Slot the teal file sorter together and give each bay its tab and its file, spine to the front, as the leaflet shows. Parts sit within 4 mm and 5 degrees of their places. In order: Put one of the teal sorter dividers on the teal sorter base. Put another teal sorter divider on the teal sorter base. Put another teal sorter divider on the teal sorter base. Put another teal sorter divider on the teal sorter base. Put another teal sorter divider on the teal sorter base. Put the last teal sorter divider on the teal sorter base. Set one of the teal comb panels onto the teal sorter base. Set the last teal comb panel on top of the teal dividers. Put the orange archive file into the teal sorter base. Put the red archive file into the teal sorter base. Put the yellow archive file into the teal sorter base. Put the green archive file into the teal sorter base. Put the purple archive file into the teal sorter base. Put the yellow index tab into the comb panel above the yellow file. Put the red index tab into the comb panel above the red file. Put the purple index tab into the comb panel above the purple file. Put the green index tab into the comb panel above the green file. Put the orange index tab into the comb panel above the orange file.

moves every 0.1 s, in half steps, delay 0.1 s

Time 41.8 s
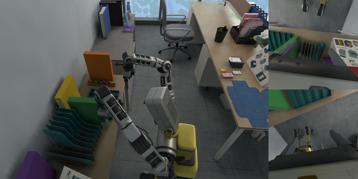C546 R484716472500600500520500598110e548692485 L457703385500600500480500402110e501683339

hold
R500498500 L500498500
R500490500e500490500 L500490500e500490500
R500480500e500478500 L500480500e500478500
R500470500e500468500 L500470500e499468498
R500462500e500462500 L500462500e500462500
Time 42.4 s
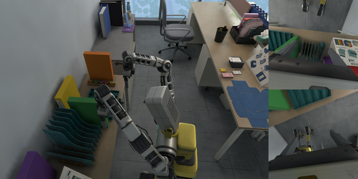C546 R484712472500600500520500598110e548688485 L458700385500600500480500402110e501679339

R500454500e499458498 L500454500e500460504
R500450500e499456496 L500450500e508458514
R500452500e499458496 L500452500e512456515
R500458500e500460500 L500458500e506458504
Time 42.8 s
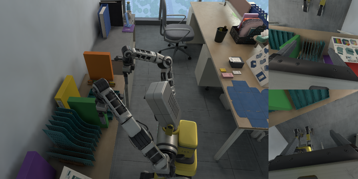C546 R484703472500600500520500598110e548680485 L457691385500600500480500402110e501672341

R500462500e500460500 L500462500e500460500
R500460500e500460500 L500460500e503460503
R500462500e501460502 L500460500e499460498
R500460500e501460502 L500460500e499460496
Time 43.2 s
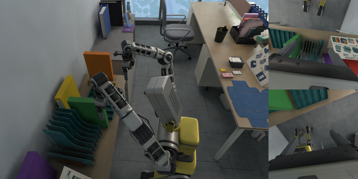C546 R484693471500600500520500598110e548669485 L457680385500600500480500402110e502661341

R500458500e500460500 L499460498e503458501
R500460500e500460500 L500460500e500460500
R500460500e500460500 L501460502e500460500
R500462500e501460502 L500462500e496462495
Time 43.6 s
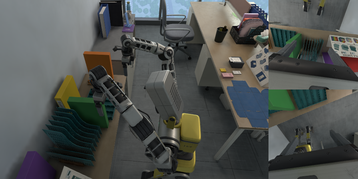C546 R484684471500600500520500598110e548660485 L458671385500600500480500402110e502652342

R500462500e500460500 L500460500e497460497
R500460500e500460500 L500460500e499460498
R500460500e500460500 L500460500e500460500
R500460500e500460500 L500460500e503460503
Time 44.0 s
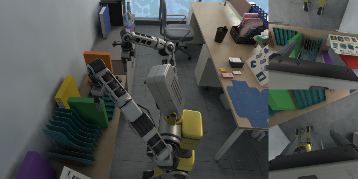C546 R484675471500600500520500598110e548651485 L458663385500600500480500402110e502643341

R500458500e500460500 L500460500e504458505
R500460500e500460500 L500460500e500460500
R500462500e500460500 L500462500e496462495
R500462500e500460500 L500462500e499460498
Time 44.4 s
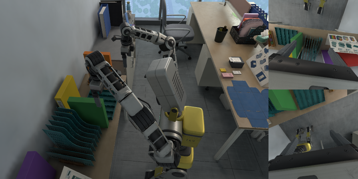C546 R484666472500600500520500598110e548642485 L458654385500600500480500402110e502634341

R500464500e501460502 L500464500e492462490
R500472500e502464506 L500470500e491462484
R500482500e502474506 L497482499e496472489
R500492500 L500492500
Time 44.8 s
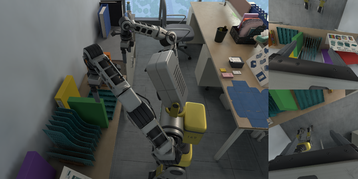C546 R484659471500600500520500598110e548636485 L458647385500600500480500402110e501627339

hold
hold
L500498500
hold
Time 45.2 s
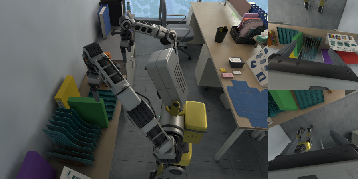C546 R484658472500600500520500598110e548634485 L458646385500600500480500402110e501626339

E500501
E507514
E520538
E533563
E538572
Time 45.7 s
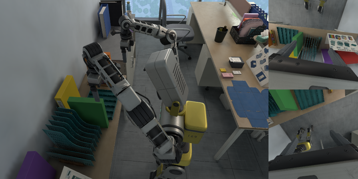C546 R484658471500600500520500598110e548634485 L458646385500600500480500402110e501626339

E531559
hold
hold
hold
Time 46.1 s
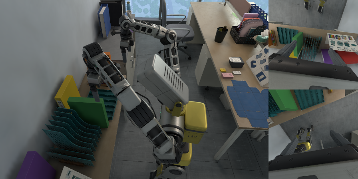C546 R484658471500600500520500598110e548634485 L457646385500600500480500402110e501626339

hold
hold
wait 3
R503498504500502500500
R504498509500504502500
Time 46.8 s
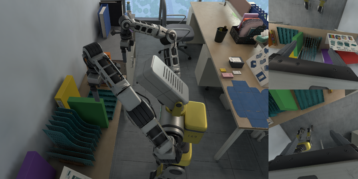C546 R485658472500600500521500598110e548634485 L457646385500600500480500402110e501626339

R507498515501506504500
R512496520501508504500e519500504
R515494525501510504500e525498503
R519496531501512504500e527502505
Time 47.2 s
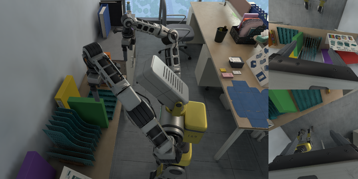C546 R487657475497600501526500597110e551635486 L457646385500600500480500402110e501626339

R522496536501514506500e532506508
R526496540500516508500e537508511
R531498543500518508500e541510512
R534500548497518507500e543512510
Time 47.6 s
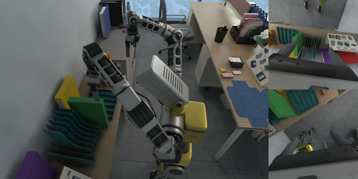C546 R492657483492600501536502593110e558636488 L457646385500600500480500402110e501626339

R535504550497520507500e545514511
R539508551496522509500e549520512
R541512553496522509500e552526514
R543516552494520509500e550530514
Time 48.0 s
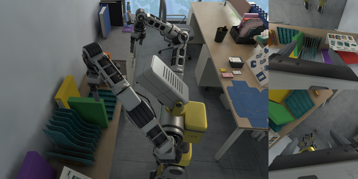C546 R500658495486599500551507586110e569640491 L457646385500600500480500402110e501626339

R541522551491520508500e548534517
R541530549491520508500e546538517
R538536545489520508500e544544517
R535542542487518509500e540548516
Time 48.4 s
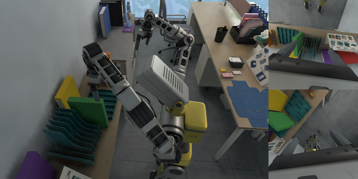C546 R509664506478598496562517576110e580647495 L457646385500600500480500402110e501626339

R528548537487516507500e534552518
R521552531487512507500e528554519
R513556524485510505500
R506560517485508505500
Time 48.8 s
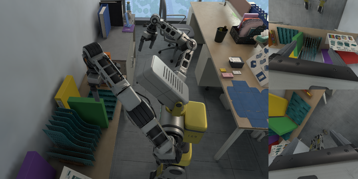C546 R515675514471595489569529567110e588659499 L458646385500600500480500402110e501626339

R498560509485506505500e508560521
R488560502487502505500e499562523
R481560496488500502500e492556520
R474558491488500500500e484552520
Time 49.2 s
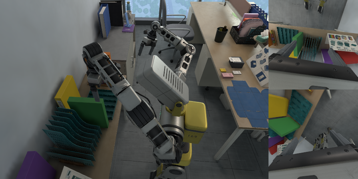C546 R514688515467592479570539560110e590673503 L458646385500600500480500402110e501626339

R469554486489498498500e474552522
R466550482491496498500e473542518
R463546479493494497500e471534516
R462542475497494495500e463532518
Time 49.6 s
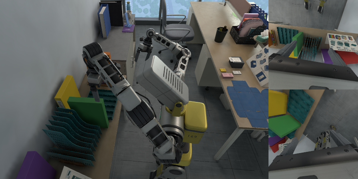C546 R507700512468590471569543558110e585684507 L457646385500600500480500402110e501626339

R459536472501494494500e458526517
R459530472503492493500e458518515
R459524472503492495500e458510513
R461520471507492494500
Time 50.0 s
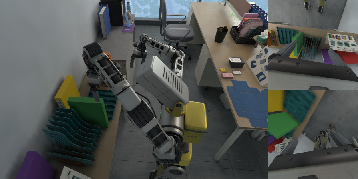C546 R496708505475592470567539563110e574690511 L457646385500600500480500402110e501627339

R466514472509494494500
R468510474511494494500e460494506
R471506477513494495500e462492504
R474504481515494495500e470480502 Le501496496
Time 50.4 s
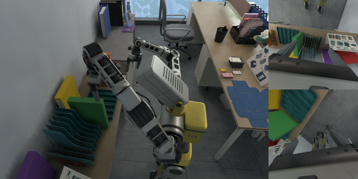C546 R490711500480595476566531569110e567690513 L457646385500600500480500402110e501626339

R477500486516496497500e473476499
R477496488520498496500e473468497
R480494490522498496500e473464497
R484492493520498496500e477468497
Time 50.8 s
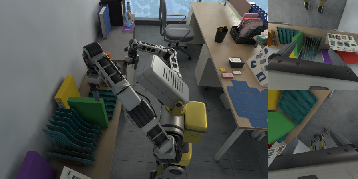C546 R485711497484598486565521573110e561686513 L458646385500600500480500402110e501626339

R489492498516500497500e485474497
R492494502516500497500e487476497
R494494501514502499500e491476496
R495492503514502499500
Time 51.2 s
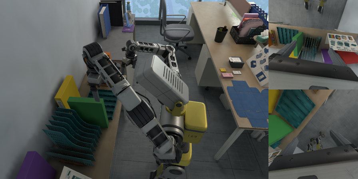C546 R483709496486599499565510576110e557679512 L458646385500600500480500402110e501626339

R497492505512502500500
R499494504510502498500e497482496
R499494504508502498500
R498492502506500501500
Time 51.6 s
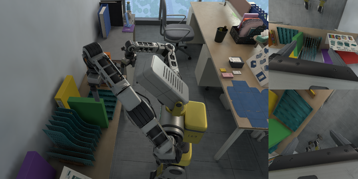C546 R482707498487599508566502575110e555675511 L457646385500600500480500402110e501626339

R498496502506500501500e502490498
R500498502
R500498502
hold
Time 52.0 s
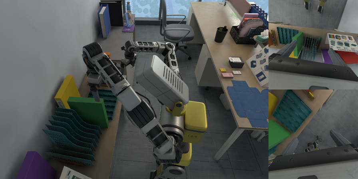C546 R482707498487598511566500575110e556673511 L457646385500600500480500402110e501626339

hold
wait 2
L498502500
L494506499
L487510498498500502500
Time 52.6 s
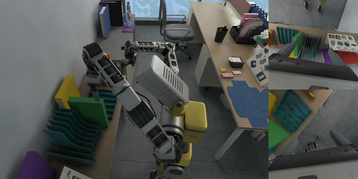C546 R482707498487598511566500575110e556673511 L457647385500600500480500402110e500626339

L482516500498502502500
L478522500499502504500e480510492
L471526500499502504500e477514486
L467528497499504506500e477512486
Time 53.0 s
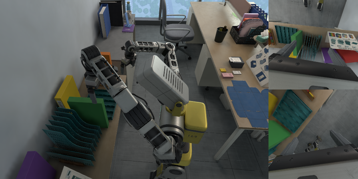C546 R482707498487598511566500575110e556673511 L452651385497600499478498402110e497628337

L463534499498504509500e475514487
L459536500498504509500e471518486
L455540501500506510500e468520482
L451542502501508514500e469524480
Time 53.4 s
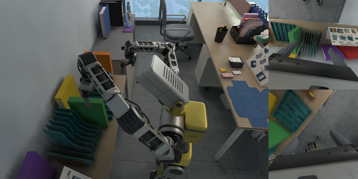C546 R482707498487598511566501575110e556673511 L443659385490599498475496403110e490632334

L450542504501508516500e467528478
L446542507504510518500e465530477
L445540509504512522500e464532473
L443536512507514525500e463538471
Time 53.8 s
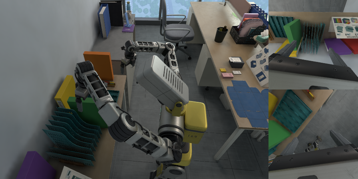C546 R482707498487598511566501575110e556673511 L433668386479598501469494405110e485636331

L442532514510514527500e463542469
L440526516512514530500e463546469
L438516517515514534500e467548466
L440506516517514535500e468552464
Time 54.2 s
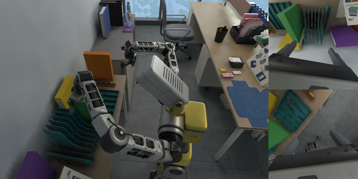C546 R482707498487598511566501575110e556673511 L419674390459590512460494408110e476646324

L442494516520516539500e470554461
L444480514521514545500e474558460
L446466507522512549500e477562460
L451452498525512550500e483562457
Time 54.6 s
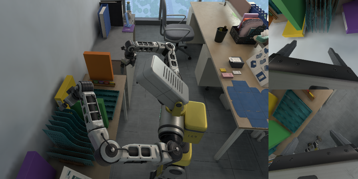C546 R482707498487598511566501575110e556673511 L405670393433566532452493413110e469661314

L456436486525510554500e488564453
L466422472524506558500e493564455
L476410460523504561500e499562453
L488400449520502565500e504560452
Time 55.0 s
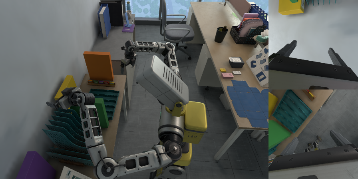C546 R482707498487598511566501575110e556674511 L398656389416531545450489414110e467672306

L502392440514500571500e509550455
L519388441507500576500e514544456
L539388449498500580500e516534460
L556398464486500582500e519518463
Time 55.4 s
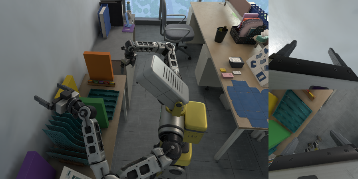C546 R482707498487598511566501575110e556673511 L401629375416473546463467413110e470685294

L569414488472502583500e519510465
L577440515460504582500e519498472
L575470536450506576500e518488476
L565504548443506569500e516484480
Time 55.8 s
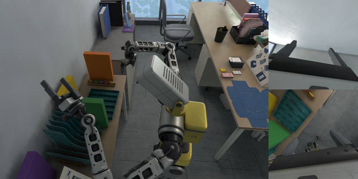C546 R482707498487598511566500575110e556673511 L416616375440445558488434426110e473685288

L553532548437506562500
L540560545433504552500
L528580535430504547500
L513598524429502541500e517482484
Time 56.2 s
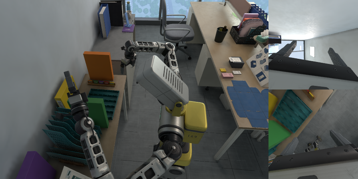C546 R482707498487598511566500575110e556673511 L427628386468464588526408472110e478679283

L500610508428502535500e514488487
L488618490428500527500e516486487
L482620471429496523500e519484484
L476618454430494516500e518486486
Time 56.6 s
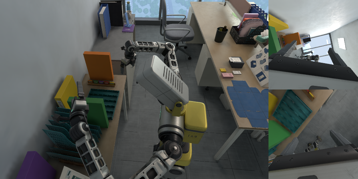C546 R482707498487598511566500575110e556673511 L425653384470509595548415523110e482676279

L473612438431494512500
L471606426435494509500
L471598416440492504500
L475586409443490501500
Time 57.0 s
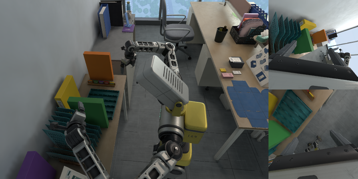C546 R482707498487598511566500575110e556673511 L419674371465546581551437558110e485675277

L478576404447488499500
L483564406451488498500
L487554407454488497500
L492546410458488494500e513488493
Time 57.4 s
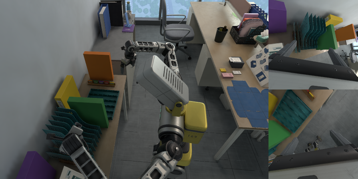C546 R482707498487598511566501575110e556673511 L415692347458576550544468584110e488674274

L495536417464488493500
L497528427470490494500
L499524435474490495500
L501518445476492495500
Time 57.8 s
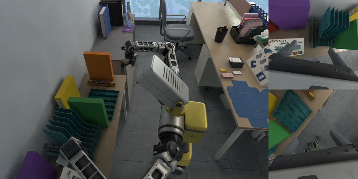C546 R482707498487598511566500575110e556673511 L414698332459586530536486592110e490673273

L503512454481494496500
L503508467487494497500
L501506477491496498500
L500504490496498499500
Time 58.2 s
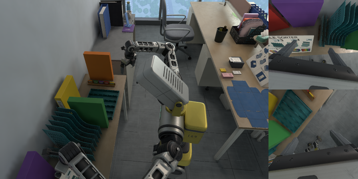C546 R482707498487598511566500575110e556673511 L414701323460590517532497595110e491673272

hold
L500500500
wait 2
B500500499
B500500495
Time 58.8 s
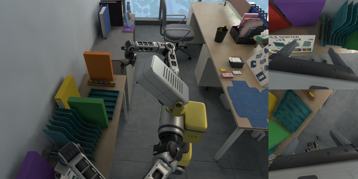C546 R482707498487598511566500575110e556673511 L414701322460591515531498595110e491673272

B500500487
B500500479
L500500502 B500500471
R502500501 B500500464
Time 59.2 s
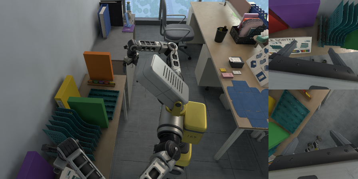C546 R488707502487598512570500571110e560673511 L412701329461591517536498593110e487673275

B500500457
L501500502 B500500450
B500500444
R501500502500502500500 B500500439
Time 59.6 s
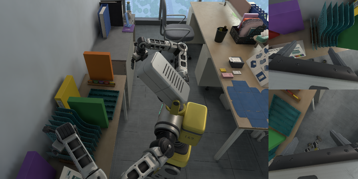C546 R506707510489598514579500561110e577674510 L406701350464591522548498587110e474673285

B500500434
B500500429
B500500425
L499500503 B500500423
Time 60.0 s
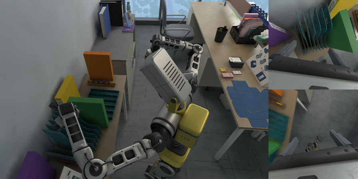C546 R538707520493598516592501539110e610674500 L403701388471591530568498573110e452673311

R502500499 B500500421
B500500419
B500500419
B500500419
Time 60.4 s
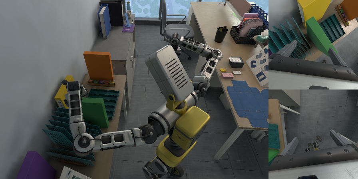C546 R568707521496598517598501518110e631674488 L408701422478591536582498557110e440673332

B500500420
B500500422
B500500425
B500500429
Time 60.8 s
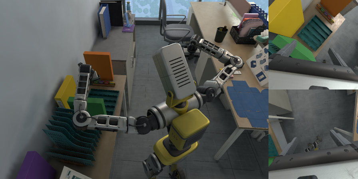C546 R602707514500598517600501494110e655674467 L422701457487591540594498535110e432673363

B500500433
L499498497 B500500437
B500500442
B500500449
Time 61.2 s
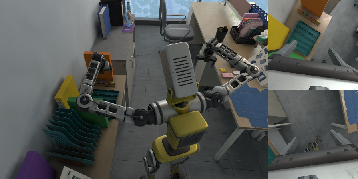C546 R631707501504598517596501472110e674674440 L442701486497591542599498513110e431673395

R498500501 B500500456
B500500462
L498502500 B500500469
B500500477
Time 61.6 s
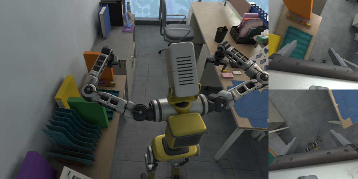C546 R644707491506598516592501460110e680674426 L456701499502591542600498501110e433673410

L498500498 B500500485
R498500502 B500500493
B504500499
L498500500 B512500500
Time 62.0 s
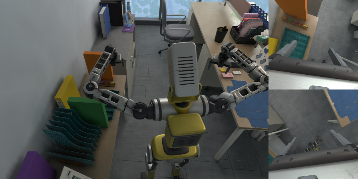C546 R647707489507598516591501458110e681673422 L459701502503591542600498498110e434673414

B523500500
B534500500
B543500500
B551500500
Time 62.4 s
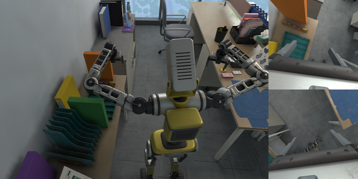C546 R646707501507598516591501458110e680673432 L458701513503590543600498498110e433673423

B557500500
B561500499
B564500499
B565500500
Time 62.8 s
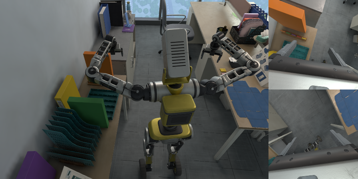C546 R643707530507598516591501458110e677673463 L455701543503591542600498498110e430673455

B564500500
B560500500
B555500500
B549500500
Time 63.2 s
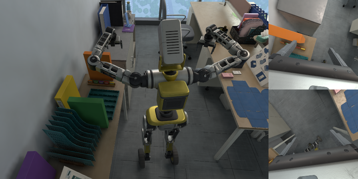C546 R641707557507598516591500458110e675673491 L452701570503591542600498498110e428673482

B542500500
B533500500
B523500500
B511500500
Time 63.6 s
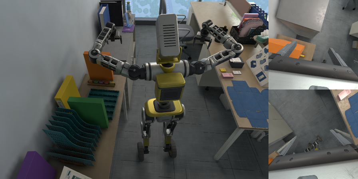C546 R639707572507599516591500458110e673673504 L451701585503591542600498498110e427673495

B503500501
B501500506
B503500514
B505500522
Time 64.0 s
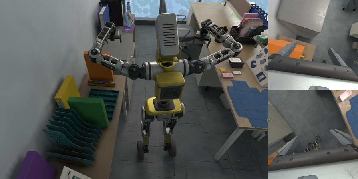C546 R638707574507598516591501459110e673673508 L450701585502591542600498499110e426673497

B507500529
R498500500500498498500 L498500498 B509500536
B511500543
B512501549
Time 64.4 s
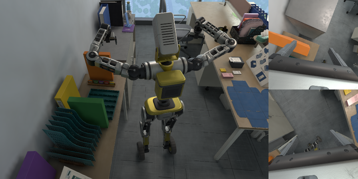C546 R624707588505598517596500471110e666673526 L436701576497591542599498511110e423673486

B513501555
R498500499 B513501560
L498500499 B514501565
B516501569
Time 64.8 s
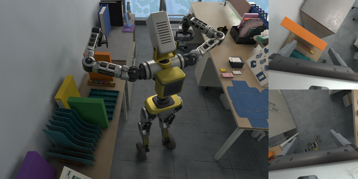C546 R599707605502598518599500489110e652673552 L416701559490591541596498529110e420673467

B517501573
R499500502 B517501576
L501500498 B518501578
R498498499 B519501580
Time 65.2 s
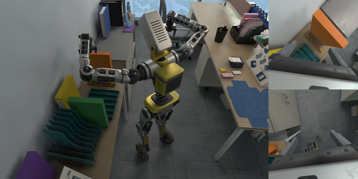C546 R564707620498598518599500512110e627673581 L397701532480591538586498551110e422673445

B519501581
B518502582
B518502581
B518501580
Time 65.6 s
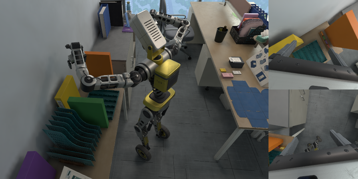C546 R522707627494598517593500537110e594673605 L383701500472591532571497571110e429673421

B518501579
L500500500 B518501576
B517501573
B516501569
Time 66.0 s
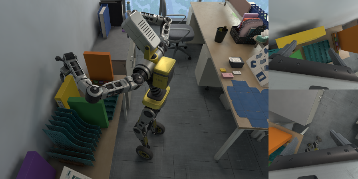C546 R483707623490598515582500557110e558673619 L378701467465591524552497585110e442673401

B515501565
L501500502 B514501560
B512501555
R502500501 B511501549
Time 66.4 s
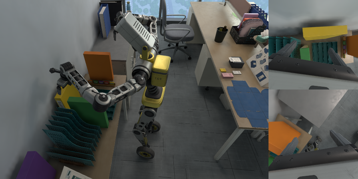C546 R454707614488598513570500572110e528673624 L380701441461591517535497594110e455673388

B510500543
B508500536
L498500502 B507500530
B505500522
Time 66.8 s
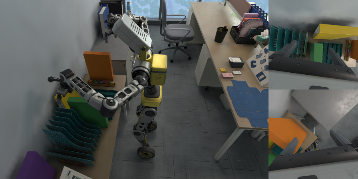C546 R437707606486598511561500579110e509673624 L383701425459591512524498597110e464673381

B503500515
R502500502 L500500502 B502500507
hold
hold
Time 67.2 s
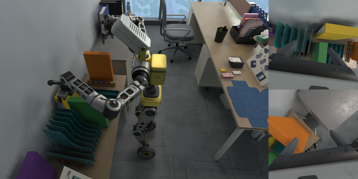C546 R433707603486598511558500581110e505673624 L384701421459591511521497598110e466673380

hold
L500500500
hold
hold
L500520496500500500460
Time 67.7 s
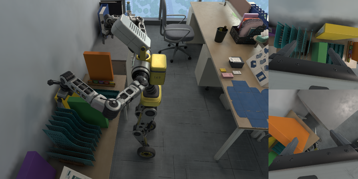C546 R433707603486598511558500581110e505673624 L384701421459591511521498598110e466673380

L499540492500500500460
L499554488500498500460
L499560488500498500460
L497550492500498500467
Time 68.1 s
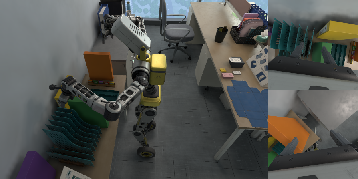C546 R433707603486598511558500581110e505673624 L384710419459591511520498598047e467676378

L500534496
L500518500
hold
hold
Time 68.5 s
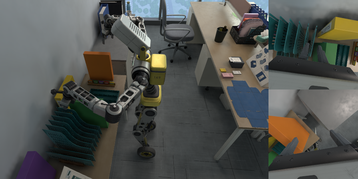C546 R433707603486598511558500581110e505673624 L384717419459591510520498598028e468679377

hold
L500520500
L500542500
L500552500
L500550500
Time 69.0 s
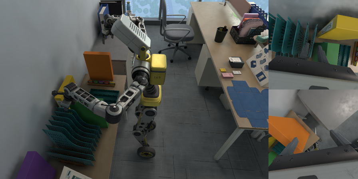C546 R433707603486598511558500581110e505673624 L384723419459591510520498598028e468681377

L502546502
L502538502
L500520500
L500506500
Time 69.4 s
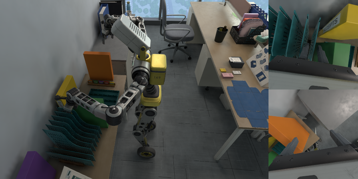C546 R433707603486598511558500581110e505673624 L384731419459591510520498598028e468683376

hold
L500500500500500500472
hold
hold
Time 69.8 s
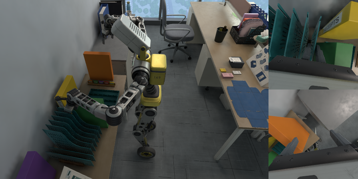C546 R433707603486598511558500581110e505673624 L384732419459591510520498598003e468684376

hold
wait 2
L500476500
L500450500e502480502
L500432498
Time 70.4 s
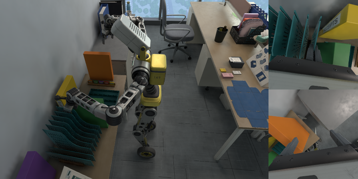C546 R433707603486598511558500581110e505673624 L384727419459591510520498598003e468682377

L500422498
L500408500
L500398502498498500500
L500394504
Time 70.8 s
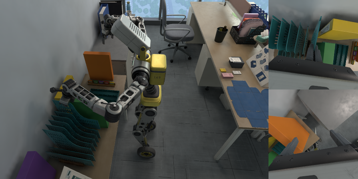C546 R433707603486598511558500581110e505673624 L384710419459591510520498598003e467678378

L502394504
L503394506498498502500e488452523
L505394508
L507394511498498500500
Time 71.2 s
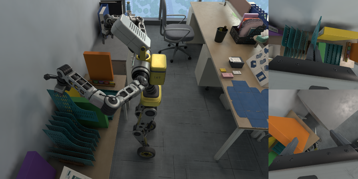C546 R433707603486598511558500581110e505673624 L385684420459591508518499598003e463666384

L508396515498498500500
L510396519496498500500
L513398525496496500500
L516408539496496500500
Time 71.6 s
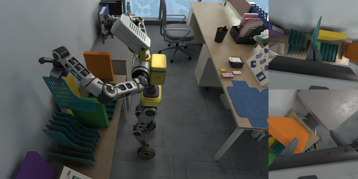C546 R433707603486598511558500581110e505673624 L387660424459591506516501599003e460654394

L519424552e495446555
L523450570498498500500e498458544
L526478584500498500500e495474535
L525506592502498500500e492488523
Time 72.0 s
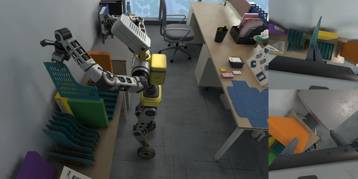C546 R433707603486598511558500581110e505673624 L391649437459591504515503599003e459646402

L525528594e492496517
L524542596504500498500e487500515
L523550592e486502518
L521552590504500500500
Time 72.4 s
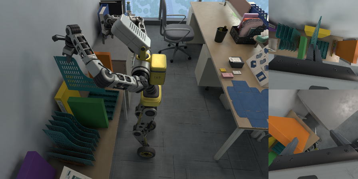C546 R433707603486598511558500581110e505673624 L397656458460591505514500599003e457645407

L521554588
L519556589
L517556589
L517558589502502498500
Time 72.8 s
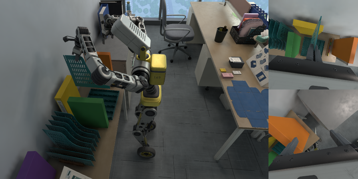C546 R433707603486598511558500581110e505673624 L401668478459591506513499599003e453645412

L517560587502502500500
L515560585
L512560583e480500560
L512564583500500500500e482502564
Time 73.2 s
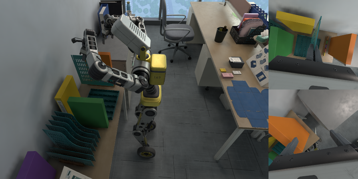C546 R433707603486598511558500581110e505673624 L405682497460591507514498599003e447646423

L512566581
L510570575498500502500
L509574571
L511582565
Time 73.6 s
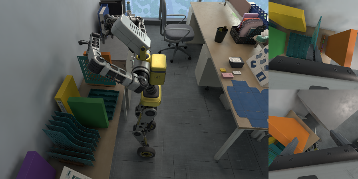C546 R433707603486598511558500581110e505673624 L407699517458591506514500599003e442649442

L508588556
L506588542500500500500
L505586530
L504570516
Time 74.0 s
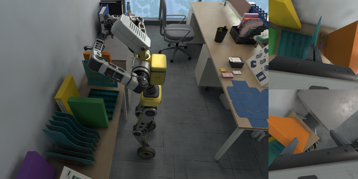C546 R433707603486598511558500581110e505673624 L409717526458591506513500599003e439654451

L501548506
L500522502
L502506500
hold
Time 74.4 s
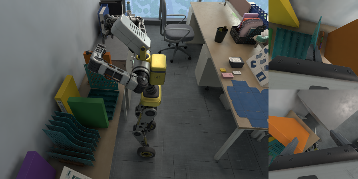C546 R433707603486598511558500581110e505673624 L409726528458591506514500599003e437659454

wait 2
L500500500
L500504498
L502508498
L502510498
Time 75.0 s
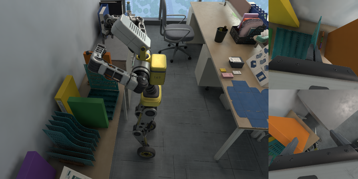C546 R433707603486598511558500581110e505673624 L409726527458591506514500599003e437660454

L500510500
L500510500
L500510500
L500510500
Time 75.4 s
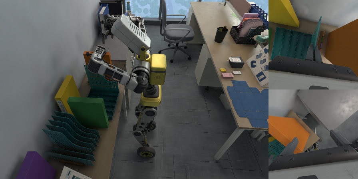C546 R433707603486598511558500581110e505673624 L409729527458591506514500599003e436661454

L500508500
L502508500
L502510500
L500510500
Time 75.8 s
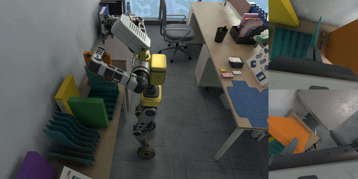C546 R433707603486598511558500581110e505673624 L409731527458591506513500599003e436661454

L500510500
L500510500
L500510500
L500508500
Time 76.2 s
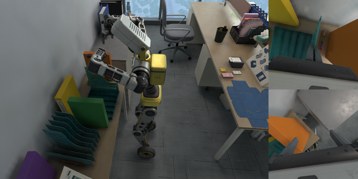C546 R433707603486598511558500581110e505673624 L409733527458591506513500599003e435663455

L500506500
hold
hold
L500502500500500500513
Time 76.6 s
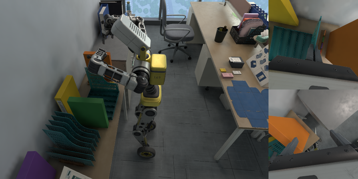C546 R433707603486598511558500581110e505673624 L409734527458591506513500599003e435663455

hold
hold
hold
L500486500
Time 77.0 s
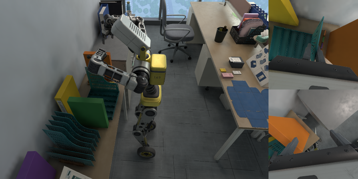C546 R433707603486598511558500581110e505673624 L409735527458591506513500599016e435663455

L500462500e510476497
L500446496
L499446492
L493454473
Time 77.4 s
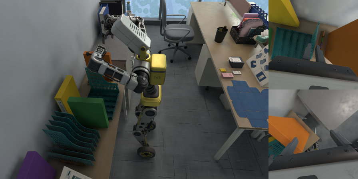C546 R433707603486598511558500581110e505673624 L409725526458591506514500599016e437658453

L486464443
L482466419500502500500
L481464407502502500500
L480464401502502500513
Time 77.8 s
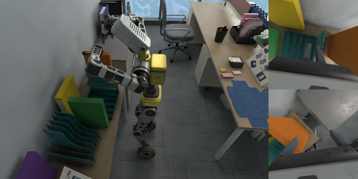C546 R433707603486598511558500581110e505673624 L406717513458591507514499599016e438655442

L480466400
L478466400
L478468400500502500500e533502412
L478474400
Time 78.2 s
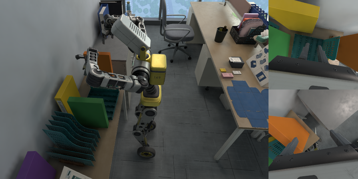C546 R433707603486598510558500581110e505673624 L401709488458590509516498599029e444655414

L478484398500502498500
L476494396498502498500
L473502394
L475508396500502500500
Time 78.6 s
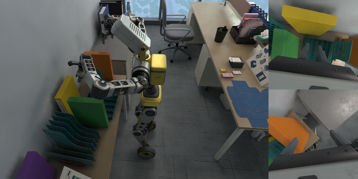C546 R433707603486598510558500581110e505673624 L396707468459591509518498598029e450659400

L476514396e542532439
L475516396
L476518396
L474520396500500500500
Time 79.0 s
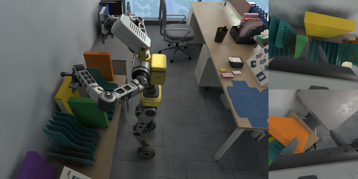C546 R433707603486598511558500581110e505673624 L391710444459591510518498598029e459667386

L474522398
L476522400
L478520402500502500500
L482516417
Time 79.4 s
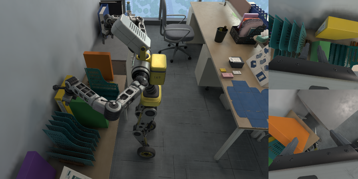C546 R433707603486598511558500581110e505673624 L384715419459591511519497598029e468677377

L486512441e511506493
L490508465
hold
L500500498
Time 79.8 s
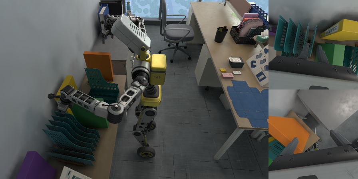C546 R433707603486598511558500581110e505673624 L382717410459591511520497598029e470678376

hold
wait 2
L498520502
L498540504
L498550502
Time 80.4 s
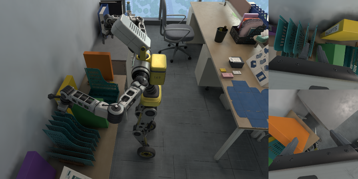C546 R433707603486598511558500581110e505673624 L382718410459591511520497598029e470678376

L500548500
L500544500
L500536500
L500520502
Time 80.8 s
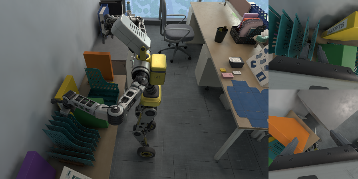C546 R433707603486598511558500581110e505673624 L382729411459591511520497598029e470681375

hold
L500500500
L500500500498500500471
hold
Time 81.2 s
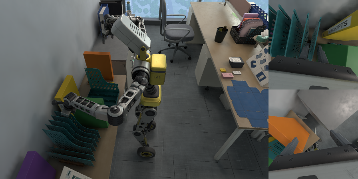C546 R433707603486598511558500581110e505673624 L382732411459591510520497598029e470682375

hold
hold
hold
hold
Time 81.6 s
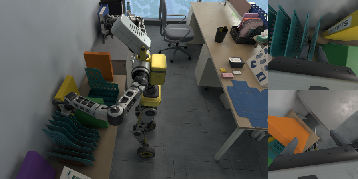C546 R433707603486598511558500581110e505673624 L382732411459591510519498598005e470682375

hold
hold
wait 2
L500476498
L500448498
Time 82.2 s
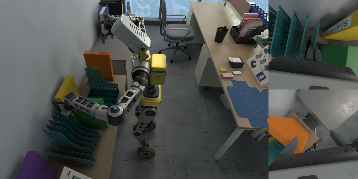C546 R433707603486598511558500581110e505673624 L382730411459591510520498598003e470681375

L500430500
L500418500e499472506
L500406500e499466508
L500396500500498502500
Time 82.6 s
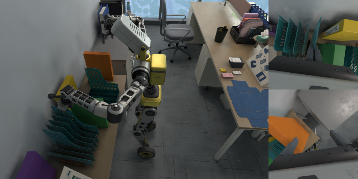C546 R433707603486598511558500581110e505673624 L382712411459591510519498598003e469676377

L502392502
L503390506
L503392510
L503392514
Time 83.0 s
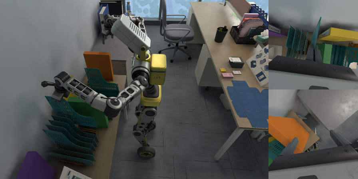C546 R433707603486598511558500581110e505673624 L383688412459591510519498598003e466668381

L506392518498498500500e486442538
L508394523
L513398533
L517406547
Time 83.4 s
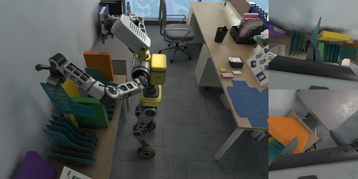C546 R433707603486598511558500581110e505673624 L384667416459591509518498598003e464658388

L520420562498498500500
L528436578498496500500
L533456589
L536474597
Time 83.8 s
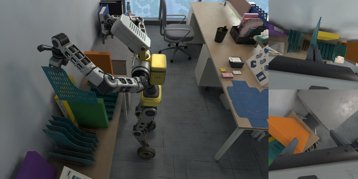C546 R433707603486598511558500581110e505673624 L390650431459591507516499599003e461647399

L534494599e503474528
L534514599
L532534595
L527546592
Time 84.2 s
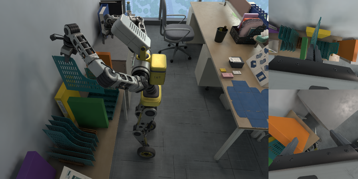C546 R433707603486598511558500581110e505673624 L398651453458591507516500599003e461642405

L523558588500500498500
L519566585498498498500
L514570581
L512574579500500500500
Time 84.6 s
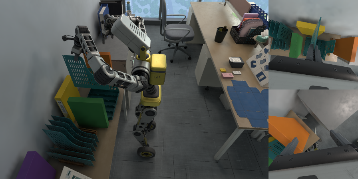C546 R433707603486598511558500581110e505673624 L403666474459591506515501599003e456642411

L510576575e480500536
L509578573500498500500
L509578571
L509582569500498500500
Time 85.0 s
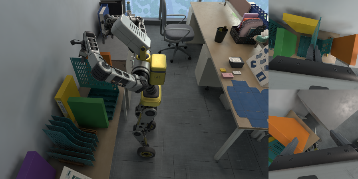C546 R433707603486598511558500581110e505673624 L405684491458591505514500599003e451643420

L507584566
L506586562
L506590558
L505594552
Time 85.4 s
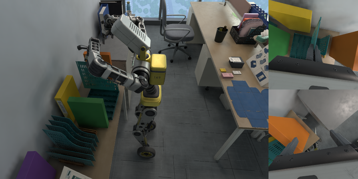C546 R433707603486598511558500581110e505673624 L406701504458591505513501599003e446645429

L504594542e477524549
L505590532
L504570518
L501548508
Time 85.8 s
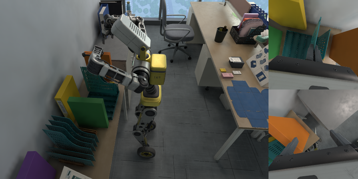C546 R433707604486598511558500581110e505673624 L407723512458591505513501599003e439652441

L500524502
hold
hold
hold
hold
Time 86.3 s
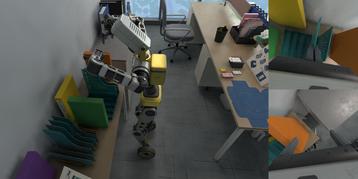C546 R433707603486598511558500581110e505673624 L407726513458591505513500599003e439654442

hold
L502502500
L502506502
L502510502
L502510500
L502510500
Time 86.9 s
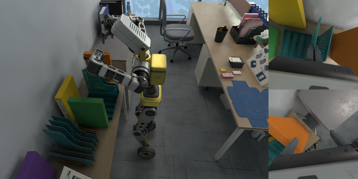C546 R433707603486598511558500581110e505673624 L407727513458591505513500599003e438654442

L500510500
L500510500
L500510500
L500510500
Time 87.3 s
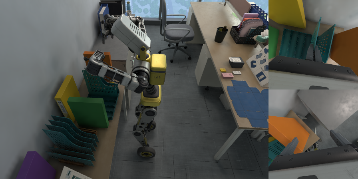C546 R433707603486598511558500581110e505673624 L407730513458591505513500599003e438656443

L500508500
L500508500
L500508500
L502510500
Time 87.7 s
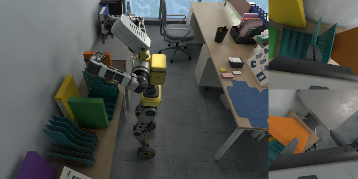C546 R433707603486598511558500581110e505673624 L407732513458591505513501599003e437656443

L502510500
hold
hold
L500500500500500500513
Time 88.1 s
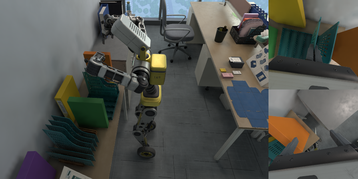C546 R433707603486598511558500581110e505673624 L407733513458591505513500599003e437657443

hold
hold
hold
L500496500
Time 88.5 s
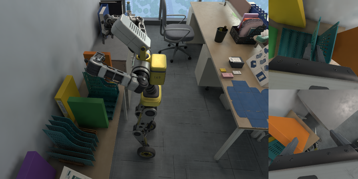C546 R433707603486598511558500581110e505673624 L407734513458591505513500599016e437657443

L500476500
L500454500
L500448496
L497452486
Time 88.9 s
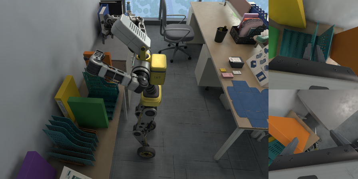C546 R433707603486598511558500581110e505673624 L407727513458591505513500599016e438655442

L492464463
L492478437
L487480415502502500500e520492416
L484478405502502500513e527496405
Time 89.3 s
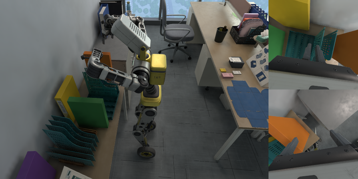C546 R433707603486598510558500581110e505673624 L405719500458591506514500599016e442651428

L484480401e529504405
L484482401500502498500e533512408
L482482401e537516412
L480482400
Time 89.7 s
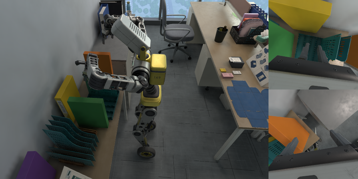C546 R433707603486598510558500581110e505673624 L402715478459591507515499599029e449654407

L480484400500500500500
L480488401500502500500
L478490402
L476492400e545530443
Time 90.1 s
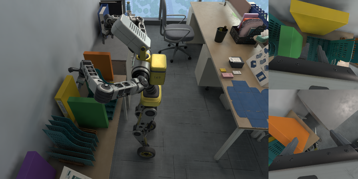C546 R433707603486598510558500581110e505673624 L397712456459591508516498599029e458661390

L474494400500502500500e543530451
L472498402e538534458
L470504402e533534465
L470508402500500502500e529532471
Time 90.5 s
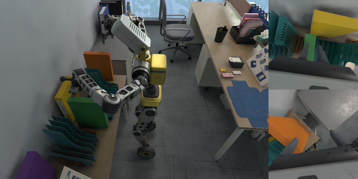C546 R433707603486598511558500581110e505673624 L392711436459591509517498598029e465667382

L470514402e524528478
L468516405
L469518409498502500500
L472516416
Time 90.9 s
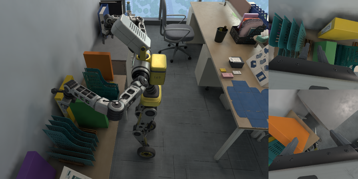C546 R433707603486598511558500581110e505673624 L384715412459591510518498598029e471674376

L477512436500502500500
L486508457
L492504481
L497500494
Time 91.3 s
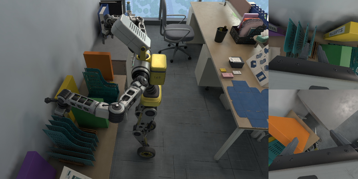C546 R433707603486598511558500581110e505673624 L380717402459591510519498598029e471676376

hold
hold
hold
L500520502
L500542502
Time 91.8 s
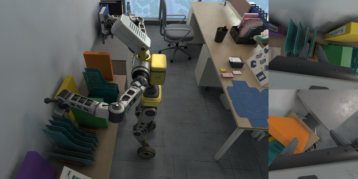C546 R433707603486598511558500581110e505673624 L380717402459590510519498598029e472676376

L500552502
L500550502
L502544500
L502536500
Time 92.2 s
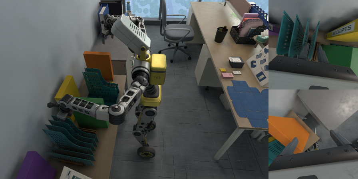C546 R433707603486598511558500581110e505673624 L380728402459591510519498598029e472679375

L500520502
hold
hold
L500500500500500500471
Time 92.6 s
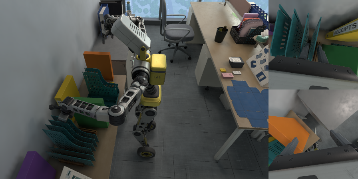C546 R433707603486598511558500581110e505673624 L380732402459591510519498598029e472681375

hold
hold
hold
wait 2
L500476498e500486502
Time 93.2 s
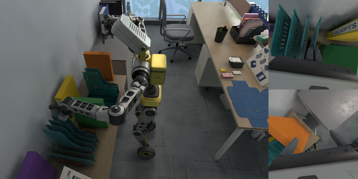C546 R433707603486598511558500581110e505673624 L380732402459591510519498598003e472681375

L500450498
L500430500
L500422500
L498408500
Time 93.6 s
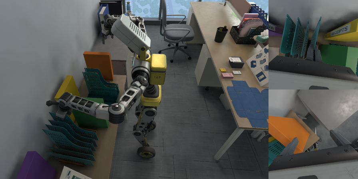C546 R433707603486598511558500581110e505673624 L381720402459591510519498598003e472677375

L500398502
L503394508
L503394510e490454521
L503394514e490450525
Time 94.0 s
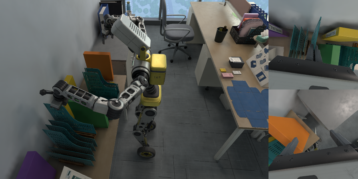C546 R433707603486598511558500581110e505673624 L381698403459591510519498598003e470671378

L506394520498498502500e487450529
L509398525
L511400533
L514404543500498500500
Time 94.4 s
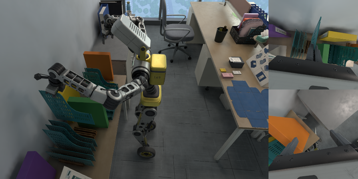C546 R433707603486598511558500581110e505673624 L383675408458590509519498598003e467660384

L517410553498498502500
L522420564498498502500
L525430574
L528446584500498500500e500456542
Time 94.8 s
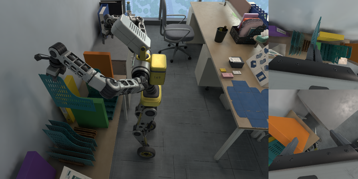C546 R433707603486598511558500581110e505673624 L388654423458590508517499599003e464647396

L529462592
L532482597500498498500
L534502599
L530520598500500498500
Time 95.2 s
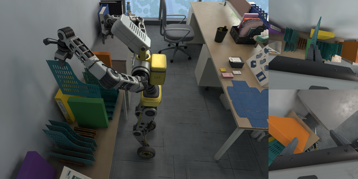C546 R433707603486598511558500581110e505673624 L394649441458591507515499599003e465642402

L527536594500500498500
L523550588502498498500e494492519
L518560583
L516568579
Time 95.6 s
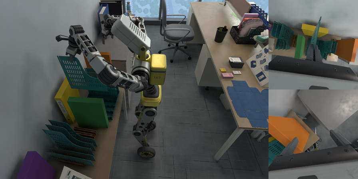C546 R433707603486598511558500581110e505673624 L400660464459591507514499599003e463639408

L514574575498500500500
L511578569
L509580565
L508584561500498500500
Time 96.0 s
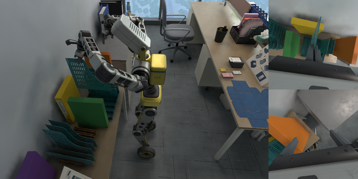C546 R433707603486598511558500581110e505673624 L403677480459591506514499599003e458640413

L508588558e476502537
L507590554e476504537
L509594547e472510537
L506598540
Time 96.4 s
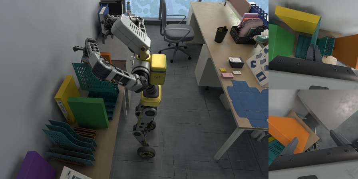C546 R433707603486598511558500581110e505673624 L404698492458591506513500599003e452641421

L505598532500500500500
L504596524
L504590516
L503570508
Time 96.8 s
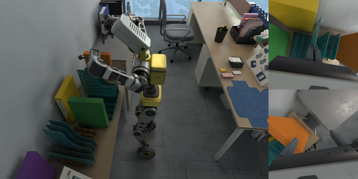C546 R433707603486598511558500581110e505673624 L405717497458591506513500599003e446645426

L500548502
L500524500
hold
hold
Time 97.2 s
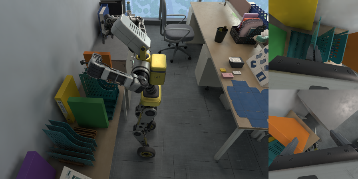C546 R433707603486598511558500581110e505673624 L405726498458591506513500599003e443649429

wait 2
L500500500
L502504498
L502510498
L500510498e501498506
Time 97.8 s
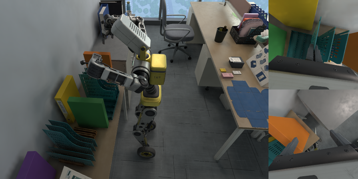C546 R433707603486598511558500581110e505673624 L405727498458591506513500599003e443649429

L500510500
L500508500
L500510500
L500510500
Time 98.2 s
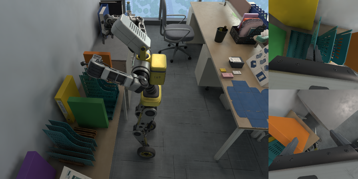C546 R433707603486598511558500581110e505673624 L405729498458591506513500599003e442650430

L500510500
L500510500
L500510500
L500510500
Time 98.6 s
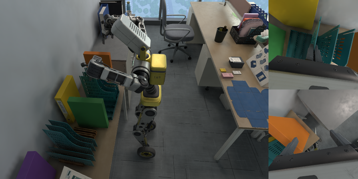C546 R433707603486598511558500581110e505673624 L405731497458591506513500599003e442651430

L500510500
L500510500
L500506500
L500502500
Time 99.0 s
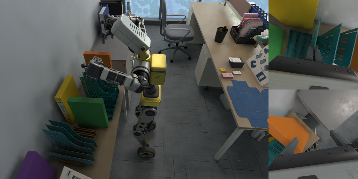C546 R433707603486598511558500581110e505673624 L405734498458591506513500599003e441652431

L500502500
hold
hold
L500502500500500500513
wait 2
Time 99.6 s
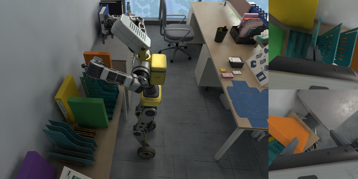C546 R433707603486598511558500581110e505673624 L405734497458591506513500599016e441652431

hold
L500486500
L500462500
L500446496
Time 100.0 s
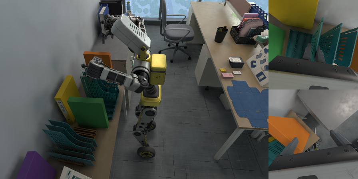C546 R433707603486598511558500581110e505673624 L405732498458591506513500599016e442650430

L497448492
L491458475
L483470447500502500500
L476476422e527502427
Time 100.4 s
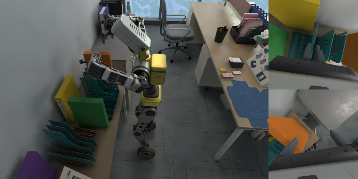C546 R433707604486598511558500581110e505673624 L404722495458591506513500599016e445648426

L471476406e532508418
L468472403502502500500e534516416
L470474402
L470476401500500500513
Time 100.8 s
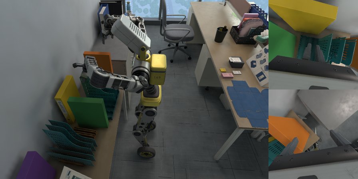C546 R433707603486598511558500581110e505673624 L398716476458591507515499599016e451650408

L470476401
L472478400500502502500
L474484400500504502500
L476494398500504500500
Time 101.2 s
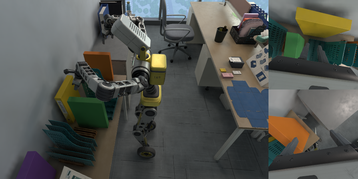C546 R433707603486598510558500581110e505673624 L392711454458590509516498599029e459657392

L476502398
L477510396
L477514396
L478516398498502500500
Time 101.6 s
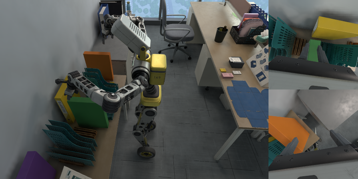C546 R433707603486598510558500581110e505673624 L386711428458590510518498598029e468668380

L478516398
L480514400
L480514403500500500500
L482512419
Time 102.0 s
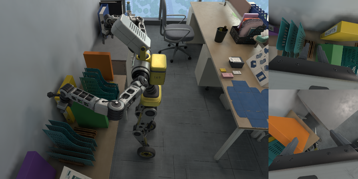C546 R433707603486598511558500581110e505673624 L381715405458590510519498598029e472674376

L486510443500502500500
L493506467
L497502486
hold
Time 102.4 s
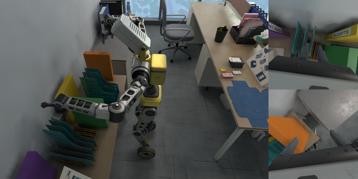C546 R433707603486598511558500581110e505673624 L379717394459590511520497598029e472676376

hold
hold
hold
L500520502
L500540502
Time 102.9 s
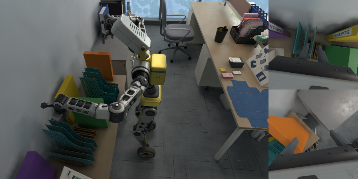C546 R433707603486598511558500581110e505673624 L378717394458590510520498598029e472676376

L502550500
L502550500
L500546502
L500536502
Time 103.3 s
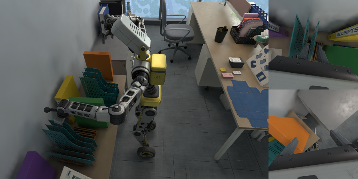C546 R433707603486598511558500581110e505673624 L379728394459591510520498598029e472679375

L500520500
hold
hold
L500498500500500500471
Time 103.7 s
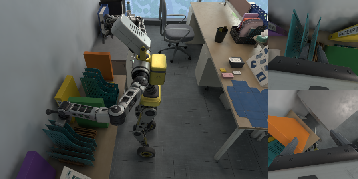C546 R433707603486598511558500581110e505673624 L379732394459590510520498598029e472680375

hold
hold
hold
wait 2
L500476500
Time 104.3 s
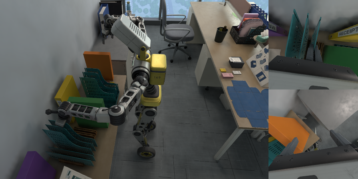C546 R433707603486598511558500581110e505673624 L379732394459590510520498598003e472680375

L500452500
L500434500
L500424500
L500410504
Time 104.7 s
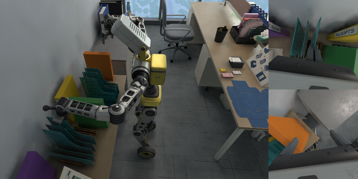C546 R433707603486598511558500581110e505673624 L379720394459590510520498598003e472678375

L503400508498498500500
L506396516
L506398520e486452521
L507400525
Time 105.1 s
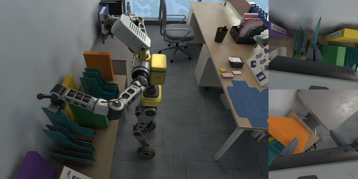C546 R433707603486598511558500581110e505673624 L380698396459591509519498598003e470672378

L509400531498498500500
L512402537
L514404543
L517410549498500500500
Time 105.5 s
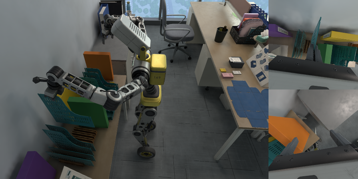C546 R433707603486598511558500581110e505673624 L382674405459591508518499598003e466659386

L517414553498498500500
L518420562498498500500
L521428572e496450545
L526440580500498500500
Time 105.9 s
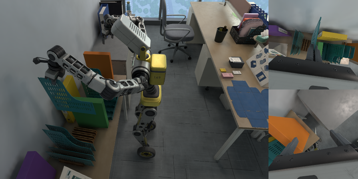C546 R433707603486598511558500581110e505673624 L386658417459591507517500599003e465651393

L529452586
L529470594500498500500
L528488598
L526506598500498502500
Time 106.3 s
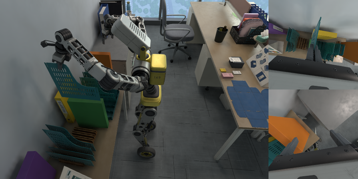C546 R433707603486598511558500581110e505673624 L393649439459591506515500599003e464641403

L526524596
L523540592e496490519
L519554587e494492519
L518564579
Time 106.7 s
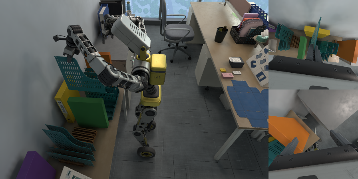C546 R433707603486598511558500581110e505673624 L398656458458590506514501599003e463640406

L515572573
L512580563502498498500
L511586553
L508592541500500500500
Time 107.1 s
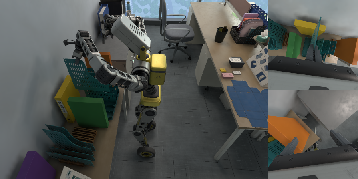C546 R433707603486598511558500581110e505673624 L401673473458591506513500599003e460640409

L508596535e481512508
L507600527e481514510
L506602521e477518508
L504602516
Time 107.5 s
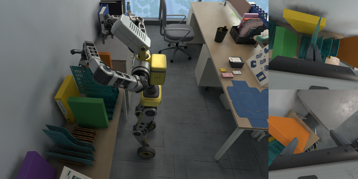C546 R433707603486598511558500581110e505673624 L403698481458590506513500599003e454644411

L503602512
L503598508
L502588504
L502568502e481516514
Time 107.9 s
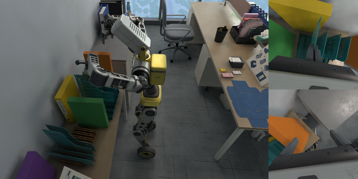C546 R433707603486598511558500581110e505673624 L403717483458590506513500599003e449649413

L502546500
L502524500
hold
hold
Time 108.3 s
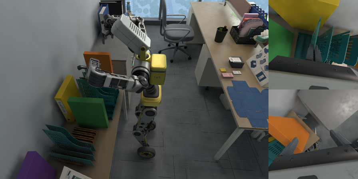C546 R433707603486598511558500581110e505673624 L403726483458591506514500599003e446652415

hold
L498498500500498500500
hold
L500504500
L500508500
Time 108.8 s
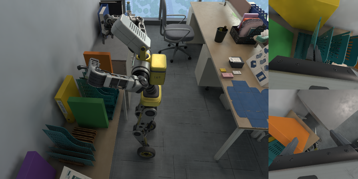C546 R433707603486598511558500581110e505673624 L403726483458591505513500599003e446652415

L498510500
L500510500
L500510500
L500510500
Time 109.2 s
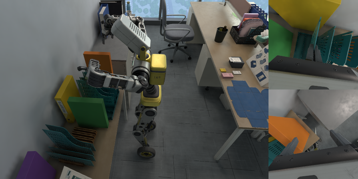C546 R433707603486598511558500581110e505673624 L403728483458591506513500599003e445653415

L500508500
L500508500
L500510500
L500510500
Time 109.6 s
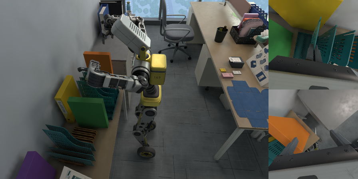C546 R433707603486598511558500581110e505673624 L403731483458591505513500599003e444654416

L500510500
L500510500
L500510500
L500508500
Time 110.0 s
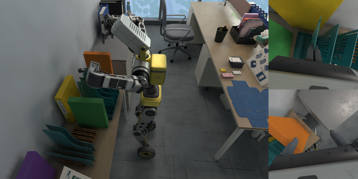C546 R433707603486598511558500581110e505673624 L403733483458591505513500599003e443655416

L500504500
L500502500
hold
hold
L498502500500500500513
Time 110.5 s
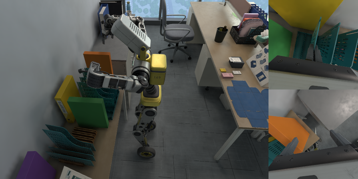C546 R433707603486598511558500581110e505673624 L403734483458591505513500599003e443655416

hold
hold
hold
L502486500
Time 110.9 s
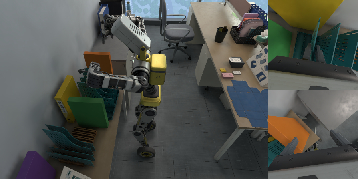C546 R433707603486598511558500581110e505673624 L403734483458591505513500599016e443655416

L500464500
L500448498
L499448494
L496456478500502500500e524486476
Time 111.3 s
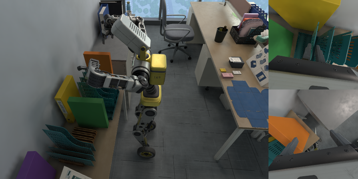C546 R433707603486598511558500581110e505673624 L403724482458591506513500599016e446652414

L491470453e530494455
L487476429502502500500
L483474413502502500500
L482474405500502502500
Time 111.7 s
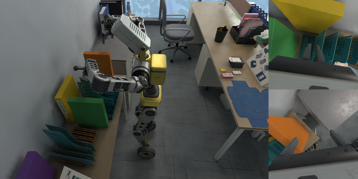C546 R433707603486598511558500581110e505673624 L400718468458591507515499599016e454654400

L482474403
L480476403500502500513e548528439
L478478402
L476482402e537546450
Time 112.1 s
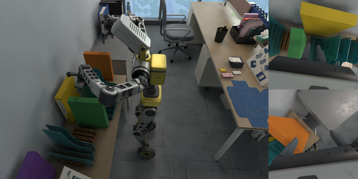C546 R433707603486598510558500581110e505673624 L396713449458590508516499599029e462659389

L472486402
L468492403
L464498405498498502500
L462504405
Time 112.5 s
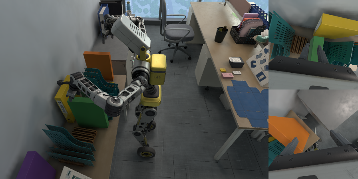C546 R433707603486598511558500581110e505673624 L390710427458590508516498599029e469668380

L462508405
L466512405500500498500
L470516404500502498500e507512493
L475516408500504500500e504508496
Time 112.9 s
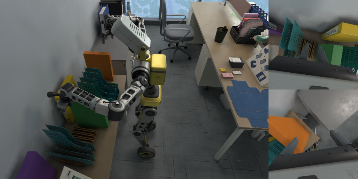C546 R433707603486598511558500581110e505673624 L382712406458590508516498599029e472673377

L479518412500504500500
L484516425500504500500
L488510445500502500500
L493506469
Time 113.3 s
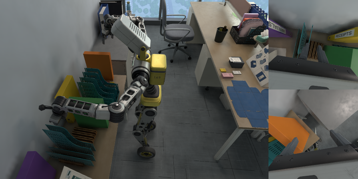C546 R433707603486598511558500581110e505673624 L377716387459591510519498598029e472676376

L497504488
hold
L500500500500500500500
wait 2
L500520502
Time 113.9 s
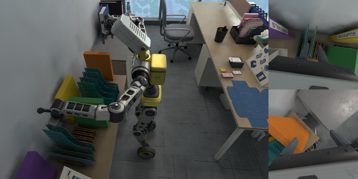C546 R433707603486598511558500581110e505673624 L377717385459591510519498598029e471676376

L498540502
L498550500
L500550500
L502546502
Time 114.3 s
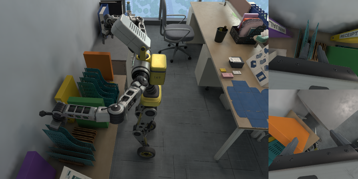C546 R433707603486598511558500581110e505673624 L377727386459591510519498598029e471679375

L502536502500502500500
L500520500
hold
hold
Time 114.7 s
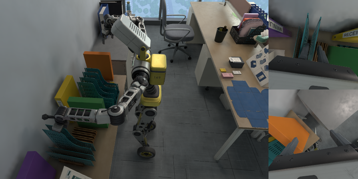C546 R433707603486598511558500581110e505673624 L377732386459591510520498598029e472681375

L500498500500500500471
hold
hold
hold
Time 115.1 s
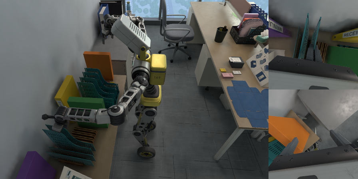C546 R433707603486598511558500581110e505673624 L377732386459591510520498598002e472680375

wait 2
L500478500
L500452500
L500434500
L500424500
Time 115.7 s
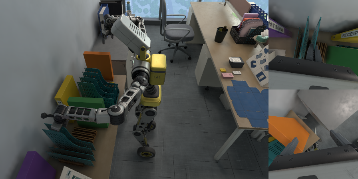C546 R433707603486598511558500581110e505673624 L377727386459591510520498598003e471679375

L500412504500498500500
L503402510
L504396516
L506398521
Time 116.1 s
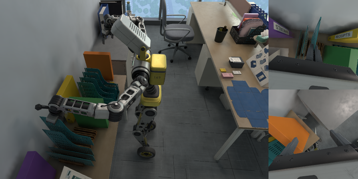C546 R433707603486598511558500581110e505673624 L377707387459591510519498598003e470674377

L507400527
L509402533498498500500
L510404541e491450529
L513406545e491446533
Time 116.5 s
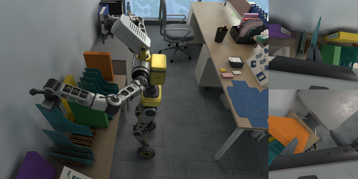C546 R433707603486598511558500581110e505673624 L379685392459591509518498598003e467665382

L515410551500498500500
L516416557
L516420563
L519426568500498500500
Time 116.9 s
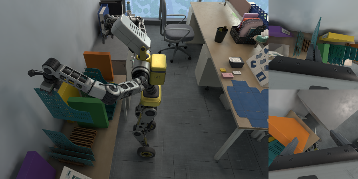C546 R433707603486598511558500581110e505673624 L382665404459591509517498598003e465654390

L524436578
L527448586500498500500
L527464592
L530480596500498498500
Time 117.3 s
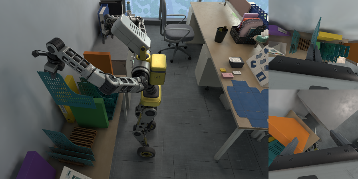C546 R433707603486598511558500581110e505673624 L387651421459591508516498599003e463646398

L530498598e504478522
L530514598e504484516
L529534592502498498500e499494510
L524550584e496500504
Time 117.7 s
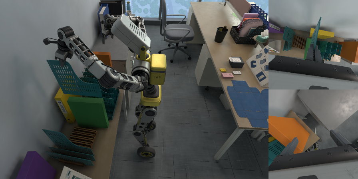C546 R433707603486598511558500581110e505673624 L395651445460591507514498599003e464641404

L519566572498500500500
L518578560498500502500
L515588547
L510596535500500500500
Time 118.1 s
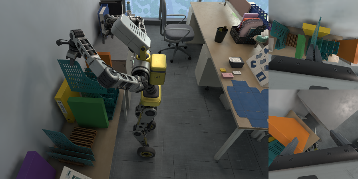C546 R433707603486598511558500581110e505673624 L399664459459591506513499599003e463642403

L507600525498500500500
L506600520e487520491
L506600516e487520493
L503602512e483524494
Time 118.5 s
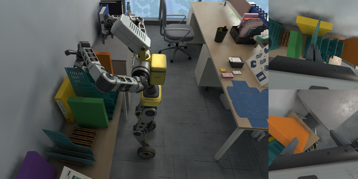C546 R433707603486598511558500581110e505673624 L401686465458591506513500599003e460647401

L503602508e480526496
L503602506e478526498
L502598504e478526500
L502590502
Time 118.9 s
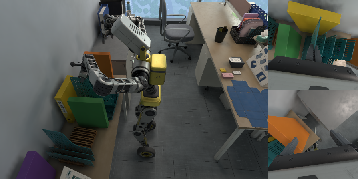C546 R433707603486598511558500581110e505673624 L401712468458591506513500599003e454654400

L502568502
L500546500
L502524500
hold
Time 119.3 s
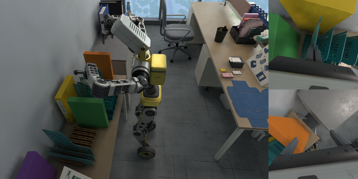C546 R433707603486598511558500581110e505673624 L401725468458591506513500599003e451658400

L500498500
hold
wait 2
L500502500
L498506498
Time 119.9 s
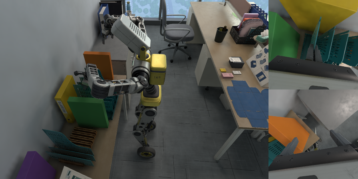C546 R433707603486598511558500581110e505673624 L401726468458591506513500599003e451658400

L498510498
L498510500
L500508500
L502510500
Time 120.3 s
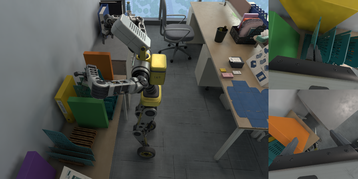C546 R433707603486598511558500581110e505673624 L401728468458591506513500599003e450659400

L502510500
L500510500
L500510500
L500510500
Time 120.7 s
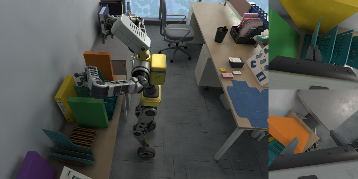C546 R433707603486598511558500581110e505673624 L401730468458591506513500599003e450660400

L500510500
L500510500
L500510500
L500510500
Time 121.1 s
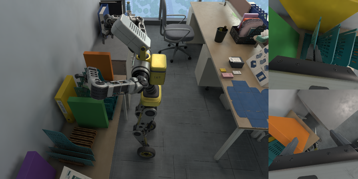C546 R433707603486598511558500581110e505673624 L401732468458591506513500599003e449661400

L500508500
hold
hold
hold
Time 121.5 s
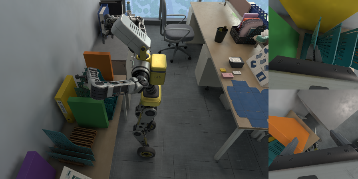C546 R433707603486598511558500581110e505673624 L401734468458591506513500599003e449661401

L500500500
hold
hold
hold
L500500500500500500513
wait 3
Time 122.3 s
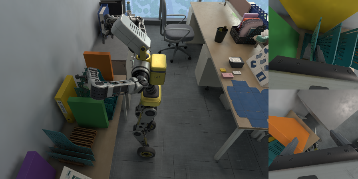C546 R433707603486598511558500581110e505673624 L401734468458591506513500599016e449661401

L500492500
L500468500
L498450498
L497448494
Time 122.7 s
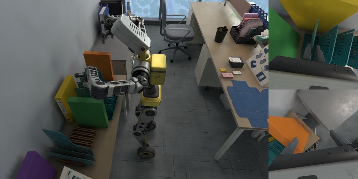C546 R433707603486598511558500581110e505673624 L401729468458591506513500599016e450660400

L494452480
L485456455
L477460432500502500513
L472460416502504500500e545514449
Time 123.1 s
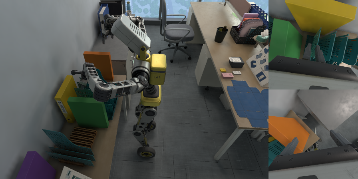C546 R433707604486598511558500581110e505673624 L399718461458591506514500599016e454659396

L471464408502504498500
L470472404
L468484403498502500500
L468494401498504500500
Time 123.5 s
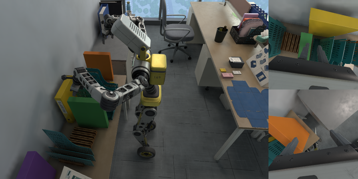C546 R433707603486598511558500581110e505673624 L391711438459591508516499599029e465665383

L470504399
L472508398e526524477
L472508398498502502500e522520482
L474508398500502502500e517522484
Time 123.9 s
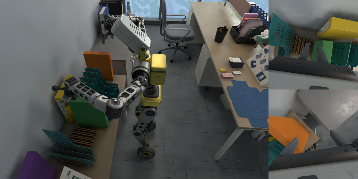C546 R433707603486598511558500581110e505673624 L385712418459591508518499598029e470670378

L476512396e511520489
L474512396e505516493
L476512400e500510498
L476510404500500500500
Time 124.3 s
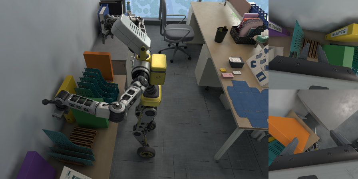C546 R433707603486598511558500581110e505673624 L379715392459591509519498598029e472675376

L479510416
L486508439500502502500
L490504461
hold
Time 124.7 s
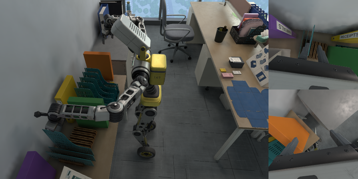C546 R433707603486598511558500581110e505673624 L376717377459590510520498598029e470676377

L500500496
L500500500
hold
hold
L498520502
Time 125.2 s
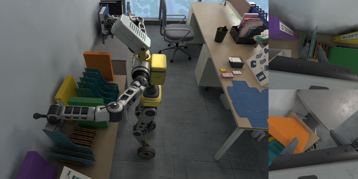C546 R433707603486598511558500581110e505673624 L375717377459590510520498598029e470676377

L498540502
L500552500
L502550500
L502544502
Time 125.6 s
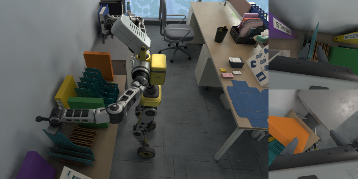C546 R433707603486598511558500581110e505673624 L375725377459591510520498598029e470678376

L500536500
L500522500
hold
hold
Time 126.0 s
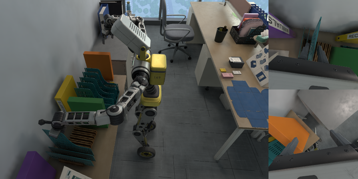C546 R433707603486598511558500581110e505673624 L375732377459590510520498598029e470681376

L500498500500500500471
hold
hold
hold
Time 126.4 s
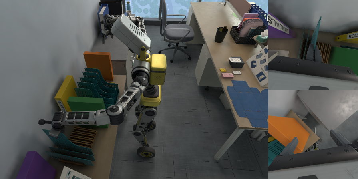C546 R433707603486598511558500581110e505673624 L375732377459591510520498598002e470681376

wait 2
L500476500
L500452498
L500434500e497472506
L500424500e497468508
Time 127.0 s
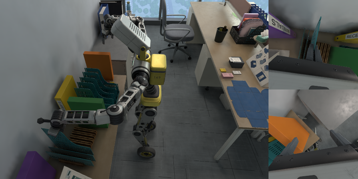C546 R433707603486598511558500581110e505673624 L375725377459591510520498598003e470678376

L501410506e493470511
L503402510
L504398520
L507400525500498500500
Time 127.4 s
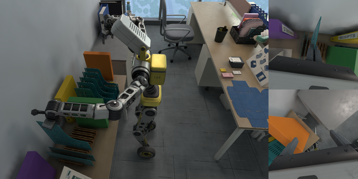C546 R433707603486598511558500581110e505673624 L376705379459591510520498598003e468671379

L509402533
L512406543
L515412551500500498500
L518414559
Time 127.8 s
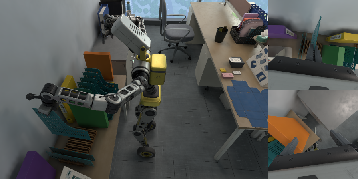C546 R433707603486598511558500581110e505673624 L378683387459591510519498598003e466662384

L519420564e501456526
L521426570e503456526
L522432574
L522436578502498500500
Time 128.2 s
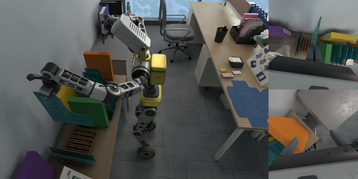C546 R433707603486598511558500581110e505673624 L382668400460591510519498598003e466655388

L524438582
L524442582500500498500
L525446586500500498500
L525456590502498498500
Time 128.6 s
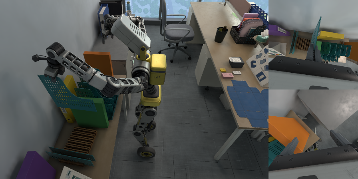C546 R433707603486598511558500581110e505673624 L388654417460591510518497598003e465646396

L525474588e501470532
L523492584502498498500e504480524
L522522580504496500500e503492508
L522548574502496500500
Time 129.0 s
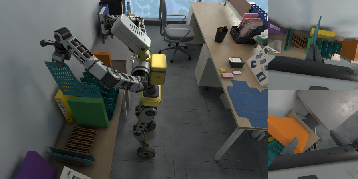C546 R433707603486598511558500581110e505673624 L393648437461592510516496599003e465640403

L520572556498498500500
L516588541496500502500
L512598523496500502500
L509602513
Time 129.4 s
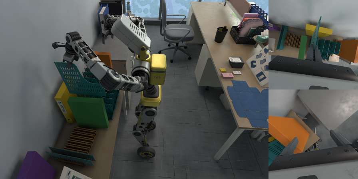C546 R433707603486598511558500581110e505673624 L397663450460591508514497599003e466643399

L507604507498500500500e499526474
L504602504
L504602504498500500500
L502604502
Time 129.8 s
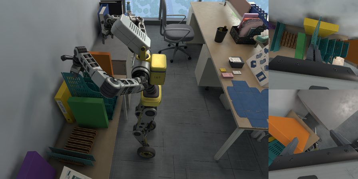C546 R433707603486598511558500581110e505673624 L399686453458591507514499599003e466649393

L502602502
L502602500e485524495
L502598500
L502588500e480532496
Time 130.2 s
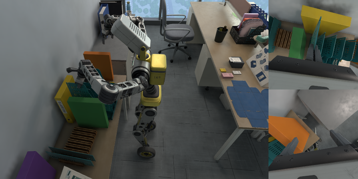C546 R433707603486598511558500581110e505673624 L399709453458590506514499599003e463656390

L502568500498498498500e479536494
L502546500
L500522500500500500500
L500506500
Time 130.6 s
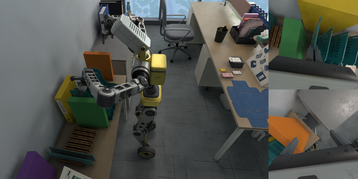C546 R433707603486598511558500581110e505673624 L399725453458591505513500599003e459663389

hold
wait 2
L500502500
L502508500
L502510500
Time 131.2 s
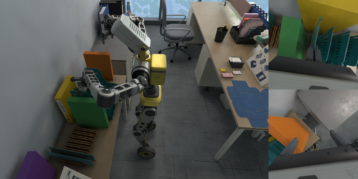C546 R433707603486598511558500581110e505673624 L399726453458591506513500599003e458664389

L500510500
L500510500
L500510500
L500510500
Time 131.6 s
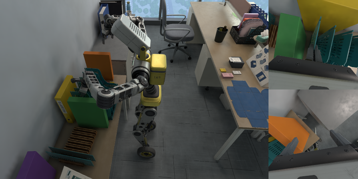C546 R433707603486598511558500581110e505673624 L399729453458591506513500599003e458665389

L500510500
L500510500
L500510500
L500510500
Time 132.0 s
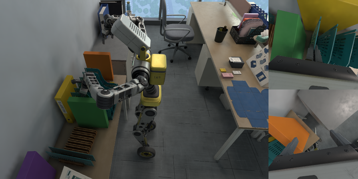C546 R433707603486598511558500581110e505673624 L399731453458591506513500599003e457665389

L502510500e496510498
L502510500e496516496
L500508500e496518496
Le498510498
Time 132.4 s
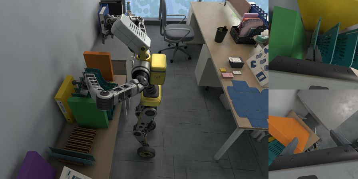C546 R433707603486598511558500581110e505673624 L399734453458591506513500599003e456668388

hold
hold
L500504500500500500513
hold
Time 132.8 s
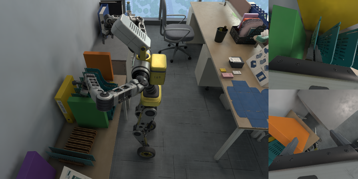C546 R433707603486598511558500581110e505673624 L399734453458591506513500599003e456669388

hold
hold
L500484500
L500460500
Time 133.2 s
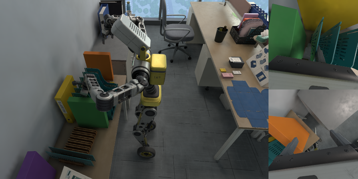C546 R433707603486598511558500581110e505673624 L399734453458591506513500599016e456669388

L500440498
L500426496500500498500
L500428480499500494500
L501440454497502490500e528490483
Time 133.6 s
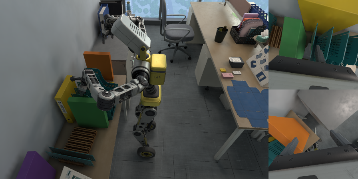C546 R433707603486598511558500581110e505673624 L399722453458591506513500599016e459665388

L503458427497504486513e536502474
L503474407496506482500e537516468
L502494397496504480500e533526469
L500512396496502480500e527528473
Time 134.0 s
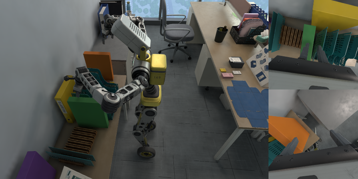C546 R433707603486598511558500581110e505673624 L400712438468595505516501599029e466666382

L498530400496502484500e526532475
L498546404497502488500e524534478
L497558410497500490500
L497564414497500492500
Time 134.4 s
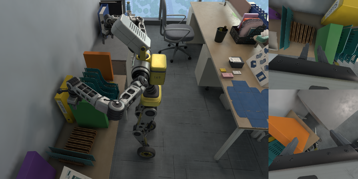C546 R433707603486598511558500581110e505673624 L400718415480598503518500598029e472673376

L500568418497500492500
L502570419497500492500
L504572421497500490500
L504572421499500492500
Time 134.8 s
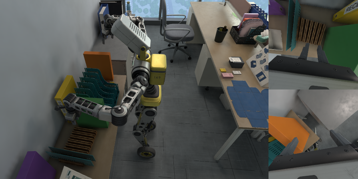C546 R433707603486598511558500581110e505673624 L400733397487599502518501598029e476680373

L504574423499502492500
L506574423497502492500e494524499
L505572425497500492500
L505570427497500492500
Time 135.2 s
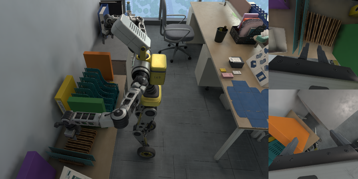C546 R433707603486598511558500581110e505673624 L401749379494600501519500598029e476685373

L504556439497502492500
L504542457499500494500
L502524476500500498500
L501508490
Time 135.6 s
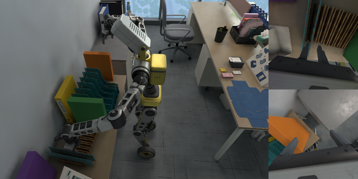C546 R433707603486598511558500581110e505673624 L402763365500600500519500598029e471688375

L500500498498500500500
L500500500
hold
hold
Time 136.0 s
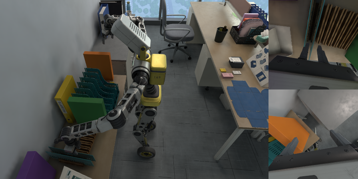C546 R433707603486598511558500581110e505673624 L402763365500600500520500598029e471688375

L500518500
L500538500
L500548500
L498546500
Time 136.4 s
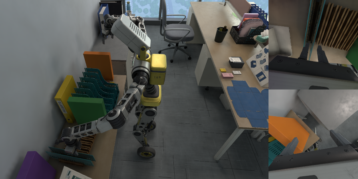C546 R433707603486598511558500581110e505673624 L402769365500600499520501598029e469690375

L498540500
L500532500
L500518500
hold
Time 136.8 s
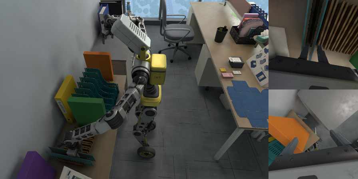C546 R433707603486598511558500581110e505673624 L402776365500600500520500598029e467692377

hold
L500500502500500500471
hold
hold
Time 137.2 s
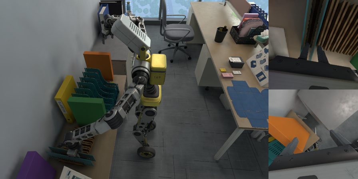C546 R433707603486598511558500581110e505673624 L402777365500600500520500598002e466692377

hold
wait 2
L500474498
L500448498500502500500
L500432500500510500500
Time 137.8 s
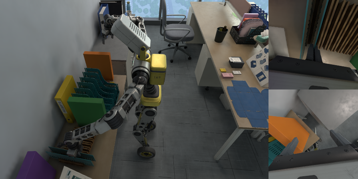C546 R433707603486598511558500581110e505673624 L402775365500600500520500598002e467692376

L500422502500518500500
L498408504500528500500
L500400504500534500500
L501400508500536500500
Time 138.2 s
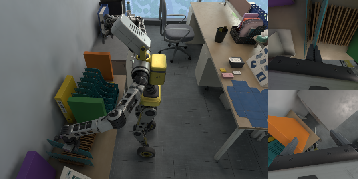C546 R433707603486598511558500581110e505673624 L401755365500600500536501593002e473687374

L501402510500538500500
L499406512500538498500
L499408514500536498500
L498412518500536500500e493472507
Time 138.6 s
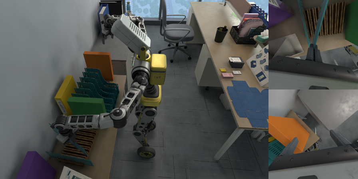C546 R433707603486598511558500581110e505673624 L402736367500600500558500581002e474684374

L498414520500538500500e493470509
L500418522500538500500e489474509
L500424524502538500500e489474511
L499426528502536500500
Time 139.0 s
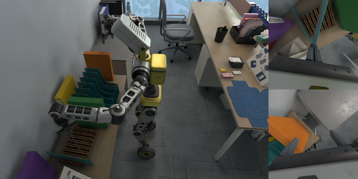C546 R433707603486598511558500581110e505673624 L402714372500600500582501558002e471676376

L499430532500536500500
L500434536500538500500
L500438538500538500500
L500444540500536500500
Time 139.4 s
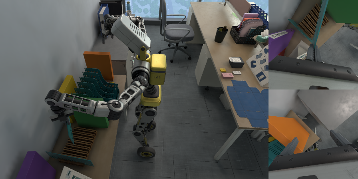C546 R433707603486598511558500581110e505673624 L402699379500600500595500532002e468671379

L498448544500536500500
L499452550502536500500e490466519
L499458554502538500500e494460521
L500464558500538500500e494464521
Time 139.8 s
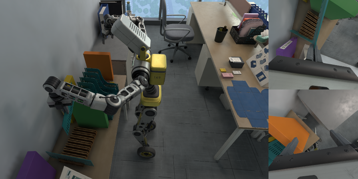C546 R433707603486598511558500581110e505673624 L401688390500600501600500504002e466663383

L500468562500536500500e490470521
L501474566502536498500e488476521
L501480568502538498500e490474523
L501482568500538500500e494472523
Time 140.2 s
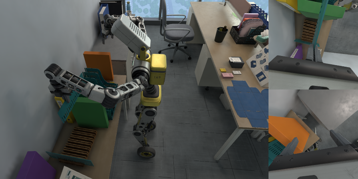C546 R433707603486598511558500581110e505673624 L402682402500600501598500479002e464659387

L503482568500536500500e492478523
L505486568502536500500e490480523
L505488566502538500500e494476525
L506488564500538500500e492476525
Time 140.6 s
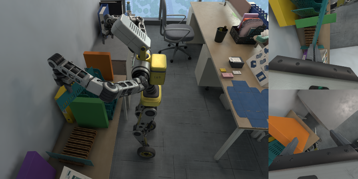C546 R433707603486598511558500581110e505673624 L402678417501600500587500451002e462653392

L508490563500538500500e490484521
L508494563502538500500e488490519
L510498559502536500500e488492519
L512498559500536500500e490492519
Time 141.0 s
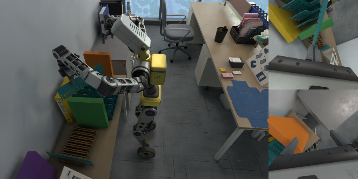C546 R433707603486598511558500581110e505673624 L404676431501600500569500428002e460649397

L514500557500538500500e490490519
L516502557500538500500e498484520
L518504555500536500500e500482520
L519506552502536500500e498490516
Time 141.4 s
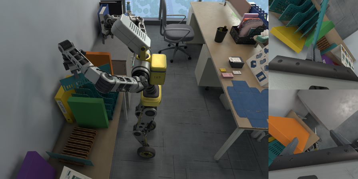C546 R433707603486598511558500581110e505673624 L407676444501600500546499411002e459647402

L521510550502538500500
L521514550500538500500
L523514550500536500500
L525516548500536502500
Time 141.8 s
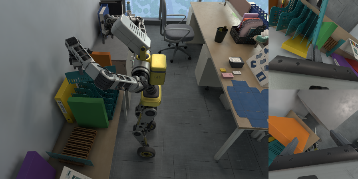C546 R433707603486598511558500581110e505673624 L412679456500600500518500402002e457645405

L527518546502538502500
L527520546502538500500
L529520545500536500500e491496515
L531520545500536500500e493494515
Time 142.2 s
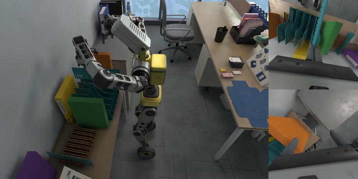C546 R433707603486598511558500581110e505673624 L417683466499600500489500401002e455646407

L533522545500538500500
L533524545500538500500
L534526543502536500500
L536528543502536498500
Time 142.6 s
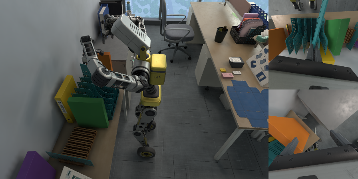C546 R433707603486598511558500581110e505673624 L425688478498600501458500409002e452646412

L538530540500538498500
L542532540500538500500
L544534538500538500500
L546538536500538498500
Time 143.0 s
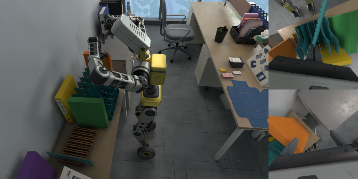C546 R433707603486598511558500581110e505673624 L434695487499600501434500425002e448648416

L543544532500536498500
L537550528500536498500
L533554525500538500500
L528560521500538500500
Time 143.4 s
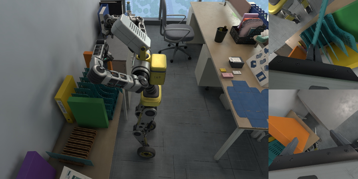C546 R433707603486598511558500581110e505673624 L442704493500600501417501444002e445650420

L524566518498536500500e478522524
L520570514498536500500e478524524
L517572510500538498500e478530520
L513576509500538498500
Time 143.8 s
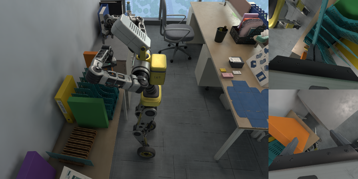C546 R433707603486598511558500581110e505673624 L448721497500600500403500474002e438657427

L509578507500536500500
L509578505500534500500
L504574504500532500500
L502560502500526500500e487528515
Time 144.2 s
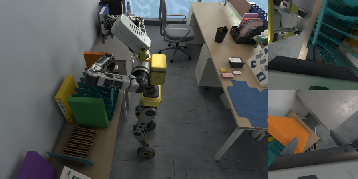C546 R433707603486598511558500581110e505673624 L450736499501600500400501498002e434665430

L502542500500518500500
L500520500
L500504500500502500500
hold
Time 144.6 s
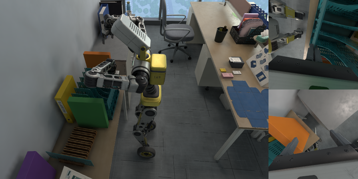C546 R433707603486598511558500581110e505673624 L451746499501600500401501513002e432670432

hold
L500508500
L500516500
L500522500
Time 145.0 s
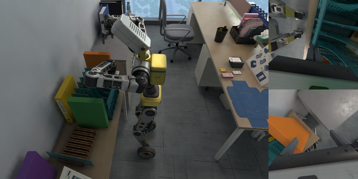C546 R433707603486598511558500581110e505673624 L451747499501600500401501513002e432670432

L500526500
L500534500
L500542498
L500540498
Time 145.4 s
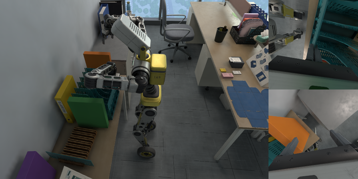C546 R433707603486598511558500581110e505673624 L451754499501600500401501513002e431674434

L500536500
L500528500
L500524500
L500528500
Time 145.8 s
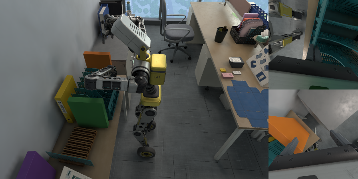C546 R433707603486598511558500581110e505673624 L451762499501600500401501513002e430679436

L500536500
L500540500
L500538500e497514512
L500530500e499512514
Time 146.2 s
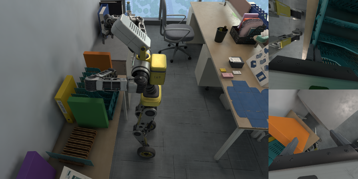C546 R433707603486598511558500581110e505673624 L451771499501600500401501513002e429684438

L500520500
hold
L500502500
hold
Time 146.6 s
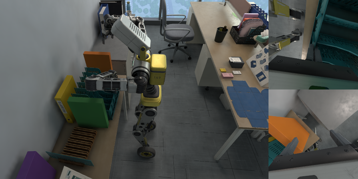C546 R433707603486598511558500581110e505673624 L451773499500600500401500513002e429685439

hold
L500500500
hold
hold
hold
L500500500500500500514
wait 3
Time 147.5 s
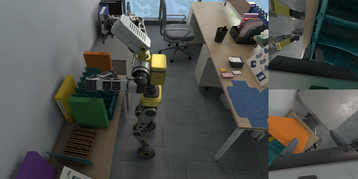C546 R433707603486598511558500581110e505673624 L451773499500600500401501513016e429685439

L500490500
L500468500
L500444498500496500500
L497430494500488500500
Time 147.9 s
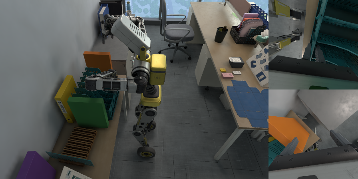C546 R433707603486598511558500581110e505673624 L451770499500600500401501513016e429683438

L497428490500480500500
L494436484498470500500
L492446481498464500500
L490454477498464500500
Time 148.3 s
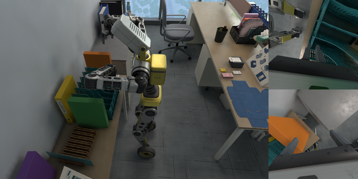C546 R433707603486598511558500581110e505673624 L450755497500600500400500498016e431674432

L489460475498464500500e515470466
L489462473500462500500e519468466
L489466473498462500500e517476464
L489468471498462500500e517484466
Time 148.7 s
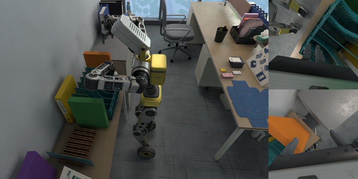C546 R433707603486598511558500581110e505674624 L447744490500600499406500466016e435667423

L489470471498462500500e517484466
L489470471498462500500e519484466
L489472471498464498500e519486466
L487472471500464498500e521486466
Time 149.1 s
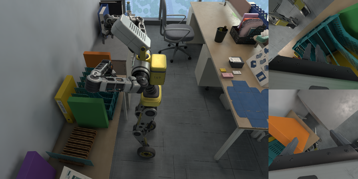C546 R433707603486598511558500581110e505673624 L445738485500600498418499443016e439664417

L487472469498462500500
L489474469498462500500
L489476471498464498500
L487476469498464498500
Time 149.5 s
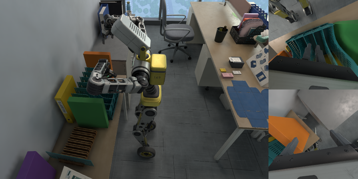C546 R433707603486598511558500581110e505673624 L442731477502600498440499420016e444661407

L487476469500462500500
L489478469500462500500
L489478469498462498500e525490473
L487478469498462498500
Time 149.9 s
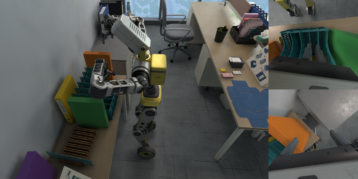C546 R433707603486598511558500581110e505673624 L440726470503600498466499406016e450660400

L487476469498464498500
L487478467500464500500
L489480467500462500512
L489480469498462498500
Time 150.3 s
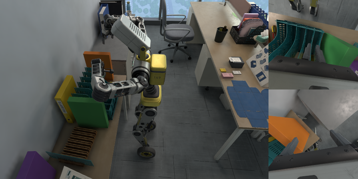C546 R433707603486598511558500581110e505673624 L437721463505600499494499400016e455660394

L487480469498464498500
L487480467500464500500e526498477
L488480465500462500500
L486480465500462498500
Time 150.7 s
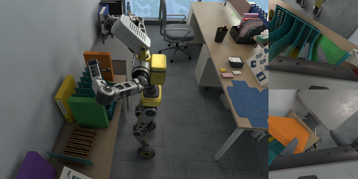C546 R433707603486598511558500581110e505673624 L434717457506600499520498402028e459660391

L486484465500462498500
L486484465500464500500
L486484465500464500500
L486486463500462498500
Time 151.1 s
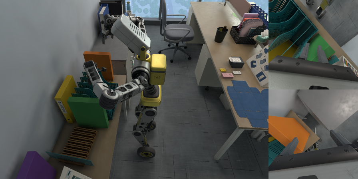C546 R433707603486598511558500581110e505673624 L431713449506600502547498412028e464662386

L484490461500462498500e522506484
L484492459500464500500e522506484
L486492457500464502500
L483498453500462500500
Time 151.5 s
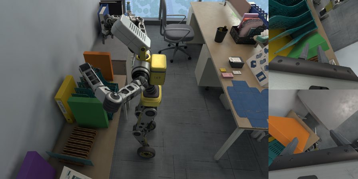C546 R433707603486598511558500581110e505673624 L428711441507600504570498429028e468664382

L481504452500462500500
L481510450498462500500
L482516445498462502500
L482522443498464502500
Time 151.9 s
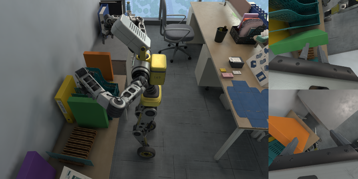C546 R433707603486598511558500581110e505673624 L424711430505600506588498453028e473669378

L480526442498464500500
L480528444498462500500
L482532443498462500500
L482534441498464500500
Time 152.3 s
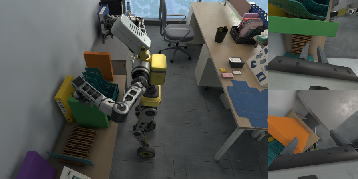C546 R433707603486598511558500581110e505673624 L419718416502600506599499483028e478676373

L480536442498464500500
L480538442498462500500
L482538440498462500500
L482540440498464500500
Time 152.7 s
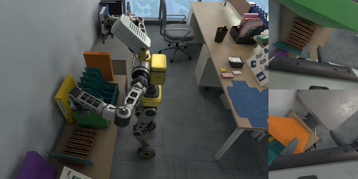C546 R433707603486598511558500581110e505673624 L415726402501600505599498512028e480681371

L480542442498464500500
L480542442498462500500
L482544440498462500500
L482544440498462500500e496518498
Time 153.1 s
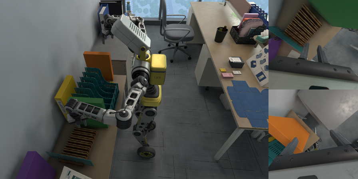C546 R433707603486598511558500581110e505673624 L411734391500600504593498537028e481684371

L482544441498462498500
L482544443498464498500
L480542446498464500500
L483542447498462500500
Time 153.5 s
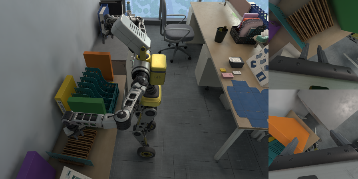C546 R433707603486598511558500581110e505673624 L407745376501600503576497565028e478686372

L485540449498462500500
L485538449498464500500
L485538453498464498500
L486538457500462498500
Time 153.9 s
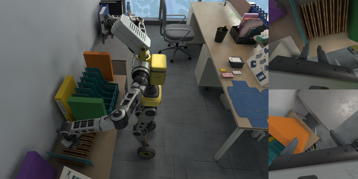C546 R433707603486598511558500581110e505673624 L404753366500600503557498582028e474687373

L488534463500462500500
L491530469498464500500
L494524479498470500500
L495516488500478500500
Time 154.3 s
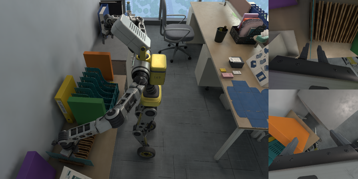C546 R433707603486598511558500581110e505673624 L401761357501600502532497595028e468689376

L498508496500486500500
L500504498
L502502498500498500500
L500500500
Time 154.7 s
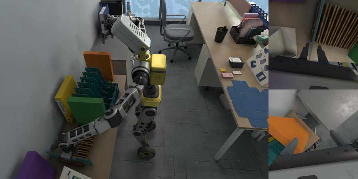C546 R433707603486598511558500581110e505673624 L400763356501600502520497598028e466690377

hold
hold
hold
L500518502
L500538504498500500500
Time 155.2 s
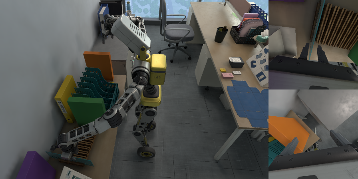C546 R433707603486598511558500581110e505673624 L400764356500600503520497598028e466690377

L500548502
L500546502
L500540502
L500532500
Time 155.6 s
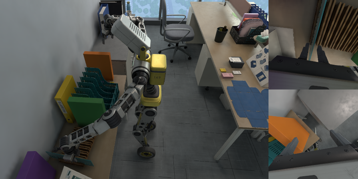C546 R433707603486598511558500581110e505673624 L400774357501600502520498598028e463694379

L500518500
hold
hold
L500500500500500500472
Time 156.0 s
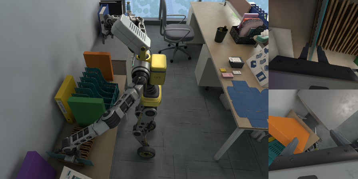C546 R433707603486598511558500581110e505673624 L400777357501600502520498598028e463695379

hold
hold
hold
hold
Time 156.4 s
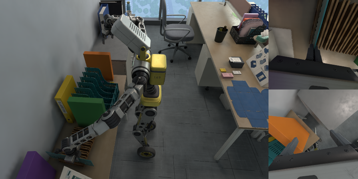C546 R433707603486598511558500581110e505673624 L400777356501600501520498598002e463695379

hold
L500476502
L500450500502502500500
L498432502502506502500
L499424508500512502500
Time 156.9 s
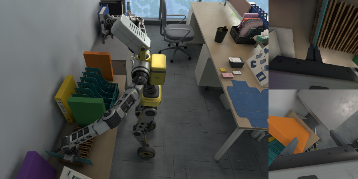C546 R433707603486598511558500581110e505673624 L400770356500600502521498598002e466691377

L500412516500518502500
L499404528500520502500
L498402540502520504500
L499406548503518506500
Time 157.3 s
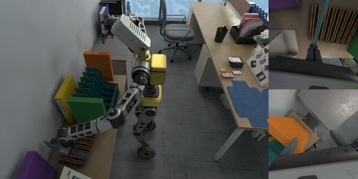C546 R433707603486598511558500581110e505673624 L400753360499600502532499595002e470687375

L497410555503516506500
L496412559503516506500
L496414563503516506500e504476502
L497416567505514506500e498476504
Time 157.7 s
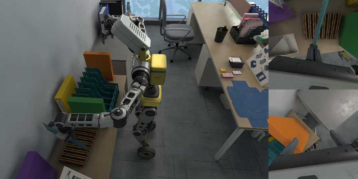C546 R433707603486598511558500581110e505673624 L400732372495600504545499590002e474683373

L495418569505516506500e493472509
L493422571503518506500e487472511
L492424577500522504500
L490430581500524504500
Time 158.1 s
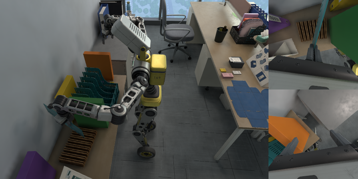C546 R433707603486598511558500581110e505674624 L399714387491599507556500583002e473677375

L488436584500526504500
L487442588500528502500
L485452592498532500500
L484460596496534500500e458458544
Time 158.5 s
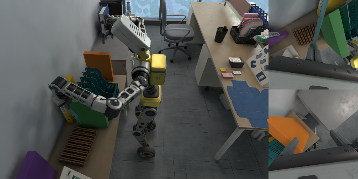C546 R433707603486598511558500581110e505673624 L396699406490599508571501570002e466670381

L482468598494534501500
L482474600496532498500
L482482602496530498500
L482488602496528498500
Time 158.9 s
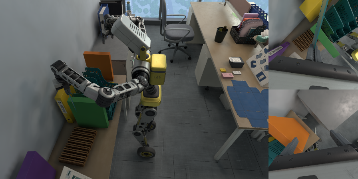C546 R433707603486598511558500581110e505673624 L393692428493600507587503549002e456662392

L482494602496526498500
L482500602496526496500
L482506604496526496500e462486582
L484514602496526496500e466490584
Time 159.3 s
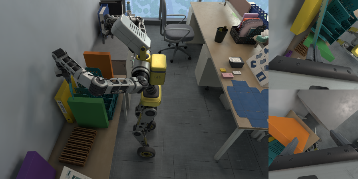C546 R433707603486598511558500581110e505673624 L389690451496600504595502530002e446658408

L485524594496530496500
L486534584498534498500
L488544561498534500500
L492548539498532500500
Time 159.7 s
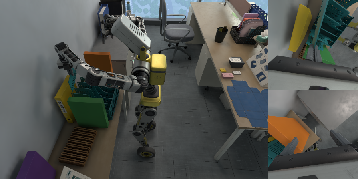C546 R433707604486598511558500581110e505673624 L385696472500600501600500507002e439658426

L496540519500524500500
L499528508500516500500
L500514502500508500500
hold
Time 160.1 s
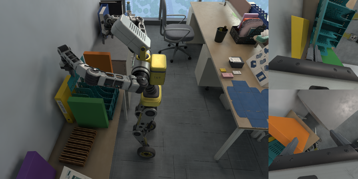C546 R433707603486598511558500581110e505673624 L384705478500600499599500487002e436662429

hold
hold
L498506496
L498514496
L500520498
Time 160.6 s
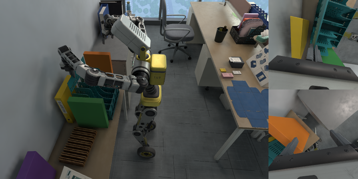C546 R433707603486598511558500581110e505673624 L384706477500600499599500487002e436663429

L500526500
L500536500
L500542500
L500540498
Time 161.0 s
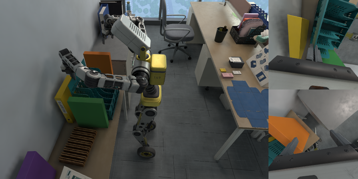C546 R433707603486598511558500581110e505673624 L384713477500600499599500487002e435666427

L500536500
L500530500
L500524500
L500528500
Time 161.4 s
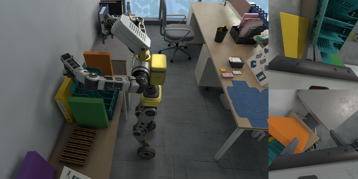C546 R433707603486598511558500581110e505673624 L384721477500600499599500487002e434669425

L500536500
L500538500
L500538500
L500530500
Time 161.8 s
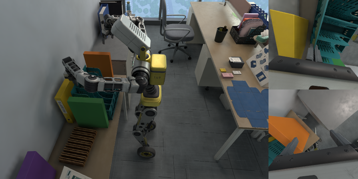C546 R433707603486598511558500581110e505673624 L384729477500600499599500487002e433673424

L500520500
L500508500
L500502500
hold
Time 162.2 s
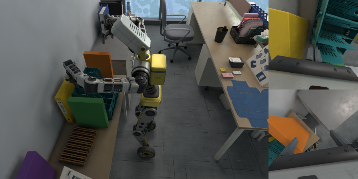C546 R433707603486598511558500581110e505673624 L384732477500600500599500487002e433674424

hold
L500500500500500500514
hold
hold
hold
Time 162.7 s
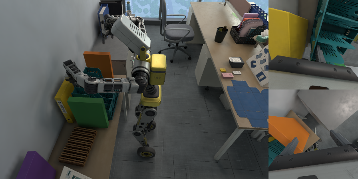C546 R433707603486598511558500581110e505673624 L384732477500600500599500487016e433674424

L500488500e502486504
L500464500
L500452500502502500500
L500456502504502500500
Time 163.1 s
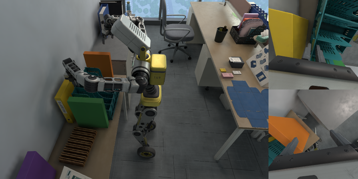C546 R433707603486598511558500581110e505673624 L384727477500600500599500487016e433672425

L506468495508504499500
L517478490518508498500
L534482479526510495540
L553476465527512493540
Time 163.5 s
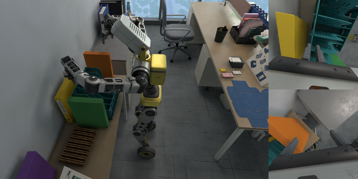C546 R433707604486598511558500581110e505673624 L387721476501599510598501482019e435670420

L562470458529514493540
L562470460531514491520
L557476464531514489500
L545482471531514489500
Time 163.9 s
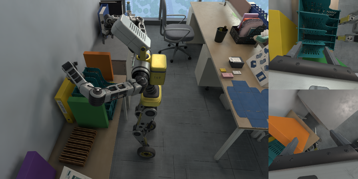C546 R433707603486598510558500581110e505673624 L400714467509594532596500472076e444673400

L540486478531514489500
L538488482531514489500
L534486482529514487500
L531486485527514487500
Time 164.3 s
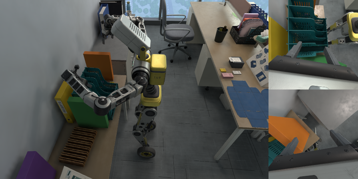C546 R433707603486598511558500581110e505673624 L409711462520583552593501462076e451679389

L525488487523512490500
L519490490517508492500
L512494495510504495500
L504498498
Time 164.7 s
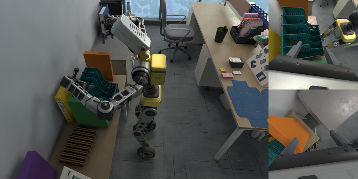C546 R433707603486598511558500581110e505673624 L414709459530573562590501456076e455683385

hold
hold
hold
B500500498
B500500492
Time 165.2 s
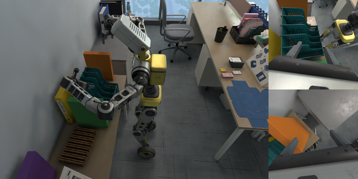C546 R433707603486598511558500581110e505673624 L414708459531572562589501455076e455684385

B500500484
B500500476
B500500468
R502500502 L500500502 B500500460
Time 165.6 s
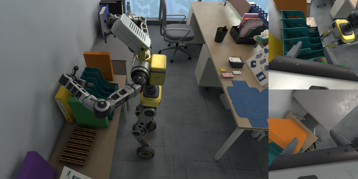C546 R441707609486598512564500577110e514673625 L411708467535572560586501449076e447684390

B501500453
L500500502500502500500 B501500447
Le499494502 B500500441
B500500436
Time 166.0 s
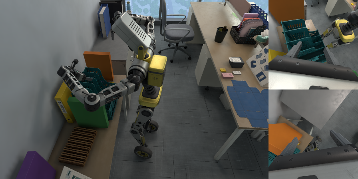C546 R458707620488598513574500567110e529674625 L408709483544572554578500437076e435684400

R503500501 B500500431
B501500427
B501500423
B501500421
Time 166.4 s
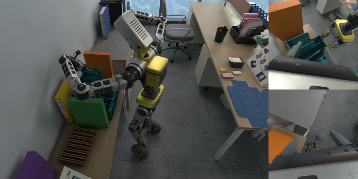C546 R490707632492598516588500547110e564674618 L408709511556572541559500420076e412683426

B500500420
B500500420
B500500420
B501500421
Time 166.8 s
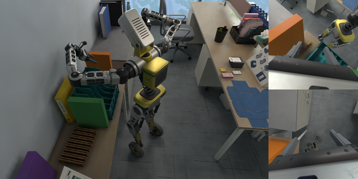C546 R520707635495598517596500526110e586674608 L414708535563572528541500409076e401683448

B501500423
B501500426
B500500430
B500500434
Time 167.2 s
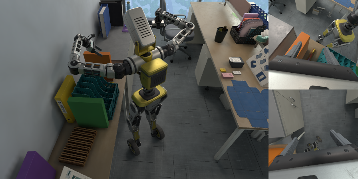C546 R553707631499598518600500503110e610674589 L426708559568572513518500402076e393683478

B500500439
B501500445
B501500452
B500500459
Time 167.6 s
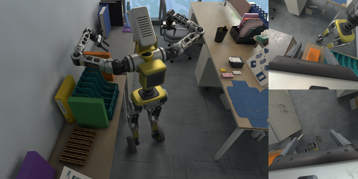C546 R577707623503598518599500485110e626674570 L439708575569572500500500400076e392683503

R498500499 B500500466
B500500474
R497500501 L498500499 B500500482
R498500501 B500500490
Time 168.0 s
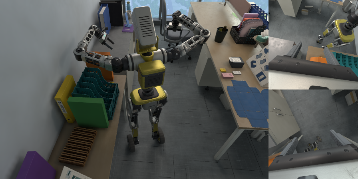C546 R589707617505598517597500475110e634674557 L448708583569572493490500401076e394683518

hold
hold
hold
hold
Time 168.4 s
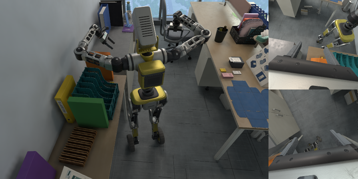C546 R590707617505598517597500474110e634674557 L448708584569572493489500401076e394683519

L481500495
L456502486
L435502480
L421502477
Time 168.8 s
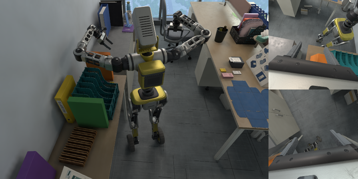C546 R590707617505598517597500474110e634674557 L439709581569572493489501401076e392684515

L416500475
L414500475
L418500476
L425500478
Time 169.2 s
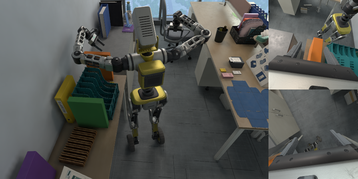C546 R590707617505598517597500474110e634674557 L423709576569572493489501401076e391685510

L445498481e499494489
L464498488
L483500495
hold
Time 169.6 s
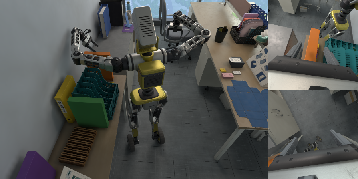C546 R590707617505598517597500474110e634673557 L412708573569572493489501401076e390685508

L500500500
hold
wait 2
L500520500
L502540499
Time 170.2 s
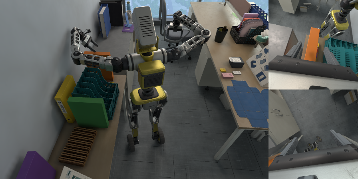C546 R590707617505598517597500474110e634674557 L412709573569572493489501401076e390685508

L501550498498500499500
L500550500
L500544500
L500536500
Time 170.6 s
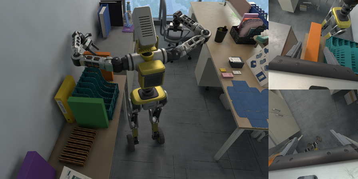C546 R590707617505598517597500474110e634674557 L412718573569572492489500401076e390688507

L500520500
hold
hold
L500500500500500500460
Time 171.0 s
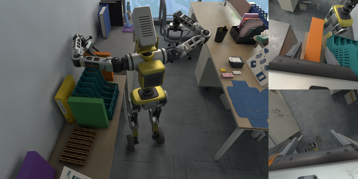C546 R590707617505598517597500474110e634673557 L412723572569572492489500401076e390689507

L500500500500500500460
L500500500500500500460
L500500500500498500490
L500500500500498500490
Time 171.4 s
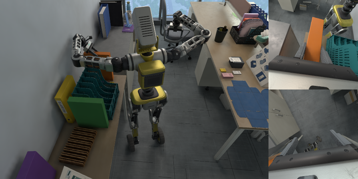C546 R590707617505598517597500474110e634674557 L412723572569572492489500401045e390689506

L500500500500500500490
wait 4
L499484502500492500500
L499468504500484500500
L501456504502476501500
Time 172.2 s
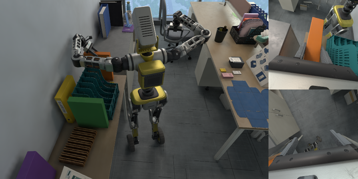C546 R590707617505598517597500474110e634674557 L412722573569572495494499400045e390689505

L501452504502470499500
L500452508502464499500
L500454508501464498500
L500454508500464500500
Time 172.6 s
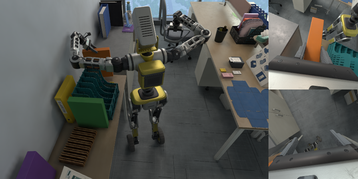C546 R590707617505598517597500474110e634673557 L412713574569572510515500401045e389688499

L500454508500464500500
L498454508501464498500
L497452510502462499500
L499452510502462501500
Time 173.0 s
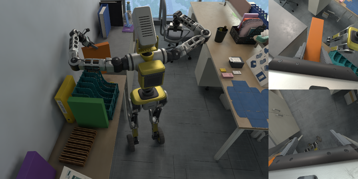C546 R590707617505598517597500474110e634673557 L411704576563572529542499409045e389687493

L499452510500464500500
L499452512501464498500
L498450514502464499500
L500448515502464499500
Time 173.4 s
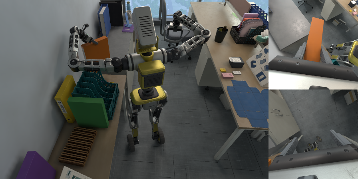C546 R590707617505598517597500474110e634673557 L411693579550572548569500428045e389686489

L502448517500464500500
L506444524500464500500e502476515
L508440533502464499500
L511432542502464499500
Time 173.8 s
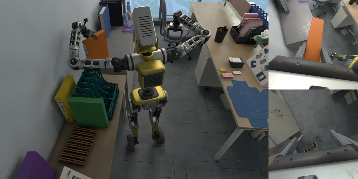C546 R590707617505598517597500474110e634674557 L411683583537573558585500447045e389683491

L514430549502464501500
L513428551502464501500
L512432547502466499500
L507444535502466499500
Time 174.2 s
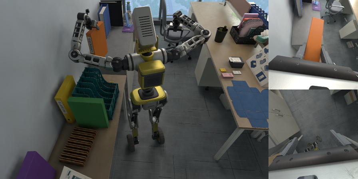C546 R590707617505598517597500474110e634674557 L414668593519572566596500473045e391674502

L504458524502466501500
L500468516502466501500
L501474513500464500500
L501476511500464500500
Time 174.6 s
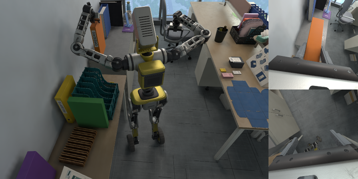C546 R590707617505598517597500474110e634674557 L415658600498572569600500503045e396664511

L500478508502464501500
L498478506502464501500e521468516
L501480504500464500500e522466516
L501480502500464500500e525468521
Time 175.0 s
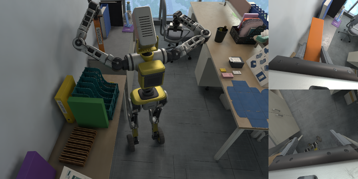C546 R590707617505598517597500474110e634674557 L414654602479572566595500531045e401657515

L501482502502462501500e525470523
L501484504502462501500e527472524
L501484502500464500500e531472525
L500484500500464500500e533472525
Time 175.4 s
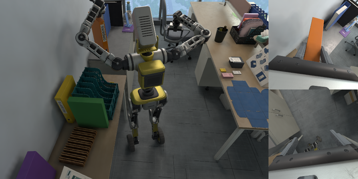C546 R590707617505598517597500474110e634673557 L414651603463572559584499554045e405653519

L501482502500464500500e536472526
L503480503501464502500e542464520
L504480501501464502500e548456513
L504480501500464500500e555456513
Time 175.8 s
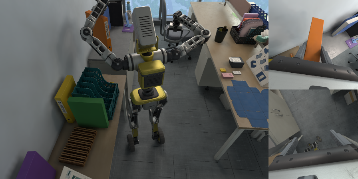C546 R590707617505598517597500474110e634674557 L414648604448572545565500576045e414646525

L504478501500464500500e560458516
L504476501501464502500e565462520
L504474501501464502500e567474528
L503472503501464502500e568488541
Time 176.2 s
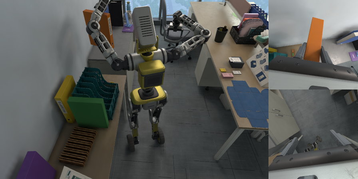C546 R590707617505598517597500474110e634673557 L415644604437572528541500591045e427637528

L505472505501468502500e564496546
L505474505501476502500e557502540
L504478501501484502500e544504530
L502486499501490502500e524504517
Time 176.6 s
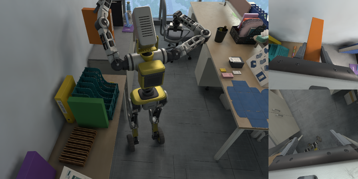C546 R590707617505598517597500474110e634674557 L416639606432572512518500598045e441636538

Le509500506
hold
hold
hold
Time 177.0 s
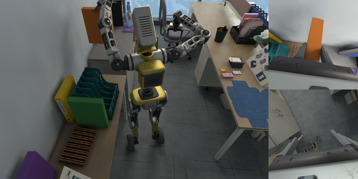C546 R590707617505598517597500474110e634674557 L416638606431572510513500599045e444636540

hold
hold
L503496497500500500500
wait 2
L500496500500500500500
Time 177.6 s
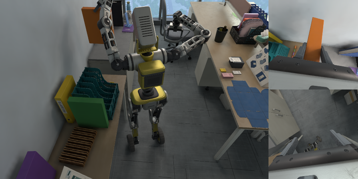C546 R590707617505598517597500474110e634674557 L416638605431572509513500599045e444636540

hold
L502496499 B497500497
B489500487
B478501473
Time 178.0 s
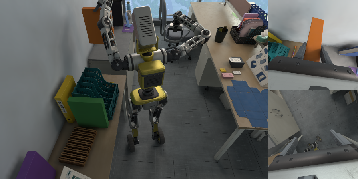C546 R592707614505598517596499473110e636674553 L418638606431572510515500599045e445636539

L508494494 B467501460
R506498493 B457502449
B449503440
L503494496 B444503433
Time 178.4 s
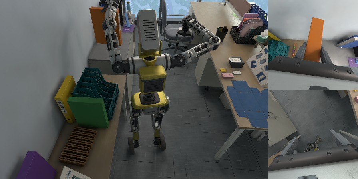C546 R610707589507598516592500461110e644674529 L436638603433572519527500596045e452636535

B441503429
B440504428
B442504430
R498498498 B446504434
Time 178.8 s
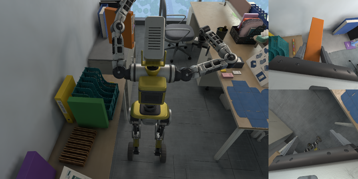C546 R632707541510598514581500442110e652674476 L466638593439572533548500588045e467637523

B452503441
B460502451
B470501464
R499502504 B481501477
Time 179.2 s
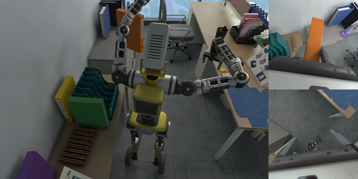C546 R641707501513598513570500429110e650674431 L486637580446572543562500579045e476637511

L497500503 B492500490
R500500506 L497500503 B494500504
R499500504 B486500519
B473499533
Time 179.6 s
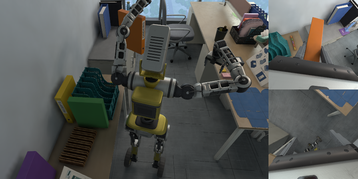C546 R640707497513598512570500428110e647674422 L485638576446572543562500578045e475636504

L492492488500500500500 B462498545
R497496495 B453498555
L499496494 B447497563
R500500500 B443496569
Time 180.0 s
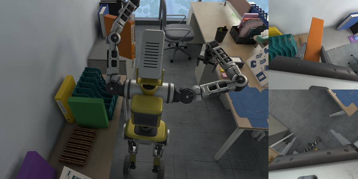C546 R622707496511598514581500441110e642673424 L456638548439572533548500587045e458636477

L501494494 B441496571
R502500498 B441496571
B444496568
B449497563
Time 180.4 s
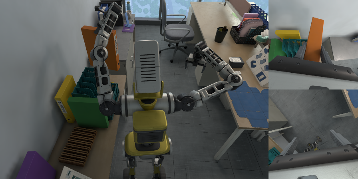C546 R601707491508598516592500460110e636673425 L427638505433572520528500596045e445636437

B455498555
B464498544
B474499531
R504502501 L507498506 B486500518
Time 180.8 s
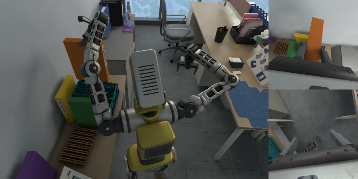C546 R588706485505598517596500473110e632673426 L414637475431572510515500599045e441636410

hold
R501502502
L503498505
hold
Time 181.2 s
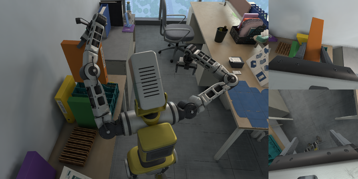C546 R587707486505598517597500474110e632674426 L413638475431572509514500599045e441636409

hold
L501496496
hold
hold
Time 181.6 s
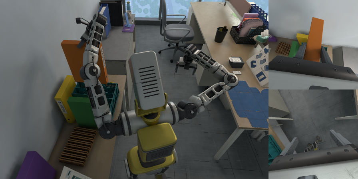C546 R587707485505598517597500474110e632674426 L413638474431572509514500599045e441636409

L501520496
L502542494
L500548494
L501546496e474500481
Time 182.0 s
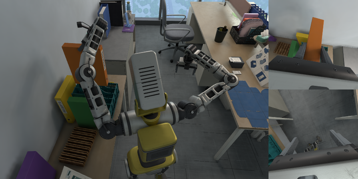C546 R587707485505598517597500474110e632674426 L413644474431572510514500599045e436637406

L504554499e476502483
L502562499e469510485
L499574498e465514491
L499582498498500499500
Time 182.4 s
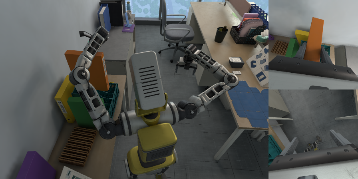C546 R587707485505598517597500474110e632674426 L413658474431572510514499599045e429638403

L501586498
L502588499
L501590498
L501592498
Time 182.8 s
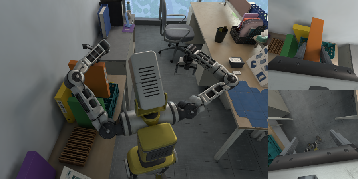C546 R587707485505598517597500474110e632674426 L413678474431572510514500599045e421643403

L501594498
L502594499
L502592499
L502586499
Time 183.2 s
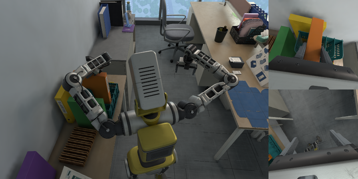C546 R587707485505598517597500474110e632674426 L413700474431572510514500599045e416650405

L502568499
L502546499
L501520498
hold
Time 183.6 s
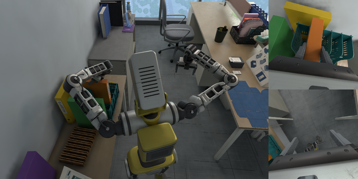C546 R587707485505598517597500474110e632674426 L413714474431572510514500599045e414656409

L502496499
hold
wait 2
L500500500
L499506502
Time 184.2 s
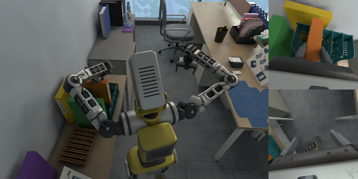C546 R587707485505598517597500474110e632673426 L413714473431572509514500599045e414656409

L501512502
L502514501
L502516499
L502518499
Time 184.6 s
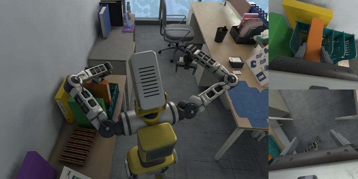C546 R587707485505598517597500474110e632673426 L412718474431572509514500599045e414658410

L502518499
L502514501
L500506500
L501500498
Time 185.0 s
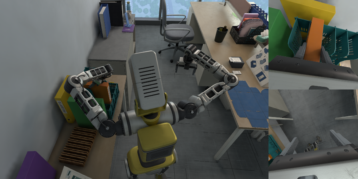C546 R587707485505598517597500474110e632673426 L413722474431572509514500599045e414660411

hold
hold
L502498501
hold
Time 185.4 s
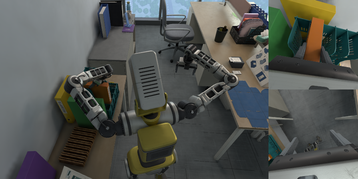C546 R587707485505598517597500474110e632673426 L413722474431572510514500599045e413660411

hold
hold
L500500500500500500510
L500500500500500500508
L501498498
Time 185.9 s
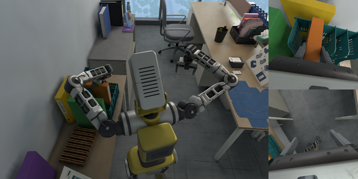C546 R587707485505598517597500474110e632673426 L413722474431572510514500599054e413660411

L500482500
L500460500
L500456500501504498500
L502466501501510498500
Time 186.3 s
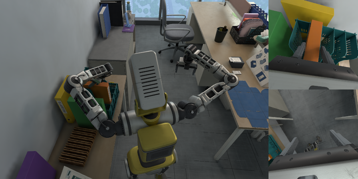C546 R587707485505598517597500474110e632673426 L413716474431572510514500599053e413657409

L510480501499518498500
L520490501497526495500
L529492501498532493500
L535492501498536493500
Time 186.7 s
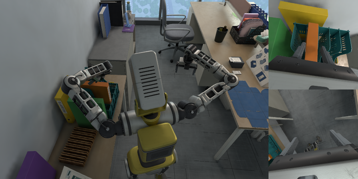C546 R587707485505598517597500474110e632674426 L415713474435574518527500596053e411656406

L539492500498536493500
L542490499498536493500
L542490499496536493500
L542492497494536492523e493494481
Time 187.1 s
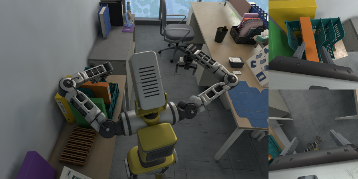C546 R587707485505598517597500474110e632674426 L425710474448578535555500583053e407655400

L544492497496536493500
L542490497495536495500
L540492496495536495500
L540492496493536494500
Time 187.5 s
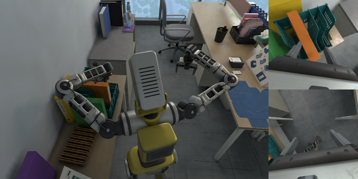C546 R587707485505598517597500474110e632674426 L433708473461581543574500567076e406655397

L538494496493536496500
L536496497495536497500
L534496497495536497500
L531498494492536498500
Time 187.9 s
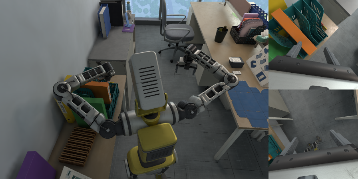C546 R587707485505598517597500474110e632674426 L442707473476584548590500544076e404656395

L528498495492536498500
L528500495492536498500e493504494
L526500495492536498500
L524500494492534498500
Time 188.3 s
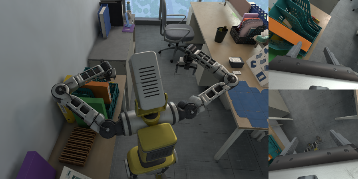C546 R587707485505598517597500474110e632674426 L448707471491587548598500517076e402658394

L527502493494534498500
L531502494494536500500
L533502492494538500500
L536502491494536500500
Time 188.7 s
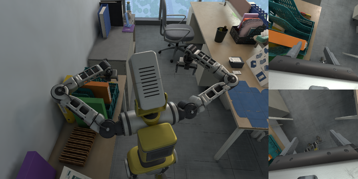C546 R587707485505598517597500474110e632674426 L455707470506590543599500487076e401660395

L540504490493536502500
L544504489493536502500
L548506490493536502500
L553504489493536502500e518494526
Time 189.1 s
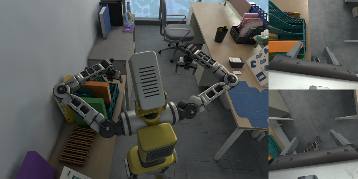C546 R587707485505598517597500474110e632674426 L463708468514592536593500463076e403661398

L551506489495536503500e520494524
L544504489495536503500
L536504491495534503500
L527502493495532503500
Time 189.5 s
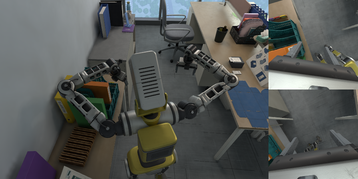C546 R587707485505598517597500474110e632674426 L475709465522594526577500436076e408660405

L514502493497526503500
L507500498497520503500
hold
L500502500500502500500
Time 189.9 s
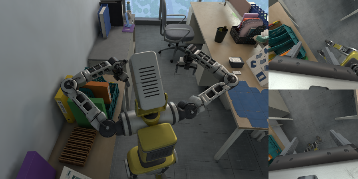C546 R587707485505598517597500474110e632674426 L478709464524595520564500423076e409661407

hold
hold
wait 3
L499500502
hold
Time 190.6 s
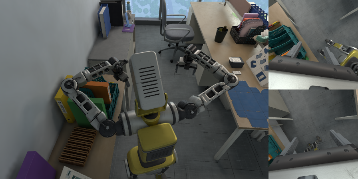C546 R587707485505598517597500474110e632674426 L478709464524595520564500423076e409661408

hold
hold
B498500502
B492500508
B482500519
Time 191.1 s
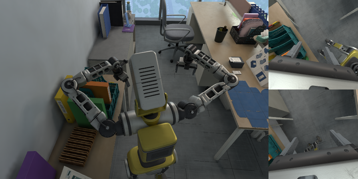C546 R587707485505598517597500474110e631674426 L478709464524595520564500423076e409662407

L499498496 B471499530
R499498496 B461498540
R499498497 L499498496 B452498549
B445498556
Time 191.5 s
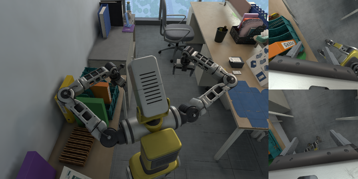C546 R580707480503598517598500483110e629674424 L473709449522595521570500429076e409662386

B440497561
B437496565
R500500500 B436496567
L500500500 B436496568
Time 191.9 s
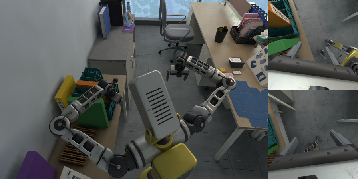C546 R566707464500598518600500501110e625673419 L467709414518595525582500443076e416662341

B437496566
B440496562
B446497556
R503502503 B453498548
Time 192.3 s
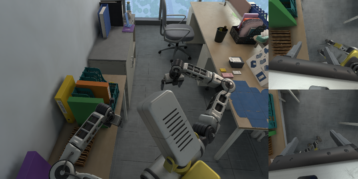C546 R554707443496598517597500524110e621673412 L468709372511595529593500463076e438662285

B462498540
B471499531
L501500504 B481500520
B492500509
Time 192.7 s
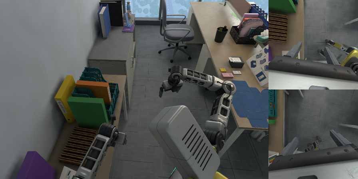C546 R550707433494598517594500534110e620673410 L473709353508595530596500473076e448662267

R500502503 L498502504 B504500508
B516500519
B527501535
R493500501 L494502499 B537502549
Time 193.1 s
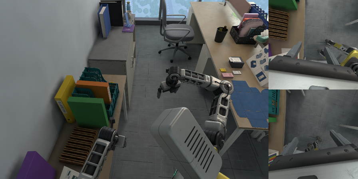C546 R544707433493598517593500538110e615674413 L470709350507595530597500477076e449662264

B545503560
B550503566
B551503568
R499500498 L499500498 B549503565
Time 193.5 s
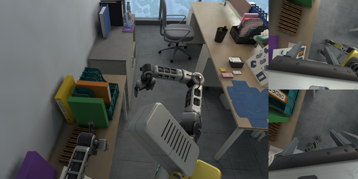C546 R497707439490598515583500556110e566673435 L442709343501595531600500497076e438662252

B544503559
B536502548
B526501535
L504498501 B514500520
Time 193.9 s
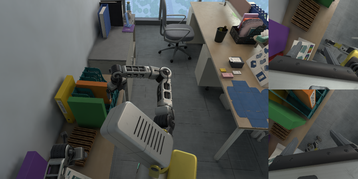C546 R461707436489598513573499568110e536673442 L421709333496595531599500513076e433662244

R507498502 L505498503
hold
hold
hold
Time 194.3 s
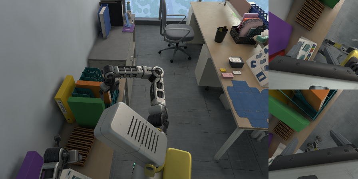C546 R455707435488598513571500570110e528674443 L418709330495595531599500516076e432662242

hold
hold
hold
L486500479
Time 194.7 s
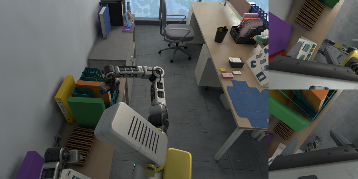C546 R455707435488598513571500570110e529674443 L418709330495595531599500516076e432662242

L468500457
L450498439
L441496427
L437496422
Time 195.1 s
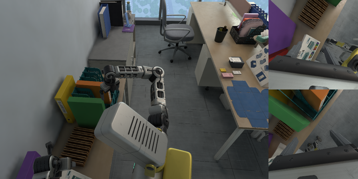C546 R454707435488598513571500570110e528674443 L408709318495595531599500516076e434666233

L437498420
L436498418e515514465
L438496417e516510469
L440496417e514512474
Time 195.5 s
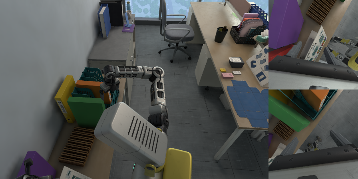C546 R454707435488598513571500570110e528674443 L394708300495595531599500516076e437670225

L441500414e512514476
L443502414e509512481
L445502413
L447502411
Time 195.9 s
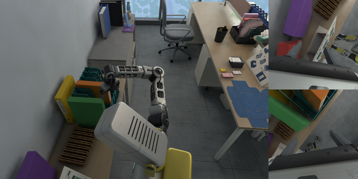C546 R454707435488598513571500570110e528673443 L381708280495595531599500516076e439673220

L447502411
L447502413
L447504413
L448504417
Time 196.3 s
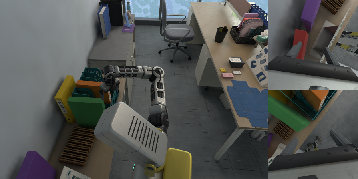C546 R454707435488598513571500570110e528674443 L369709260495595531599500516076e438674221

L454504423
L465502441498498501500
L475500461
L487500483
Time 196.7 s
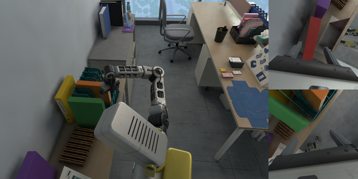C546 R454707435488598513571500570110e528674443 L362709248495595531599499517076e435675226

hold
L500500500
hold
hold
L498520501
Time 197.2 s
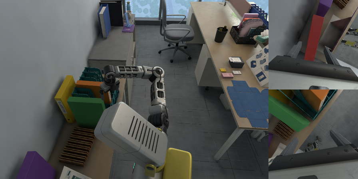C546 R454707435488598513571500570110e528674443 L361709246495595530599500517076e434674228

L498540501
L498550501
L500550500
L500544500
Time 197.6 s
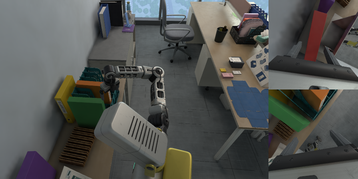C546 R454707435488598513571500570110e528674443 L361719247495595530599500517076e434679225

L500536500
L500520500
L500506500
hold
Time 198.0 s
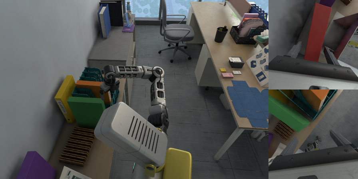C546 R454707435488598513571500570110e528674443 L360724247495595530599500517076e435681224

L500500500500500500460
L500500500500500500460
L500500500500500500460
L500500500500500500460
L500500500500500500490
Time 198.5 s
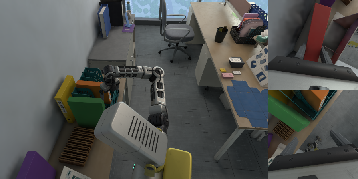C546 R454707435488598513571500570110e528674443 L361724247495595530599500517045e435681224

L500500500500500500490
L500500500500500500490
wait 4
L500472500500498500500
L500440500500496500500e499466513
L501408504501492502500
L503390503501490504500
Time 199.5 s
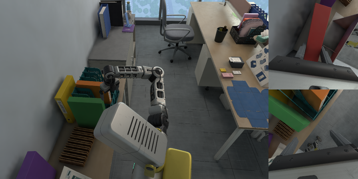C546 R454707435488598513571500570110e528674443 L360716246495595530598499519045e434675226

L505386503501488504500
L507388504501488504500
L512388505499488504500
L517388508500488506500
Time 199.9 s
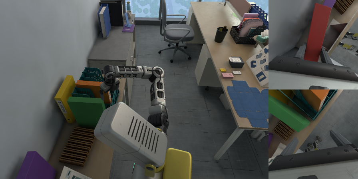C546 R454707435488598513571500570110e528674443 L362692247491595529596501528045e434665233

L524390510500488506500
L528392513500490506500
L535396515496490509500
L545402521497490511500
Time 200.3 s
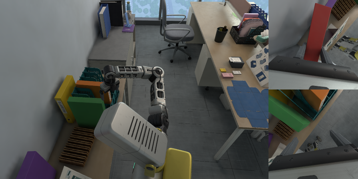C546 R454707435488598513571500570110e528674443 L366671249485595527593504536045e436656239

L560414523495490514500
L570428529496492516500
L579448532494496516500
L585468537494500516500e550500439
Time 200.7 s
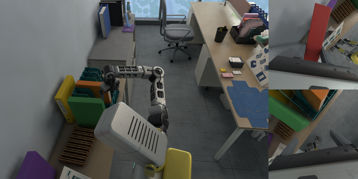C546 R454707435488598513571500570110e528674443 L381651255473594521589516543045e448649227

L588482542492498517500e545502446
L590486550494496516500e537502461
L589486559495496512500e526492482
L583488569496492507500e519482503
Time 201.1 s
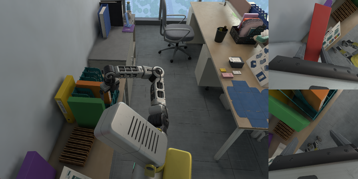C546 R454707435488598513571500570110e528673443 L398648263462591516586528544045e455649219

L573486579500488500500e513468524
L563484588503484495500e505460540
L549484596506478490500e499456556
L536486602511476487500e496456568
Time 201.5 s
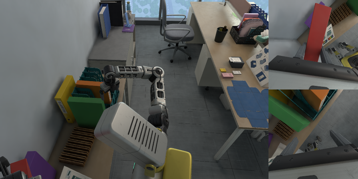C546 R454707435488598513571500570110e528673443 L416645282463592512580525554045e458640227

L523486601514474484500e495462572
L514486598516474483500
L513486600517474485500
L514486606517474487500
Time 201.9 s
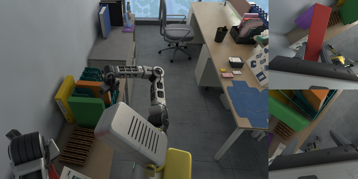C546 R454707435488598513571500570110e528674443 L421643302472595516571509569045e456634239

L519488609514476490500
L523492608511476493500
L529494598504478499500
L536496586495480505500e531478585
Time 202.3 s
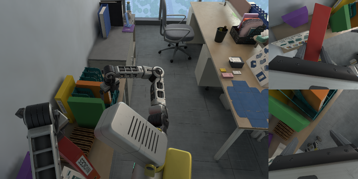C546 R454707435488598513571500570110e528674443 L425641326478595521556495583045e456630257

L535492567493476506500e540480580
L530484550495470504500
L519482530497474503500
L511486516499482502500
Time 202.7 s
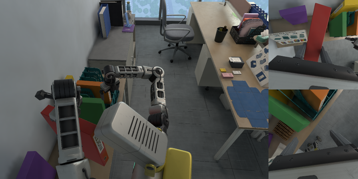C546 R454707435488598513571500570110e528674443 L432640341472595512539500592045e463626276

L505490505501490502500
hold
hold
hold
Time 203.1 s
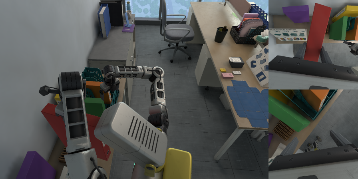C546 R454707435488598513571500570110e528674443 L433639344470595509531500595045e466626281

B500500499
B500500494
B500500486
B500500478
R502500501 B500500470
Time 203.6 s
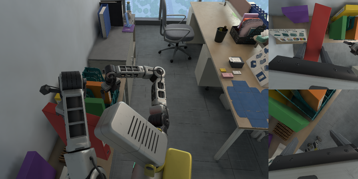C546 R458707437488598513573500568110e534674443 L434639346470595510534500594045e464626283

B500500463
L503496501 B500500456
B500500449
R503500501 B500500443
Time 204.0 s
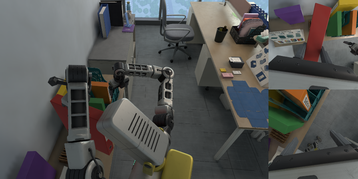C546 R471707443489598514580500560110e545674442 L438639355472595513543500590045e462626288

B500500437
B500500432
B500500429
B500500425
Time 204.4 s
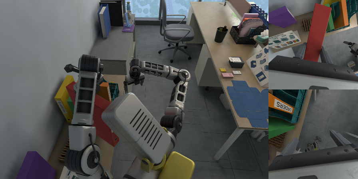C546 R497707451492598516590500544110e570674435 L447639371475595518560500580045e458626301

B500500422
B500500421
R501500499 B500500420
L501498499 B500500419
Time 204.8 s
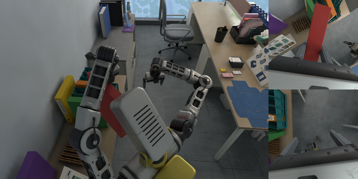C546 R534707453497598517598500518110e604674416 L465639389481595524579500562045e457626321

B500500419
B500500421
B500500423
B500500426
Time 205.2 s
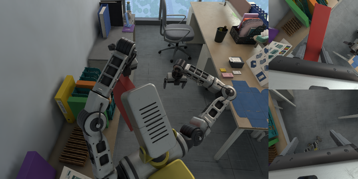C546 R564707447501598518600500497110e621674399 L483639400486595528590500543045e459626333

B500500430
B500500435
B500500440
B500500445
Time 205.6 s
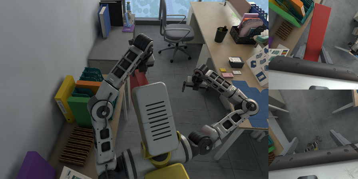C546 R592707435504598517597500475110e637674375 L503639407493595530598500522045e465626347

L498496498 B500500451
B500500458
B500500466
R498498502 L498496498 B500500473
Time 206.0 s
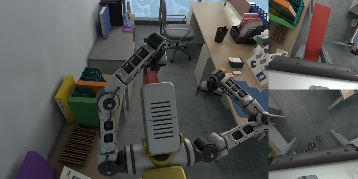C546 R610707423507598516592500460110e645674357 L517639409497595531600500507045e470626355

B500500481
R498500500 B500500489
R498500500 L498496498 B501500496
B505500499
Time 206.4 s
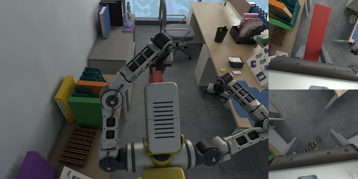C546 R617707417508598516589500454110e648674350 L523639409499595531600500500045e473626359

L498496500 B514500500
B523500500
B531500500
B539500500
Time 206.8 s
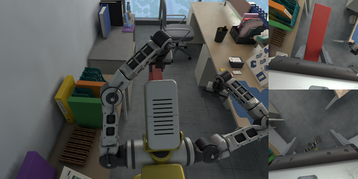C546 R616707425508598516589500454110e647674359 L523638416499595531600500500045e473626368

B546500500
B552500500
B557500500
B561500500
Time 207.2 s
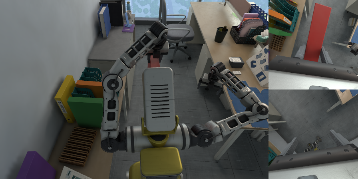C546 R615707443508598516589500454110e646674375 L522639434499595531600500500045e472626384

B565500501
B567500501
B568500500
B568500500
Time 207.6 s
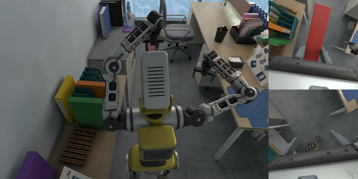C546 R614707472508598516589500455110e645674404 L520639463499595531600500501045e470626412

B567500500
B565500500
B562500500
B558500500
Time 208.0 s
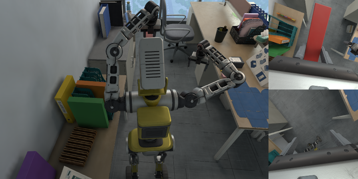C546 R612707502508598516589500455110e643674434 L519639493499595531600500501045e469626442

B552500500
B546500500
B539500500
B532500500
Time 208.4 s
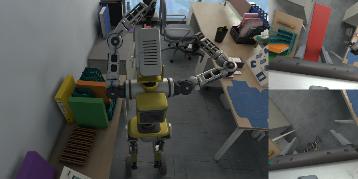C546 R611707528508598516589500455110e642674462 L518639519499595531600500501045e468626470

B524500500
B515500500
B507500500
B502500503
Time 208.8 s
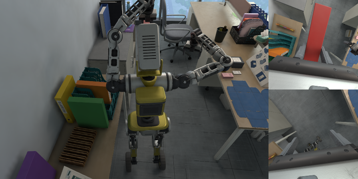C546 R611707537508598515589500455110e642674469 L517639528499595531600500501045e467626477

B500500509
B501500516
B502500523
R498500502 B503500531
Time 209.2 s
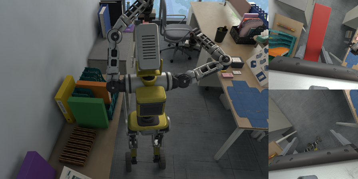C546 R607707540508598516591500458110e640674475 L514639528498595531600500504045e465626476

B504500537
B505500543
L498496500 B505500550
B505500556
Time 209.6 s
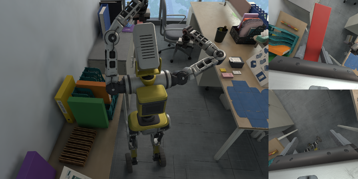C546 R595707551506598517594500467110e635673488 L504639529495595531599500514045e461626472

R498500500 B505500560
B506500564
L499498497 B506501569
B507501573
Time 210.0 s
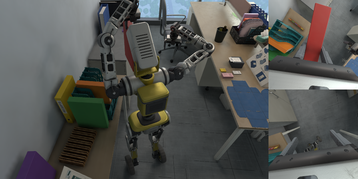C546 R572707565503598517599500485110e623673511 L486639527489595529595500532045e455626463

B507500576
B507500579
L503496499500498500500 B507501580
B507501581
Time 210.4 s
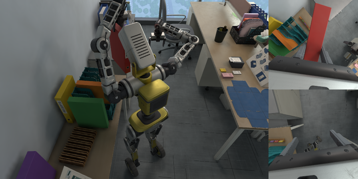C546 R534707578498598518599500512110e595673542 L462639519482595526583501556045e448626447

R498498499 L500496497 B507501582
B507500582
B508500581
B508500580
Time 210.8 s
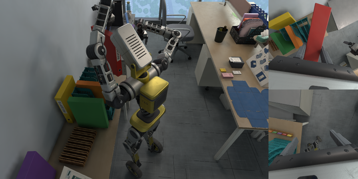C546 R501707581495598517594500534110e572673558 L444639507477595521568500574045e446626436

B507501578
B506501575
B506501571
B506500567
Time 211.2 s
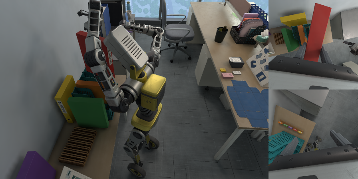C546 R466707576491598515583500555110e540673570 L428639490473595514548500588045e447626422

B506500563
B505500559
R502500499 B505500554
B504500547
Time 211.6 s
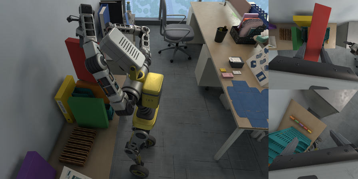C546 R438707566488598513571500571110e512673574 L418639474470595509530500596045e451626411

R502500502 B504500541
L502496502 B503500535
B503500528
B502500521
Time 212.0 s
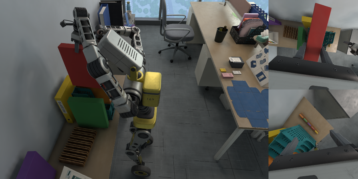C546 R421707556486598511561500579110e494673574 L413639462469595505517500599045e454626404

R502500502 L502496502500502500500 B501500513
B500500506
hold
hold
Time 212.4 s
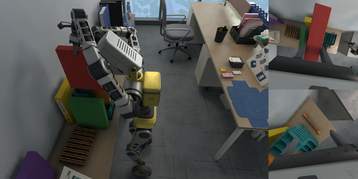C546 R416707552486598510557500582110e488674574 L412639458469595504513500599045e455626402

hold
L504520500
L508542499
L508548497
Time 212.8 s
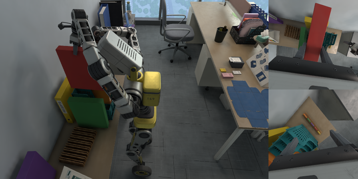C546 R416707552486598510557500582110e488674574 L413641459469595504513500599045e455626400

L506544497
L502552500500500500500
L500562500
L500572498
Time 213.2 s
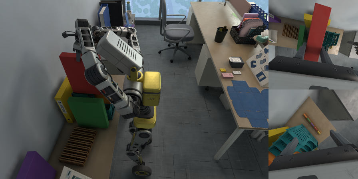C546 R416707552486598510557500582110e488674574 L413653459468595504513500599045e453627393

L500580498
L500586500e485510483
L502588500e485510489
L502590498e483512493
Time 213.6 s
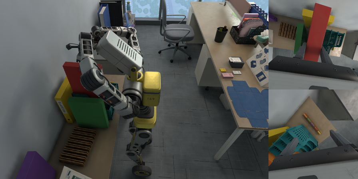C546 R416707552486598510557500582110e488674574 L413674459468595505513499599045e448630386

L500592500e480514498
L500592500e478514504
L502592500e479514508
L504590498e477516512
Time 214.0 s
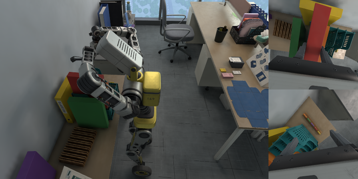C546 R416707552486598510557500582110e488674574 L412696459468595505513499599045e443633386

L502586498e477516516
L502568500e483514517
L502546500e489510513
L502520500e495504506
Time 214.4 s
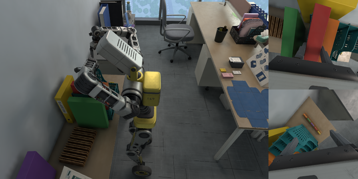C546 R416707552486598510557500582110e488674574 L413712459468595505513500599045e440635389

Le498500500
hold
hold
hold
L500500500
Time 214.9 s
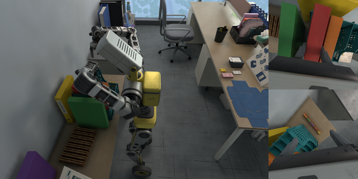C546 R416707552486598510557500582110e488674574 L413716459469595504513500599045e439636390

L500506500
L500512500
L500514500
L500514500
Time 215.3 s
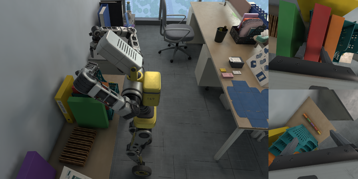C546 R416707552486598510557500582110e488674574 L412718459469595504513500599045e438637391

L502516500
L502516500500500498500
L502514500
L500506500
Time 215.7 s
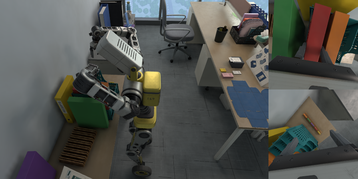C546 R416707552486598510557500582110e488674574 L412722459470595504513500599045e437638392

hold
hold
R488500479500506500500 L500502500500500500510
R474500458498514498500 L500498500500500500508
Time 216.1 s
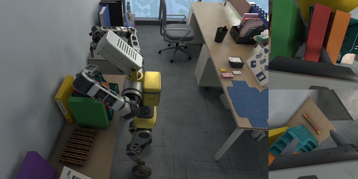C546 R416707552486598510558500582110e488674574 L413723459470595504513500599046e437638392

R463500437498520496500 L500476498
R453498424498526496466 L500454496
R451498416496530498500 L499454486500498500500
R449500414496532498500e429454446 L497466470500492500500
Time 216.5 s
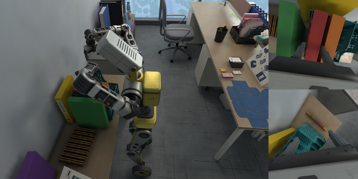C546 R407707537490599511571499570086e476665568 L412716458469595504513500599053e438637390

R449504414496532496500e428458438 L493474442500486500500e524486452
R449504414496530496500e428470436 L489478415500480500500
R447504414494530499500e430480436 L489482397498474500500
R447508414494532499500e434486431 L487486391498472500500
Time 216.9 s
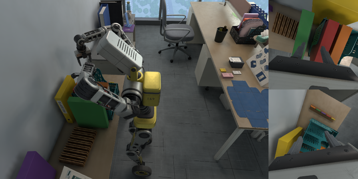C546 R394708515496599509587499549076e456655551 L410710440469595499497500600053e444634375

R447508416494532499500e438492427 L485490393500472500500e523520412
R447506414494530499500e441498425 L485494391498470500500e514536408
R449506414494530499500 L483496389498468502500e510548409
R449506414496532500500 L483498391498468502500e512556411
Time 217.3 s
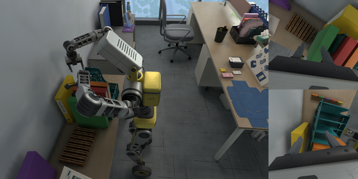C546 R382709496500600505597499526076e442654534 L407709416469595492475500597053e449641354

R447504414496532500500 L483498391498468502500e519558420
R447502416494532501500 L485498389498468502500e526560426
R449502420494532503500 L485496389498468500500e528560433
R454502426496528502500 L485496389498470500500e533552445
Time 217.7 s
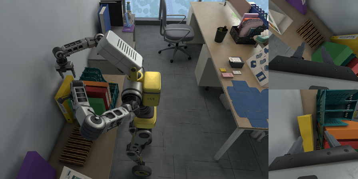C546 R370710478501600502600499501076e432659513 L403708392471595485452499588053e454655337

R463502443498518502500 L485496391496470502500e534554449
R475500464498510502500 L485494391496470502500e530558455
R487500485498506502500 L485494395498474500500e531550463
R496500496 L486494403498478500500e530538473
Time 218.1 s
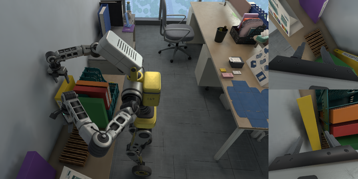C546 R365710469500600500600500491076e429664500 L400707370474594479436500577053e460664329

R500500500 L489494423498486500500
L491494447498492500500
L496496474
hold
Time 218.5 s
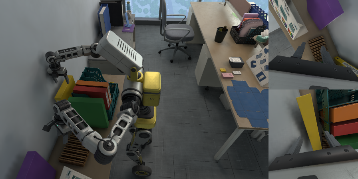C546 R365710468500600500600500490076e429664500 L398706355476594476429500571053e465672324

hold
L498500500
R500502500
R500520502
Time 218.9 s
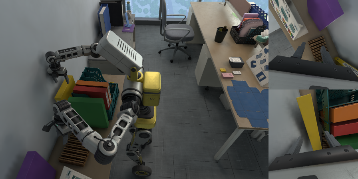C546 R365710469500600500600500490076e429664500 L398706355476594476429500571053e465672324

R500540502
R498550502
R498550500
R500544500
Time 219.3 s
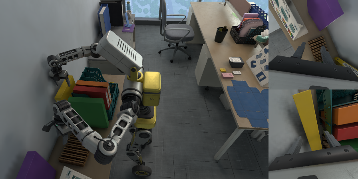C546 R365719469500600500600500490076e429666502 L398706355476594476429500571053e465672324

R500536500
R500518500
R500506500500498500500
hold
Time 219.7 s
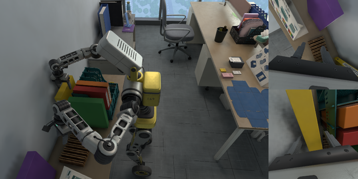C546 R365725469500600500600500490076e428669504 L398706355476594476429500571053e465672324

R500500500500500500460
R500500500500500500460
R500500500500500500460
R502500500500500500460
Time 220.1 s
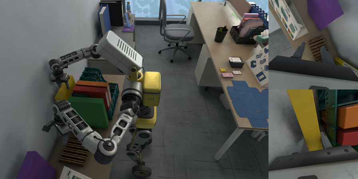C546 R365725469500600500600500491045e428669504 L398706355476594476429500571053e465672324

R502500500500500500490
R500500500500500498490
R500500500500500498490
hold
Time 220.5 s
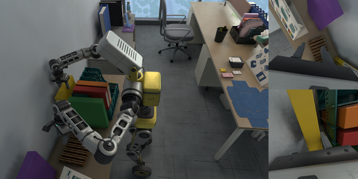C546 R364725469500600500600500491046e428669504 L398706355476594476429500571053e465672324

hold
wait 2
R502472500
R502442500500500500500
R502410500
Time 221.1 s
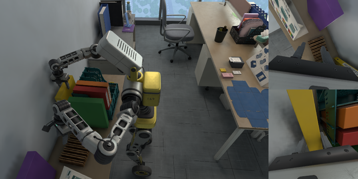C546 R365724469501600500600499491046e428669504 L398706356476594476429500571053e465672324

R506392501500500504500
R508386505501498506500
R513388507501498508500
R517390509499496508500 L502500500
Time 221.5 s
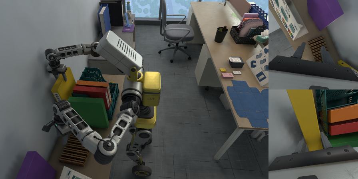C546 R366699470498600501600502492046e432659499 L398706355476594476429500571053e465672324

R521392510499494508500
R525394512501494512500
R529394514501492514500
R534396517499490514500
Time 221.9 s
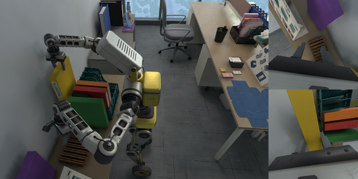C546 R370679472492600501600508496046e436652498 L398706355476594476429500571053e465672324

R538398517499490514500
R540400521499488516500e546446526
R544402522499484516500e549450532
R549406532497482516500e550456542
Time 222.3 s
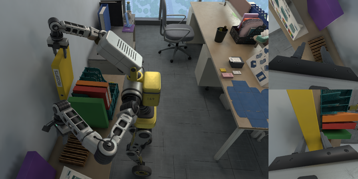C546 R378657476482598499598518504046e444641502 L398706355476594476429500571053e465672324

R551414538497478514500e550464546
R552426544497470512500e549474554
R552442550497466510500e543482561
R551462556499464506500e540492567
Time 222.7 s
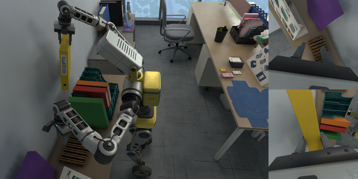C546 R390639484473596494593528522046e455632512 L398706355476594476429500571053e465671324

R545478556498464504500e532498568
R541492555498464502500e526506566
R537502555500464498500e521514560
R535510553502464498500e521514554
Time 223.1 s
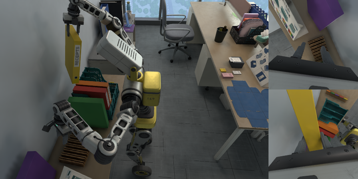C546 R401634498474595484581530550046e463633530 L398706355476594476429500571053e465672324

R532516549502464498500e528508550
R532518545504464496500e535502535
R531516539504466496500e534500525
R529516530506466497500e534496519
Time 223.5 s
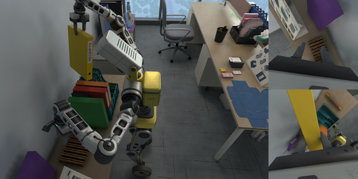C546 R408639509484597481565525572046e469634538 L398706356476594476429500571053e465672324

R528516518506464497500e531494511
R526516502508466495500e522492502
R523516486510466495500e514492495
R519516460514468495500e503490484
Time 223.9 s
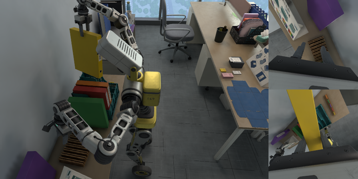C546 R414643512491598482546520586046e473633540 L398706356476594476429500571053e465672324

R515516437514470495500e491488471
R509514421516472495500e484484457
R507512415516474497500e482484449
R506510431512478497500e484488455
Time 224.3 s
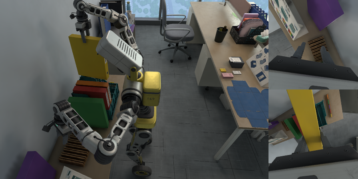C546 R417647499498600493525507597046e472630533 L398706355476594476429500571053e465672324

R504506453508484497500
R502500480
hold
R502496500
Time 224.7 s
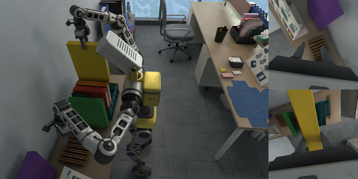C546 R417650488501600500513500599046e469628526 L398706355476594476429500571053e465672324

hold
hold
hold
R504514500502498502500
R506536499
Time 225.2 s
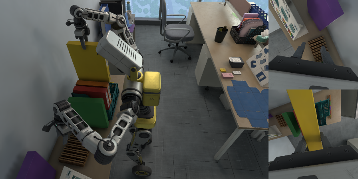C546 R418650488500600499513500599046e469628526 L398706355476594476429500571053e465672324

R504554500
R500568500e503512530
R498576500e502512528
R500578502
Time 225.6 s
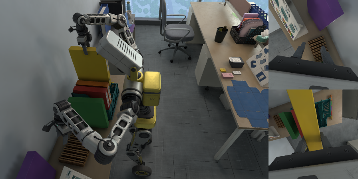C546 R418662488499600500512500599046e470630533 L398706355476594476429500571053e465672324

R500580502e481530534
R500582500
R500584500
R500586500
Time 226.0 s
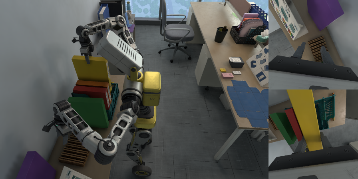C546 R417681488499600500512500599046e468636540 L398706355476594476429500571053e465672324

R502586500e485518511
R502584500e485516507
R502582500e480518506
R500576500e478518504
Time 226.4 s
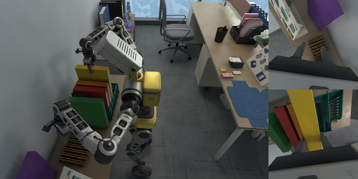C546 R417701488499600500512500599046e464640544 L398706355476594476429500571053e465672324

R502558500e482514502
R502538500e488508499
R502518500
hold
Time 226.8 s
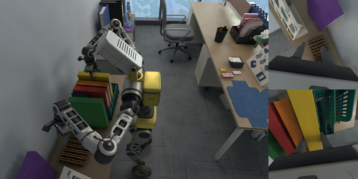C546 R417716488499600500512500599046e460644544 L398706355476594476429500571053e465672324

hold
hold
hold
R498500500
R496504500
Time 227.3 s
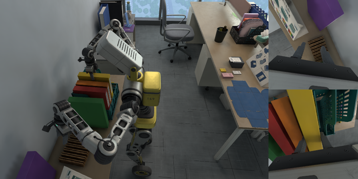C546 R417717488500600500512500599046e460644544 L398706355476594476429500571053e465672324

R496510500
R498514500
R502516500
R502516500e490514505
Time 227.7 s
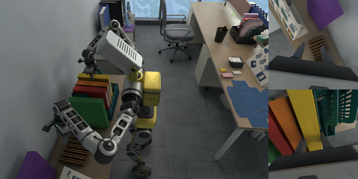C546 R417721488499600500512500599046e458645544 L398706355476594476429500571053e465672324

R502516500e487518507
R502516500e489516507
R500508500
hold
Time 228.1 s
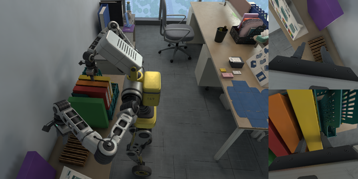C546 R417724489499600500512500599046e456648545 L398706355476594476429500571053e465671324

hold
R500502500500500500510
R500502500500500500508
hold
hold
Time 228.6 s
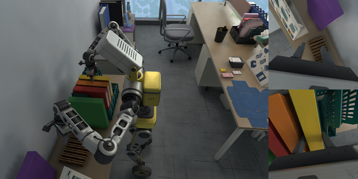C546 R417724489499600500512500599054e456648545 L398706355476594476429500571053e465671324

R502486500
R502462500
R499450494
R498458480
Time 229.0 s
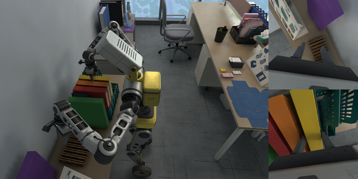C546 R417720488499600500512500599054e457648546 L398706355476594476429500571053e465672324

R496466456500500500523
R494472426500498500500e477476440
R492478404e467474421
R491484394500498500500e462482413
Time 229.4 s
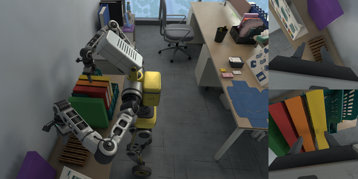C546 R416712479499600500512500599076e455643538 L398706356476594476429500571053e465672324

R489492393e462490409
R487498393498498500500e466498407
R485500393e470504406
R485500397500498500500e474512408
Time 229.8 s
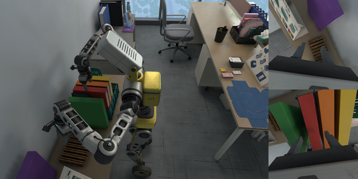C546 R414710455500600501510499599076e446641518 L398706355476594476429500571053e465672324

R489502413500498500500e479514421
R491502437e489512443
R493500464
R497500486
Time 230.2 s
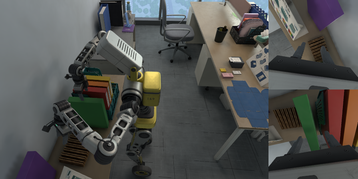C546 R411710436500600501509499600076e442643500 L398706355476594476429500571053e465672324

R500500498
hold
hold
hold
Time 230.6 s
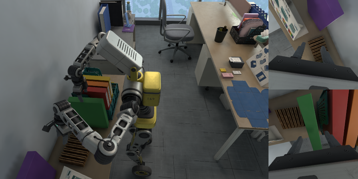C546 R411710434500600500509500600076e442644498 L398706355476594476429500571053e465672324

R500520500
R500540500
R500550500
R500548500
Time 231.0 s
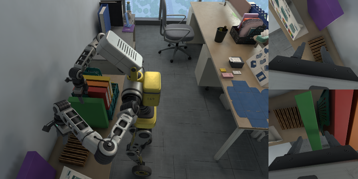C546 R411716434500600500509500600076e441645498 L398706355476594476429500571053e465672324

R500544500
R500536500
R500520502
hold
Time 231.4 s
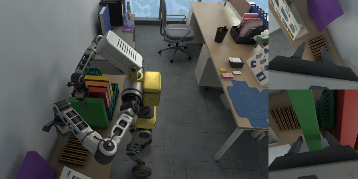C546 R411725434500600501509499600076e438649497 L398706355476594476429500571053e465672324

R500498500498498500500
R500498498498498500460
R500500500500500500460e504494496
R500500500500500500460
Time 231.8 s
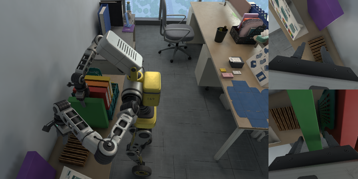C546 R411725434500600500509500600045e438649498 L398706355476594476429500571053e465672324

R500500500500500500460
R500500500500500500490
R500500500500500500490
R500500500500500500490
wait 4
R500474500500502500500
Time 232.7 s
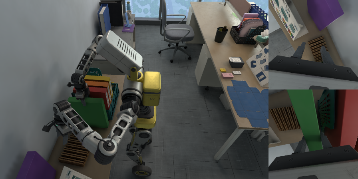C546 R411725434500600500509500600045e438648497 L398706355476594476429500571053e465672324

R500442500500504500500
R500410498498508500500
R502392500498510502500e531464505
R504386500496512502500e534460503
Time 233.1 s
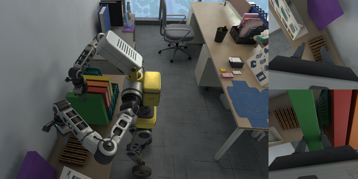C546 R411711434501600500513500599045e440645498 L398706355476594476429500571053e465672324

R506386497496514502500e534464501
R508388499494518503500e532468499
R510388499494520503500e534470495
R510388499494522504500e534472493
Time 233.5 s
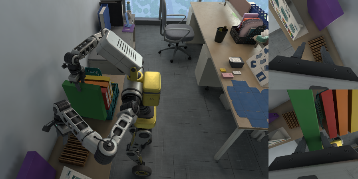C546 R412687434500600498525502597045e448638498 L398706355476594476429500571053e465672324

R514390499492524505500e535472489
R516390499490526505500e537474489
R520390498489530507500e537476485
R522396498489534509500e539476487
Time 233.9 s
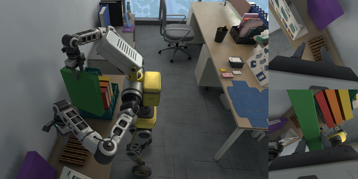C546 R416659434496600491546510588045e457631494 L398706355476594476429500571053e465672324

R522404502489534509500e539478485
R521416506489534507500e535482489
R517426515489536509500e534484495
R512436525491536509500e532484503
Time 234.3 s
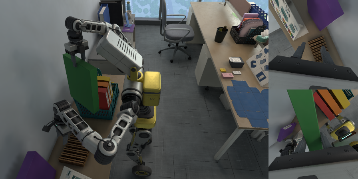C546 R420643435489598486565518574045e463627492 L398706355476594476429500571053e465671324

R509444535493536509500e529486512
R506456544495536508500e526486522
R500464552497536506500e524488528
R497472562497536506500e523488536
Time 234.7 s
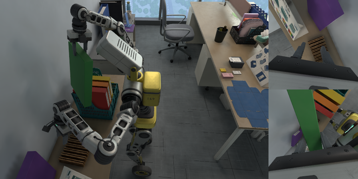C546 R422632443479597487582525552045e469624494 L398706355476594476429500571053e465672324

R494480571497536506500e524490546
R491488577497536506500e524492550
R487494583496536504500e523492552
R485500588498536504500
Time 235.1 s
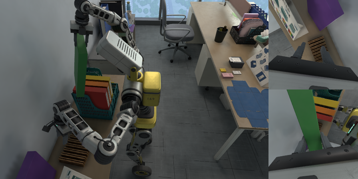C546 R420629460473596492592528526045e474622503 L398706355476594476429500571053e465672324

R484506594500538502500
R482512598500538502500
R480516600498536502500e503510564
R480516598498536500500
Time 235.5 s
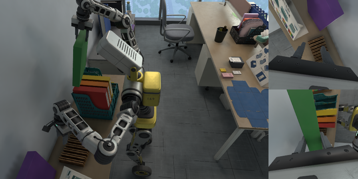C546 R416632484471596501596529495045e478622519 L398706355476594476429500571053e465672324

R484518592500536498500
R485518582500536500500e496516543
R488516573500538500500e495514537
R491514565498538498500e500508524
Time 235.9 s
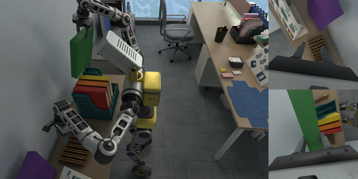C546 R412637503474596509590527467045e477626529 L398706355476594476429500571053e465672324

R495514557498536498500
R496512547498536498500
R497512538498536496500e489510515
R501512530498536496500e487510513
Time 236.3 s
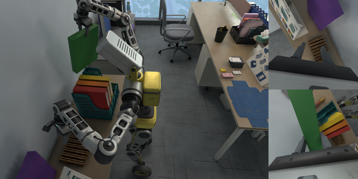C546 R411641514481597513578523442045e476628532 L398706355476594476429500571053e465672324

R502510524498536498500e494504504
R507508511496536498500e502498496
R510508501496536496500e505494490
R511508493496536496500e505490486
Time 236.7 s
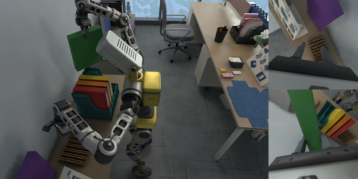C546 R412644517487598514562519424045e475628533 L398706355476594476429500571053e465672324

R511506485496536496500e505490486
R514504477494534497500e505492486
R516504473494534497500e505492488
R516504473494536499500
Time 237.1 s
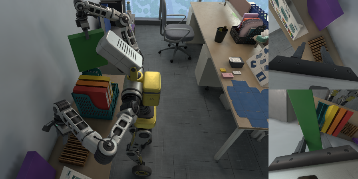C546 R415647513496599510536511407045e476626530 L398706355476594476429500571053e465672324

R516504473494536499500
R516504473492536499500e497504506
R514504473492536499500e491510515
R510504477492534501500e495508512
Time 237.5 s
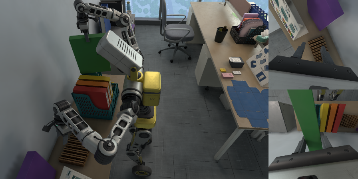C546 R418648507499600504508505400045e477627531 L398706355476594476429500571053e465672324

R510502479494532501500e497506510
R509500483496524500500e497504508
R505498490498516500500e496504504
R502498496498508500500e498502502
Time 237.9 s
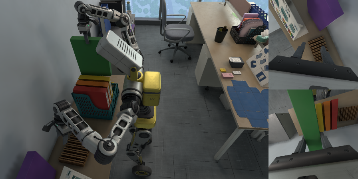C546 R420649503499600501489501401045e476628534 L398706355476594476429500571053e465672324

hold
hold
R502496500500500498500
hold
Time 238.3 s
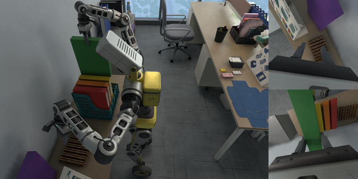C546 R420649503500600500487500401045e476628534 L398706355476594476429500571053e465672324

hold
R502516500
R504538498e499518532
R504556500e494528545
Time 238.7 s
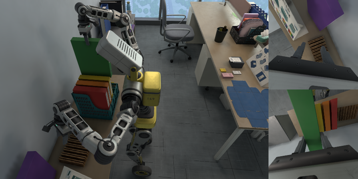C546 R420653503500600500487500401045e476629535 L398706355476594476429500571053e465672324

R500570500e490534545
R500576500
R500576500
R500578500
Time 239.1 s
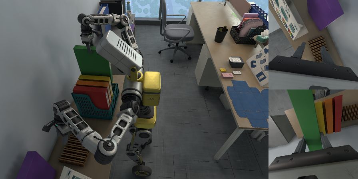C546 R420669503499600500487500401045e475635544 L398706355476594476429500571053e465672324

R500582500e485538533
R500584500
R500584500
R502584500
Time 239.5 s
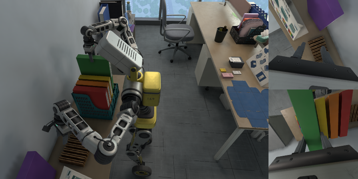C546 R419689503499600500487500401045e472643552 L398706356476594476429500571053e465672324

R502584500
R502580500
R502574500e487518509
R502558500e488514505
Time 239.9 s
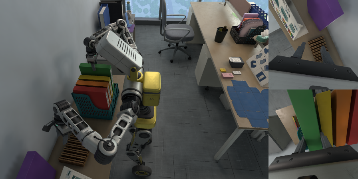C546 R419708503499600500487500401045e469649556 L398706355476594476429500571053e465672324

R502538500500500498500e489516507
R500516500
R500502498
hold
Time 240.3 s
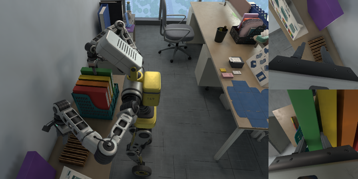C546 R419716503500600500487500401045e467653557 L398706356476594476429500571053e465672324

hold
R498498500
R496502500
R496508500
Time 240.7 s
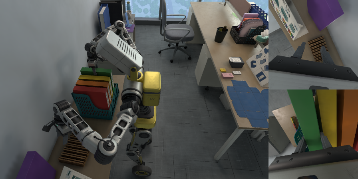C546 R419717503500600500487500401045e466653557 L398706355476594476429500571053e465672324

R500512498
R502516498
R500518500
R500518500
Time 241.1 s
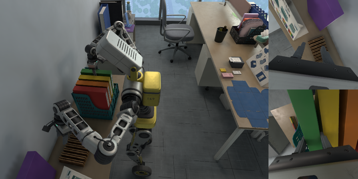C546 R419721503500600500488500401045e465654557 L398706355476594476429500571053e465672324

R500516500e495514506
hold
R502498500
hold
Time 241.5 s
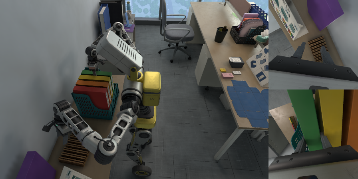C546 R419724503500600500487500401045e464656558 L398706355476594476429500571053e465672324

hold
R500500500500500500510 L483498485496494504500
R500496500500500500508 L465498467495486506523
R500478500 L448498452491478507500
R500458500 L435494443489472509500
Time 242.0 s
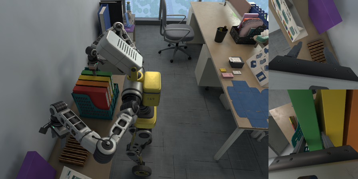C546 R419723503500600500487500401053e464656558 L393706351475593471424500565076e464671324

R501456508500504500500 L431494440487470509500
R500462522500508500500 L432496438485470509500
R498470550500514498500 L434498437485470509500
R496476575500522498500 L439500439485468509500
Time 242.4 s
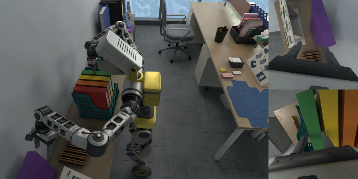C546 R419714507499600500483500401053e467654559 L378705337478587457411501546076e456667330

R496482591500528500500e539536539 L441502439483470508500
R494486599500530502500e539542537 L442502437483470508500
R495490601502530500500 L442502437485470507500e437516543
R497494601502528500500 L447504438484470505500e432524550
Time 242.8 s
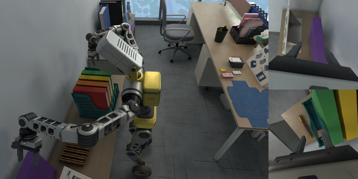C546 R418710527499600499462499407053e476662567 L365706323486580442403500524076e445664338

R498492597502526500500 L458506449484470501500e437520560
R500490588500524500500 L471500464484474501500e445518557
R500492568500518498500 L484498481488480501500
R500494544502512498500 L495500492492486503500
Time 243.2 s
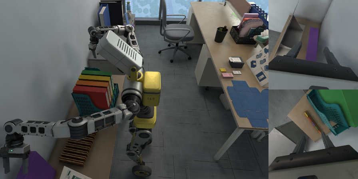C546 R418708548500600499445499416053e484668571 L357706313499573432400501503076e431669350

R498496522 L498500496
hold
L500500500
hold
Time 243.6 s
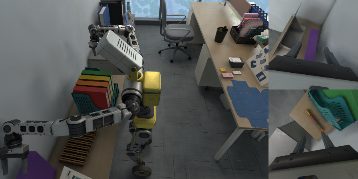C546 R417707552500600500442500418053e484669572 L357706313501572430400500499076e428671353

hold
L500520500
L502540500
L502550500500500498500
L500550500
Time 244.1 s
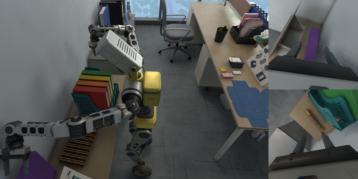C546 R417707552500600500442500418053e484669572 L357711313501572430400500499076e429672352

L500546502
L500536500
L500520500
hold
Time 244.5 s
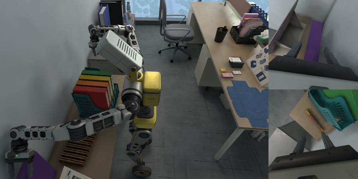C546 R417707552500600500443500418053e484669572 L357720313501572430400500498076e428676351

hold
L500500500500500500460
L500500500500500500460
L500500500500500500460
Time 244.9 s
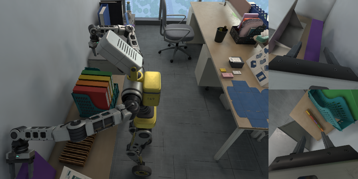C546 R417707552500600500443500418053e484669572 L357721313501572430400500498065e428676351

L500500500500500500490
L500500500500500500490
L500500500500500500490
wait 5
L500474502500504500500
L501446506500510500500
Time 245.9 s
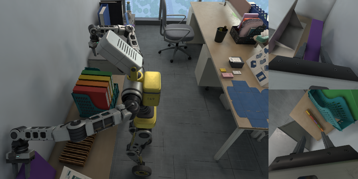C546 R417707552501600500443501418053e484669572 L357720313501572430400501500045e428676351

L504416520500520502500
L509402539500528502500
L515404555500532502500
L518414567500534502500
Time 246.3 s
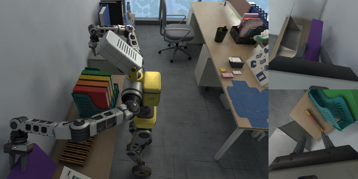C546 R417707552500600500442500418053e484669572 L358701321487572432402500520045e437666345

L521426577500534502500
L523432582500534500500e535466489
L526438588500534500500e530468493
L526442592500532502500e524474496
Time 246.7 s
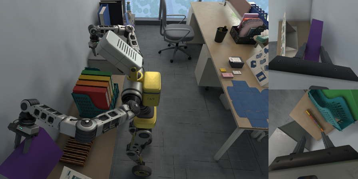C546 R417707552501600500442501418053e484669572 L363688336471572437409500542045e443660342

L526446592500532502500e518476500
L526446594500532500500e515474507
L526444596500532500500e511472513
L524444596500534502500e509472515
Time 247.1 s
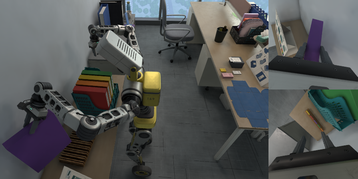C546 R417707552501600500443501418053e484669572 L369675359455572448424500565045e448653343

L522444594498534502500e506472520
L520444595498532502500e502470526
L518444597500532500500e499470530
L518442597500534500500e499470532
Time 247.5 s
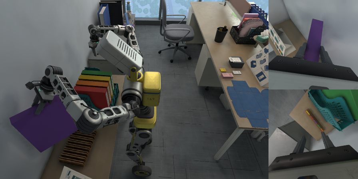C546 R417707552501600500443501418053e484669572 L373665377444572459441500581045e449648346

L518442595498532502500e499468536
R502500500 L516440593498532502500e497468540
L512440595498532502500e496470545
L512442595500532502500e496474549
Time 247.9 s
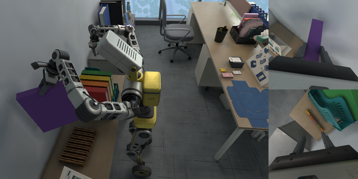C546 R417707552500600500443500418053e484669572 L377653398436573474463501593045e448642355

L512444597500534502500e496476550
L512446597498534502500e495476555
L513450601498534502500e495478557
L513458603500534502500e495482557
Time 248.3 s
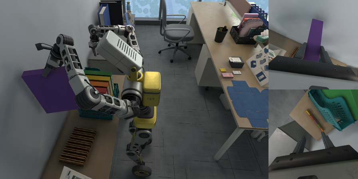C546 R417707552500600500443500418053e484669572 L380640423432573493492501600045e446635370

L515468607500534502500
L515478607500534502500
L513490605502532502500
L512500597502530502500
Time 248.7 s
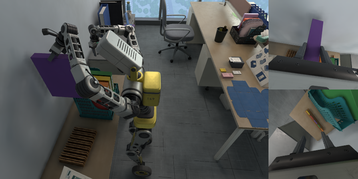C546 R417707552500600500442500418053e484669572 L383635444432573510515501599045e445633380

L510502575500522502500
L508500549500514500500
L504498524500508500500
hold
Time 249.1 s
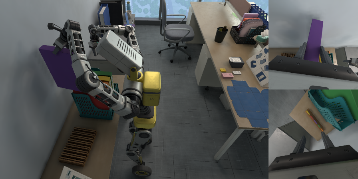C546 R417707552500600500443500418053e484669572 L385636459434572520530500596045e442633389

L502496498
hold
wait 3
L504496500
hold
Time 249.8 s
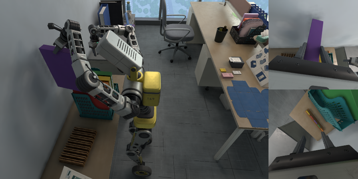C546 R417707552500600500443500418053e484669572 L384636459434572520530500595045e442634389

hold
hold
hold
B499500504
B498500511
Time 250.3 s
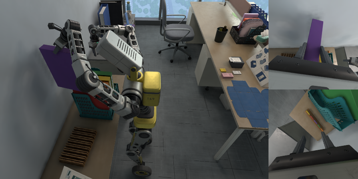C546 R417707552500600500443500418053e484669572 L385636459434572520530500595045e442633389

B496500520
B495500528
R500498498 L502496496 B494500535
B493500542
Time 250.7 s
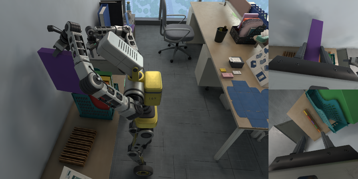C546 R412707545500600500448500414053e479669570 L386636450433572516523500597045e447633386

B491499549
B490499555
B489499561
R500500498 B488500566
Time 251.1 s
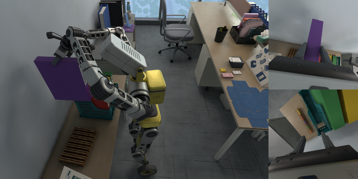C546 R401707529501600500463500407053e464669565 L391636431431572505508501600045e460634377

L502496498 B487500570
B487499574
B486499577
B486499579
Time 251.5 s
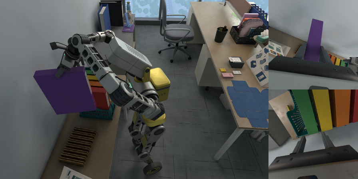C546 R391707503500600501484501401053e445668553 L403636405432572490485500599045e482633369

B485499580
B485499581
B486499581
B486498580
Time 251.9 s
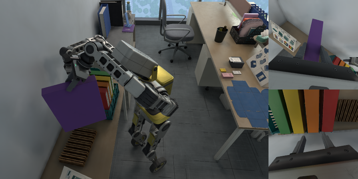C546 R387707469500600501512501401053e423668529 L426636379437572471458500591045e515633366

L502498501 B486499578
B486499575
B487499571
B488499567
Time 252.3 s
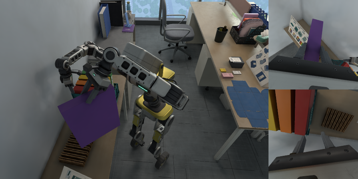C546 R390707445500600501532501405053e414668513 L447636364445572459440500580045e534634369

B489499563
B490500558
B491500551
B492500544
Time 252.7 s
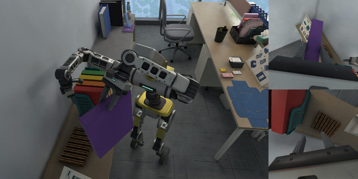C546 R398707421500600501551501414053e407668490 L470636353454572448425500566045e557634378

R499500503 L499496503 B493500537
L497496504 B495500530
R499500503 B496500523
B497500515
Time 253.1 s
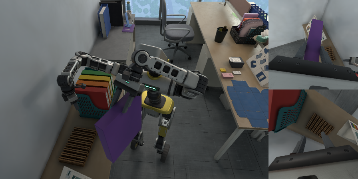C546 R403707411500600501559501419053e406669482 L481636350459572444419500559045e564633382

R499500503 L499496503
B494500501
B483500500
B470500500
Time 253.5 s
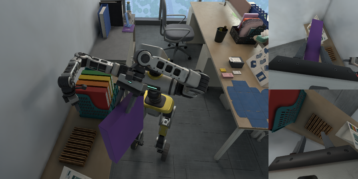C546 R405708411500600501560501420053e406669480 L483637351460572444418500558045e567633384

B458500500
B448500500
B442500500
B440500500
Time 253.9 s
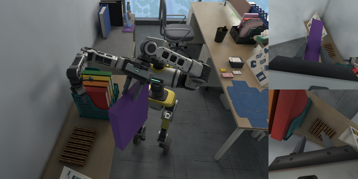C546 R414707432500600501560501420053e415669503 L492636373460572443418500558045e576633406

B441500500
B446500500
B453500500
B463500500
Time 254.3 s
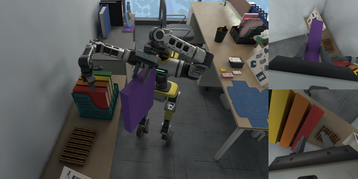C546 R423707453500600500560500420053e423669520 L501636394460572443418500558045e584633424

B476500500
B490500500
B499500496
B501500489
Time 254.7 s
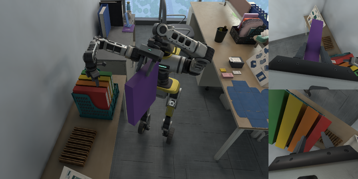C546 R426707462500600500560500420053e428669532 L504636402460572444419500558045e588633435

B501500480
R501498506 B500500471
L500496504 B499500462
B499500454
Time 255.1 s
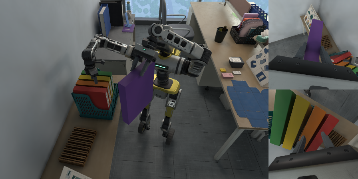C546 R423707470500600501554500416053e429669538 L497636405456572446423500564045e584633433

R499500503 L499496503 B500500447
B500500441
L499496503 B500500435
B500499430
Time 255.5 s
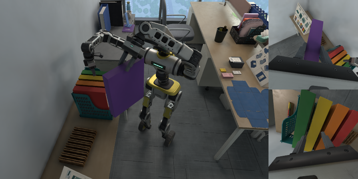C546 R417707494500600500539500408053e434669558 L479636416448572455435500576045e570633429

B500499426
B499500424
L503496503 B499501422
R501498501 B500500420
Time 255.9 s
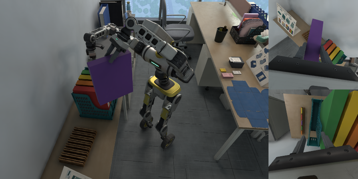C546 R417707530500600500514500401053e452669591 L456636440438572470457500590045e546633428

B501500420
B500500422
B500500425
B500500428
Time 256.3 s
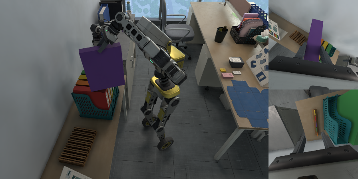C546 R425707563500600500490500401053e474669613 L441636466432572486480500598045e526633433

B500500432
B500500438
B500500444
B500500451
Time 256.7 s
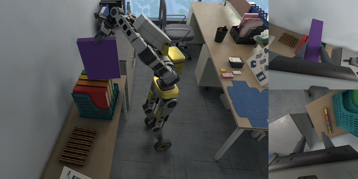C546 R437707587500600500470500405053e495669626 L434636488431572499499500600045e510633440

R500500498 B500500458
R500500498 B500500466
L503498496 B500500475
R500498498 B500500484
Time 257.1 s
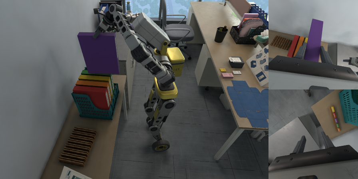C546 R445707598500600500461500408053e506669631 L433636501431572506509500600045e504633444

L500496496 B500500493
R500500498
hold
hold
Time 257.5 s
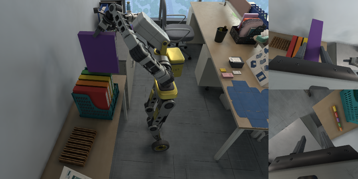C546 R447707600500600500459500409053e509669632 L432636502431572508511500599045e502633445

hold
L490488521
L477480544
L474478554504500500500
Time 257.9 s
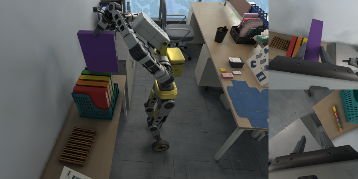C546 R447707600500600500459501409053e509669632 L430635505432573508511500599045e502633448

L475482548506500501500
L472494535504502502500
L467512527
L468534521498502502500
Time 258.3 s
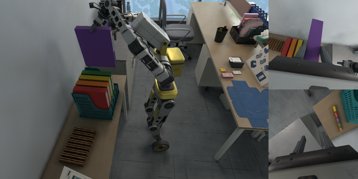C546 R447707600500600500459500409053e509669632 L423634516431572510512498599045e499636465

L476550518496500502500
L487552509496500500500
L498540502
L502520498
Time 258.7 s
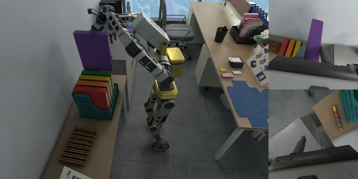C546 R447707600500600500459500409053e509669632 L419645518431572509513500599045e495639462

L504504500
hold
hold
hold
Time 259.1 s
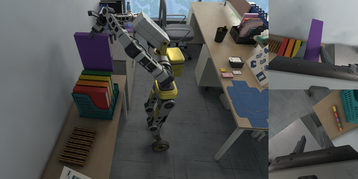C546 R447707600500600500459500409053e509669632 L419646519431572509513500599045e495639461

L504514498500500502500
L506536499500502504500
L504558496
L502572496500500498500
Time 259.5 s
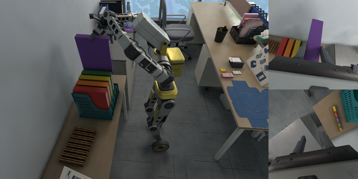C546 R447707600500600500459500409053e509669632 L419652518430570509514500599045e494640457

L502578500
L502578502
L502580500
L502582498
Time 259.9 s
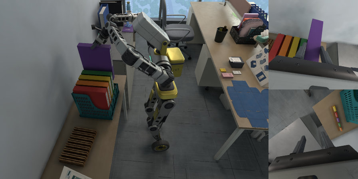C546 R447707600500600500459500409053e509669632 L419673518430571510513500599045e489645449

L500584498
L502586500e487520493
L502586500
L502584498
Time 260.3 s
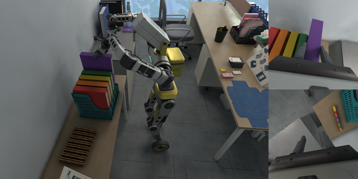C546 R447707600500600500459500409053e509669632 L419690518430571510513500599045e487649447

L504582498
L504578498
L504560500
L502538500
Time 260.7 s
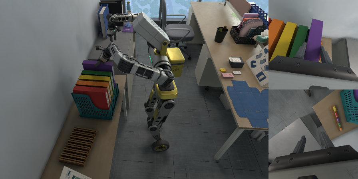C546 R447707600500600500459500409053e509669632 L419710518430571509513500599045e482657447

L502516500
hold
L502496500
hold
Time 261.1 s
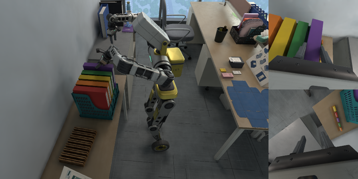C546 R447707600500600500459500409053e509669632 L419713518431572509513500599045e481658447

L502496500
L502500500
L500506502
L500512502
L502514500
L502516498e498502504
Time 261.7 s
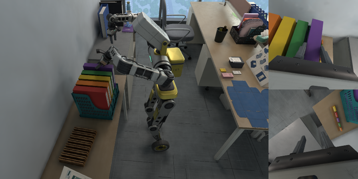C546 R447707600500600500459500409053e509669632 L419715519431571509513500599045e481659447

L502518498e498502504
L502516500e498504504
L502516500
L502506500
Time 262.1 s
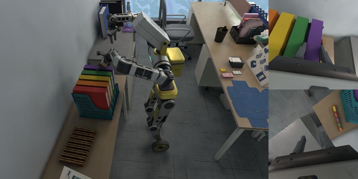C546 R447707600500600500459500409053e509669632 L419720518431571509513500599045e480660448

hold
L502496500500500500500
hold
R500500500500502500500 L500500500500500500510
R502504496498508496500 L502500500500500500508
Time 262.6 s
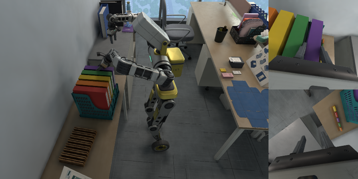C546 R447707600500600500459500409053e509669632 L419720518431572509513500599045e480661448

R503512492497516492500 L502496500
R502526484493524489500 L500478498
R502540478491528487500 L500458496
R503552472491530487500 L505458488500498498500
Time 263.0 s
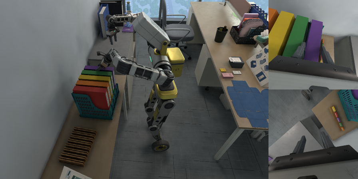C546 R447710598506600497449500414053e507669632 L419718519431572509513500599053e480660448

R504558466489532487500e484524500 L510468477500494496500
R502566460489532489500 L521480450499486494500
R502570460487532489505 L534490425499480490500
R502568460487532489500e488528501 L542492410499474488500e528478443
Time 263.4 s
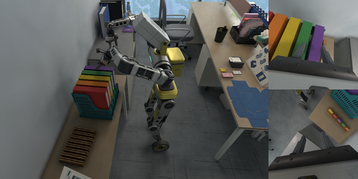C546 R448723591514598487430500429053e504673632 L422711512432573505508500600053e483656443

R500566460487532491500e490534503 L545492402501472486500e534478441
R502564462485532492500e494532503 L543494402501472486500
R502558464485532492500e501528506 L543496400501470486500
R501552468485532492500e502520504 L543496398501470488500
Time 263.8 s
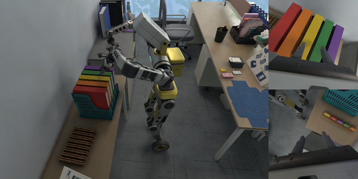C546 R448738582517595473414500448058e502679632 L431709492440579493488499599053e490651429

R501548470485532494500e504518504 L541496398501472488500
R501544472484532496500 L539498398501472488500
R499542472484532496500 L537500397501472488500
R499542474482532496500 L537500399503474490500
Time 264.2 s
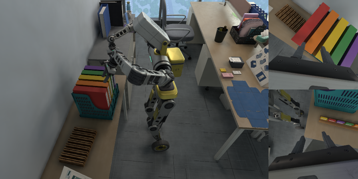C546 R448751574512589457403500474058e503685633 L441708466451585481464500593053e502653411

R499542474482532498500 L537500399503478490500
R497542474484532500500 L539500400503480490500
R495542473484532500500e511524507 L539500402503480490500e564526444
R495540475484532500500 L537498401505482492500e566530451
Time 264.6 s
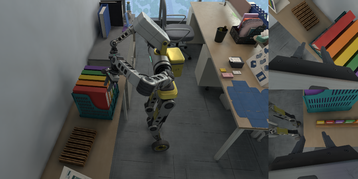C546 R448760568500583444400500499058e505690635 L449708444460589477449500586053e516659397

R494540477484532502500 L539498402505482492500e565538453
R493540475484532502500 L539498402505482492500e563542458
R491540473483532504500 L536496403505482492500
R487542472483532506500 L536496407505482492500
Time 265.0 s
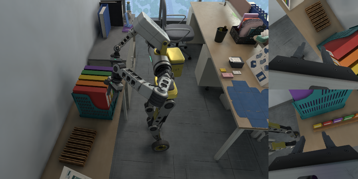C546 R446769562485575436403500523058e505693635 L458707422468592476438499579053e530668388

R487542470483532506500 L535498415503482492500
R483542468485530506500 L527498434503484494500
R479540468487528507500 L517498456502490498500
R479532474489522505500 L506498477
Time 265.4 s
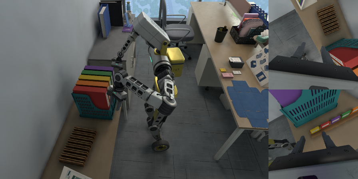C546 R443779555466566433411500546058e501700632 L464707406475594476429500571053e538676384

R484520480493516505500 L503498494498498498500
R491510489
R498504496498502500500 L500500500500500500500
hold
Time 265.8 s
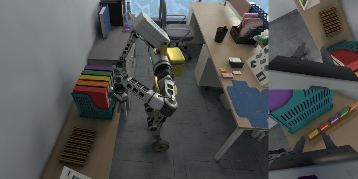C546 R440783552457562434416500554058e500704631 L465706404477594475428500570053e538676384

L500500500
hold
hold
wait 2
R491506489
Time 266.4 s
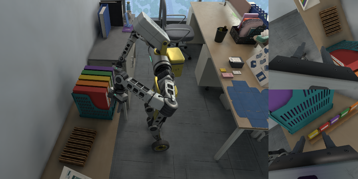C546 R440783552458562434416500554058e500704631 L465706404476594476428500570053e538676384

R482512478
R484516476
R492516481
R500508484
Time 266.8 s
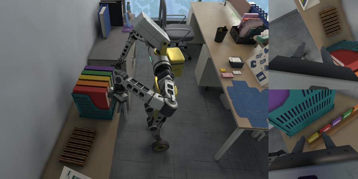C546 R437785547458562434416500554058e496706628 L465706404476594476428500570053e538676384

R505502486
R510500485
R509500487500498502500
R507500495500484500500
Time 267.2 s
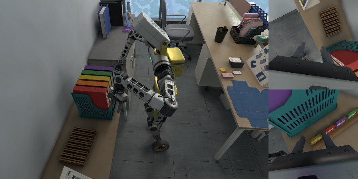C546 R438786544458561433416500554058e493706626 L465706404476594476428500570053e538676384

R506500505500470500500
R505502511500464500500
R505502513500462500500
R501500510500462500500
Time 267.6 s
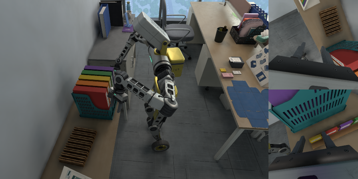C546 R439786546476562425405500530058e497712627 L465706404476594476429500570053e538676384

R501502508500464500500
R502502504500478500500
hold
L500500500
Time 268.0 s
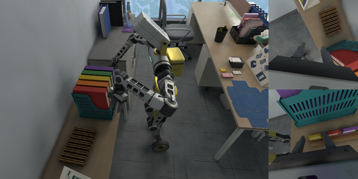C546 R440787547489562422401500513058e495714625 L465706404476594476429500570053e538676384

R500500500500500500460
R500500500500500500460
R500500500500500500460
R500500500500500500490
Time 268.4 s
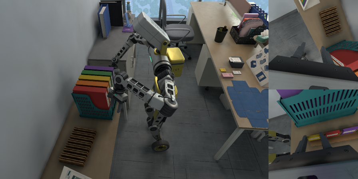C546 R440787547489562422401500513043e495714625 L465706404476594476428500570053e538676384

R500500502500502500490
R498500500500502500490
R500500500
hold
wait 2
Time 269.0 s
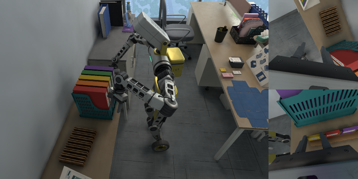C546 R440787547489562422401500514043e495714625 L465706404476594476429500570053e538676384

hold
R500476500
R500450500500496500500
R502436498500486500500
R506432499500474500500
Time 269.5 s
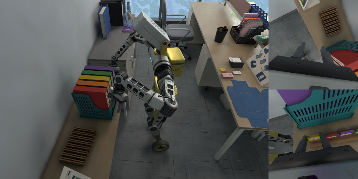C546 R440777547492562422400500510043e495709627 L465706404476594476428500570053e538676384

R508428499500466500500
R510426499500462498500
R510426499500462498500
R510428497502462500500
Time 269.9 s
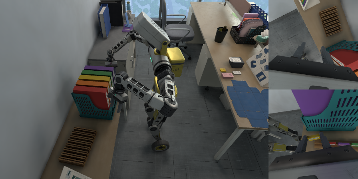C546 R442763547511562422401500486043e493705627 L465706404476594476428500570053e538676384

R512432499502462500500
R512434499502462500500e472474481
R512438499502462500500e472474479
R514440497502462500500e472476477
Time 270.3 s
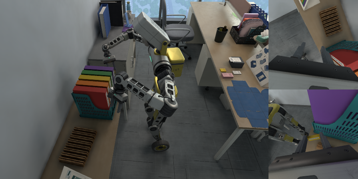C546 R444748547532563430409500458043e488700623 L465706404476594476428500570053e538676384

R516442498502462500500
R516446500502464500500
R516450500502464502500
R516452500502462502500
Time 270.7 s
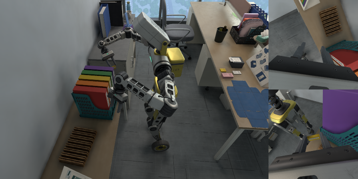C546 R448736547550565443425500434043e481695618 L465706404476594476428500570053e538676384

R516454498504462502500
R516458498504462502500
R518462498504462502500
R520464498504464504500
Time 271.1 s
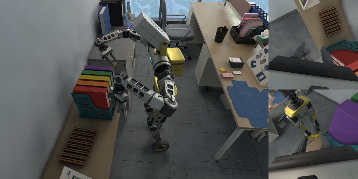C546 R452726546563567461447501415043e476691611 L465706404476594476428500570053e538676384

R520468498502464504500
R520470498502462504500e483470470
R521474496501462506500e489454473
R521478496501464506500e491452473
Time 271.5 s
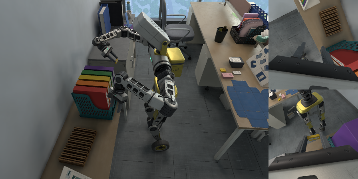C546 R457718546569571484477501403043e472683604 L465706404476594475428500570053e538676384

R521480496501464506500e495452473
R521484496501464506500e497452474
R521486494501464508500e499454474
R521488494501464508500e503450472
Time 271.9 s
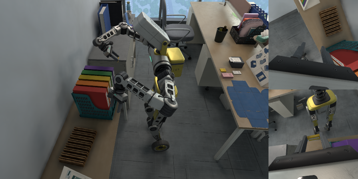C546 R461715545567574502501501400043e471675599 L465706404476594476429500570053e538676384

R521488494499464506500e505448470
R519488494499464506500e507450471
R517490494499464506500e509450469
R517492494500464504500e510454467
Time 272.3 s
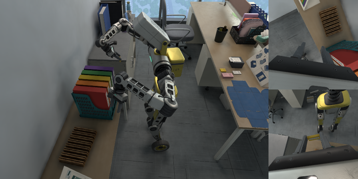C546 R465712543560577520529502404043e472664593 L465706404476594476428500570053e538676384

R515490494498462504500e507468473
R513492493498462504500e507472473
R513492493500464504500e509468471
R513492493500464502500e513466469
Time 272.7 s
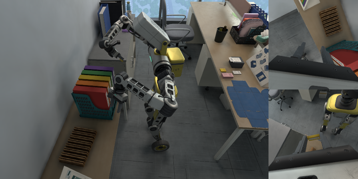C546 R468710542550579535555502417043e474655586 L465706404476594476428500570053e538676384

R511494493498462502500e513468471
R509494493498462502500e511476475
R507494493500464500500e513474471
R507496493500464500500e513476471
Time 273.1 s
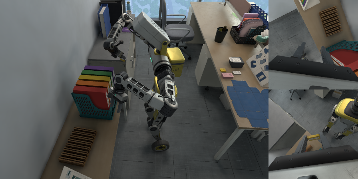C546 R471709540537580547577503436043e476649580 L465706404476594476428500570053e538676384

R505496492500464500500e513478473 L500500500
R503498494502462500500e517476472
R501498494502462498500
R501498492502464498500e508488479
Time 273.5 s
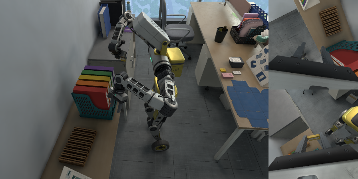C546 R472708539522579557592503461043e480643574 L465707404476594476429500570053e538676384

R499500492504464500500e517478472
R497500494506464501500e519478472
R497502492506464499500
R495504491504462498500e506494483
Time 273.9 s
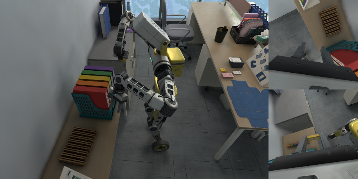C546 R471708537503577564600503492043e483639567 L465706404476594476428500570053e538676384

R493506489504462500500e519482476
R493506487506464501500e521482470
R494508483506464501500e511492475
R492512479506464503500
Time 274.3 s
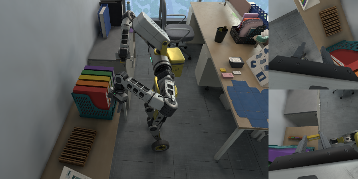C546 R470710534484574566598503521043e486637562 L465706404476594476428500570053e538676384

R490516477504464502500
R491518475504462500500
R491522469506462501500
R489524467506464503500
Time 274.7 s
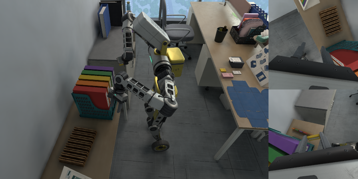C546 R468713529467571562590503544043e486637558 L465706404476594476428500570053e538676384

R490528461504464502500
R490532457504462502500
R487538452504462502500
R486542446504464504500
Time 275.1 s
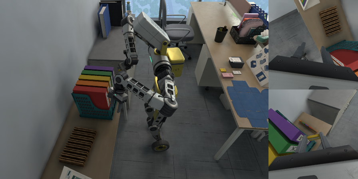C546 R466720520449568553573502568043e485640550 L465706404476594476428500570053e538676384

R486548440504464504500
R487552434504462502500
R485558430502462502500e481552456
R481562428502462504500e463576466
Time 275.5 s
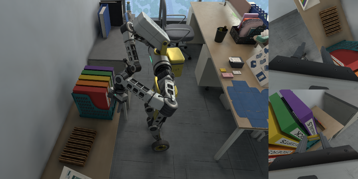C546 R462733504433565536548501588043e482650537 L465706404476594476428500570053e538676384

R478566427504462504500e457592473
R473570429502464504500e460596480
R467572436502466504500e463598492
R461570448502470502500e468598501
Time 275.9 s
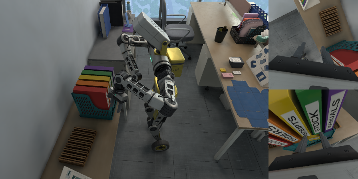C546 R456748489424562518523500597043e473671532 L465706404476594476429500570053e538676384

R461556468500480502500e472578515
R467538488500490502500e480556518
R482518498
R494506501
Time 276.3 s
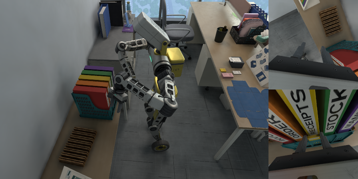C546 R450757484422561511513500599043e470683534 L465706404476594476429500570053e538676384

hold
hold
hold
R498500500
R496504500e495510508
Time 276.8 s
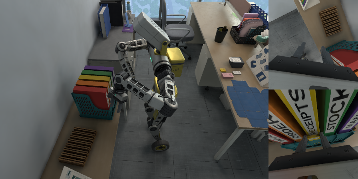C546 R449757484422561511513500599043e469684534 L465706404476594476428500570053e538676384

R496508500e493522509
R498510500e495522506
R500510500e498518502
R500510500
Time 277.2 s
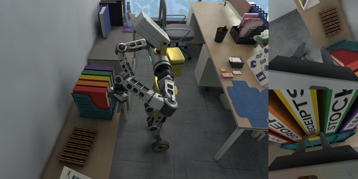C546 R449759484422561511513500599043e468687535 L465707404476594476429500570053e538676384

R500510500
R500510500
R500510500
R500510500
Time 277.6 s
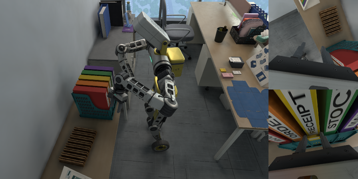C546 R449761484422561511513500599043e468690535 L465706404476594476429500570053e538676384

R500510500
R500510500
R500510500
R500510500e498512502
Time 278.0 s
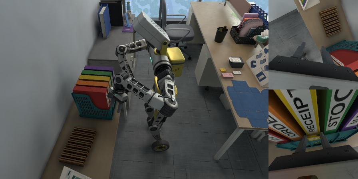C546 R449763484422561511513500599043e469691535 L465706404476594476428500570053e538676384

Re497514508
R500504500
hold
hold
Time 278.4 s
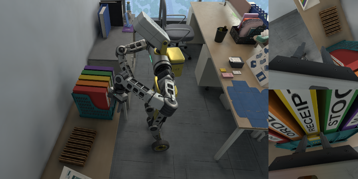C546 R449764484421561510513500599043e468693535 L465706404476594476429500570053e538676384

hold
R500500500500500500500
hold
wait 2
R500500500500500500510
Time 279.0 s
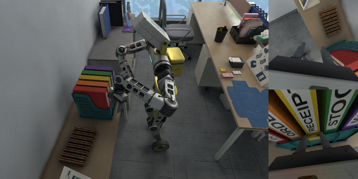C546 R449764484421561511513500599043e468693535 L465706404476594476428500570053e538676384

R500500500500500500507
hold
hold
R504496498
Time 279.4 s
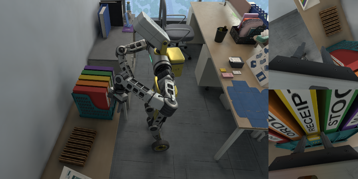C546 R449764484421561511513500599050e468693535 L465706404476594476428500570053e538676384

R518486498500500498500
R532474505500504498500
R533462526498514496500
R531452546495524493500
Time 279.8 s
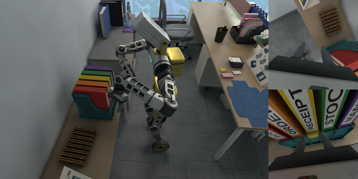C546 R454758486423562514518500598050e468690536 L465706404476594476429500570053e538676384

R530444561493530493500
R531440570493534493500e493446529
R530438574493536493500e504414523
R530438574493538493500e509404529
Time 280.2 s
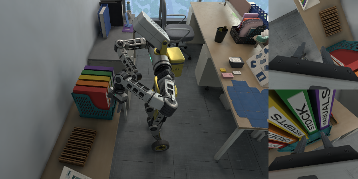C546 R460747499430567525538504593050e466683541 L465706404476594476429500570053e538676384

R531438572491538493500e516402536
R529440569490538495500e524404537
R525446565492538495500e528412537
R522450559494538495508e528428539
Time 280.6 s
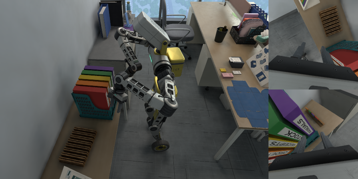C546 R467734514442572538562508578050e470662549 L465706404476594476429500570053e538676384

R518454554494540495500e528440539
R515460548494540495500e526448539
R511462543494538497500e520464538
R510466539496538498500
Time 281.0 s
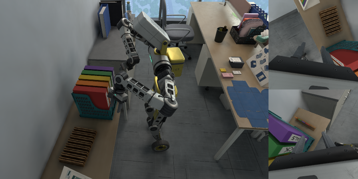C546 R471723527459576550584510554058e477646560 L465706404476594476429500570053e538676384

R508468535496538496500e517476532
R507470531496538496500e526468525
R507472529498538498500e520476524
R505474527498536498500
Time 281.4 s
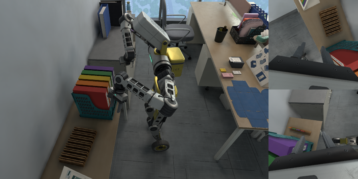C546 R473717533475578557595509531058e480642565 L465706404476594476429500570053e538676384

R501476524498536498500
R502478522498538498500
R502480518498538496500
R500482516498536496500
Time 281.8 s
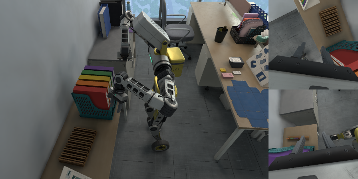C546 R474711539496580560600506499058e481641572 L465706404476594476429500570053e538676384

R498482516498536498500
R499482514496536498500
R497484514496536496500e504498519
R497486512498536496500
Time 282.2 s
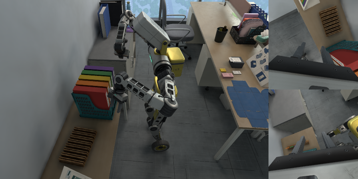C546 R473708542515581557596503471058e482641577 L465706404476594476429500570053e538676384

R495486508498538498500
R495486508496538498500
R495488510496536496500
R495490510498536498500
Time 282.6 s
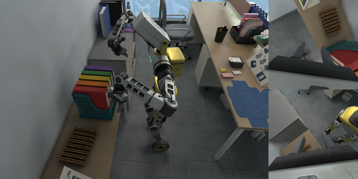C546 R472705544530582549585500447058e482641580 L465706404476594476429500570053e538676384

R493492507498536498500
R493494507496536498500
R493496509496536498500
R493496511498536498500
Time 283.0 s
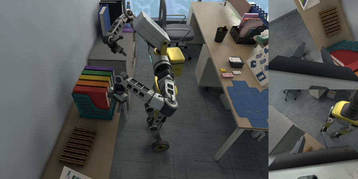C546 R471703546546582535564497424058e483643587 L465706404476594476429500570053e538676384

R493498511498538498500
R493500511498538498500
R493502511498536498500
R493504513498536498500
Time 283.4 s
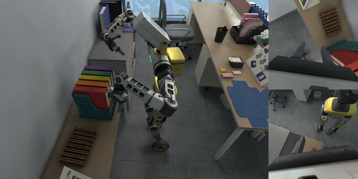C546 R469703548555581519540495408058e484645593 L465706404476594476429500570053e538676384

R493506513498536498500
R492508515500536498500
R492510515500536498500e506526541
R490512517498538498500e503536549
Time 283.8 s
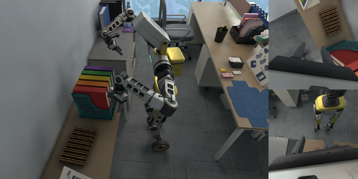C546 R468705552560580502512494401058e485648601 L465707404476594476428500570053e538676384

R490516519498538496500e507534547
R492518519498536496500e509536547
R492520519500536496500e511538547
R490522521500536496500e513540546
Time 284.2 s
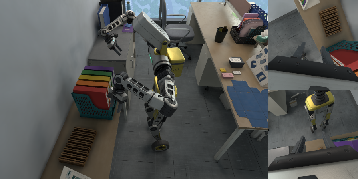C546 R465709556560578484483493402058e487657611 L465706404476594476429500570053e538676384

R490524523498536496500e517540544
R489526525498536496500e522538543
R491530525498536496500e522542543
R491532527499536494500e524544541
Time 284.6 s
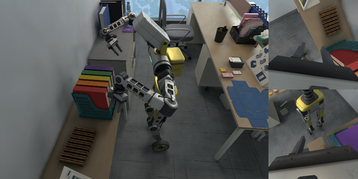C546 R463714561556576467456493410058e491666621 L465706404476594476429500570053e538676384

R489534529499536494500e526546539
R489536529499536494500e528542535
R489538529499536494500e533542534
R489542529499536494500e531542529
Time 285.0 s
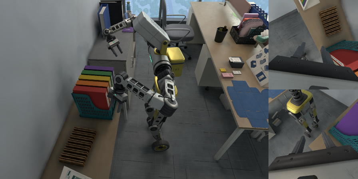C546 R461722568548573451433495426058e498675629 L465706404476594476429500570053e538676384

R485544527497536494500
R483542524496536496500
R482544520496536496500
R482546514496536496500e526532517
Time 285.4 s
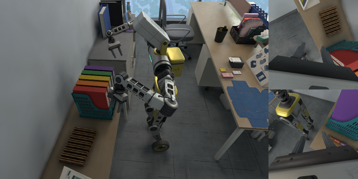C546 R458731573537570439416496445058e503681633 L465706404476594476429500570053e538676384

R479548512496538496500
R477548508496538496500
R474550501496536498500
R472552497496536498500
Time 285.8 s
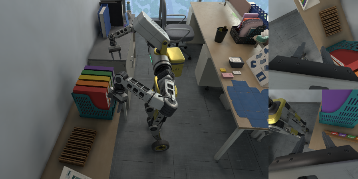C546 R452743575518567428403498474058e508688636 L465706404476594476429500570053e538676384

R470552495496538498500
R469554491496538500500
R465556484496538500500
R464556478496536500500
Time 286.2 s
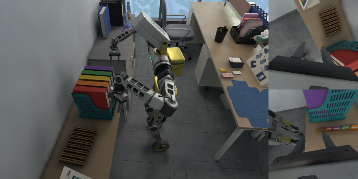C546 R445755573497564423400499503058e509691636 L465706404476594476429500570053e538676384

R461558472498536500500
R467552472498532500500
R483528486
R494506497500504502500
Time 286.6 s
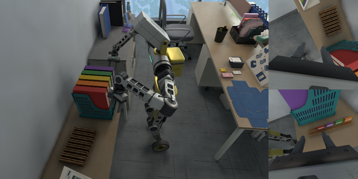C546 R439765568482562424403500524058e505693635 L465706404476594476428500570053e538676384

R498498500
hold
R493510491500506500500
R475536473500522500500
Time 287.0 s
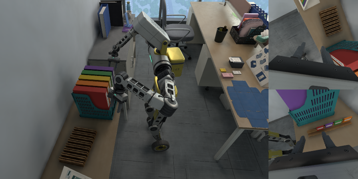C546 R438766567479562425403499526058e504693634 L465706404476594476429500570053e538676384

R458558457498532500500
R453564449498534500500
R457558451500532500500
R468542460500524500500
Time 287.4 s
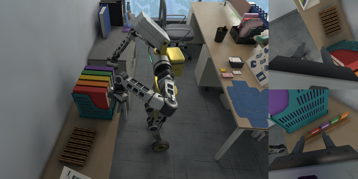C546 R429777558464562430411500546058e497698630 L465706404476594476428500570053e538676384

R481526474500514500500
R491512489
R496502498500502502500
hold
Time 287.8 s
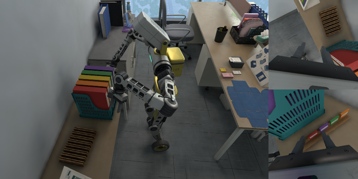C546 R425782553458562434416500554058e492703626 L465706404476594476429500570053e538676384

hold
R500500500
hold
R498504496
R491510487
R488516481
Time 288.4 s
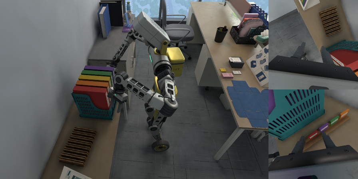C546 R425783553457561434416500554058e492704626 L465706404476594476429500570053e538676384

R490518479
R494514481
R502506484
R508502485
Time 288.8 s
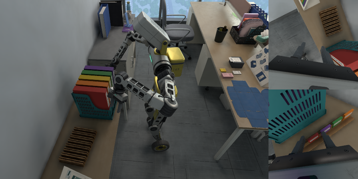C546 R423786549457561434416500554058e489707622 L465706404476594476428500570053e538676384

R510500485
R509498489500494500500
R506498501500480500500
R503500508500468500500
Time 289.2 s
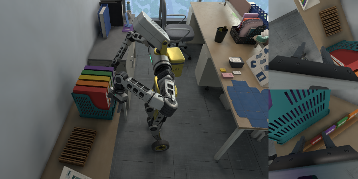C546 R425786546460561432414500551058e488707622 L465706404476594476428500570053e538676384

R503502510500462500500
R505502511500462500500
R503502508500462498500
R501502508500468500500
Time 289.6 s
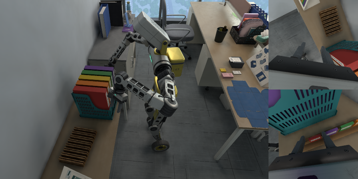C546 R426786548480561424403500525058e485708618 L465706404476594476429500570053e538676384

R500500504500484500500
hold
hold
R500500500500500500460
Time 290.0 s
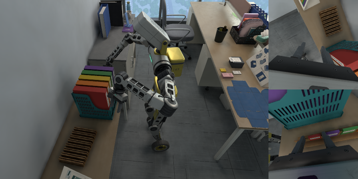C546 R426787549489562422401500514058e483709617 L465706404476594476429500570053e538676384

R500500500500500500460
R500500500500500500490
R500500500500500500490
R500500500500500500490
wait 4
R500476500
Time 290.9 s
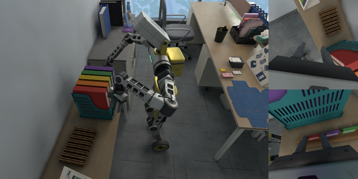C546 R426787549489562422401500514043e483709617 L465706404476594476429500570053e538676384

R500452500500498500500
R504442500500486500500
R508442499500474500500
R510442499500466500500
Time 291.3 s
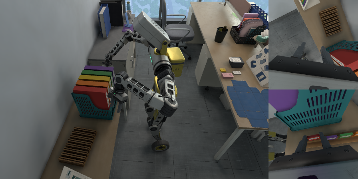C546 R427775549497562421400500504043e483702619 L465706404476594476428500570053e538676384

R514440499500462500500
R518440502500462500500
R520444502502462500500
R522448500502462500500
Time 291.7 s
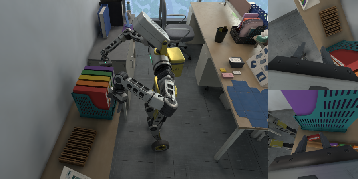C546 R430763549516562423402500479043e481698617 L465706404476594476428500570053e538676384

R524450503500462500500
R528452503500462500500
R530456503502462500500
R532458503502462500500
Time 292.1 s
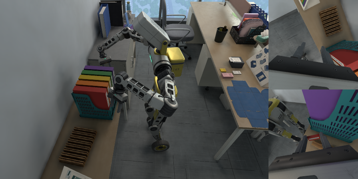C546 R436752550537563432413499451043e478693614 L465706404476594476428500570053e538676384

R534460506502462500500
R538462506500462502500
R538464506500462502500
R540468506502462500500
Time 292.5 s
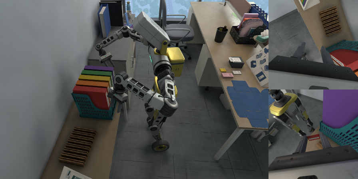C546 R444744551554564446430499428043e476689612 L465706404476594476428500570053e538676384

R542470506502462502500
R544472507500462502500
R542472506502462502500
R540472506502462502500e495476489
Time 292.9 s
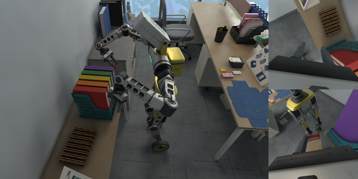C546 R454736553568566467457499409043e475684610 L465706404476594476428500570053e538676384

R538474506500462502500
R536474506500462502500
R532472505502462502500
R530472505502462502500
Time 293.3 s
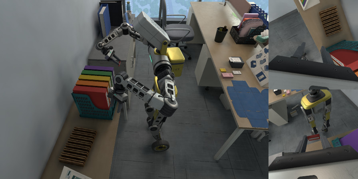C546 R462730554573568489486499401043e475680608 L465706404476594476428500570053e538676384

R530474505500462502500
R526474505500462502500e496474483
R524474505500462502500e496462477
R522472502500462502500e498458478
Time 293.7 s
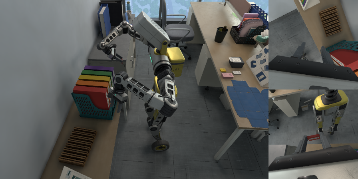C546 R468725555571569510515499401043e474674604 L465706404476594476428500570053e538676384

R520472500500464502500e501456476
R518474502500464504500e501458474
R514474501500462504500e503456472
R512474499500462502500e505456470
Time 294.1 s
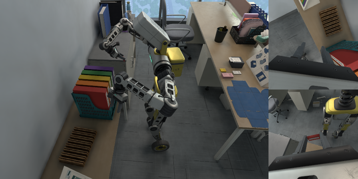C546 R472719555565571528540499408043e474667600 L465706404476594476428500570053e538676384

R510474499500464502500e507456471
R508474499500462502500e509456471
R506474497500462504500e513454469
R505476494498462502500e513458469
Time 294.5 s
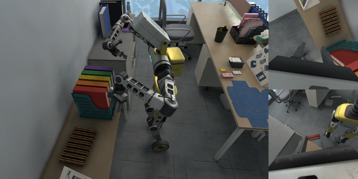C546 R474714555553572545565500424043e475657594 L465706404476594475429500570053e538676384

R501478492498464502500e516458467
R499480490500464502500e516462465
R497482488500462500500e518464464
R493482487500462500500e518466464
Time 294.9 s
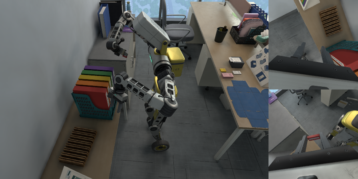C546 R474708553535573559586501449043e480646584 L465707404476594476428500570053e538676384

R492484485502462500500e518466462
R490486483502462500500e518468462
R488488481502464500500e522470462
R484490478502464500500e516478465
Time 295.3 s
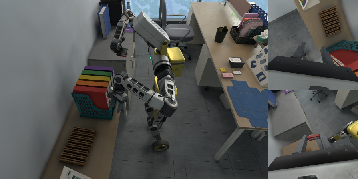C546 R472705549518572567596501472043e483640578 L465706404476594476428500570053e538676384

R482492476502462500500e516480465
R481494474502462500500e518480464
R477494473504462500500e512488467
R473496471504462500500e503498472
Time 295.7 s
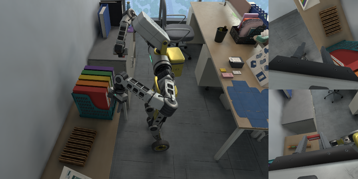C546 R468704544498571571600501501043e487635569 L465706404476594476428500570053e538676384

R471500469504464500500e510494467
R471500467506464501500e518488462
R470500465506462501500e512494467
R470502463506462501500e503500476
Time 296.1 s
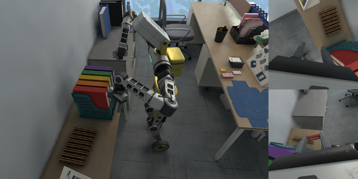C546 R461703536475567570594501533043e489634560 L465706404476594476428500570053e538676384

R470502463506462503500
R470502463504462502500
R470502463504462502500
R472502465504464504500
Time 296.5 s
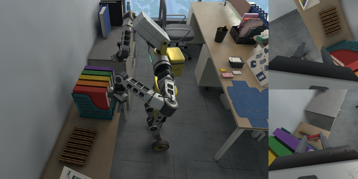C546 R454704527455564562581500559043e489635556 L465706404476594476429500570053e538676384

R473502467504468504500
R481500474504474502500
R488500483502482502500
R495500493500490500500
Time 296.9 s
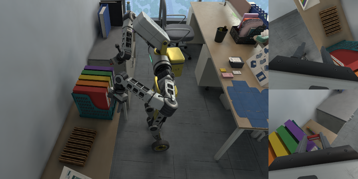C546 R450704522443562554568500573043e489635555 L465706404476594476429500570053e538676384

hold
hold
R500500500
B500500501
B502500507
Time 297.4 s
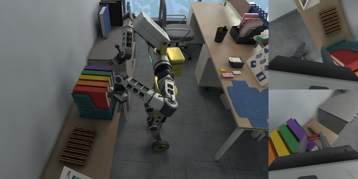C546 R449704521441562552566500575043e488635555 L465706404476594476428500570053e539676384

B504500519
R498500498 B507500532
L500500498 B510500545
R500500498 L502500498 B512501555
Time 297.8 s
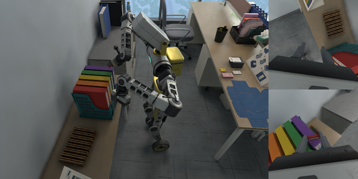C546 R446704511437562547559500581043e482635549 L473706396478594473422500563053e548676383

R500500498 L502500498500498500500 B514501563
B515501569
B515501572
B515501573
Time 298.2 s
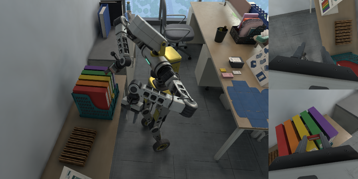C546 R443704491429562535544500590043e473635536 L490706382484594470412500547053e563676382

B515501571
B515501566
B513501558
B510500549
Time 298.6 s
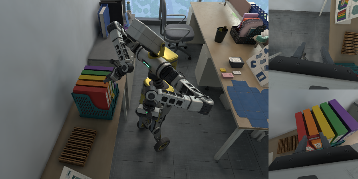C546 R444704464423562517522500598043e461635513 L515706369491594467403500526053e589676387

L500500500 B508500538
B506500526
L497500500 B503500512
R499500502 L497500500
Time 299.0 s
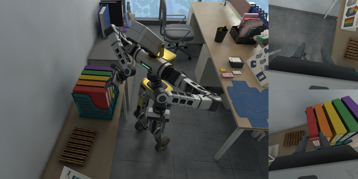C546 R446704454422562511513500599043e459635504 L524707366494594466401500517053e596676390

hold
R499500502 L499500502500502500500
hold
L500500500500500500500
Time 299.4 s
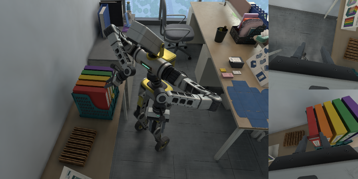C546 R445704455422562511514500599043e459635505 L524706366494594466402500518053e596676390

hold
hold
hold
R514516496
R529534490
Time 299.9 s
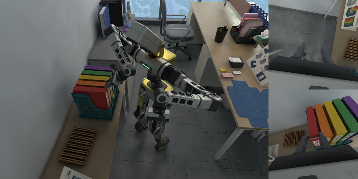C546 R446704455422562511514500599043e459635505 L524706366494594466402500518053e596676390

R540554484
R543570483
R537582487
R528588492e508554444
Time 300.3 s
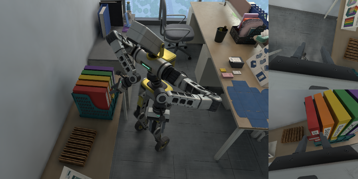C546 R454717451422562511514500599043e463640495 L524706366494594466402500518053e596676390

R514592499500498500500e487566450
R502594504e469578459
R489592509e458584470
R477588512e457578482
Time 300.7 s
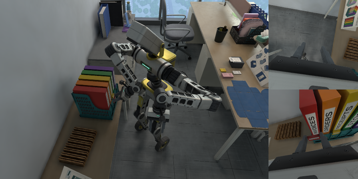C546 R456740452422561511513500599043e458659482 L524706366494594466402500518053e596676390

R464578512e461564494
R457566511e458558504
R462546508e465542507
R472528505
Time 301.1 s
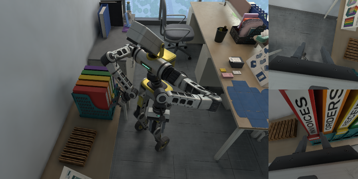C546 R448754454422562511513500599043e452670482 L524706366494594466402500518053e596676390

R486514501
hold
hold
R500498500
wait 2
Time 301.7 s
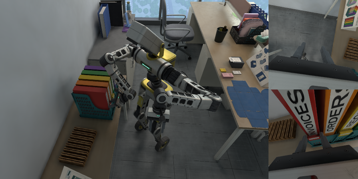C546 R446757454422562510513500599043e449673482 L524706366494594466402500518053e596676390

hold
R497504500
R496506502
R496508502
R499510502
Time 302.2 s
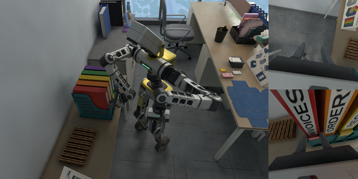C546 R445758454422562510513500599043e449673482 L524706366494594466402500518053e596676390

R499510502e494514500
R499512502e490518502
R498510499e490518502
R498510499e489518504
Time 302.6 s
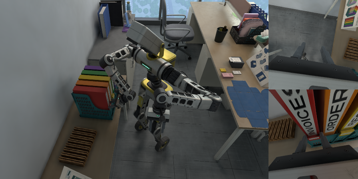C546 R445760454422562510513500599043e447677482 L524706366494594466402500518053e596676390

R499510502e493516502
R499510502
R498510499
R498510499
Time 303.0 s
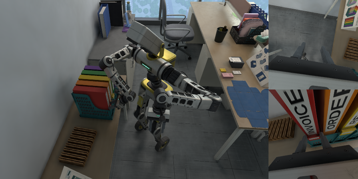C546 R445762455422562510513500599043e447679483 L524706366494594466402500518053e596676390

R500510500
R499510502
hold
R500502500
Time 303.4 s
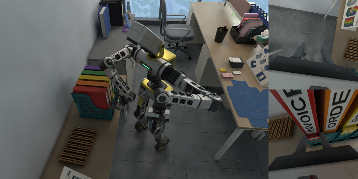C546 R445764455422562510513500599043e447681482 L524706366494594466402500518053e596676390

hold
hold
R500502500500500500510
R500502500500500500507
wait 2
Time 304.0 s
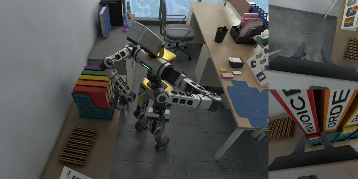C546 R445764455422561510513500599050e447681482 L524706366494594466402500518053e596676390

R510492498
R527478496500502500500
R535466498500510497500
R531460503500520497500
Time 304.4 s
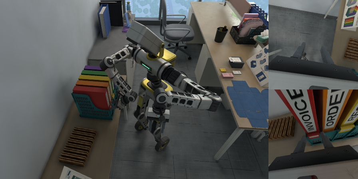C546 R449761454422562512515500599050e448680481 L524706366494594466402500518053e596676390

R523460504500528497500
R518462507500534497500
R514462509500536497500
R511464509498538496500
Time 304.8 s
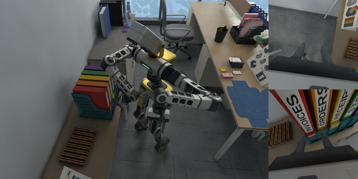C546 R454751456429564531540500592050e449677481 L524706366494594466402500518053e596676390

R511466509498538496500e507476501
R509466508497536497500e510470501
R509466508497536497500e507472504
R508468509498536496500e509468505
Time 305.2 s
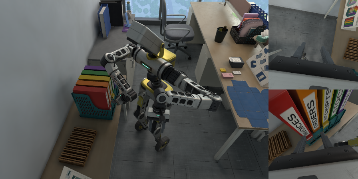C546 R456744457441566546561500579050e450673482 L524706366494594466402500518053e596676390

R506468508497536497500
R506468508497538497500
R505470507497538497500e497482510
R505470507498536499500e506472508
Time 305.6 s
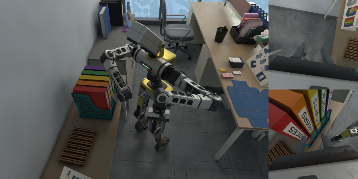C546 R458736459460569560583500555050e450667484 L524706366494594466402500518053e596676390

R508468506498536499500e499480510
R506470505497536497500e491486514
R503470505496536499500
R505470507496536499500
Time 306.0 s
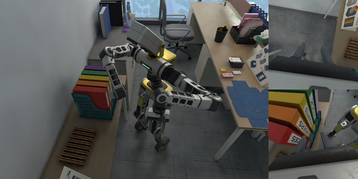C546 R459729460479571567595500530050e449663487 L524706366494594466402500518053e596676390

R506470505496536499500
R505472504496538499500
R505472504498538499500
R505470504498536499500
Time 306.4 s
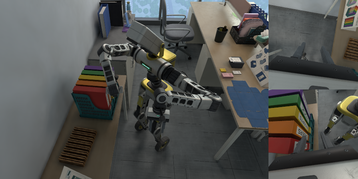C546 R460724461497573568600500505050e446661490 L524706366494594466402500518053e596676390

R503472503497536500508
R502472504497536500500
R500474506497536500500
R502474504497536500500
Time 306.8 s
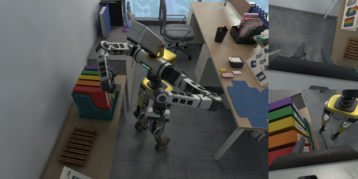C546 R461717462518575564597499474058e442658496 L524706366494594466402500518053e596676390

R502474504499536502500
R499474504499538502500e490480531
R499476504499538502500
R497476503498536499500
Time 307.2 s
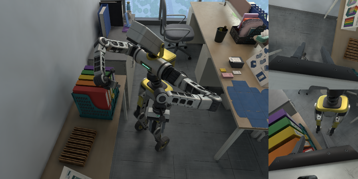C546 R461711463534576556585500448058e440654503 L524706366494594466402500518053e596676390

R496476505498536499500
R495478506500536500500
R495480506502536501500
R493480505500538500500
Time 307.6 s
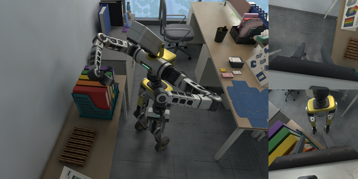C546 R460706464547576545570499429058e437652509 L524706366494594466402500518053e596676390

R492482506500538500500
R488484508501536498500
R487486510503536497500
R484488510503536497500
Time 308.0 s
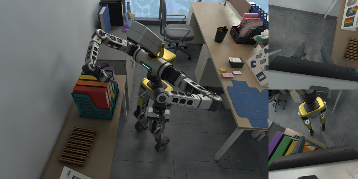C546 R458703466558575530547500411058e434650519 L524706366494594466402500518053e596676390

R483492511501536496500e479510550
R480494515502536494500e476518553
R474498515504536493500e475524555
R473498514501536493500e479522556
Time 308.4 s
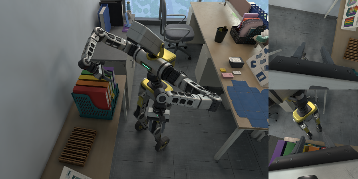C546 R453701469568572512516500401058e429653533 L524706366494594466402500518053e596676390

R471500512501534493500e482524556
R468502513501536493500e482530556
R467504511500536494500e489524556
R464504512500536494500e493520555
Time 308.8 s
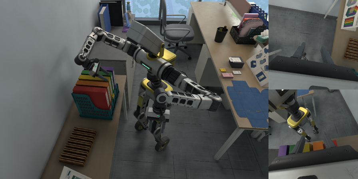C546 R446701472573568492489500401058e425658546 L524706366494594466402500518053e596676390

R463504510501536496500e493528555
R461506512500536497500e495530553
R458508509498536496500
R455508510498536496500
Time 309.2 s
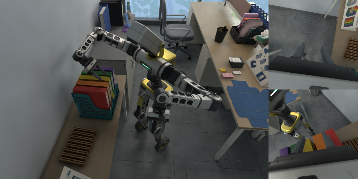C546 R438702474570566474465501407058e424663555 L524706366494594466402500518053e596676390

R454510508498536499500e503528547
R453510510498536499500e504532545
R450512510498536499500
R448512509498536499500
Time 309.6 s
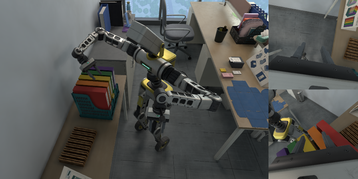C546 R426705476560564452437500422058e426670567 L524706366494594466402500518053e596676390

R450512507498536499500
R451512509498538499500e509528536
R451512509498538499500
R451510509497536500500
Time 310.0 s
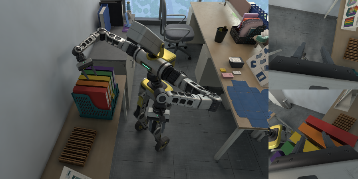C546 R417707478547563438420500440058e427674573 L524706366494594466402500518053e596676390

R454510508497536500500
R460510508498534499500
R466506506498528499500
R479502503500522500500
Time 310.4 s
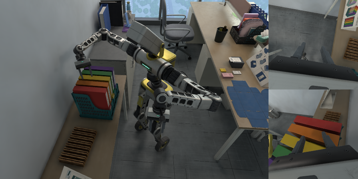C546 R407709480529561427407500463058e430678580 L524706366494594466402500518053e596676390

R490502502500514500500e505512512
Re502512507
hold
hold
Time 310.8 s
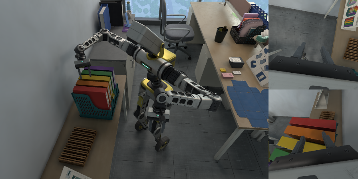C546 R405710480523561424404500472058e431680583 L524706366494594466402500518053e596676390

hold
B497500500
B487500500
B473500500
B460500500
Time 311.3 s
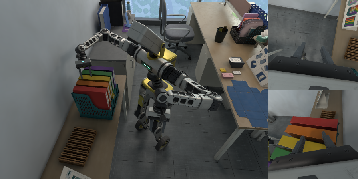C546 R407710482523561424404501471058e433680584 L526707368494594467402500518053e598676392

B450500500
B444500500
B441500500
B441500500
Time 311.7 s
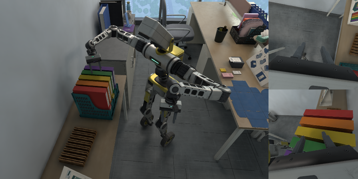C546 R428710499523561424404500471058e454680602 L547706385494594466402500518053e619676409

B444500500
B451500500
B461500500
B473500500
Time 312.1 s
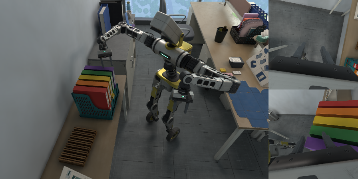C546 R444709513523561424404500472058e468680613 L563706398494594466402500518053e633676421

B487500500
B500500495
B512500483
B521500468
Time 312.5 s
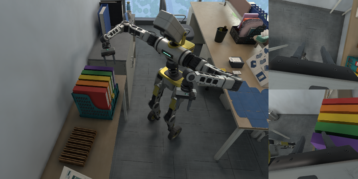C546 R447709517522561424404500473058e474680618 L565706401493594466402500519053e638676425

L496502499 B530499454
R497502500 L496500499 B537498443
R496502502 L496500499 B541497436
B543497433
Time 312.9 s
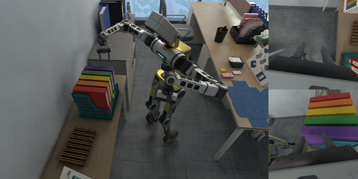C546 R433709529510561422401500487058e475680624 L531706396488594468406500534053e612676411

L499500502 B542497433
B539498438
B534498447
B526499459
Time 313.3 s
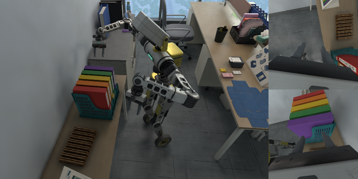C546 R418710548494561421400500507058e479680633 L488707399483594471414500552053e569675397

R503498499 L504498501 B517499473
L506498500 B507500488
R503498497
hold
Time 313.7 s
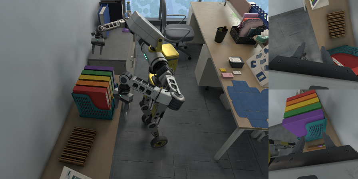C546 R414710555489561422401500514058e481680637 L474707402481594472418500557053e549676393

hold
hold
L500500500
hold
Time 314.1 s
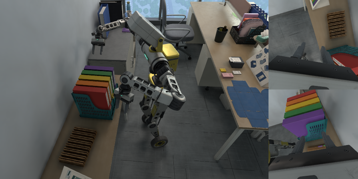C546 R414710555489561422401500514058e481680637 L474706402480594472418500557053e550676393

hold
hold
R500522500500502500500
R500548500500504500500
R499572502500508500500
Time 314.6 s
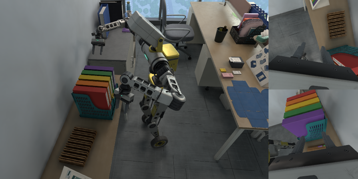C546 R414713555488561422401500515058e481682637 L474706401480594472418500557053e550676393

R498586501500510500500
R498594501500512500500
R499598502500514500500
R499598502500518500500
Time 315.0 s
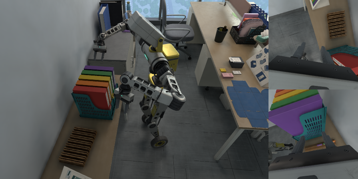C546 R414730555483561423402500522058e481685638 L474706401480594472418500557053e550676393

R497596503502522501500e498524501
R497596503502524501500e494524500
R495596505500524500500
R495596503500520500500
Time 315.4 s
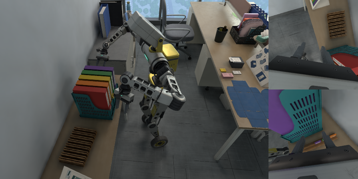C546 R413751555471562427407500537058e481690638 L474706401480594472418500557053e550676393

R495596503500518500500
R495592503500516500500
R498584501500512500500
R498564501502510501500
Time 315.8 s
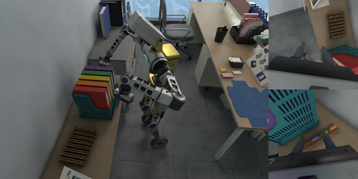C546 R412772556461561431413501549058e476698635 L474706401480594472418500557053e550676393

R499544502502508501500
R499520502
hold
R500500500
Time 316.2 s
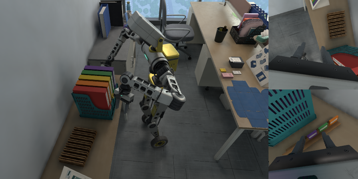C546 R412783556457562434416500554058e475704633 L474706401480594472418500557053e550676393

hold
hold
R495506486
R490514475
R490518475
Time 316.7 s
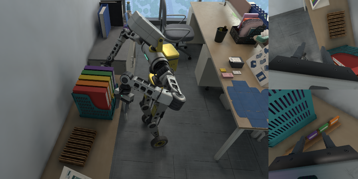C546 R411784554457562434416500554058e474705632 L475706402480594472418500557053e550676393

R493516479
R498508483
R506502485
R510500486
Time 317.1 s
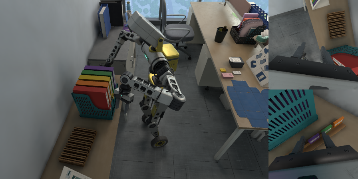C546 R410786550457562434416500554058e471707628 L474706401480594472418500557053e550676393

R509500488500498500500
R508500494500484500500
R505500504500468500500
R503500511500464500500
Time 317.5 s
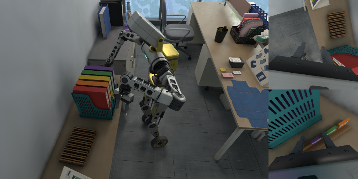C546 R412786548466562429410500543058e471709628 L474706401480594472418500557053e550676393

R503500511498462499500
R504502509498462499500
R502502509500466500500
R501502504500478500500
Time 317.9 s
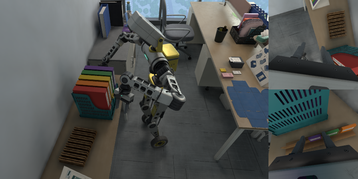C546 R412787550484561422402500520058e470712627 L474706401480594472418500557053e550676393

R499500502
hold
R500500500500500500460
R500500500500500500460
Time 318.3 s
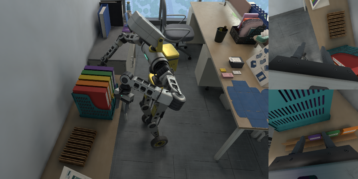C546 R413787551490561422401500513043e469713625 L474706401480594472418500557053e550676393

R500500500500500500460
R500500500500500500490
R500500500500500500490
R500500500500502500490
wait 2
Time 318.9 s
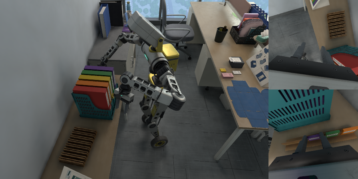C546 R412787551489561422401500514043e469712625 L474706401480594472418500557053e550676393

hold
hold
R500476500
R500452500500496500500
R502436501502486501500
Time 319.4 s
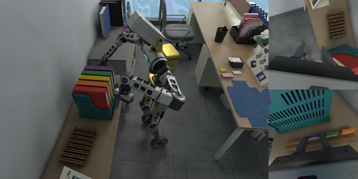C546 R412781551490561422401500513043e470710627 L474706401480594472418500557053e550676393

R506428500500474500500
R509420498500468500500
R509414498500464500500
R513414499501462498500
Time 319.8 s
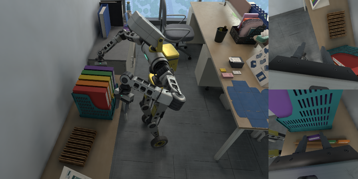C546 R414764551507562422400500490043e468703627 L474706401480594472418500557053e550676393

R513416499501462498500
R515416500500462500500
R516418500502462501500
R518422501502462501500
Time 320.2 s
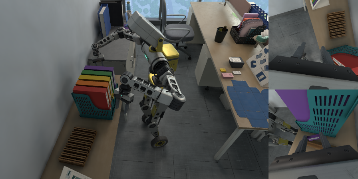C546 R417748551527562427406500465043e465699625 L474706401480594472418500557053e550676393

R520424501502464499500
R523428500502464499500
R525430499502462501500
R531436500504462501500e482468476 Le500500500
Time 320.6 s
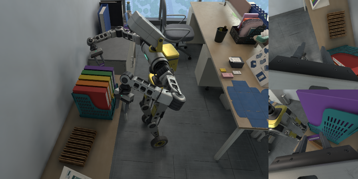C546 R422731551546564438419501441043e460694620 L474706401480594472418500557053e550676393

R535442499506464502500
R544450498505464504500
R549458497505462504500
R553468496507464506500
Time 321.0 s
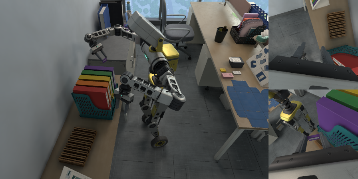C546 R432718551561568459442502418043e457686615 L474706402480594472418500557053e550676393

R555478496507464506500
R550482499505464505500
R544486499503464505500
R537488500501464504500
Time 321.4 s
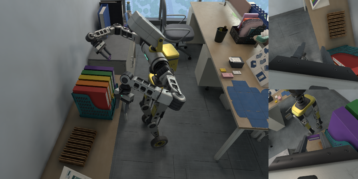C546 R442714550566572477464503407043e456684614 L474706401480594472418500557053e550676393

R532488498501464504500
R527490499501462504500e491476479
R525492501501462502500e493470479
R522492502499464502500e497462481
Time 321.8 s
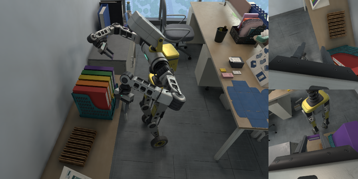C546 R449711550567574497492504400043e454681610 L474706401480594472418500557053e550676393

R520494503499464502500e501456482
R518494503499464504500e501456480
R516494502499464504500e500462477
R514494502498464501500e502462478
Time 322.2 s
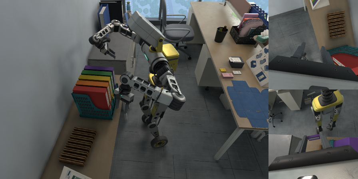C546 R454710551563576517523503403043e454670604 L474706401480594472418500557053e550676393

R514496502498464501500e502462476
R512496501498464501500e504464476
R510496503498462501500e504468476
R508498502498462499500e502472476
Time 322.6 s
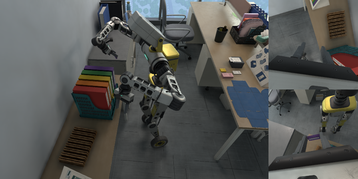C546 R456709551556577531546502411043e454664600 L474707401480594472418500557053e550676393

R508500500498464499500e502476476
R509500498498464499500e502480478
R509500496498464499500e505476474
R508504494500464500500e510466470
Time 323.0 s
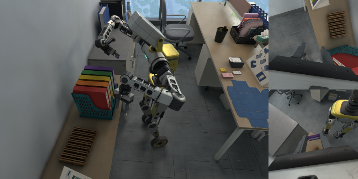C546 R458709551544577546572500431043e455657594 L474706401480594472418500557053e550676393

R508506494500464500500e513462466
R508506492498464499500e516460465
R508508492499464498500e511470468
R507510489501462498500e507480467
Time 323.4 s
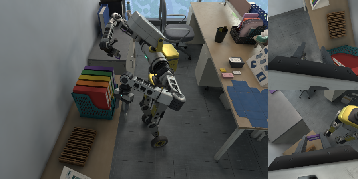C546 R460710549532577555587500451043e458650588 L474706401480594472418500557053e550676393

R506512487500462500500e510478463
R508514486502464501500e508484465
R508514486502464499500e501494467
R507516483502464499500
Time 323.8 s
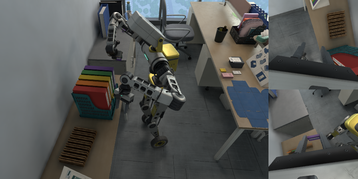C546 R462713547515576563597500478043e459646580 L475706401480594472418500557053e550676393

R505518481502464499500e505492460
R508520479502464499500e515482452
R508522477502464501500e510490455
R506524477504464501500e503502457
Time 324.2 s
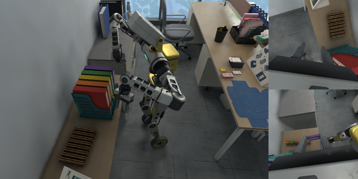C546 R463718541494574567600499509043e461644569 L475706401480594472418500557053e550676393

R504524476504464501500
R505526472504464501500
R508528471504464501500
R506530469506464502500
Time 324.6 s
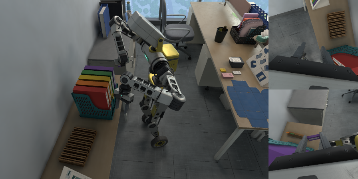C546 R464723536478572566594499533043e461645561 L474706401480594472418500557053e550676393

R505530468505464504500
R505532468503462503500
R504532470503462503500
R502532469503464503500
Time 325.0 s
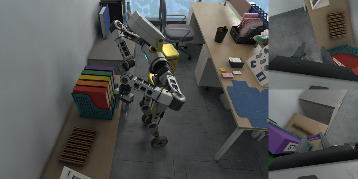C546 R465730529458569559581499559043e462649550 L474706401480594472418500557053e550676393

R500534469503464505500
R496536470503464505500
R493536471503464503500e503524466
R491536471501464502500e502524471
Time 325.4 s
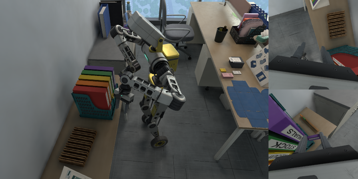C546 R465739522439565545559499581043e464654538 L474706401480594472418500557053e550676393

R489538472501462504500
R484542475501462504500e500526477
R477544477501464504500e482542491
R470544481501464502500e467554508
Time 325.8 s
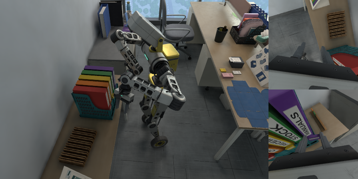C546 R461748516427563526534500594043e463661533 L475706401480594472418500557053e550676393

R464544486499466502500e469546514
R467538491499474502500e472536517
R474528497500484500500e476530520
R484514500500492500500e486518515
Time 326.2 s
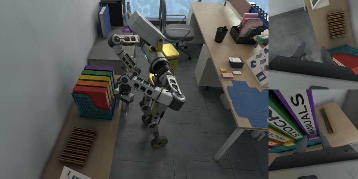C546 R454756514422562512514500599043e457670537 L474706401480594472418500557053e550676393

Re494506507
R500500500
hold
hold
hold
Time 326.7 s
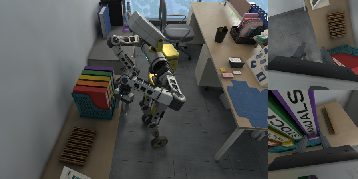C546 R453757514422562510513500599043e456671538 L474706401480594472418500557053e550676393

R498502499
R496504499
R496508499
R498510499
R498510501
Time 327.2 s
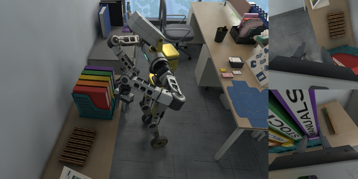C546 R453758514422562510513500599043e456672538 L474706401480594472418500557053e550676393

R498510501e493516504
R498510499e490522508
R498510499e489526509
R500510500
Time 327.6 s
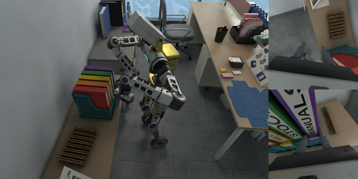C546 R453760514422562510513500599043e455675538 L474706401480594472418500557053e550676393

R499512502
R498512499
R498510499
R499510502
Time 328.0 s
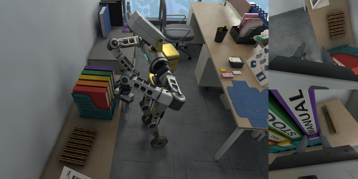C546 R453762514422562510513500599043e454678538 L475706401480594472418500557053e550676393

R499510502
R500508500
hold
hold
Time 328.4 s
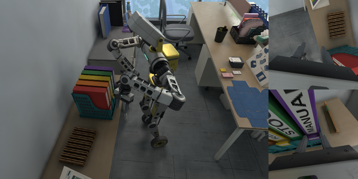C546 R453764514422561511513500599043e454680538 L474706401480594472418500557053e550676393

R500504500500500500510
R500504500500500500507
hold
R511494499501502498500
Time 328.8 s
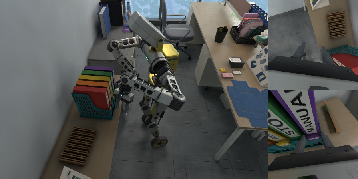C546 R453764514421561511513500599051e454680537 L474706401480594472418500557053e550676393

R525484499501504498500
R525480499501514498500
R518486503499524498500
R513490506499532498500
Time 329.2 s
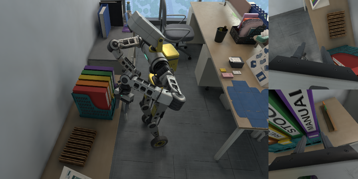C546 R457761514423562517521500598050e455680536 L475706401480594472418500557053e550676393

R513490506500536500500
R515490506500538500500
R517490507499538498500
R516488509499538498500e504500495
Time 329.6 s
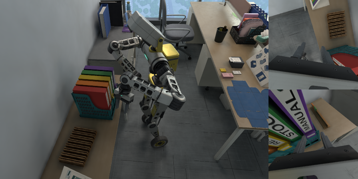C546 R460759515430563534544500590050e455682535 L474706401480594472418500557053e550676393

R516488509501538498500e509486488
R517486507498538499500
R517484507498538499500e499494502
R516484509499538498500e505482497
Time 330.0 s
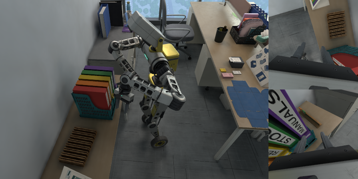C546 R464756516444564552568500573050e456681534 L474706401480594472418500557053e550676393

R516484509499538498500e504480499
R519484507498536499500
R518482509498536499500e495492511
R520480510496538499500e499476510
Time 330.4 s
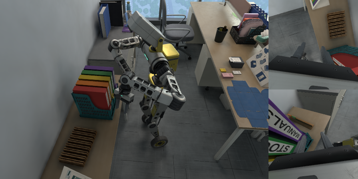C546 R468752518464566566588500548050e456678535 L474707401480594472418500557053e550676393

R520478510496538499500e498472514
R520476510496538499500e492482521
R520474512497538497500e489486526
R521470514496538499500e490480528
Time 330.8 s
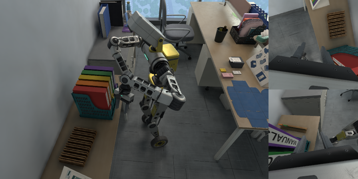C546 R472748520482568571597500524050e455674538 L474706401480594472418500557053e550676393

R521468516496536499500e498462529
R522464518496536499500e501452534
R521458520494538500500
R522448525494538500500
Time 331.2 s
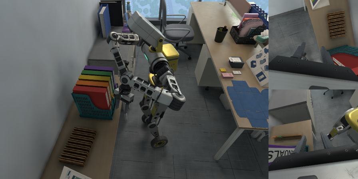C546 R477739524506571570600500492050e454664547 L474706401480594472418500557053e550676393

R523440531493538502500
R519438536491536502500
R512442539493536502508
R504450538495538503500
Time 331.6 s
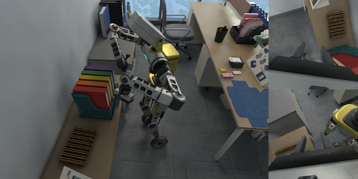C546 R482726532524576561593500464052e454655565 L474706401480594472418500557053e550676393

R496458536498538501500
R491466535498536499500
R485474533498536499500
R480480534500538500500
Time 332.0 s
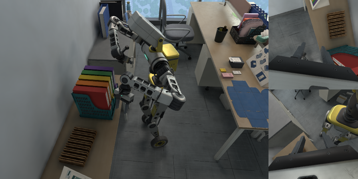C546 R481718539537577551581500441058e455652579 L474706401480594472418500557053e550676393

R476486533502538501500e516498564
R475490531502538501500
R472492528502536499500
R468496526501536498500
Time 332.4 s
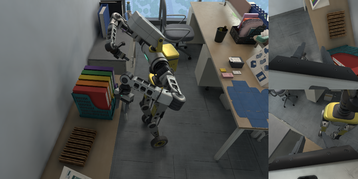C546 R476714547552577536557500418058e459653597 L474706401480594472418500557053e550676393

R466500526501538498500
R465502528502538499500
R464504527502536499500
R460506524501536496500
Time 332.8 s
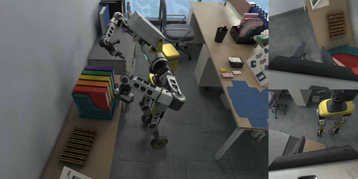C546 R469714552561576522534500406058e461656606 L474706402480594472418500557053e550676393

R458510524501536496500
R458512524501536496500
R458512524501536496500
R458512524501538498500e509530534
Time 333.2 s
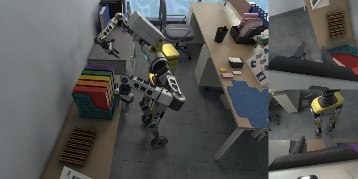C546 R459717558567574502503500400058e464663615 L474706401480594472418500557053e550676393

R459512522501538498500
R457514521499536498500e509530527
R457516521499536498500e509536527
R457518521501538498500
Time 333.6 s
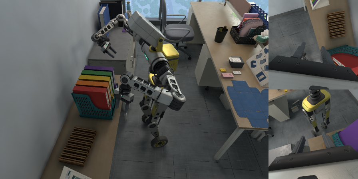C546 R449719563567572482474499403058e466670622 L474706401480594472418500557053e550676393

R457518521501538498500
R457518521499538498500
R457522521499538498500e509528519
R457524521500538500500e511528520
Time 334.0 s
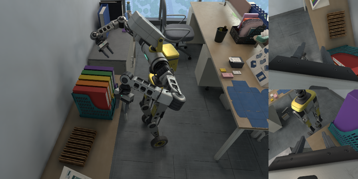C546 R441723568561571465450500413058e467673625 L474706401480594472418500557053e550676393

R459526520500536500500
R460530518500536500500
R459534520502538501500e516528519
R462538519501538502500
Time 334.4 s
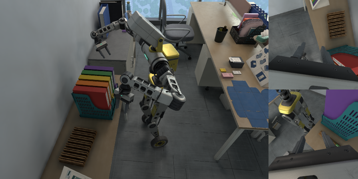C546 R431729572549570449428500431058e470679629 L474706401480594472418500557053e550676393

R464544517501538502500
R466550509503538503500
R466552501503538503500
R469554494504538501500
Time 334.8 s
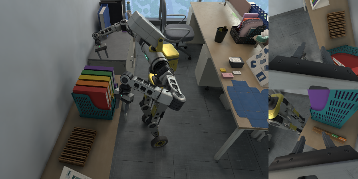C546 R422740576529572437409500458058e473685633 L474706401480594472418500557053e550676393

R468554489504538501500
R467554485504538501500
R468554481504538501500
R469554477502536501500
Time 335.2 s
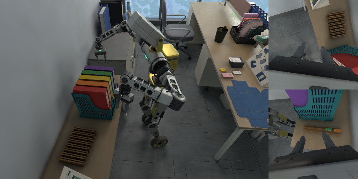C546 R416751573512574434401500483058e474687633 L474706401480594472418500557053e550676393

R469554475502536501500
R468554473504538501500
R469554471504538501500e486516490
R469554471502538501500e485524488 Le500500500
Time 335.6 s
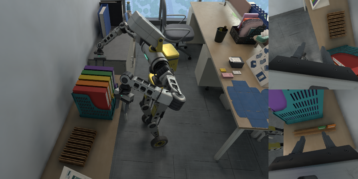C546 R409763568493575435401501511058e471689631 L474706402480594472418500557053e550676393

R469552469500538500500
R479536478500526500500
R492514490502510501500
R498502499
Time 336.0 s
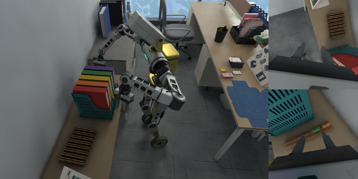C546 R403773562477576439407501536058e467693628 L474706401480594472418500557053e550676393

hold
hold
hold
R489520487500514500500
R478540475500528500500
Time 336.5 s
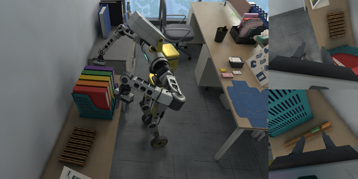C546 R402774561475576440408500538058e466693626 L474706402480594472418500557053e550676393

R478540475500526500500
R484526483502520501500
R494512492
R499502498
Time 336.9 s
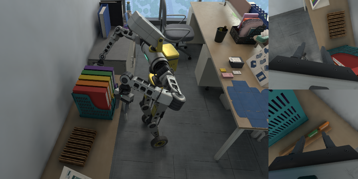C546 R398782556465577446416500554058e460693620 L474706401480594472418500557053e550676393

hold
hold
R494512492500502500500
R490524485
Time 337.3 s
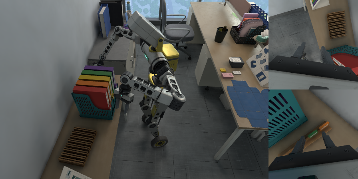C546 R398782556465577446416500554058e460693620 L474706402480594472418500557053e550676393

R491524481
R494518484
R500510484
R506504485
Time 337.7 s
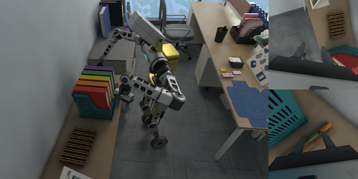C546 R396787552465577446416500555058e458697616 L474706401480594472418500557053e550676393

R508500486
R508498488500498500500
R507500496500484500500
R505502504500470500500
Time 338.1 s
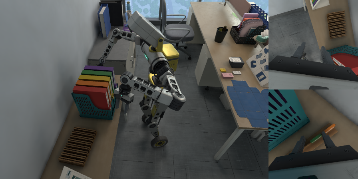C546 R398787549468577444413500550058e457697615 L474706401480594472418500557053e550676393

R503502513500464500500
R503500511498462499500
R504500509498462499500
R502502507500464500500
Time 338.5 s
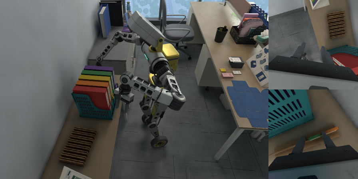C546 R399787552482576438404500527058e459704617 L474706402480594472418500557053e550676393

R501502504500478500500
hold
hold
R500500500500500500460
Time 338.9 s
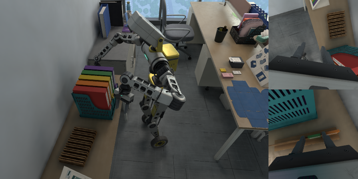C546 R399787553491576436401500514058e458707615 L474706401480594472418500557053e550676393

R500500500500500500460
R500502500500500500460
R500502500502500501490
R500500500502500501490
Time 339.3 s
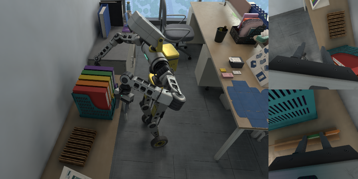C546 R399787553491576436401500514043e458707615 L474706401480594472418500557053e550676393

R500500500500500500490
hold
hold
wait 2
R500478500
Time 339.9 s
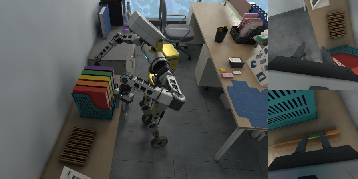C546 R399787553491576436401500514043e458707615 L474706401480594472418500557053e550676393

R500452500500498500500
R502436501500488500500
R506432502500476500500
R506426500501468498500
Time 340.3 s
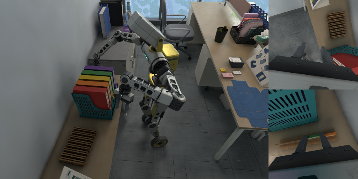C546 R399776553495576436400500508043e459700618 L474706401480594472418500557053e550676393

R508422500501464498500
R511424499500462500500
R511428499500462500500
R511430499502462501500
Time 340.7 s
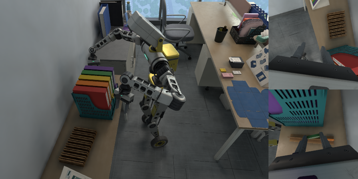C546 R401762553510577437401500484043e457696616 L474706401480594472418500557053e550676393

R515434500502462501500
R516438500502464501500
R516442500502464501500
R519446499502462501500
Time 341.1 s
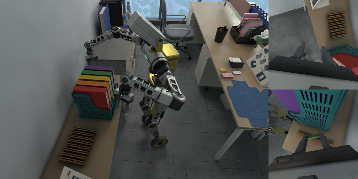C546 R404747553527578443410500457043e454691612 L474706401480594472418500557053e550676393

R521452499502464501500
R520456501502464501500
R523460500501462502500
R527468501501462502500
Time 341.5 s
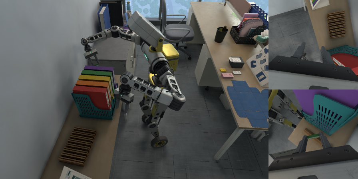C546 R408736553541579454426500433043e452686607 L474706401480594472418500557053e550676393

R529472500501464502500e495478486
R529476500503464503500
R532478498503464503500
R534478497501464502500
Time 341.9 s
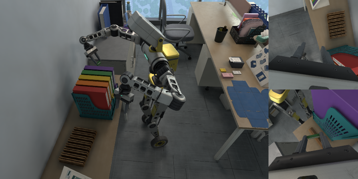C546 R415729553550580468448499415043e451682604 L474706402480594472418500557053e550676393

R536476495501464502500
R539476492501464504500
R542476489499462502500
R547474488499462502500
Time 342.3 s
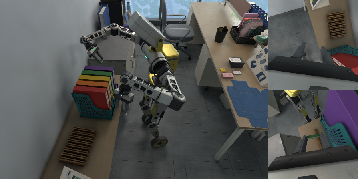C546 R424723552555582486477499403043e451678603 L474706401480594472418500557053e550676393

R550472485499464502500
R553470481499464502500e505464491
R558470476500464500500e504458485
R561470473500464500500e503462480
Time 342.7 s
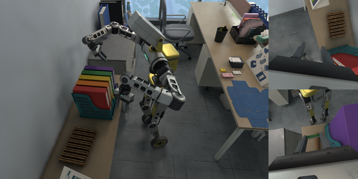C546 R435717548555583502506499400043e452671601 L474706402480594472418500557053e550676393

R562472471500464500500e504462476
R557476472501464498500e502468471
R551484472501464498500e501470467
R542492474501464498500e500468461
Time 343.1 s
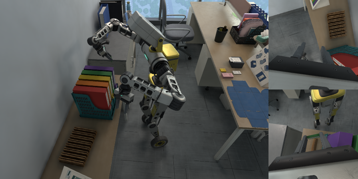C546 R447712542553583516530500405043e452665597 L474706401480594472418500557053e550676393

R536498475501464498500e499474458
R534500474501464498500e502474455
R532504475501464498500e504474454
R528506474500464500500
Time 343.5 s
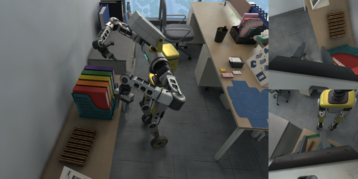C546 R456711537547583531555500417043e453659588 L474706402480594472418500557053e550676393

R525508476500464500500e502486455
R523510477501464498500e507480450
R521510477501464498500e505486452
R521512475500464500500e505490452
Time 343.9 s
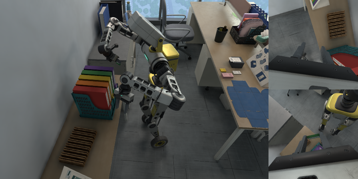C546 R462713530536582545579499438043e454654574 L474706401480594472418500557053e550676393

R519514476500462500500e512482447
R517514476502464499500e512486447
R517514476502464499500
R515516475500464500500e511498453
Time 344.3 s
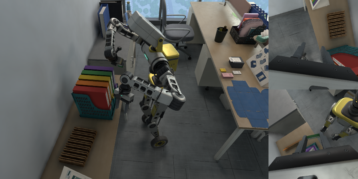C546 R466716525522581554593500463043e456652563 L474706401480594472418500557053e550676393

R515516475500464500500e521486452
R515516477502464501500e519490451
R513518476502464501500e512500456
R509520475502464501500e510508457
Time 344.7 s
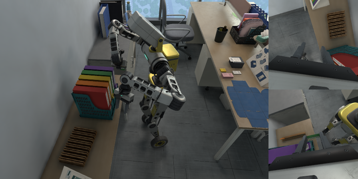C546 R469719520508580559599500487043e459650555 L474706401480594472418500557053e550676393

R509520475502464501500e511510459
R509520475502462501500
R507520475500462500500
R504522476500464500500
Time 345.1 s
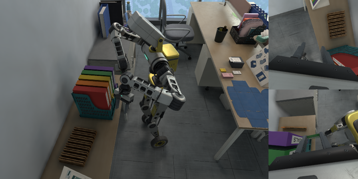C546 R472724514488579560598500520043e462653544 L474706401480594472418500557053e550676393

R502524478502464501500
R500524477502464501500
R498526477502464501500
R495526480500462500500
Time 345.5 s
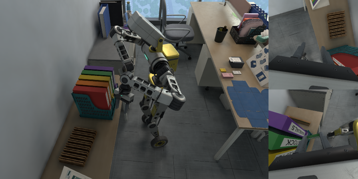C546 R472730509472578555589500546043e463656538 L474706401480594472418500557053e550676393

R493528481500462500500
R491528481499464502500
R487530480501464502500
R484532481502464501500
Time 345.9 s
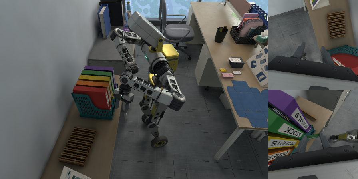C546 R470735505458578547574500567043e464657535 L474706402480594472418500557053e550676393

R479532484500464500500e493518496
R475534485499464502500
R472536488499462502500
R468540489500462500500
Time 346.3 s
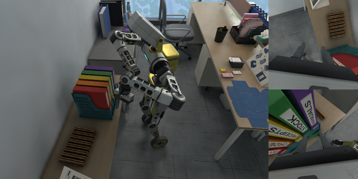C546 R465743501444577532550500587043e463661534 L474706402480594472418500557053e550676393

R463542492500464500500
R458542495500466500500e471530521
R458540495500468500500e465536528
R463534498500474500500
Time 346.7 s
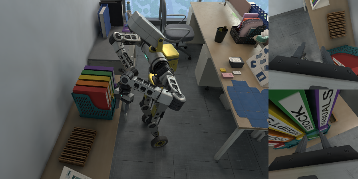C546 R458752499438577518527500596043e459665536 L474706401480594472418500557053e550676393

R473524499498482499500
R487510501
R496502501500498500500
R500500500
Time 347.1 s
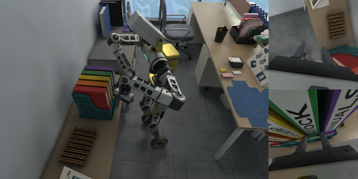C546 R452757499437577508513500599043e456668540 L474706401480594472418500557053e550676393

hold
hold
R498502499
R496504501
R496508501
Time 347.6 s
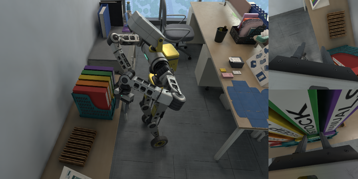C546 R452757499437577508513500599043e456668540 L474706401480594472418500557053e550676393

R498510501
R498510499
R498510499
R500510500
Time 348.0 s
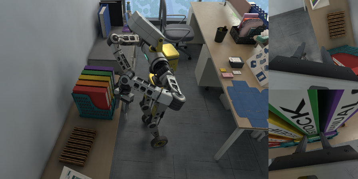C546 R451759499437577508513500599043e455670539 L474706401480594472418500557053e550676393

R500510500e496516499
R500510500e490524506
R500512500e490524506
R500512500e493518504
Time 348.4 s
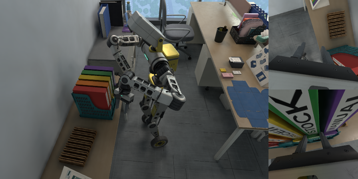C546 R451761499437577508513500599043e454673540 L474706401480594472418500557053e550676393

R500510500
R500510500
R500510500
R500508500
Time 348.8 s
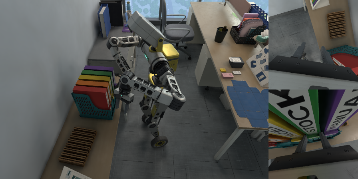C546 R451764499437577508513500599043e453676540 L474706401480594472418500557053e550676393

hold
hold
R500500500
hold
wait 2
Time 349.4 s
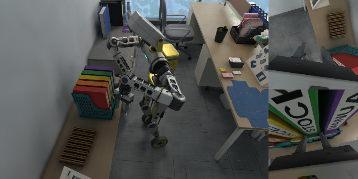C546 R451765499437577508513500599043e453677540 L474706401480594472418500557053e550676393

R500500500500500500510
R500500500500500500507
hold
hold
R506494500500502500500
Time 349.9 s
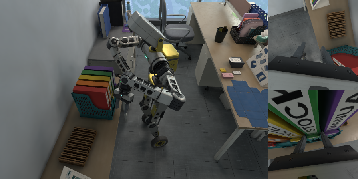C546 R451764499436577508513500599050e453676540 L474706401480594472418500557053e550676393

R521478499500504500500
R534462497500510500500
R541450501502524501500
R541446503502534501500
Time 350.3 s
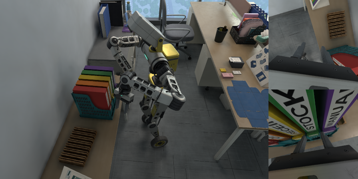C546 R455760499437577511517501599050e455674539 L474706402480594472418500557053e550676393

R540448507500536500500
R535450509500538500500
R530452512500538500500
R527454514500538500500
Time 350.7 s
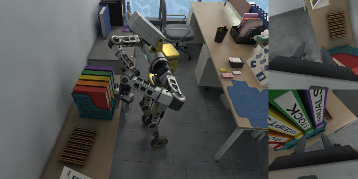C546 R464748500442577527543500590050e457671535 L474706401480594472418500557053e550676393

R522458516500538500500e511474499
R520462518500536500500e517462498
R516464519500536500500e514464504
R513464520500538500500e512464508
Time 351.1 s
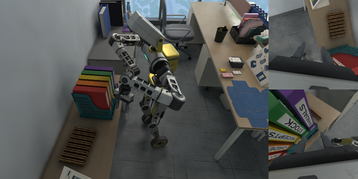C546 R469739504452577542567500574050e460665535 L474706401480594472418500557053e550676393

R508466523500538500500e509466513
R506470524501538498500e502476517
R503472526501538498500e503474519
R501474527500538500500e509466521
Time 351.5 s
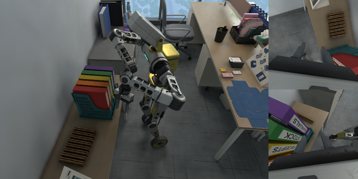C546 R472731508467577554585500552050e462658538 L474706401480594472418500557053e550676393

R501476527500536500500e503472526
R496476528500536500500
R494478529500538500500
R492480531500538500500e501476534
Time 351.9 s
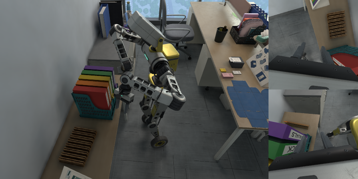C546 R471725515486578562598500522050e461652546 L474706401480594472418500557053e550676393

R490480530500536500500e508470533
R490482530498536499500e500480537
R488484530498538499500
R485484531500538500500
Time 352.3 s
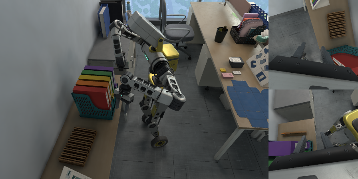C546 R469721521502578562600500497050e462648552 L475706401480594472418500557053e550676393

R487486532500536500500
R487488532500536500508
R485490531500538500500
R483492531500538500500
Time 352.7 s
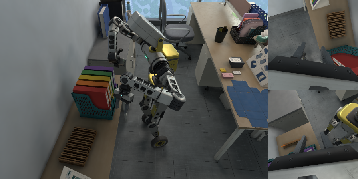C546 R466718529522578558594500465058e459647565 L474706401480594472418500557053e550676393

R483492531500536500500
R483494531500536500500
R483496531500536500500e501498544
R481500530500536500500e502498544
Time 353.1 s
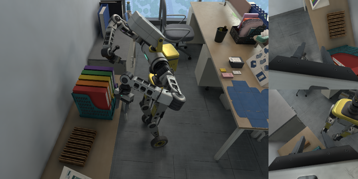C546 R463716535536579550582500443058e458647573 L474706401480594472418500557053e550676393

R481502532500538500500
R478504534500538500500
R478508534500536500500
R478514534499536502500e495524555
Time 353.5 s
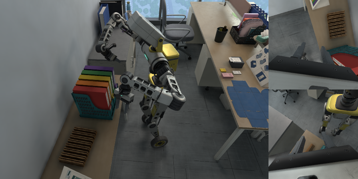C546 R458717543550579536559499419058e459648586 L474706401480594472418500557053e550676393

R476518535499536502500e494534561
R473522538500536500500e494542561
R471528538500536500500e495544557
R472530536500536500500e497546555
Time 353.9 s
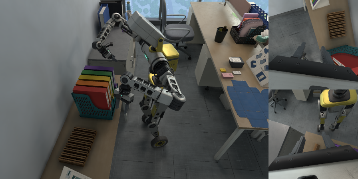C546 R453720550557579522537499407058e458655597 L474706401480594472418500557053e550676393

R472530534502538501500e502544552
R471528531502538501500e505546549
R471526529500536500500e507542543
R472526528500536500500e510532538
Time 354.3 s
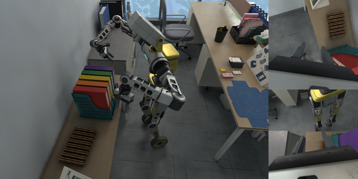C546 R446728559561579503505500400058e458667611 L474707401480594472418500557053e550676393

R472524526500536500500e511534536
R475522524500536500500e512530532
R473522522500538500500e513524528
R473522522500538500500e513528528
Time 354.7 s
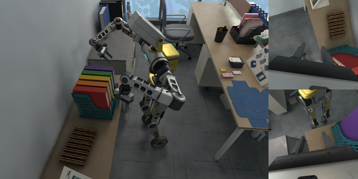C546 R440733565560579485477500403058e461673618 L474706402480594472418500557053e550676393

R473520522500536500500e515530529
R472520519500536500500
R472518517500538500500
R472518517500538500500e516522523
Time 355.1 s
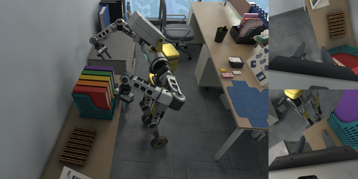C546 R434737569555578471454500411058e464678622 L474706402480594472418500557053e550676393

R474518520500536500500e518524524
R472518519500536500500
R472516517498536499500
R473516515498538499500
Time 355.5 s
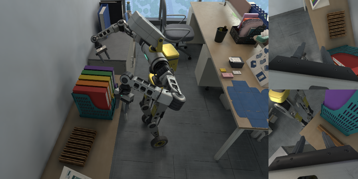C546 R428741573543578455428500431058e468683628 L474706402480594472418500557053e550676393

R472516517500538500500
R472516519500536500500
R472514519500536500500
R472514519500538500500
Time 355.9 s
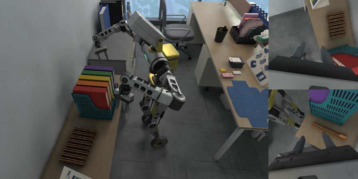C546 R421745577529578444411500454058e472685632 L474706401480594472418500557053e550676393

R469514521498538499500
R469514523498536499500
R468514525500536500500
R470512525500538500500
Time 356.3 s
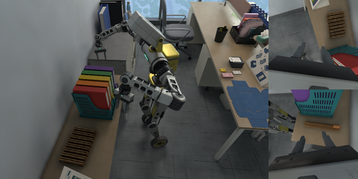C546 R416748582514577438402500478058e475687634 L474706401480594472418500557053e550676393

R469512529500538500500
R469510531500538500500
R466508534500536500500
R465508538499536502500
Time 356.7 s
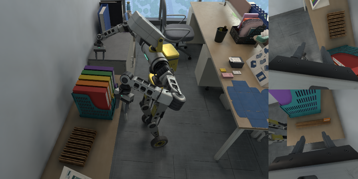C546 R408750589493577436401500511058e480689637 L474706401480594472418500557053e550676393

R466506541499536502500
R472502536500528500500
R484500521500514500500
hold
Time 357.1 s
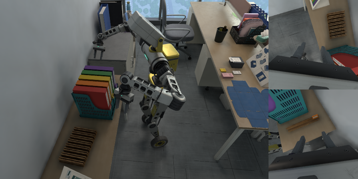C546 R401751596479576439405500532058e482689638 L474706402480594472418500557053e550676393

hold
R502500499500500500500
hold
R500500500
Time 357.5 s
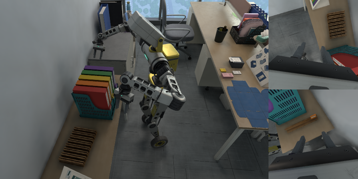C546 R401751597478576439406500534058e482689639 L474706401480594472418500557053e550676393

R496500505500502500500
R490498514500508500500
R486498519500512500500
hold
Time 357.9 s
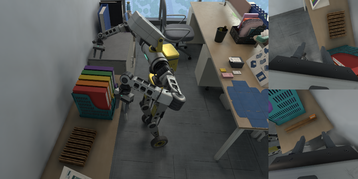C546 R400751598476576440407500536058e482689639 L474706401480594472418500557053e550676393

hold
R500500500
hold
B500500503
B500500515
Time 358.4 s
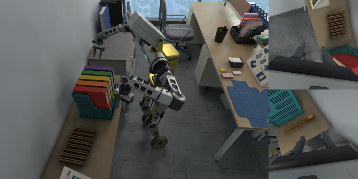C546 R399751600475576441408500539058e482690639 L474706401480594472418500557053e550676393

B500500532
R499500496 L502500499 B500500548
L503500497 B501500557
R499500497 B501500559
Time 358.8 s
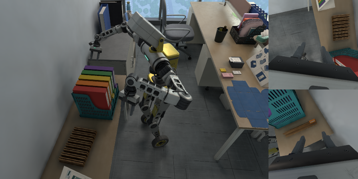C546 R393751586480576439405500531058e472690633 L486706396483594470413500550053e562676394

B500500553
B500500540
R501498503 L499500502 B500500522
R500500504
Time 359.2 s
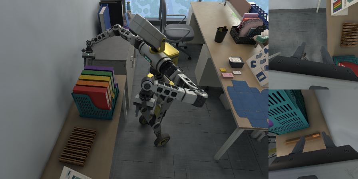C546 R384751559491576436401500514058e454689618 L508706387488594468406500535053e584676399

L496500502
R501500503
hold
hold
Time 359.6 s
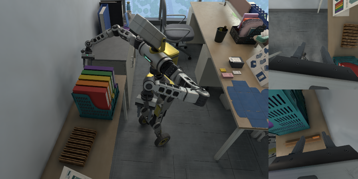C546 R384751560491576436401500514058e454690619 L508706388488594468406500534053e583676399

hold
hold
R497524501
R496550502
R498572503
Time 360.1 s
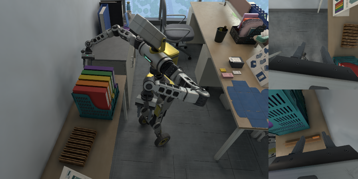C546 R384755560491576436401500514058e453690617 L508706387488594468406500534053e583676399

R502586504
R502592501
R501586498
R501566498
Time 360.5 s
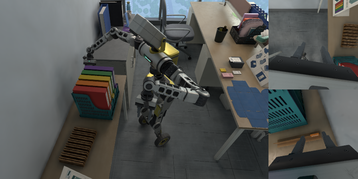C546 R384771560491576436401500514058e449695613 L508706387488594468406500534053e583676399

R499544497
R498522499
hold
hold
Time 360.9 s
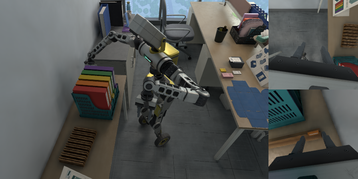C546 R384782560491576436401500514058e447699609 L508706387488594468406500534053e583676399

hold
hold
R500508493
R500518484
R501520482
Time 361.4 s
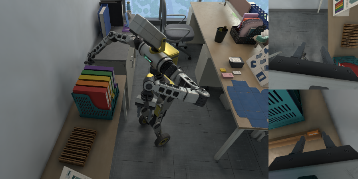C546 R384782559491576436401500514058e446700609 L508706387488594468406500534053e583676399

R499516486
R497514489
R499510490
R499506495
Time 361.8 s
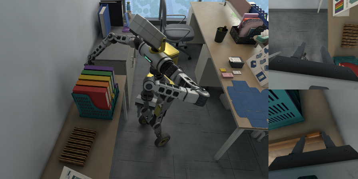C546 R383786555491576436401500514058e444702606 L508706387488594468406500534053e583676399

hold
hold
R502500501502498501460
R502500501502498501460
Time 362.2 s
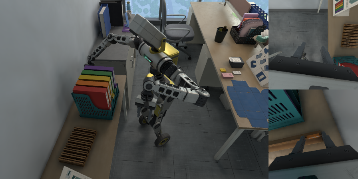C546 R383787555491576436401500514058e444702605 L508706387488594468406500534053e583676399

R500500500500500500460
R500500500500502500490
R500500500500500500490
R500500500500500500490
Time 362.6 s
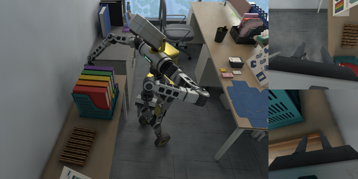C546 R383787555491577437401500514043e444702606 L508706387488594468406500534053e583676399

hold
hold
hold
hold
R500476500
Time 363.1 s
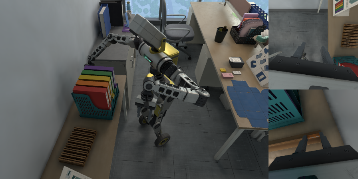C546 R383787555491577437401500514043e444702606 L508706387488594468406500534053e583676399

R500450500500498500500
R503428499500488500500
R506416497499476497500
R510404494499468497500e498462503
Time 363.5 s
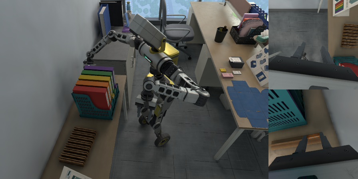C546 R384772555497577436400500505043e446696609 L508706387488594468406500534053e583676399

R516398493500464500500
R519398490500462500500
R523402488498462499500
R527408486498462499500
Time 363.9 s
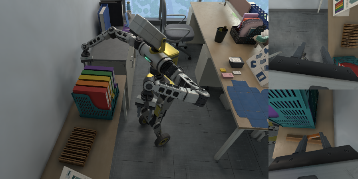C546 R387753554512577437402500481043e446690610 L508706387488594468406500534053e583676399

R531410483498462499500
R534414481498462499500
R538420478498462499500
R545426475498462499500
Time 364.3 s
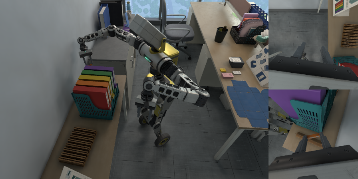C546 R394733550530576442411500454043e445684608 L508706387488594468406500534053e583676399

R548430473498462499500e495472485
R552434470499462497500e496472484
R559438467499464497500e492472482
R562446465498464496500
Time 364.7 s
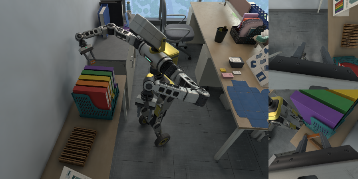C546 R407716543547575454431500428043e444677604 L508706387488594468406500534053e583676399

R566450462498462496500
R571454458497462498500
R577460455498464496500
R578464453499464497500
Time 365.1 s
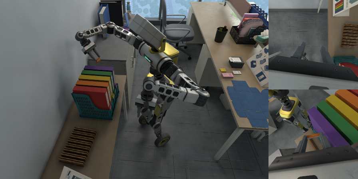C546 R423706533560574469454500411043e443673600 L508706387488594468406500534053e583676399

R577468455499464497500
R575470455499464497500
R573470454499464497500
R571472458499464497500e490472453
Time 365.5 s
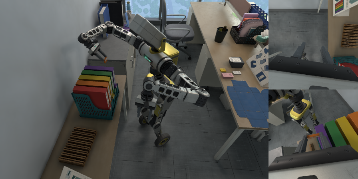C546 R440699523567573487481500402043e440669592 L508706387488594468406500534053e583676399

R567476460498464499500e492470449
R562478462500464500500
R556480463500462500500
R550486466499464502500
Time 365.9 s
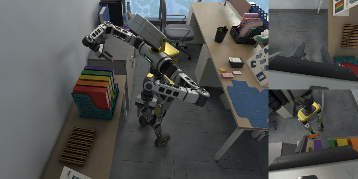C546 R453694516568573504506500400043e439664583 L508706387488594468406500534053e583676399

R543490470498464503500
R534494473499464506500
R523500476499464506500
R514508480499464506500
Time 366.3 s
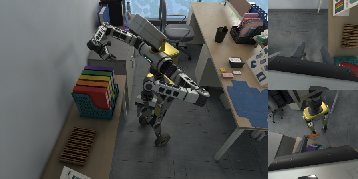C546 R461693509562575522534500406043e438660569 L508706387488594468406500534053e583676399

R508514482497466505500
R507520483497466505500
R506522482497464505500e511488453
R506522482498462503500e520474454
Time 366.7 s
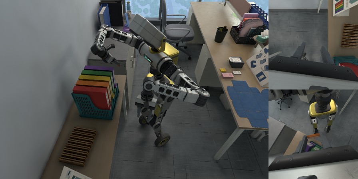C546 R463696505551578536558500419043e439660558 L508706387488594468406500534053e583676399

R504524481499464502500e524472454
R501526482499464502500e526474455
R501526482499464502500e528476456
R504526481499464502500e526482455
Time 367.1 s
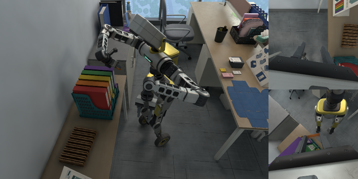C546 R464702501536579550581501441043e445653545 L508706387488594468406500534053e583676399

R504526481497464501500e525486457
R500528479498464499500e525492457
R500528479500462500500e521500456
R502528480500462500500e524498459
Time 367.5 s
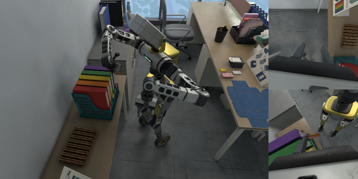C546 R464708496520579558594501466043e450652535 L508706387488594468406500534053e583676399

R502528480500464500500e525498461
R500530479500464500500e519506463
R500530477500464500500e523504465
R500530477500464500500e527500465
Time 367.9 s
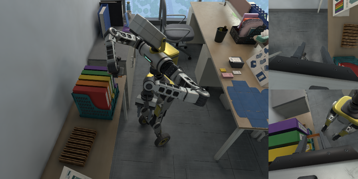C546 R465715491503579562600500494043e456652526 L508706387488594468406500534053e583676399

R501530478500462500500e524504467
R500530479500462500500e517510471
R499530478500464500500
R499530478500464500500
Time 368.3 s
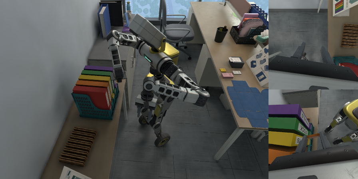C546 R465722486486578560597500523043e460654520 L508706387488594468406500534053e583676399

R498532476502464501500
R497532477502464501500
R495532476500462500500
R494532478500462500500
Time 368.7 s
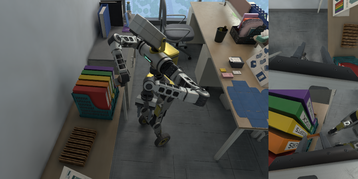C546 R464728482471578556589500546043e462657516 L508706387488594468406500534053e583676399

R494532478500464500500
R491534479500464500500e501518487
R490534478502464501500e500520488
R487534479499462502500
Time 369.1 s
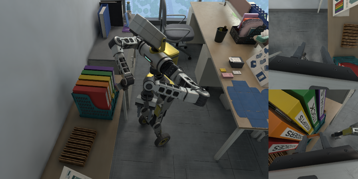C546 R462735477456577546572500569043e463660512 L508706387488594468406500534053e583676399

R486536480499462502500
R485538482500464500500
R482538483500464500500e481528501
R477540484500464500500e476530505
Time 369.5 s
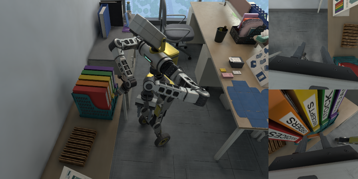C546 R459744473444577532550500587043e463664511 L508706387488594468406500534053e583676399

R472542484500464500500e474532508
R468542488500464500500e469534514
R466540492500466500500e472524516
R467532497500474500500e480514514
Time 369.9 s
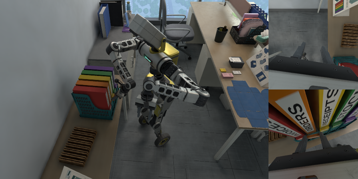C546 R451754469437577514521500598043e455672514 L508706387488594468406500534053e583676399

R475524499500484500500
R487512499500492500500
hold
hold
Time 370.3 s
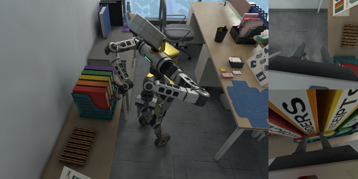C546 R448757469436577509513500599043e454673515 L508706387488594468406500534053e583676399

R500500500
R497504501
R496508500
R496508500
R498510499e492518502
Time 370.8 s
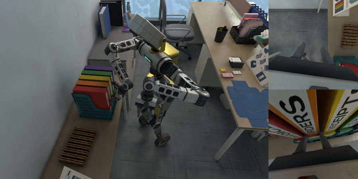C546 R447758469437577509513500599043e453674515 L508706387488594468406500534053e583676399

R500510500e488524505
R500510500e491520504
R500510500
R500510500
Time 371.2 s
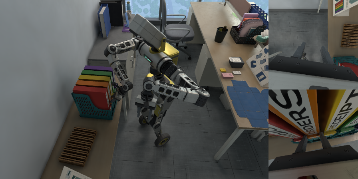C546 R447761469437577509513500599043e451678516 L508706387488594468406500534053e583676399

R500510500
R500510500
R500510500
R500510500
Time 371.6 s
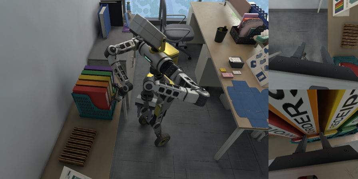C546 R447763469436577509513500599043e452679515 L508706387488594468406500534053e583676399

R500510500
R500510500
hold
hold
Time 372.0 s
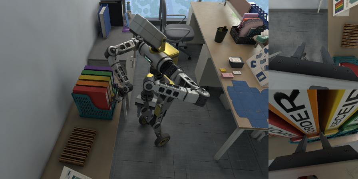C546 R447764469436576509513500599043e452681515 L508706387488594468406500534053e583676399

hold
R500500500500500500500
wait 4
R500500500500500500510
R500500500500500500507
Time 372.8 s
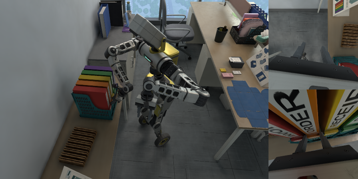C546 R447764469436576509513500599053e452681515 L508706387488594468406500534053e583676399

hold
hold
R505494499
R517482498
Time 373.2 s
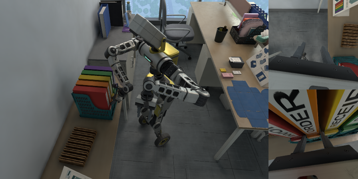C546 R448764469436576509513500599050e452680514 L508706387488594468406500534053e583676399

R534474497
R550474497
R563476495
R573474494
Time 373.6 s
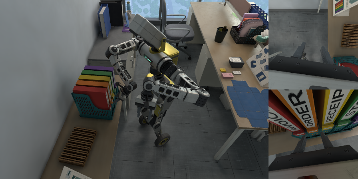C546 R458758468436577509513500599050e456678511 L508706387488594468406500534053e583676399

R569474494
R551480495
R530490497
R510496499
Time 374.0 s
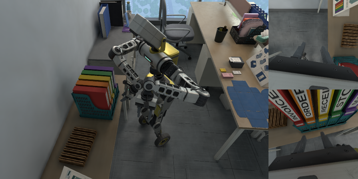C546 R469754467436576509513500599050e460676508 L508706387488594468406500534053e583676399

R502500501
hold
hold
hold
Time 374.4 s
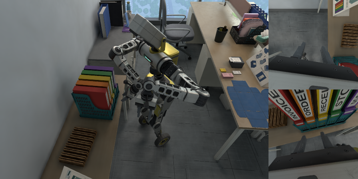C546 R470754467436576509513500599050e461676507 L508706387488594468406500534053e583676399

hold
hold
hold
hold
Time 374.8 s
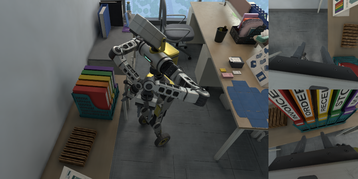C546 R470754467436576509513500599050e461676507 L508706387488594468406500534053e583676399

done
